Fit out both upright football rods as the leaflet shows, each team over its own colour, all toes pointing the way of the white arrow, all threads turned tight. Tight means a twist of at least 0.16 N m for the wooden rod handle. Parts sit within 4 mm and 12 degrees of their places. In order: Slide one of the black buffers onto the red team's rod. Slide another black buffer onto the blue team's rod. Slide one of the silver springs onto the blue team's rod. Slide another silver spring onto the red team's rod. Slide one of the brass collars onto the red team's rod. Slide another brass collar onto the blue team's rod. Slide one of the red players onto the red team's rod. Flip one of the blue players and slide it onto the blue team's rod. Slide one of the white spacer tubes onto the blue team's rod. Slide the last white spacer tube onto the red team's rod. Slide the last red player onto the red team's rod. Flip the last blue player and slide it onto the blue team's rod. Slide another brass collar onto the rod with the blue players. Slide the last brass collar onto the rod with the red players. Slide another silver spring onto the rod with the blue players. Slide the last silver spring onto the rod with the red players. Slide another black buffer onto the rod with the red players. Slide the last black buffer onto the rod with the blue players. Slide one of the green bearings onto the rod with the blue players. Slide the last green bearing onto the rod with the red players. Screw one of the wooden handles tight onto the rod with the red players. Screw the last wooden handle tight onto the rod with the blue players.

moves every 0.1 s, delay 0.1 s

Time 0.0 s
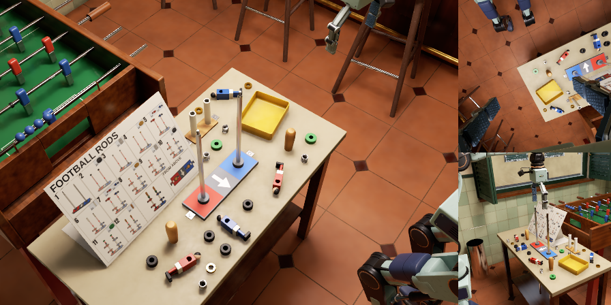C553 R581699491500600500424500435138e646636431

hold
B501501500
B503504501
B506508502
B509513503
B512517504
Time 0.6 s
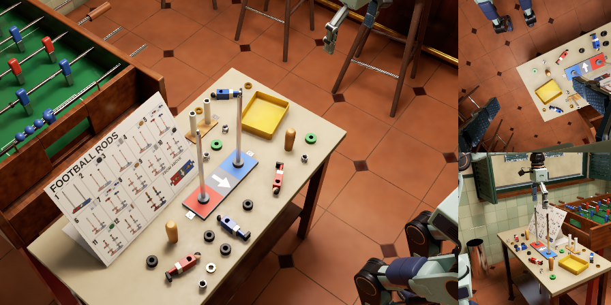C553 R579699491500600500424500435138e644636431

B514521506
B517524507
B519527507
B521530507
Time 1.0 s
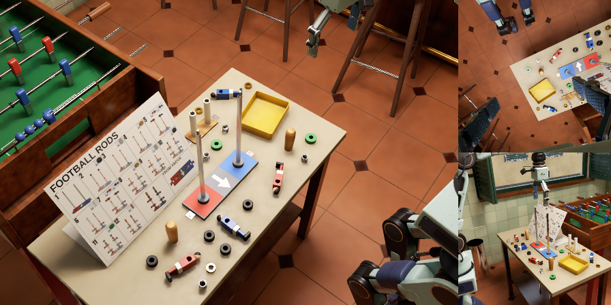C553 R568699488500600500425500434138e633636429

B523532508
B525535509
B526537509
B526538510
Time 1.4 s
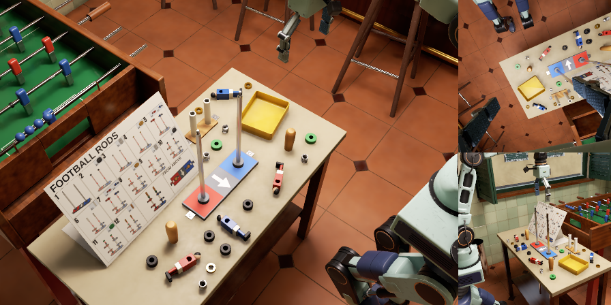C553 R549699483500600500427500432138e616636426

B526537510
B526538510
B526538509
B526537509
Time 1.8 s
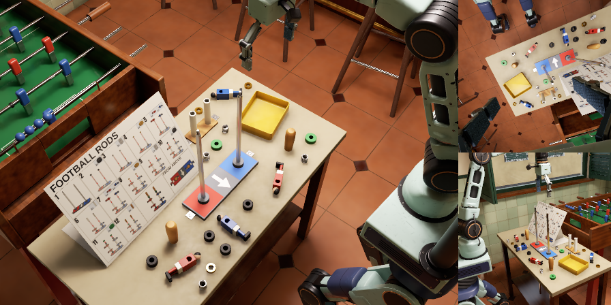C553 R526699477500600500429500430138e595636422

B525536509
B524534509
B522532508
B520529507
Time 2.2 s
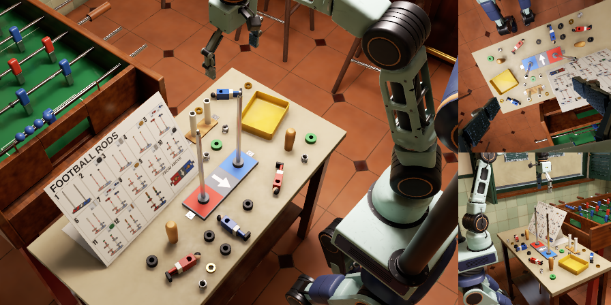C553 R505699470500600500431500428138e576636417

B519527507
B517524506
B515521505
B512516504
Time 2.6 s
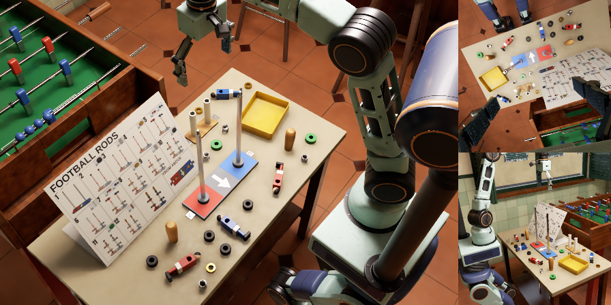C553 R489699465500600500433500426138e561636414

B509512504
B506508503
B503504501
hold
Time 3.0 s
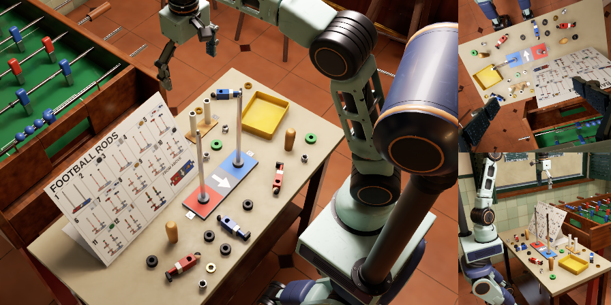C553 R482699462500600500433500425138e554636412

hold
hold
hold
R508507490498496498460
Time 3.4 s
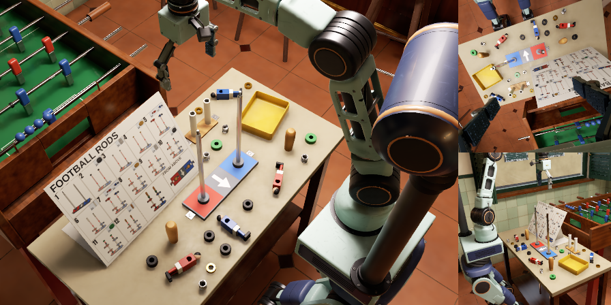C553 R482699463500600500433500425138e554636412

R517515479497492496460
R523523467496488494460
R527531459494485492460
R524537455494484490460
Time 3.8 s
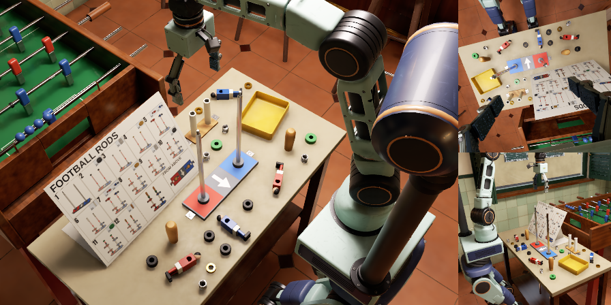C553 R488705454505600497442500418120e559634409

R520540454495484490460
R512544453496484490460
R504546456496486490474
R496550458497487491500
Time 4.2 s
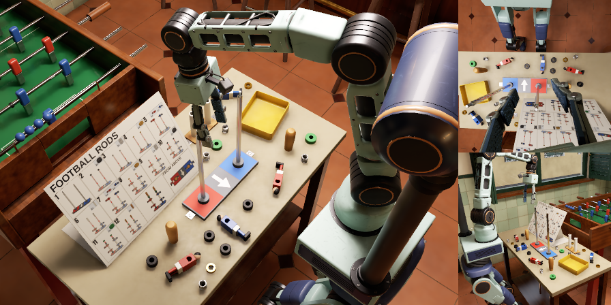C553 R496723434521598493464501407062e560633406

R490553459497487491500
R487555462498487492500
R487557467498487492500
R490560470498487492500e451531486
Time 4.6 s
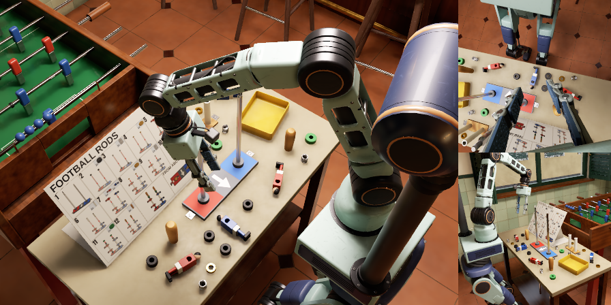C553 R493746416536593495483501401051e544640403

R491562474499486492500
R493564479500486492500
R497564485500487492500
R502564489501488493500
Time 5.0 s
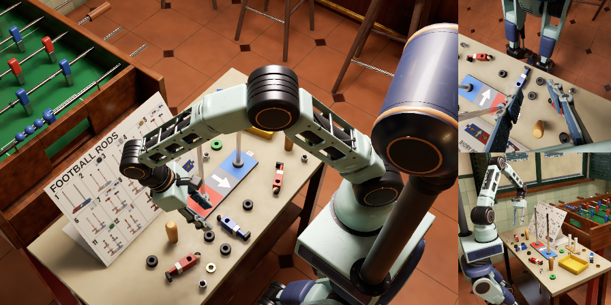C553 R489774404549587503505501400051e522656397

R506560491501490494500
R509547496500493497500
R511532500500496499500
R508515501
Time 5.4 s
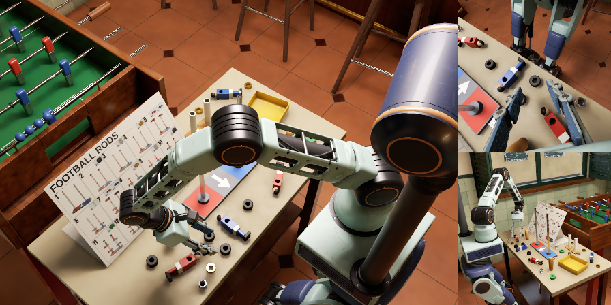C553 R491799401557581511519500402051e508674392

hold
hold
hold
R505509501
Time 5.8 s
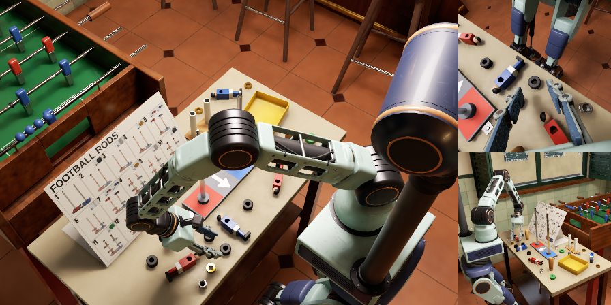C553 R494803401557581512521500402051e507676392

R511517503
R514520503
R513518503
R511516502
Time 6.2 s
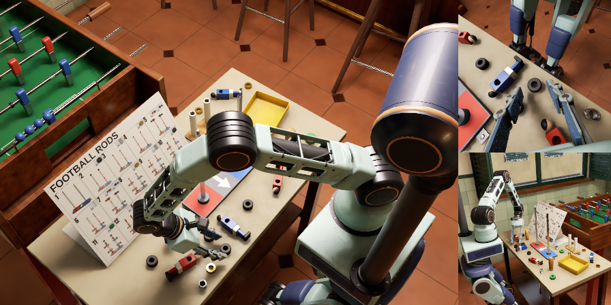C553 R497809402557581512520500402051e506678392

R508511502
R504505501
R502502501
hold
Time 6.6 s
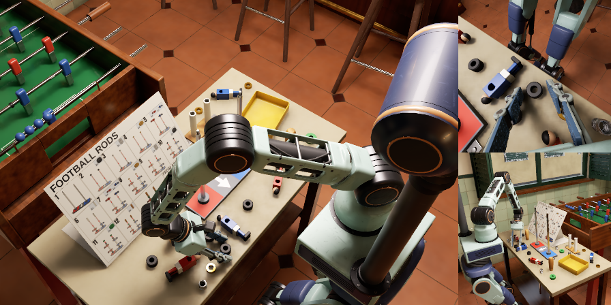C553 R501813403557582512520500402051e505680392

hold
R502502501500500500490
R502502501500500500490
R502502501500500499490
R501503500500500499490
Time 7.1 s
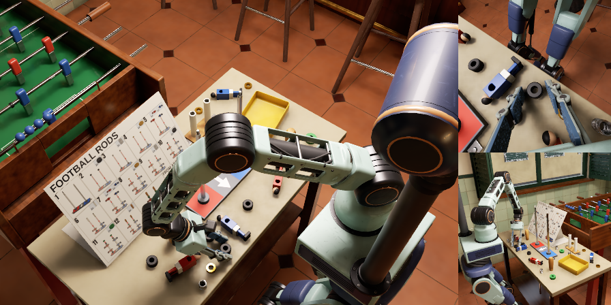C553 R501813403556582512520500402042e505679392

R501503500500500500490
R501503500500500500490
R501503499500500500486
hold
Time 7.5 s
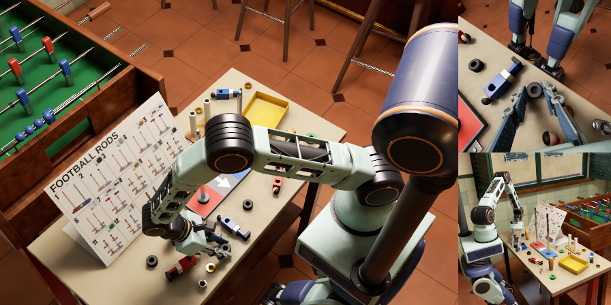C553 R501813403557581512521500402031e505680392

hold
hold
R501496500
R501486500
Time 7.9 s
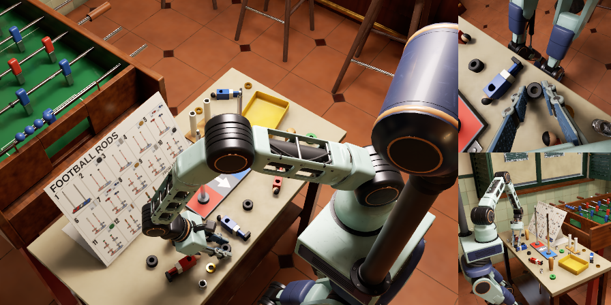C553 R501813403557581512521500402031e505680392

R498470503500499500500
R495458507500497500500
R492450513500493499500e520470500
R487446521500489499500e521471500
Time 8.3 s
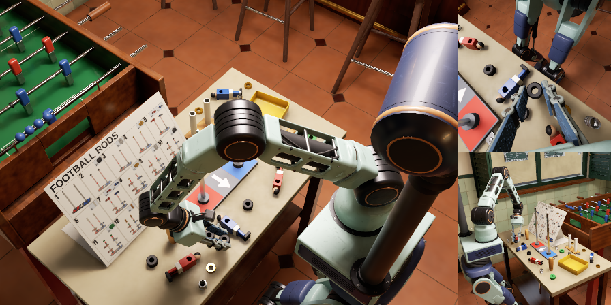C553 R500799405555582514524500403031e510671393

R485445524500487499500
R485444525501487499500
R486442523501487499500
R488441520501488499500
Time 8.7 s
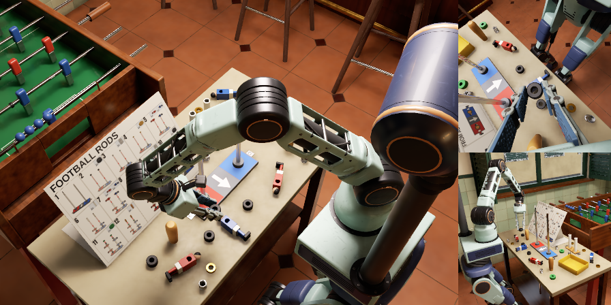C553 R493774415552582524541500409031e520658395

R490439518501489499500
R492439515501490499500
R492438513500490499500
R493437512500490499500
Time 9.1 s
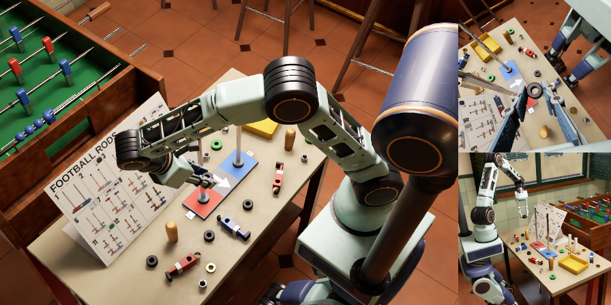C553 R489748422547582532556500417031e532648397

R493442513501489499500
R493450514501488499500
R492466514501488499500
R492484515501488499500
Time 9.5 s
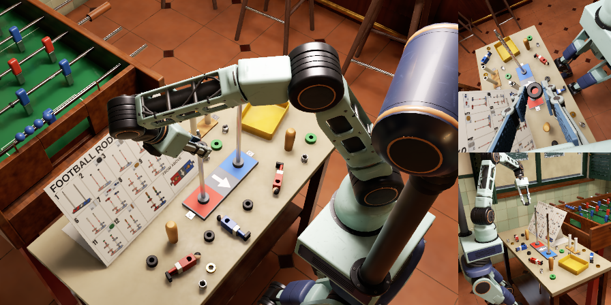C553 R486724428541582540569500428031e541642398

R494496512501490499500
R497500506500495500500
R499500501
hold
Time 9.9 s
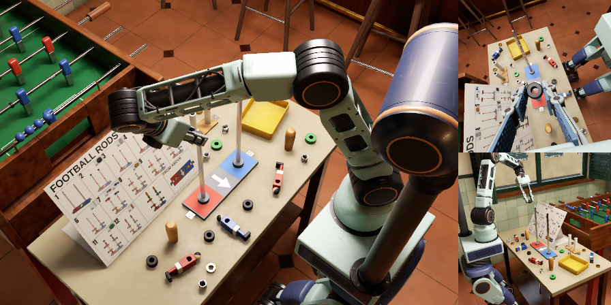C553 R484722432537581544576500436031e543640399

hold
R500501510
R500503520
R501505524
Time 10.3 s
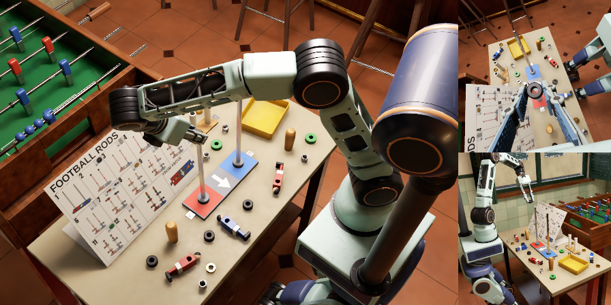C553 R484723435537581545577500436031e543640399

R501506521
R500509513
R500513506
R500515501
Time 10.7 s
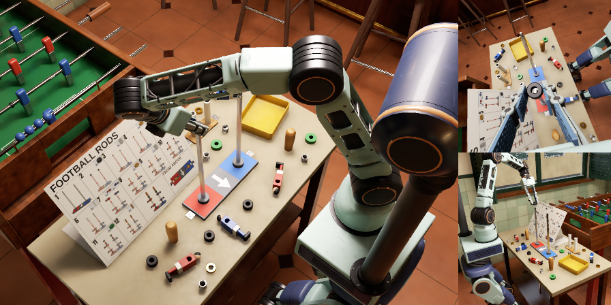C553 R485726442537582544576500435031e542641402

R500515500
R500517500
R500522500
R499532500e488507496
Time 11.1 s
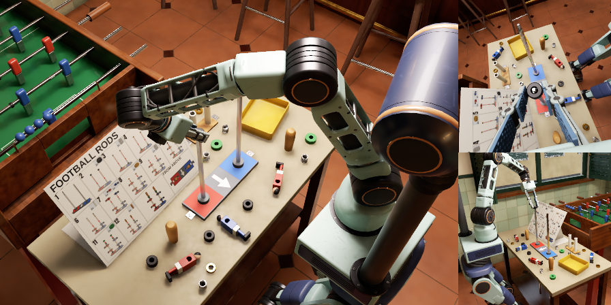C553 R485734442537581544576500435031e540642402

R499542500
R500547499
R500548500
R500547500
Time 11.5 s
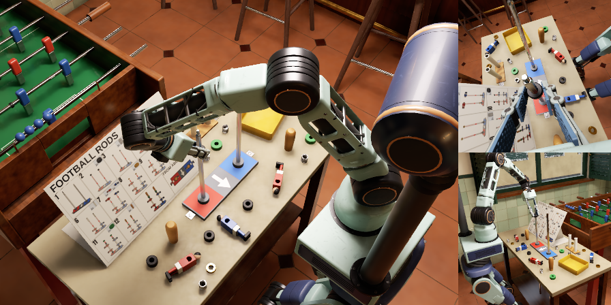C553 R485752442538581545576500435031e533647401

R500548500
R500547500
R500548500
R500547500
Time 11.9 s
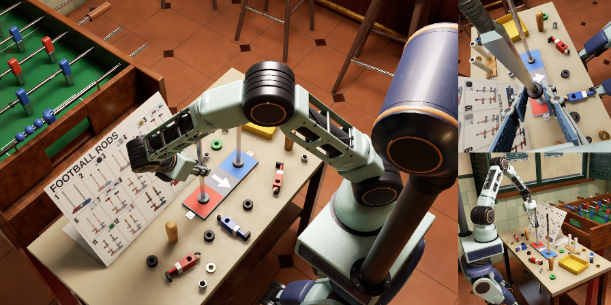C553 R485773442538581544576500435031e523655401

R500546500
R500545500
R499544500
R499536500
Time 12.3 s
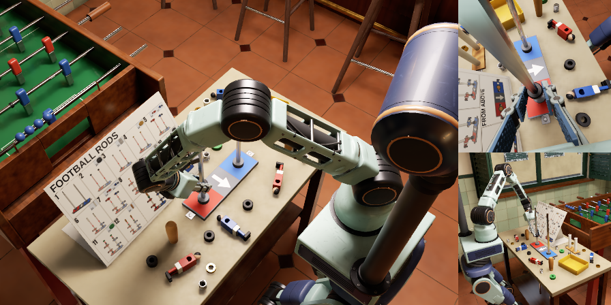C553 R485793442538581544576500435031e513666401

R500527500
R500519500
R500513500
R500507500
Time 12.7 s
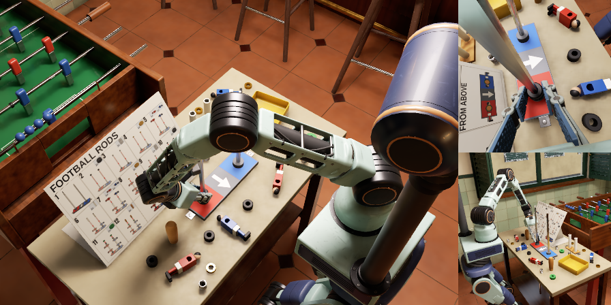C553 R485805442537581544576500435031e508674401

hold
R500501500
hold
R500501500500500500520
hold
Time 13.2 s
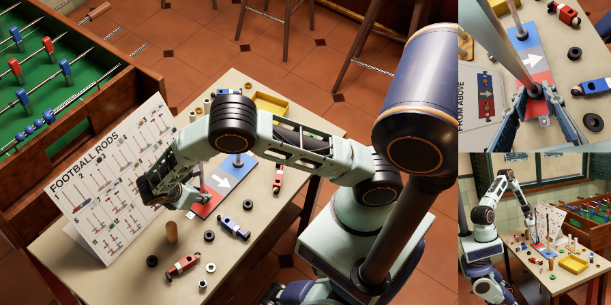C553 R485806442537582544576500435031e507675401

hold
hold
R499498499
R494490493
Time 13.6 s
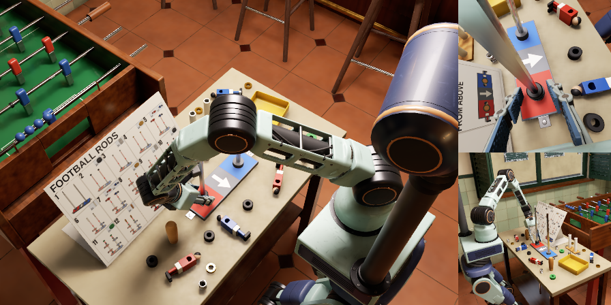C553 R485806442537582544576500435051e507676401

R487481485
R480471476
R477464472
R483466473
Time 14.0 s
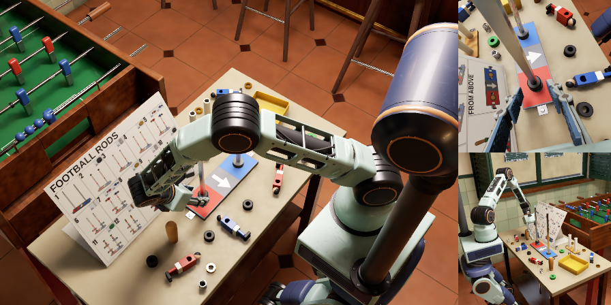C553 R480798436537582544576500436051e509672399

R495473479
R515480485501499499500e514482488
R533485487
R546494484501498499500
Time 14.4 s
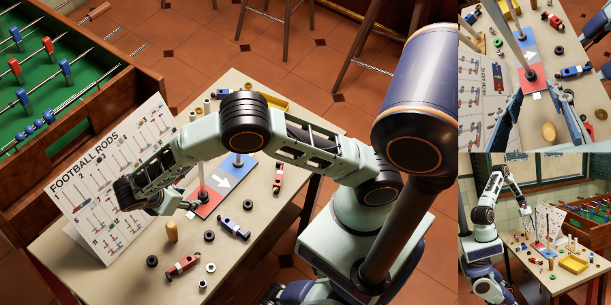C553 R478786427537581545577500436051e514666394

R551504480501498498500
R545514477502498498500
R537520480502499498500
R529521495501499498500
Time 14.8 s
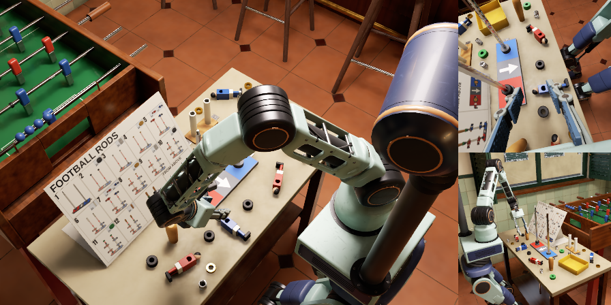C553 R498787418536580548579501439051e522657388

R523519513501499498500
R519521528501499499500
R518525536500499499500
R515523531
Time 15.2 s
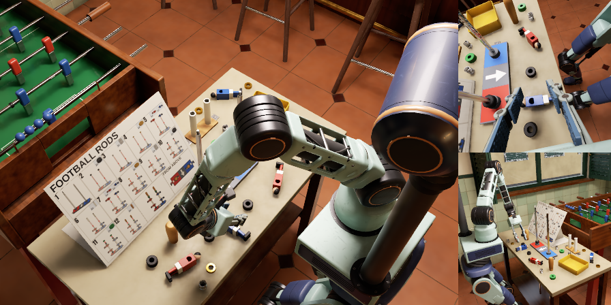C553 R509796422537578551580501440051e519661386

R511519520500499500500
R505511509
hold
hold
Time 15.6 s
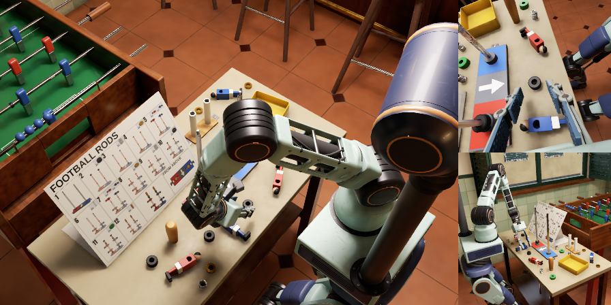C553 R514804432537578551581500441051e514666389

hold
R504507505
R508515510
R509518512
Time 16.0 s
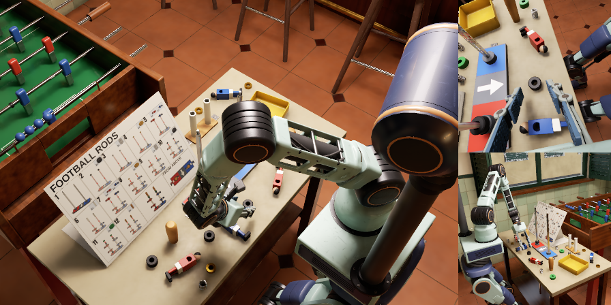C553 R515806433537578551581500441051e514666389

R507516511
R506514508
R505510506
R503505504
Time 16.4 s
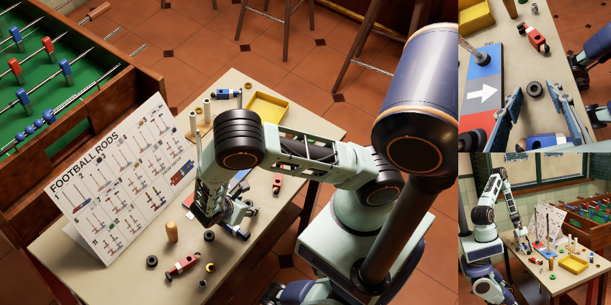C553 R518813437537578551581500441051e510672389

hold
hold
R501502502500500500490
R501502502500500500490
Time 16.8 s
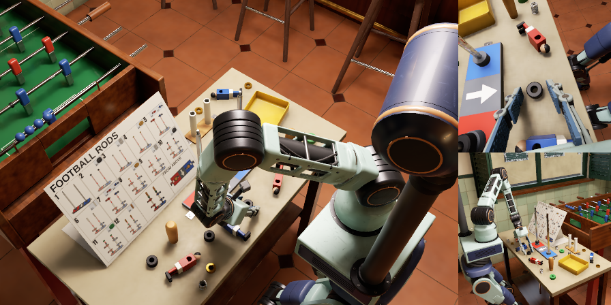C553 R518813437537578551581500441051e509673389

R501502502500500500490
R501503501500500500477
hold
hold
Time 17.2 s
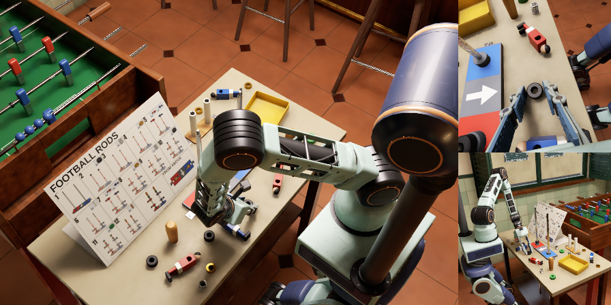C553 R518813438537578551581500441031e509673389

hold
hold
R500497500
R500486500
R502468501500502500500e518473504
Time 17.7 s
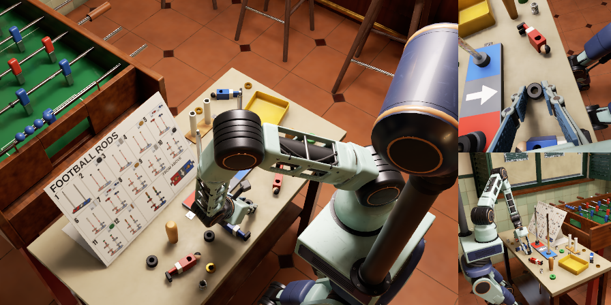C553 R518813438537578551581500441030e510672389

R504452502500506500500
R508444504500509499500
R511440505500513499500
R513439506501516499500
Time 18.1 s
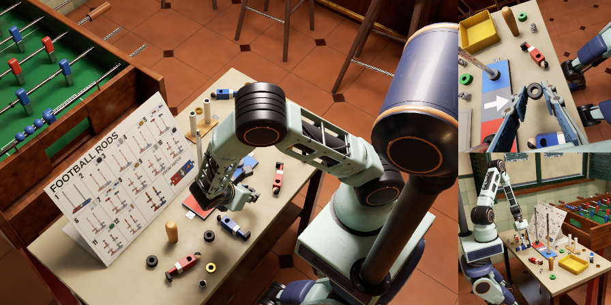C553 R520794439540578548576501435030e522657394

R513437507501517499500
R512439509500517498500
R510438511500517498500
R507439514500517498500
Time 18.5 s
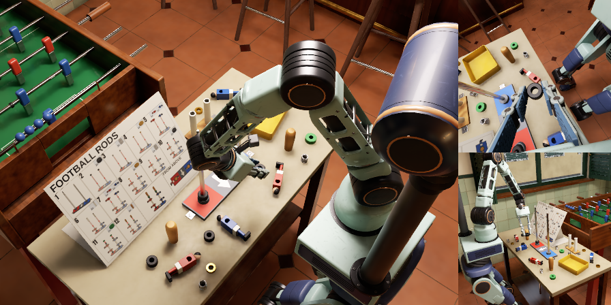C553 R525767442550579537559501419030e541641401

R503439517501518499500
R499440522501519499500
R495441527500519498500
R491449532500521498500
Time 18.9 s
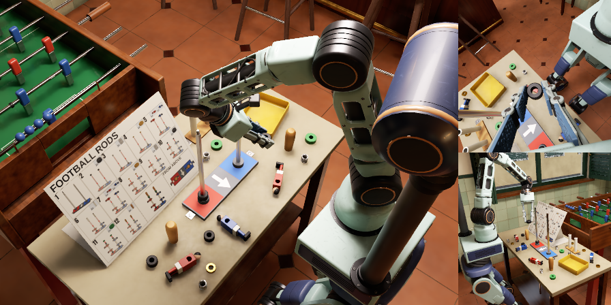C553 R527741449557579523536501407030e554635405

R488459538500523499500
R488474538500522499500e469517519
R490489532500518499500
R493499519501511499500
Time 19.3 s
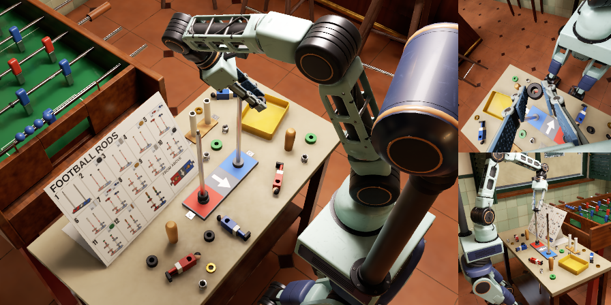C553 R523723464562578502504499400030e546640413

R498500508
R500500502501501500500
hold
hold
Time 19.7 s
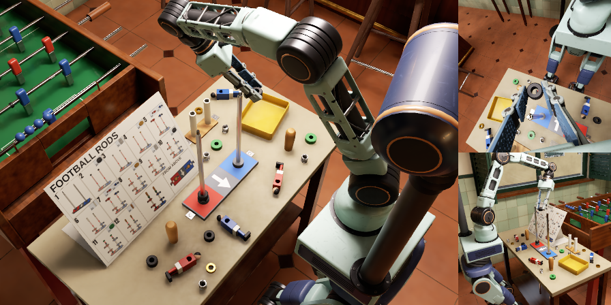C553 R521722469563578496494500400030e541643416

R491501506
R483502513
R480503515
R481505514
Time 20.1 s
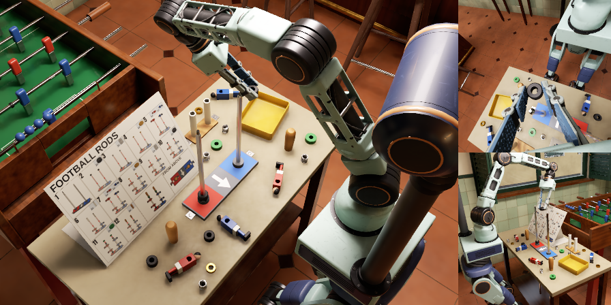C553 R517723472563578496494500400030e537646418

R486508510
R491511506
R496513503
R499514501
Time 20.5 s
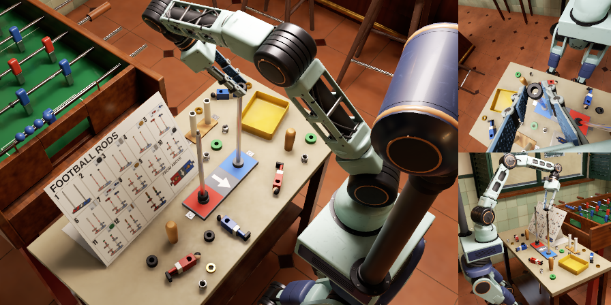C553 R511726477563578496494500400030e531651422

R500516500
R500519500
R500529500
R500540500
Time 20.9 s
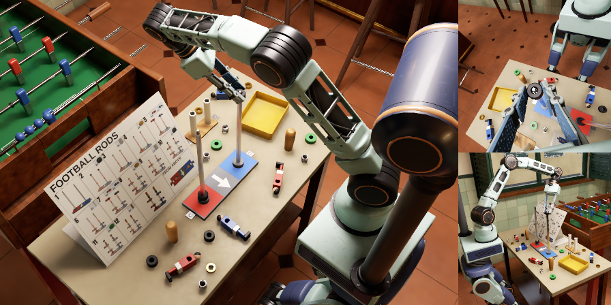C553 R511733477563578496494500400030e529653423

R500546500
R500549500
R500550500
R500550500
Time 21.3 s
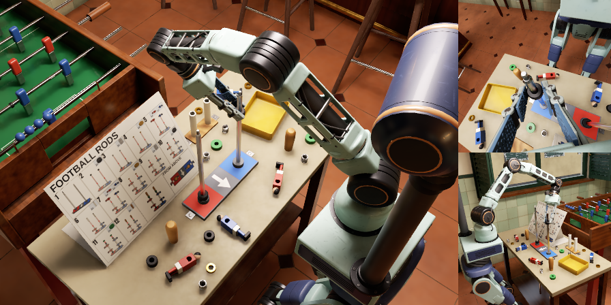C553 R511752477563577496494500400030e524659425

R500548500e484520504
R500549500
R499548500
R500548500
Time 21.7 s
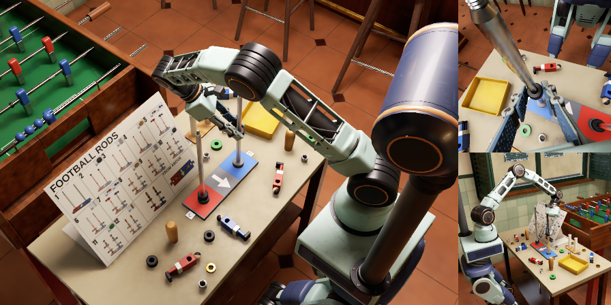C553 R511774477563577496494500400030e516669428

R500548500
R500545500
R500537500
R500528500
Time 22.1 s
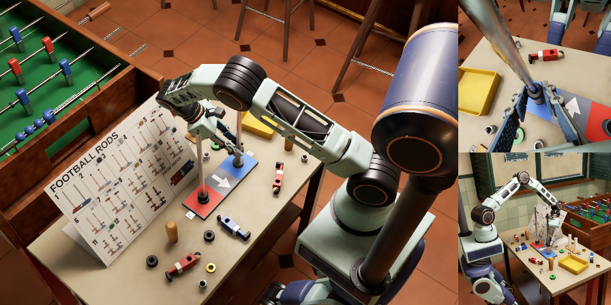C553 R511795477563577496494500400030e510681432

R500521500
R499514500
R499507500
R500502500
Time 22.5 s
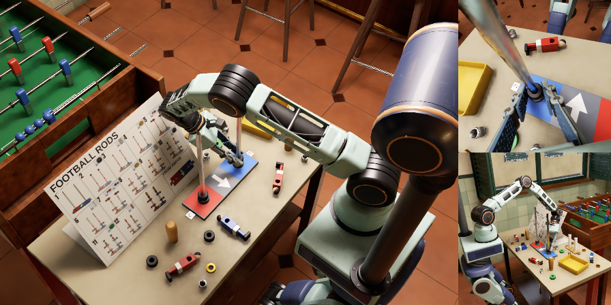C553 R511805477563578496494500400030e508687434

hold
hold
R500500500500500500513
hold
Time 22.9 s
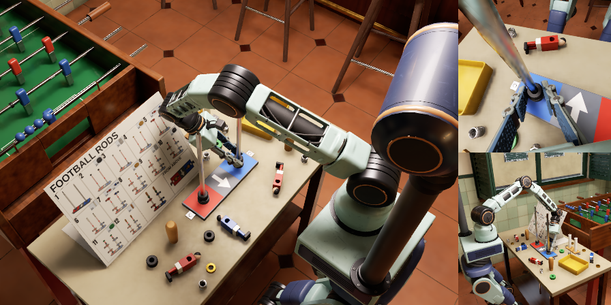C553 R511806477563578496494500400030e508687434

hold
hold
hold
hold
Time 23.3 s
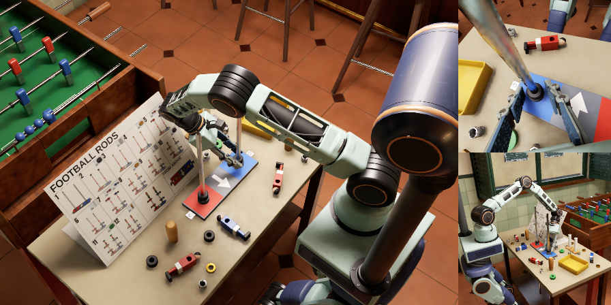C553 R511806477563578496494500400044e508687434

R496494501
R489482501
R480472503500499503500
R471466506500496508500
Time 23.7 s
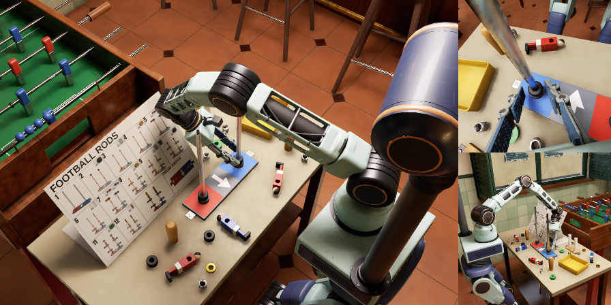C553 R508801477562578496494500400044e508686434

R467467511500492514500e514469493
R465473517499487522500e522462497
R470476527498484526500
R479474538496484527500
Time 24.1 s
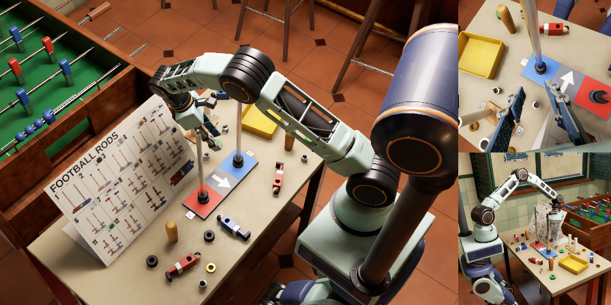C553 R493788483540592504509500400044e515673432

R490472546495486526500
R500471552494487524500
R509478552493486523500
R518492546492486522500
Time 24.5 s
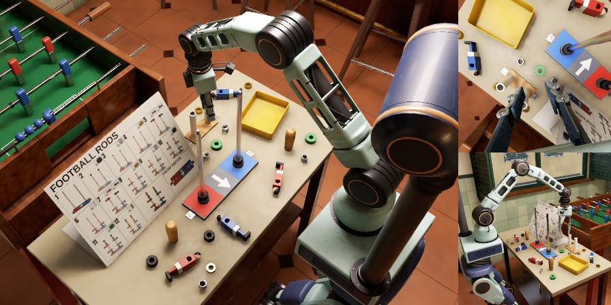C553 R490775504504600501531500405044e533660443

R527510536491487522500
R534527526490487522500
R535542515489488520500
R530551507489489517500
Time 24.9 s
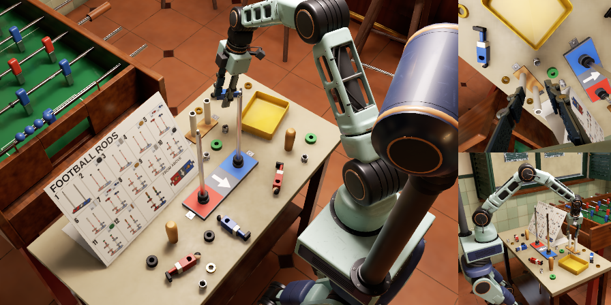C553 R503782518474595485549500413044e555662463

R519549501492492513500
R506539496496495508500
R499524495
R498510497
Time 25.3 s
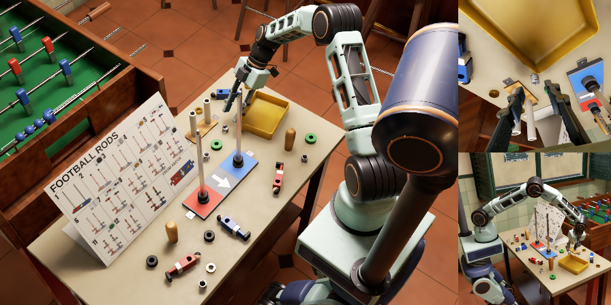C553 R509801518461588472559500419044e568679480

hold
hold
R500500500499500500500
hold
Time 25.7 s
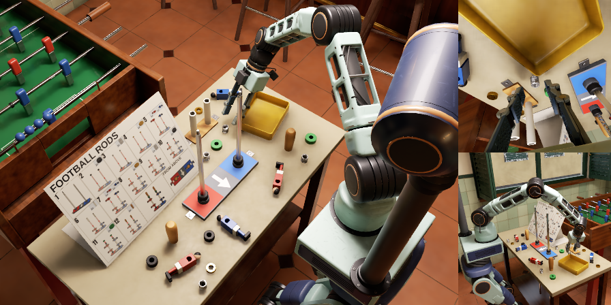C553 R509802518461588472559500419044e568680480

hold
R497508497
R494517495
R492521494
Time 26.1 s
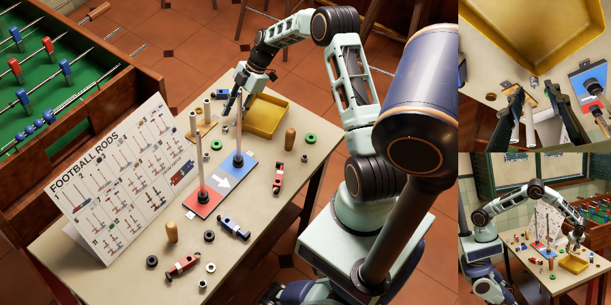C553 R508804517461588472559500419044e567682481

R492519494e491509502
R493515495
R495511496
R497505498
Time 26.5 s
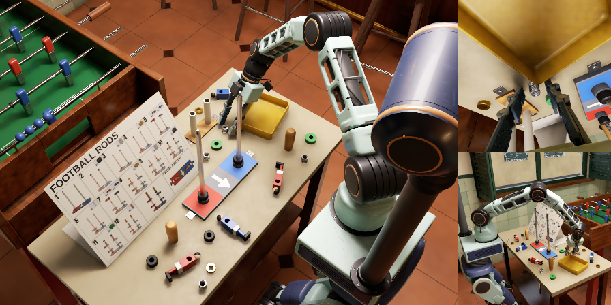C553 R505812514461588471559500419044e564686482

R499502499
hold
hold
R500500500500500500466
hold
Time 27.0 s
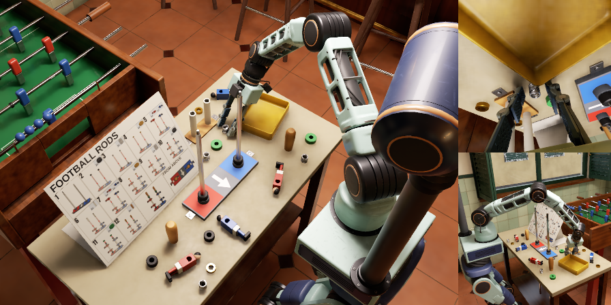C553 R504813514461588472559500419044e564687482

hold
hold
hold
hold
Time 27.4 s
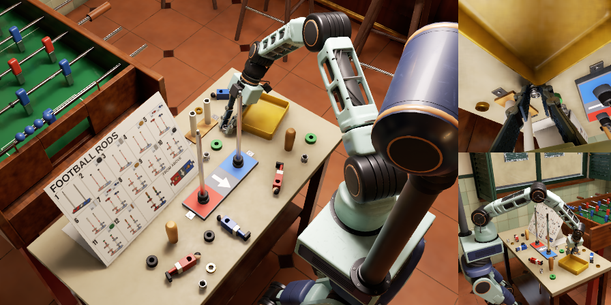C553 R504813514461588472559500419021e564687482

R500498500
R500488500
R500476499
R500460497500499500500
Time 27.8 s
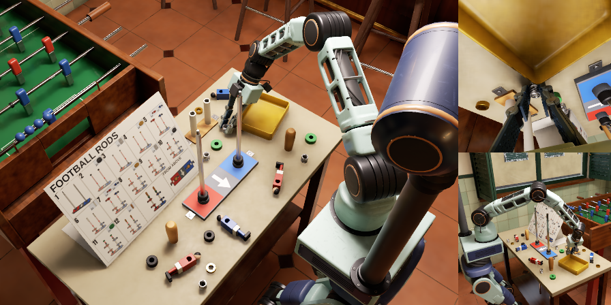C553 R504811514461588472559500419020e564686482

R500448492500497500500
R501441487500496499500
R501439483499494499500
R500440481499493500500
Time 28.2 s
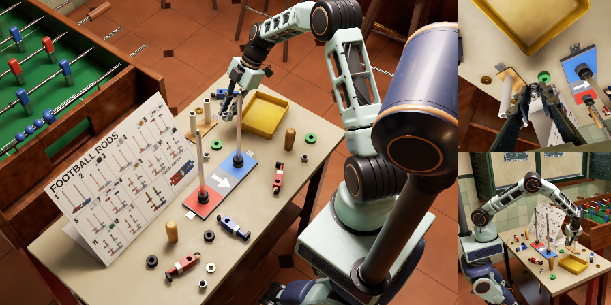C553 R504790511462588472561501421020e566670474

R500439481499493500500
R501438480499493500500
R502439480499493500500
R504440479499493500500
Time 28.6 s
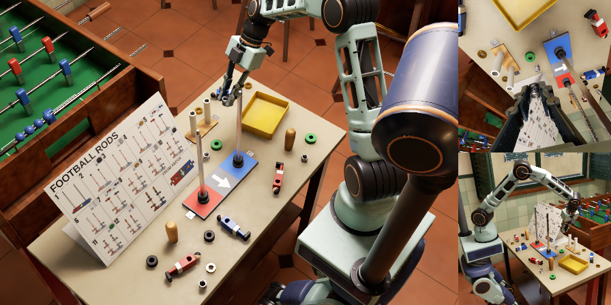C553 R504763503465588468568501427020e569655462

R505440479499492500500
R507441478498492500500
R509443476498491500500
R512451472499490499500
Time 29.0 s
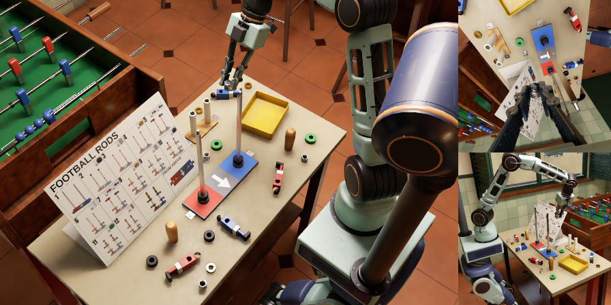C553 R506737494468588465576501435020e573644449

R513463471499489499500
R513481473499490500500
R512495477499491500500
R507501487
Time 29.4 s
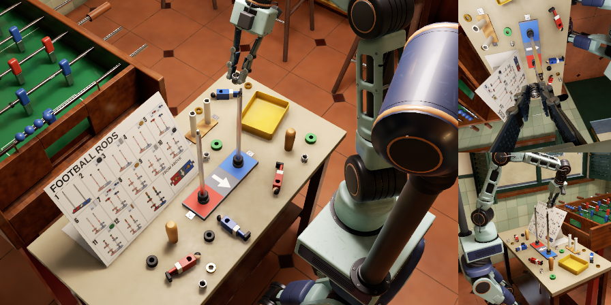C553 R512721481474588461584501446020e576637437

R502501496499498500500
hold
hold
R500508501
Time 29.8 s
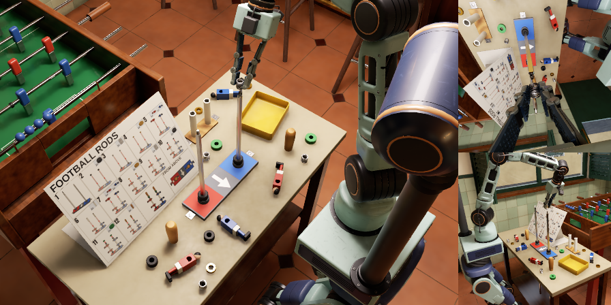C553 R514721478476588458587500450020e576637435

R501515503
R500517503
R500515501
R500515500
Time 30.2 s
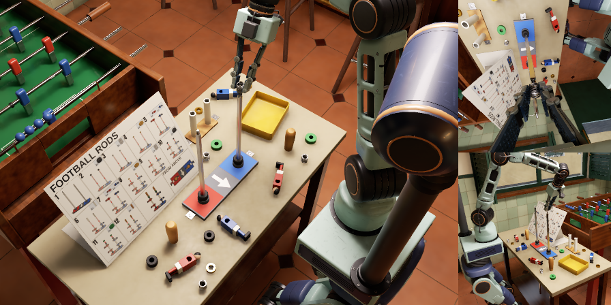C553 R514726479476588458587500450020e576638438

R500516500
R500525501
R500534501
R500543501e493509514
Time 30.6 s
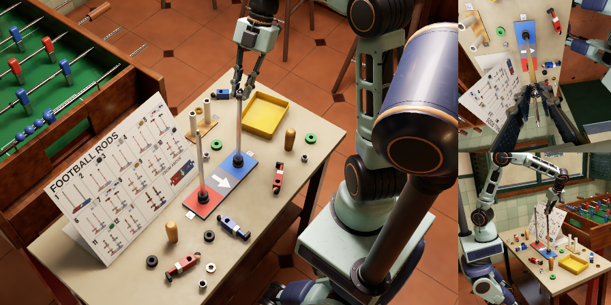C553 R514734479476588458587500450020e575639440

R501546501
R500547501
R500548501
R500548501
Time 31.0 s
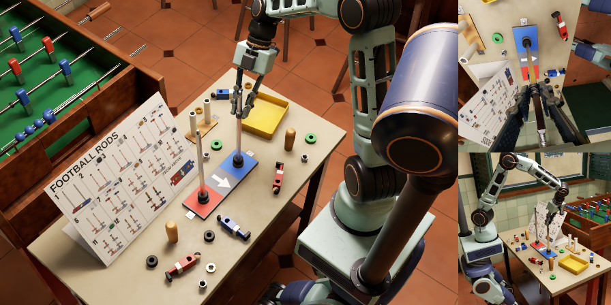C553 R514754479476587458587500450020e572644448

R500547500
R500548500
R500548500
R500545500
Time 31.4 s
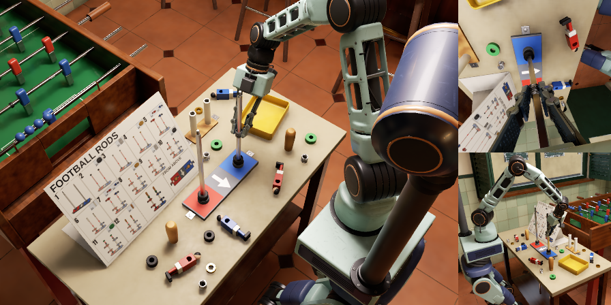C553 R514776479476587458587500451019e569653459

R500543500
R500536500
R500528500
R500520500
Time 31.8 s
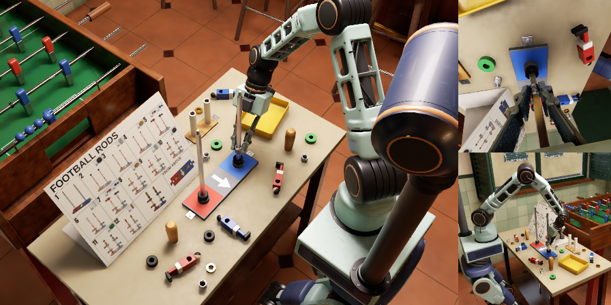C553 R514794479476587458587500450019e567663469

R500514500
R500507500
hold
hold
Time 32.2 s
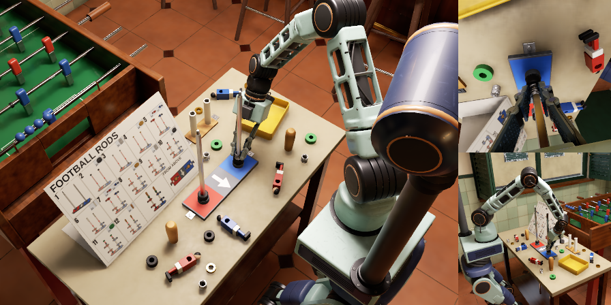C553 R514801479476588458587500450019e566667472

R500500500500500500522
hold
hold
hold
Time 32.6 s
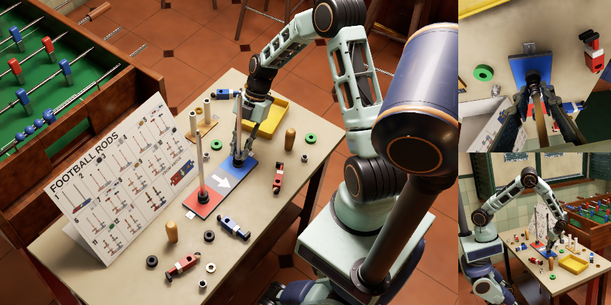C553 R514801479476588458587500450030e566667472

R501498501
R505490507
R509480515e504490494
R513469523
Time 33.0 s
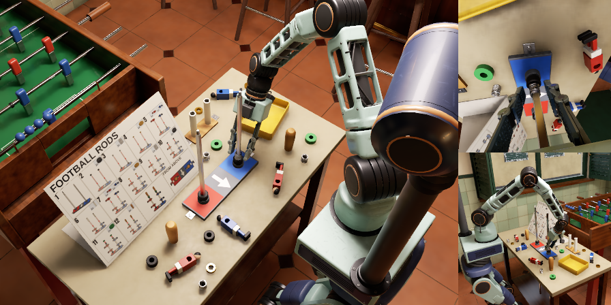C553 R515799480476588458587500450041e567666471

R516462526501500499500
R524462518507504495500
R528468504514508491500
R531472491519511487500
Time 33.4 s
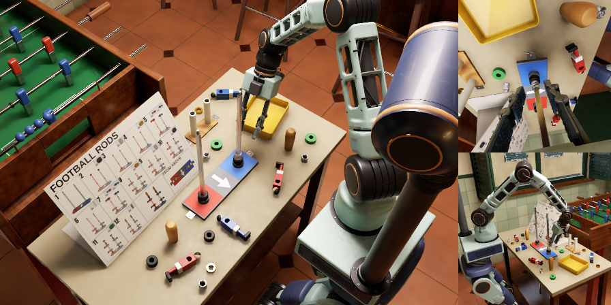C553 R522784489478590463585500448041e571657464

R532475484521513484500
R529478480520513483500
R525479480518512483500
R520483482514510485500
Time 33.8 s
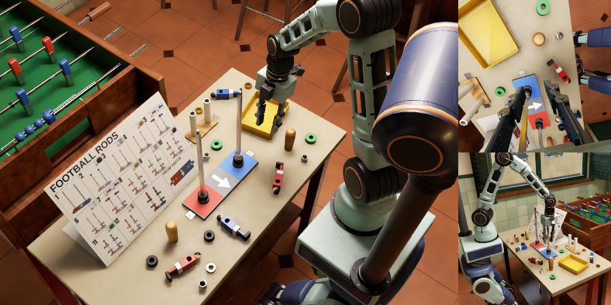C553 R536773484494600494574501433041e570638436

R517487483512509486500
R515495485511509485500
R513505488511509485500
R512517492511509485500
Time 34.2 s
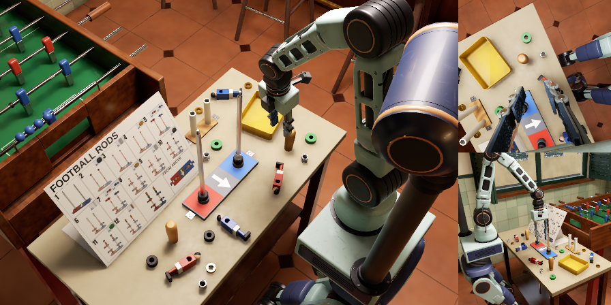C553 R543767476515598513564500423041e569633421

R512527496510508485500
R512540500510509484500
R512550502510509484500
R514554505509508486500
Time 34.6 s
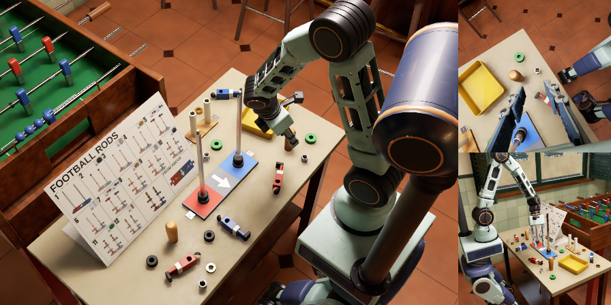C553 R549779474539589524553499415041e551640426

R517551507507506489500
R517539507505504493500
R514526506
R508513503
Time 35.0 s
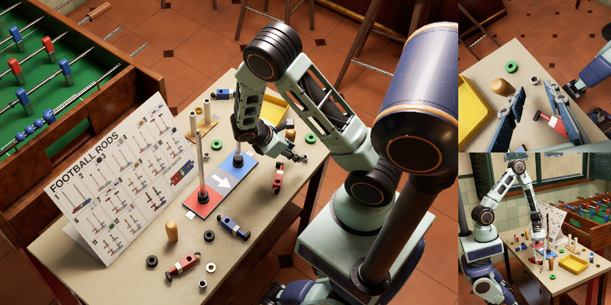C553 R556800477557577528544500410041e525661434

hold
R500500500500500500500
hold
hold
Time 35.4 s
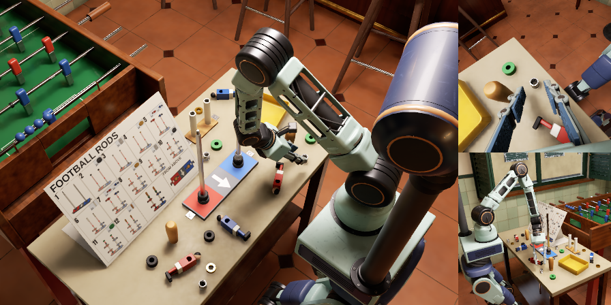C553 R558803477557577528544500410041e523664435

R505507502
R510515505
R512518507
R512517506
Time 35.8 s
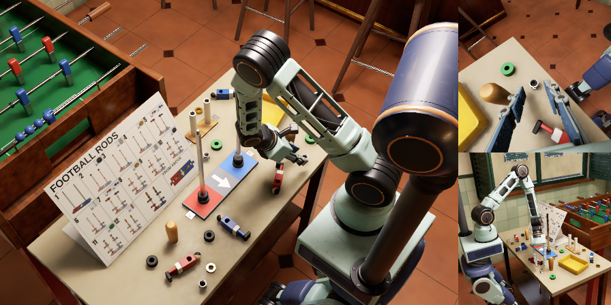C553 R560806478557577528544500410041e521667437

R510513505
R507510503
R504505502
hold
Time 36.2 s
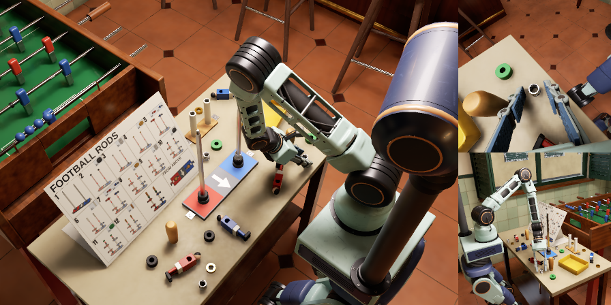C553 R565813481558577528544500410041e518674439

hold
hold
R499500500500500500469
hold
R500500500
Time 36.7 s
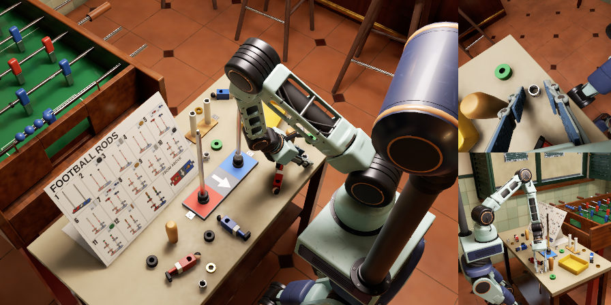C553 R565813481557577528544500410038e518674439

hold
hold
hold
R500494500
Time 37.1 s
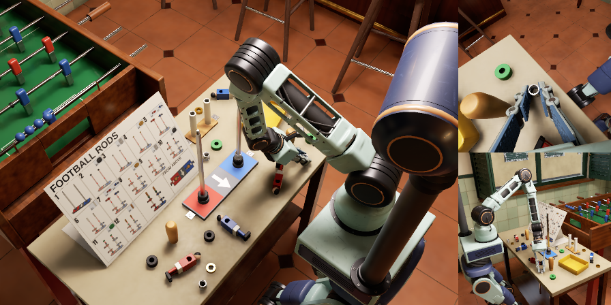C553 R565813481557577528544500410019e518674439

R500483500
R496471498500499500500
R491461494500498500500
R481455488500496500500
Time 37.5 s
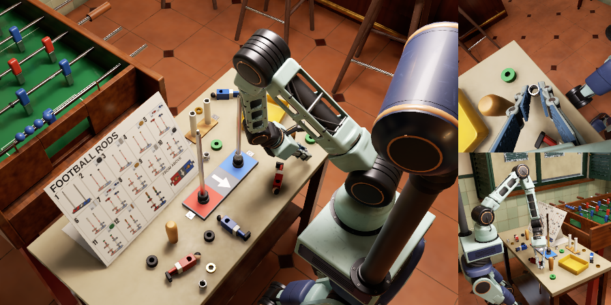C553 R563804480556577529545500411019e522667437

R471452482500494499500
R464451478500492499500
R461450477500491499500
R462452477500491499500
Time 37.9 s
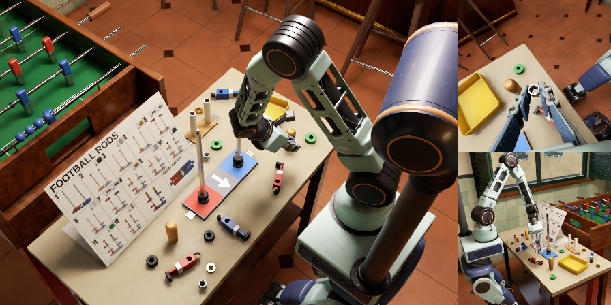C553 R550782472553577535555501416019e535649425

R462453477500491499500
R461451476500491499500
R462451475499491499500
R462452476499491499500
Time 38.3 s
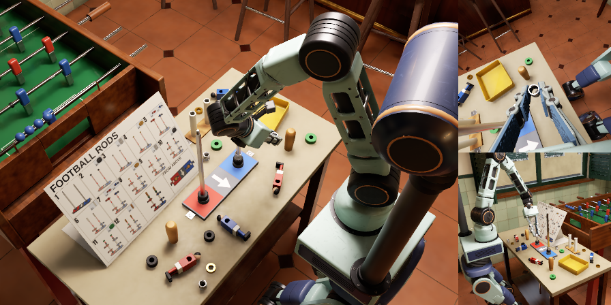C553 R534761462547577542566501425019e549638413

R461452476500491499500
R462452475500491499500
R463453475500491500500
R461454473500490500500
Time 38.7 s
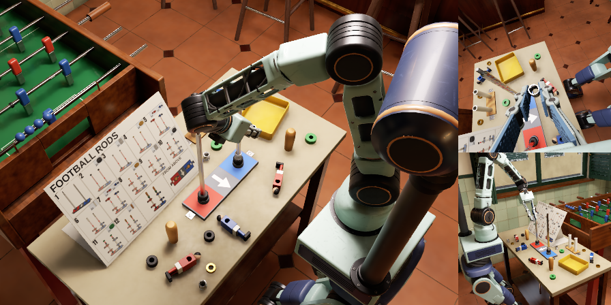C553 R517740451541577548576500435019e558634407

R458458471500489499500
R456467469500488499500
R453476467501487500500
R459487471501488500500
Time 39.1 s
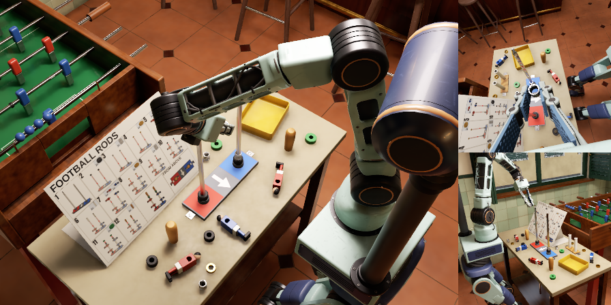C553 R499723439533577554586500449019e558634403

R466496476500491500500
R479501486500494500500
R491501495
hold
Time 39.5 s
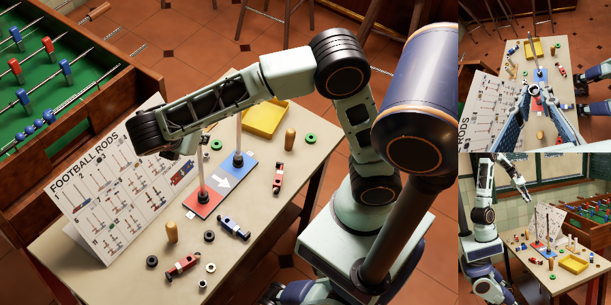C553 R487722430526577559591500459019e550637401

R500500500
hold
R499501506
R497503517
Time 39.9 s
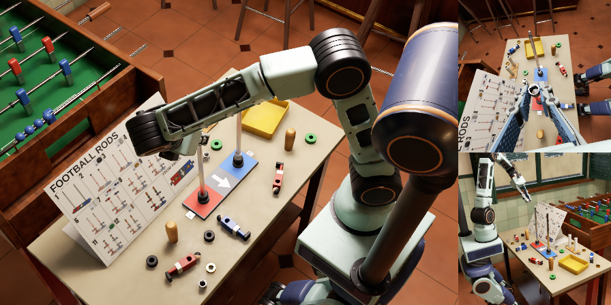C553 R487722430526577558591500459019e550637401

R496505524
R496506525
R497508520
R499512510
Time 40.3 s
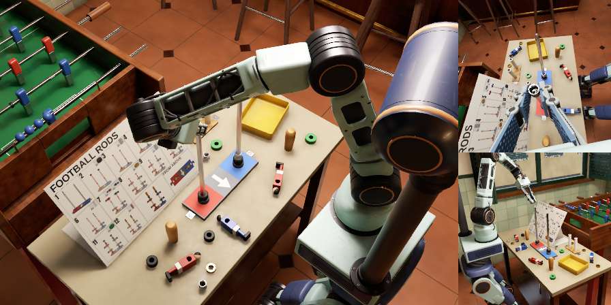C553 R485724440526577558591500459019e549637403

R499515503
R500515501
R500517501
R500522500
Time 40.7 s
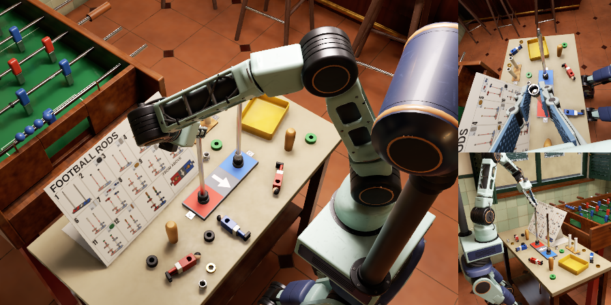C553 R485730442526577559591500459019e547638404

R500531500
R500542500
R500550500e477514497
R499551499
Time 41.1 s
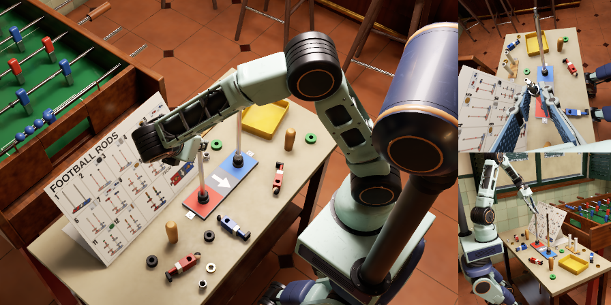C553 R485746442526577558591500459019e541641405

R499550499
R500550500
R500551500
R499551500
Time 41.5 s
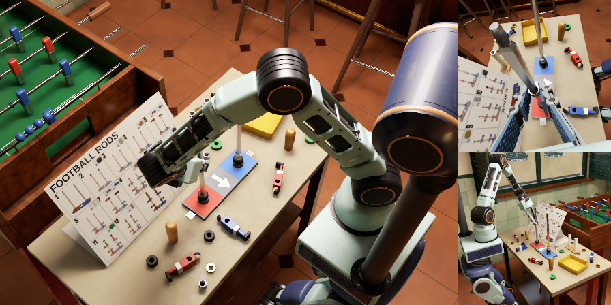C553 R485768442527577559591500459019e529650404

R500550499
R500549500
R500544500
R500535500
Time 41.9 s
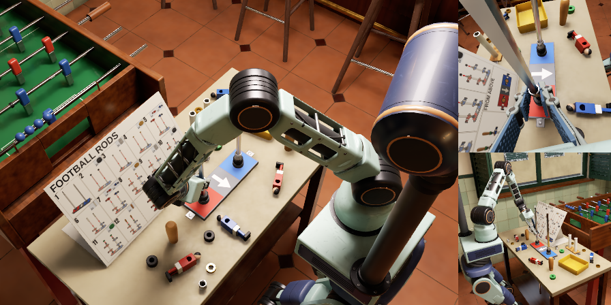C553 R485790442527577559591500459019e517661403

R500526500
R499518499
R500512500
R500505500
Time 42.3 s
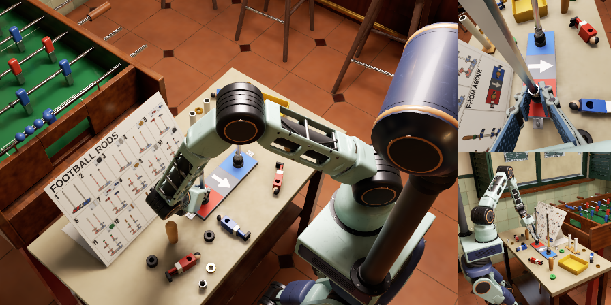C553 R485801442526577558591500459019e511670403

hold
R500500500500500500500
hold
R500500500500500500528
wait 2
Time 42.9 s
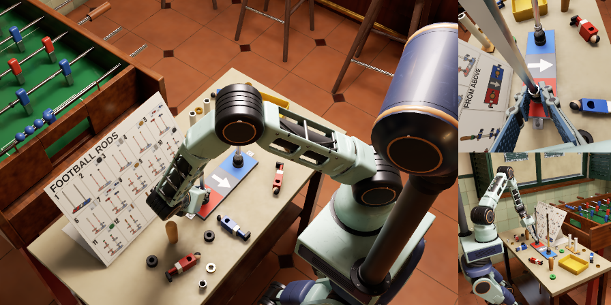C553 R485801442526577558591500459022e510670403

hold
hold
hold
R498495495
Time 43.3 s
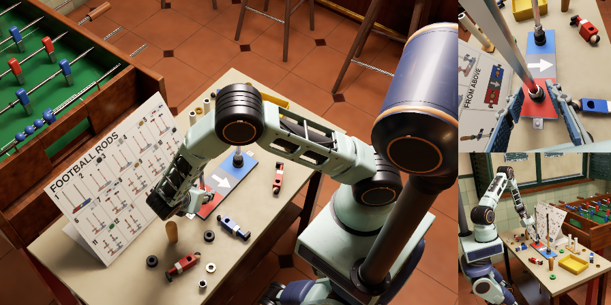C553 R485801442526577558591500459047e510670403

R494485486
R490477477
R490473473500499500500
R498479471500496500500
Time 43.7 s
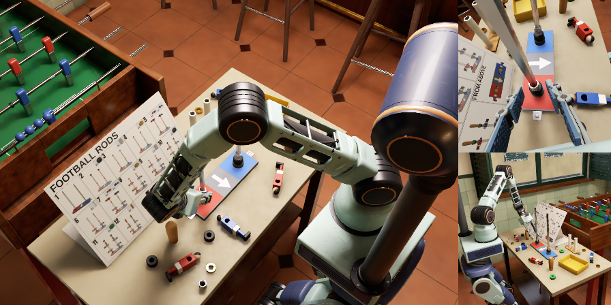C553 R483795436526577558591500459047e512667401

R510492471499493500500
R516503464498490500500
R515508452497490501500
R512510441497491501500
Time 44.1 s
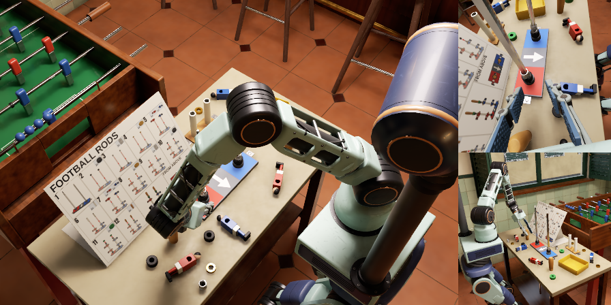C553 R485791422519578559595500469047e517662394

R510510436498492500500
R508508438498492500500
R506506440497491500500
R504507449497492500500
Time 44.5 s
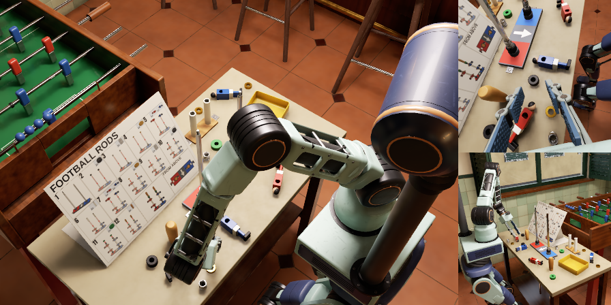C553 R490795396510580559598501482047e519663381

R503511464498493500500
R503516483498495500500
R502520499499497500500
R501517506
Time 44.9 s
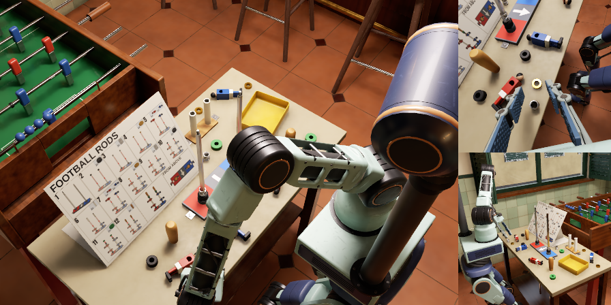C553 R491799379504582557600500492047e519666373

R500508504499499500500
hold
hold
hold
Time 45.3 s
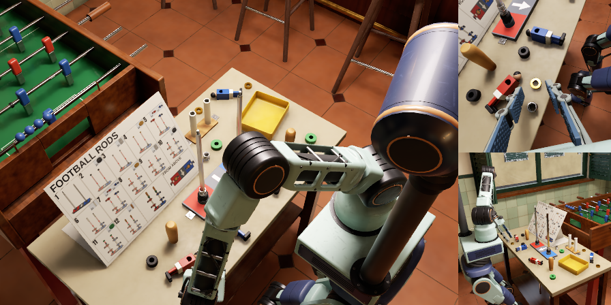C553 R492804381503582557600500494047e517669373

R501508506
R502516511
R501519513
R501518512
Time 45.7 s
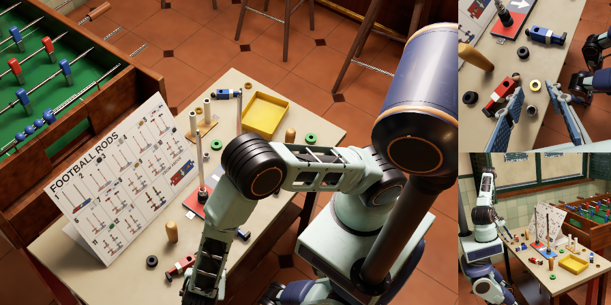C553 R492807383503582557600500494047e516670373

R501515510
R501510508500500500500
R500505504
hold
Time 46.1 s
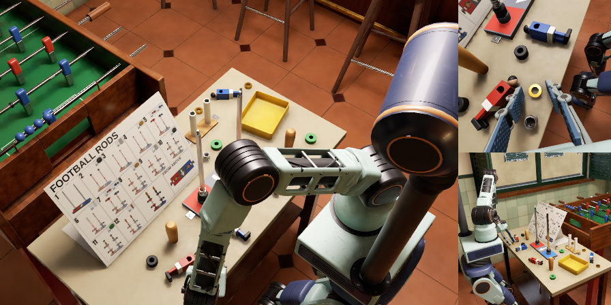C553 R493813387503582557600500494047e513674372

hold
R500504503500500500490
R500504503500500500490
R500504503500500500490
R500504503501500500490
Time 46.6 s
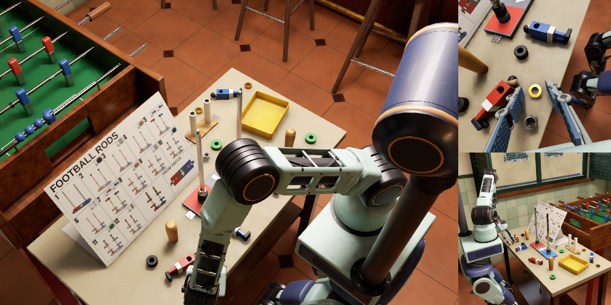C553 R493813387503583556600500494044e513674373

R500504502501500500490
R500504502500500500479
hold
hold
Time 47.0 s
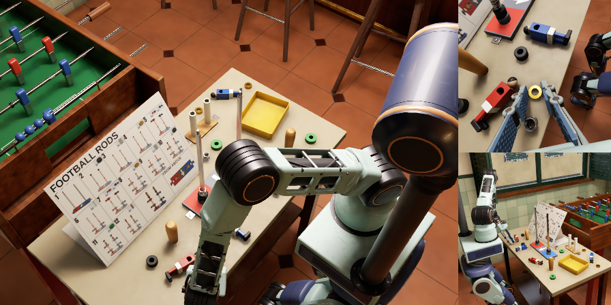C553 R493813388503582557600500494027e513674373

hold
hold
R499497501
R499486501
R499469504
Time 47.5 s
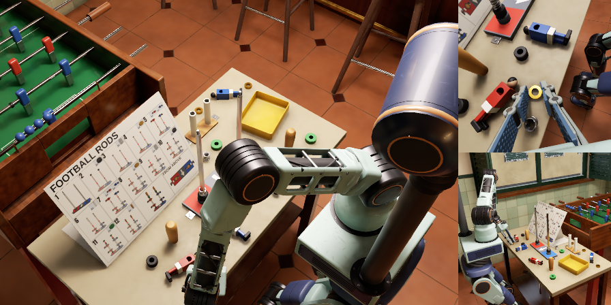C553 R493813388503582557600500494026e513674373

R498456510500501500500
R496449519500503500500
R494446529501504499500
R493444535501504499500
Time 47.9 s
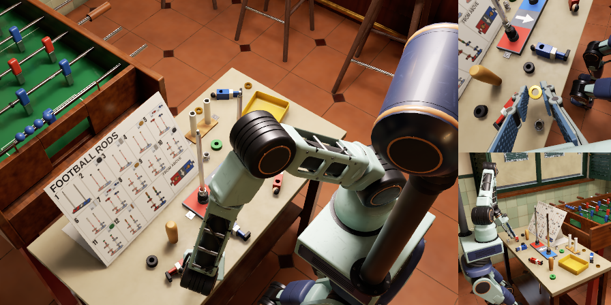C553 R491795392504583556600501492026e521660381

R492443536501504499500
R493442535501504499500
R493441533501504500500
R494441530501504500500
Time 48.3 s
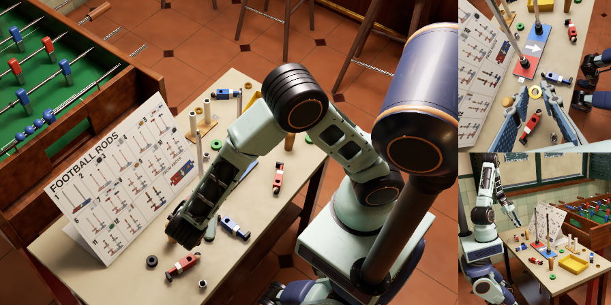C553 R488771408507583556599500487026e535646393

R494438528501504500500
R495438525501504499500
R495436522501504499500
R496442520501504499500
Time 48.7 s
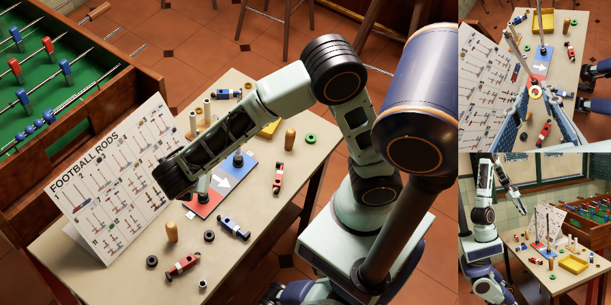C553 R486744420510583555598500481026e550637399

R495451522501505500500
R495468523501505500500
R495487524501505500500
R496500518501504500500
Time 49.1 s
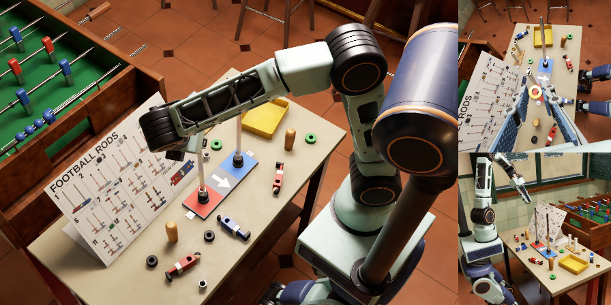C553 R484723429514583554597500475026e556634402

hold
hold
hold
hold
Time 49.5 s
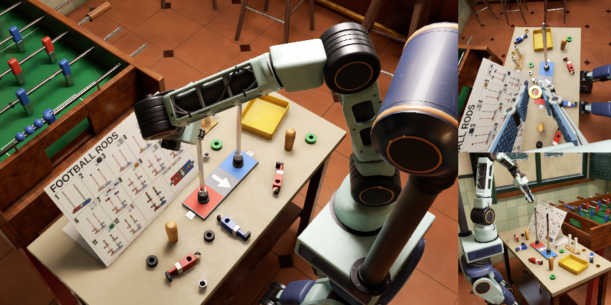C553 R483723434516582554596500471026e555635403

R503502510
R505504519
R506507520
R504509515
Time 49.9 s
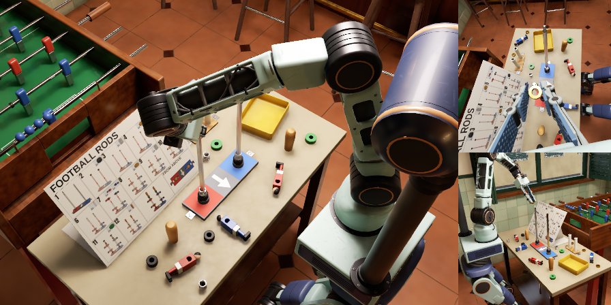C553 R484723438516582555596500471026e556635403

R502512508
R501514502
R500516500
R500518500
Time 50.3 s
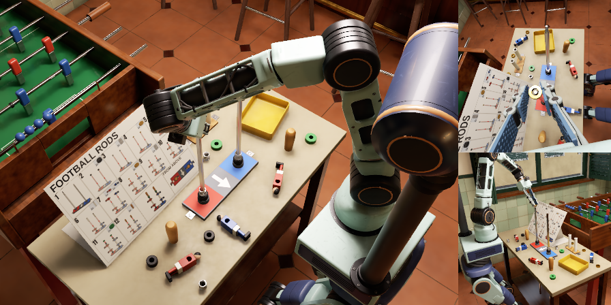C553 R485729442516582554596500471026e555635404

R499527500
R500537500
R500545500
R500549500
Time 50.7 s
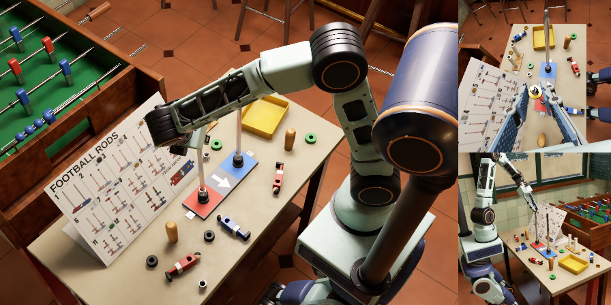C553 R485740442516582555596500471026e549637405

R500549499
R500550499
R500551500
R500551500
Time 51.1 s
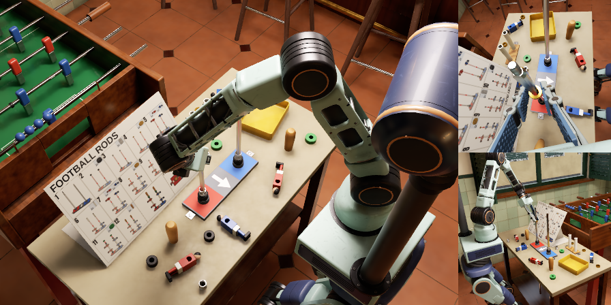C553 R486762442517582555596500471026e538644406

R500549500
R500546500
R500538500
R500531500
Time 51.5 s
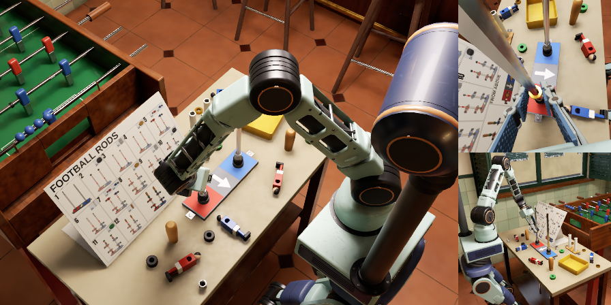C553 R486784442517582555596500471026e524654406

R500522499
R500515499
R500508500
hold
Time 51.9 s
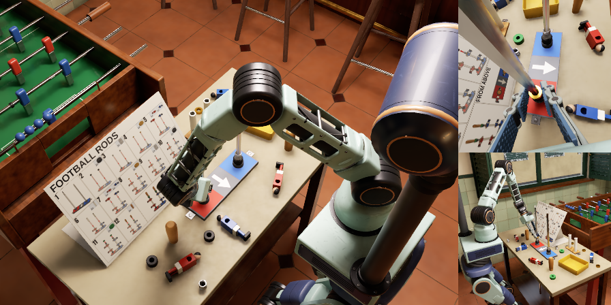C553 R486794442516582555596500471026e518660405

hold
R500501500500500500520
hold
hold
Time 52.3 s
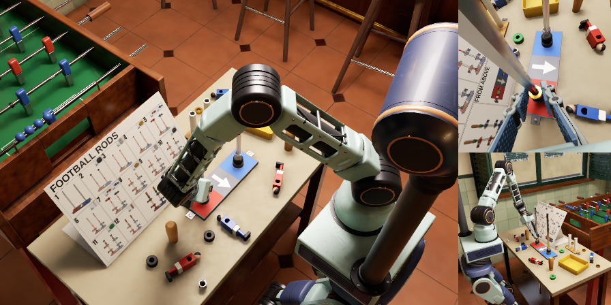C553 R486795442516582555596500471030e518660405

hold
R499498498
R496491488
R493483477
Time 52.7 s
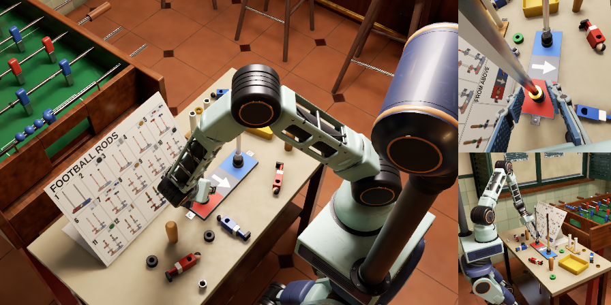C553 R486795442516582555596500471047e518660405

R490475465
R487471462499501500500
R485471472497503500500
R483473491495507501500
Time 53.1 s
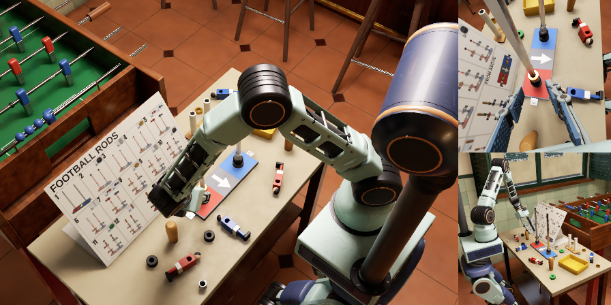C553 R481785429516583554596501471047e522656401

R479475516491512503500
R476476536488516505500
R477477550487518506500
R482480557487519508500
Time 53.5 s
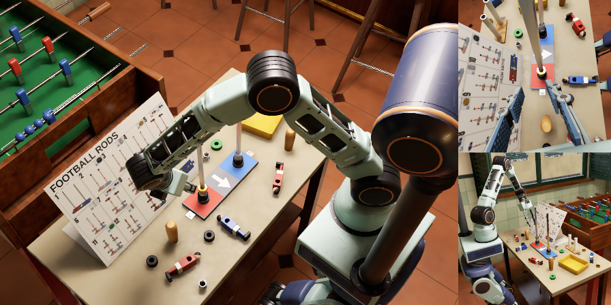C553 R472773433520589541590501456047e525653409

R493483561487520509500
R507486562488519510500
R519488562490518510500
R529492558491516510500
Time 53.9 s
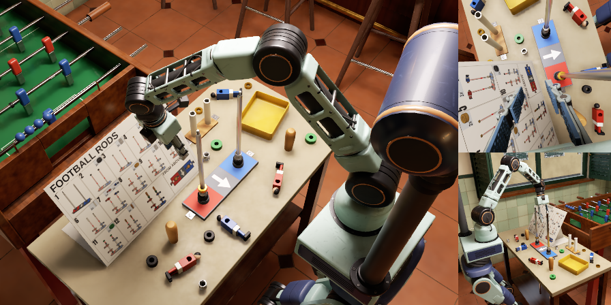C553 R469765459516597517573500431047e531653427

R535495555493515510500
R541497554494514509500
R543499552494513509500
R543502551495513509500
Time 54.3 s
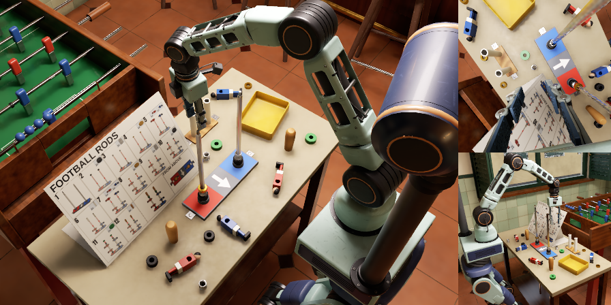C553 R484762484504600503555500416047e545649440

R541505551496513509500
R541509552496513509500
R538513552496513509500
R537517554497513510500
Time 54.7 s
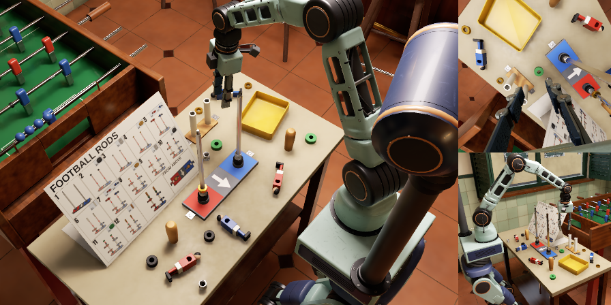C553 R502765506490599496537500407047e558650451

R534521553498513511500
R532524553498514511500
R529527552498513510500
R527531552499513510500
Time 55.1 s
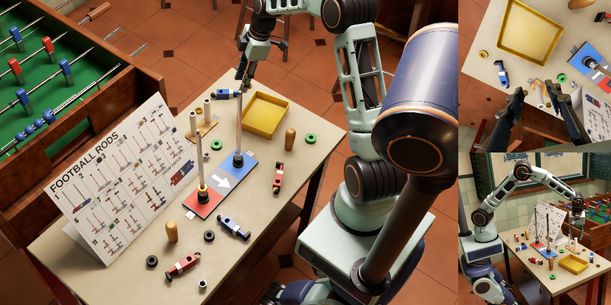C553 R518773529474596495518500402047e570659466

R524534551500513510500
R522536549501513510500
R517538545502512509500
R511539540502511508500
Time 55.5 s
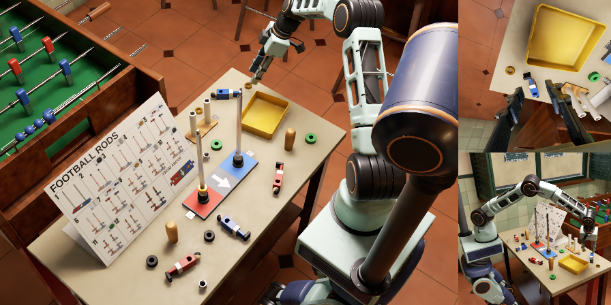C553 R529788551459591499499499400047e580677481

R502534527501507506500
R496525514501504503500
R495514506
hold
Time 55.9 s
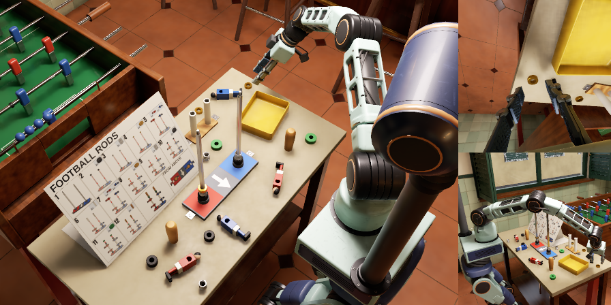C553 R532802564451587505488499401047e584695488

hold
R498501499
R494508500
R489516501
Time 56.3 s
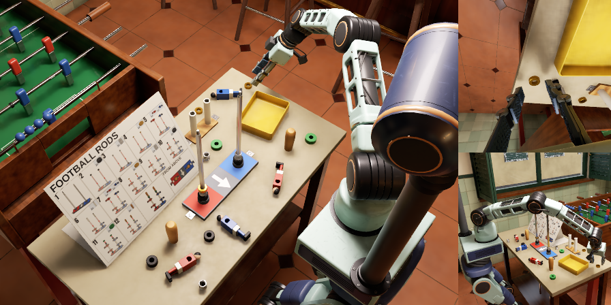C553 R531803564451587506487500401047e584695488

R487520501
R488519501
R491515501
R493511501
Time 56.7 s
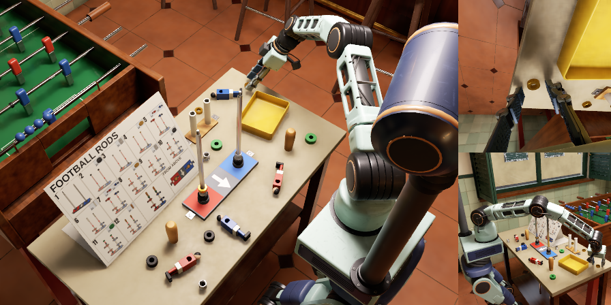C553 R526811565452587506487500401047e581702490

R497505501
hold
hold
R499504499500500500490
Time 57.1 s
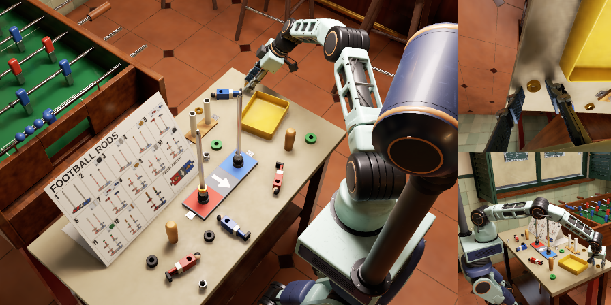C553 R525813565452587506487500401046e579704490

R499504499500500500490
R499504500500500500490
R499504500500500500474
hold
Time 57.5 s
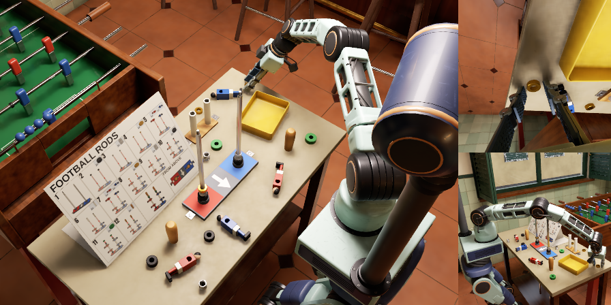C553 R525813565452587506487500401036e579704490

hold
hold
hold
R500498500
R500486500
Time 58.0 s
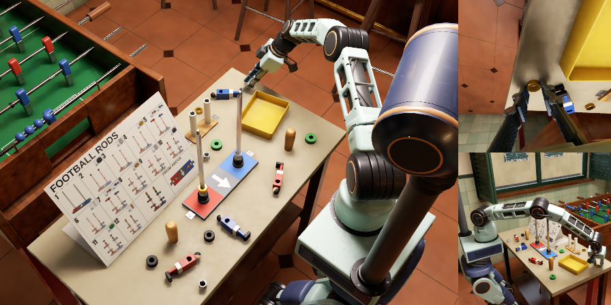C553 R524813565452587506487500401026e579704490

R499470496500499500500e499474494
R499457488500497500500e500462491
R497451478500495500500e503454486
R495448468499492500500e505450481
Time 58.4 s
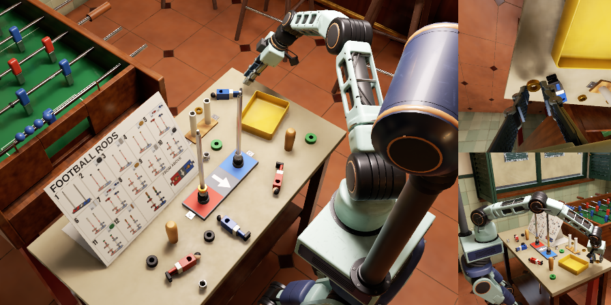C553 R524802563451587506489501401026e580694487

R494448461499490500500e505451478
R494448459499490500500e505453474
R493447458499489500500e504456472
R494448459499489500500e503461471
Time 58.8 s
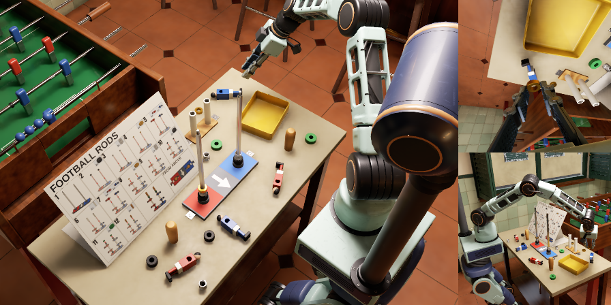C553 R522779547451587501501501400026e582671477

R494448458498489500500e502462469
R494449457498490500500e502465467
R493448458499490500500
R494449458499489500500
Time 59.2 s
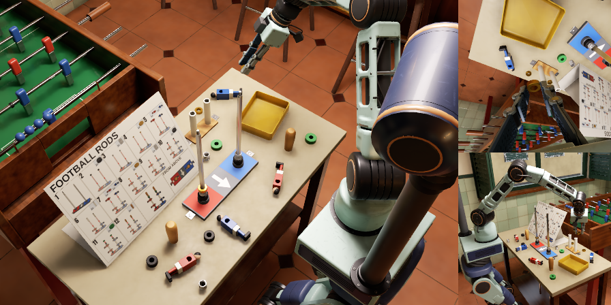C553 R519757530452587493516501401026e583654463

R494448457499489500500
R495449457499490500500
R495453454499489500500
R494457449498488500500
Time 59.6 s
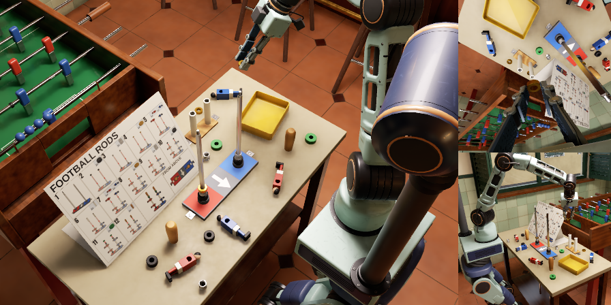C553 R516735511453587487530501405026e584642446

R493468445498487500500
R493482442499486500500
R494495448499488500500
R496503460499490500500
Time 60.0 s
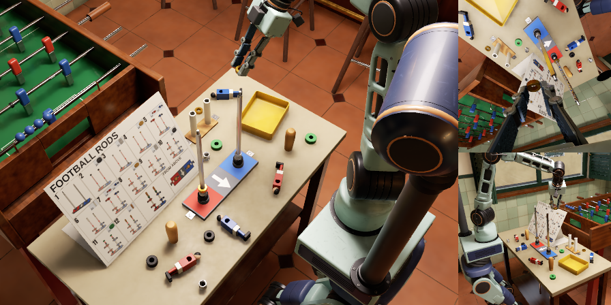C553 R514721488457587478547501412026e583634429

R498505476499494500500
R499503490499497500500
hold
hold
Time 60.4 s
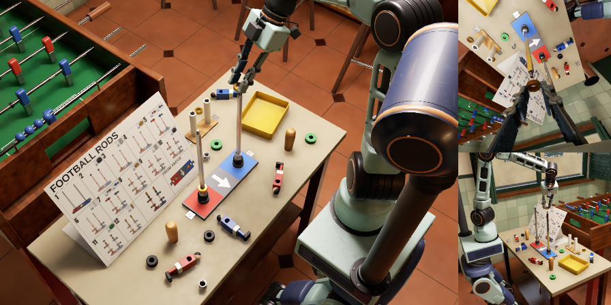C553 R512722476459587474555501416026e582632423

R502507502
R504514503
R503516503
R501515501
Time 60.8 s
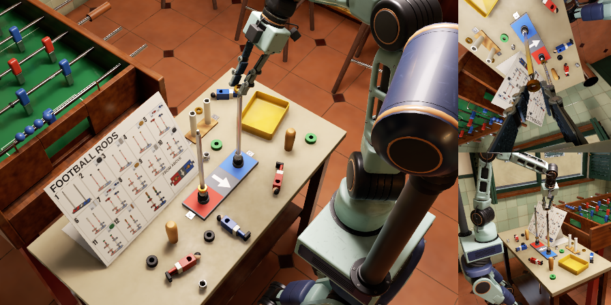C553 R513725477459587473555500417026e582633424

R500515499
R500518500
R500528501
R500539500
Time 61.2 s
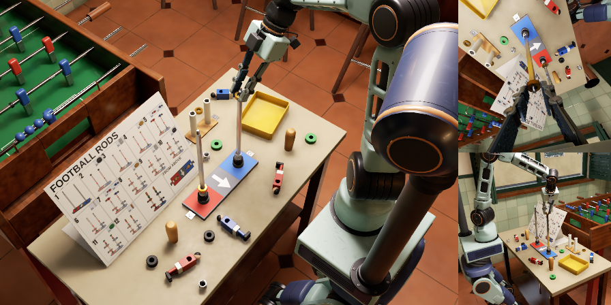C553 R513732477459587473555500417026e582634428

R500545500
R500549500
R500550500
R500548500
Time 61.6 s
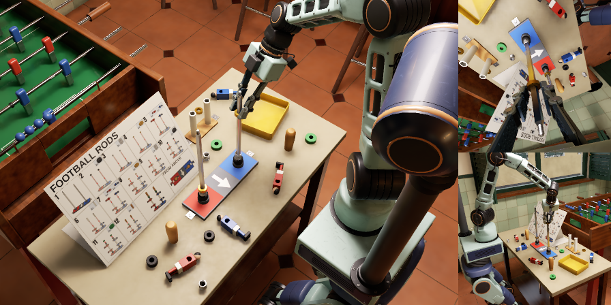C553 R513752477459587472555500417026e582638439

R500548500
R500549500
R500549501
R500546500
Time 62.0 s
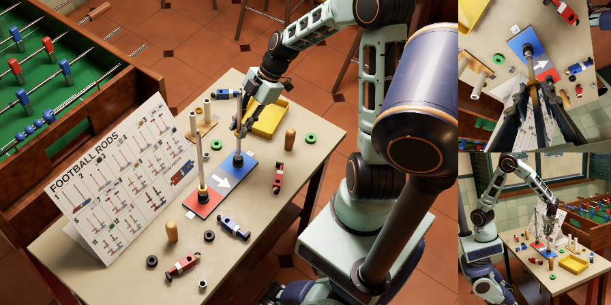C553 R513773477459587473555500417026e581646453

R500538500
R500529500
R500521500
R500515500
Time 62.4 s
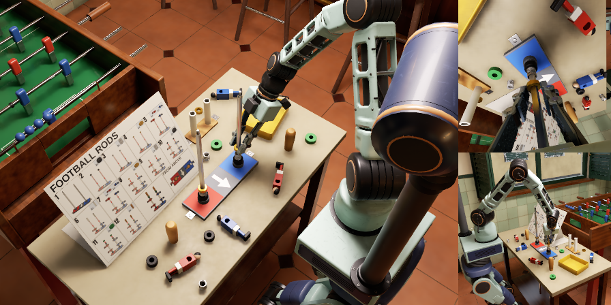C553 R513791477459587473555500417026e580656465

R500507500
R500502500
hold
hold
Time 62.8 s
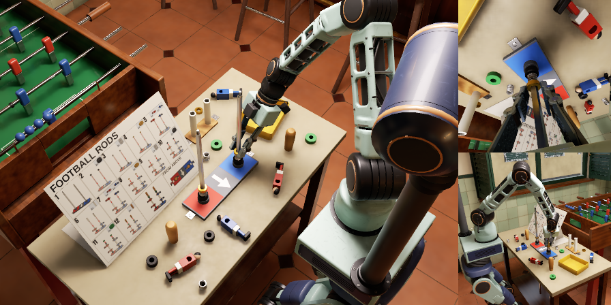C553 R513794477459587473555500417026e580659468

R500501500500500500516
hold
hold
hold
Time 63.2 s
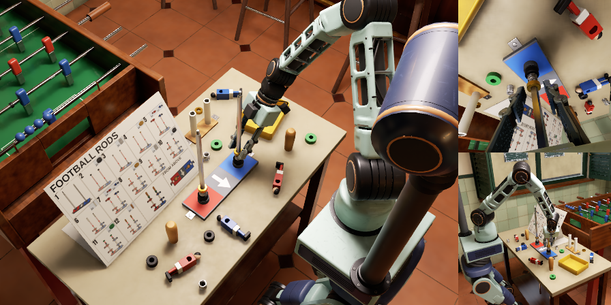C553 R513795477459587473555500417042e580659468

R505494503
R513486509
R521477514
R527471518
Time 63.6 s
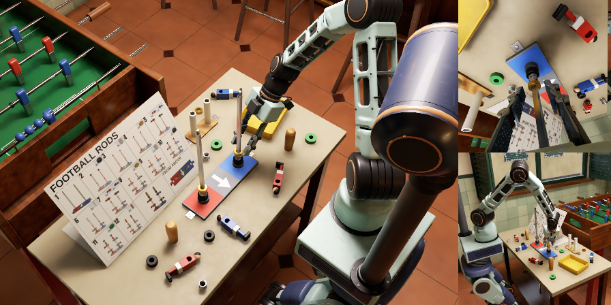C553 R517791480459587473555500417042e581657466

R528474510501500497500
R524484493505500492500
R518493473509500486500
R511500455511500482500
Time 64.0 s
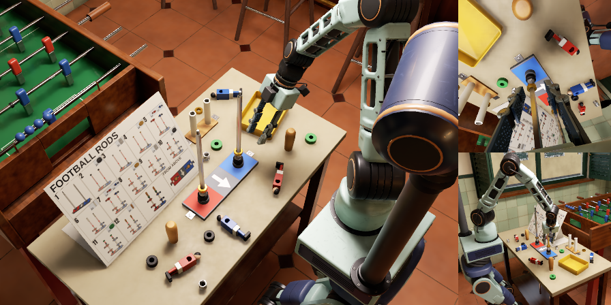C553 R528781481466591478555501416042e585648456

R502502447511500482500
R492500447510499485500
R485498449508499487500
R481496452507500489500
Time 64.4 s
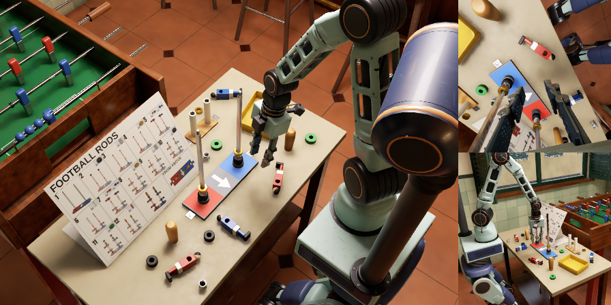C553 R527781459488599493555501417042e571637435

R477495450506500490500
R473494448505500491500
R469494447505500491500
R465496445506500490500
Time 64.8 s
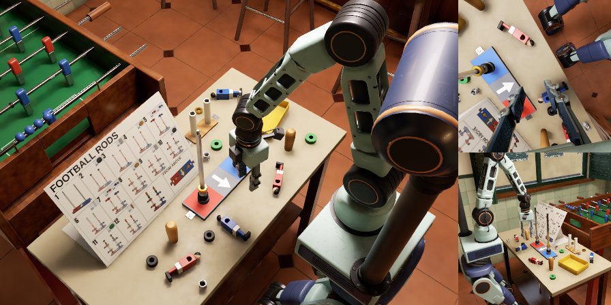C553 R517779437503600503556501417042e561635419

R462500445506500490500
R458504446506500490500
R456509449506501490500
R453513452507501490500
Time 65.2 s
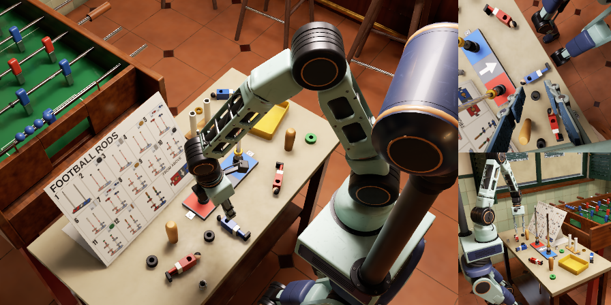C553 R499779413519597513556500417042e544640410

R452517456507500490500
R451522460507499490500
R451527464506500490500
R457531470506500491500
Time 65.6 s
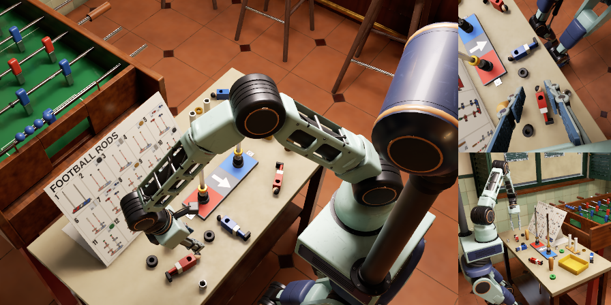C553 R478787394535591524556500417042e518660399

R469532478505500493500
R485531489503500496500
R496523498
R500512501500499501500
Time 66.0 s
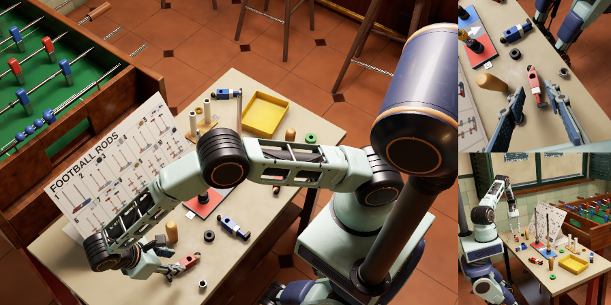C553 R468801387545584529555500417042e503686389

R500503501
hold
hold
hold
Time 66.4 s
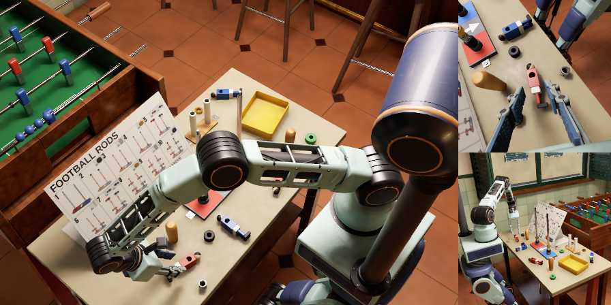C553 R468802387544585530556500417042e502688389

R504508503
R508517506
R510521508
R510519507
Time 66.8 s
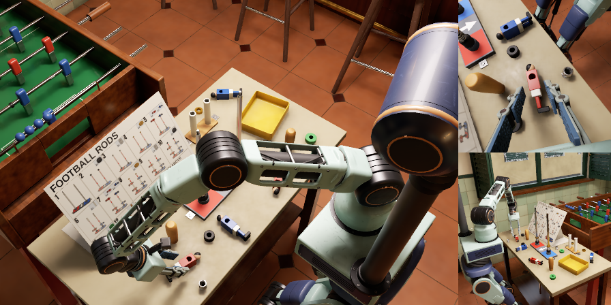C553 R470807388544585530556500417042e502689389

R508515505
R506511504
hold
hold
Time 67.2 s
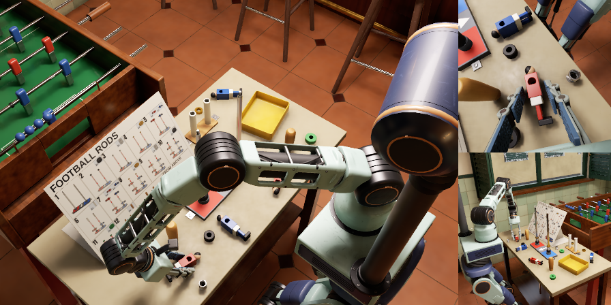C553 R473813391544585530556500417042e501691390

R501501500
hold
R500501500500500500490
R500501500500500500490
R500501500500500500490
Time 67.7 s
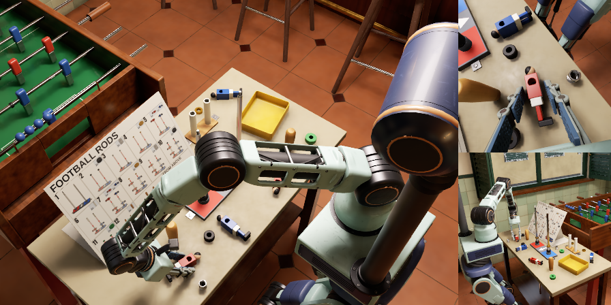C553 R473813391544585530556500417039e501690390

R500501500500500500477
hold
hold
hold
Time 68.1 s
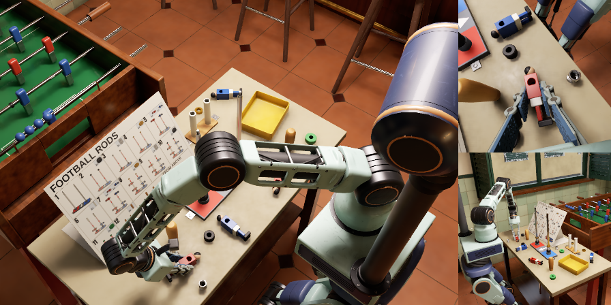C553 R473813391544585530556500417023e501691390

hold
R500499500
R500489500
R500477501
R501463505500499500500
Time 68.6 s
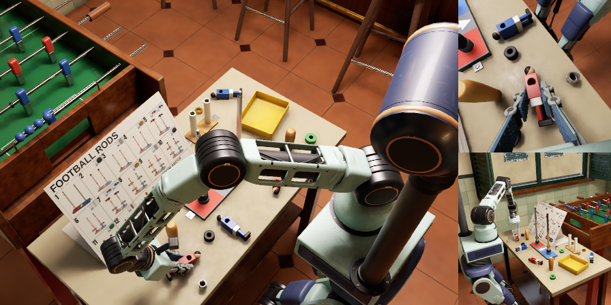C553 R473810391544585530556500417023e501689390

R504453512
R507447520500498499500
R509445526500496499500
R510444530500496499500
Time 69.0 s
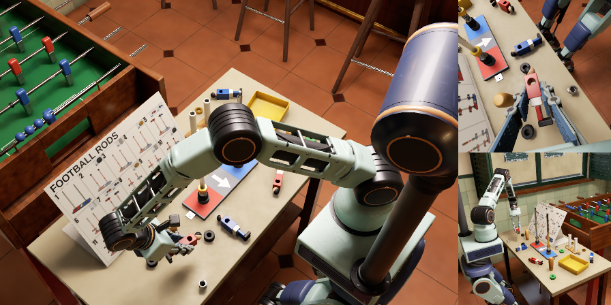C553 R475790397542585531558500419023e508674394

R510444530501496499500
R510444530501496499500
R509443528501495499500
R508442526501495499500
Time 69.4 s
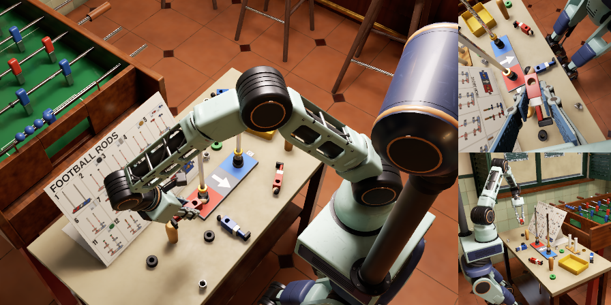C553 R480765410540585533564500423023e521657400

R507441524501495499500
R506440521500495499500
R505440518500495499500
R504445516501495499500
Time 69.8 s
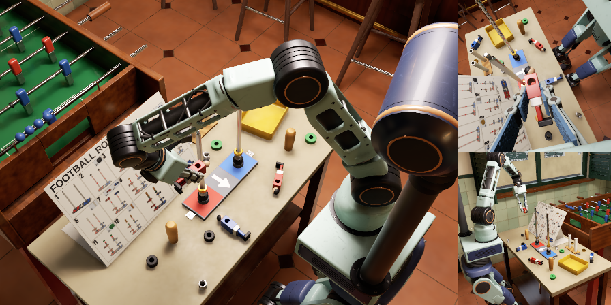C553 R483739420537585536570500428023e535645404

R503453516501494499500
R502469517501493500500
R503486515501494500500
R501496509501496499500
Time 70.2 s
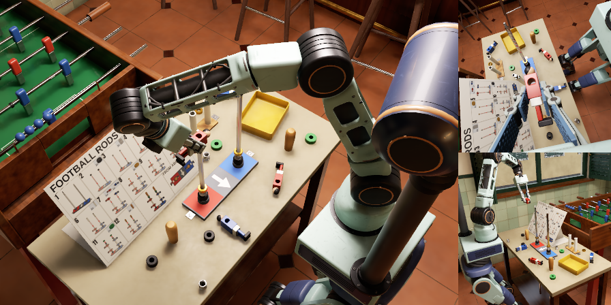C553 R484722427534585540576500435023e545639405

hold
hold
R500500500
R500500502
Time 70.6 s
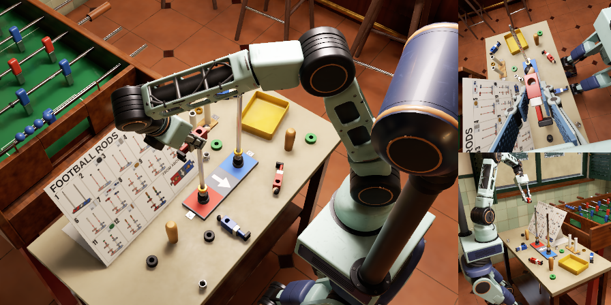C553 R484722428534585541578500437023e546639405

R499501510
R497503519
R496504523
R496506522500500501500
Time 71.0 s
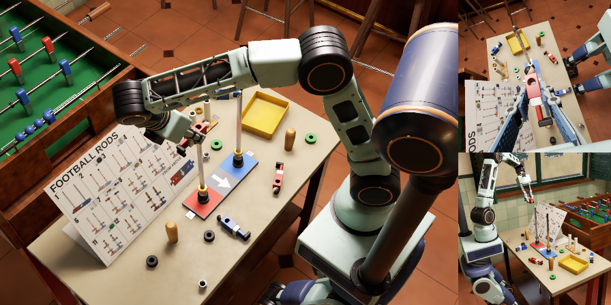C553 R484723434534585541577500437023e545639406

R497509515500500501500
R499512508
R500513503
R500514500
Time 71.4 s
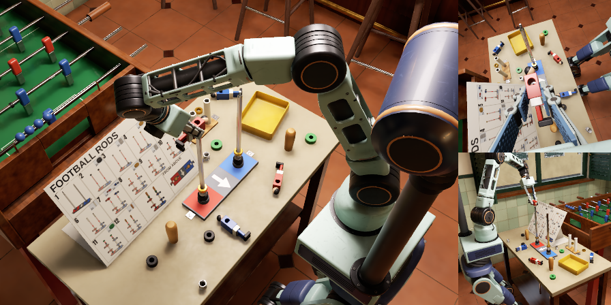C553 R483727440533585541577500437023e543640408

R500515499
R500518500
R500529500
R500539500
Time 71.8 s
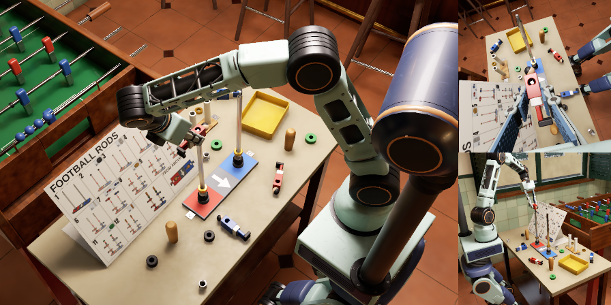C553 R483735440533585541577500437023e541641409

R499545500
R500546500
R500546500
R500546500
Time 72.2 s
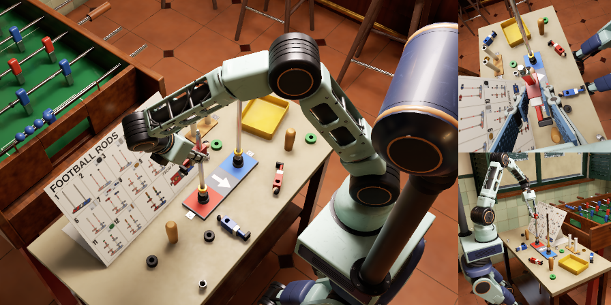C553 R483755440533585541577500437023e534646410

R500547500
R500547500
R500545500
R500541500
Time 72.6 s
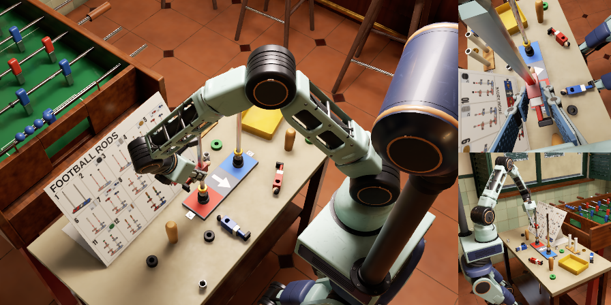C553 R483775440534585541577500437023e525654411

R500534500
R500526500
R500519500
R500513500
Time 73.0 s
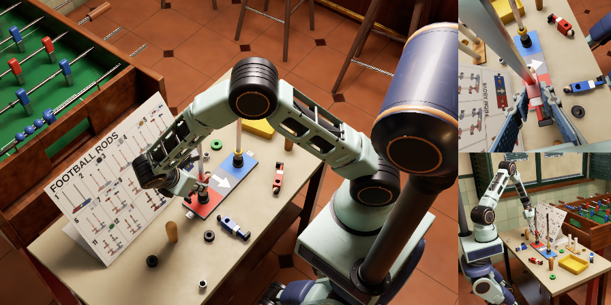C553 R483789440533585541577500437023e517662412

R500507500
hold
hold
R500500500500500500519
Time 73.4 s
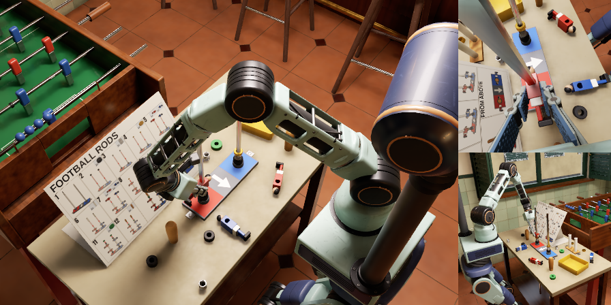C553 R483792440533585541577500437023e515664412

hold
hold
hold
R499498499
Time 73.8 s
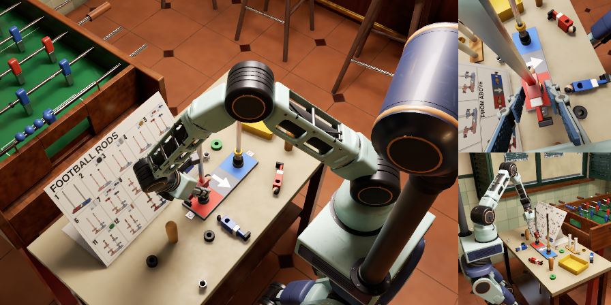C553 R483792440533585541577500437042e515664412

R496489495
R492478490
R491472485499501500500
R494472483499504500500
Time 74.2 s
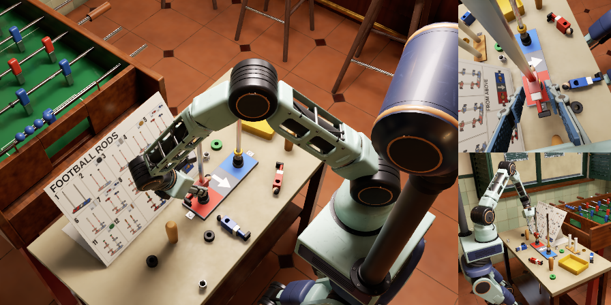C553 R481786437533585541577500437042e517662411

R505479479498511502500
R517489475497518503500
R528497473496524504500
R534502472496528505500
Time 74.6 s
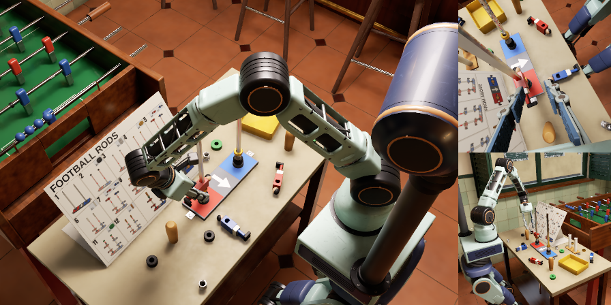C553 R484778427537588531563501423042e522657409

R536504477496530506500
R537507484496531507500
R537510493497532508500
R535512500498533508500
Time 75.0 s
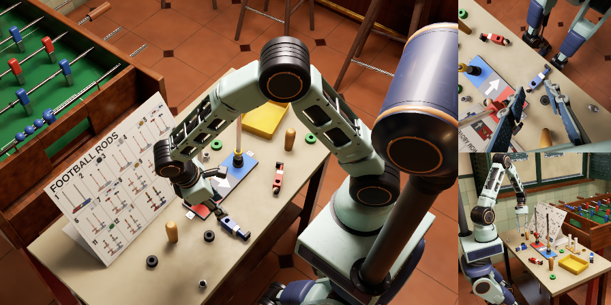C553 R500780418536593509524501403042e530649411

R528512505499533508500
R517512508500533508500
R504511508501533508500
R494510507502532507500
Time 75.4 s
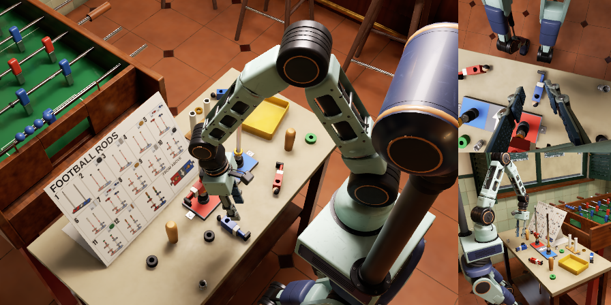C553 R510786420525597493473500404042e539644415

R487515505503530506500
R485523504504527506500
R491526501503517504500
R497523499502508502500
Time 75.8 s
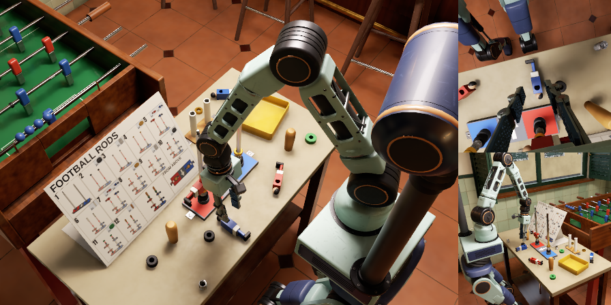C553 R505794423512599490436500423042e537646418

R500514499
hold
hold
hold
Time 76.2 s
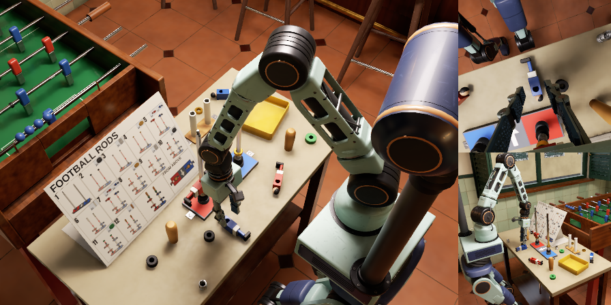C553 R505799422511599491433500426042e532649418

R501510499
R502521498
R502526497
R502523497
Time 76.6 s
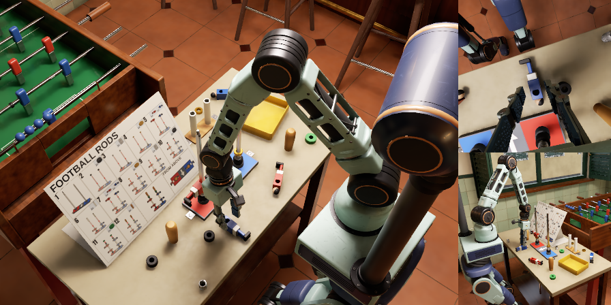C553 R505805422511599491433500426042e529652419

R503519498
R502513499
R501507499
hold
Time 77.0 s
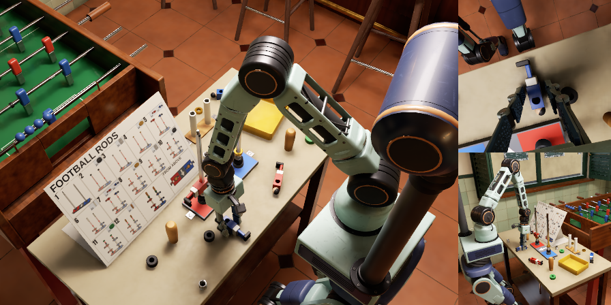C553 R506812421511599491433500426042e523658421

hold
hold
R500500500499500500469
hold
hold
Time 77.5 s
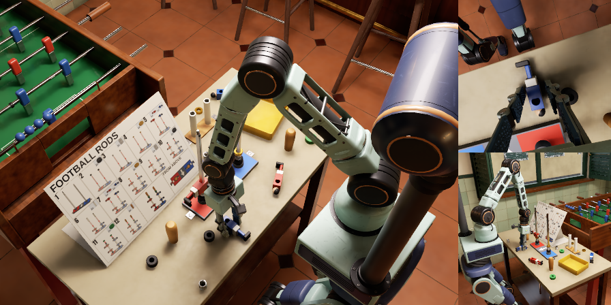C553 R506812421511599490433500426042e523658422

hold
hold
hold
R500495500
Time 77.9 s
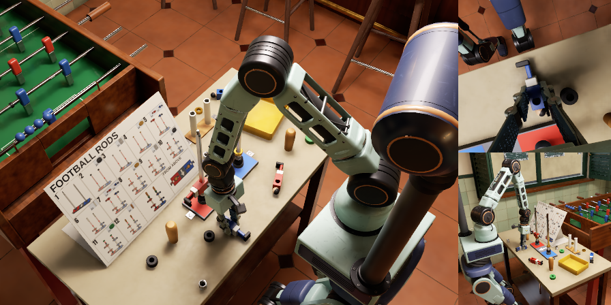C553 R506812421511599490433500426023e523658422

R500486500
R498477499500501500500
R496469496
R488465487500504499500
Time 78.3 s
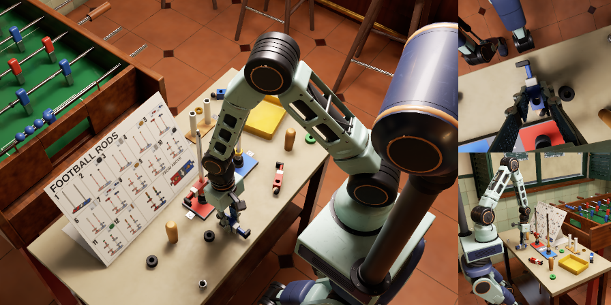C553 R506807421510599490432499426023e527654421

R477466474500507499500
R468467464501509500500
R464468459500511500500
R462472456499512500500
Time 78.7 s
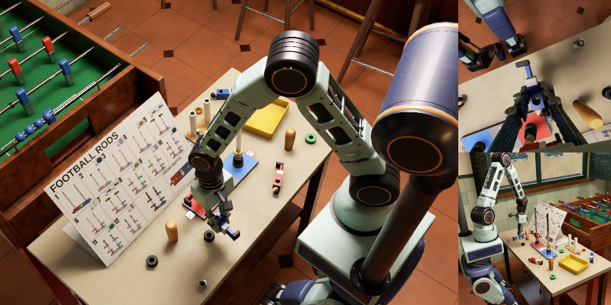C553 R497792411510599490426500433023e534646410

R460480455499513500500
R459492454500514500500
R459505454500514501500
R460519456500514501500
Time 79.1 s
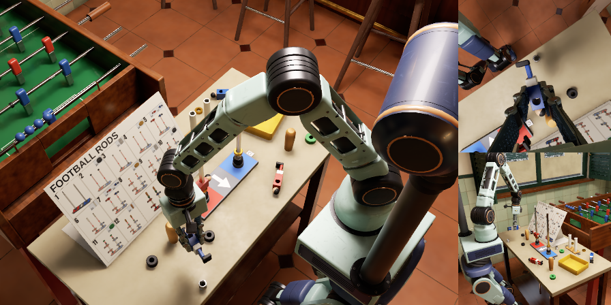C553 R480783391508599488414501449023e532647399

R463531459499515501500
R468539465499513501500
R474540472500511502500
R482538481500508502500
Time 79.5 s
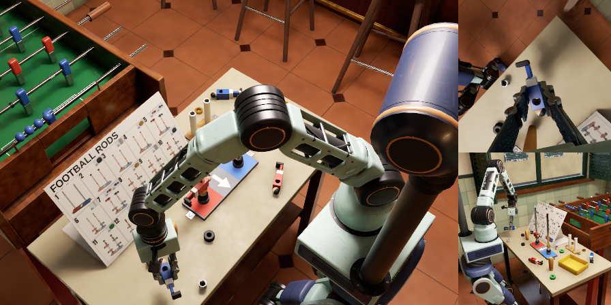C553 R464795373506599487405501468023e519660389

R492533492
R498526500
R500520502
R500512502
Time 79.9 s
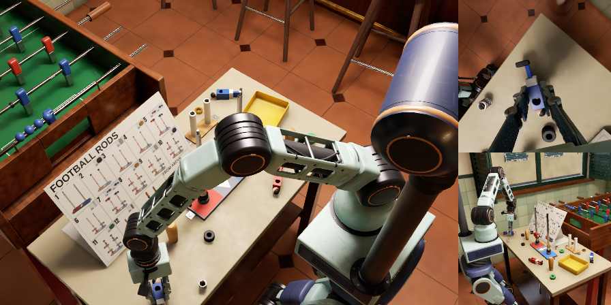C553 R459809368504599486403500474023e511671385

R500505501
hold
hold
R501502501500500500514
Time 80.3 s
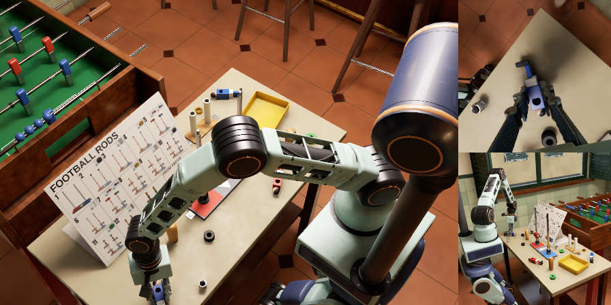C553 R459812368503599486403500474023e510673385

hold
hold
hold
R500499500
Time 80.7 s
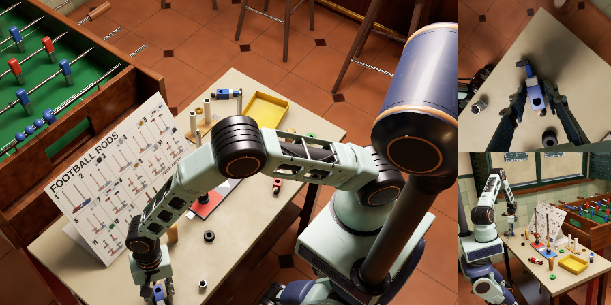C553 R459813368503599486403500474037e510673386

hold
R500500500497500499500
R499500501491500497500
R498500503483500495500
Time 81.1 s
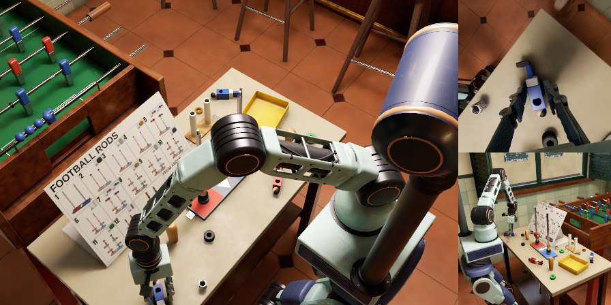C553 R459813368504598483403500474038e509673387

R498500504476500493500
R498501503472500492500
R498501502471500493500
R499501502475501494500
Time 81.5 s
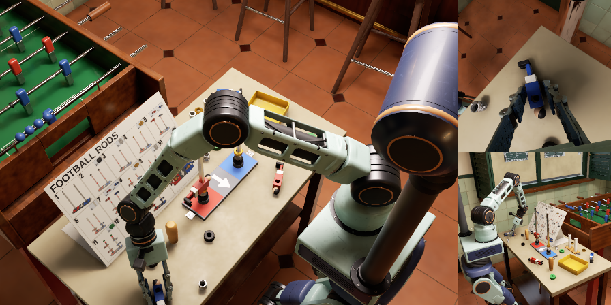C553 R458813369514586450403501474037e504682410

R500501502481501496500
R500501501489500497500
R500500500495500499500
hold
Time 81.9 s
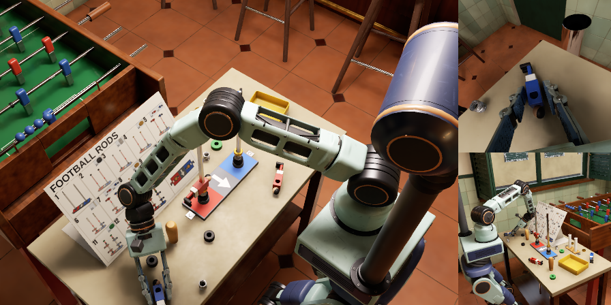C553 R458813370518571432403500474038e502696426

hold
hold
R500500500501500500474
hold
R500500499500500500500
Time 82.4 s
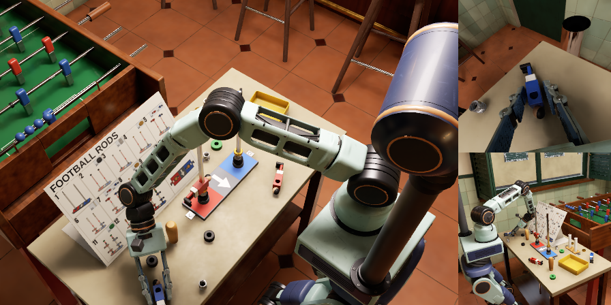C553 R458813370518570431403500475037e502697426

hold
hold
hold
R500496500502500500500
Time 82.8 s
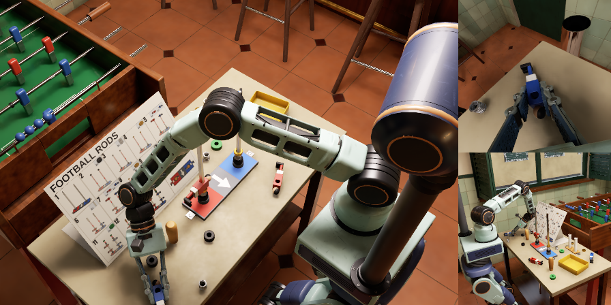C553 R458813370518571431403500475023e502697426

R500488499506500501500
R501480498513500503500
R501476497522500506500
R501474497527499507500
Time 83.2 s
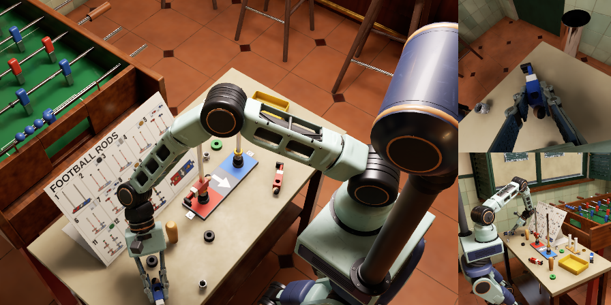C553 R458809370516577439403500475023e504688421

R501475497526499507500
R500478497526500506500
R501479497529500507500
R501481496532500508500e530481428
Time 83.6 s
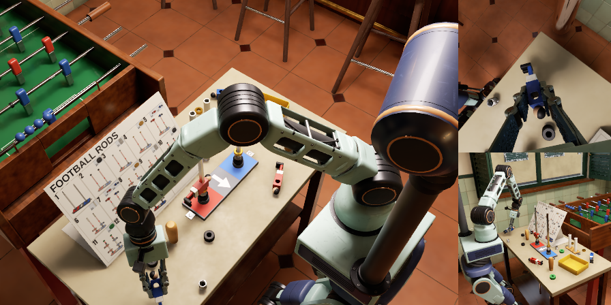C553 R459798368507596473403500475023e513666397

R501487497534500509500e528494428
R500495498535500509500
R500504498535499510500
R500509498535499510500
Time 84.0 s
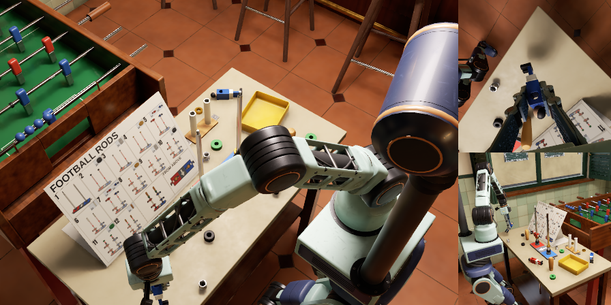C553 R459793367495598521403501475023e525663366

R500513498533500510500
R500515498528500508500
R500516499518499505500
R500514500509499503500
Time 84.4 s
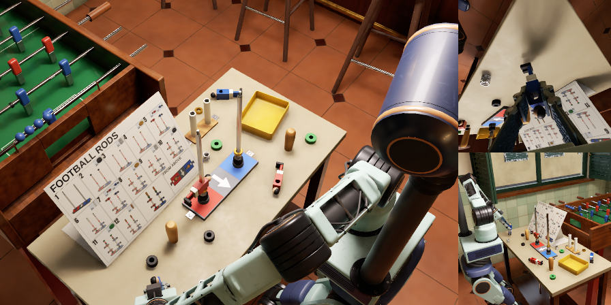C553 R460798366484577562403500475023e533683337

R500508501
hold
hold
R500501499500500500515
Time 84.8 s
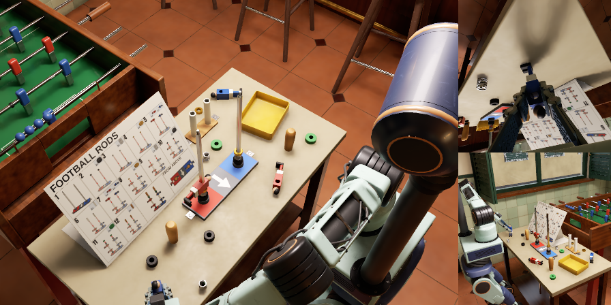C553 R460802366482571568403500474023e534690333

hold
hold
hold
R500500501497500499500
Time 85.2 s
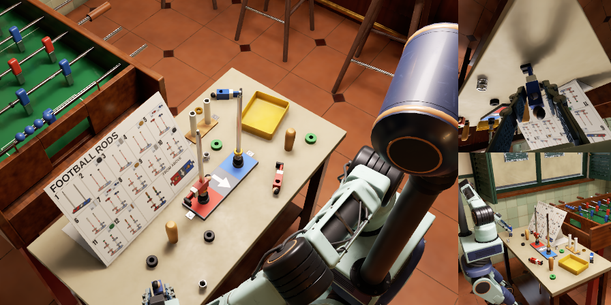C553 R460802366482571568403500474038e534690333

R499499501490500497500
R499499503482500495500
R500500504474500493500
R500499504467500491500
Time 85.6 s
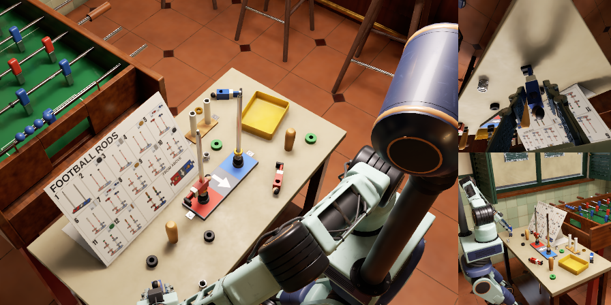C553 R459802366484581557403500474038e531683339

R499498504465501490500
R498498504464501490500e471474585
R498499503463500490500e474489581
R499499503463500490500e475502580
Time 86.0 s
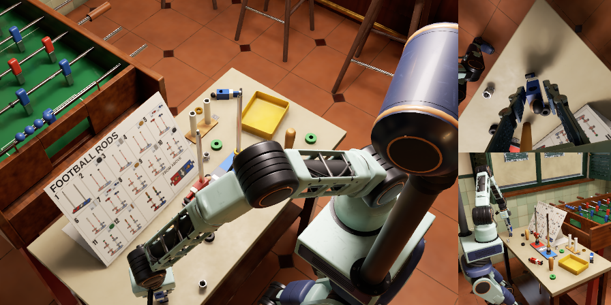C553 R459802368497599512403500475038e519666371

R498500502464500490500
R498501503464500490500
R498501503464500491500
R499501502466500492500
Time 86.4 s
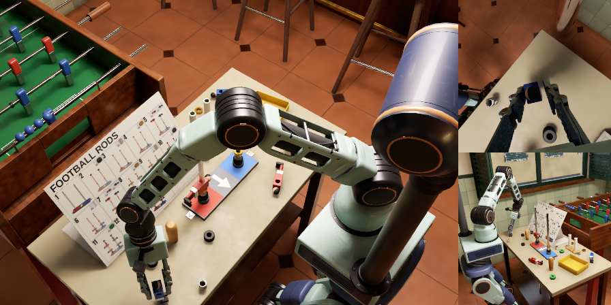C553 R459802369511591461403501474038e509672404

R499501501473500493500
R499501501481500495500
hold
hold
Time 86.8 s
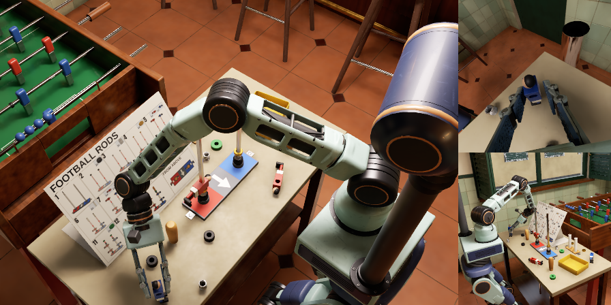C553 R458802370519568429403500474038e504689425

hold
hold
R501500500499501500474
R501500500
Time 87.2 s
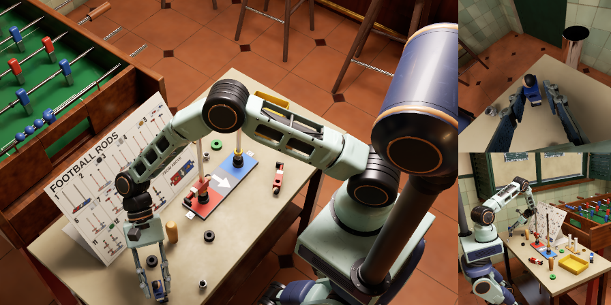C553 R458802370519567428403500474038e504690426

R500500500500500500500
hold
hold
hold
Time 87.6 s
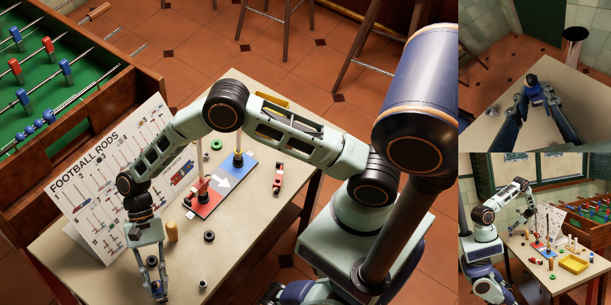C553 R458802370519567428403500475023e504690426

R500498500501500500500
R500491500505500501500
R501483499511500503500
R501481497521499505500
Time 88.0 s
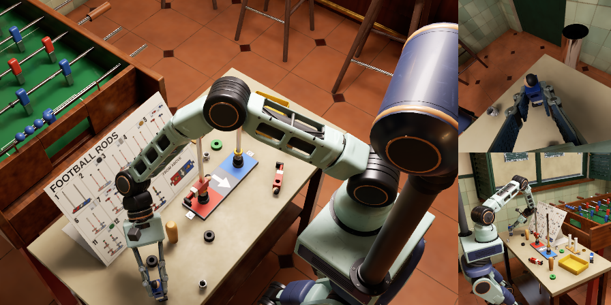C553 R458800370518570431403500475023e505687425

R501483496529499507500
R500487495533500509500
R500492496535500509500
R500499496536500509500
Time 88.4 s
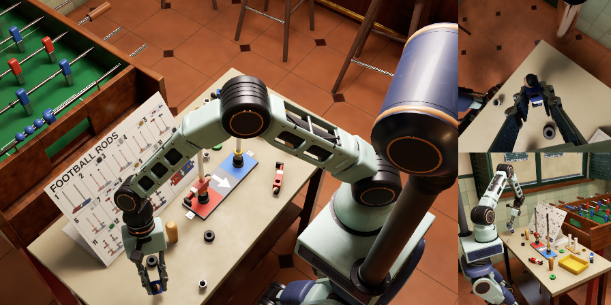C553 R459793369509594467403500475023e513666404

R500507496536500510500e521496420
R500516497535499510500
R501522498533500509500
R500524498531500509500
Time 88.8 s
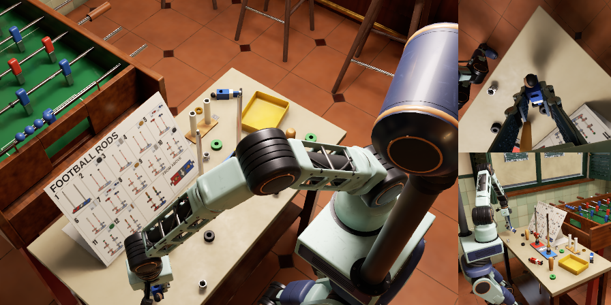C553 R459798367496598518403501474023e522664371

R500524498529499509500
R501524498528499508500
R500523498524500507500
R500519499516500505500
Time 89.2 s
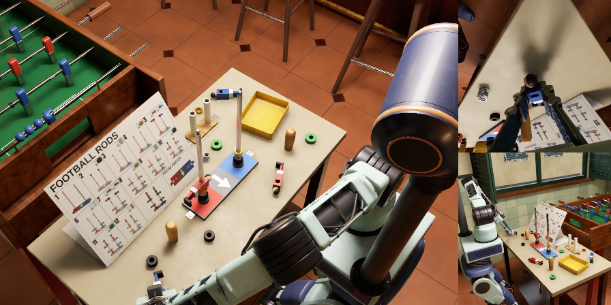C553 R460808366486582556403501474023e530684340

R500515500508499503500
hold
R500502500
R500501500500500500500
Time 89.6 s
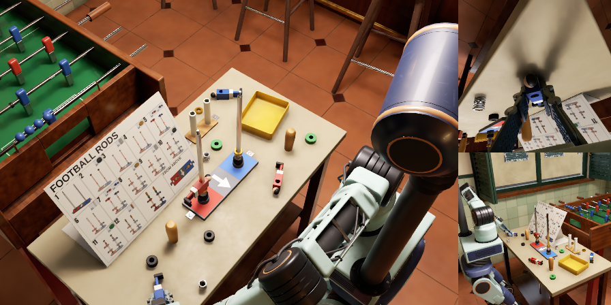C553 R459813366482575564403500474023e533697331

hold
R500501500501500500515
hold
R500501500500500500500
R500500500
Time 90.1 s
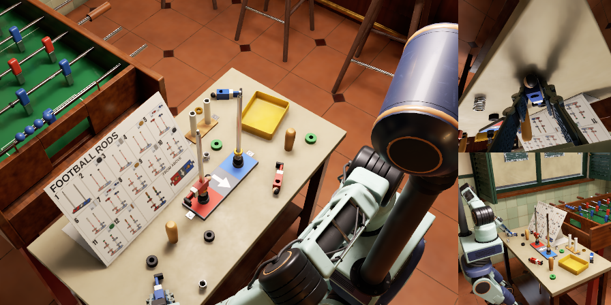C553 R460813366482574565403500474034e533698331

hold
hold
R500500500498500499500
R500500501491500497500
R499500503483500495500
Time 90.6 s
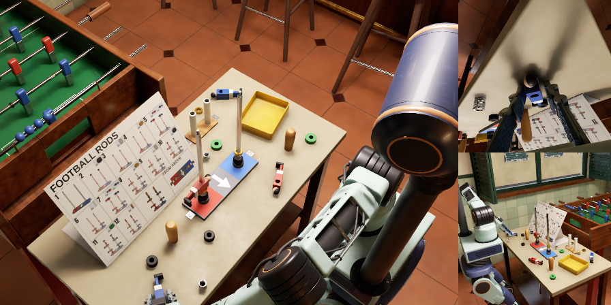C553 R459813366483576562404500474038e532697332

R499500504475500493500
R499500504469500491500
R499500503467501491500
R499499503467501491500e468474585
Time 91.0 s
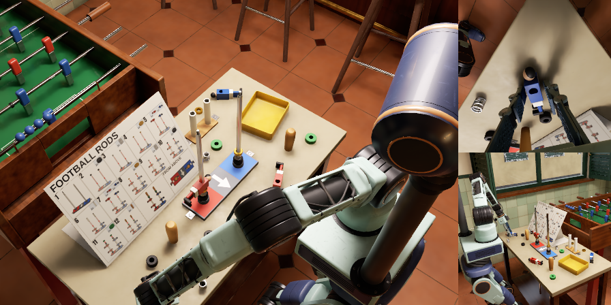C553 R459813368493596527403500474038e522680352

R499499503468500491500e473489582
R499499503467500490500e475503583
R499500503466500490500
R498500503468500491500
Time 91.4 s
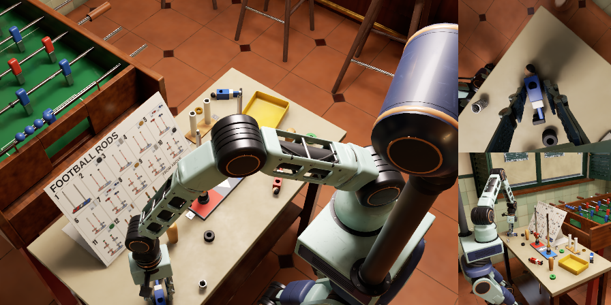C553 R459813369506598480403501475038e510674386

R498500502475500494500
R499501501482500496500
R500501501490500497500
R501501501
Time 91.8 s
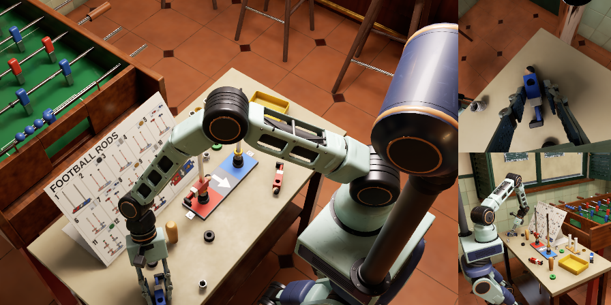C553 R458813370513586450403500474038e504683413

hold
hold
hold
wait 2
R501501500
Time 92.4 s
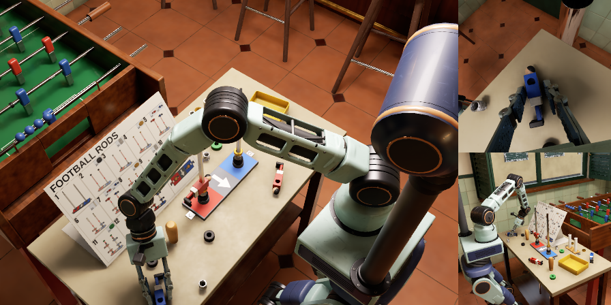C553 R458813370514585449403500474038e504685415

hold
hold
R500500500500500500473
hold
hold
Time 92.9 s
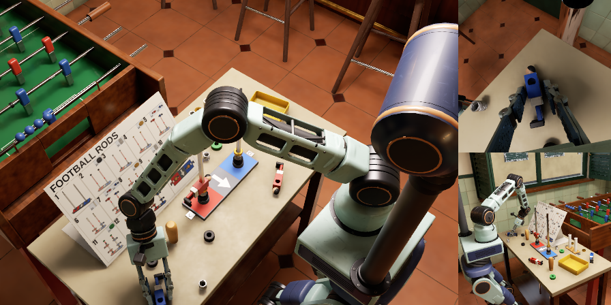C553 R459813370514585449403500474038e504685415

hold
hold
hold
hold
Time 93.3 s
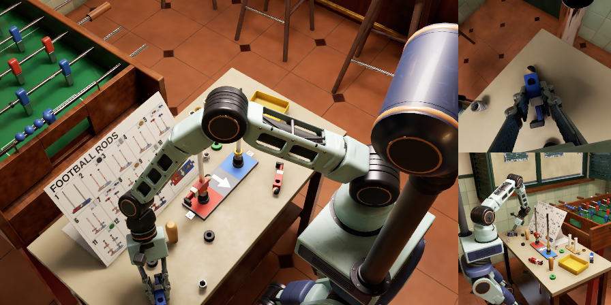C553 R459813370514585449403500474023e504685415

R500493500
R500483500
R502468504500501500500
R505455510500503500500
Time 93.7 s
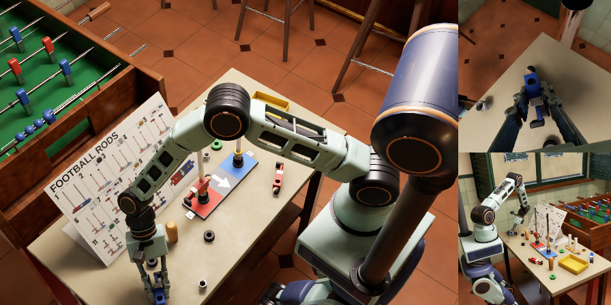C553 R459808370513585449403500475023e505682415

R509448518500505500500
R513445525499507500500
R516444529499508499500
R517446530500508499500
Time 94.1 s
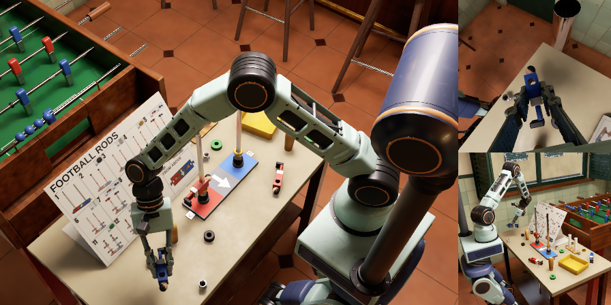C553 R463785379508585448401499484023e517664418

R517446530500508499500
R517446530499508499500
R517447531499508499500
R518448533500508499500
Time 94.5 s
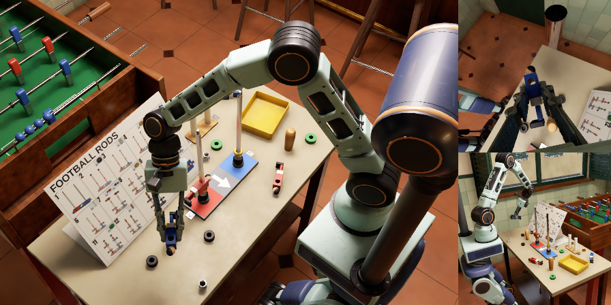C553 R471761392501585447400499497023e535648420

R519449534500509499500
R520450537500510499500
R522454539499510499500
R523457541499510499500
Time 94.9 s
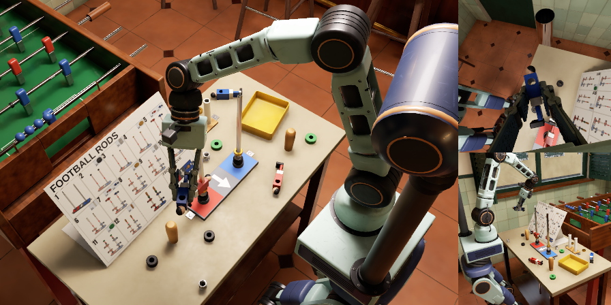C553 R479740407493585448401499512023e554637417

R525461545500510499500
R527467548500511499500
R530474551500511499500
R531482552500511499500
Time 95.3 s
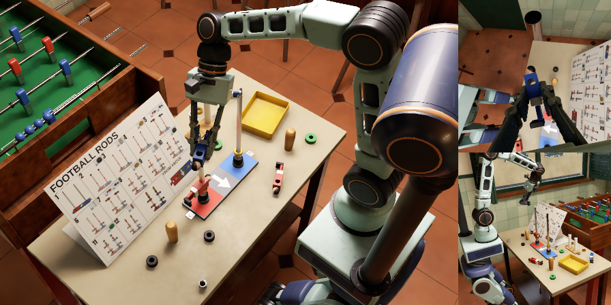C553 R491724427484585450404499528023e567633414

R532488554500512499500
R533493555500512499500
R533497555500511500500
R534500556500512500500
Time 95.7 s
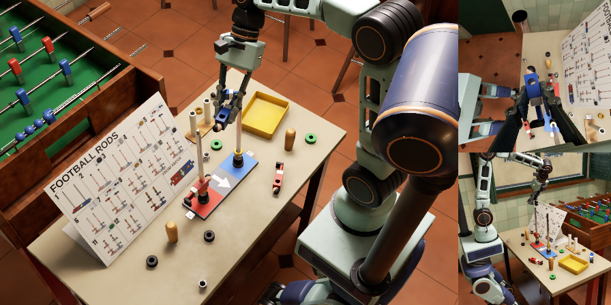C553 R505719450476585453411500545023e573632416

R532503553500511499500
R531505550500511499500
R526506543501509499500
R520506532501507500500
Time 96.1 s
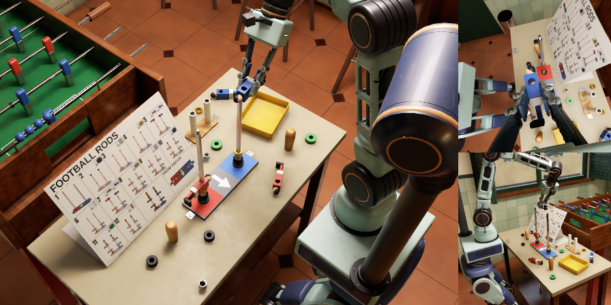C553 R520720473469585457420500559023e572634423

R511504519501504500500
hold
R501500501
hold
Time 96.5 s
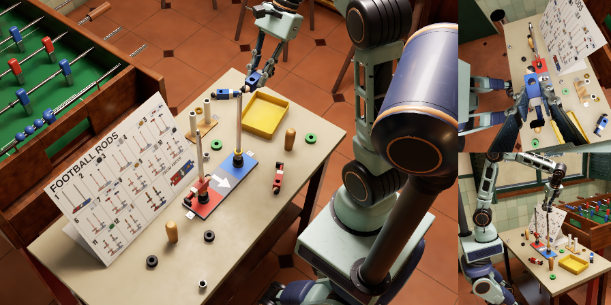C553 R524722480467585459423500563023e572635428

R500500500
hold
hold
R499499500
hold
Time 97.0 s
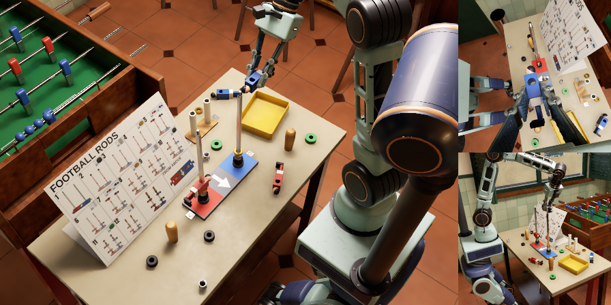C553 R524722480467585459423500563023e572635428

hold
R498500500
R490503501
R482506503
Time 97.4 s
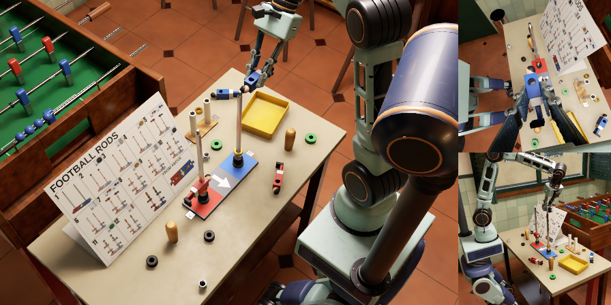C553 R523722480467585459423500563023e572635428

R483510503
R488512502500501500500
R494513501
R498514500
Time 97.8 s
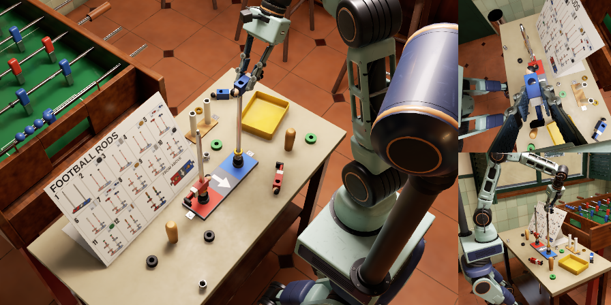C553 R516726481467585459423500564023e568637431

R500515500
R501516500
R501526500
R500536500
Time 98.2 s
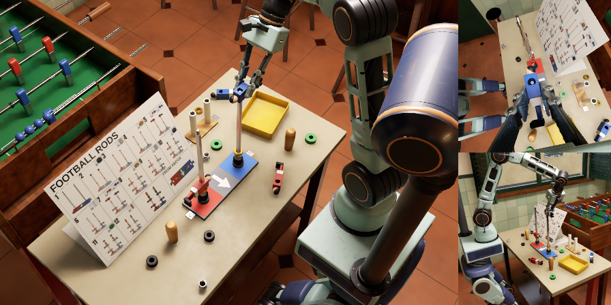C553 R516734481466585459423500564023e567638433

R500544500
R500546500
R500548500
R500547500
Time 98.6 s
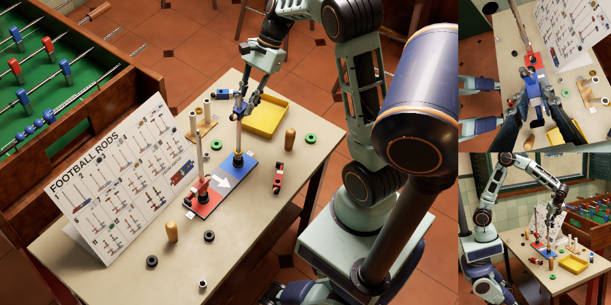C553 R516753481467585459423500564023e563642440

R500548500
R500548500
R500547500
R500544500
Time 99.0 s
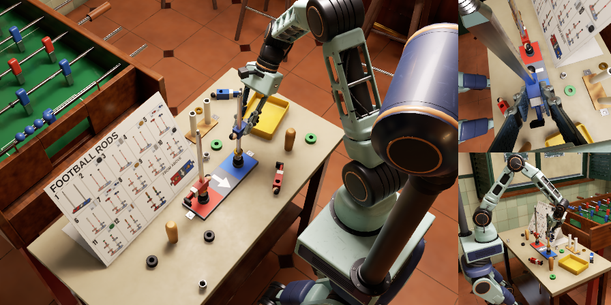C553 R516774481467585459423501564023e558650450

R501537499
R500527500
R500520499
R500514500
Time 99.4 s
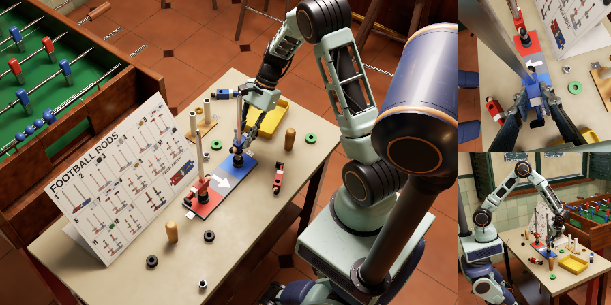C553 R516790481467585459423500564023e554658459

R500507500
hold
hold
R500501500500500500517
hold
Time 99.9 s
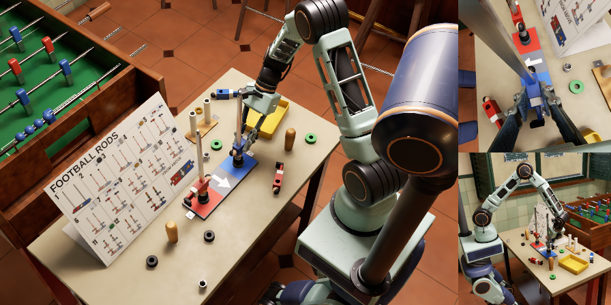C553 R516792481467585459423500564023e554660461

hold
hold
hold
hold
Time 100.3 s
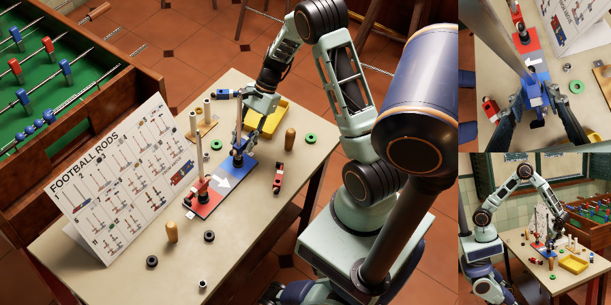C553 R516792481467585459423500564040e554660461

R503492503
R507480508
R509472514
R507472518
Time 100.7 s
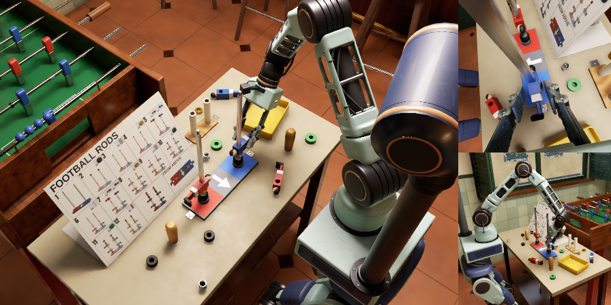C553 R518787483466585459423500564040e555658459

R495479525500501500500
R480488536499503500500
R470496540499505500500
R468502536499507501500
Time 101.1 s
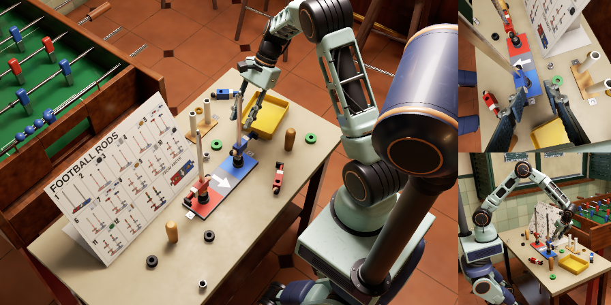C553 R514779496465585460425501566040e556658460

R466503530499509501500
R464502527500509501500
R460504525500508502500
R459509522500506502500
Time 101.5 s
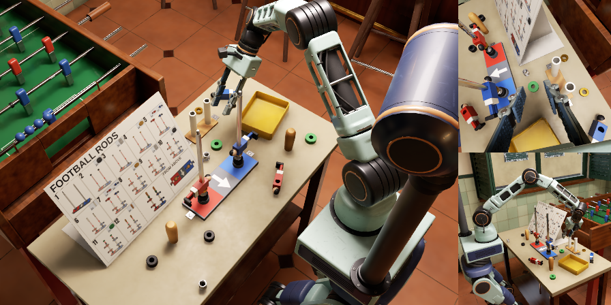C553 R499779509460584463433501574040e550669466

R463515514500504501500
R472521503501503500500
R483518497501502501500
R493509497
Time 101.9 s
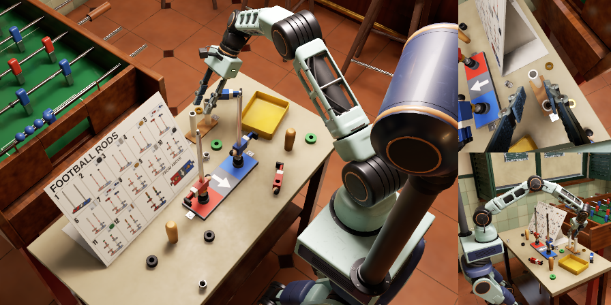C553 R485786514458584465437501578040e544679470

hold
hold
hold
hold
R495510496
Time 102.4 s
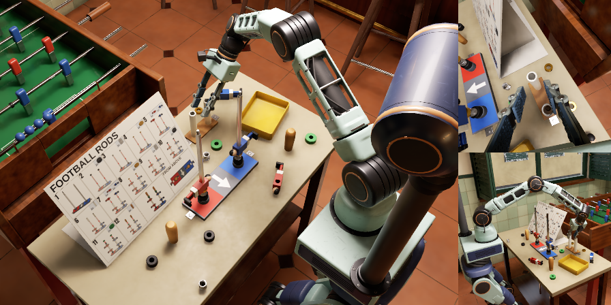C553 R484787513457583465438500578040e543680470

R490520492
R487524490
R488522492
R491518493
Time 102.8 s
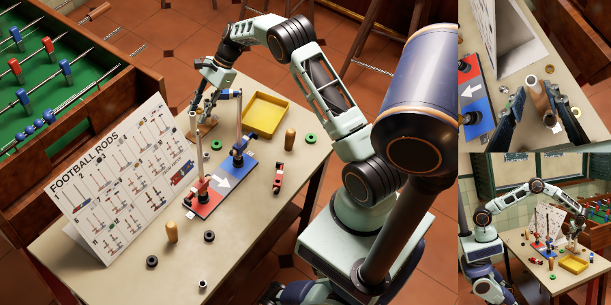C553 R481794511457583465437500578040e541684471

R493512495
R497506497
R499502499
hold
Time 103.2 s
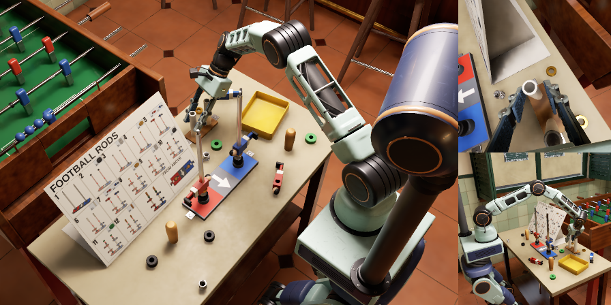C553 R478800508457583465437500578040e539687471

hold
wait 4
R501499500500500500469
hold
R500500500
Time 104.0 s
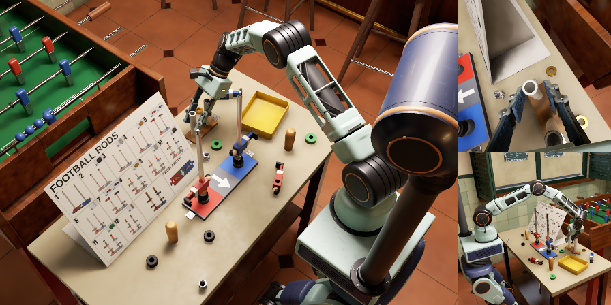C553 R478800508457583465438500578039e539687471

hold
hold
hold
R500495500
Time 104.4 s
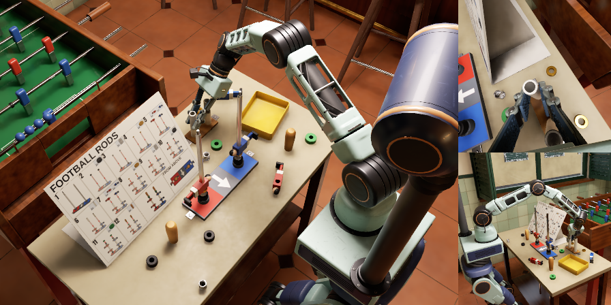C553 R478800508457583465438500578021e539687471

R500484500e498489493
R500468500
R500454500
R505447496500499499500
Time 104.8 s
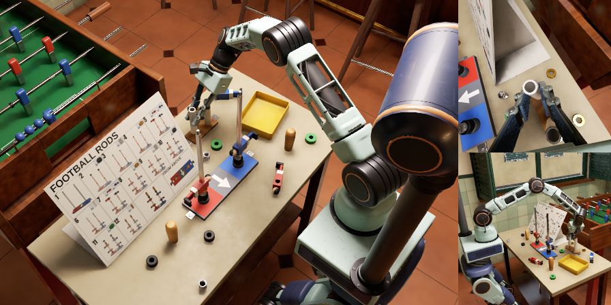C553 R478793508457583466438500578020e539682468

R512445488500497499500
R519448481499496500500
R524447478499496500500
R526446476499496500500
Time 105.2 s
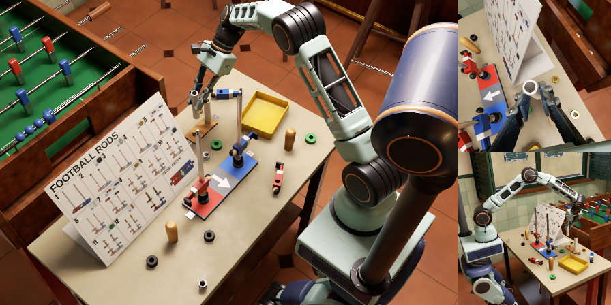C553 R482770504458584465435499576020e544665460

R525446475499495500500
R523446475499494499500
R521445476499494499500
R518443477499494499500
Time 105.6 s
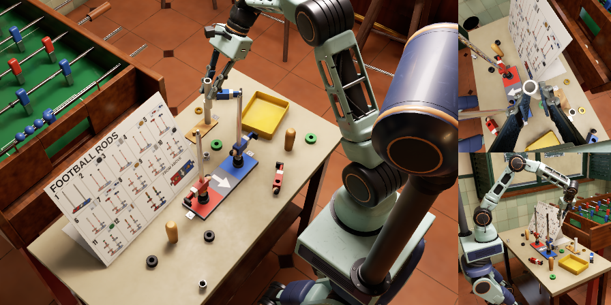C553 R493746493460584463431499572020e554649447

R515442478499494500500
R512444477499494500500
R509448476499494500500
R508461476499493499500
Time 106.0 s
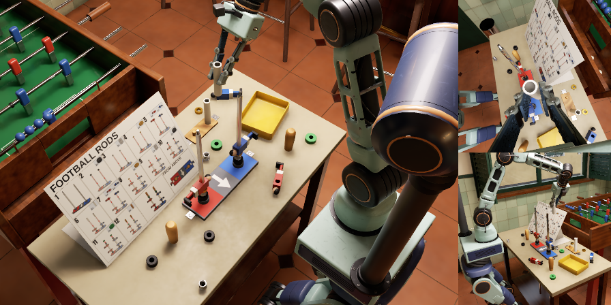C553 R499721483463584460425499567020e562639435

R506479477499493499500
R504493483499495500500
R502499492
R500500499499499500500
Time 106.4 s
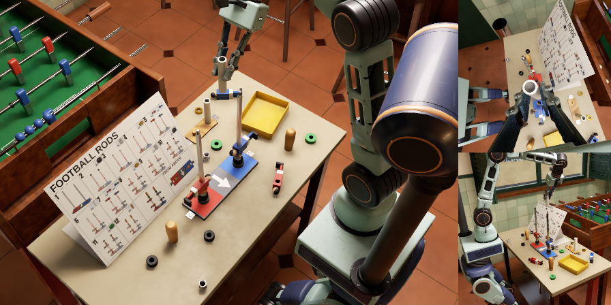C553 R502710474467584457420500560020e566636428

R500500500
hold
R505500502
R514502506
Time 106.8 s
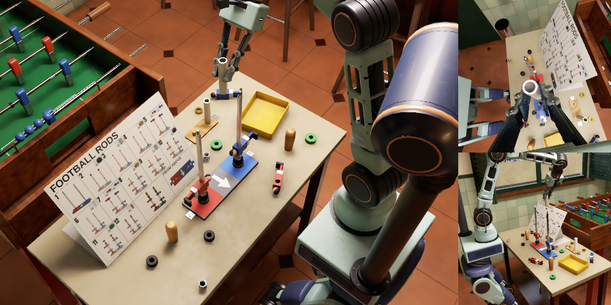C553 R502710473468583455419500559020e566636428

R521504509
R523505509
R519507508
R512510505
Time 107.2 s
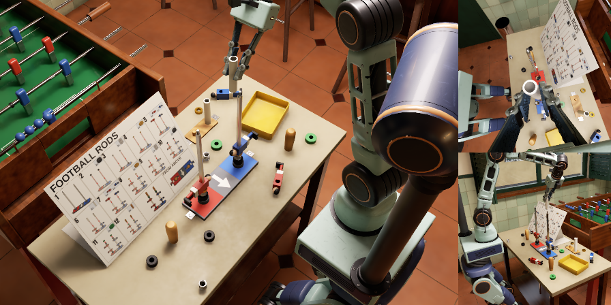C553 R510712477467583456420500559020e568636428

R506514502
R502515500
R500515500
R500517500
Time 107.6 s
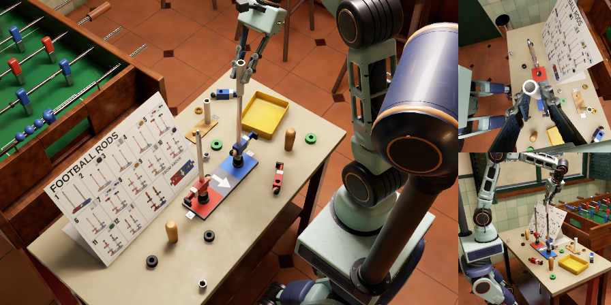C553 R514717478467583456419500559020e568636430

R500525500
R500536500
R500544500
R500547500
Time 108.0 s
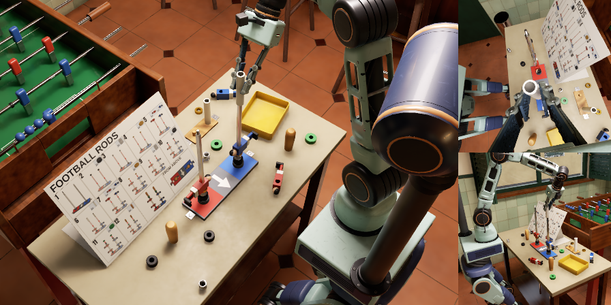C553 R514728478468583455419500559020e566638433

R500548500
R500549500
R500548500
R500546501
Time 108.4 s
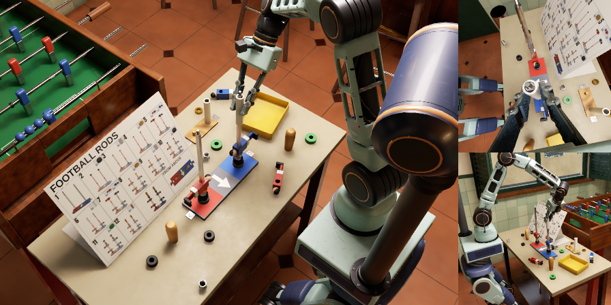C553 R514750478468583455419501559020e561642440

R500540500
R500532500
R501525500
R501517500
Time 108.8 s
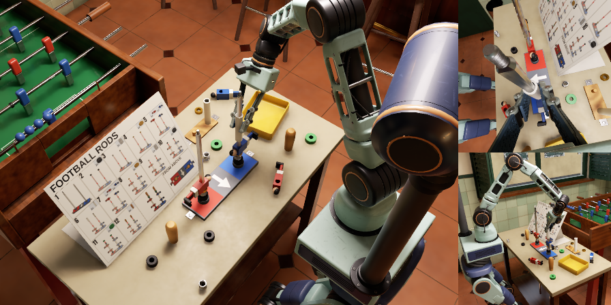C553 R514767478468583455419501559020e557648448

R500510500
R500504500
hold
R500500500
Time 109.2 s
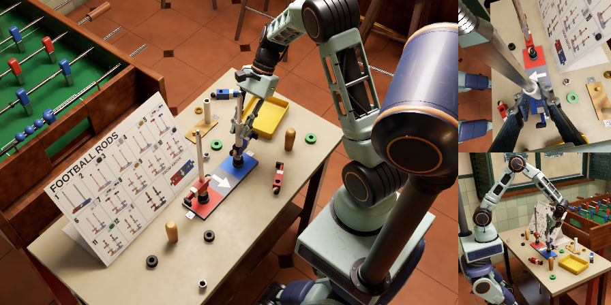C553 R514773478468584456419500559020e556651451

hold
R500500500500500500520
hold
hold
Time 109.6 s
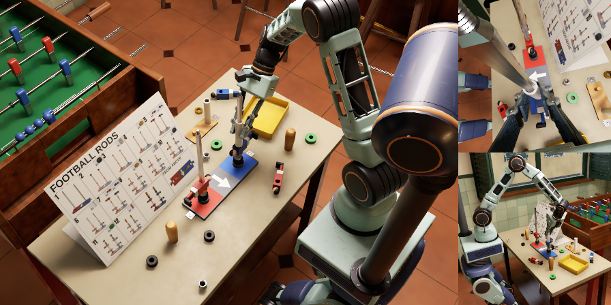C553 R514773478468584456419500559023e556651451

hold
hold
hold
R502493503
R506482509
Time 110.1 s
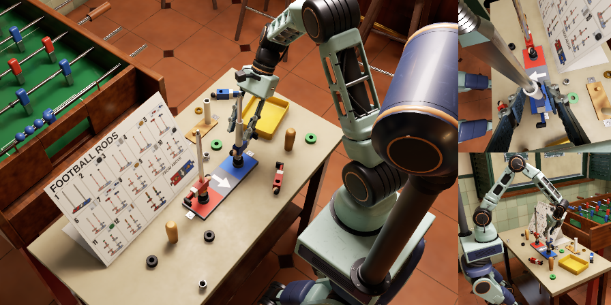C553 R514773478468584456419500559041e556651451

R510474515
R510473516
R504483519499503500500
R495501523499506500500
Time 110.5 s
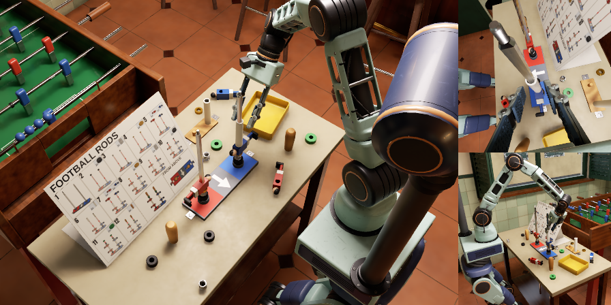C553 R517763483468584456419500559041e559648449

R484518529499510501500
R473529534499513501500
R467529535499516501500
R466521533500517501500
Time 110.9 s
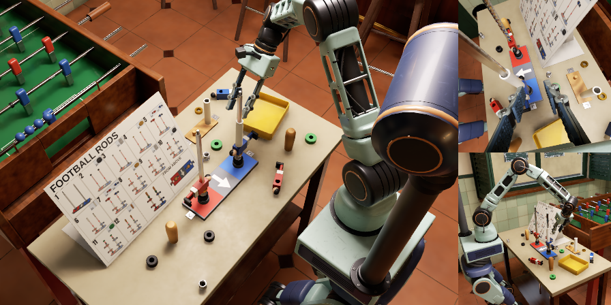C553 R511768495461583459428501570041e556656457

R473514537501518501500
R487513547501517502500
R496516551500515502500
R499521544500512501500
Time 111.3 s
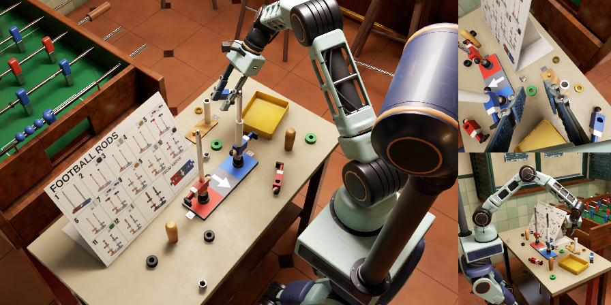C553 R500776512451582469448501585041e552666465

R495523529501509501500
R491524513501505501500
R490518503
R494509500
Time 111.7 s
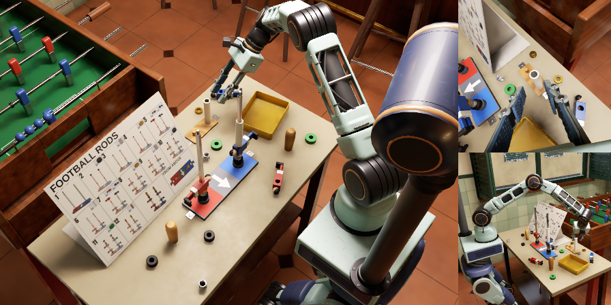C553 R498785525447581475459501591041e552677473

R499502500501501500500
hold
hold
R493510497
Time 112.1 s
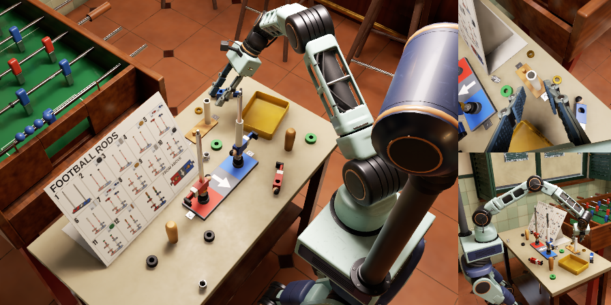C553 R497788525447581476460500591041e551678473

R487519494
R484523493
R486521494
R490517495
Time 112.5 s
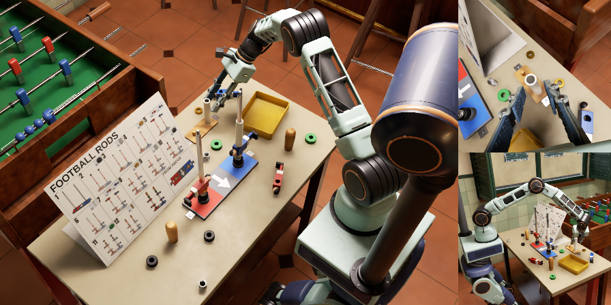C553 R492794523447581476459500591041e549682474

R492512496
R495506498
hold
hold
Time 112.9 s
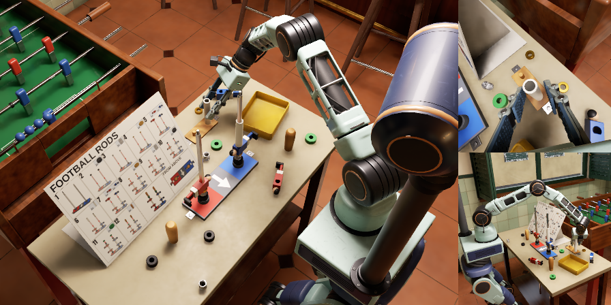C553 R489800522447581476460500591041e547685475

hold
R500500500500500500469
hold
hold
hold
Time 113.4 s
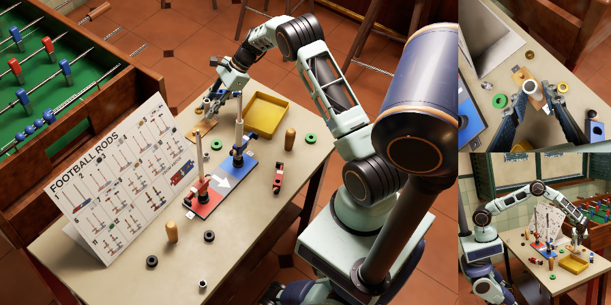C553 R489800522447581476460500591027e547685475

hold
hold
R500493500
R500482500e498489494
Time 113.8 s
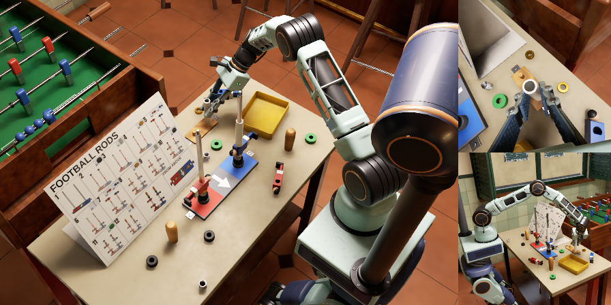C553 R489800522447581476460500591020e547685475

R501467500e499480489
R500454499
R501449491500498500500
R502450477499494500500
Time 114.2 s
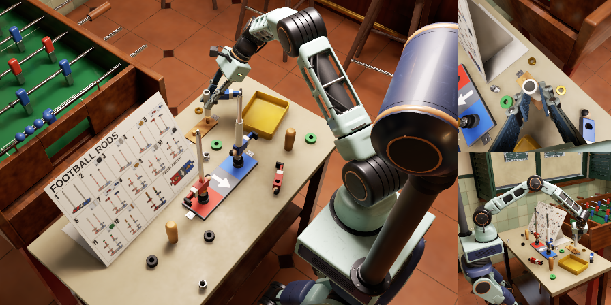C553 R489787522446581477460500592020e547677470

R502453465499491500500
R503453458499490500500
R503453454499489500500
R503452453499488499500
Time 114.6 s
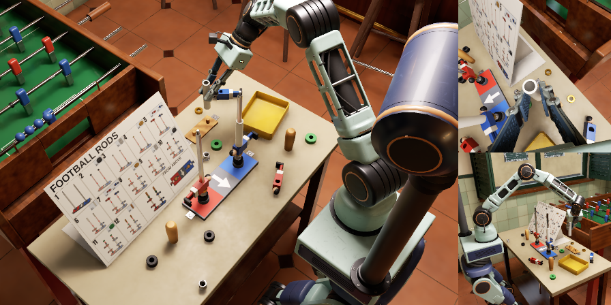C553 R490766508449581472451499587020e550660459

R503453453499487499500
R504454454499487500500
R504452454499487500500
R504451456499487499500
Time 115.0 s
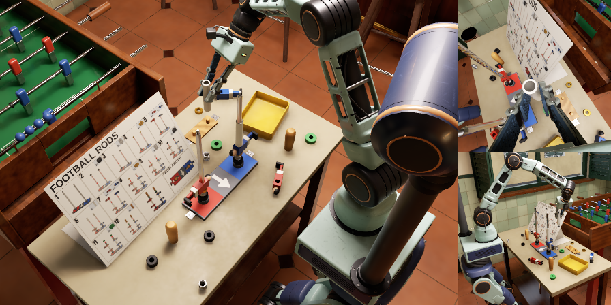C553 R491745488455581463436499577020e556646443

R505449458499485499500
R506448461499483500500
R508450461499481500500
R509459459499478500500
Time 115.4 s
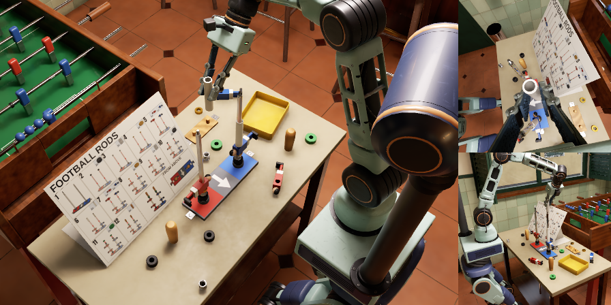C553 R493722470464582455421499562020e562638430

R508473463498479500500
R507489470498482499500
R504499481499487499500
R502501492
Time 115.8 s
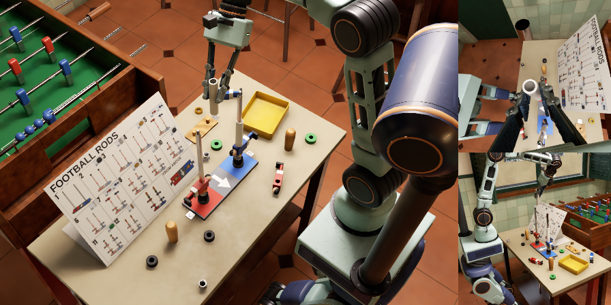C553 R497710454479581446407500536020e565635424

hold
hold
hold
R490501494
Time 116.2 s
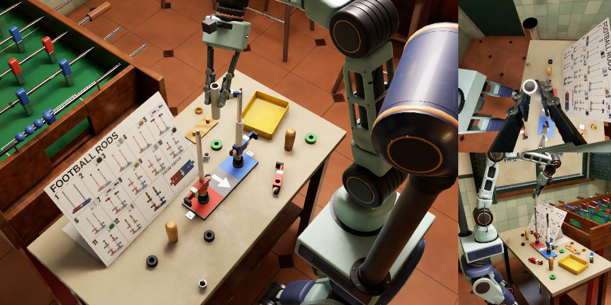C553 R497710452482581444405500531020e564635424

R481503488
R478505485
R479506487
R484508490500500501500
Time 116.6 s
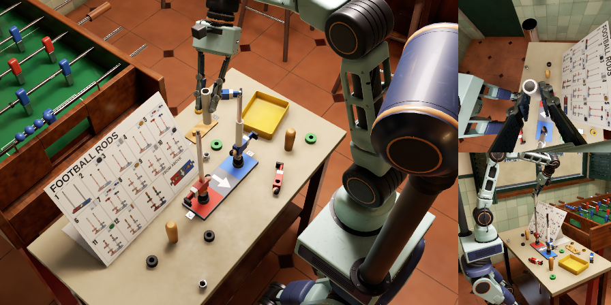C553 R491712448482581444405501531020e562636424

R490511494
R496514497
R499515500
R500516500
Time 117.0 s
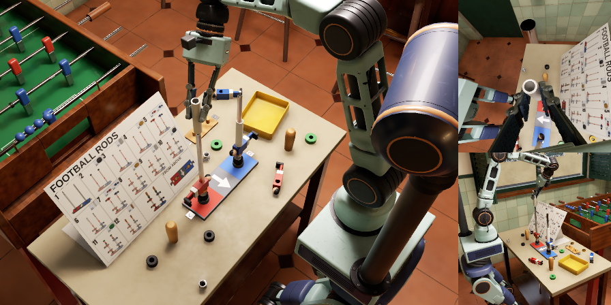C553 R486716445482581444405500531020e560637424

R500519500
R500529500
R500539500
R500546501
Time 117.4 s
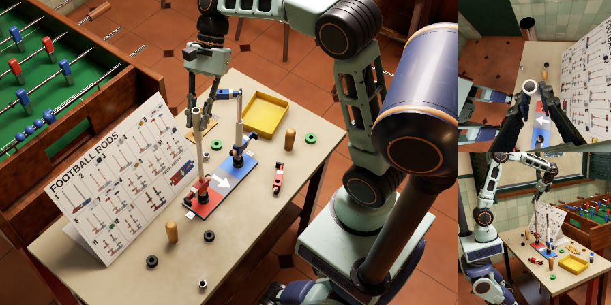C553 R486726445482581444405500531020e558638426

R500547500
R500549500
R500549500
R500549500
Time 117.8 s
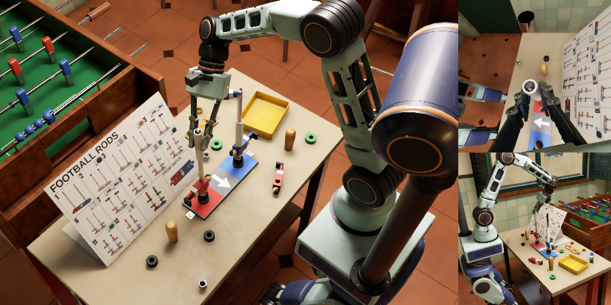C553 R486746445482581444405500531020e552642432

R500545500
R500538500
R500529500
R500521500
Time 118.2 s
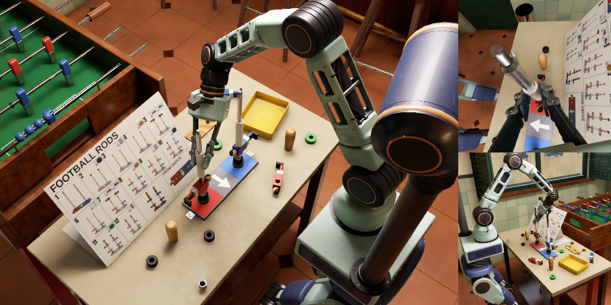C553 R486766445482581444405500531020e545649439

R500514500
R500507500
hold
R500500500
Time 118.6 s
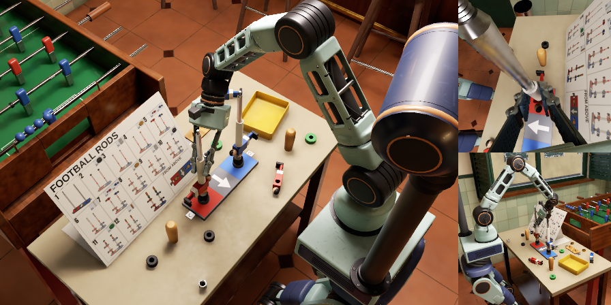C553 R486773445482581444405500531020e542652441

hold
hold
R500500500500500500522
hold
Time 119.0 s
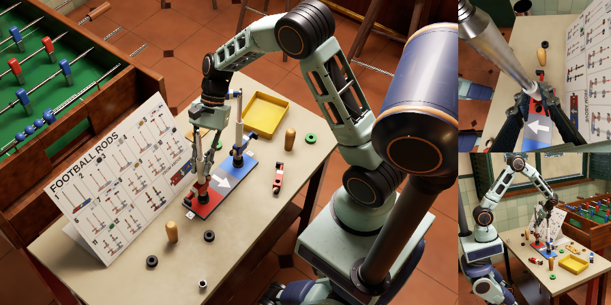C553 R486773445482581445405500531020e542652441

hold
hold
hold
R501491502
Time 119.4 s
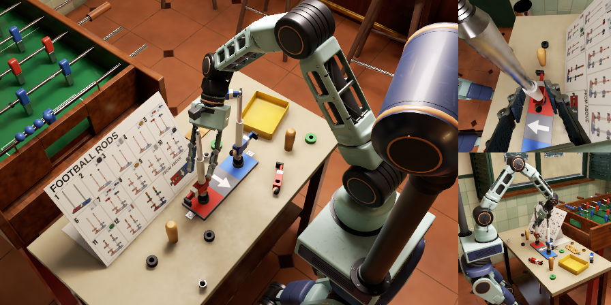C553 R486773445482581445405500531043e542652441

R502478505
R503462510
R505449516501500500500
R507442523502500499500
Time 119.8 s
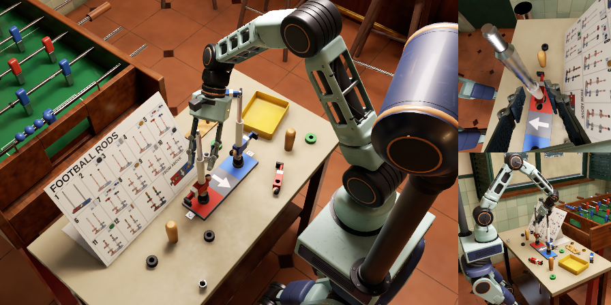C553 R487764447482581445405500531043e546648439

R510442528502499499500
R512444533503499499500
R514446533503499498500
R519451527504499498500
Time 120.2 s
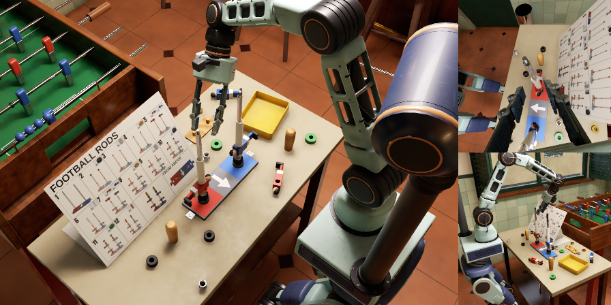C553 R491739459482584448405499531043e554642434

R525461518504499498500
R533478503504499498500
R539495488504499498500
R543512477504499498500
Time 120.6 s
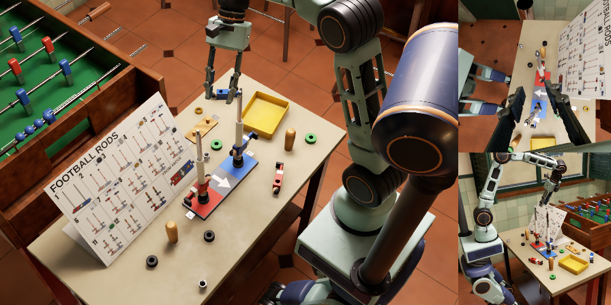C553 R502722466485587454405500530043e562637429

R545526472504499498500
R543538476504499498500
R540546485504499498500
R535552497504499498500
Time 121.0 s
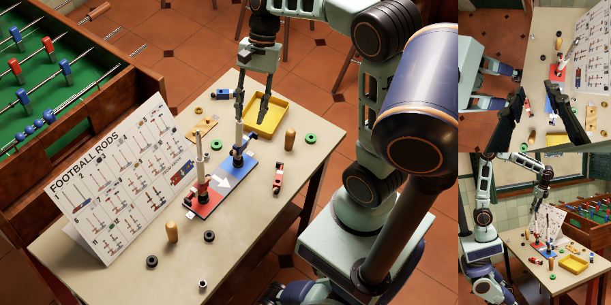C553 R521732455487590459404500529043e573632417

R530557505504499499500
R525560512504499499500
R522560517504499498500
R519560520504499498500
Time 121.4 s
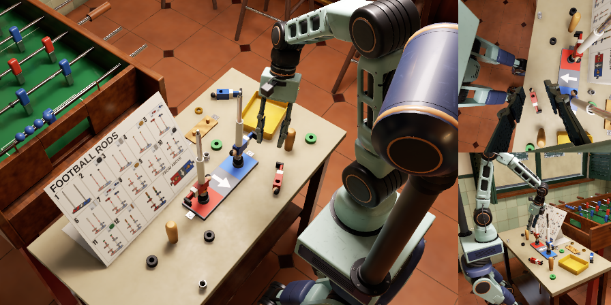C553 R535757456489593464404499528043e571633422

R517560519
R515559516503500499500
R513559513504500499500
R509551507
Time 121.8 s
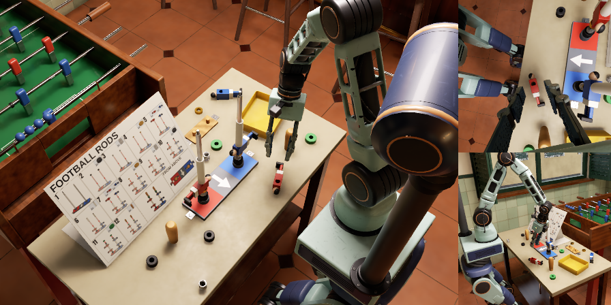C553 R543783464491594467404500527043e561643441

R504537501
R501521499502500500500
R500509499
hold
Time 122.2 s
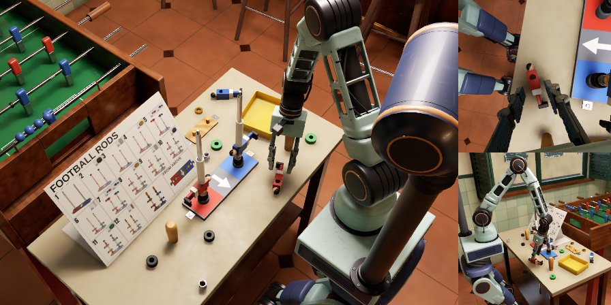C553 R545800465492595469404500527043e557653454

hold
R499508497
R498518494
R498522493
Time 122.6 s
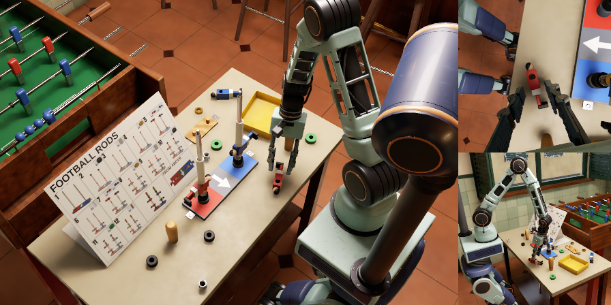C553 R545802465492595470404500527043e557653455

R498519493
R499516494
R499512496
R500506499
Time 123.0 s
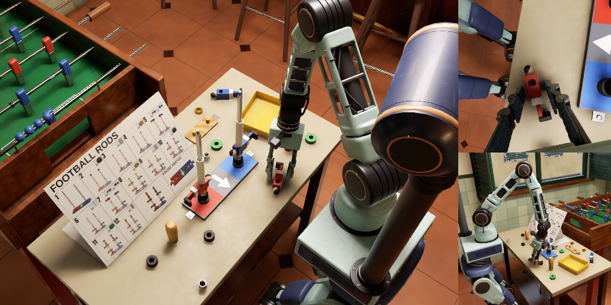C553 R544811462492595470404500527043e555659461

hold
hold
hold
R499500499500500500469
hold
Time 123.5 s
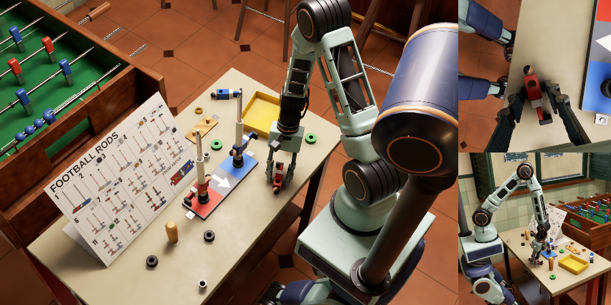C553 R544812462492595470404500527043e555660462

R500500500
hold
hold
hold
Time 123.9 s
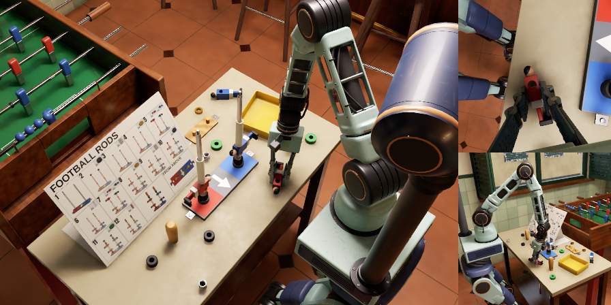C553 R544812462492595470404500527023e555660462

R500494500
R500483500
R498471497500495500500
R495462493500488500500
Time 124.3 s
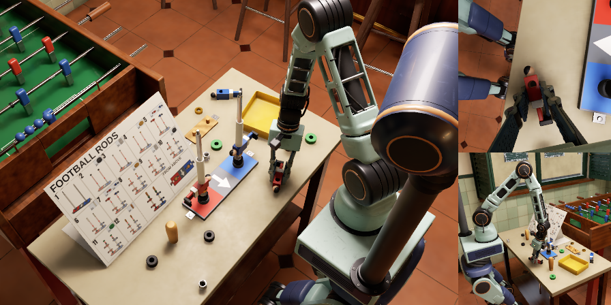C553 R544809462492595470404500527023e556657459

R490459487500480500500
R486462482500472499500
R483464478500466499500
R482467478499466500500
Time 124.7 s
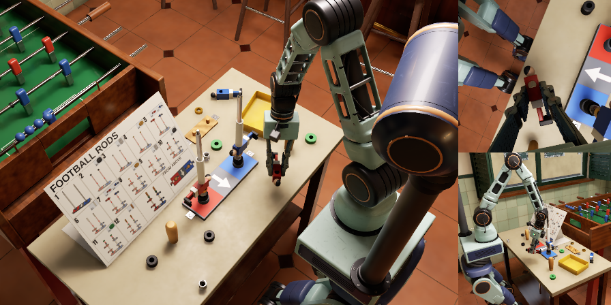C553 R540792456500595470400500498023e555646443

R483466478499466500500
R482464479499465500500
R481462479499466500500
R480460481500467499500
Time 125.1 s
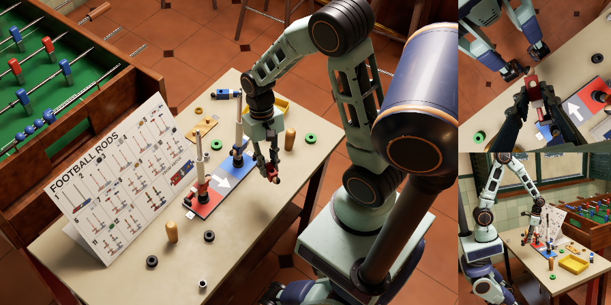C553 R532777447516595474414500448023e557639428

R479457484500467499500
R478454486499468500500
R478452488499470500500
R477450490499471500500
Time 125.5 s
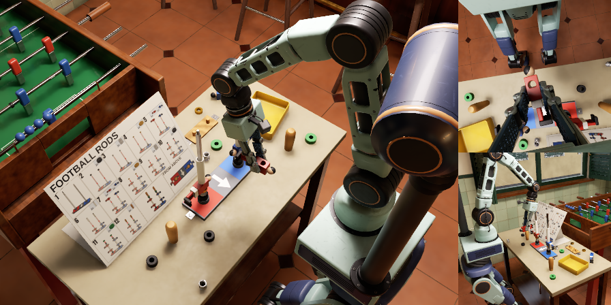C553 R523758439527595485450500414023e562634416

R476449492499472499500
R476448494499473499500
R474451495500472500500
R472456496500470500500
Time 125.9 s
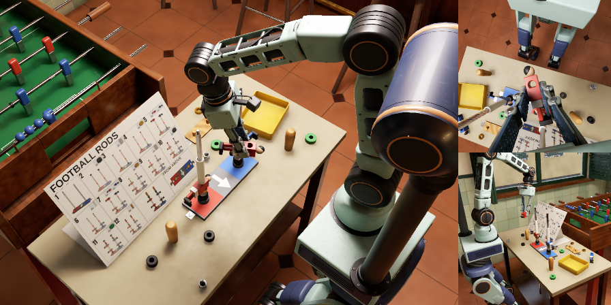C553 R513735436531595497491500400023e567632410

R470464495500467500500
R469475495499466500500
R468487495499466500500
R468498496500466500500
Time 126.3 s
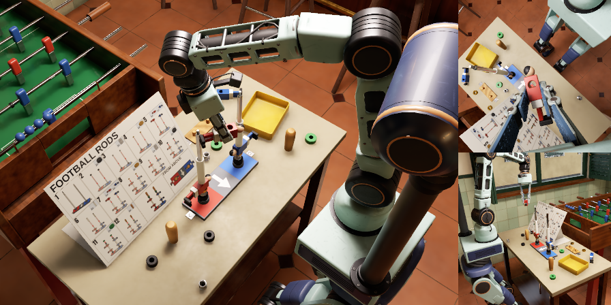C553 R500719434528595512539500408023e565632409

R473506497500471500500
R480508498500478501500
R488507499500486501500
R496503499
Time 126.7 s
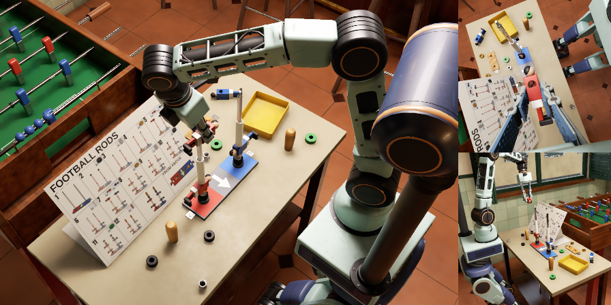C553 R488720432521595523574500433023e559634409

hold
hold
R496502510
R491504518
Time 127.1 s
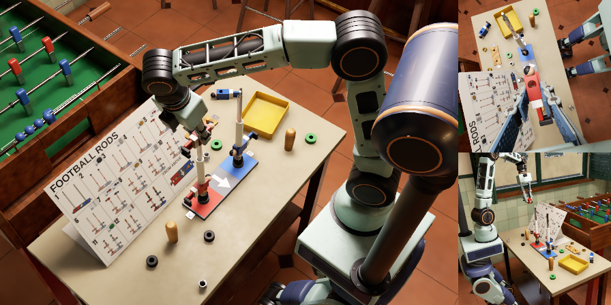C553 R487721432519595524577500437023e559634409

R490506520
R492508517
R496511510
R499514504
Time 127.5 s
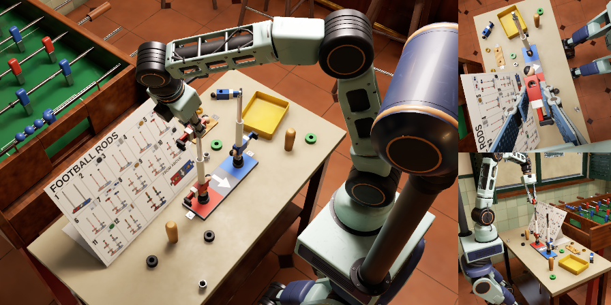C553 R484724440520595524577500436023e555636413

R500514500
R500515499
R500521500
R500528500
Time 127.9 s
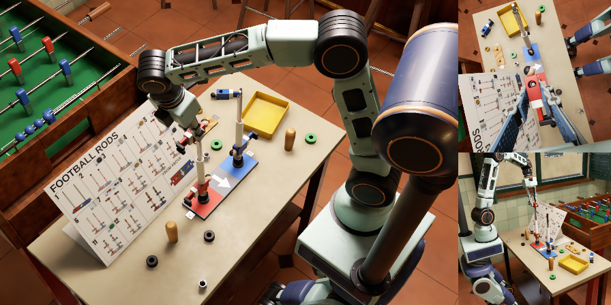C553 R483730441520595524577500437023e553637413

R500536500
R500540500
R500536500
R500528500
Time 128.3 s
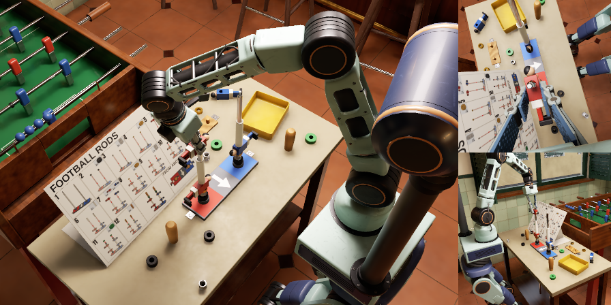C553 R483745441520595524577500436023e548639415

R500521500
R500514500
R500507500
hold
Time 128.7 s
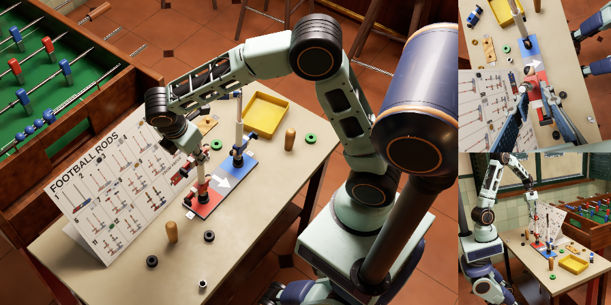C553 R483755441520595524577500437023e544641417

hold
hold
R500500500500500500519
hold
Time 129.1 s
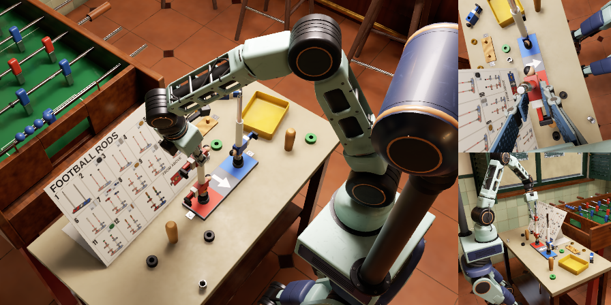C553 R483756441520595524577500437023e544642417

hold
hold
hold
hold
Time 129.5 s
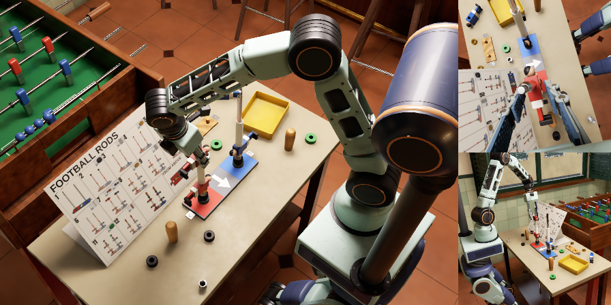C553 R483756441520595524577500437042e544642417

R499493498
R496481495
R494471493
R494468493500501500500
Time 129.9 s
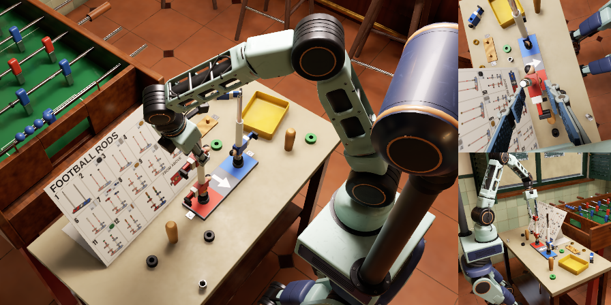C553 R482750439519595524577500436042e545641416

R501473501499504501500
R514485515498508502500
R524495532496512503500
R530504544495515504500
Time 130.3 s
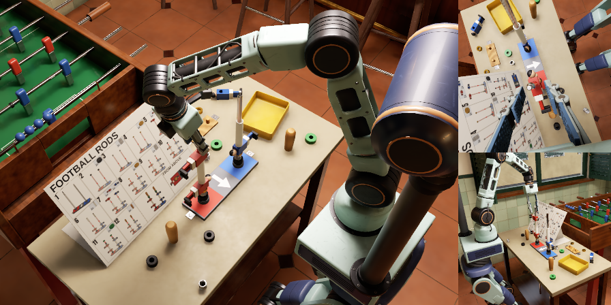C553 R485741442519596520572501430042e550638415

R527512552495516505500
R517519555496515506500
R505525557497514505500
R496529557497513504500
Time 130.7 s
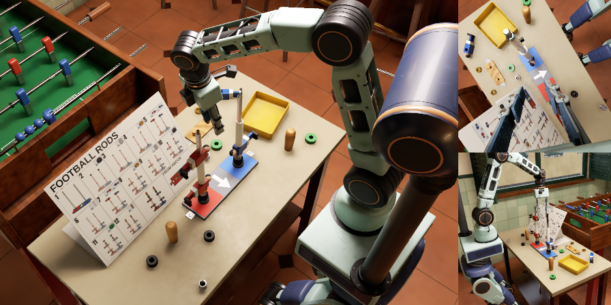C553 R495747465515598510554500416042e555637422

R491531556498512504500
R488531555499511505500
R490531556499510505500
R494531556499510505500
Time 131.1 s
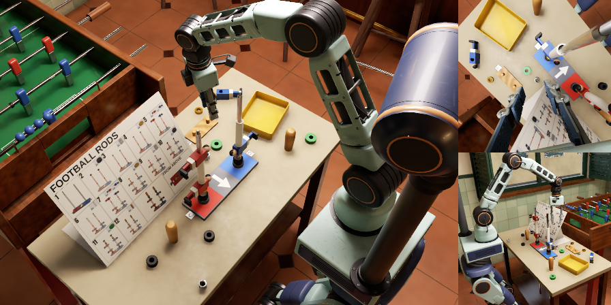C553 R491760490510599503538499407042e547647438

R499530557500510505500
R504527557500510505500
R509526557500510505500
R513526558500510505500
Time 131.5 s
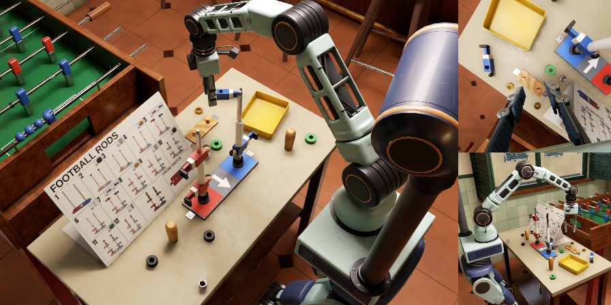C553 R492773515504600500523499403042e542661454

R516525556501509505500
R518525555501509505500
R517528552501508504500
R515533547501508504500
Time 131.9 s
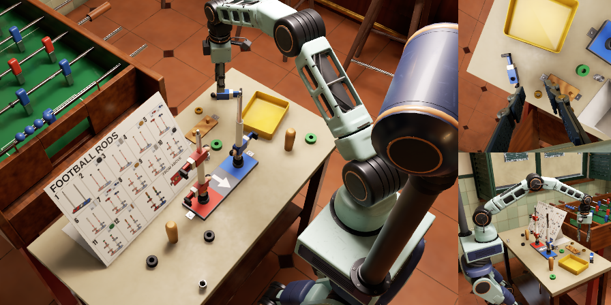C553 R500784539498600499509499400042e545677470

R511534535501506503500
R506529520501503502500
R501520509
R499509503
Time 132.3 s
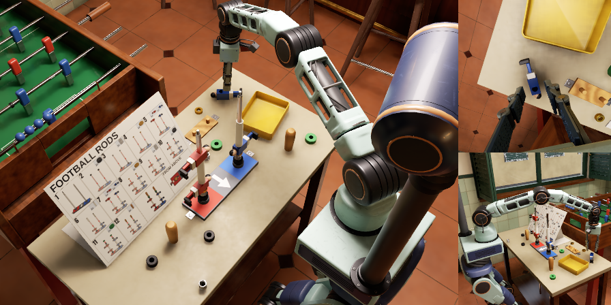C553 R504798552494600499502499400042e548696479

hold
hold
R499500500
R499500500500501500500
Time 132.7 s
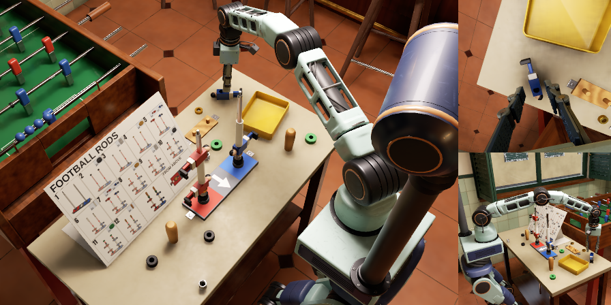C553 R504799552494600500502500400042e547697480

hold
R500500500500500500500
R500506500
R499516500
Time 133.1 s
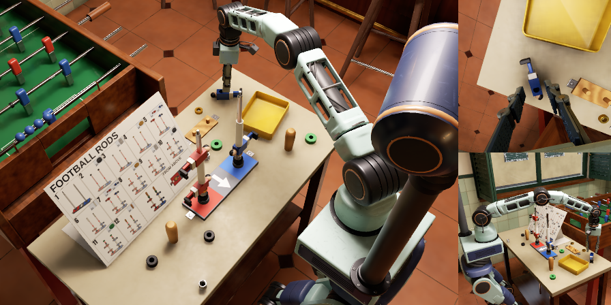C553 R504799552494600500501500400042e547697480

R498523500
R498526500
R498522500
R499517500500501500500
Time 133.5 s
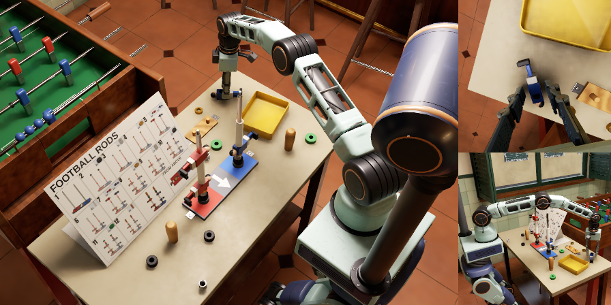C553 R503809552494600500501500400042e546704481

R499511500
hold
hold
hold
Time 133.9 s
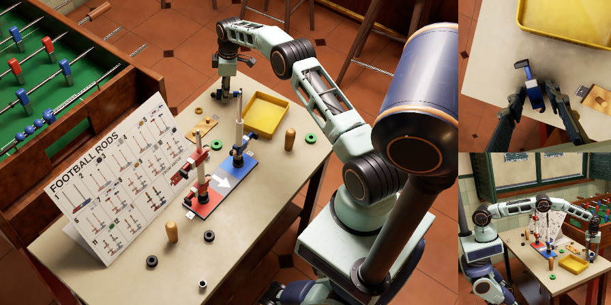C553 R503812552494600500500500400042e546708481

R501500500500500500469
hold
R500500500
hold
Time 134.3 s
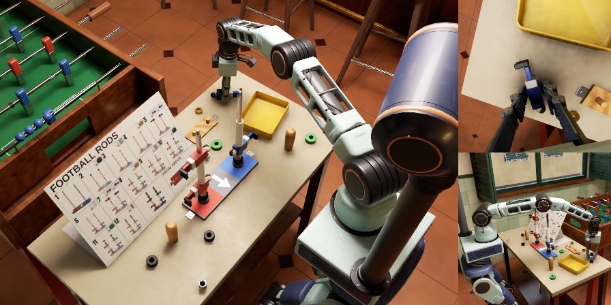C553 R503812552494600500500500400028e546707481

hold
hold
R500495500
R500487500
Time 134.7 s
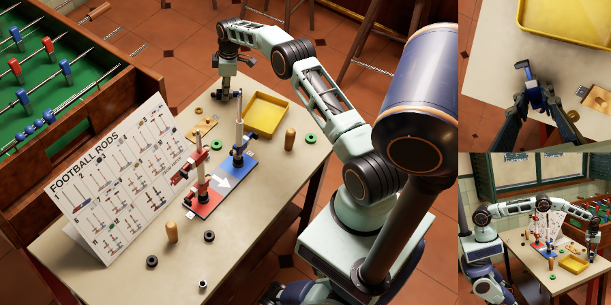C553 R503812552494600500500500400023e546707481

R502477500
R506469499
R517467497500502500500
R533467495500505500500
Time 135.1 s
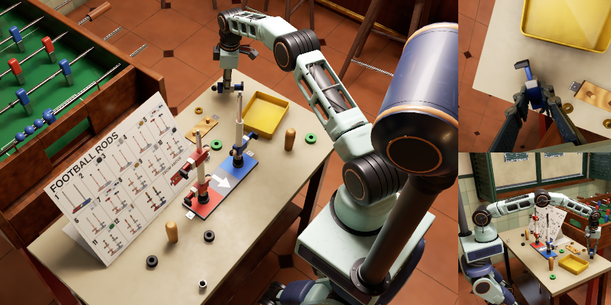C553 R505802552494600500500500400023e547700480

R547469492499507500500
R556472491499508500500
R559478488499509499500
R560485484499509499500
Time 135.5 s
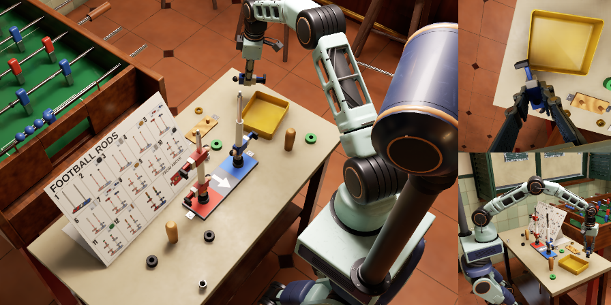C553 R526789548493600502489501401023e558679477

R560493480499508500500
R559501476499508500500e524473486
R557509473499508499500e521479488
R553515471499508499500
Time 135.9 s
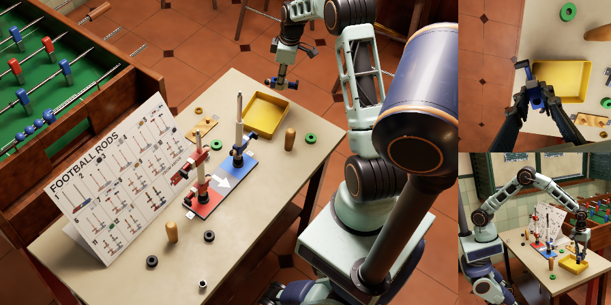C553 R552788539493600502476500403023e571664471

R553520470499507499500
R552523470500507500500
R546524473500506500500
R535524478499505499500
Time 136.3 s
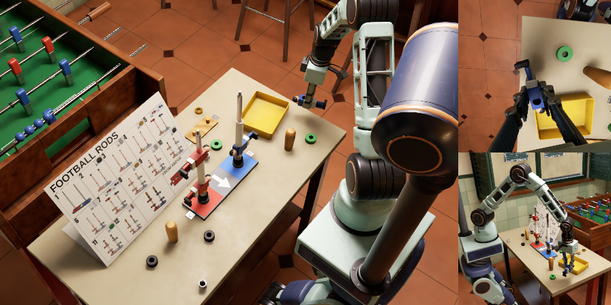C553 R574797526494600503466501406023e581659468

R523526486499503499500
R510527494
R502524499
R500519500
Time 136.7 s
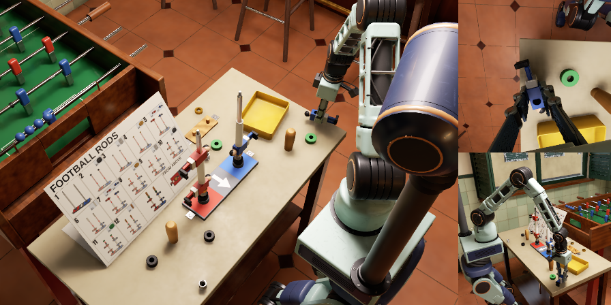C553 R583808521494600502462500407023e587663471

R500511500
hold
hold
R500501500500500500514
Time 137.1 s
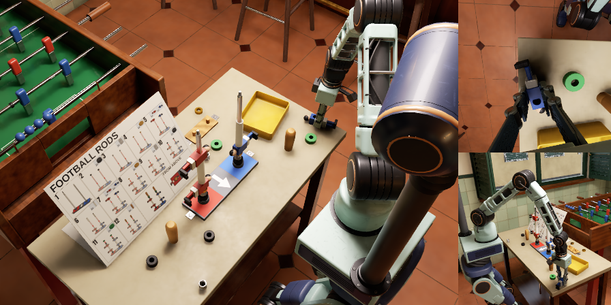C553 R583812521495600502463500407023e587667474

hold
hold
hold
R500500500500500499500
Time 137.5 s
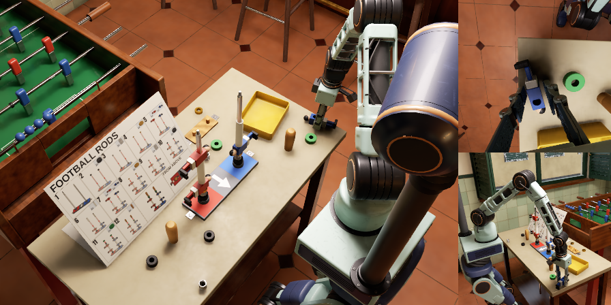C553 R583812521495600502463500407037e587667474

R499500500498500494500
R498500500495500488500
R496501500492500480500
R497501500489500474500
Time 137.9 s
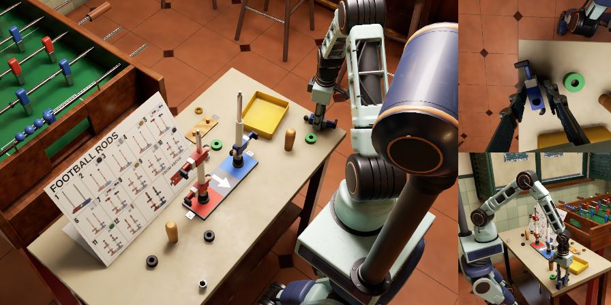C553 R582813521507600497463500407037e579668475

R496500502489500470500
R498500502489500469500
R498501501489500470500
R498502501490500473500
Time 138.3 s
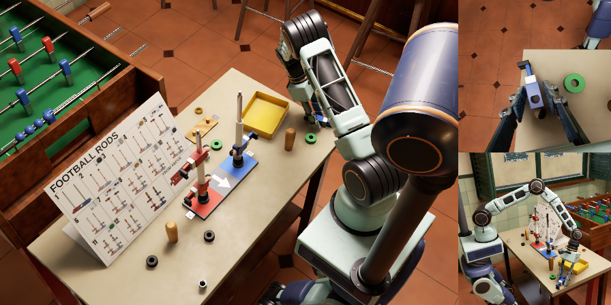C553 R581813521547586481462500407037e550683476

R498502500492499479500
R499501500494499485500
R500501500498500492500
hold
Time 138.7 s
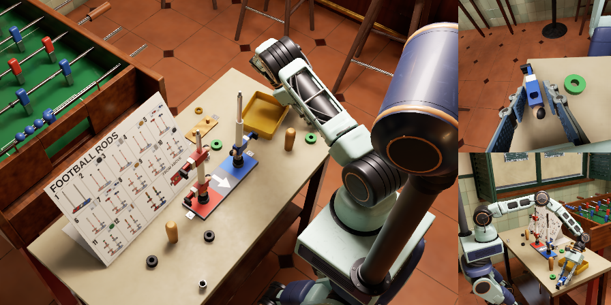C553 R580813521568568473463500407037e538704476

R500500499500500500500
hold
R500500500500500500474
hold
hold
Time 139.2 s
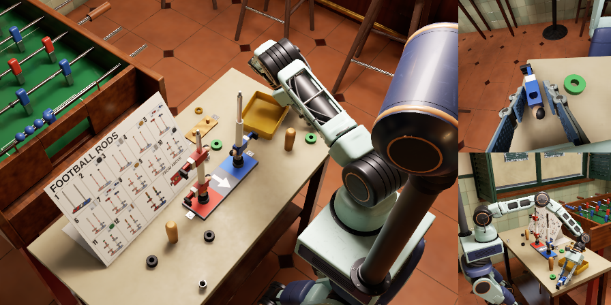C553 R580813521569567473463500407037e538706476

hold
hold
hold
R500499500500500501500
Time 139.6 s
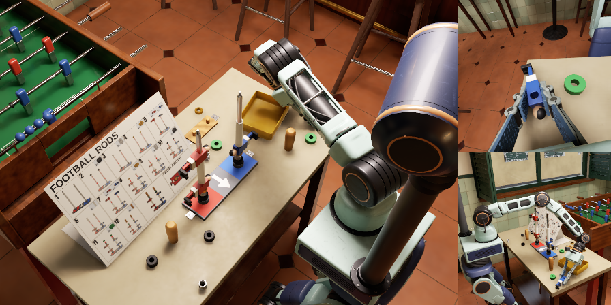C553 R580813521569567473463501407023e538706476

R501493500501500504500
R501484500503500508500
R501478500506500515500
R502475500509500522500
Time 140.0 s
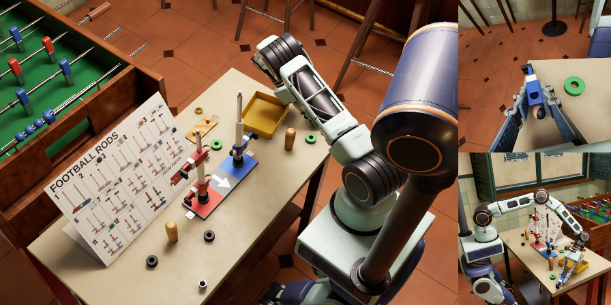C553 R580810521565572474463500407023e539699476

R502476501509500524500
R501479501508501523500
R501480502509501524500
R502479501510500527500
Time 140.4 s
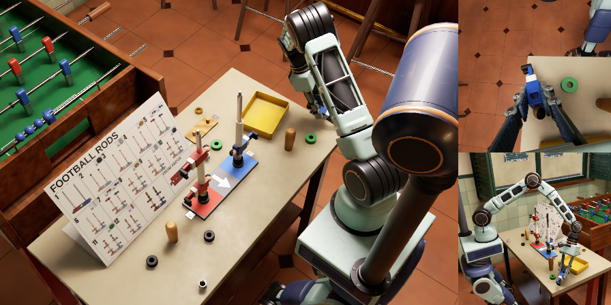C553 R581800522537592486463501407023e554672471

R502484499510500528500e562464485
R503488500510500528500e565474486
R503494499510500526500
R503499499509500525500
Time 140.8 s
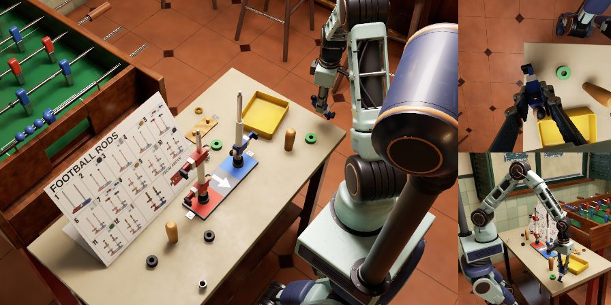C553 R582794522498600501462500407023e580656464

R502503498508500523500
R502506498509500523500
R502508498509500523500
R502511499509500524500
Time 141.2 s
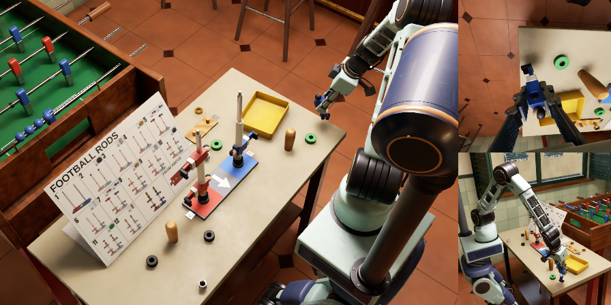C553 R583794521465593514462500407023e610657461

R501514499508500522500
R501515500507500516500
R500513500504500509500
R499508500
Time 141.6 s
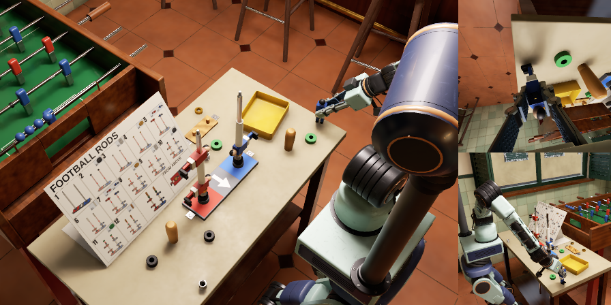C553 R584800520440576525462500407023e640673456

hold
hold
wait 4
R499501499
hold
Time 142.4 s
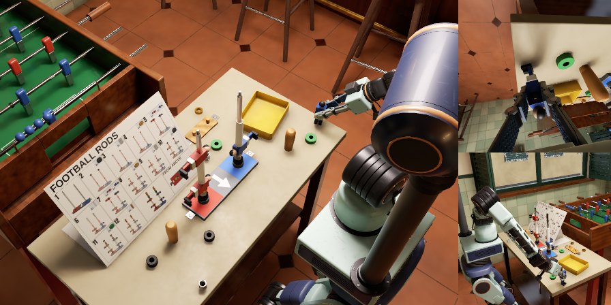C553 R584802520438574525462500407023e643677455

hold
R500501500499500501515
hold
R500501500500500500500
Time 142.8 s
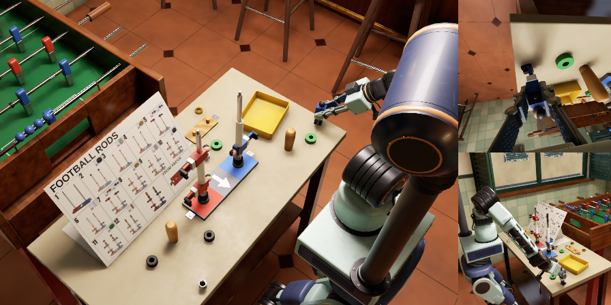C553 R584802520438574525462500407023e644677455

hold
R500500500
R499500500498500495500
R499500500495500487500
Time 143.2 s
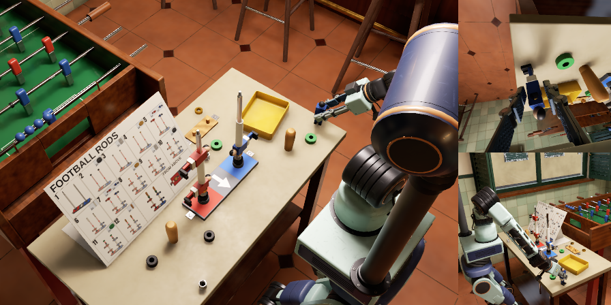C553 R584802520438574525462500407038e644677456

R497499500492500480500
R497499500490500476500e423463521
R497498501490500475500e417471518
R498498502490500474500e414480515
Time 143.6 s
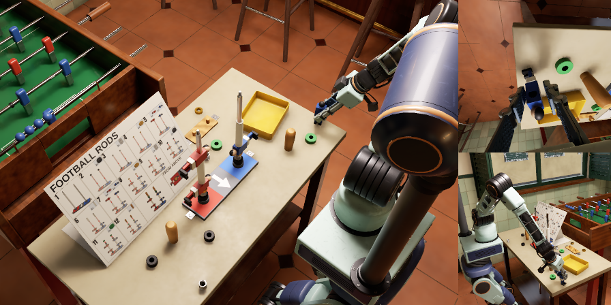C553 R583802520459590516462500407038e621664463

R497498502490500473500e415490512
R497499502489500472500e419501510
R498499502488500470500
R498500502487500467500
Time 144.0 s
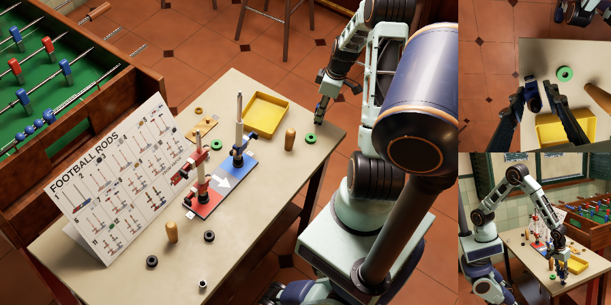C553 R582801520495600501463499407038e587660468

R497500502487500465500
R497501502487500463500
R498501502487499463500
R498502502487499465500
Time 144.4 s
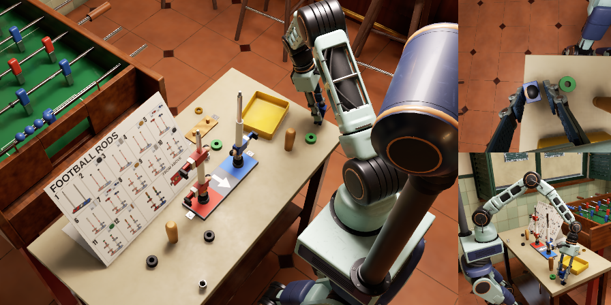C553 R581802521543589482462499407038e553676473

R498503501488500467500
R499503500490500473500
R499502500493499481500
R500501499496499490500
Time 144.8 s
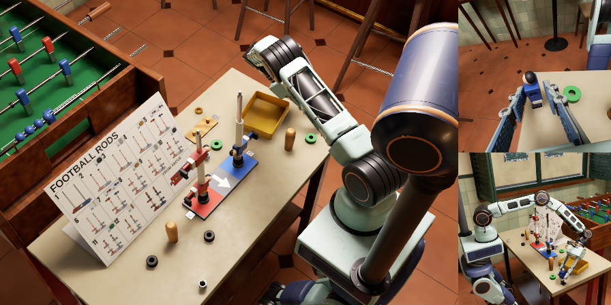C553 R580803522577556469462500407038e538707477

hold
R501500500
hold
R500500500500500500474
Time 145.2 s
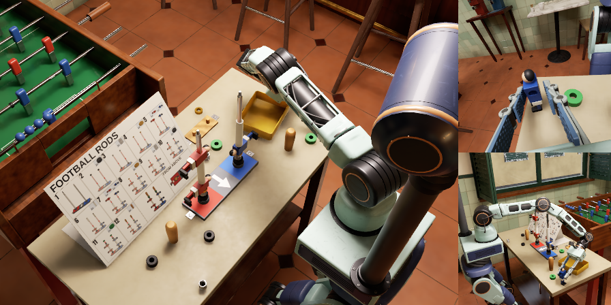C553 R580803521582548468463500407038e537714477

hold
hold
hold
hold
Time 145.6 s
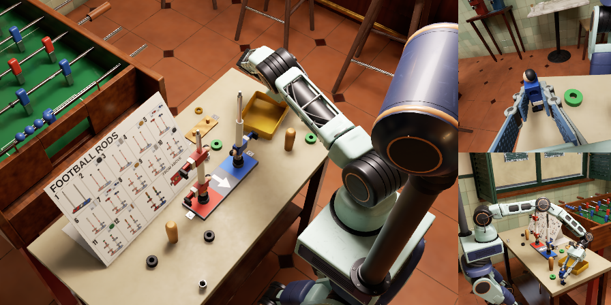C553 R580803521582548468463500407023e537714477

hold
R500497500
R500487500
R499475500501502501500
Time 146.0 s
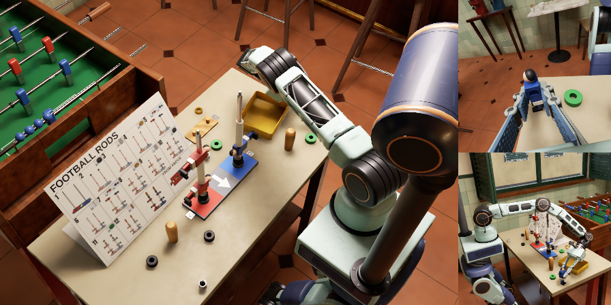C553 R580802521582548468463500407023e537714477

R494466498503507505500
R489461497505513510500
R482462495508520515500
R478466493511526517500
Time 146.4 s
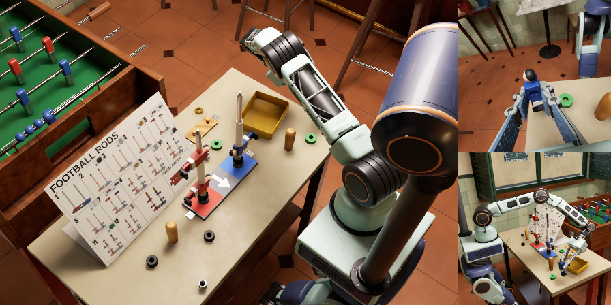C553 R576787520571558461451501413023e539700476

R477469491514528518500
R476470490516528517500
R475467488517528515500
R474464486518527513500
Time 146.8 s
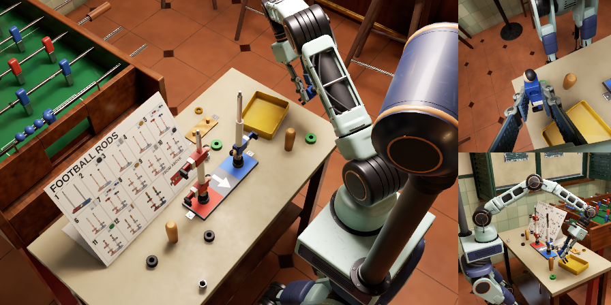C553 R566774517535582455420501440023e550677472

R475460484519526510500
R474457482519525508500
R474454480519524506500
R474452478518523504500
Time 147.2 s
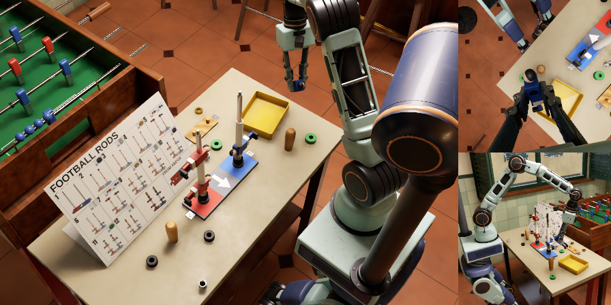C553 R555756509507596474403501475023e557652453

R474450477517522502500
R474451477516521501500
R476458478515519499500
R476465479515518498500
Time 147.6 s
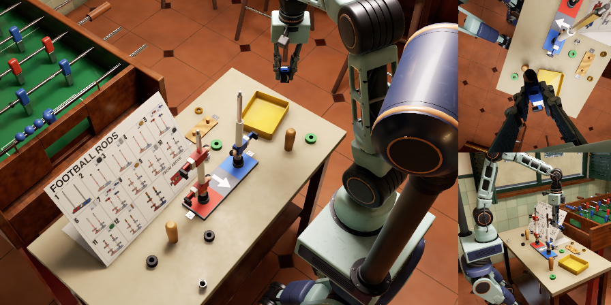C553 R543735500500600500400500508023e567635424

R476472480514518498500
R477478480513517497500
R478484481512517496500
R477488481513517495500
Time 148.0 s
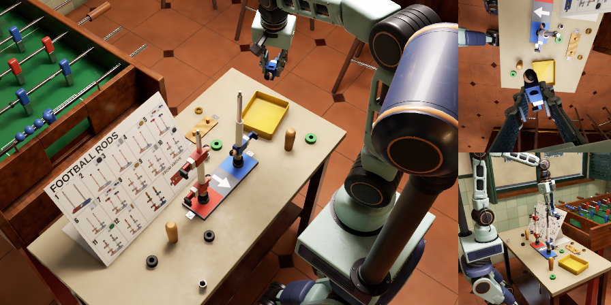C553 R533723490507598521406500533023e578630409

R475493480513518493500
R474496479512518493500
R477499482511516494500
R483501486509512495500
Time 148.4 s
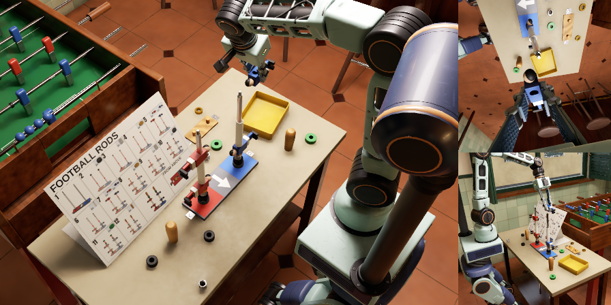C553 R522721482523591535417500556023e575630408

R491502493504506497500
R497501498501502499500
hold
hold
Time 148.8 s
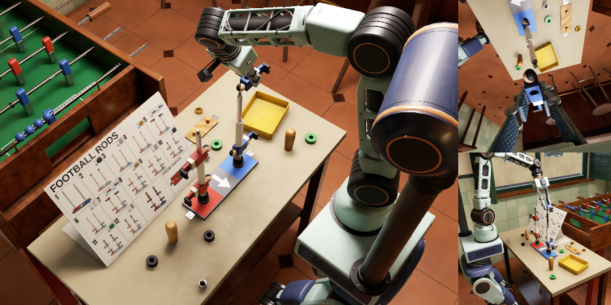C553 R519721479530587538422500563023e569632408

R491504498
R484509498
R487513499
R495515499
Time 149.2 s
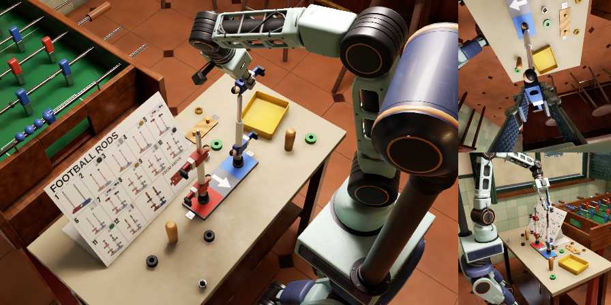C553 R514724478530588538422500563023e566632409

R500515499500499501500
R500516500
R500520500
R500525500
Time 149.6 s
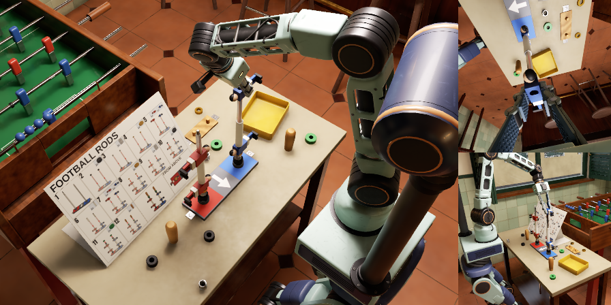C553 R514731478529588538422499562023e563633410

R500535499
R500542499
R500539499
R500530499
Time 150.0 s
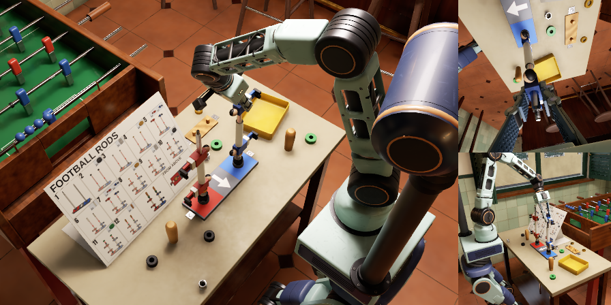C553 R514747478530588538422499563023e556635412

R500522499
R500516499
R500508499
hold
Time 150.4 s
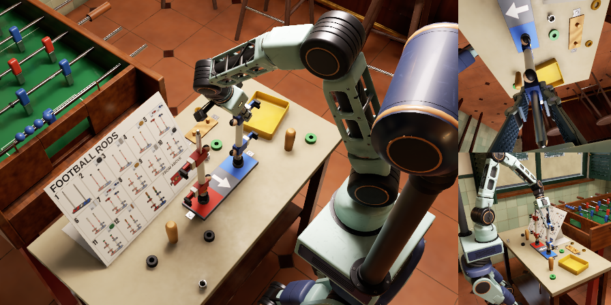C553 R514756478529588538422499562023e550638414

hold
R500500499499500499524
hold
R500500500500500500500
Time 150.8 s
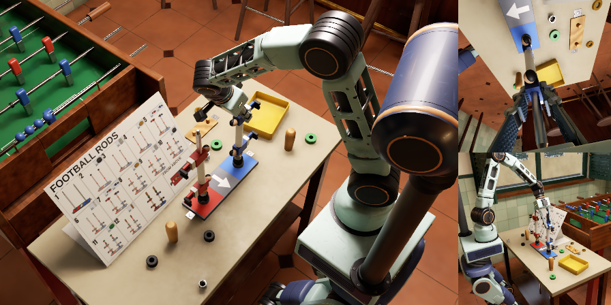C553 R514756478530588537422500562029e550638414

hold
hold
hold
R497494497
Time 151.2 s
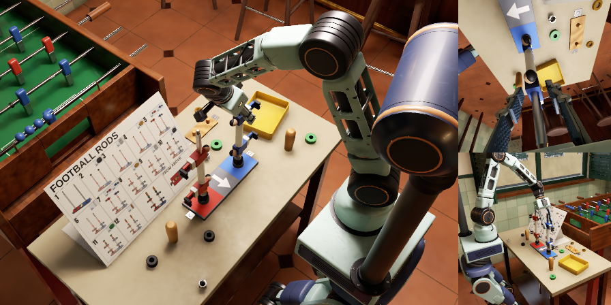C553 R514756478530588537422500562047e550638414

R492484491
R487475485
R484470481
R479474487497502502500
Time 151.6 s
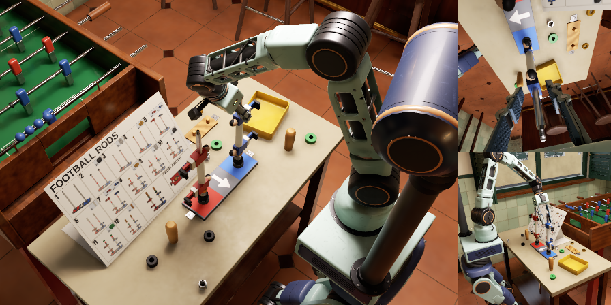C553 R510748474529588538422499562047e552637412

R473486498492506506500
R467501512488509510500
R462513523485512514500
R464524529484513516500
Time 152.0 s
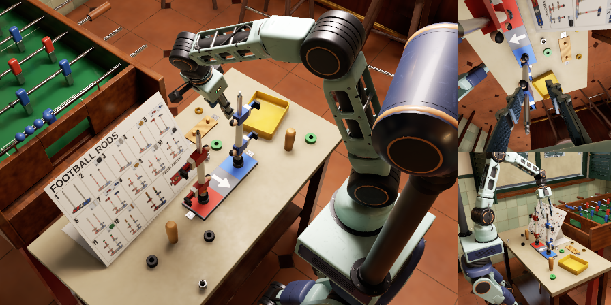C553 R497744474522595523429500570047e550638414

R469535531485512517500
R475544531487512518500
R479549530489511518500
R481550531490511517500
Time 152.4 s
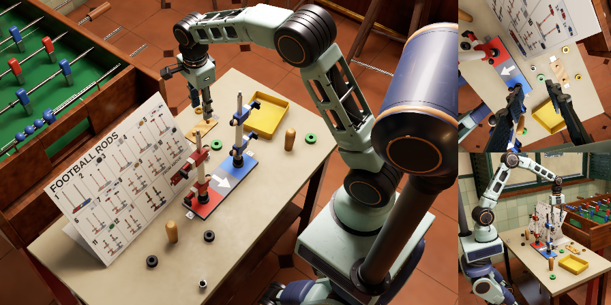C553 R485760487501600499443501582047e541647431

R480549533491511517500
R478547534492510517500
R477545534493510517500
R476545531494509515500
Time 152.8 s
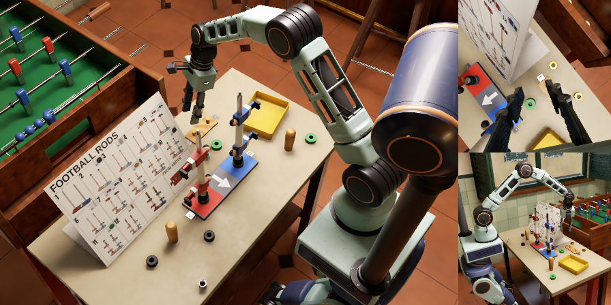C553 R476780501476596487456501590047e539661451

R476548527495508513500
R478543518497506510500
R484533508499504506500
R490521501501502503500
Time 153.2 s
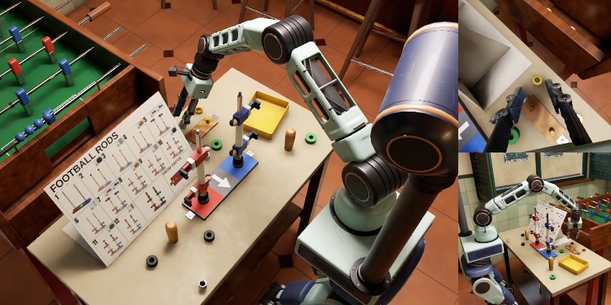C553 R466799511460590484465501594047e539681467

hold
R500503500
hold
hold
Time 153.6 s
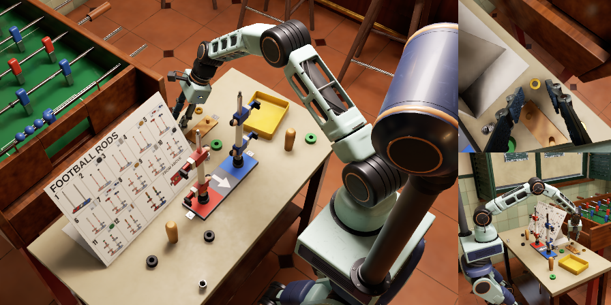C553 R464803511458590485466500594047e538685469

R496509499
R493518498
R491522496
R491519497
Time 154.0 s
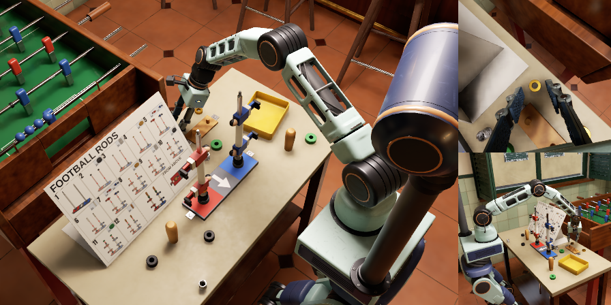C553 R462808510458590485466500594047e536688470

R493515497
R495512498
R497506499
hold
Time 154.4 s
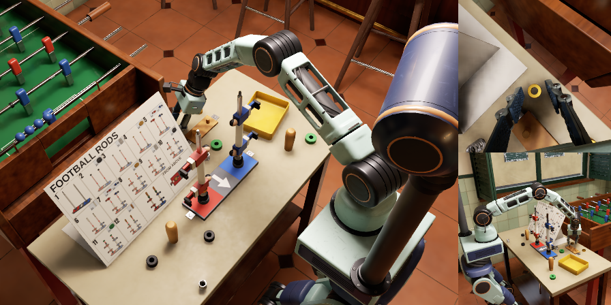C553 R460813509458590485466500594047e534693470

hold
R499504499500500501490
R499504499500500501490
R499505499500500500490
R499505500500500500477
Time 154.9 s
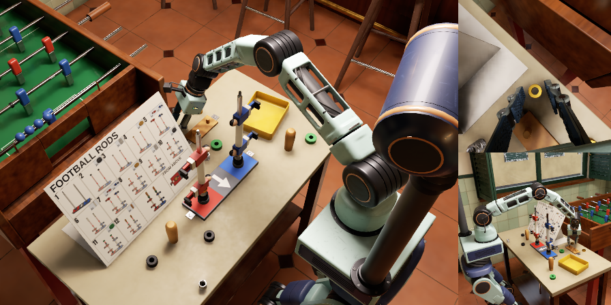C553 R460813509458589485466500594039e534693470

hold
hold
hold
hold
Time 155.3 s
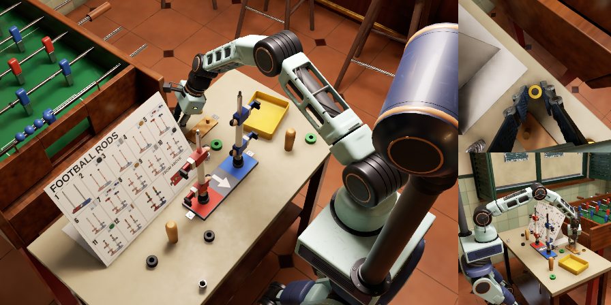C553 R459813509457589485466500594027e534694470

R500498500
R500488500
R503472499
R509458497500499500500
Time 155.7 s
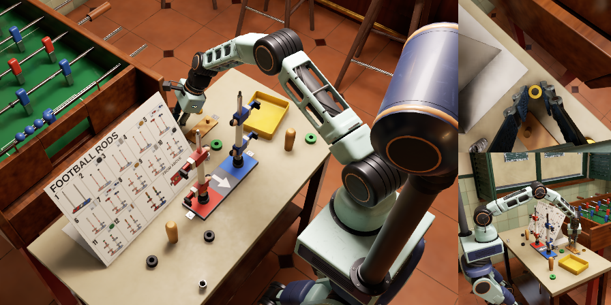C553 R459810509458589485466500594026e534692470

R518452495500498499500e518460492
R526449493499496499500e524457490
R532446492499496500500
R535446491499495500500
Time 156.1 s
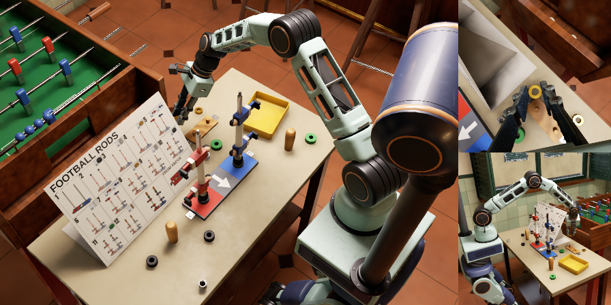C553 R468788507458589484463499593026e542675466

R536447490499495499500
R536448490499495499500
R535447490499495499500
R535446489499494500500
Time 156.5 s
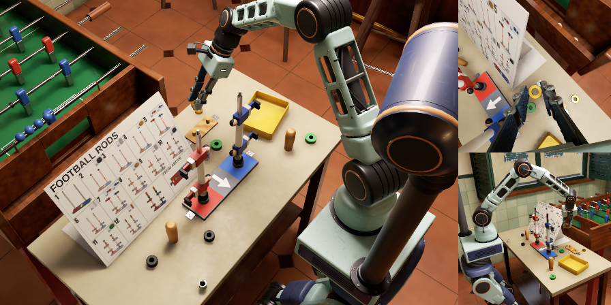C553 R483766503459589482457499590026e554656457

R534447487499494500500
R533448486499494499500
R532448484499494499500
R532449482499493499500
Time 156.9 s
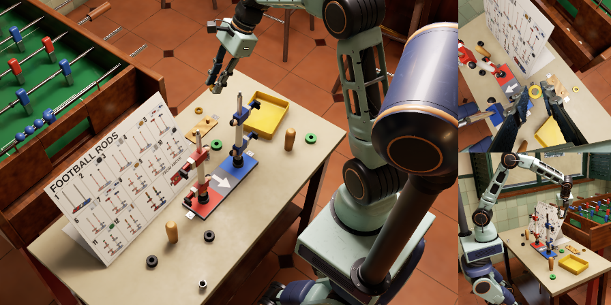C553 R498742497461589479450499587026e565643445

R533453478499492499500
R536461473499491499500
R533475474499491500500
R527489478498493500500
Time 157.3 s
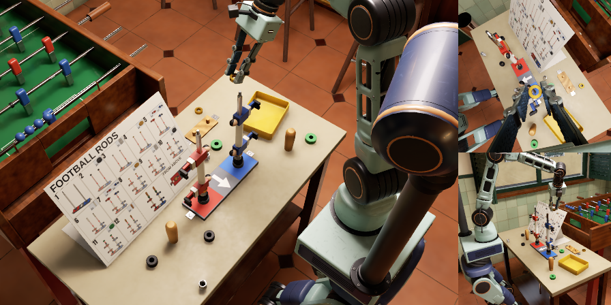C553 R512724486464590475440499580026e574635430

R518498486498495499500
R508501494
hold
hold
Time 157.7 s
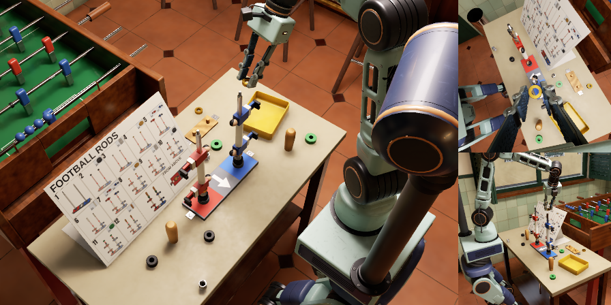C553 R518723481466589471436500577026e577633425

hold
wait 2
R501499500
hold
hold
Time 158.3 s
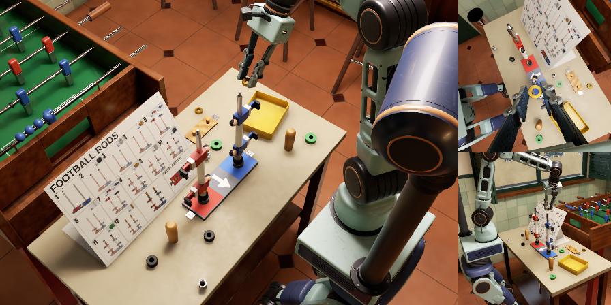C553 R518722482466589471436500577026e577633425

hold
R493502495
R486504489
R487508489
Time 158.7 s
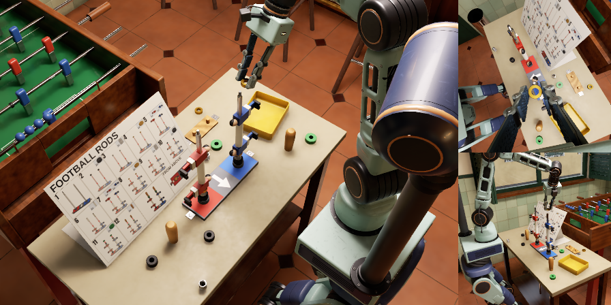C553 R517723480466589471436500577026e576633425

R492511493
R497512498
R500513499
R500514500
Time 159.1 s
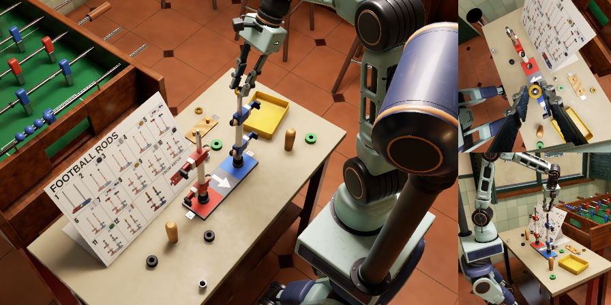C553 R513728478466589471436500577026e575633425

R500516501
R500524501
R500531500501500500500
R500531500
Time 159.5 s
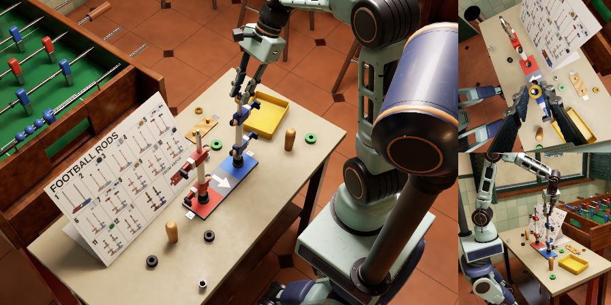C553 R513737478466589471436500577026e574634428

R500525500
R500519500
R500514500
hold
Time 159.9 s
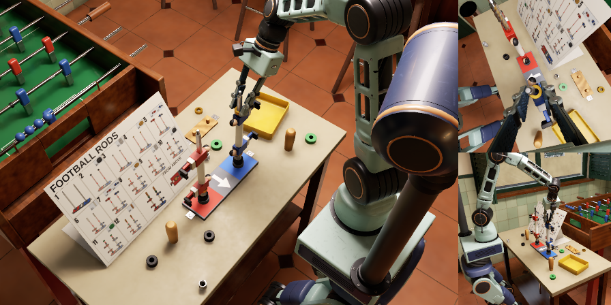C553 R513747478466590472436500577026e572636432

R500502500
hold
hold
R500500500500500500520
hold
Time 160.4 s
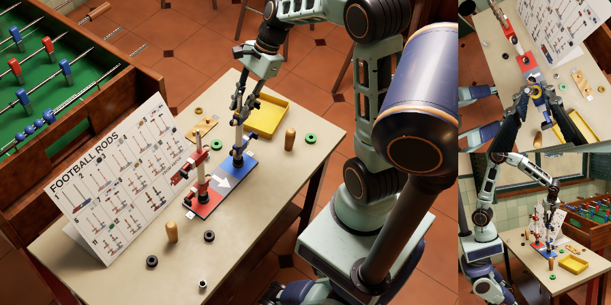C553 R513748478466590472436500577026e572636433

hold
hold
hold
hold
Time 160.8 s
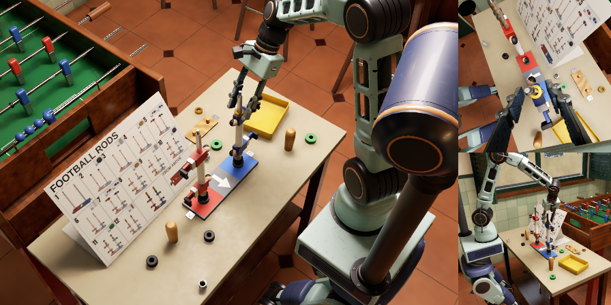C553 R513748478466590472436500577047e572636433

R503494502
R508482506
R511474510
R510473513500499499500
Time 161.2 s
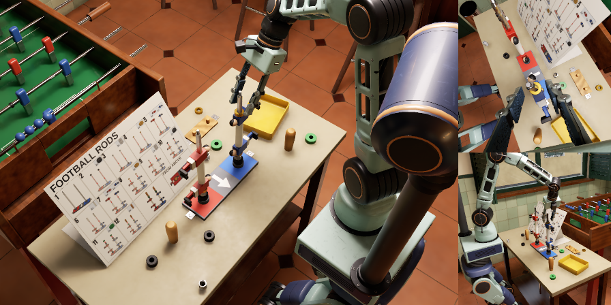C553 R516743479466590472436499577047e573636432

R502483518501495498500
R491499525503490496500
R480517531506485494500e482519535
R473530536508482493500
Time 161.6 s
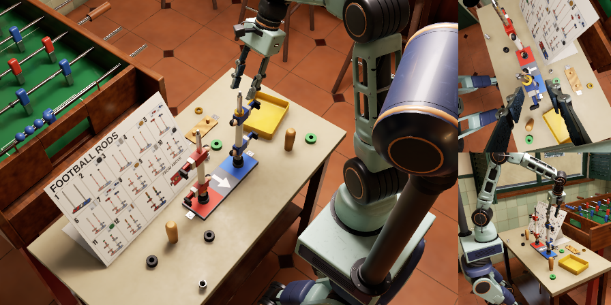C553 R515739488473592472428500570047e572637435

R471539536509481494500
R471546533510481495500
R474551530510483496500
R477555527510484496500
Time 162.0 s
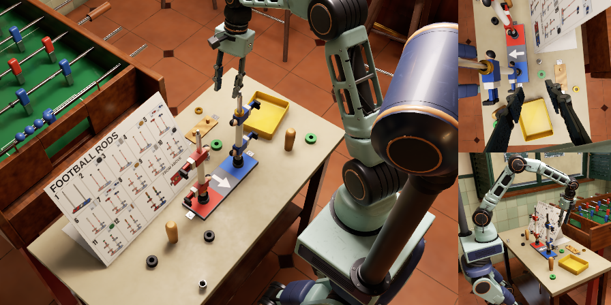C553 R503756503489597478412500547047e559650452

R477555526510484497500
R476553527510484498500
R475547531512482499500
R472541536513479499500
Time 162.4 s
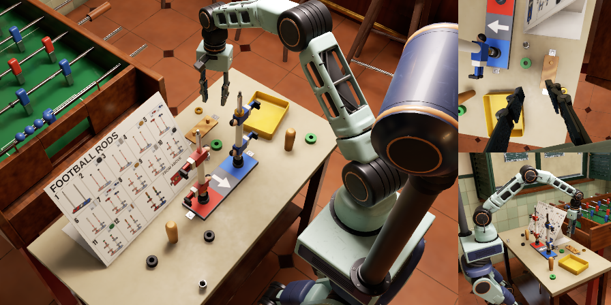C553 R493779515498599489403500524047e546666462

R471534538513480499500
R473533537513481500500
R479531529510485501500
R489529518506492501500
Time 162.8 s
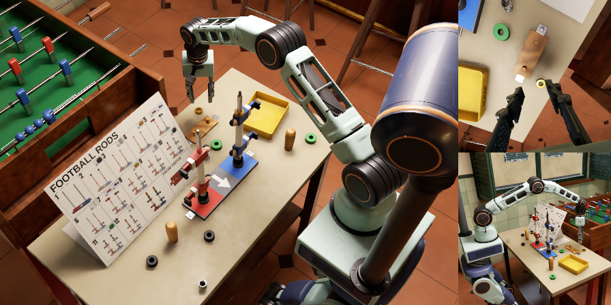C553 R482794531500600506400501495047e535684467

R495522509503497502500
R498510503
hold
R500500499501500500500
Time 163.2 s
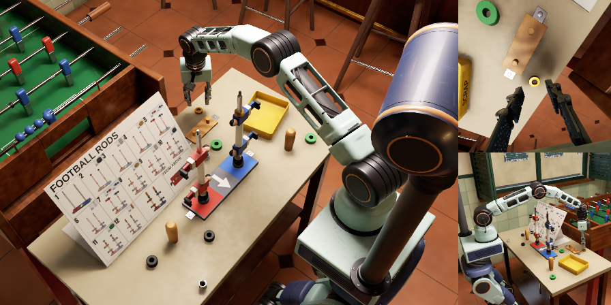C553 R480802534499600509401499490047e533692469

hold
hold
R500509502
R499519502
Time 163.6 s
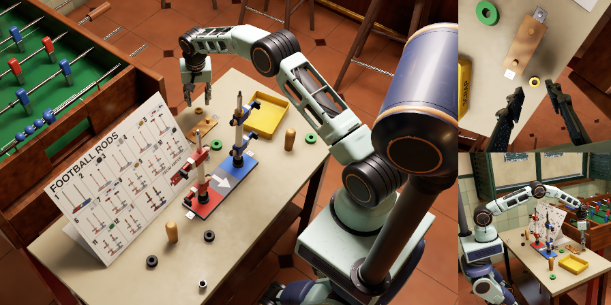C553 R480802534499599510401500490047e533691468

R499525502
R500523502
R500518502
R500513501
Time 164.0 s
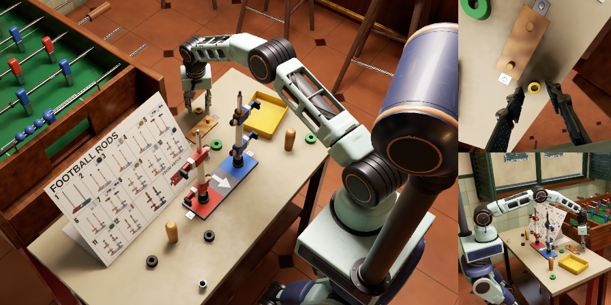C553 R480812535499600510400500490047e531698470

R500506500
hold
R500504500
hold
R500504500500499500490
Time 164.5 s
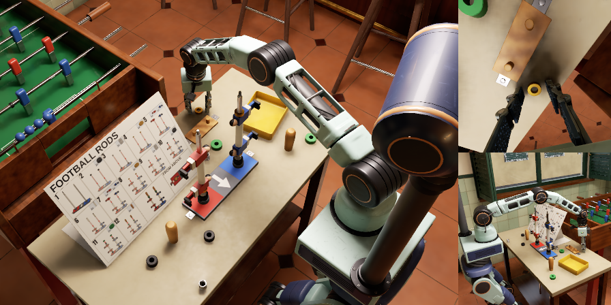C553 R480813535499599510400500490047e531701470

R500504500500499500490
R500504500500500500490
R500504500500500500478
hold
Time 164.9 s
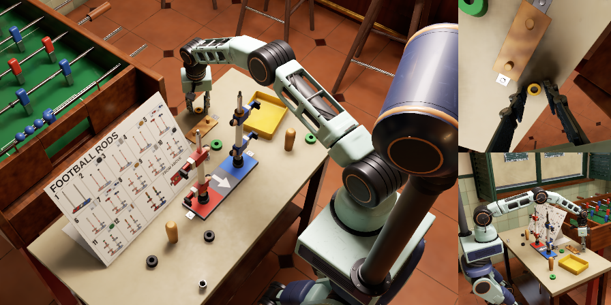C553 R479813535499599510401500490036e531701470

hold
hold
hold
R500502499
R500492499
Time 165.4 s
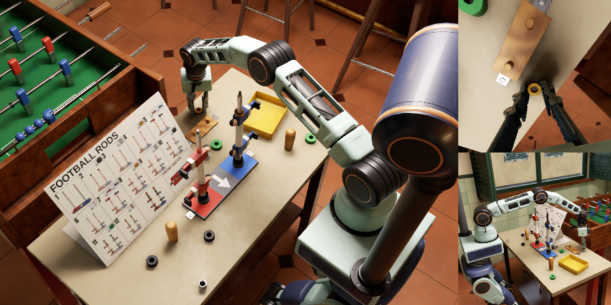C553 R479813535499599510401500489026e531701470

R500480498
R500464494
R500458485499498500500
R499454472499497500500
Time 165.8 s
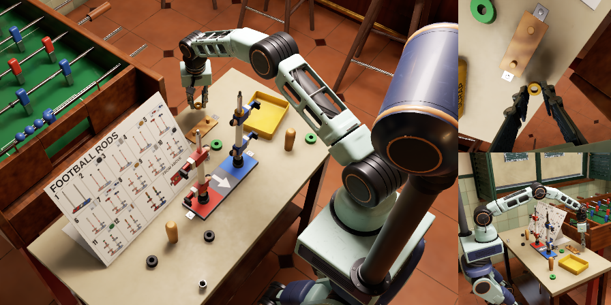C553 R479803533498599511401499489026e532693469

R499452461499496499500e510448477
R500452456500495499500
R500453454499494499500
R500453454499494499500
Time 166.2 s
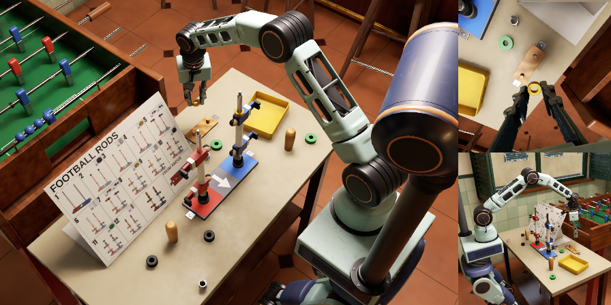C553 R479782516497599511402499482026e536671459

R500452456499495499500
R500451456499495499500
R501451456499495499500
R502451457499495499500
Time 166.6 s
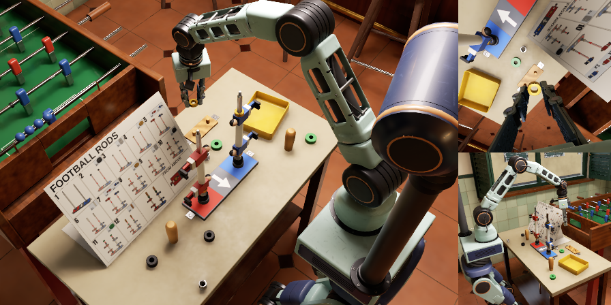C553 R479761497497599511403499474026e543653444

R503449458499496499500
R504448459499496499500
R505450459499495499500
R505452455499495500500
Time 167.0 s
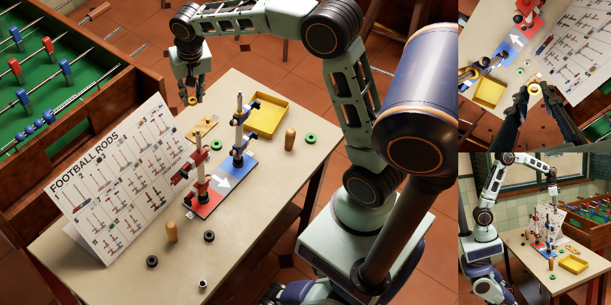C553 R480740479496599511405500468026e552641430

R506458450499494500500
R507469447499494499500
R507481447499494499500
R506492454499495499500
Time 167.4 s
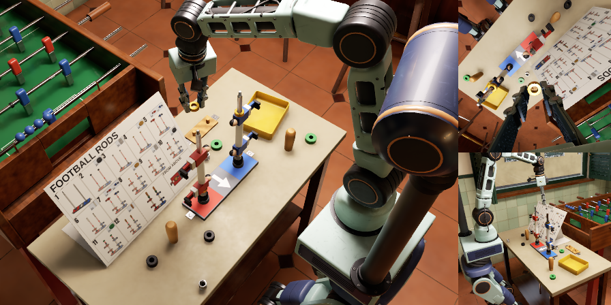C553 R483724458495599510409499460026e564634417

R504499468499497499500
R501501484
R500500495499499500500
R500500499
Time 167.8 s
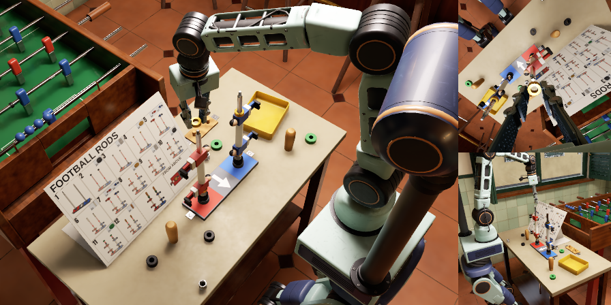C553 R485723446495599509410500456026e569632411

hold
R500501500
R502506496
R504511493
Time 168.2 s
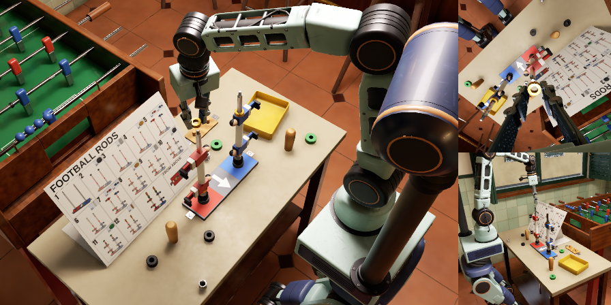C553 R485723446495599509410499455026e569632410

R503514494
R501514498
R499514500
R500516500
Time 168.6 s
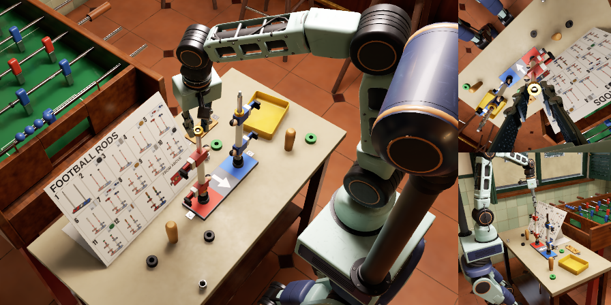C553 R486729444495599509411500455026e569632410

R500523500
R500531500
R500532500
R500527500
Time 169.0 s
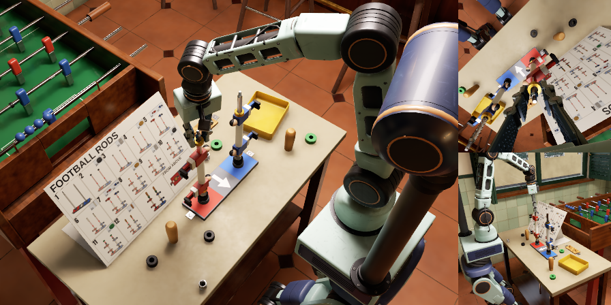C553 R486740444495600509411500455026e565633412

R501521500
R500515500
R500508500
hold
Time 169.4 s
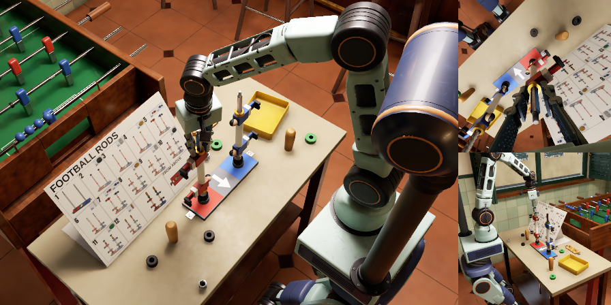C553 R486749444495599509411500455026e562634415

hold
R500500500500500500514
hold
hold
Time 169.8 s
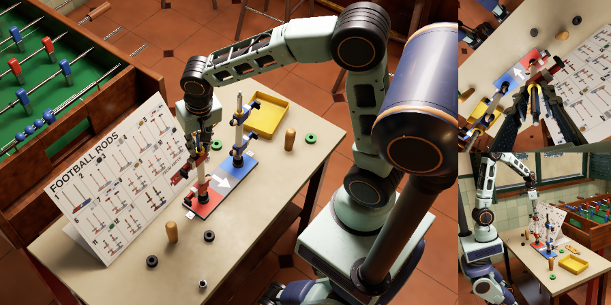C553 R486749444495599509410500455029e562634415

hold
hold
hold
R499493503
R497481506
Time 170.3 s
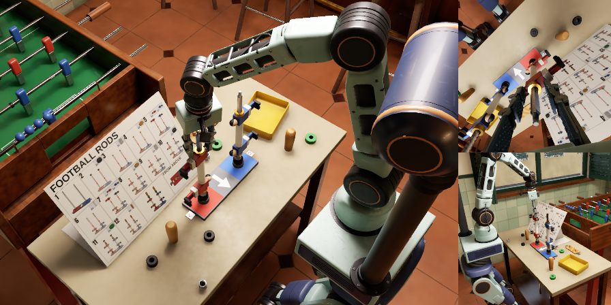C553 R486749444495599509411500455040e562634415

R496472509
R495470511
R494480516498502499500
R495497522496504498500
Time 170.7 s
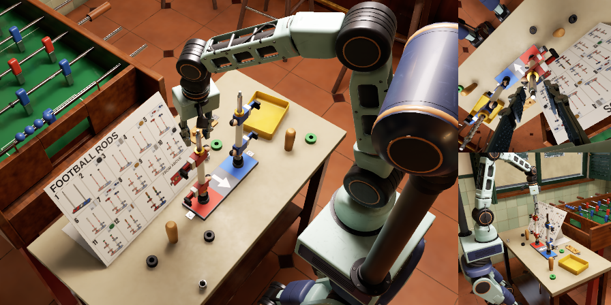C553 R484738447495599509410499455040e564633414

R495518530494507497500
R497535536492510496500e473519538
R500545538490511496500
R504551538490511497500
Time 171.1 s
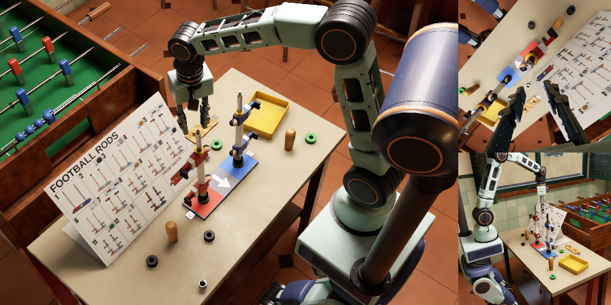C553 R482744459500600500406500465040e555638425

R506552535490510498500
R508552534491510499500
R507552535492510499500
R505553535492510499500
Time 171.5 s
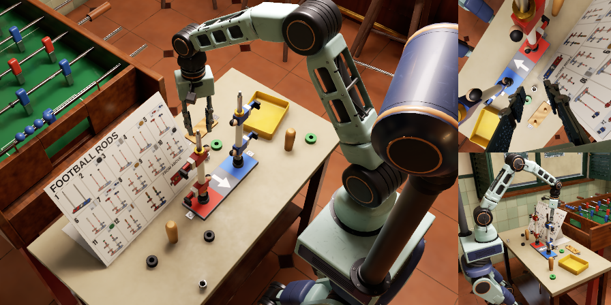C553 R485767475503599484402500480040e545652444

R504554532493508499500
R503554524494507500500
R502547513496505501500
R501536503
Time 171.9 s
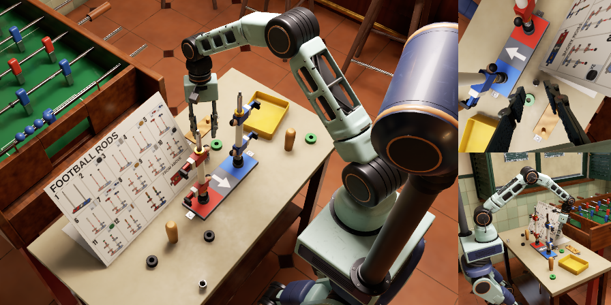C553 R487790489503596472400501493040e539671461

R500522498500501501500
R499509498
R500502500
R500499500501500500500
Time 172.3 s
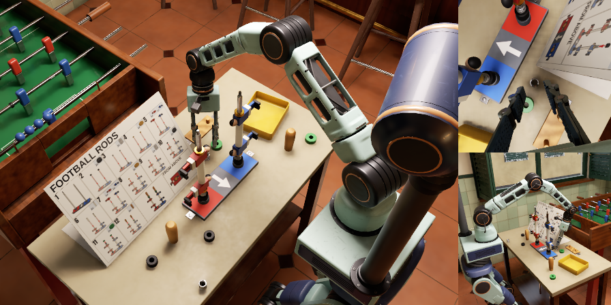C553 R487801489501595470400500495040e537679465

hold
R500505499
R500514496
R500521493
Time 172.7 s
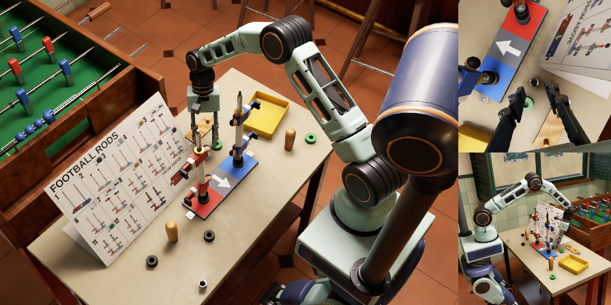C553 R487802489501596470400500495040e537678465

R500522492
R501519494
R501514496
R500509497
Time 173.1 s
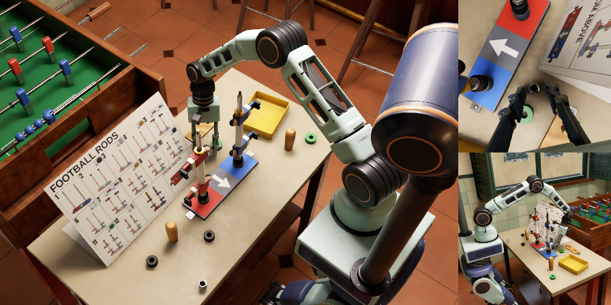C553 R487810486501595470400500495040e535683466

hold
hold
hold
R500500500500500500469
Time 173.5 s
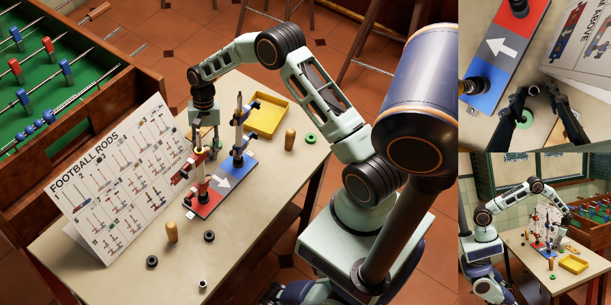C553 R487813485501595470400500495040e535684466

hold
hold
hold
hold
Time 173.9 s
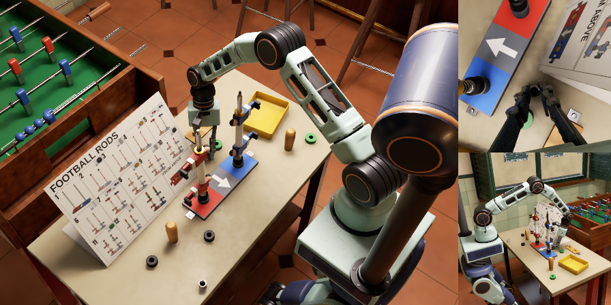C553 R487813485501595470400500495020e535684466

hold
R500493500
R500481500
R502465501
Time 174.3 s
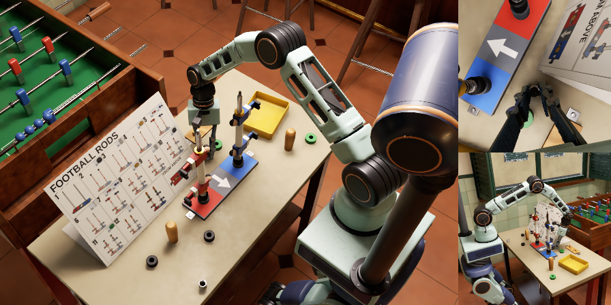C553 R487811485501596470400500495020e535683466

R506449502500498500500e516469491
R509438503499497500500e520464488
R513435504499497499500e520465486
R514435505499497499500
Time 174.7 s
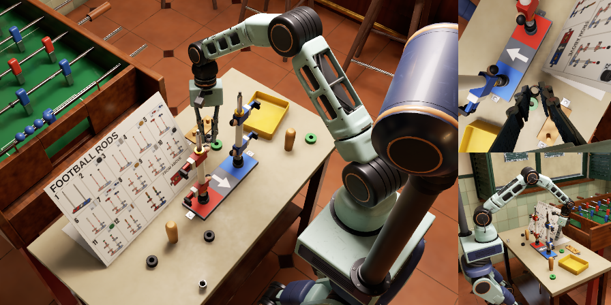C553 R490788487501596471400499493020e541670461

R515434505499496499500
R515434504499496499500
R515433503499496499500
R515434500499496499500
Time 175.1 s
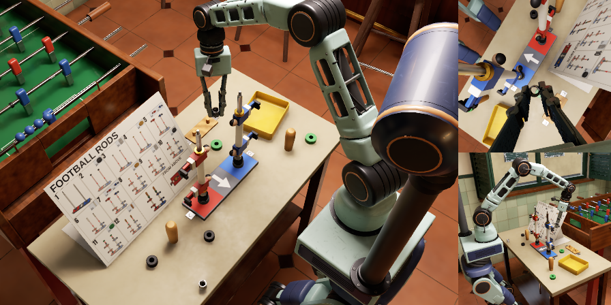C553 R497759489503596471401500487020e550656454

R516435497499495499500
R517437494499495500500
R519442491499495500500
R520456489499495499500
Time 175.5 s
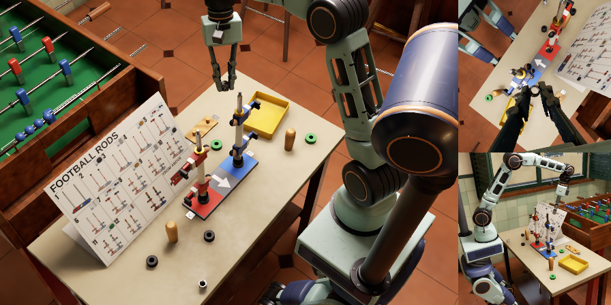C553 R504731487505596471402499481020e558646445

R520477488499494499500
R515492491499495499500
R507498496
hold
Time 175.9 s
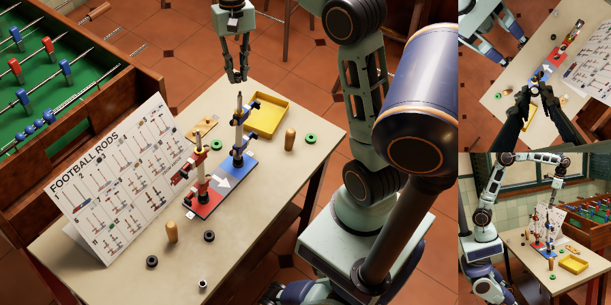C553 R511721483507596471403499474020e563640438

hold
hold
R502504491
R504509484
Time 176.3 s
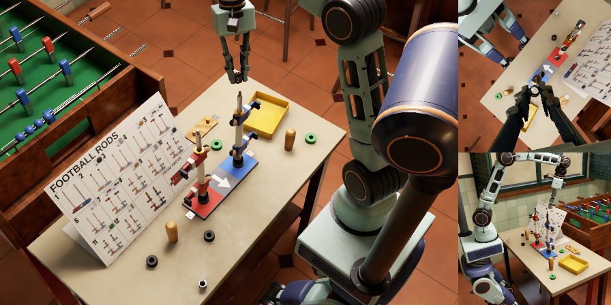C553 R511722482508595471403500474020e563640438

R504512487
R502514495
R500516500
R500516500
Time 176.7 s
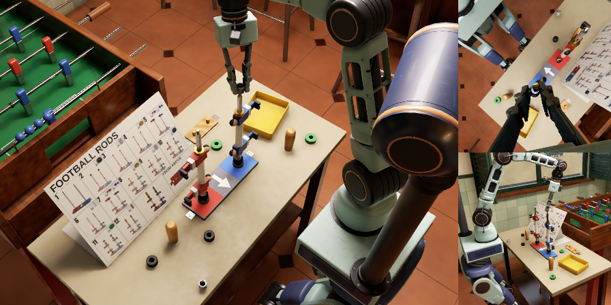C553 R513727478508595471403500474020e565639434

R500519500
R500524500
R500527501
R500528500
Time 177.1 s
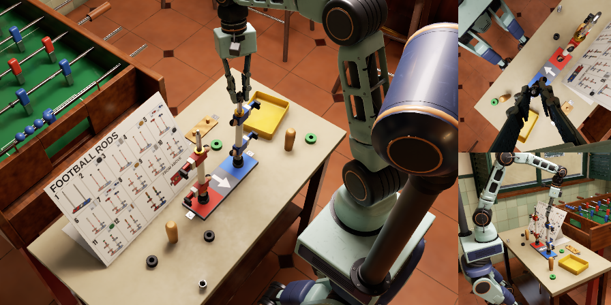C553 R512737478508595471403500474020e564640437

R500523500
R500516500
R500508500
hold
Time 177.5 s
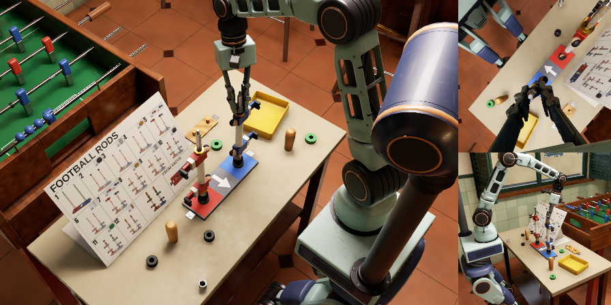C553 R512746478508595471404500474020e562642439

hold
R500500500500500500521
hold
hold
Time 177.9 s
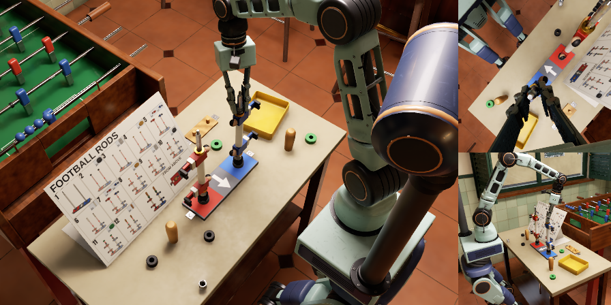C553 R512746478508595471404500474023e562642440

hold
hold
hold
R501493499
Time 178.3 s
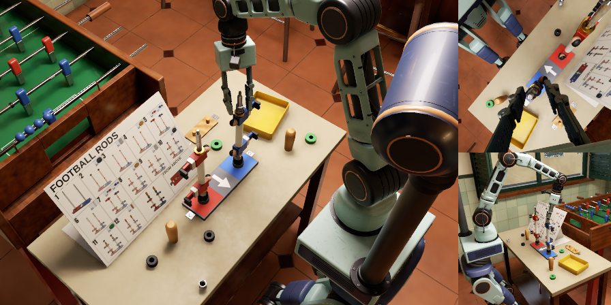C553 R512746478508595471404500474041e562642440

R501480497
R502472494
R502472490
R503483482499499500500
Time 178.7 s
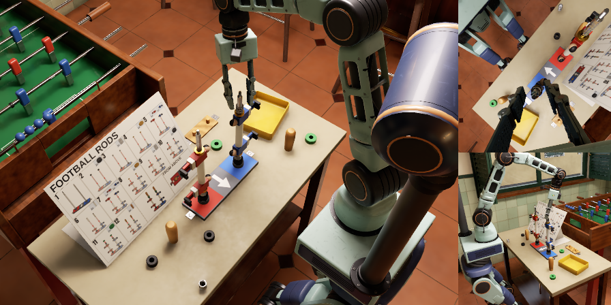C553 R513737476507596471403500474041e564640436

R505501472499497499500
R506518462498496499500
R507529453498495499500
R507533447497494499500
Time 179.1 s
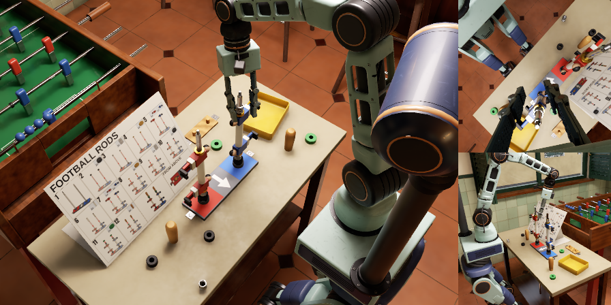C553 R515740462509595470405500470041e566636429

R503531446497494499500
R498529444498495499500
R495527441498495499500e496500494
R490524441497495499500
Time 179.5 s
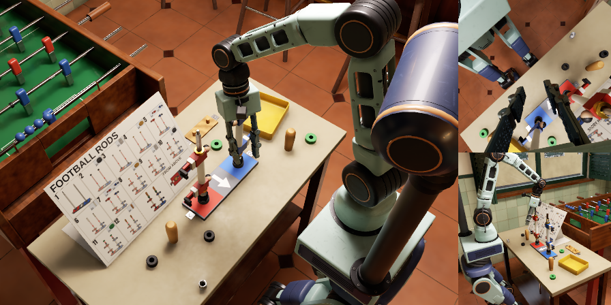C553 R516753438514594468408500461041e566635423

R485523443497495499500
R480524445497495500500
R476528448498495500500
R470531454498495500500
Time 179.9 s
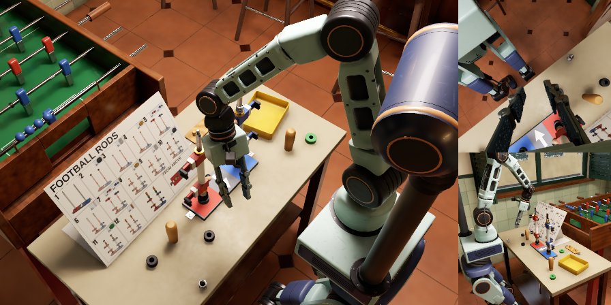C553 R509764413518592466411500454041e559637424

R465535458497495499500
R464537464497495499500
R463540467498496500500
R465542469498497501500
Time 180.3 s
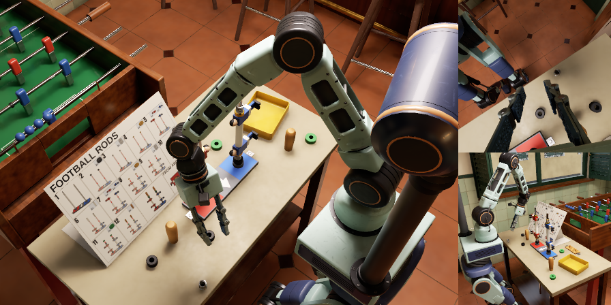C553 R494780395524591465415501447041e538648428

R471544471499497501500
R480542476499498501500
R491533484499499501500
R498521491
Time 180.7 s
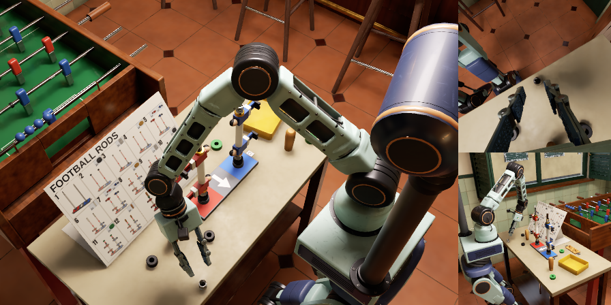C553 R484798383526590464418501443041e519665426

hold
R500501500
hold
hold
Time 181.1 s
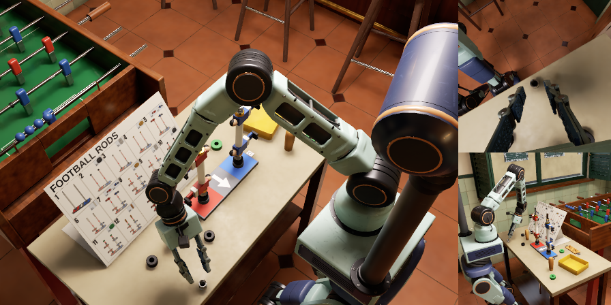C553 R484802381525590464418500443041e516668425

hold
R502509498
R504518495
R505521493
R505519493
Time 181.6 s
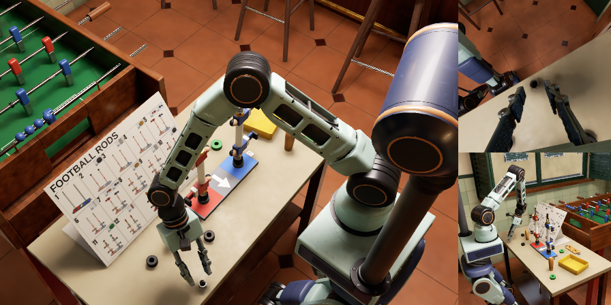C553 R484805380525590464418500443041e514671425

R505516494
R503512496
R502506498
hold
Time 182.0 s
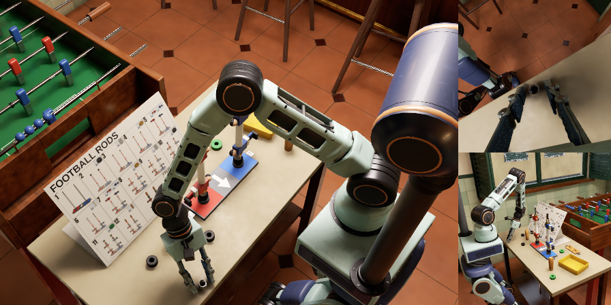C553 R486812378525590464418500443041e511675424

hold
R500500500500500500469
hold
hold
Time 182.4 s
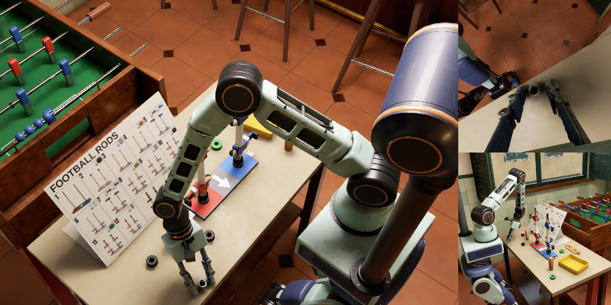C553 R486813378525590464418500443040e511675424

hold
hold
hold
R500493500
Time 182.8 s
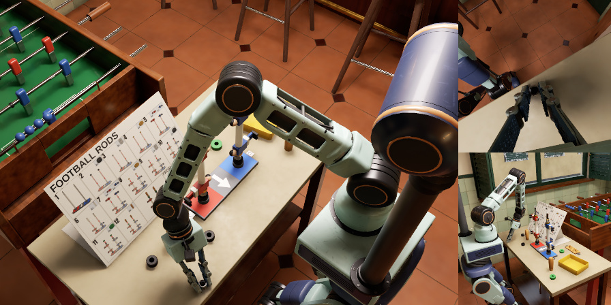C553 R486813378525590464418500443020e511675424

R500482500
R500468503500501500500
R499454510500503500500e525468505
R499445519500505500500e533463508
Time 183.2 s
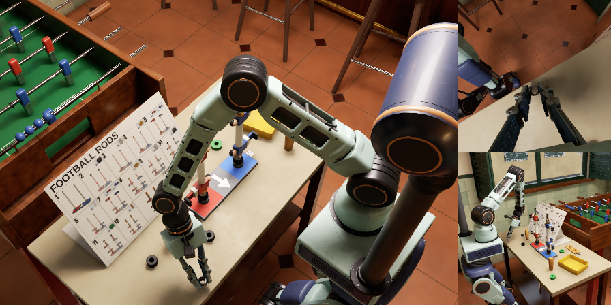C553 R486805378524590464417500444020e514669424

R500442526500507499500e537464508
R499442530500508499500
R499442531499508499500
R499441533499509499500
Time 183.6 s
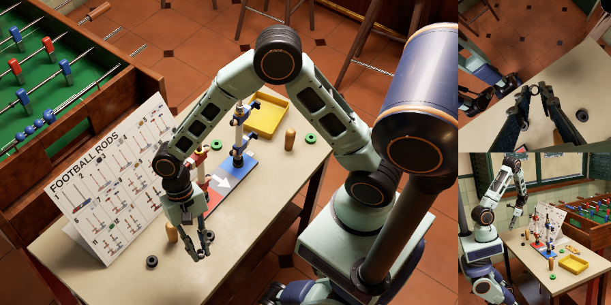C553 R486781388520590462412499452020e531653427

R499441534500509499500
R499443536500509499500
R500445537500510499500
R501446539499510499500
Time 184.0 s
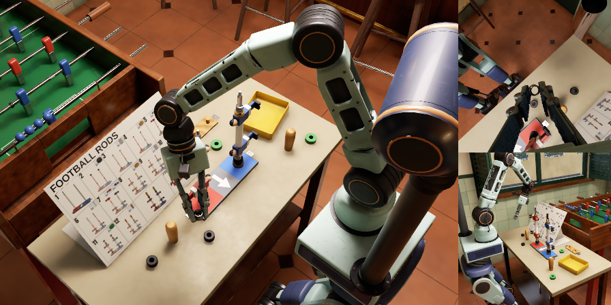C553 R486755403514590460406499465020e548642425

R501447542499511499500
R502452546500511499500
R504456551500512499500
R505465555499514499500
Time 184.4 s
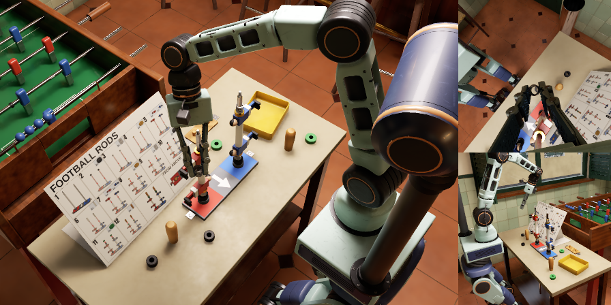C553 R486732421508590457402499480020e558637423

R506477558499515499500
R505488553500513499500
R504496542500510500500
R502501526501506500500
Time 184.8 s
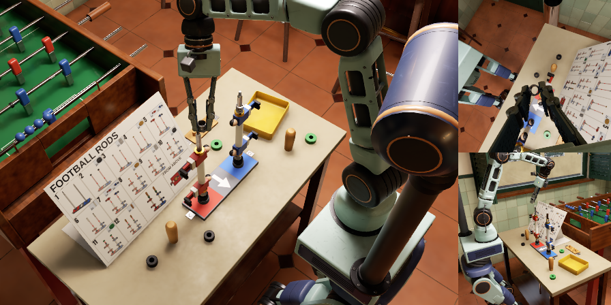C553 R489721445499590456400500501020e561637428

R501502511
hold
hold
hold
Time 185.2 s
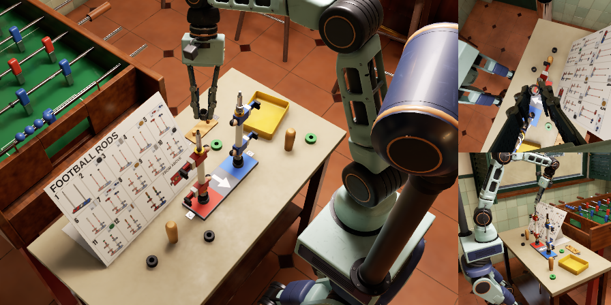C553 R490721451497590457400500506020e561638430

R495503492
R490506485499500500500
R490509485
R494511490
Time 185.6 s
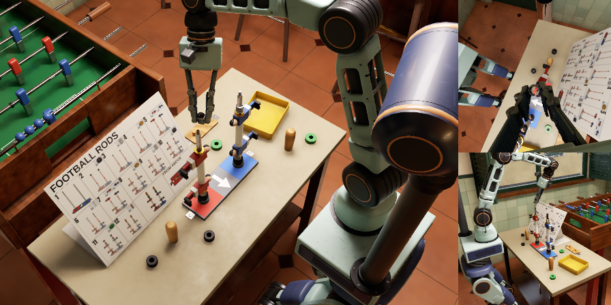C553 R488723448497590456400500506020e560638430

R498513495
R499513499
R500513500
R500514500
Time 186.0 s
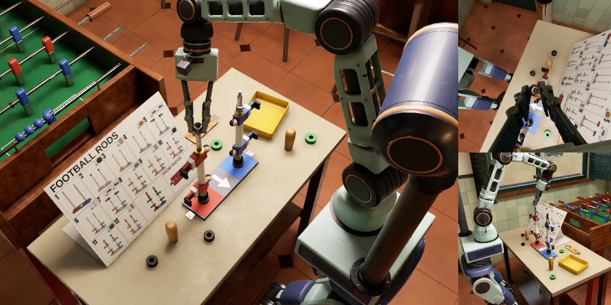C553 R486728445497590456400500506020e559639430

R500520500
R500526501
R500527500e496505510
R500524500
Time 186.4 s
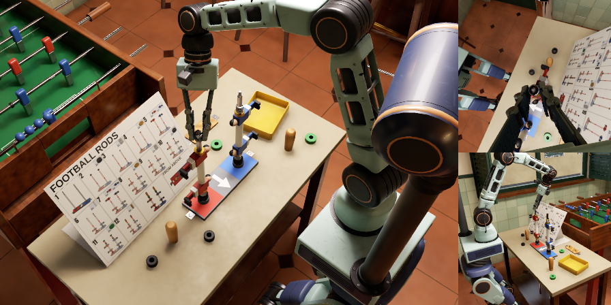C553 R486737445497590456400500506020e557640433

R500518501
R500513500
R500507500
hold
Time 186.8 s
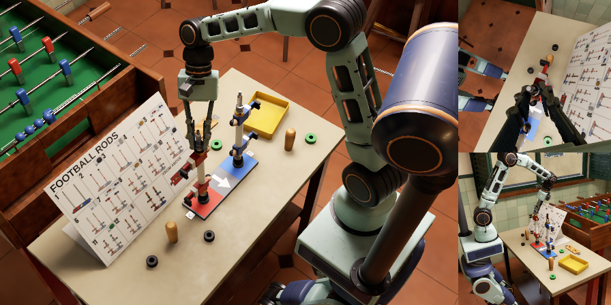C553 R486745445497590456400500506020e555642436

hold
hold
R500500500500500500531
hold
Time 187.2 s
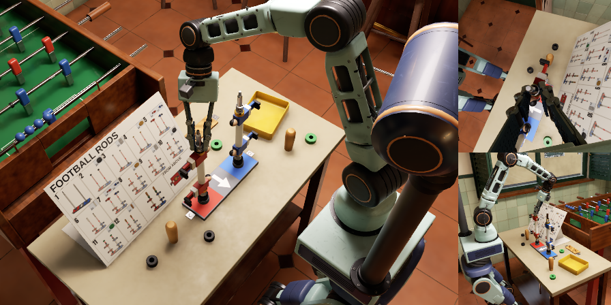C553 R486746445497590456400500506020e555642436

hold
hold
hold
hold
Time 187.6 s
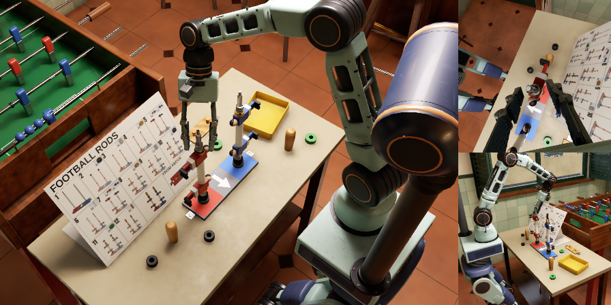C553 R486746445497590456400500506051e555642436

R500493503
R501482510
R501474514
R501472512
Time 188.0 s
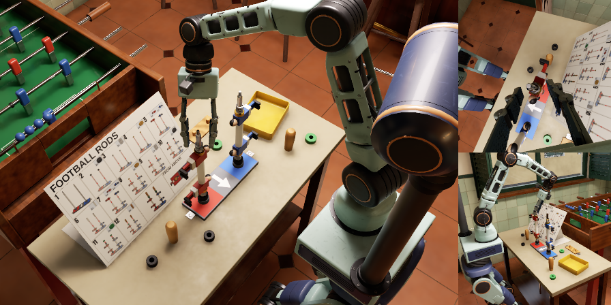C553 R486742447497590456400500506051e556642436

R499481500501498500500
R496496483501495500500
R494509465502492500500
R492518450503490500500
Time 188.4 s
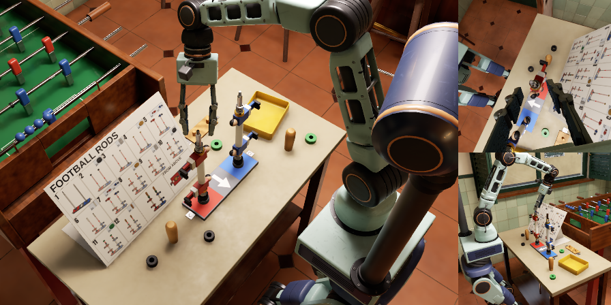C553 R486735447498590457400499503051e557641433

R492522443504488500500
R491526441504486500500
R492528447505484501500
R494529455506480502500
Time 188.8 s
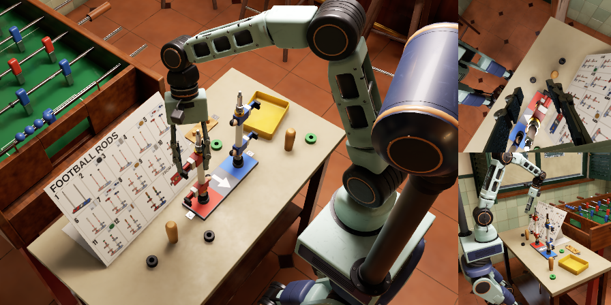C553 R482744424506592462401500485051e553640427

R490533466506478502500
R480538478506478503500
R469543485505481503500
R463546485504484503500
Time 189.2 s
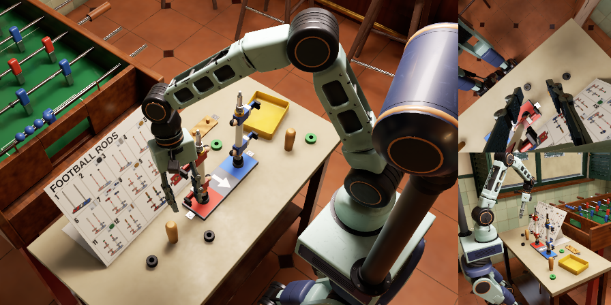C553 R476759408514596474411500455051e541645424

R459548485503487503500
R458549486503488504500
R461549487503490503500e460543495
R467550487502492503500e465543493
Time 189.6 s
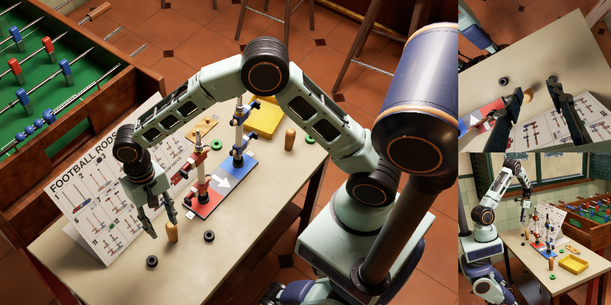C553 R459780402516597482423501436051e520661423

R477545489501494503500e474536492
R488537493
R495523497501499502500
R498509500
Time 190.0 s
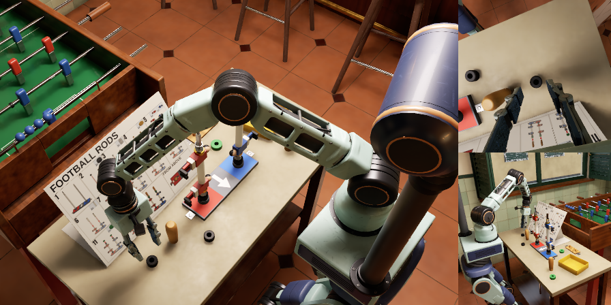C553 R449799397515598486430501429051e508678420

hold
hold
hold
R502510499
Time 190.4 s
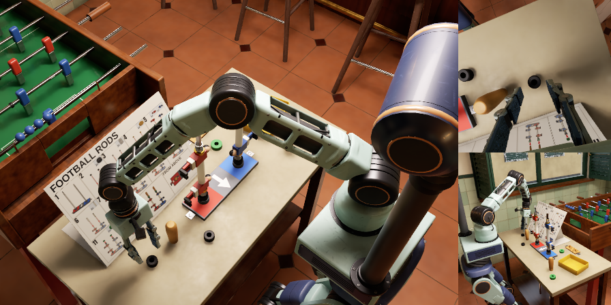C553 R449802397514598487430500428051e507679419

R504519497
R504523496
R503521497
R503517498
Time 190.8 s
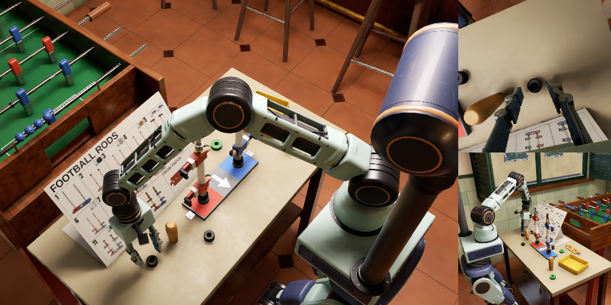C553 R450808395514598486430500429051e506682419

R502513498
R501506499
R500502500
hold
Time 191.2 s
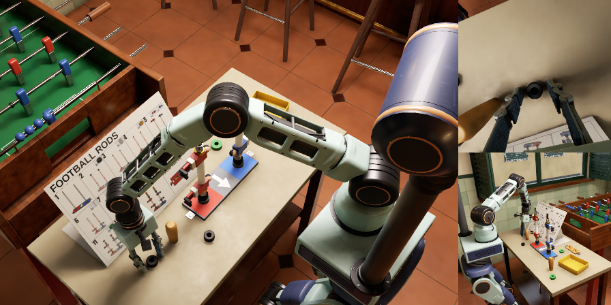C553 R451813395514598486430500429051e504685419

hold
R500502500500500500490
R500502500500500500490
R500502500500500500490
R500502500500500500474
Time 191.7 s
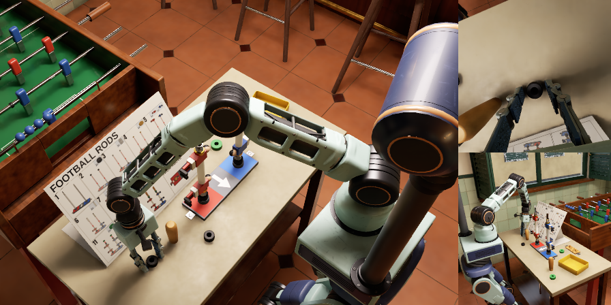C553 R451813395513598486430500429042e504685419

hold
hold
hold
hold
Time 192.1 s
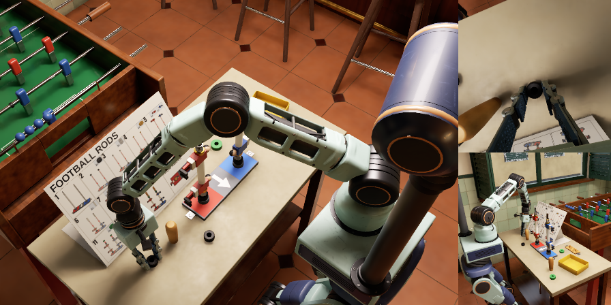C553 R451813395513598487430500429031e504685419

R501497499
R501486499
R500470501
R501454504500499499500
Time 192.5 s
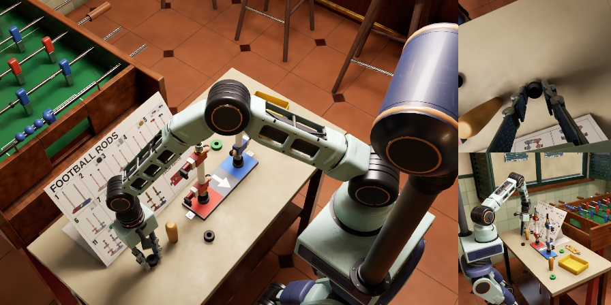C553 R451809395513598486430500429030e505683419

R503446506500498499500
R505442509500497499500
R507440512499496499500e524469508
R509441515499497499500e525471509
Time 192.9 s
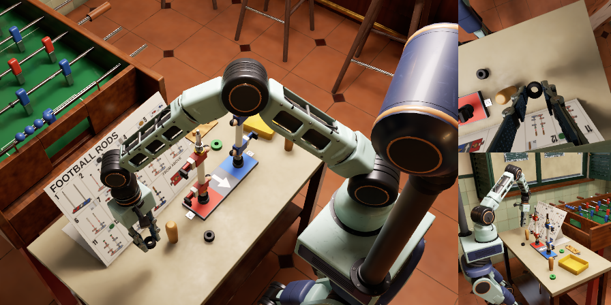C553 R452785398513598487432499426030e513669419

R511441518500497499500e527472507
R512443520500497499500
R513443522500497499500
R514444524
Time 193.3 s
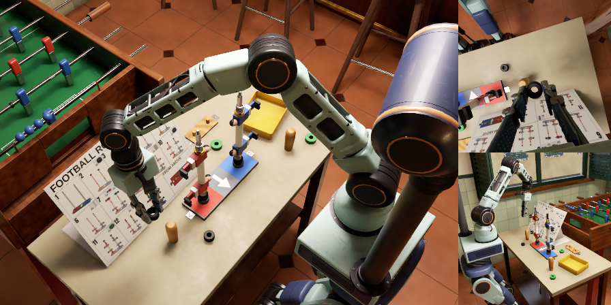C553 R457760406514598487436499423030e526656422

R515445526500498499500
R517446528500498499500
R519450530500498499500
R521454534500498499500
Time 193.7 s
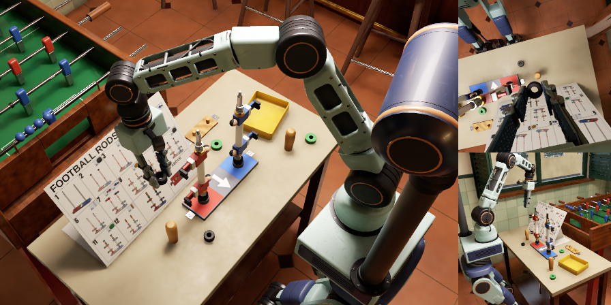C553 R464736417514598487438499422030e538647423

R523462539500498499500
R526474543500497499500
R524488540
R518498531500498499500
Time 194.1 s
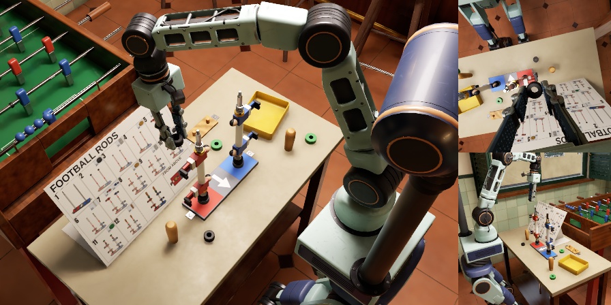C553 R475722434515598488441499420030e549641424

R511502519
R505502508
hold
hold
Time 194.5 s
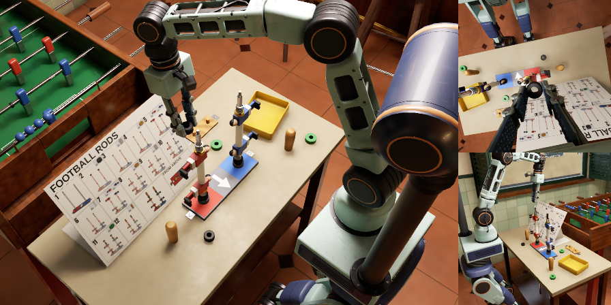C553 R479722441516598488442499419030e552640426

hold
R508502504
R516504508501500500500
R516507508
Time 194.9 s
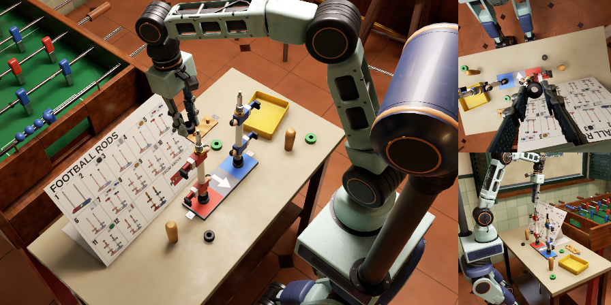C553 R481723442516598488442500419030e553640426

R510510505
R505513502500500500500
R502513501
R501513500
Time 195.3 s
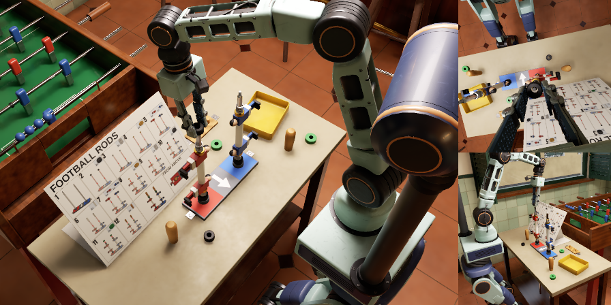C553 R485728444515598489442500419030e556638425

R499514500
R499518500
R500520500
R500518500
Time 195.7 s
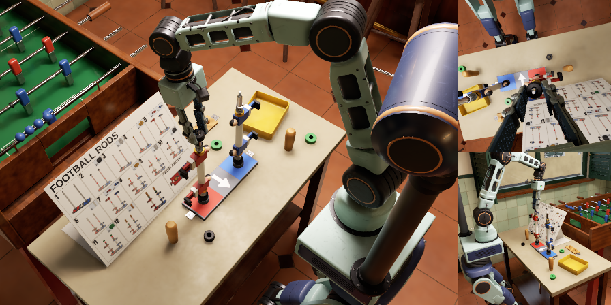C553 R485735444516598489442500419030e554639426

R500513500
R500508500
hold
hold
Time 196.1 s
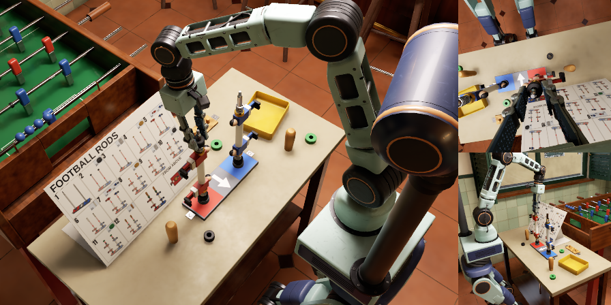C553 R485740444515598489442500419030e553640427

R500500500
R500500500500500500520
hold
hold
hold
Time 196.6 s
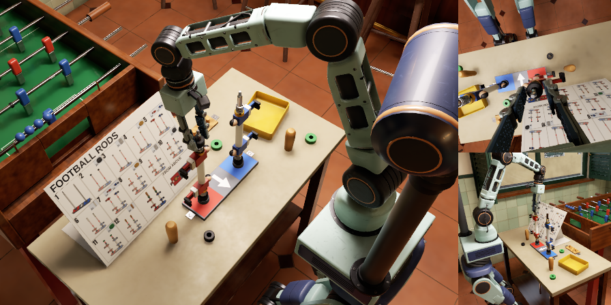C553 R485740444515598489442500419043e553640427

R500498500
R501486499
R503472498500499500500
R504462494500496500500
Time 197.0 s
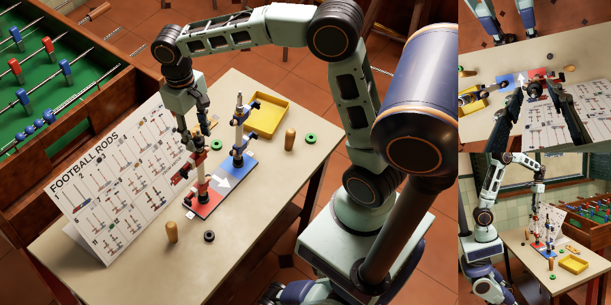C553 R485737444515598489442500419051e554639426

R502459489499492498500
R497468480498481496500e496501499
R493481472497471494500
R493494469498466492500
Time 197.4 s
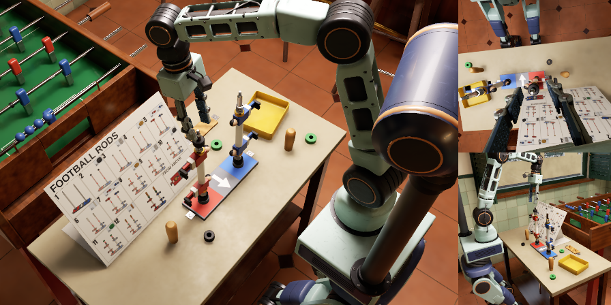C553 R486721439519598491455500411051e556637423

R496502468499464492500
R504513472499465492500
R512524475500465493500
R519535479501467493500
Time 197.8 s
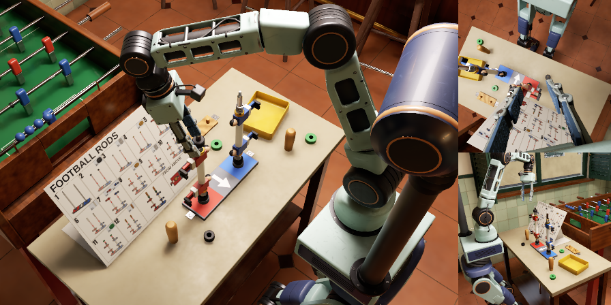C553 R485722426532595502506500400051e549640422

R524543482502468494500
R523548484502470495500
R519550484503471495500
R512553483504471495500
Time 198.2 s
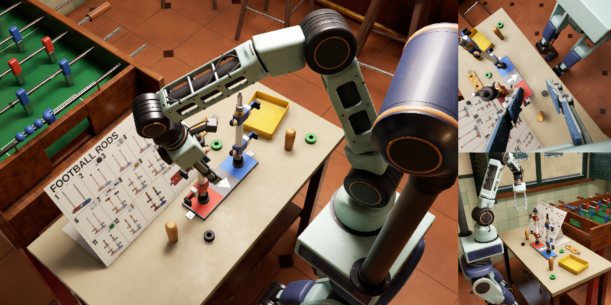C553 R494740417535591522552500415051e548640418

R506556482504471496500e471515498
R499556482504473497500
R493556481504473498500
R488557481504474498500
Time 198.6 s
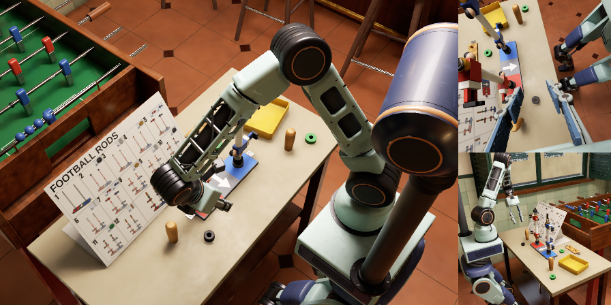C553 R497764410528587542583500444051e535647416

R486557483504475499500
R487558489503477500500
R489555495503481500500
R493544502502487500500e477530491
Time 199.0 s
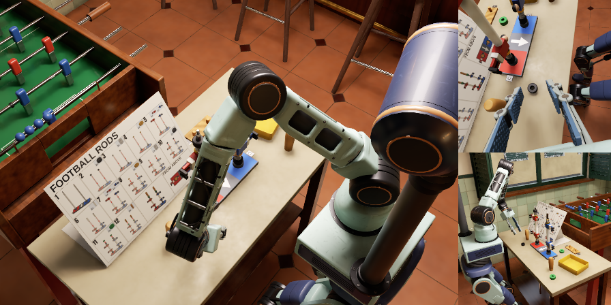C553 R492789403512583555598499479051e516662408

R496531507501493501500
R499515507
R500504503499499501500
hold
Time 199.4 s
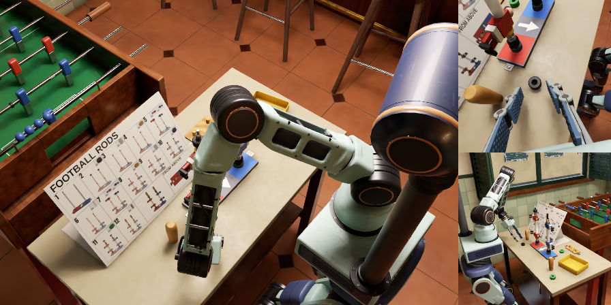C553 R490804404505581558600500492051e509672405

hold
R500508506
R501516511
R501519513
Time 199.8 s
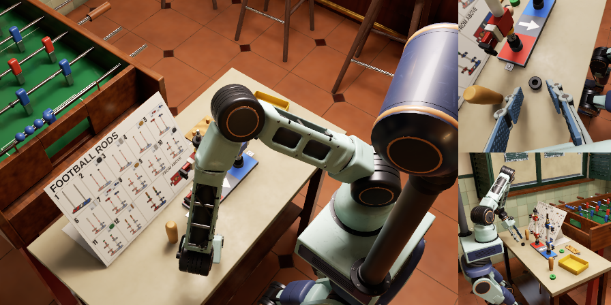C553 R490805406504582558600500492051e509672405

R501517513
R501514511
R501511507
R501506504
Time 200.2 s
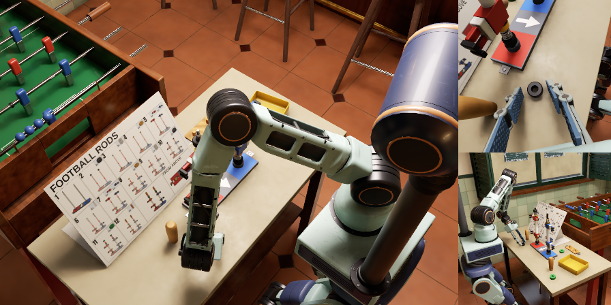C553 R491812411505582558600500492051e506677407

hold
hold
R500503501500500500490
R500503501500500500490
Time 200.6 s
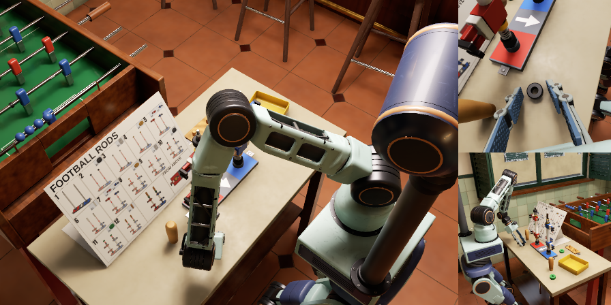C553 R491813412504582558600500492050e506678407

R500503501500500500490
R500503501500500500490
R500503501500500500490
R500503500500500500484
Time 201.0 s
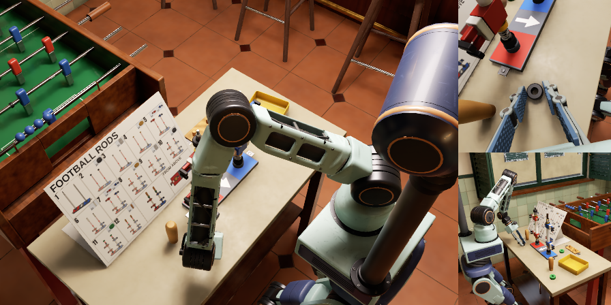C553 R491813412505581558600500492032e506678407

hold
hold
R500496500
R500485500
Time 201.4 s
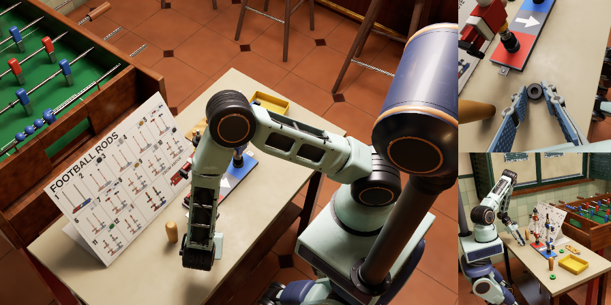C553 R491813412505581558600500492031e506678407

R500468502
R501452505500501500500e525463512
R503442509500503500500
R504438512500504499500
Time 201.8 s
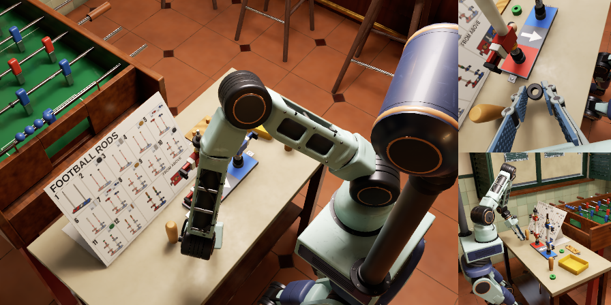C553 R491797413504582557600501491031e513667410

R504436513500504499500
R504435514501505499500
R505436515501505499500
R504436515501505499500
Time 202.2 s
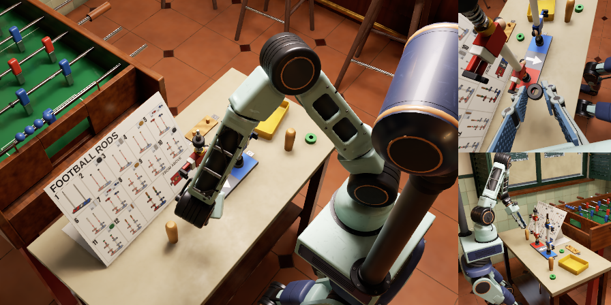C553 R493769419508582557599501486031e532648413

R505436517501505499500
R506438520501505499500
R508440525500505499500
R510443531500506500500
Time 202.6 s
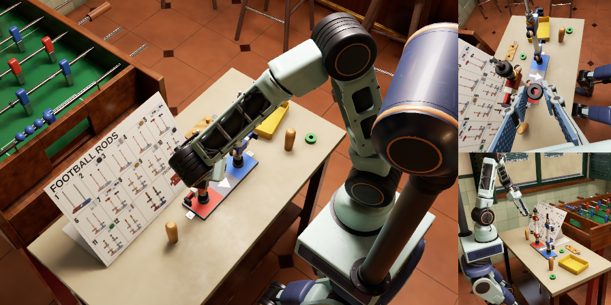C553 R495742427511582556598501479031e554636411

R512451539501507500500
R516464548501508499500
R518478554501508499500
R518489557501508500500
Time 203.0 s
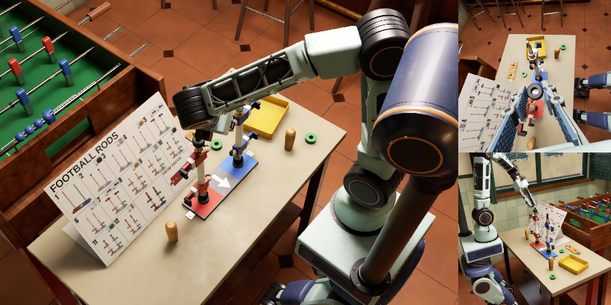C553 R501723445518582554595500469031e569631407

R517497551501507500500
R512502538501505500500
R507503524501503500500
R503501509
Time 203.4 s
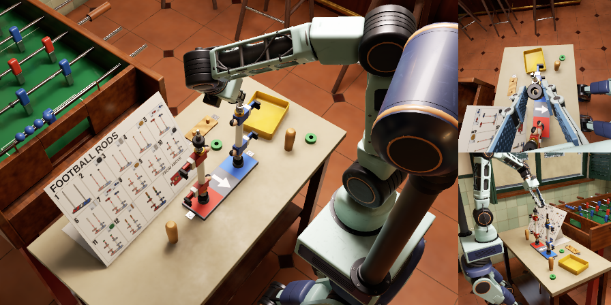C553 R508722465523582553592500460031e571631409

hold
hold
hold
hold
R504502510
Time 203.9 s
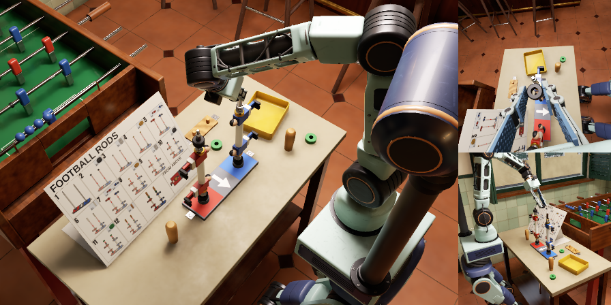C553 R508722466523582553592500460031e571631409

R508503519
R509505522500500500500
R508506519
R505511511
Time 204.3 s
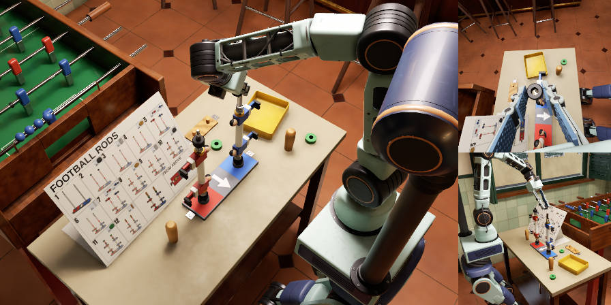C553 R511723473523582553591500460031e571631410

R502514503
R500515500
R499516500
R499519500
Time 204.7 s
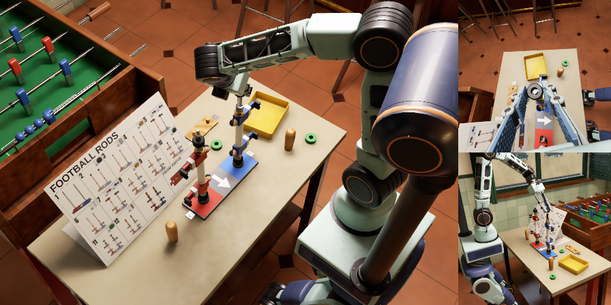C553 R512729475523581553592500460031e570632412

R500521499
R500519500
R500515500
R500508500
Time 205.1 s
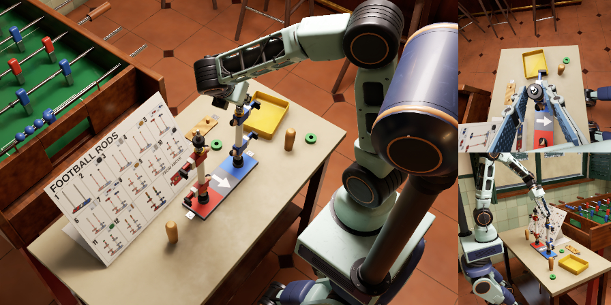C553 R512737475523581553591500460031e566633416

hold
hold
R500500500500500500526
hold
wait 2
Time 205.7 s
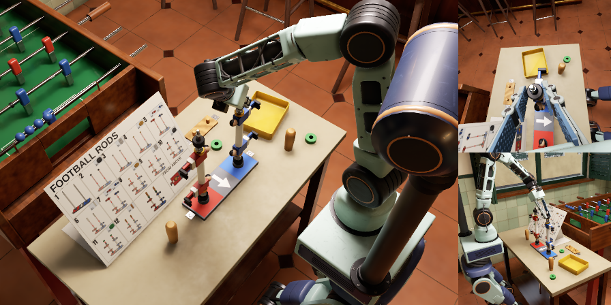C553 R512739475523581553592500460031e566633416

hold
hold
hold
hold
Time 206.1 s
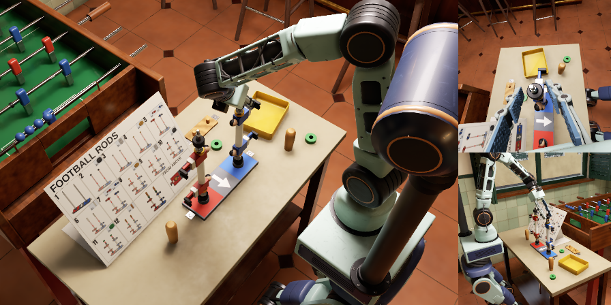C553 R512739475523581553592500460055e566633416

R499497497
R496488489
R492479481
R489475477500501500500
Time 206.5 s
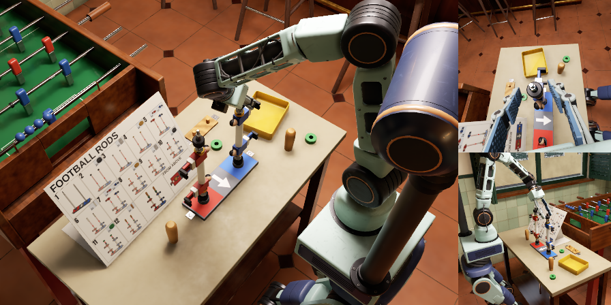C553 R511737473523582553592500460057e566633415

R488480481499504500500
R487495495497511501500e486506516
R485512509495519502500
R483527520494527504500
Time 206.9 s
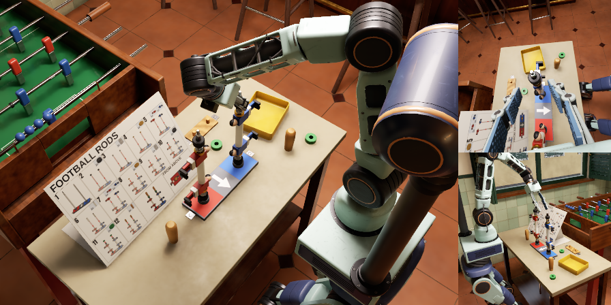C553 R506730466526583550588501453057e565633415

R480534523494531505500
R476536521494533507500
R474537518495532508500
R476540517497531508500
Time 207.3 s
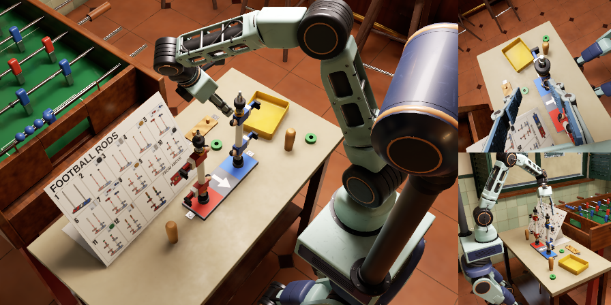C553 R497743475538589527558500419057e548645434

R479546519498530508500
R487551523498526508500
R494556527499523508500
R499559528500521507500
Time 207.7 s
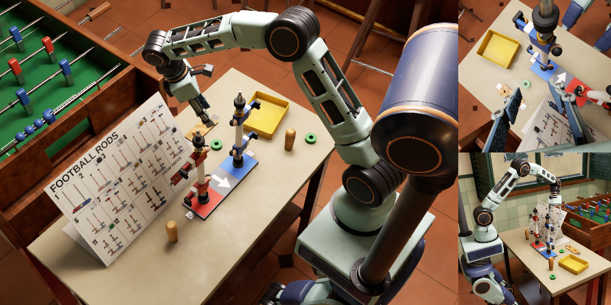C553 R489762483536593506517499402057e537660447

R502559526501518506500
R505559523501515506500
R506554518501512505500e500527522
R506544511501507503500e501521516
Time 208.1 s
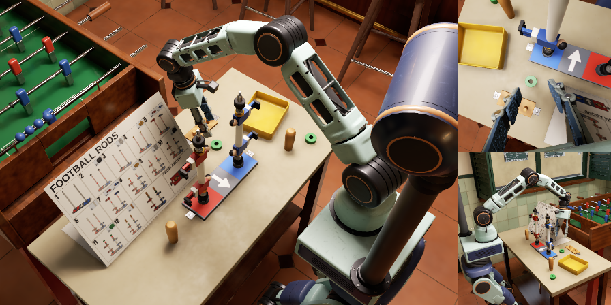C553 R489788495529596496489499401057e533674459

R504528505501503502500
R503513501
hold
hold
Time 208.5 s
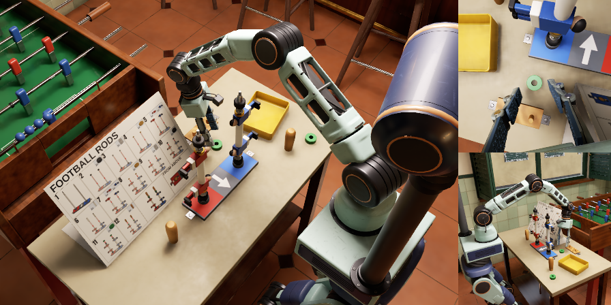C553 R492802497526596495481500402057e533681463

R500500500
hold
R502507500
R504516499
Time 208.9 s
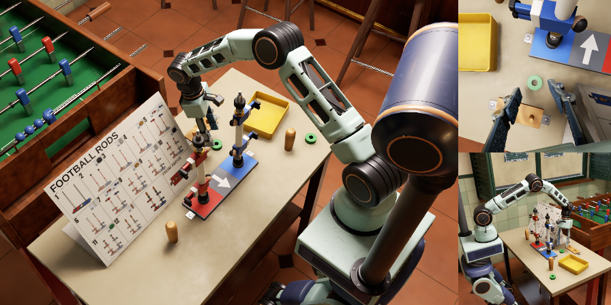C553 R492802498525597495481500402057e533681463

R506522499
R506522499
R505518499
R504514499
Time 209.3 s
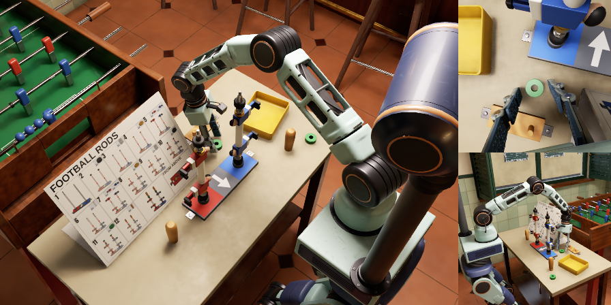C553 R494811497526597495481500402057e532685465

R502508500
hold
hold
R500503500500500500490
R500503500500500500490
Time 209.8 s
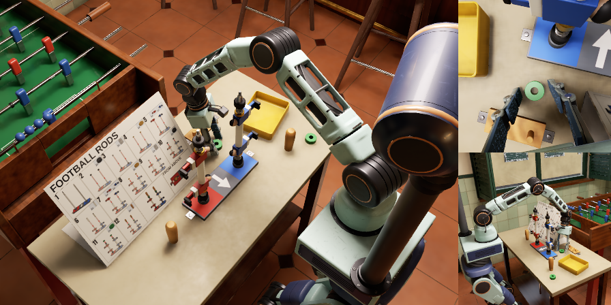C553 R495813497525597495482500402057e532686465

R500503500500500500490
R501503500500500500474
hold
hold
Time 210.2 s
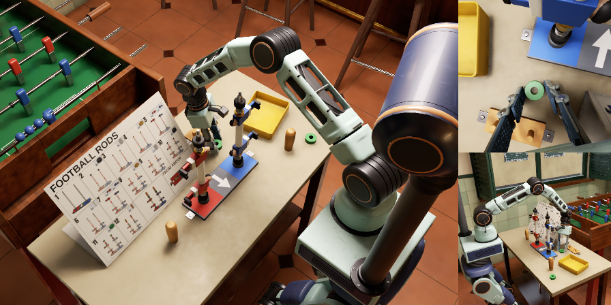C553 R495813497525597495482500402037e532686465

hold
hold
R501500500
R501491500
R500476500
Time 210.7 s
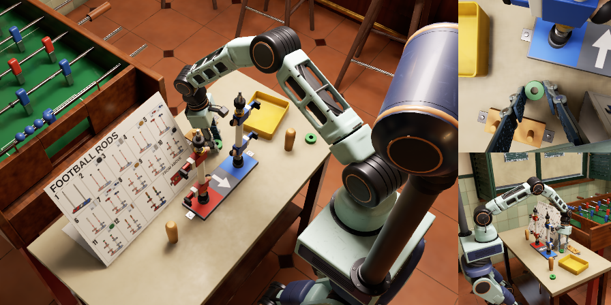C553 R495813497525597495482500402037e532686465

R498459498
R497448496500501500500
R496442492499503499500
R495439490499504499500
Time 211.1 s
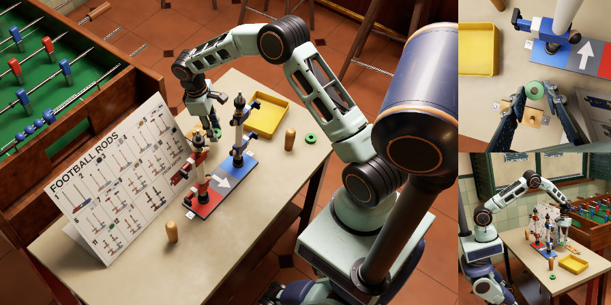C553 R494794496525597496480501402037e535675462

R495440489499504499500
R496440490500503499500
R499440490500503500500
R502440489499504500500e516477486
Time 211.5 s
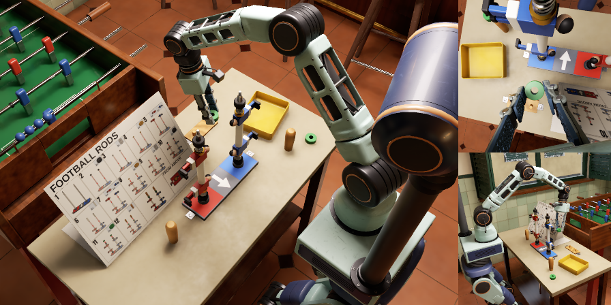C553 R492767491525597495475501403037e541662454

R506441490499504499500
R508441491499503499500
R511441490499503499500
R515444489500503499500
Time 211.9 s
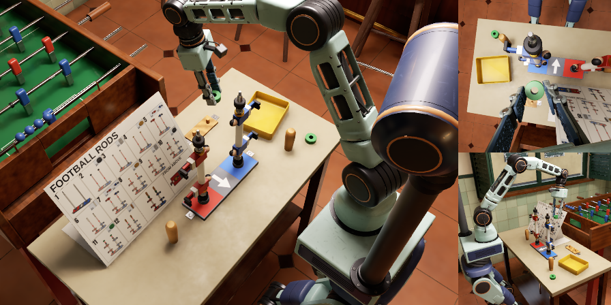C553 R495741487524597493471500404037e548651446

R519451488500504499500
R521464487499504500500
R520482487499504500500
R517496489499503499500
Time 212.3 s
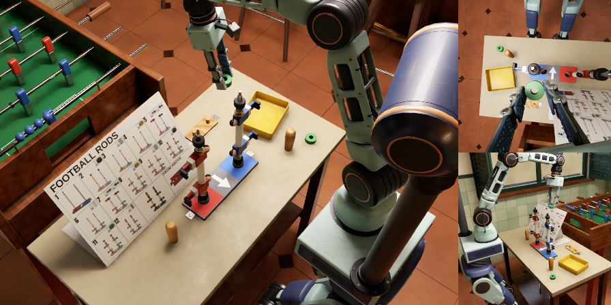C553 R503723482523597492465500406037e556643438

R509501494
hold
hold
R508502497
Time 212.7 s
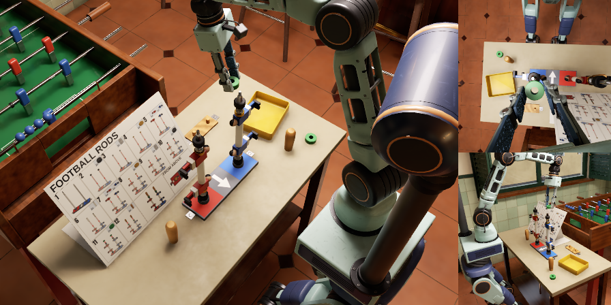C553 R506723479524597490463500407037e560640434

R515504494
R514507495
R508511497
R503513499
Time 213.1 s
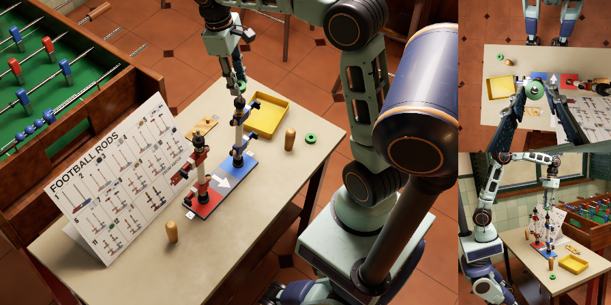C553 R512725477524597491463500407037e563638432

R501513500
R500513500
R500514500
R500514500
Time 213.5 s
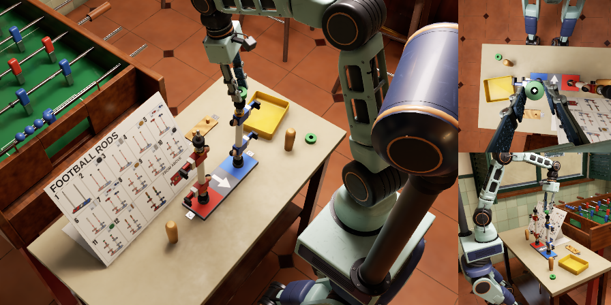C553 R512731477524597490463500407037e562638432

R500512500
R500507500
R500502500
hold
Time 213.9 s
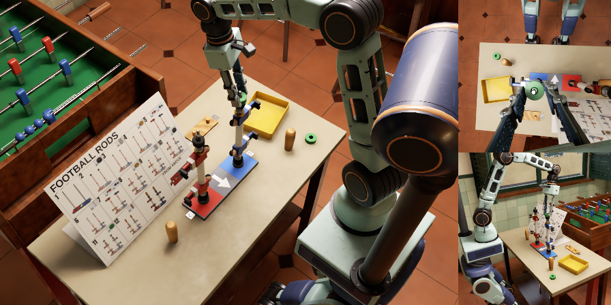C553 R512735477524597490463500407037e562639433

hold
R500500500500500500520
hold
hold
hold
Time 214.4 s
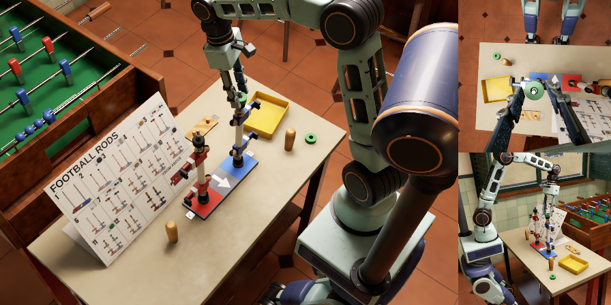C553 R512735477524597490463500407052e562639433

hold
hold
R501493500
R503481499
R506472498
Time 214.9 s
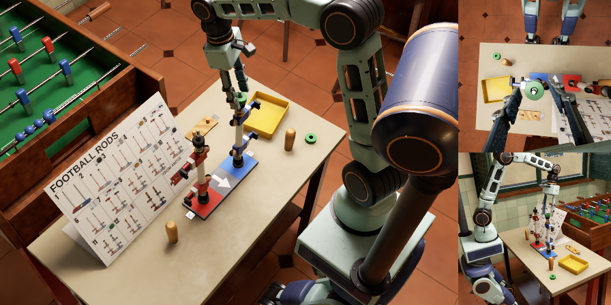C553 R512734477524597490463500407057e562639433

R507468498
R513476500
R522494503
R533512507
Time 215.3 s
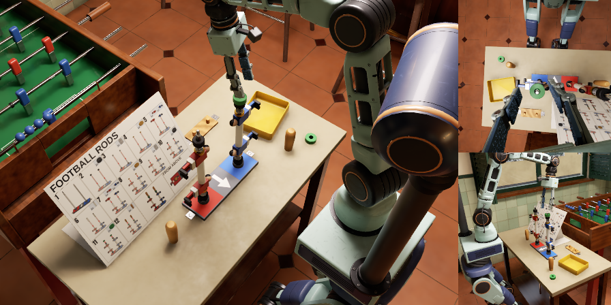C553 R515722477524597491464500407057e566636428

R542526509500500499500
R545535511
R545541512499500499500
R541544512499500499500
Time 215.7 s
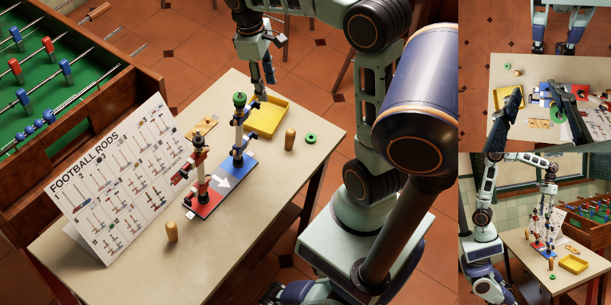C553 R533732480524597491463500407057e571634426

R539547512
R537549513501499499500
R534548513501499499500e502509525
R531550516500500499500
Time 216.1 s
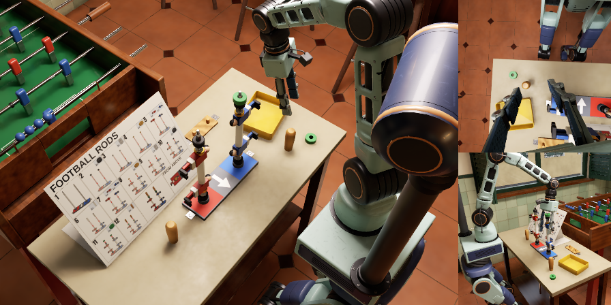C553 R550753486525596489464499407057e572636432

R529551519500500499500
R524552523
R517550529501500499500
R514551530501500499500
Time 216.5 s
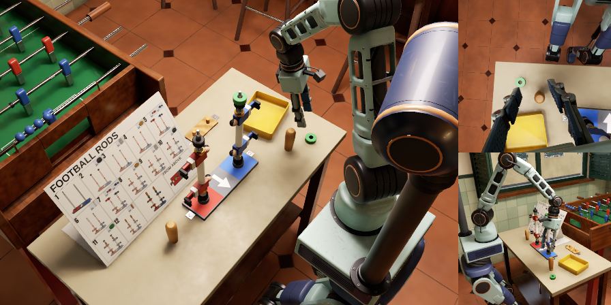C553 R563775493527596488464499407057e572644448

R511550527501499499500
R509544518
R507534509
R505521503
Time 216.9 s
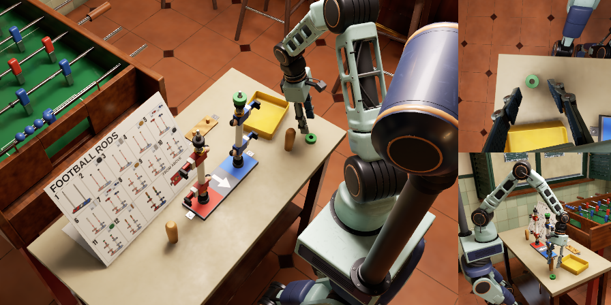C553 R568796504528595488464499407057e569658465

R502509500501500500500
hold
hold
hold
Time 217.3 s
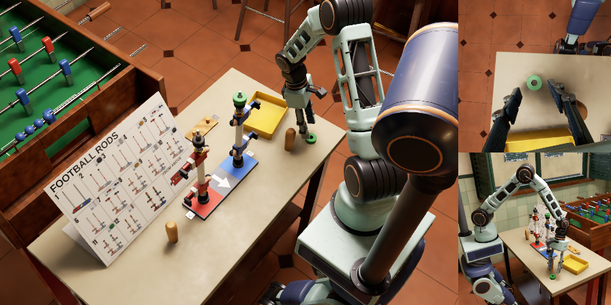C553 R570802505528595489464500407057e568662468

R503509499
R505518498
R506522498
R506520498
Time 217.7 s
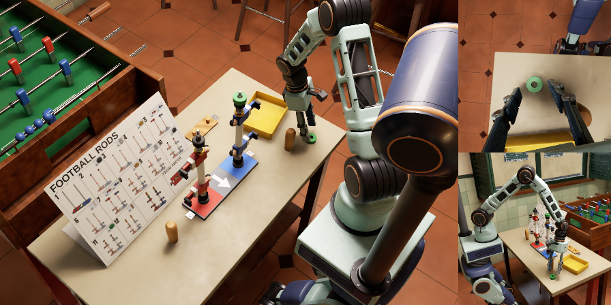C553 R571806504529595489464500407057e567664469

R505517498
R504512499
R502506499
hold
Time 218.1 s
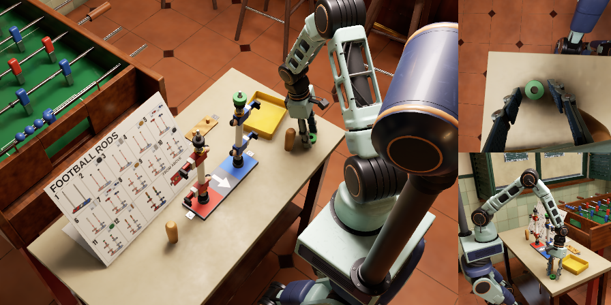C553 R573813504529595489464500407057e567668473

hold
R501502500500500500490
R501502500500500500490
R501502500500500500490
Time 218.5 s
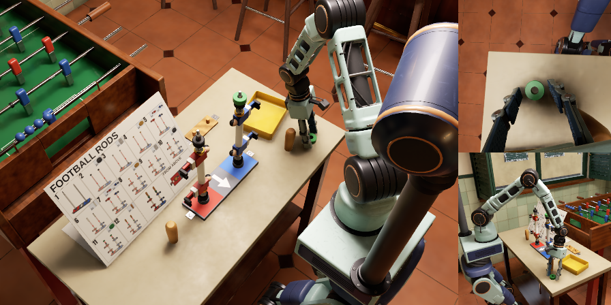C553 R573813504528595489464500407056e567668473

R500502500500500500473
hold
hold
hold
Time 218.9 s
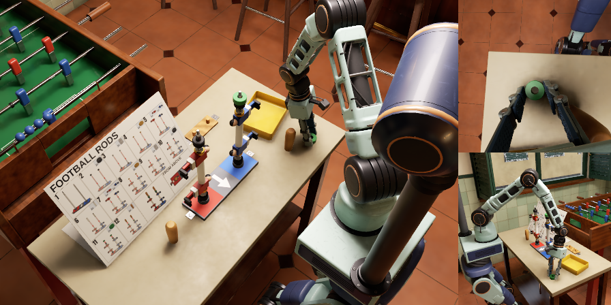C553 R573813504528595489464500407037e567668473

hold
R501501499
R501492499
R500479499
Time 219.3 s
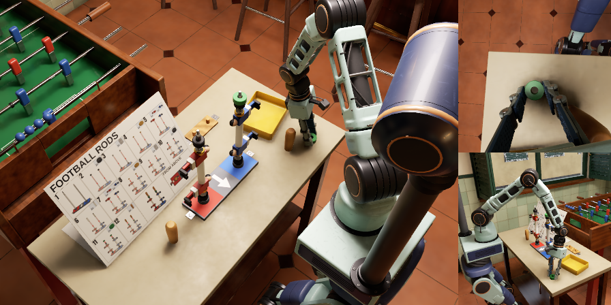C553 R573813503528595489464500407036e567668473

R496463495
R493452489
R488446481
R484445475499499499500
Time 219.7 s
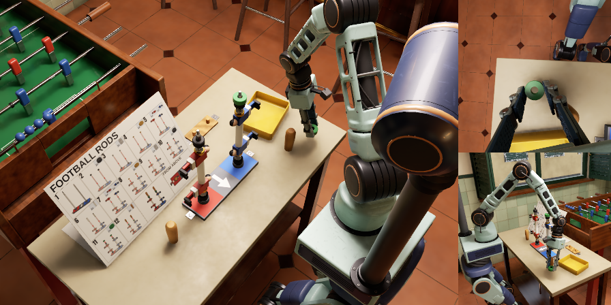C553 R571795500528596490464501407036e569657464

R483445472
R482446472
R479446471498499500500
R476447470
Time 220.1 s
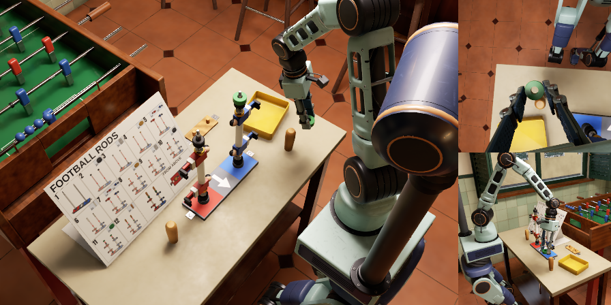C553 R563772489529595491465501406036e571642444

R472449470
R469452471499500500500
R465454472
R462456471499499500500
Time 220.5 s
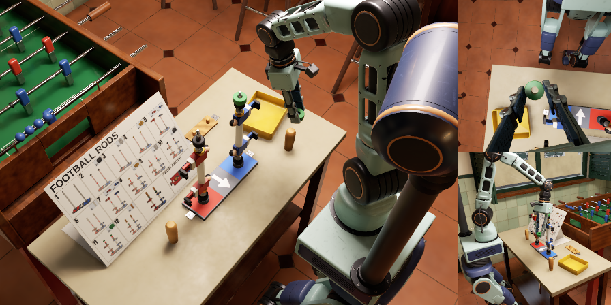C553 R551750476528595491467501406036e574634425

R458459471
R456462472
R453466472
R450470470499499500500
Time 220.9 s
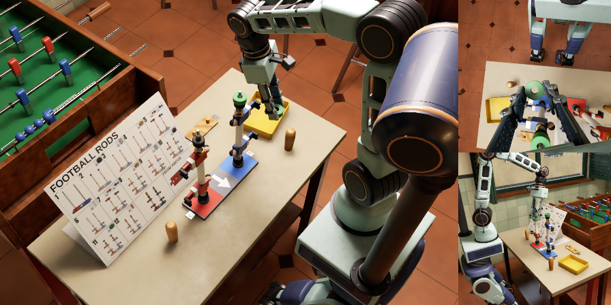C553 R533732464528595491468501405036e574632416

R447476468
R446482468
R447489469499500500500e476509517
R451495471
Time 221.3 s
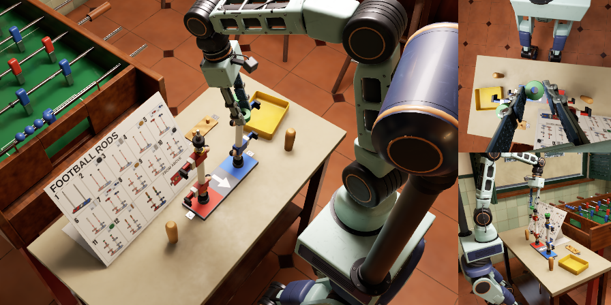C553 R510723450529595491469501405036e568633418

R460499476
R472502483499499501500
R486502492
R495500498
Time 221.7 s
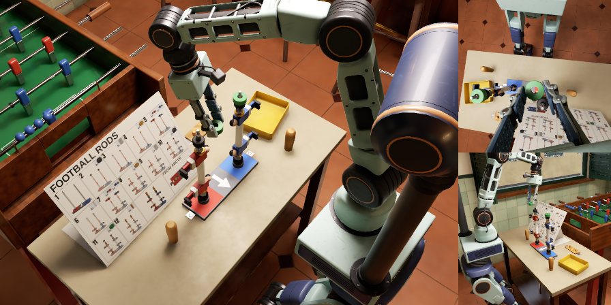C553 R495722441529595491470500405036e558637424

hold
R500500500
R498501500
R491501503
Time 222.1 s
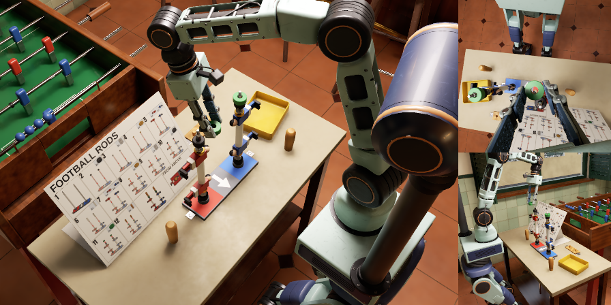C553 R495722441529595490470500405036e557637424

R484502505
R480504506
R481505506501500501500
R487507505
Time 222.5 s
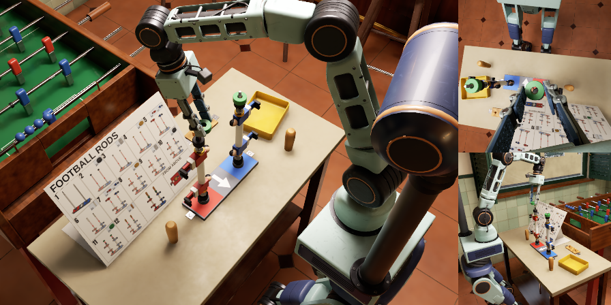C553 R488724443529595490469500405036e552640427

R493510502
R497512501
R500513500
R500513500
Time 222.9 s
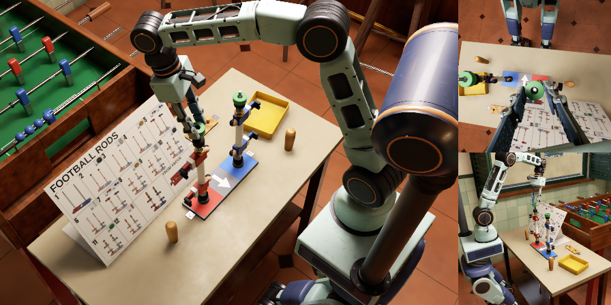C553 R485728444528596491470500405036e549642429

R500514500
R500513500
R500511500
R500506500
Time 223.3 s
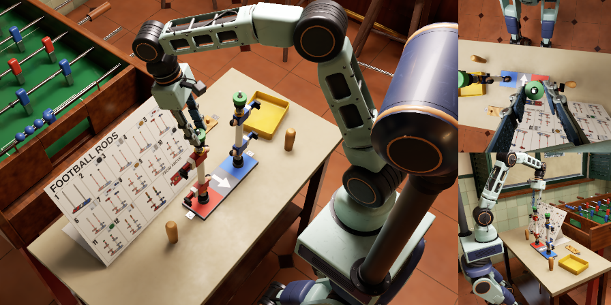C553 R485734444528596491470500405036e548643430

hold
hold
R500500500500500500515
hold
hold
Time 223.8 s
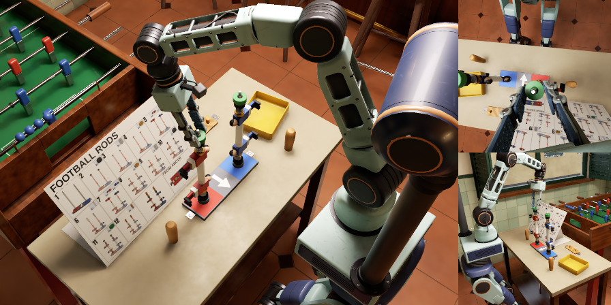C553 R485735444528596491470500405037e548643430

hold
R500498500
R499486501
R498473500
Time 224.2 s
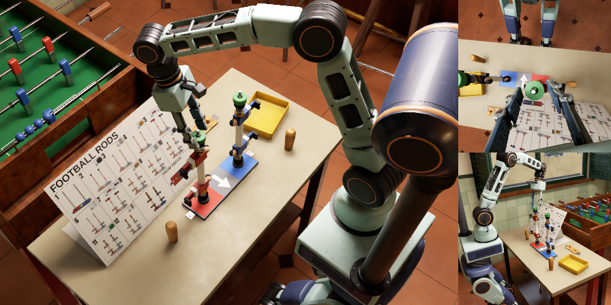C553 R485735444528596491470500405052e548643430

R498467496500499501500
R497470490500497501500
R496480474501492503500
R493494460501486506500
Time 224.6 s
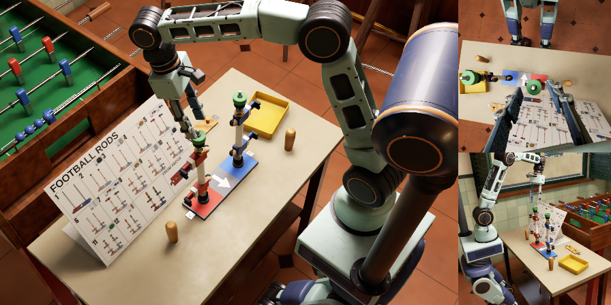C553 R484722442527596492471500404052e550641428

R486509455501483508500
R478523461501483508500
R470537470500483508500
R468547478500484507500
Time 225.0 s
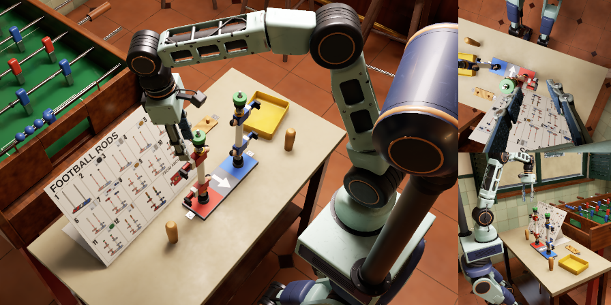C553 R478725425518598499494500400052e551639421

R474556484499485507500e478514511
R482561486498486507500
R490562489498488507500
R494564489499489507500
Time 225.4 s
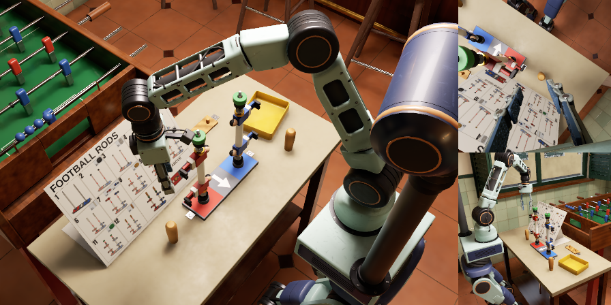C553 R467748417508600501517500402052e542644424

R497564491499491506500
R499559494499493504500
R499547497499496503500
R500534499
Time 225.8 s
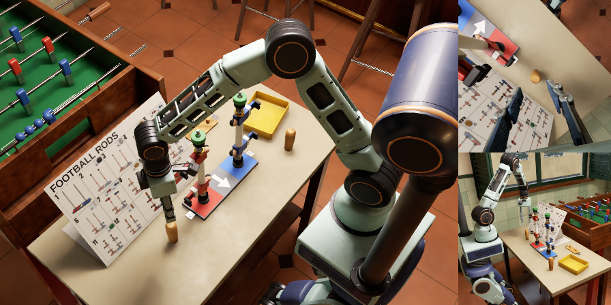C553 R465775412501600500531500405052e532652427

R501518500
hold
hold
hold
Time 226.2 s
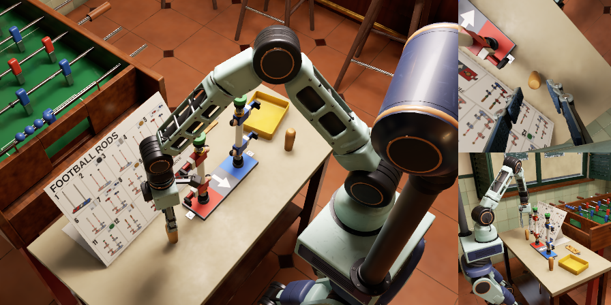C553 R465784412500600500532500405052e528655428

R500512500500499500500
R500524500
R499529501
R500526501
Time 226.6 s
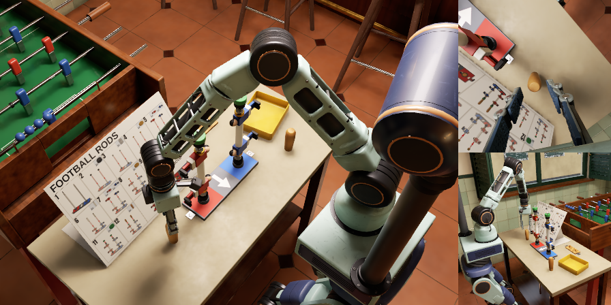C553 R465789412500600500533500406052e526658428

R500521500
R500516500
R500508500
hold
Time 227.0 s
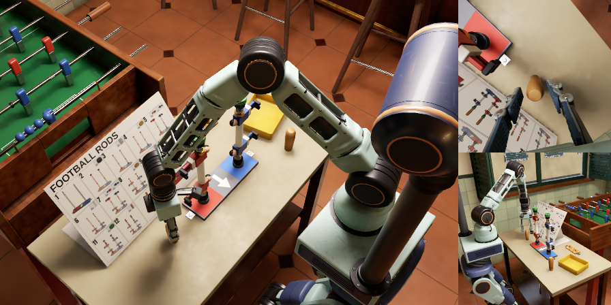C553 R465799412500600500533500406052e521663428

hold
hold
R500500500500500500465
hold
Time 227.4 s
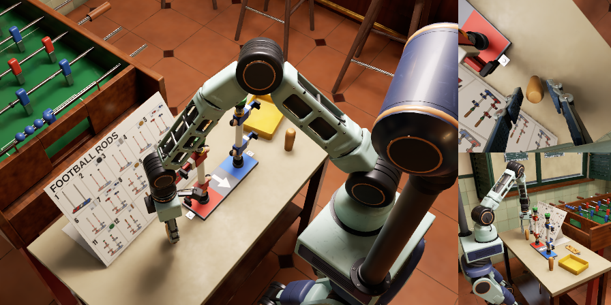C553 R465800412500600500533500406052e521663428

hold
hold
hold
hold
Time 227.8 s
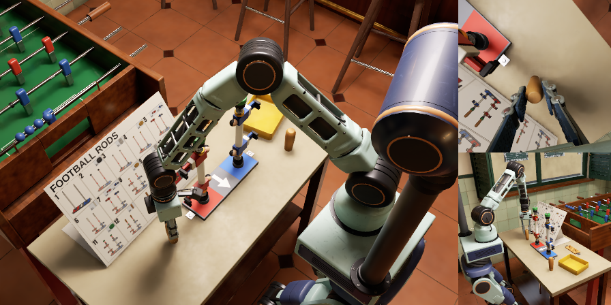C553 R465799412500600500533500406032e521663428

R500498500
R500488500
R501475500500499500500
R506460499500494500500e523479505
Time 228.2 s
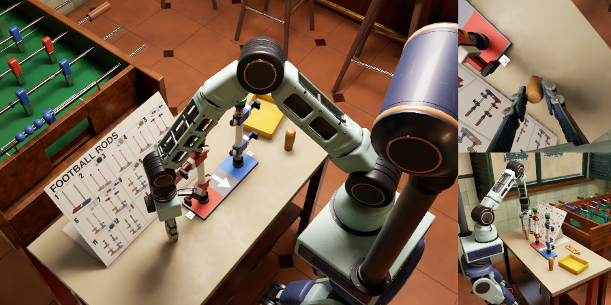C553 R465798412500600500533500406031e522662428

R512448498500487500500e533472505
R518443498500480499500
R523443497500475499500
R525444497500473499500
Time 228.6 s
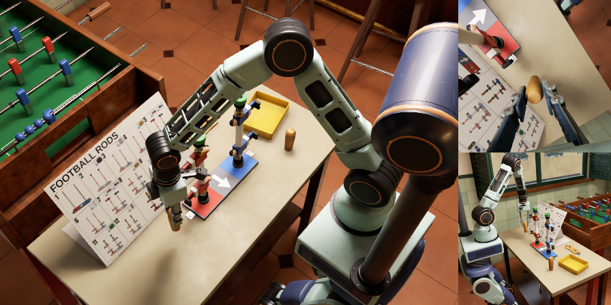C553 R470776411499600500550501413031e536650429

R526443497499472499500
R524444498499472498500
R523444501500471498500
R520445503500470499500
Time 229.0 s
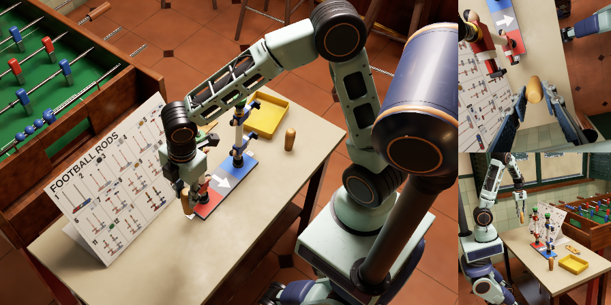C553 R480752410498600500580501440031e556638425

R517446506500469499500
R513450511500469498500
R509452515500469499500
R504455521500468499500
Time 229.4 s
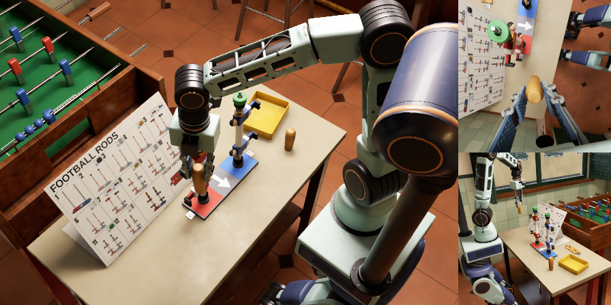C553 R487728413499600500598501482031e572631413

R500459526500466499500
R496467531500465499500e499502517
R495474534500464500500
R495485534500464500500
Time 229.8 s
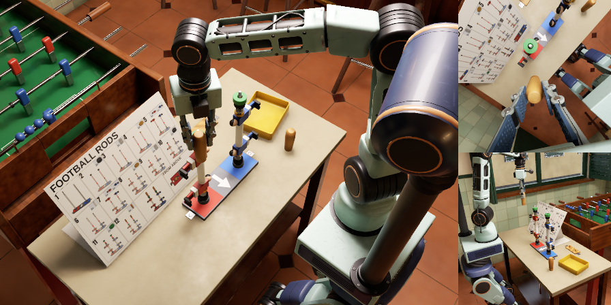C553 R488711424499600500595501531031e575631411

R495493532500465500500
R495500527500472500500
R496503519500481500500
R498502509501490500500
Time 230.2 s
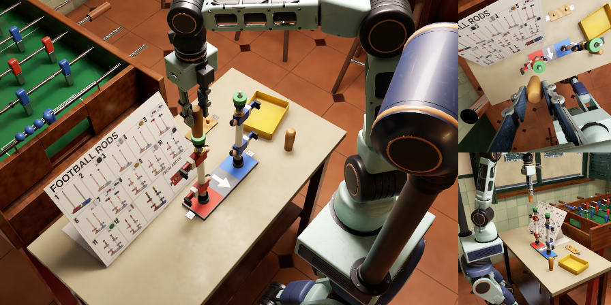C553 R486707437499600499569501573031e573633423

hold
hold
hold
R500505509
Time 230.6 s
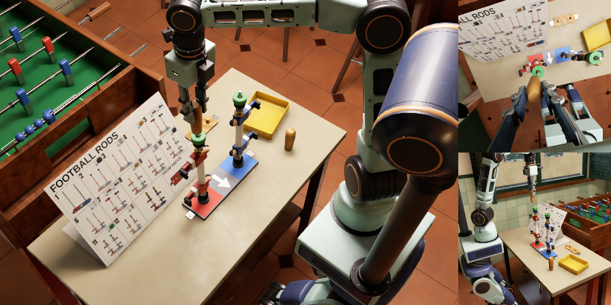C553 R486708439499600500562500579031e573634425

R501510515
R501512512
R500509504
R500508500
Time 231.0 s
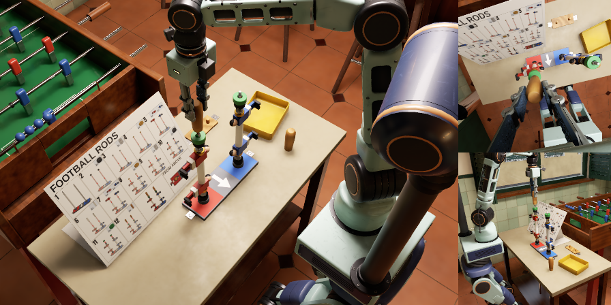C553 R486711444499600499562501578031e572635428

R500507500
R500504500
R500501500
hold
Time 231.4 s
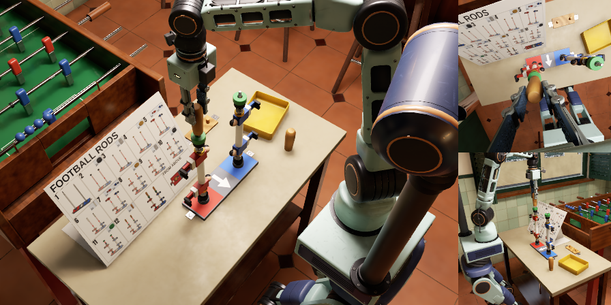C553 R486714444499600500562501578031e572635428

hold
R500502500500513500500
R500503501500527500500
R500502501500540500500
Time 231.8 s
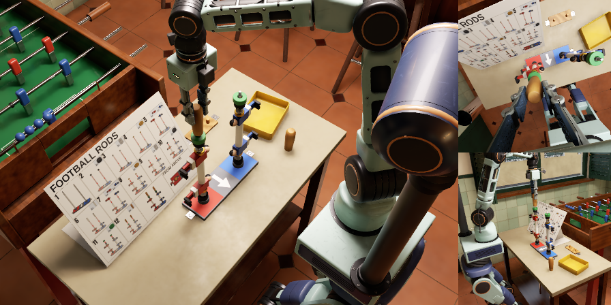C553 R486715444499600500572501569031e572635428

R499501501501550500500
R499501501501555500500
R499501501501554500500
R499501501500554500500
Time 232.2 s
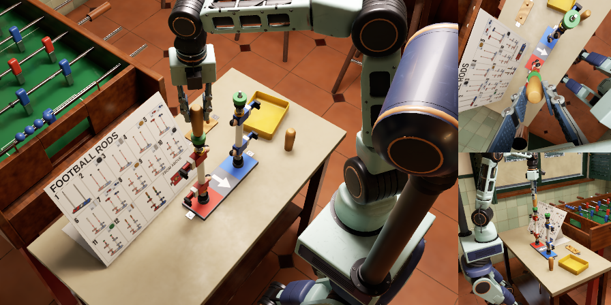C553 R486715444499600500600501502031e571634423

R499501501500555500500
R499501501500556500500
R499501501500556500500
R499501501500556500500
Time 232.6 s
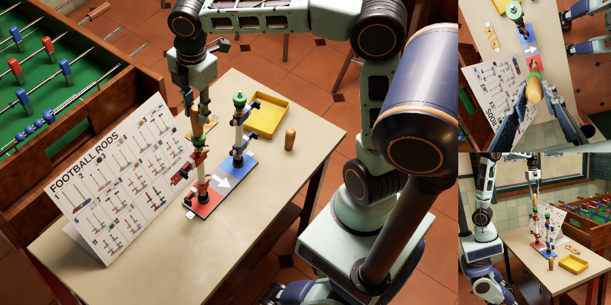C553 R486715444500600500569500428031e570633420

R500501501500556500500
R500501501500555500500
R500501501500555500500
R500501501500556500500
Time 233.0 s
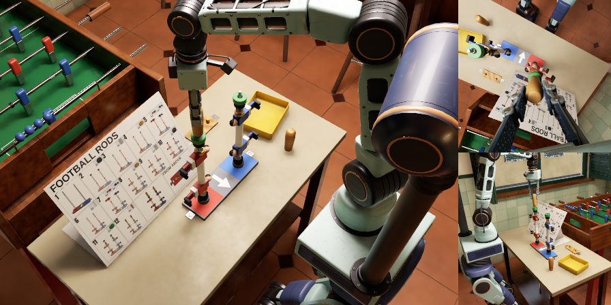C553 R486715444500600500493500400031e569633418

R500501501500555500500
R500501501500555500500
R500501501500556500500
R500501501500556500500
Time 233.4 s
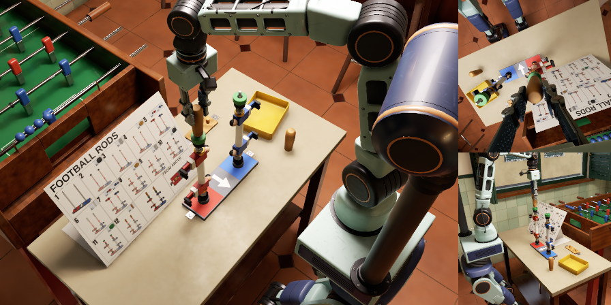C553 R486715444500600500421500439031e569632416

R500501501500556500500
R500501501500556500500
R500501501500555500500
R500501501500554500500
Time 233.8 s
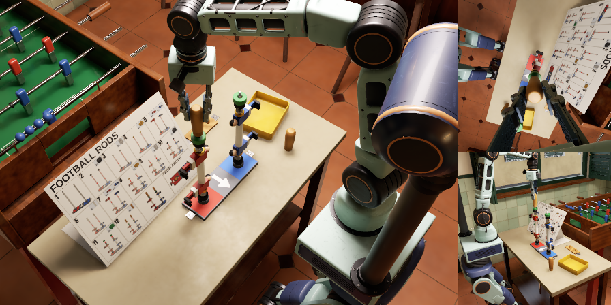C553 R486715444500600500402500518031e568632415

R500501501500556500500
R500501500500556500500
R500501500500556500500
R500501500500556500500
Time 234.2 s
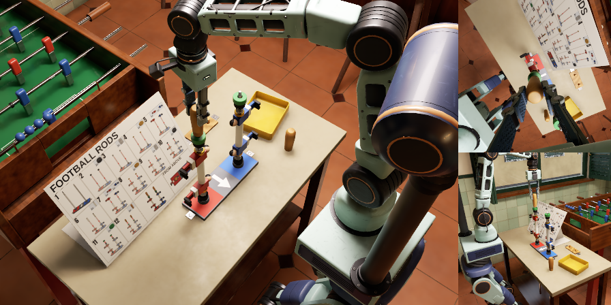C553 R486715444499600500447500585031e568632414

R499501500500552500500e500500502
R499501500500533500500
R500501501500511500500
hold
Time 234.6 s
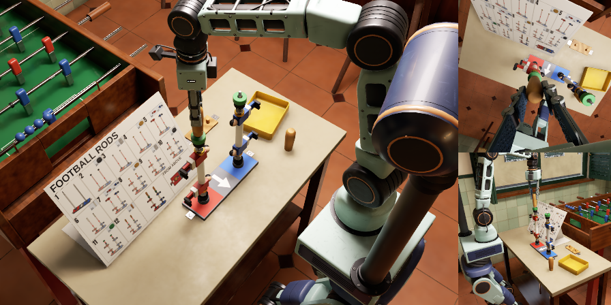C553 R486715444499600500504500600031e568632414

hold
R499501500500487500514
R499501500500473500500
R500500500500460500500
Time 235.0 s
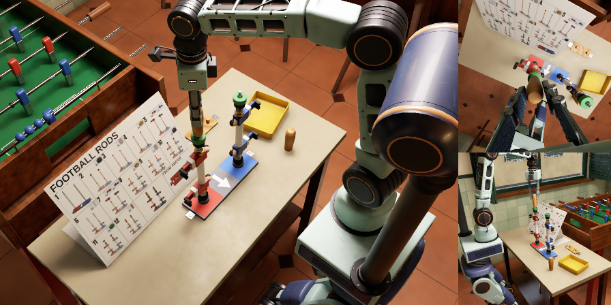C553 R486715444499600500492500600038e568632414

R500499500500451500500
R500499500500447500500
R500500500500446500500
R500500500500446500500
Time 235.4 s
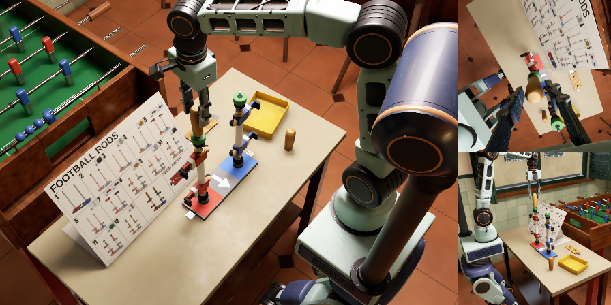C553 R486715444500600500427500569046e568632414

R500499501500446500500
R500499500500446500500
R500500500500447500500
R500500500500446500500
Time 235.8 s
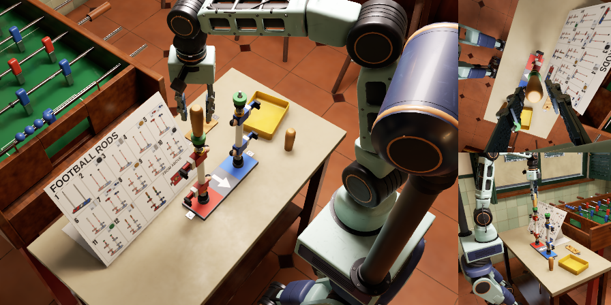C553 R486715444500600500400500494046e568632415

R500500500500446500500
R500500500500446500500e502501506
R500500500500446500500
R500500501500447500500
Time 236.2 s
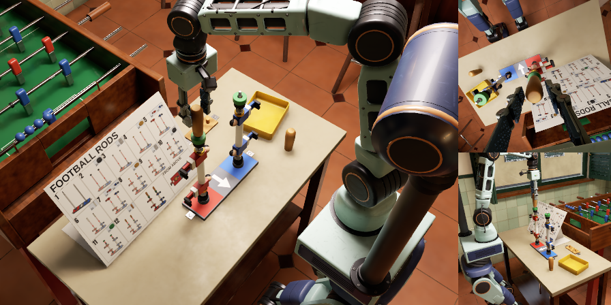C553 R486715444499600500435500424046e569633416

R500500499500446500500
R500500499500446500500
R500500500500446500500
R500500500500447500500
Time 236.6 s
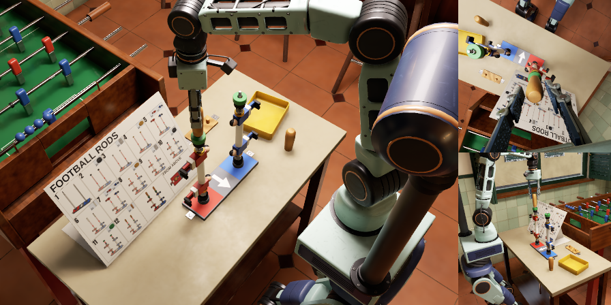C553 R486715444499600500512500401046e569633418

R500500500500447500500
R500500500500446500500e502501508
R500500500500447500500
R500501501500446500500
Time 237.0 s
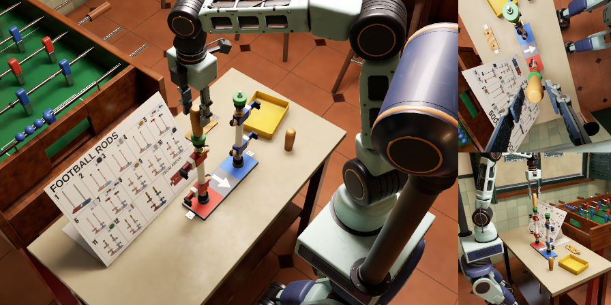C553 R486715444499600499580500440046e570633420

R500500500500447500500
R500500500500447500500
R500500500500446500500
R500500500500447500500e504503511
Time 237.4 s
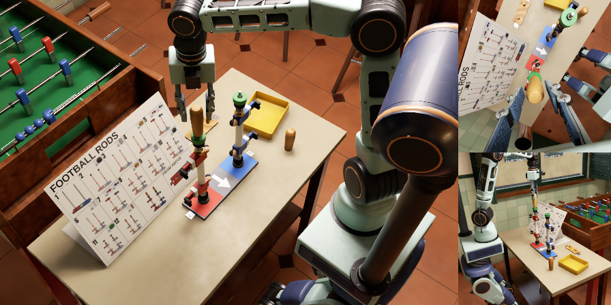C553 R486715444500600499599500516046e571634423

R500500500500446500500
R500500500500447500500
R500500500500451500500
R500500500500469500500
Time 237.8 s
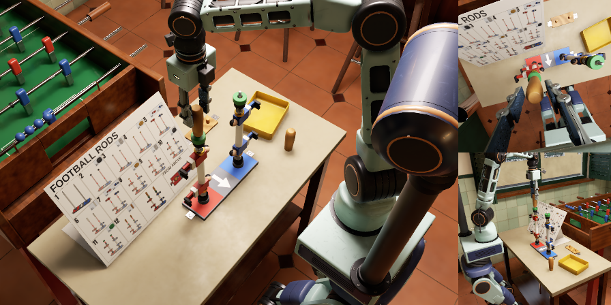C553 R486715444500600500556500583046e572635428

hold
hold
hold
R500501500500513500471
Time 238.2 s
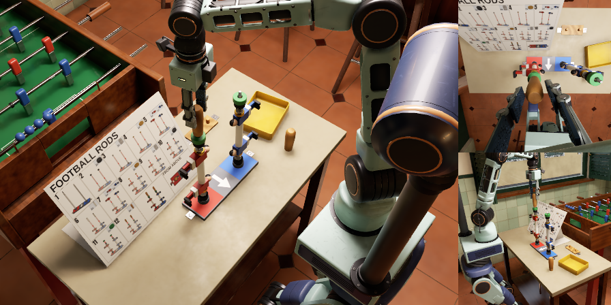C553 R486715444500600500540500591046e572636430

R500501500500526500500
R500500500500539500500
R500500500500549500500
R500500500500552500500
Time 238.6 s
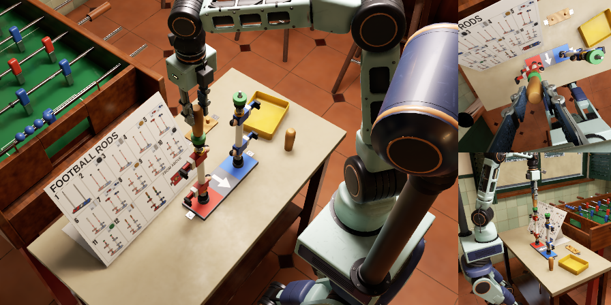C553 R486715444500600500577500564032e571635427

R500500500500553500500
R500500500500554500500
R500500500501553500500
R500500500501553500500
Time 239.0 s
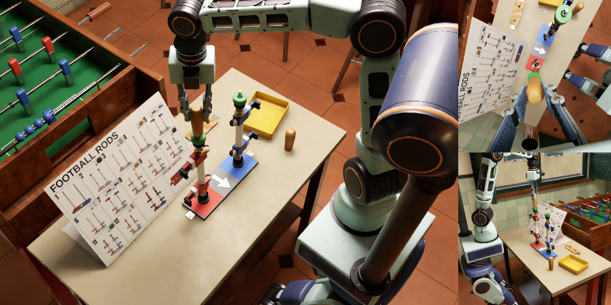C553 R486715444500600499599500488031e570634422

R499500500500553500500
R499500500500553500500
R499500500500553500500
R499500500500554500500
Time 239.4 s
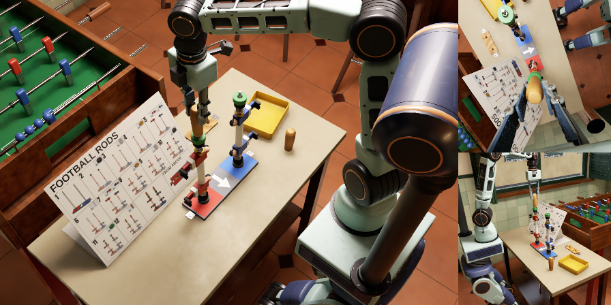C553 R486715444500600500561500421031e570633419

R499500500500555500500
R499500500500554500500
R499500500500554500500
R499500501500553500500
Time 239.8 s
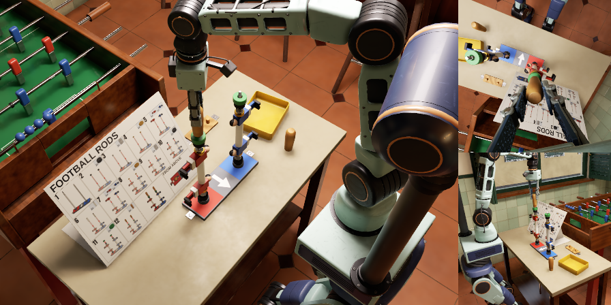C553 R486715444500600499483499401031e569633417

R499500501500553500500
R499500501501554500500
R499500501501554500500
R499500501500553500500
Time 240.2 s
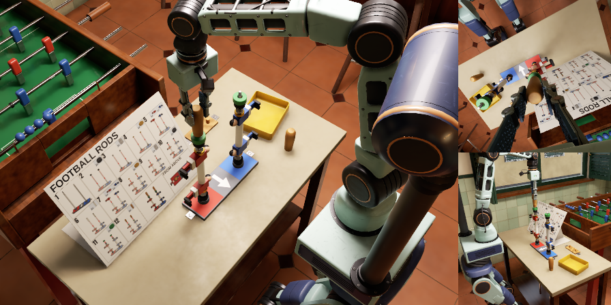C553 R486715444500600500417499444031e569633416

R499500501500553500500
R499500502501554500500
R499500502501555500500
R500500502500554500500
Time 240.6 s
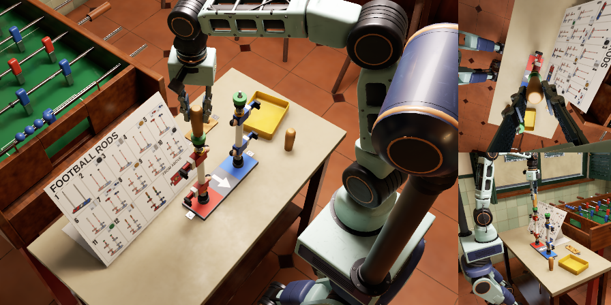C553 R486715444499600500402499522031e568632414

R500500502500553500500e500500502
R500500501500553499500
R500500501500554499500
R500500501500555499500
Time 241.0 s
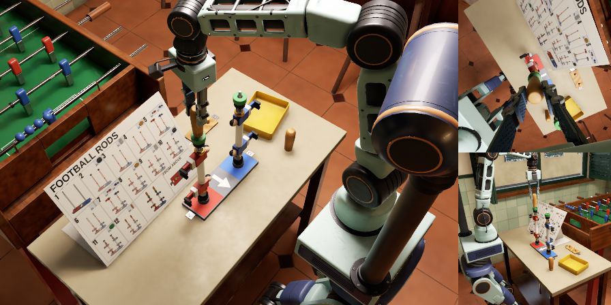C553 R486715444499600500448500585031e568632414

R500500501500551500500
R501500501500531500500
R500500501500511500500
hold
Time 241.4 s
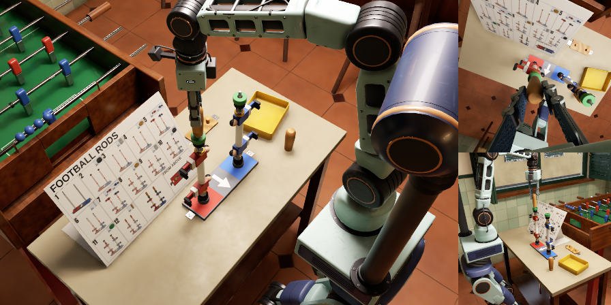C553 R486715444500600500504500600031e568632414

hold
R501500501500486500514
R501500501500471500500
R500500501500458500500
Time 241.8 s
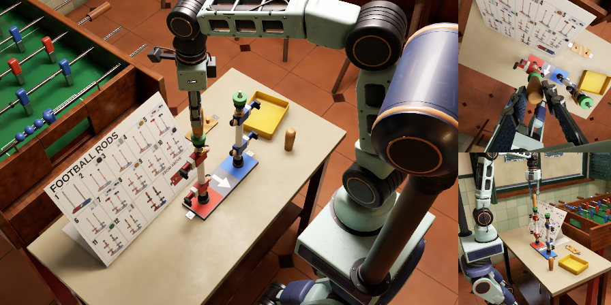C553 R486715444500600500490500600036e568632414

R499500499500448500500
R500500499500443500500
R501500500500443500500
R500500500500443500500
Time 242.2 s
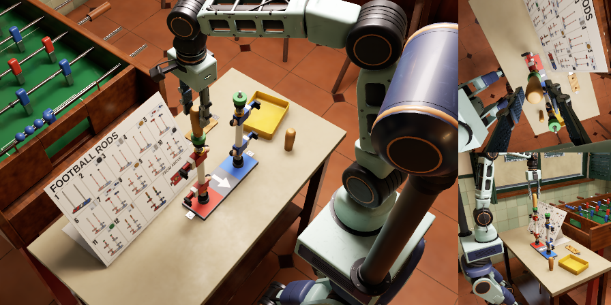C553 R486715444500600500424500565045e568632414

R499499500500442500500
R500499500500442500500
R501500500500443500500e502501506
R500501500500442500500
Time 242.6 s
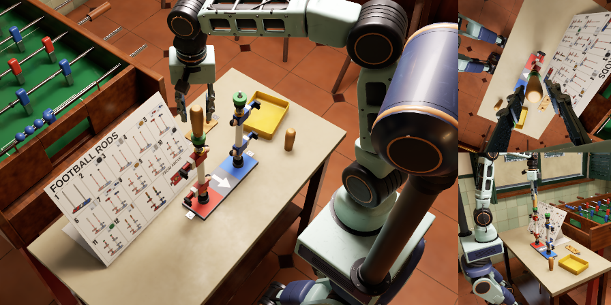C553 R486715444499600500402499483045e568632415

R500500501500443500500
R499500500500442500500
R500500499500443499500
R500500500500443499500
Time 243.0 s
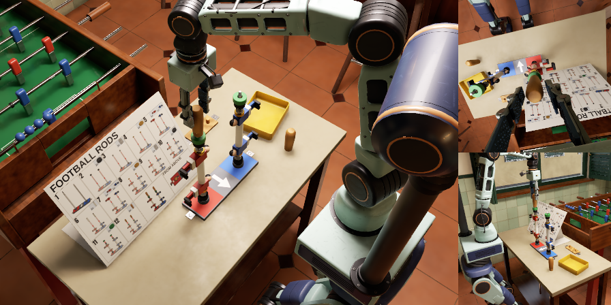C553 R486715444499600500449499414045e569633417

R500500500500442500500
R501500500500443500500
R500500500500442500500
R500500500500443500500
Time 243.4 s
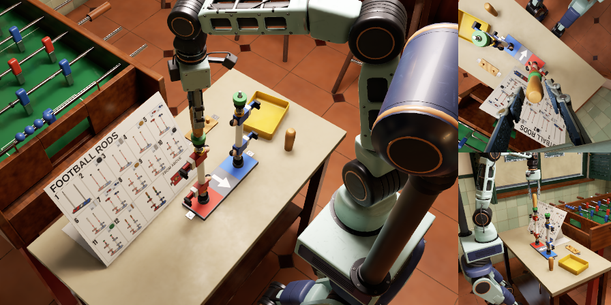C553 R486715444500600500533500406045e569633418

R500500500500442500500e503501508
R500500500500443500500
R500500501500443500500
R500500500500442500500
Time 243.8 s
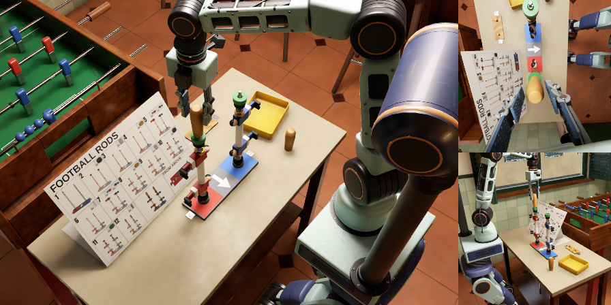C553 R486715444499600500593500463045e570633421

R500500499500442500500
R500500500500443500500
R501500500500443500500
R500500500500443500500e504503515
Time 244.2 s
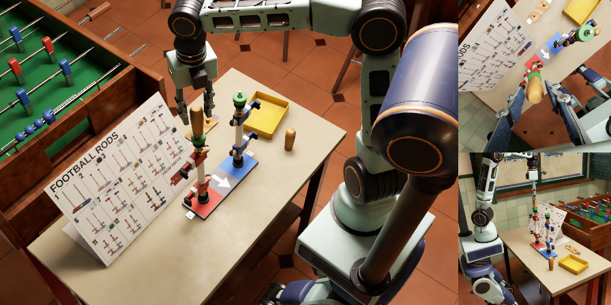C553 R486715444499600500588501548045e571634424

R500500500500446500500
R500500501500468500500
R500500500500489500500
hold
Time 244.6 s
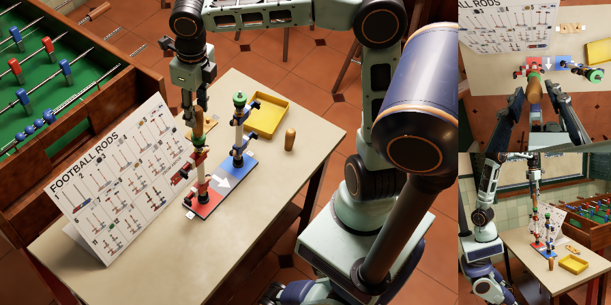C553 R486715444499600500544500590046e572635429

hold
R500501500500514500471
R500501500500528500500
R500501499500542500500
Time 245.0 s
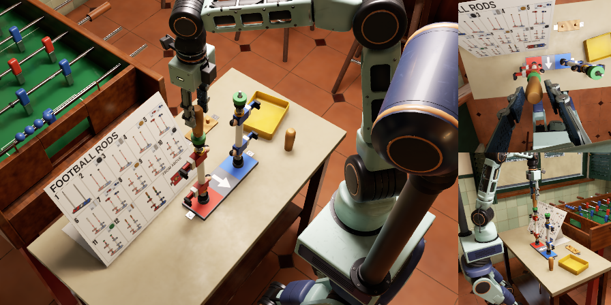C553 R486715444500600500556500583039e572635429

R500500500500552500500
R500500500500557500500
R500500500500557500500
R500500500500558500500
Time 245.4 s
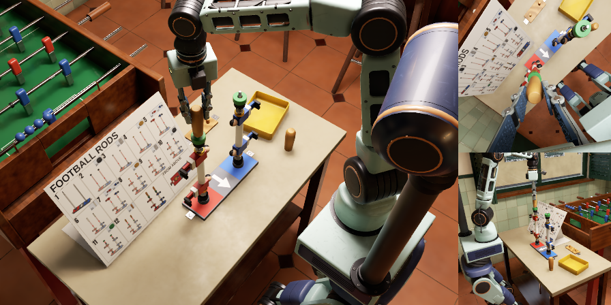C553 R486715444499600500598501521031e571634424

R500500500500558500500
R499500500500557500500
R499500500500556500500
R499500500500558500500
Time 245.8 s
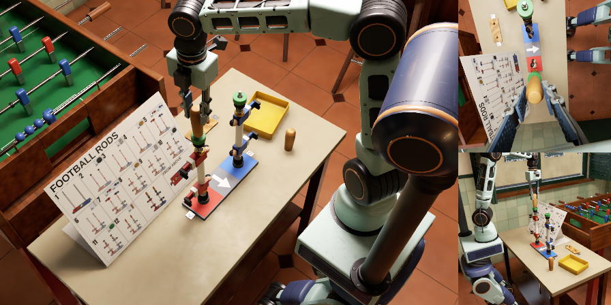C553 R486715444500600500579500439031e570633420

R499500500500557500500
R499500500500558500500
R499500501500558500500
R499500501500557500500
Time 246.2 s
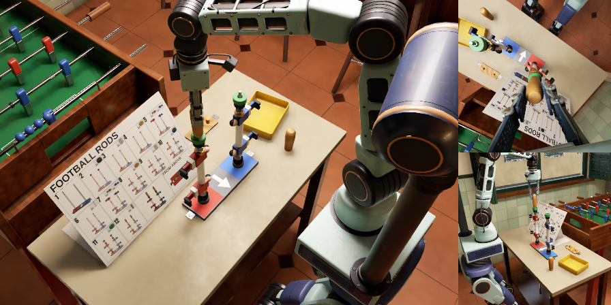C553 R486715444500600500504500400031e569633418

R499500501500557500500
R499500501500558500500
R499500501500558500500
R499500501500558500500
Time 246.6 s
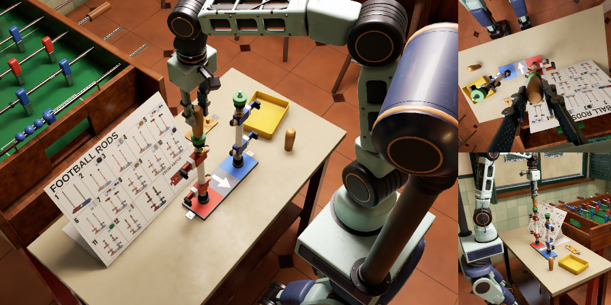C553 R486716444500600500427500432031e569632416

R499500501500558500500
R499500501501558500500
R500500501501557500500
R500500501500557500500
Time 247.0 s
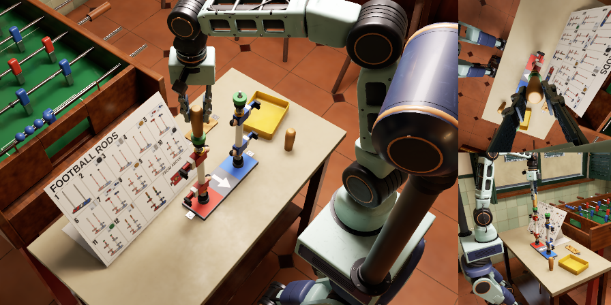C553 R486716444500600500401500513031e568632415

R500501501500557500500
R500501501500557500500
R500501501500558500500
R500501501500557499500
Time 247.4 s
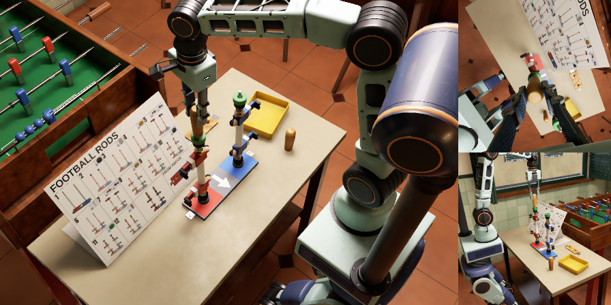C553 R486716444499600500445500584031e568632414

R500500501500553499500
R500500501500533500500
hold
R500500501500502500500
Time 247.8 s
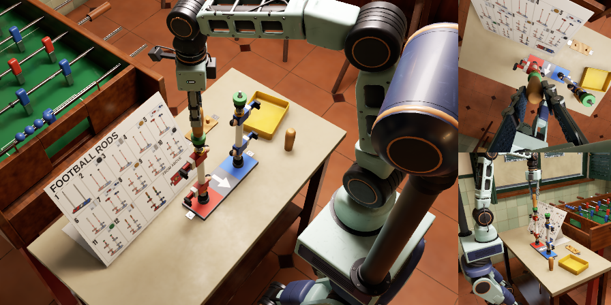C553 R486716444500600500504500600031e567632413

hold
hold
R500500501500487500515e502501504
R500500501500472500500
R500500500500459500500
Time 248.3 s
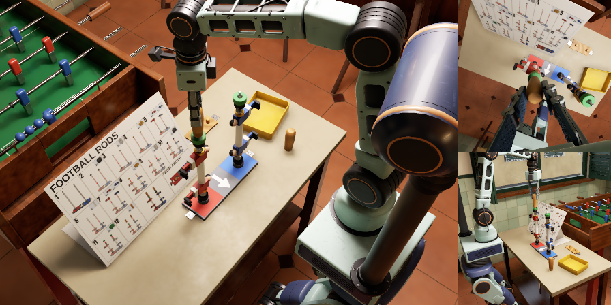C553 R486716444500600500497500600033e568632413

R500500498500448500500
R500500499500443500500
R500500501500443500500
R500500500500443500500
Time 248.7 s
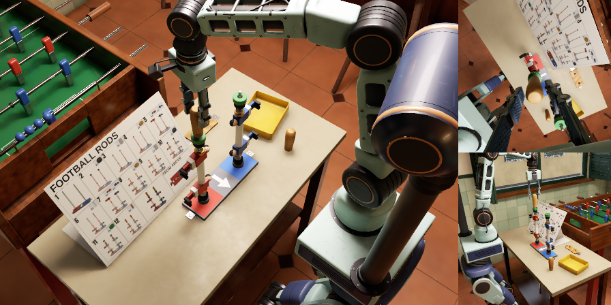C553 R486716444500600500432500573046e568632414

R500500500500443500500
R500500500500443500500
R500500500500444500500
R500500500500444500500
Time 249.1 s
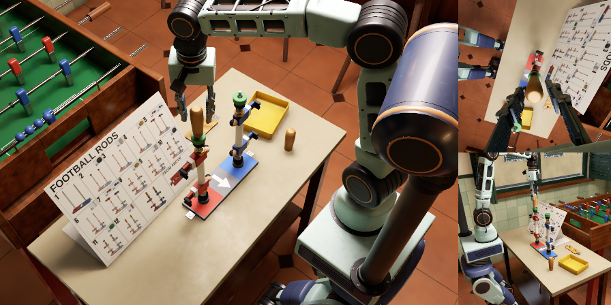C553 R486716444499600500400499496046e568632415

R500500500500444499500
R500500500500443499500e501501507
R500500500500442500500
R501500501500443500500
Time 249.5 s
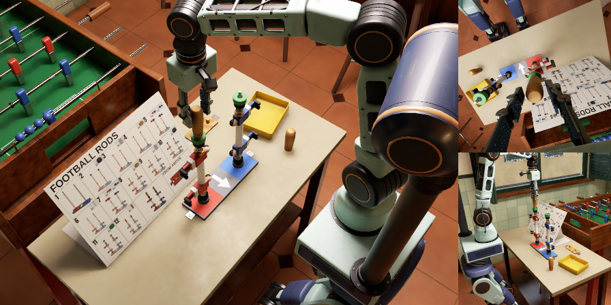C553 R486716444500600500438500422046e569633417

R500500499500444500500
R499500499500444500500
R500500500500444500500
R500500500500442500500
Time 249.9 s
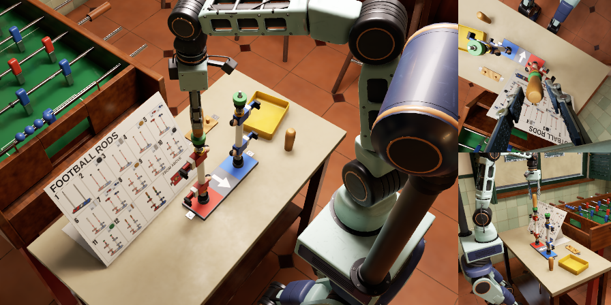C553 R486716444499600500518500402046e569633418

R500500500500443500500e501501509
R500500501500444499500
R500500501500443500500
R500500499500443500500
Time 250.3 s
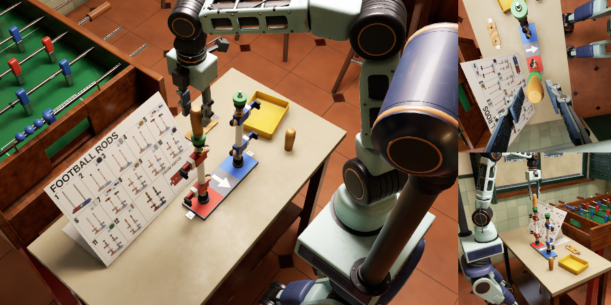C553 R486715444500600500586500450046e570633421

R501500499500444500500
R500500500500444500500
R500500501500444500500
R500500500500443500500e503504514
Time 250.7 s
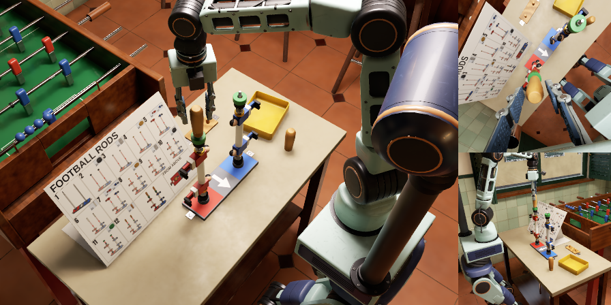C553 R486715444499600500595501532046e571634423

R500500500500447500500
R500500501500467500500
R500500500500488500500
hold
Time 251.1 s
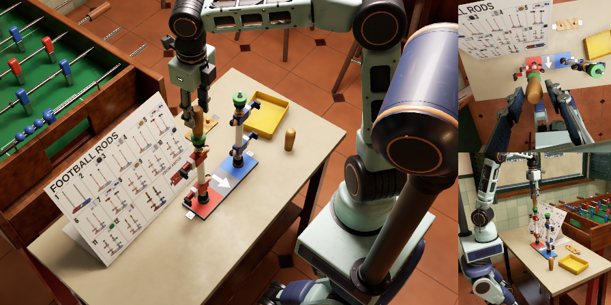C553 R486715444499600500550500586046e572635428

hold
R500500500500514500470
R500501500500528500500
R500501499500542500500
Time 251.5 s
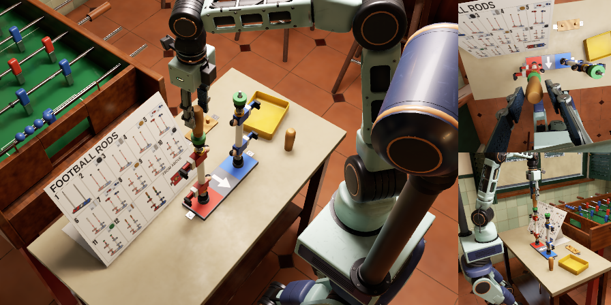C553 R486715444500600500556500583045e572635428

R500500500500551500500
R500500500500555500500
R500500500500557500500
R500500500500557500500
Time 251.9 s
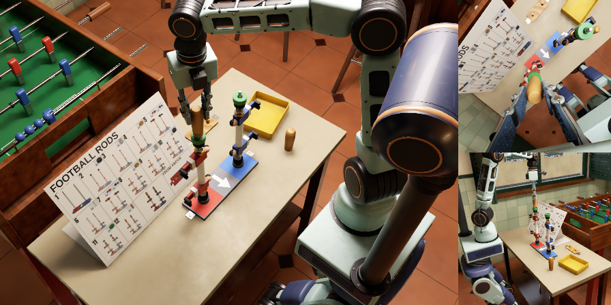C553 R486716444500600500597501526031e571634423

R500500500500558500500
R500500500500557500500
R499500500500556500500
R499500500500556500500
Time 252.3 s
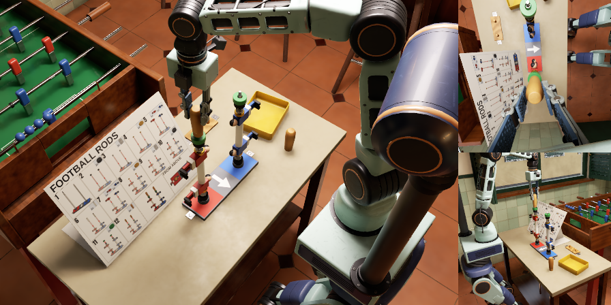C553 R486716444499600500582500443031e570633420

R499500500500557500500
R499500500500556500500
R499500501500557500500
R499500501500557500500
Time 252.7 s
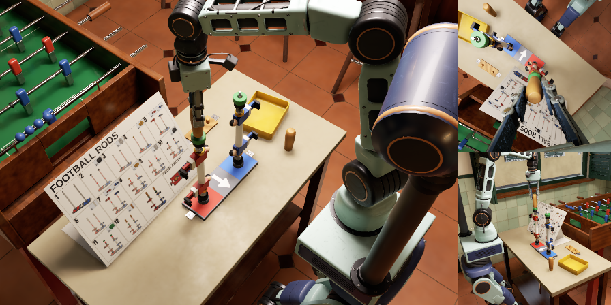C553 R486716444499600500511500401031e569633417

R499500501500556500500
R499500501500557500500
R499500501500557500500
R499500501500557500500
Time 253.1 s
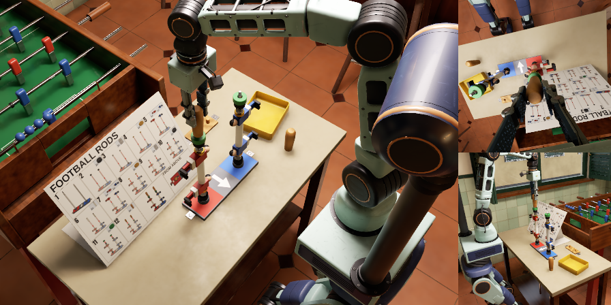C553 R486716444500600500432500426031e569633416

R499500501500556500500
R499500501500557500500
R500500501500556500500
R500500501501556500500
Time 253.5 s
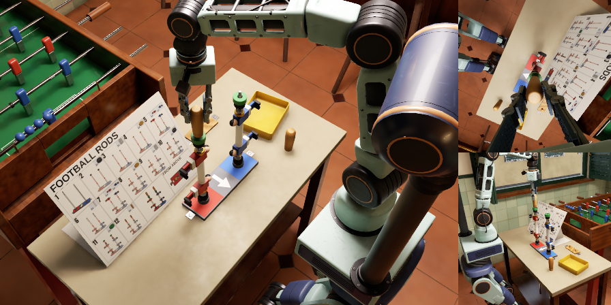C553 R486716444500600499400500504031e568633415

R500500501501557500500
R500500501500557500500
R500500501500556500500
R500500501500556500500
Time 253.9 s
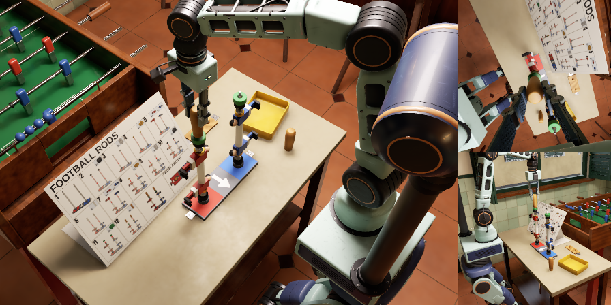C553 R486716444500600500437500578031e568632413

R500500501500553500500
R500500501500533500500
R500500501500511500500
hold
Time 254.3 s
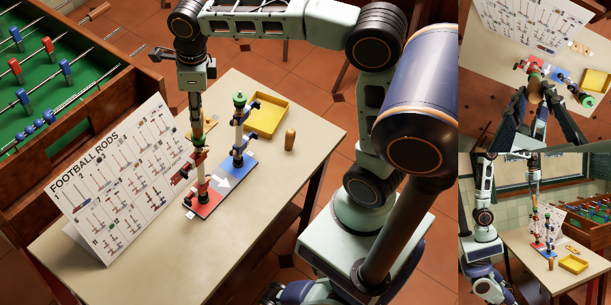C553 R486716444499600500503500600031e567632413

hold
R500500501500488500514
R500500501500474500500e501500505
R500500500500461500500
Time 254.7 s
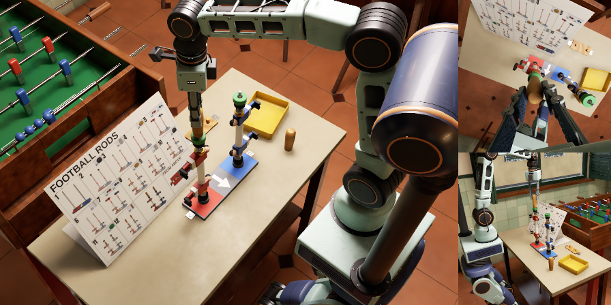C553 R486716444499600500498500600033e567632413

R500500499500452500500
R500500499500448500500
R500500500500448500500
R500500500500447500500
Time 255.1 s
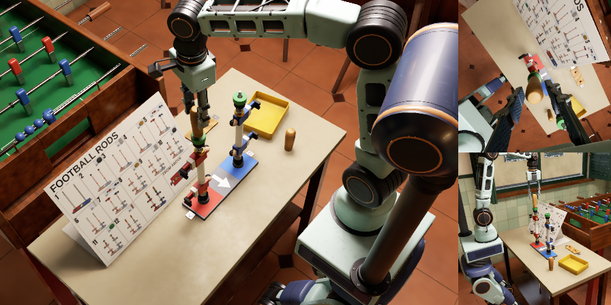C553 R486716444499600500436500577045e568632414

R500499500500447500500
R500499500500448500500
R500500500500448500500
R500500500500448500500
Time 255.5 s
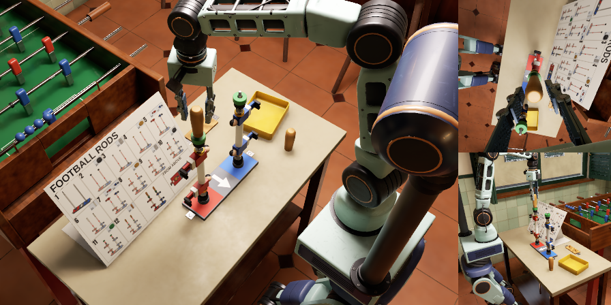C553 R486716444499600500400499507045e568632415

R500500500500448500500
R500500500500446500500
R500501500500447500500e501501506
R500500500500448500500
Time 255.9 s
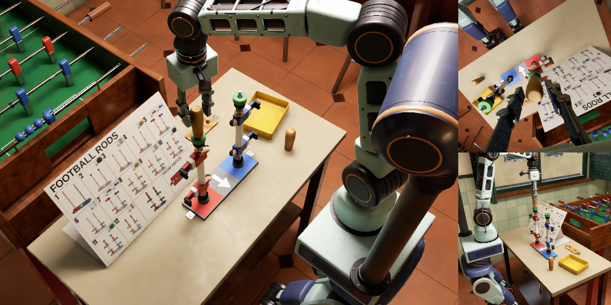C553 R486716444499600500425499434045e569632416

R500500500500448500500
R500500500500447500500
R500500500500447500500
R500500500500447500500
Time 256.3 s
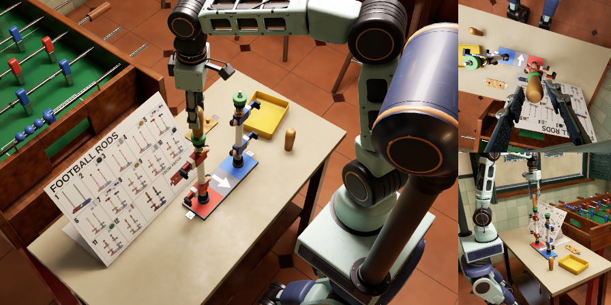C553 R486716444499600499494499400045e569633418

R500500500500447500500
R500500500500447500500
R500500500500448500500e502501507
R500500500500447500500
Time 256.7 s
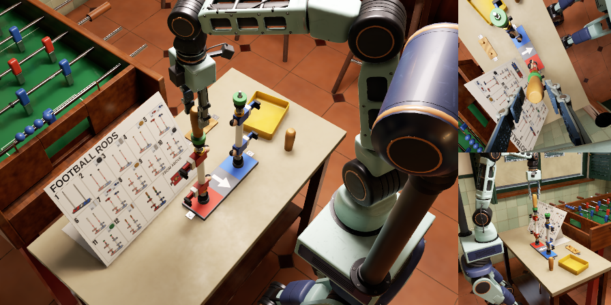C553 R486716444500600499567500426045e569633419

R500500500500451500500
R500500500500469500500
R500500500500490500500
hold
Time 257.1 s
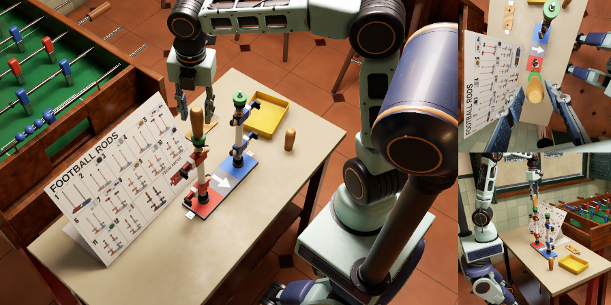C553 R486716444500600499598500483045e570633422

hold
R500501500500513500471
R500501500500528500500
R500500500500541500500
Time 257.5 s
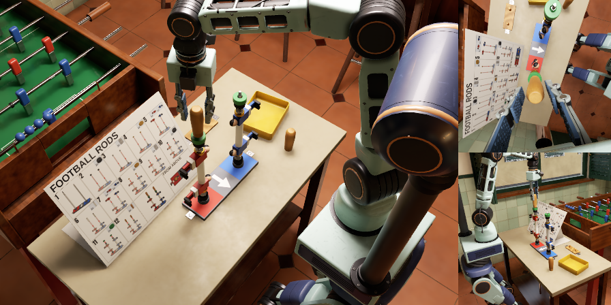C553 R486716444500600499597500477044e570633421

R500500500501550500500
R499500500501556500500
R499500500500555501500
R499500500500555501500
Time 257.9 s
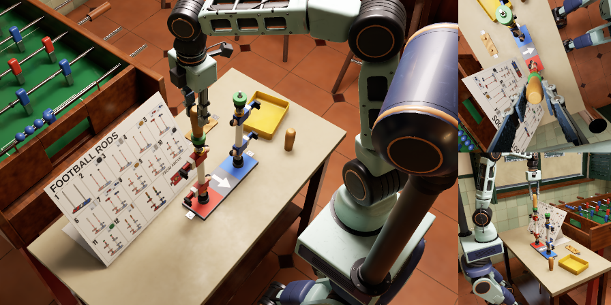C553 R486716444500600500558500419031e569633419

R499500500501556500500
R499500500501556500500
R499500501500556500500
R499500501501557500500
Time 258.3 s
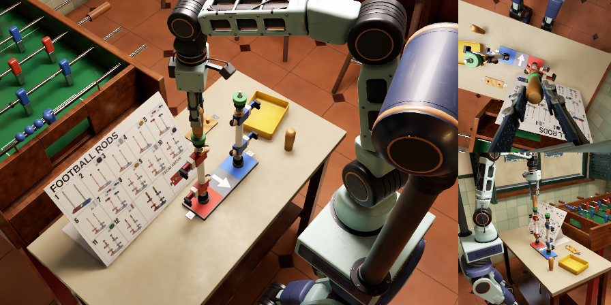C553 R486716444500600499479499402031e569633417

R499500501501555500500
R499500501501555500500
R499500501501557500500
R499500502501555500500
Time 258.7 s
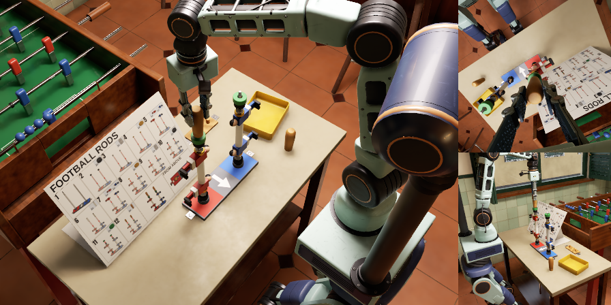C553 R486716444500600499412499452031e568633415

R499500502501556500500
R500500502501557500500
R500500502500555500500
R499500500500548500500
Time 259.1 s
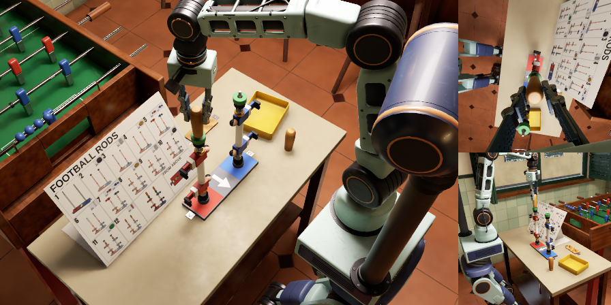C553 R486716444500600500405500532032e568632414

R499499500500539500500
R499499500500535500500
R499499500500532500500
R499499500500520501500
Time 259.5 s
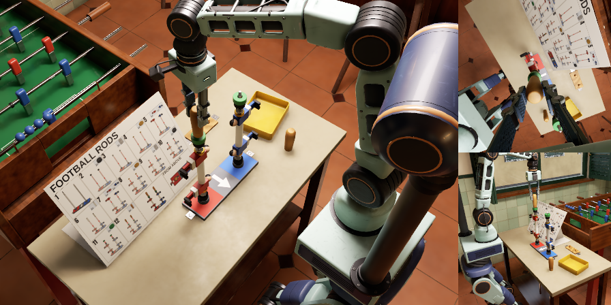C553 R486716444500600500441500581032e567632414

R499499500500507501500
hold
hold
R500499501501502500520
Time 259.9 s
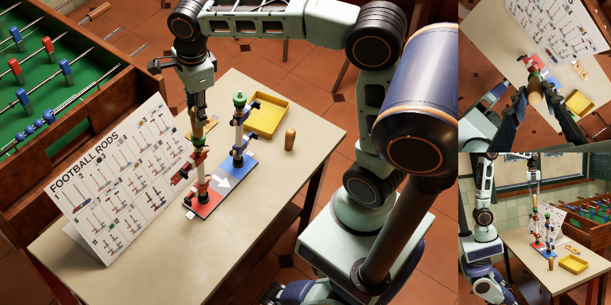C553 R486716444500600499456500590031e567632413

hold
R500499501500501500500
hold
hold
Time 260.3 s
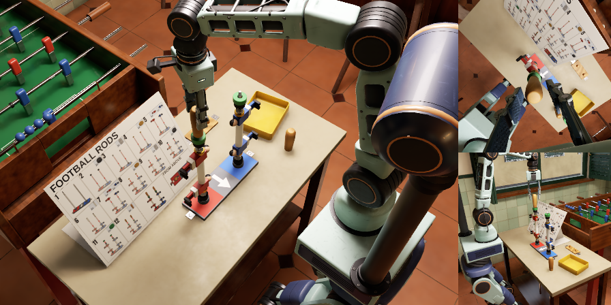C553 R486716444500600500457500590051e567632413

hold
R500494499
R500481500
R500471500
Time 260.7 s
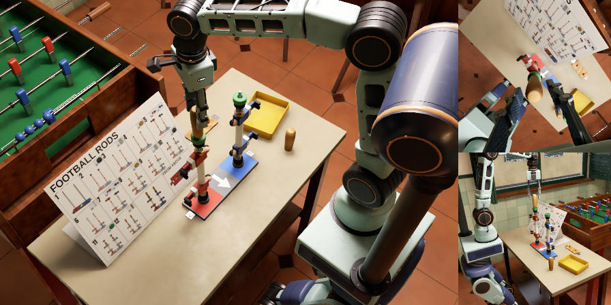C553 R486714444500600500457500590052e568632413

R501468501500499500500
R506482504500493500500
R513503508500486500500
R520522513500479499500
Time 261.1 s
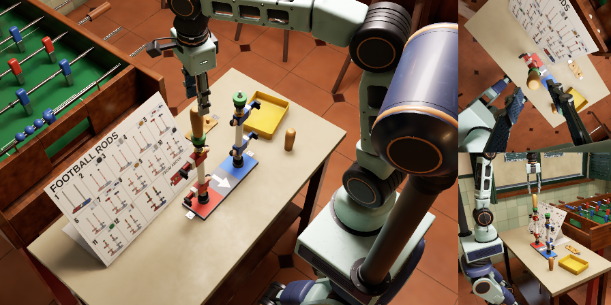C553 R487704445499600500450500587051e569632412

R525535516500473499500
R528541517500471500500
R528542516500471501500
R528541516500470500500
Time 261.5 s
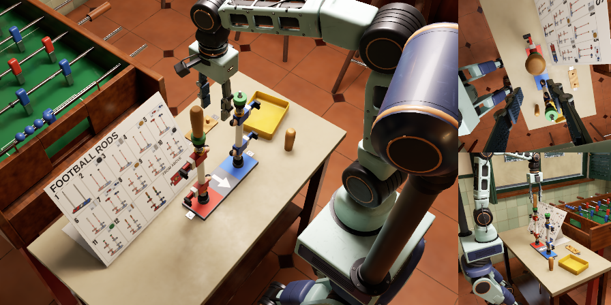C553 R499720452500600500421500561051e573631410

R527539517500468500500
R526535516500466500500
R525528514501466500500
R524522513501465500500
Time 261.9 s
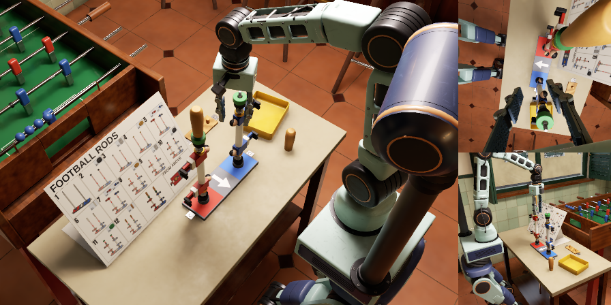C553 R510736459499600499401500516051e575631411

R522515512501465500500
R520508511500465500500
R519502509500464499500
R519500510501464499500
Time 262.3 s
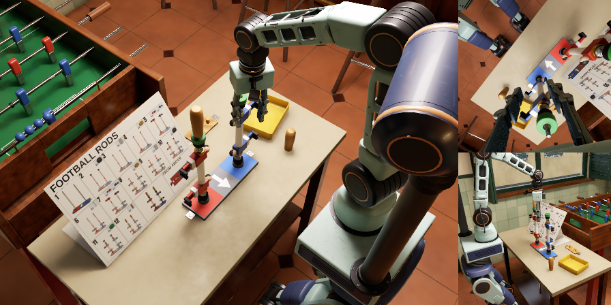C553 R520742464499600500407499464051e577631411

R519502511500465500500
R520506514500465500500
R521512517500465500500
R523518520500466499500
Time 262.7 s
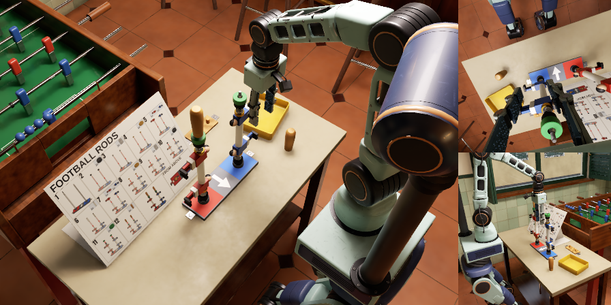C553 R528744469499600500438500422051e578630410

R525524522500466500500
R526528525501467500500e500504524
R526531526501468500500
R526535527501470500500
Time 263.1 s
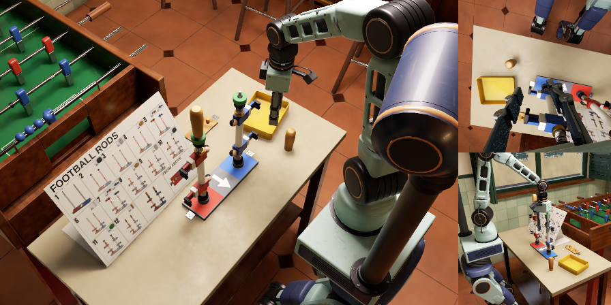C553 R539755480499600500484500401051e578632418

R527539527501469500500
R525541526501471500500
R523543524501474500500
R517540518501481499500
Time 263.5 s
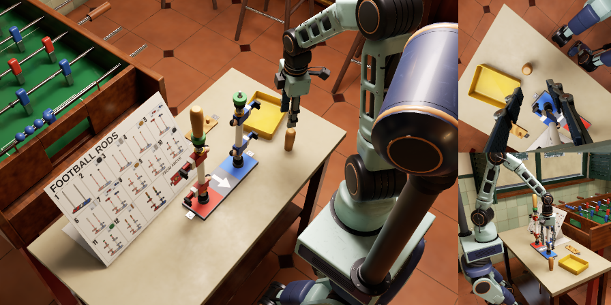C553 R551772491499600499528500404051e578637435

R509532510501489499500
R503521504501495500500
R501509501
hold
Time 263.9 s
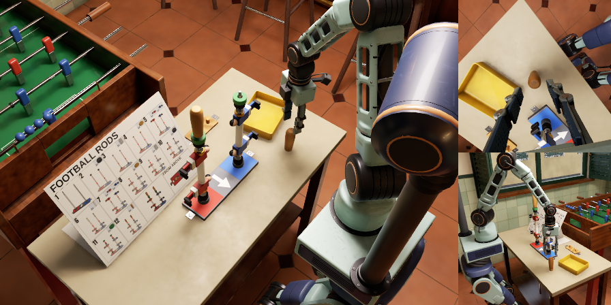C553 R555784495500600499542500409051e578643448

hold
hold
R500512501
R500524501
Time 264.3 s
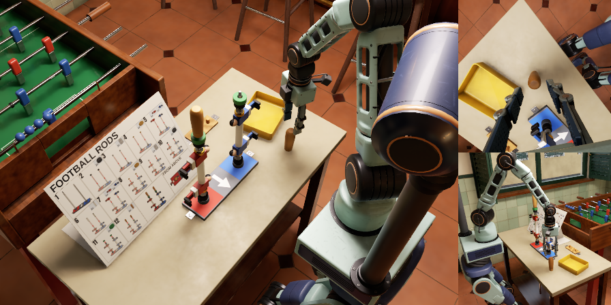C553 R555785495500600500542500409051e578643448

R500528501
R500526500
R500521500
R499515500
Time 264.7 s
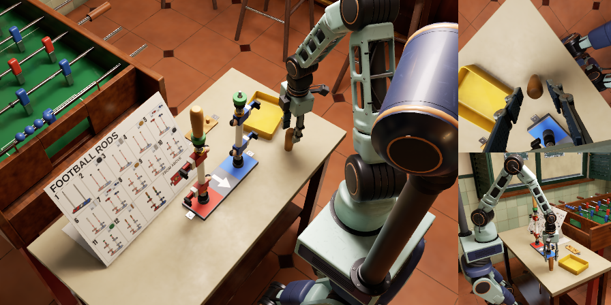C553 R555797495500600500542500409051e576649456

R500507500
hold
hold
R500500500
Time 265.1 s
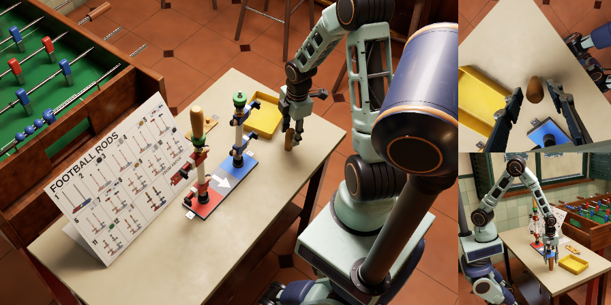C553 R555799495500600500542500409051e574651459

R500500500500500500465
hold
hold
hold
hold
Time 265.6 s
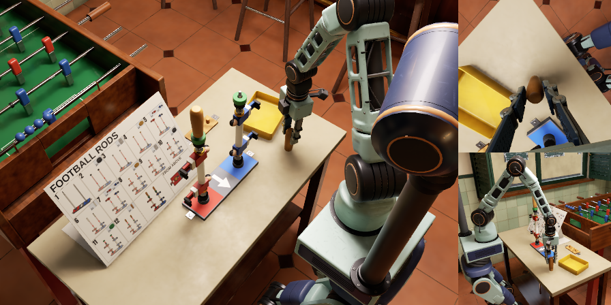C553 R555799495500600500542500409032e574651459

hold
R500499500
R500489500
R500477500500499500500
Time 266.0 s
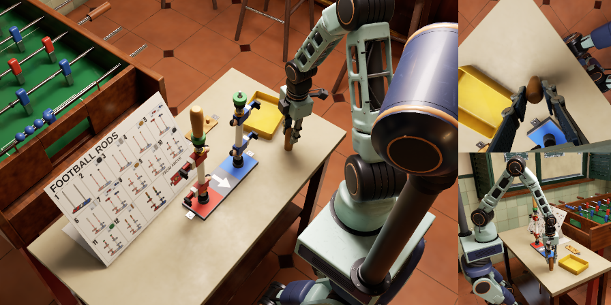C553 R555799495500600500542500409031e574651459

R499462499500495500500
R496450497500490500500
R495444495500484500500
R494443494499478500500
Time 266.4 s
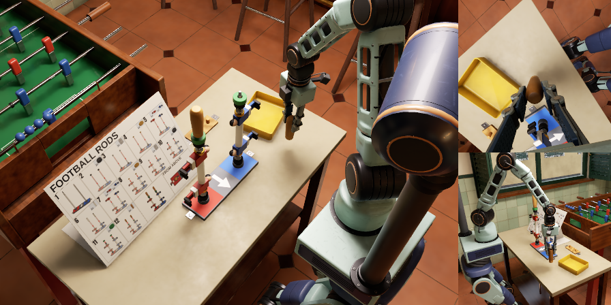C553 R554781494500600501551501414031e579643448

R493443493499475500500
R492443493499475500500
R490443492499475500500
R487442493499475500500
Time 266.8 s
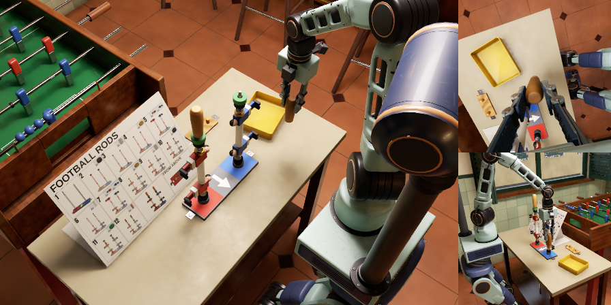C553 R550756491499600501578501438031e583634430

R484443492499476500500
R481445492499477500500
R478444492499478500500
R476446491499478500500
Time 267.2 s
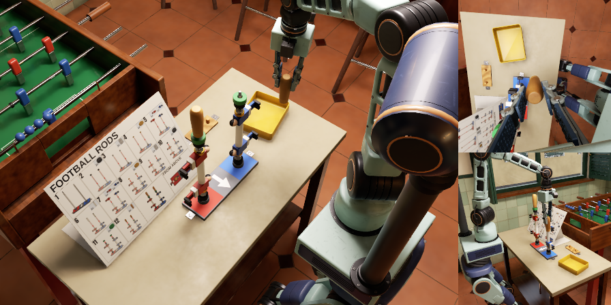C553 R543731488499600501595501469031e582631415

R472449490500476500500
R468456489500475500500
R464468488499473500500
R464482489499472500500
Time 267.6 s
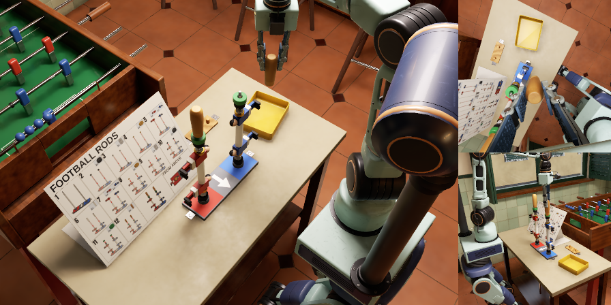C553 R531710483500600501600500505031e581630410

R469494491500477500500
R478502493500484501500
R489502496500491501500
hold
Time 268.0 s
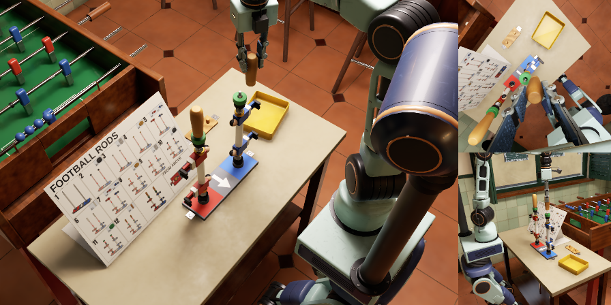C553 R519708479500600500594500535031e579631415

R500500500
hold
hold
hold
R492503497
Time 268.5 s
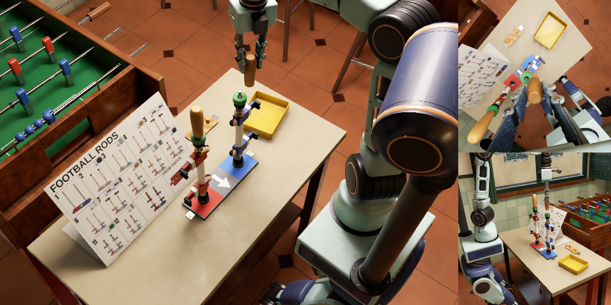C553 R519708479499600500593501536031e579631415

R484506494
R484508494
R489508496
R495508498
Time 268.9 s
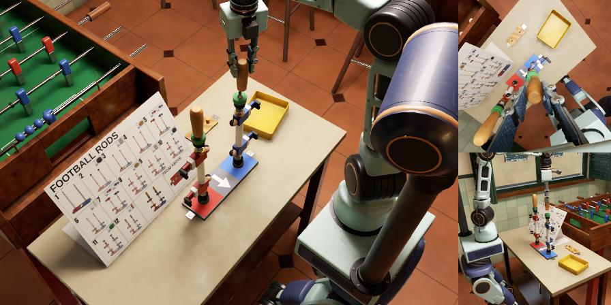C553 R513711477500600500593500536031e578631417

R499507500
R500506500
R501505500
R500503500
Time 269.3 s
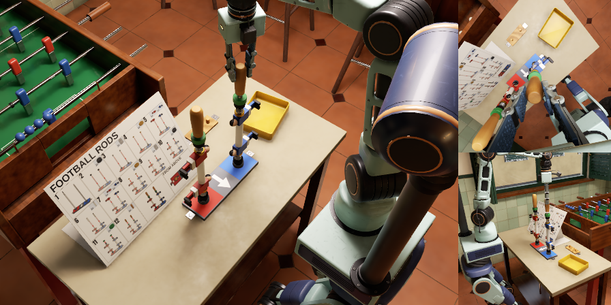C553 R513714477499600500593501536031e577632418

R500501500
hold
hold
R500502500500513500500
R500503501500527500500
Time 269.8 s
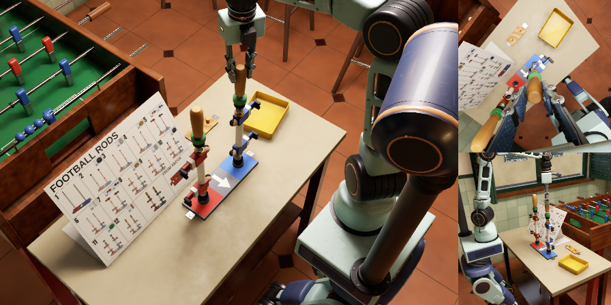C553 R513714477499600500594501534031e577632418

R500502501500540500500
R499501501500549500500
R500501501500554500500
R500501501500554500500
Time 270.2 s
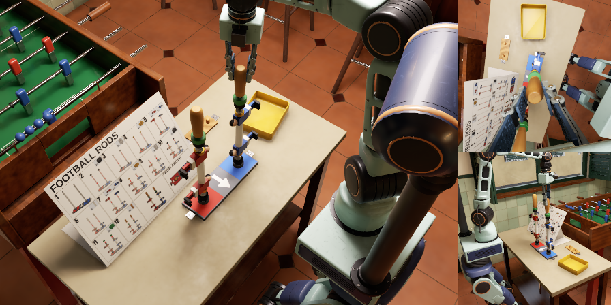C553 R513715477499600500596500472031e577632418

R500501501500555500500
R500501501500555500500
R500501501500554500500
R500501501500555500500
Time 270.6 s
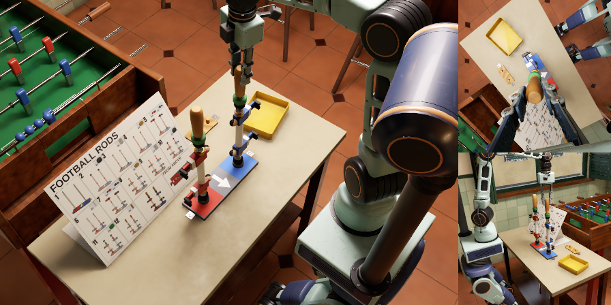C553 R513715477500600500544500410031e576631417

R500501501500554500500
R500501501500553500500
R500501501500554500500
R500501501500555500500
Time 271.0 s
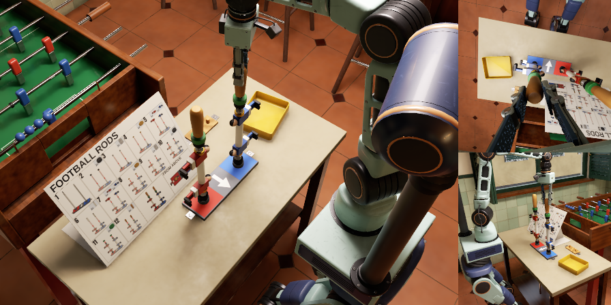C553 R513715477500600500465500406031e576631417

R500501501500554500500
R500501500500555500500
R499501500500554500500
R499501501500554500500
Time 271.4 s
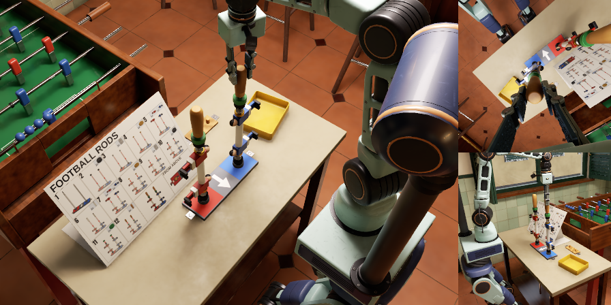C553 R513715477500600500408500462031e575631416

R499501501500554500500
R499501501500554500500
R499501501500555500500
R499501501500554500500
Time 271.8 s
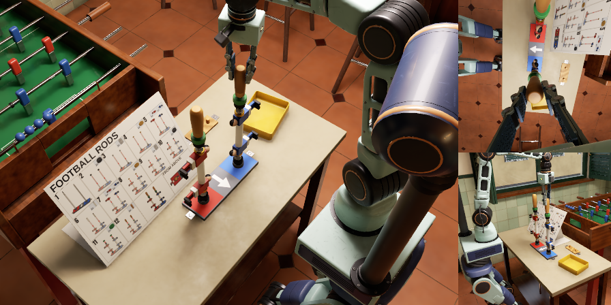C553 R513715477500600500409500542031e575631416

R499501501500554500500
R499501501500555500500
R499501501500554500500
R499501501500555500500
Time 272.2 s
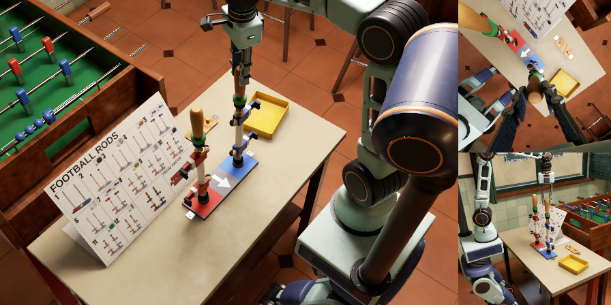C553 R513715477500600500468500595031e574631416

R499501501500555500500e502500502
R499501501500550500500
R499501501500531500500
hold
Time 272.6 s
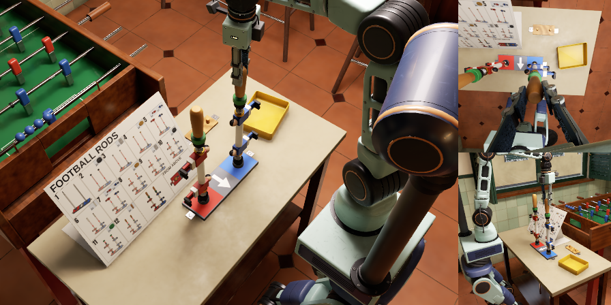C553 R513715477500600500542500591031e575631416

hold
hold
R499501501500487500514
R499501501500472500500
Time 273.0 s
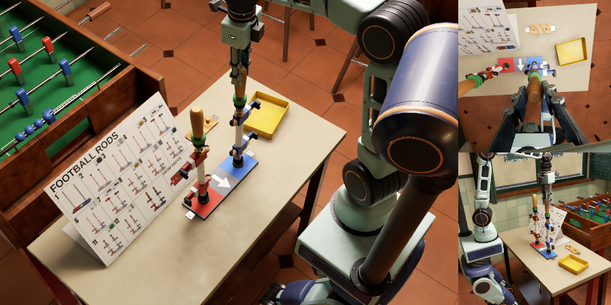C553 R513715477500600500544500590031e575631416

R499501500500458500500
R500499499500448500500
R501499500500445500500
R501499500500444500500
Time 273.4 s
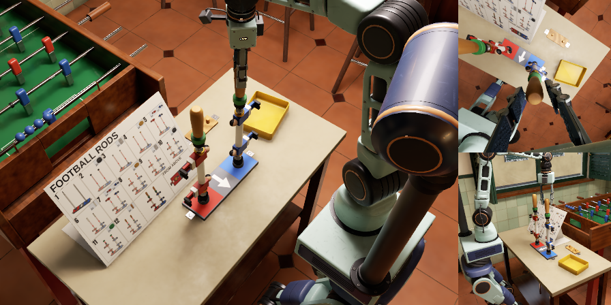C553 R512715477500600500480500598045e575631416

R500500500500443500500
R500500500500443500500
R500500500500444500500
R500500500500443500500
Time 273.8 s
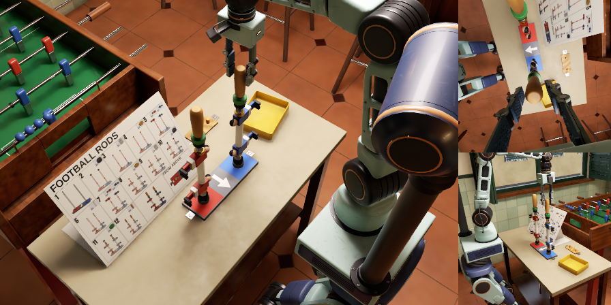C553 R513715477500600500413500549045e575631416

R500500500500444500500
R500500500500443500500
R500500500500443500500
R500500500500445500500
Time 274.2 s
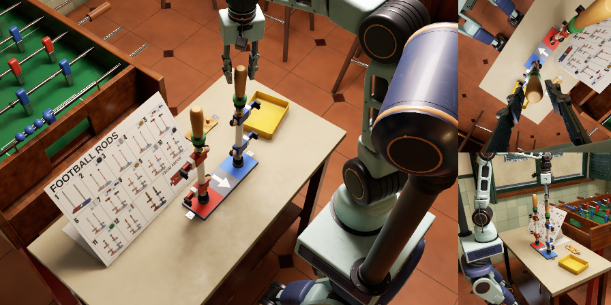C553 R513715477499600500406500466045e575631416

R500500500500445500500
R500500500500444499500
R500500500500443499500
R500500500500444500500e503501504
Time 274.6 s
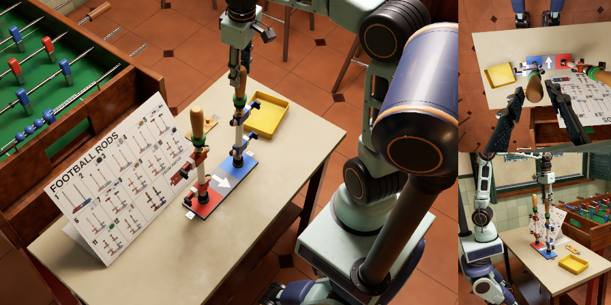C553 R512715477500600500462500408045e576631417

R500500500500443500500
R501500500500444500500
R499500500500443500500
R500500500500444500500
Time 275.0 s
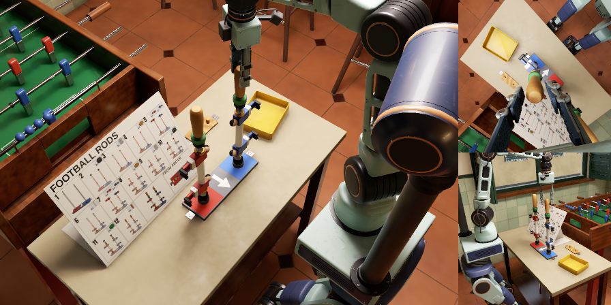C553 R513715477500600500544500410045e577632418

R500500500500443500500
R500500500500444500500
R500500500500445500500
R500500500500444500500
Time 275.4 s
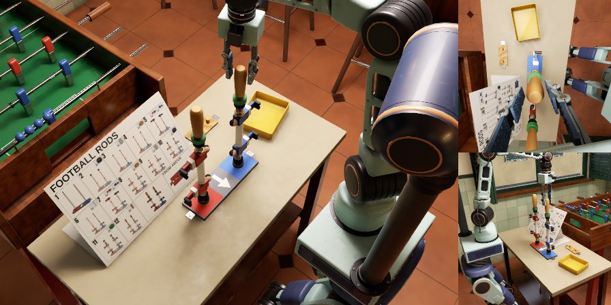C553 R512715477500600500596500474045e577632418

R501500500500444500500
R500500500500448500500
R500500500500467500500
hold
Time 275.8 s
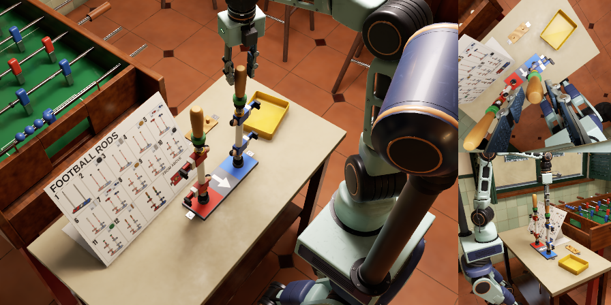C553 R513715477500600500587500550045e577632418

hold
hold
R500500500500513500471
R500501500500527500500
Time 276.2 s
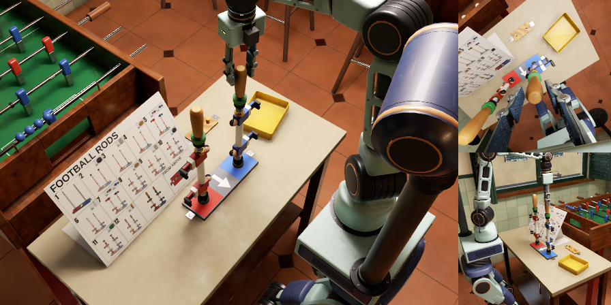C553 R513715477500600500586500551045e577632419

R500501500500541500500
R500500500500551500500
R500500500500556500500
R499500500500555500500
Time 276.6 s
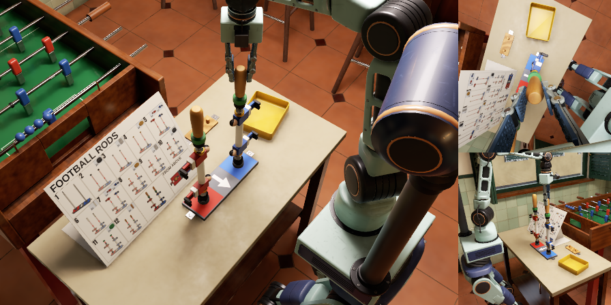C553 R513715477500600500599500487031e577632418

R499500500500556500500
R499500500500557500500
R499500500500556500500
R499500500500556500500
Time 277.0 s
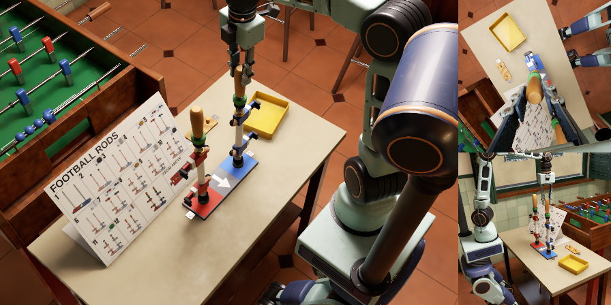C553 R513715477500600500556500417031e576632417

R499500500500556500500
R499500500500556500500
R499500501500556500500
R499500501500556500500
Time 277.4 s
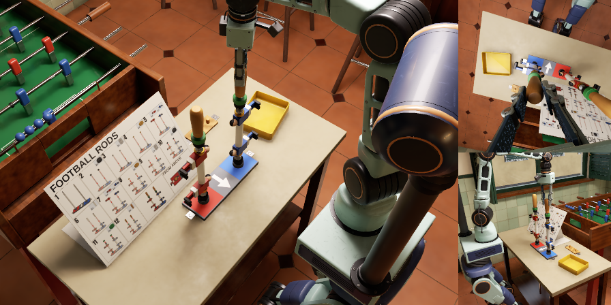C553 R513715477500600500475500403031e576632417

R499500501500555500500
R499500501500557500500
R499500501500556500500
R499500501500555500500
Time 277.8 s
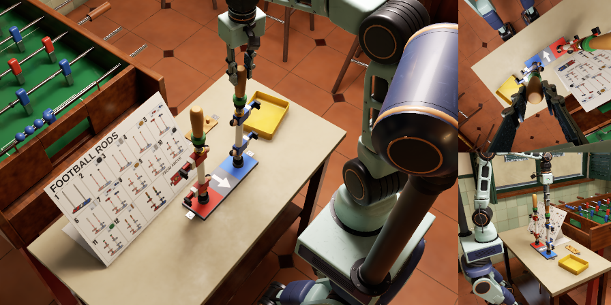C553 R513716477500600500411500455031e575632416

R499500501500556500500
R499500501500557500500
R499500501500556500500
R500500501500556500500e502500502
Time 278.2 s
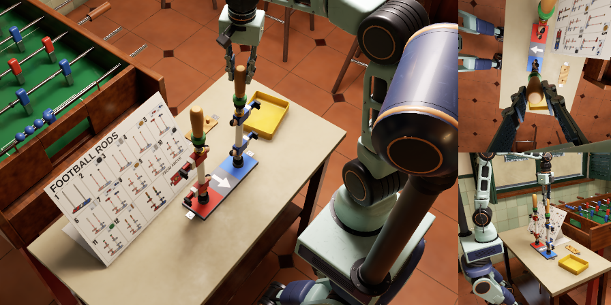C553 R513716477500600500407500536031e575632416

R500500501500557500500
R500500501500557500500
R500500501500556499500
R500500501500555499500
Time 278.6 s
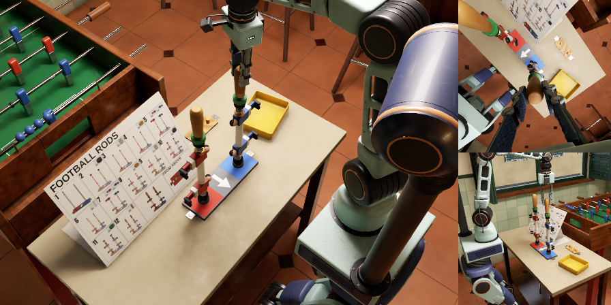C553 R513716477499600500466500594031e575632416

R500500501500556500500
R500500501500553500500
R500500501500532500500
R500500500500511500500
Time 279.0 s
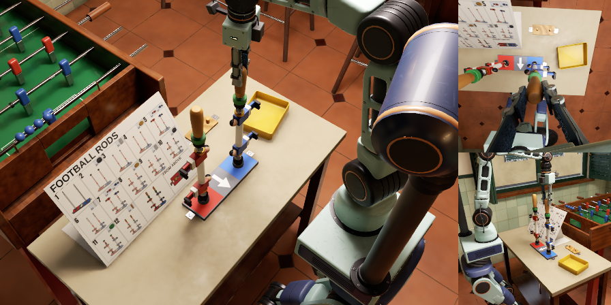C553 R513716477500600500542500591031e575632416

hold
hold
R500500500500487500514
R500500500500473500500
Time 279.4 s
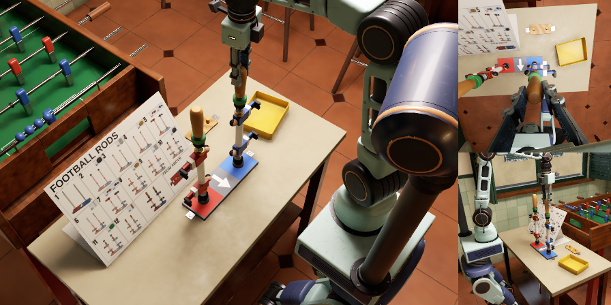C553 R513716477500600500544500590031e575632416

R500500500500459500500
R500499500500449500500
R500499500500445500500
R500500500500444500500
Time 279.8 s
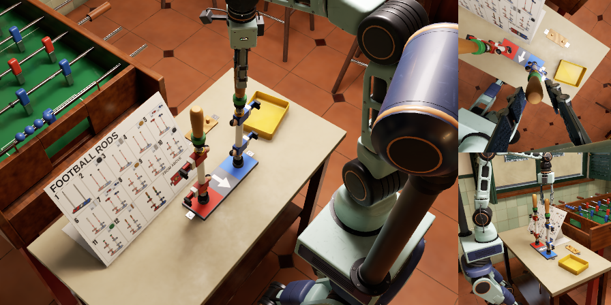C553 R513715477500600500480500598045e575632416

R500500500500444500500
R500500500500443500500
R500500500500444500500
R500500500500444500500
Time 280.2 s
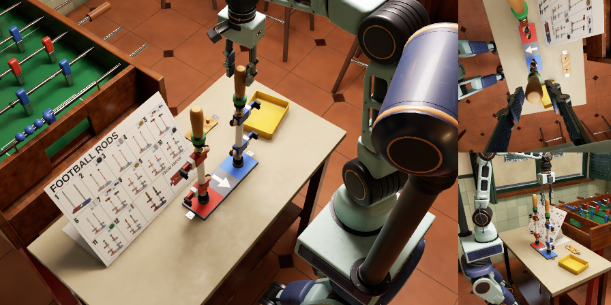C553 R513715477499600500413499549045e575632416

R500500500500444500500
R500500500500444500500
R500500500500443500500
R500500500500444500500
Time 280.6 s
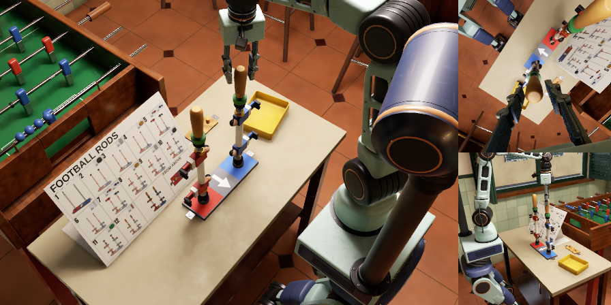C553 R512715477499600500405499468045e575632416

R500500500500444499500
R500500500500444499500e503500504
R500500500500444500500
R501500501500444500500
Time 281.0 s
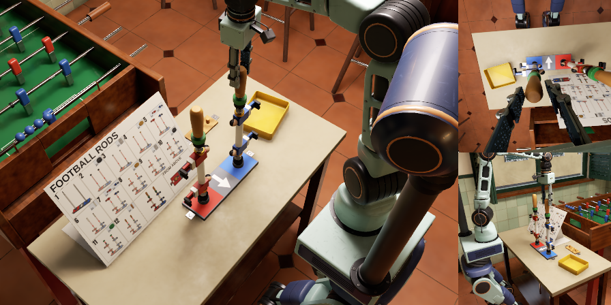C553 R512715477500600500461500408045e576632417

R499500499500443500500
R500500500500444500500
R500500500500444500500
R500500500500445500500
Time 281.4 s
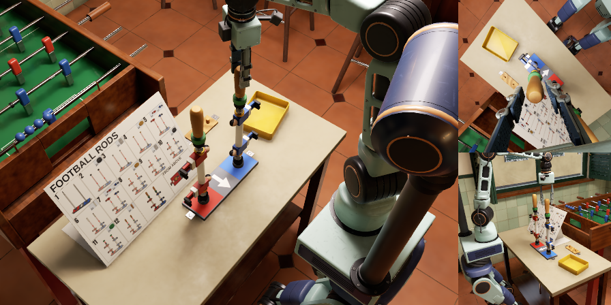C553 R513715477500600500544500410045e576632418

R500500500500444500500
R500500500500444500500
R500500500500444500500
R500500500500445500500
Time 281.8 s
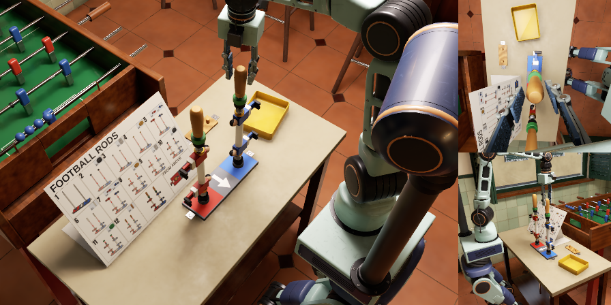C553 R512715477500600500596500474045e577632418

R500500500500444500500
R500500500500447500500
R500500500500467500500
R500500500
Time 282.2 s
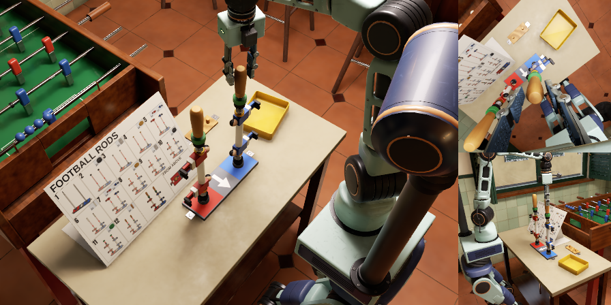C553 R513715477500600500587500549045e577632418

hold
R500500500500500500500
hold
R500500500500502500471
R500500500500513500500
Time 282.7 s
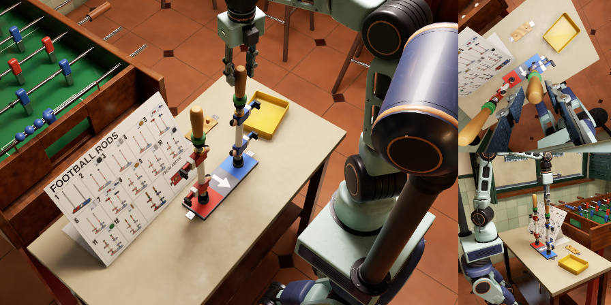C553 R513715477500600500585500552045e577632418

R500501500500527500500
R500501500500540500500
R500501500500550500500
R500501500500555500500
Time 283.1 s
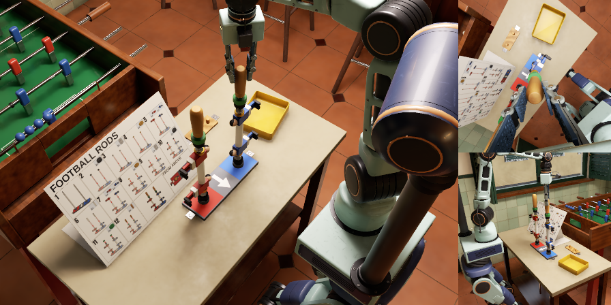C553 R513715477500600500600500508031e577632418

R499501500500556500500e501500501
R499501500500556500500
R499501500500556500500
R499501500500556500500
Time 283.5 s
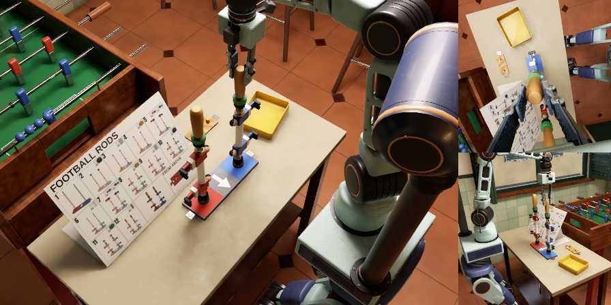C553 R513715477500600500572500430031e577632418

R499501500500555500500
R499501500500557500500
R499501500500556500500
R499501501500556500500
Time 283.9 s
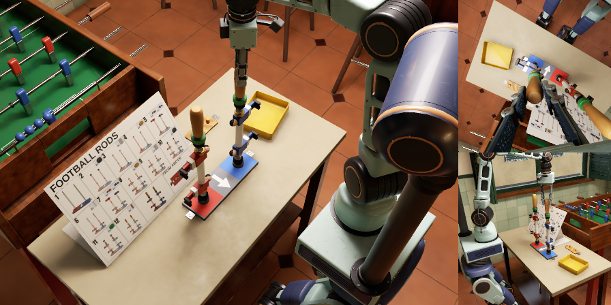C553 R513716477500600500496500400031e576632417

R499501501500556500500
R499501501500556500500
R499501501501557500500
R499501501501557500500
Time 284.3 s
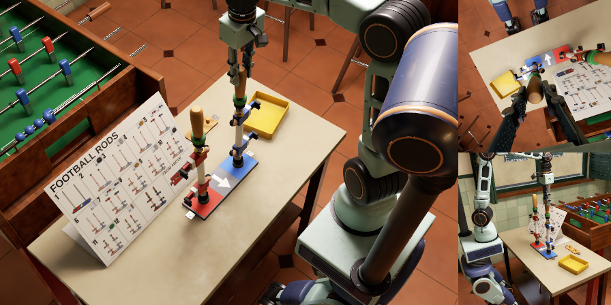C553 R513716477500600500423500437031e576631417

R499501501500557500500
R499501502500557500500
R499501502500555500500
R499501502500555500500
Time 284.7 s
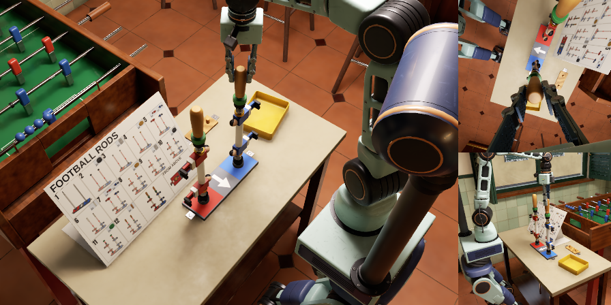C553 R513716477499600500401500517031e575631416

R500501501500556500500
R500501501500556499500
R500501501500556499500
R500501501500556500500
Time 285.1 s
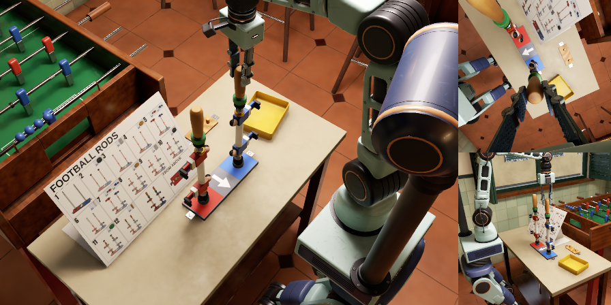C553 R512716477500600500447500585031e575631416

R500501501500557500500
R500501501500556500500
R500501501500552500500
R500501501500533500500
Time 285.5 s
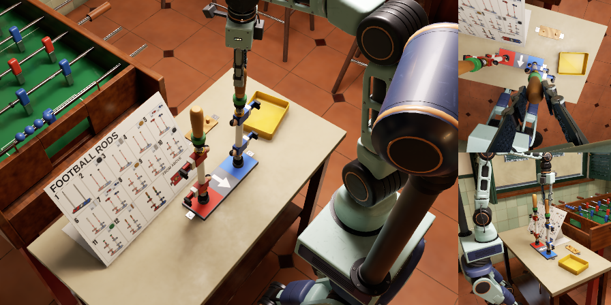C553 R512716477499600500527500596031e574631415

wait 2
R500500500500500500500
hold
R500500500500498500514
R500500500500487500500
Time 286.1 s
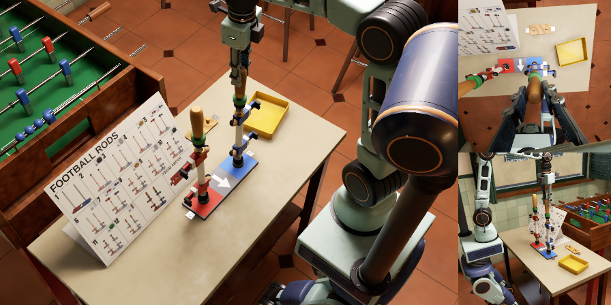C553 R513716477499600500546500589031e574631415

R500500500500474500500
R500500500500459500500
R500500500500449500500
R500500500500445500500e503501504
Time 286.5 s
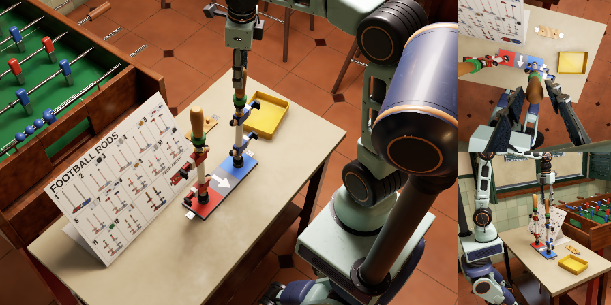C553 R512716477499600500511500599045e574631415

R500500500500444500500
R501500501500445500500
R500499500500445500500
R500500500500444500500
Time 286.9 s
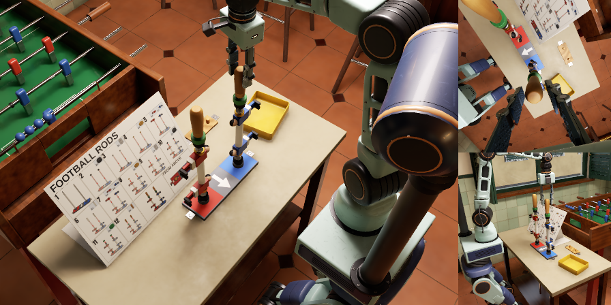C553 R513716477499600500433500574045e575632416

R500500500500443500500
R500500500500443500500
R500500500500445500500
R500500500500444500500
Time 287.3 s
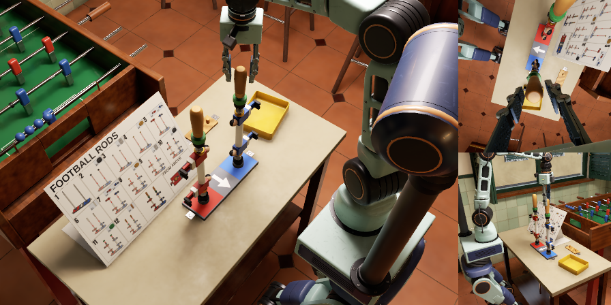C553 R513716477499600500400499499045e576632416

R500500500500444500500
R500500500500445500500
R500500500500445500500
R500500500500444500500
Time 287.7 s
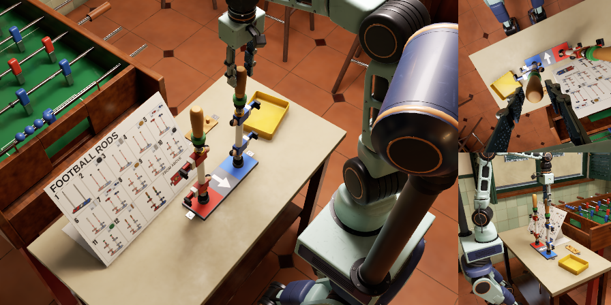C553 R513716477499600500434499425045e576632417

R500500500500443500500
R500500500500443500500
R500500500500443500500
R500500500500444500500
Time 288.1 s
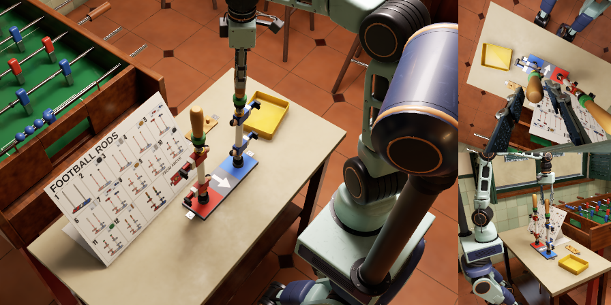C553 R513716477500600500512500401045e576632417

R500500500500445500500
R500500500500445500500e504500503
R500500500500445500500
R500500500500444500500
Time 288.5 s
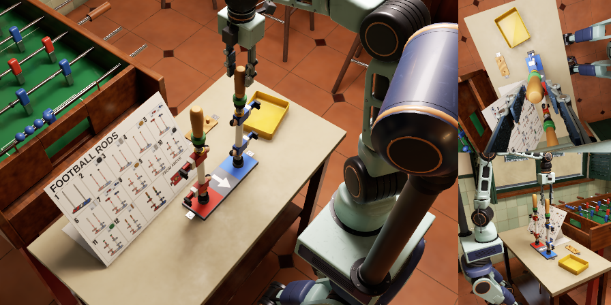C553 R512716477500600500583500444045e577632418

R499500500500444501500
R500500500500444501500
R501500500500449500500
R500500500500467500500
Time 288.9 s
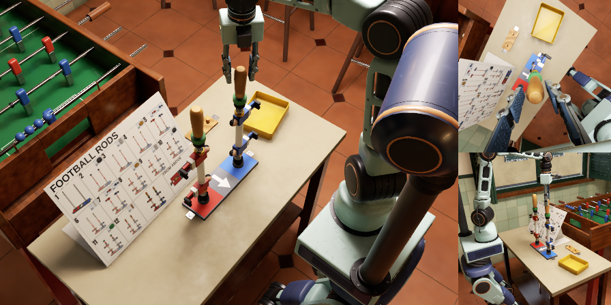C553 R513716477499600500597501524045e577632419

R499500500500488500500
R500500500
hold
R500500500500503500471
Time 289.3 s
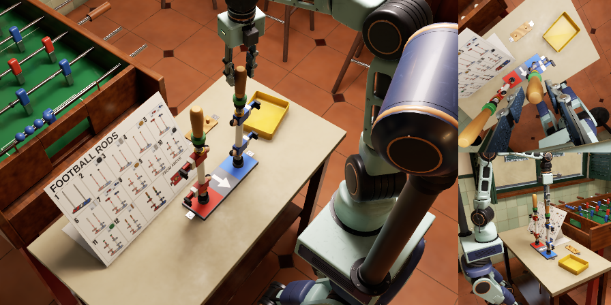C553 R513716477500600500586500551045e577632419

R500501500500513500500
R500501500500526500500
R500500500500540500500
R500500500500550500500
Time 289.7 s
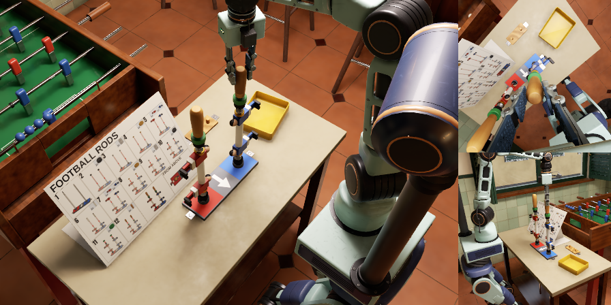C553 R513716477500600500594501533032e577632419

R500500500500555500500
R499500500500556500500
R499500500500556500500
R499500500500556500500
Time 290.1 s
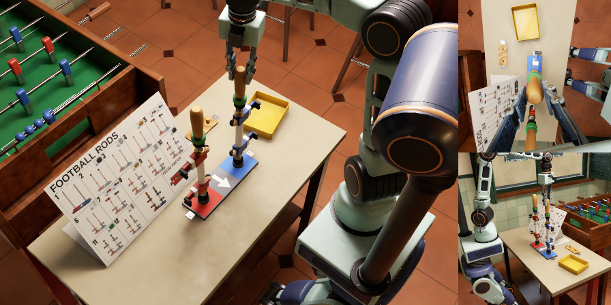C553 R513716477499600500590500455031e577632418

R499500500500556500500
R499500500500556500500
R499500500500556500500
R498500500500556500500
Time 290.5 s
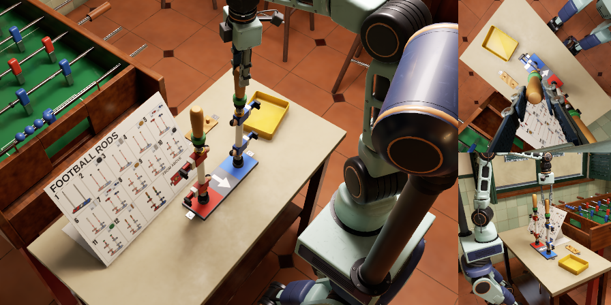C553 R513716477499600500526500403031e576632417

R498500501500556500500
R498500501500556500500
R499500501500556500500
R499500501500556500500
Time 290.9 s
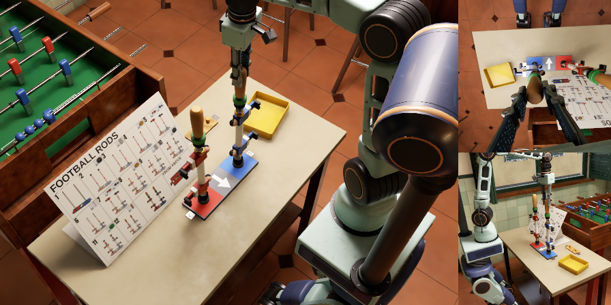C553 R513716477500600500446500416031e576632417

R499500501500556500500
R499500501500557500500
R499500502501557500500
R499500502501556500500
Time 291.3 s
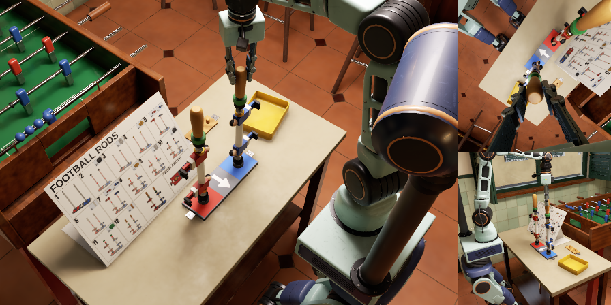C553 R513716477500600499401500485031e575632416

R499500502501555500500
R500500502500555500500
R500500501500556500500
R500500501500557500500
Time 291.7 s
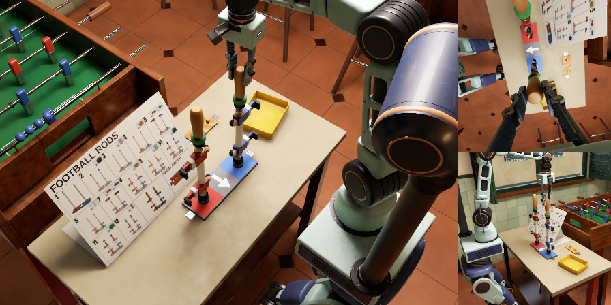C553 R513716477500600500423500564031e575632416

R500500501500555500500
R500500501500556499500
R500500501500557499500
R500500501500551500500
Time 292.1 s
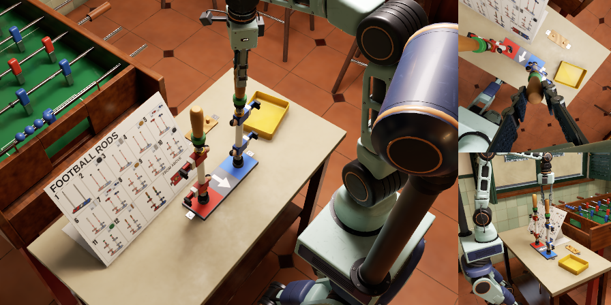C553 R512716477500600500498500600031e574632415

R500500500500532500500
R500500500
R500500500500502500500
hold
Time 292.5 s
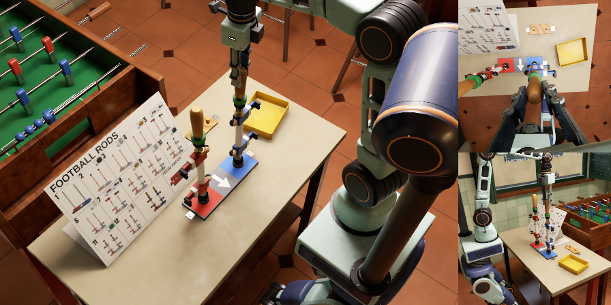C553 R512716477500600500545500589031e574632415

hold
R500500500500487500515
R500500500500473500500e503500503
R500500500500461500500
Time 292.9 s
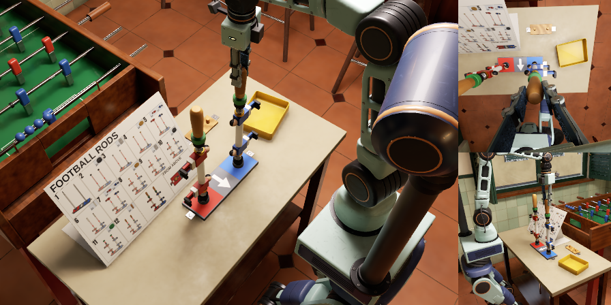C553 R512716477500600500539500592031e574632415

R501500501500452500500
R500500500500448500500
R500499500500446500500
R500499500500446500500
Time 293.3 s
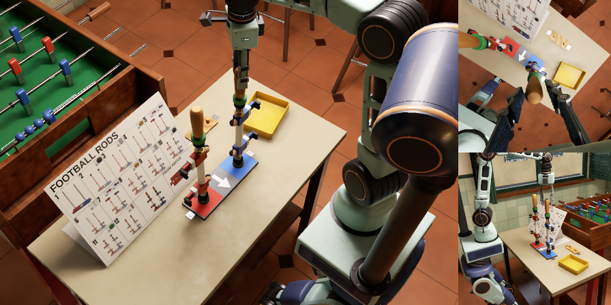C553 R513716477500600500473500596046e575632416

R500500500500445500500
R500500500500446500500
R500500500500447500500
R500500500500447500500
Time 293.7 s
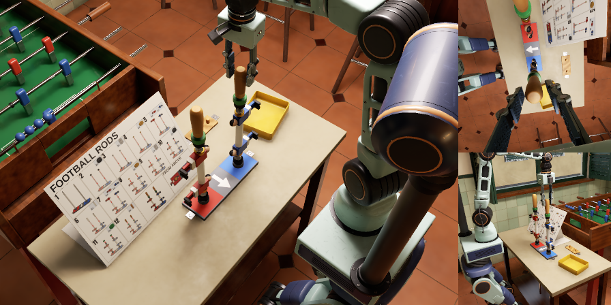C553 R513716477500600500411500545046e575632416

R500500500500446500500
R500500500500447500500
R500500500500446500500
R500500500500446500500
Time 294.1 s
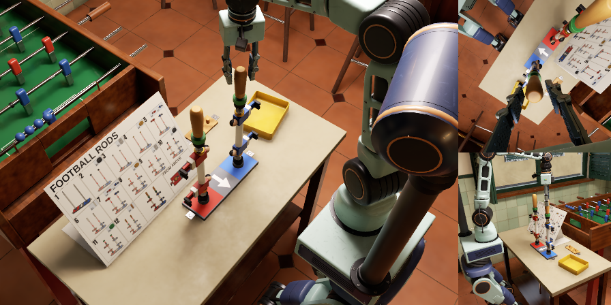C553 R513716477499600500406499467046e575632416

R500500500500446499500
R500500500500447499500
R500500500500446500500
R500500500500446500500
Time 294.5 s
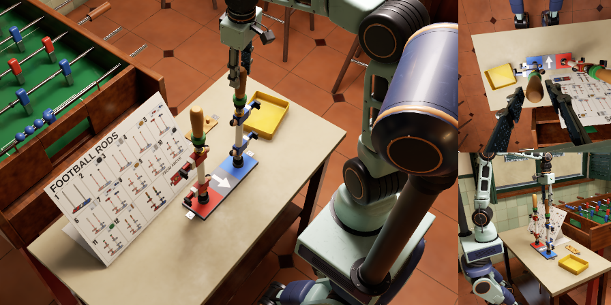C553 R513716477500600500459500409046e575632417

R500500500500447500500e503500504
R500500500500447500500
R501500500500447500500
R500500499500447500500
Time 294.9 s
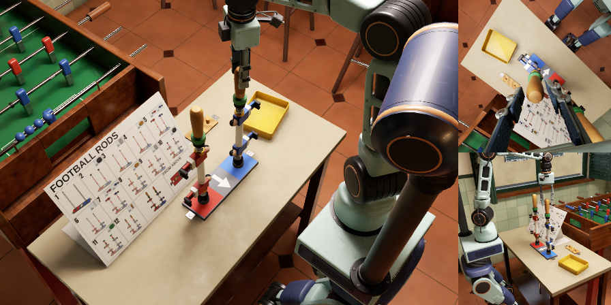C553 R513716477500600500538500408046e577632418

R499500500500446500500
R500500500500447500500
R500500500500450500500
R500500500500468500500
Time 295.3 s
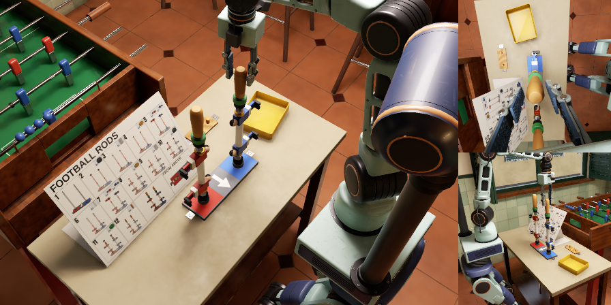C553 R513716477500600500593500464046e577632418

hold
hold
hold
R500500500500513500470
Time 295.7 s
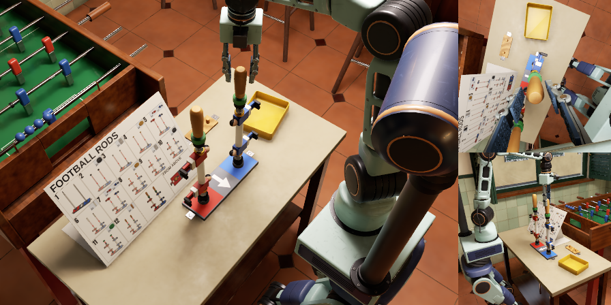C553 R513716477500600500600500491046e577632418

R500501500500528500500
R500501500500542500500
R500500499500552500500
R499500500500556500500
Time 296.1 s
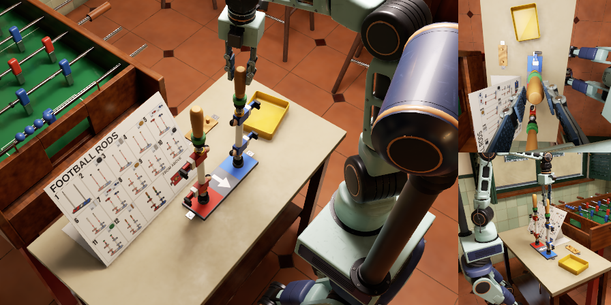C553 R513716477500600500589500455032e577632418

R499500500500557500500
R499500500500556500500
R498500500500557500500
R498500500500558500500
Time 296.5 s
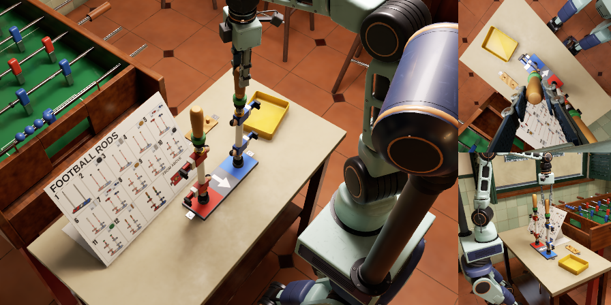C553 R513716477500600500525500403031e576632417

R498500501500557500500
R498500501500557500500
R498500501501557500500
R499500501501556500500
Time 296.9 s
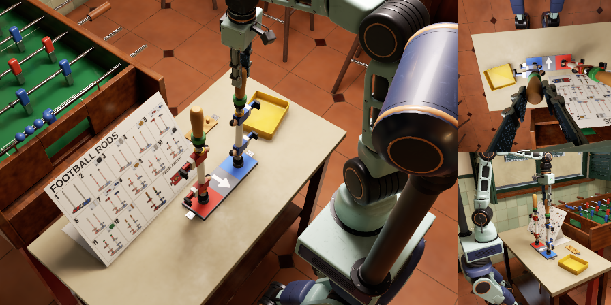C553 R513716477500600499442500418031e575632417

R499500501501557500500
R499500502501558500500
R499500502501556500500
R499500502501556500500
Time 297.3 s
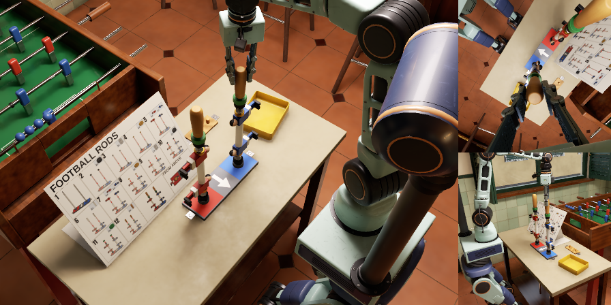C553 R513716477500600499400500490031e575631416

R499500502501557500500
R500499502500558500500
R500499501500557500500
R499499501500549500500
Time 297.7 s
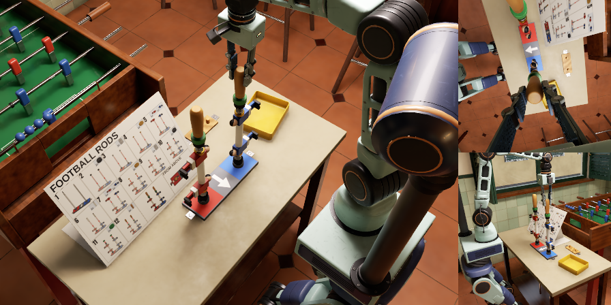C553 R513716477500600500426500567032e575631416

R499499500500539500500
R499499500500535500500
R500499501501533500500
R500499501500521500500
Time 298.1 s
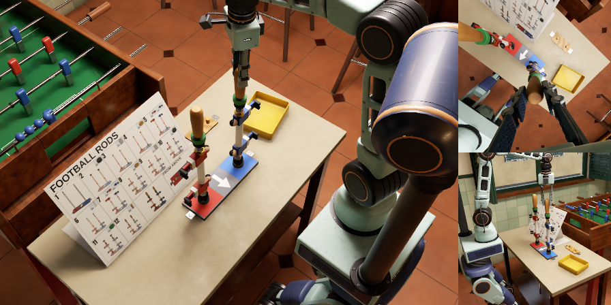C553 R513716477500600500480500598032e574631416

hold
R500500501500502500500
hold
hold
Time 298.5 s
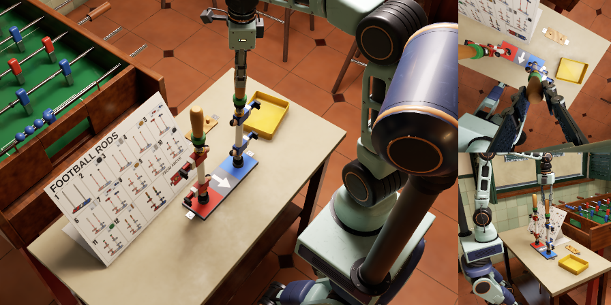C553 R513716477500600500498500600031e574631416

R500500501500512500500
R500500501500523500500
R500500501501528500500
R500500501501528500500
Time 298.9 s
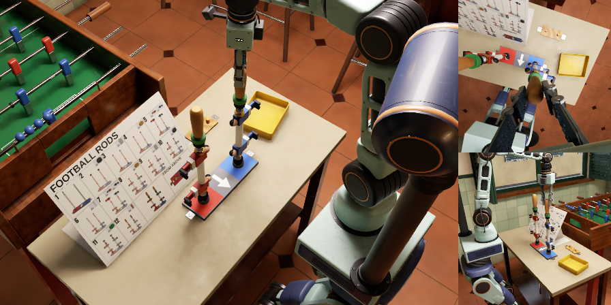C553 R513716477500600500518501598032e574631416

R500499500500519500500
hold
hold
hold
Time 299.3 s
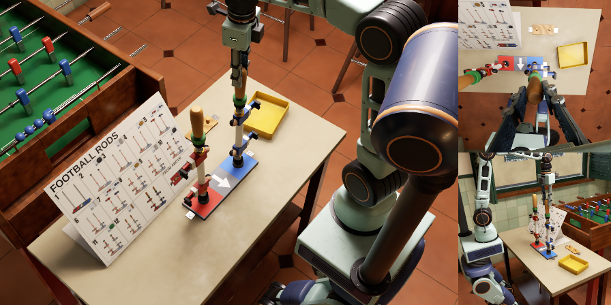C553 R512716477500600500538500592031e574631415

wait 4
R501498500500501500531
hold
hold
hold
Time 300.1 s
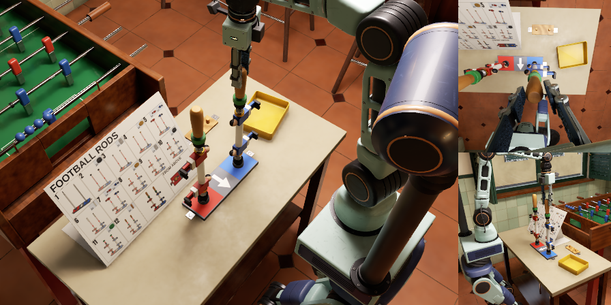C553 R513716477500600500539500592046e574631415

hold
hold
R500493500
R500481500
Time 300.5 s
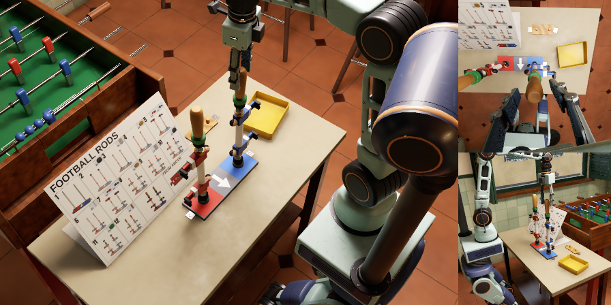C553 R513716477500600500539500592062e574631415

R500466500
R500453499
R500453500
R500462500
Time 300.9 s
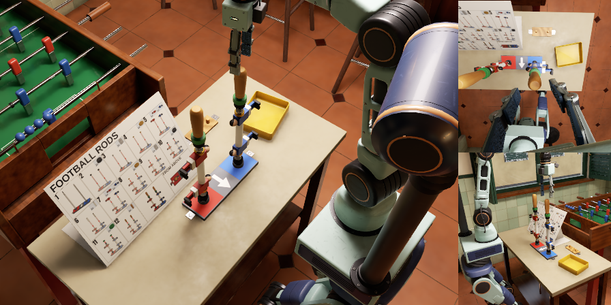C553 R513699477499600500539500592062e575631414

R500478500
R500491500
hold
R500500500
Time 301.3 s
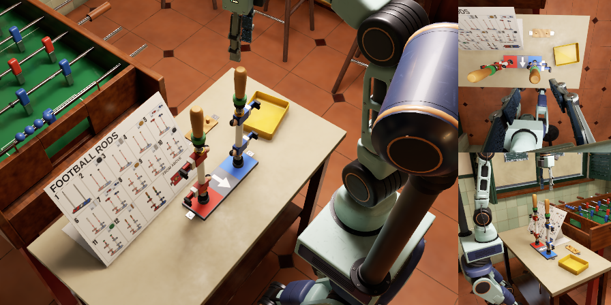C553 R513691477499600500539500592062e574631414

hold
hold
hold
hold
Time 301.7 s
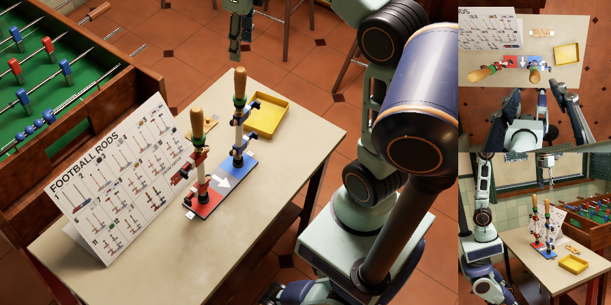C553 R513691477500600500539500592062e574631414

hold
hold
hold
hold
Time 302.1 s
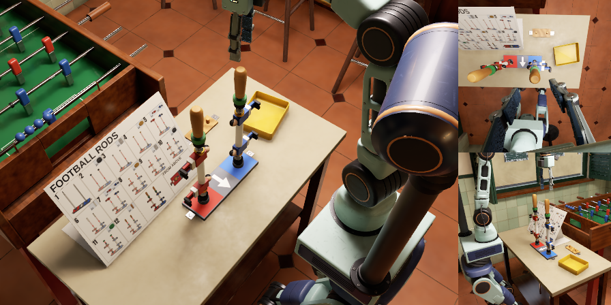C553 R513691477500600500539500592062e574631414

done
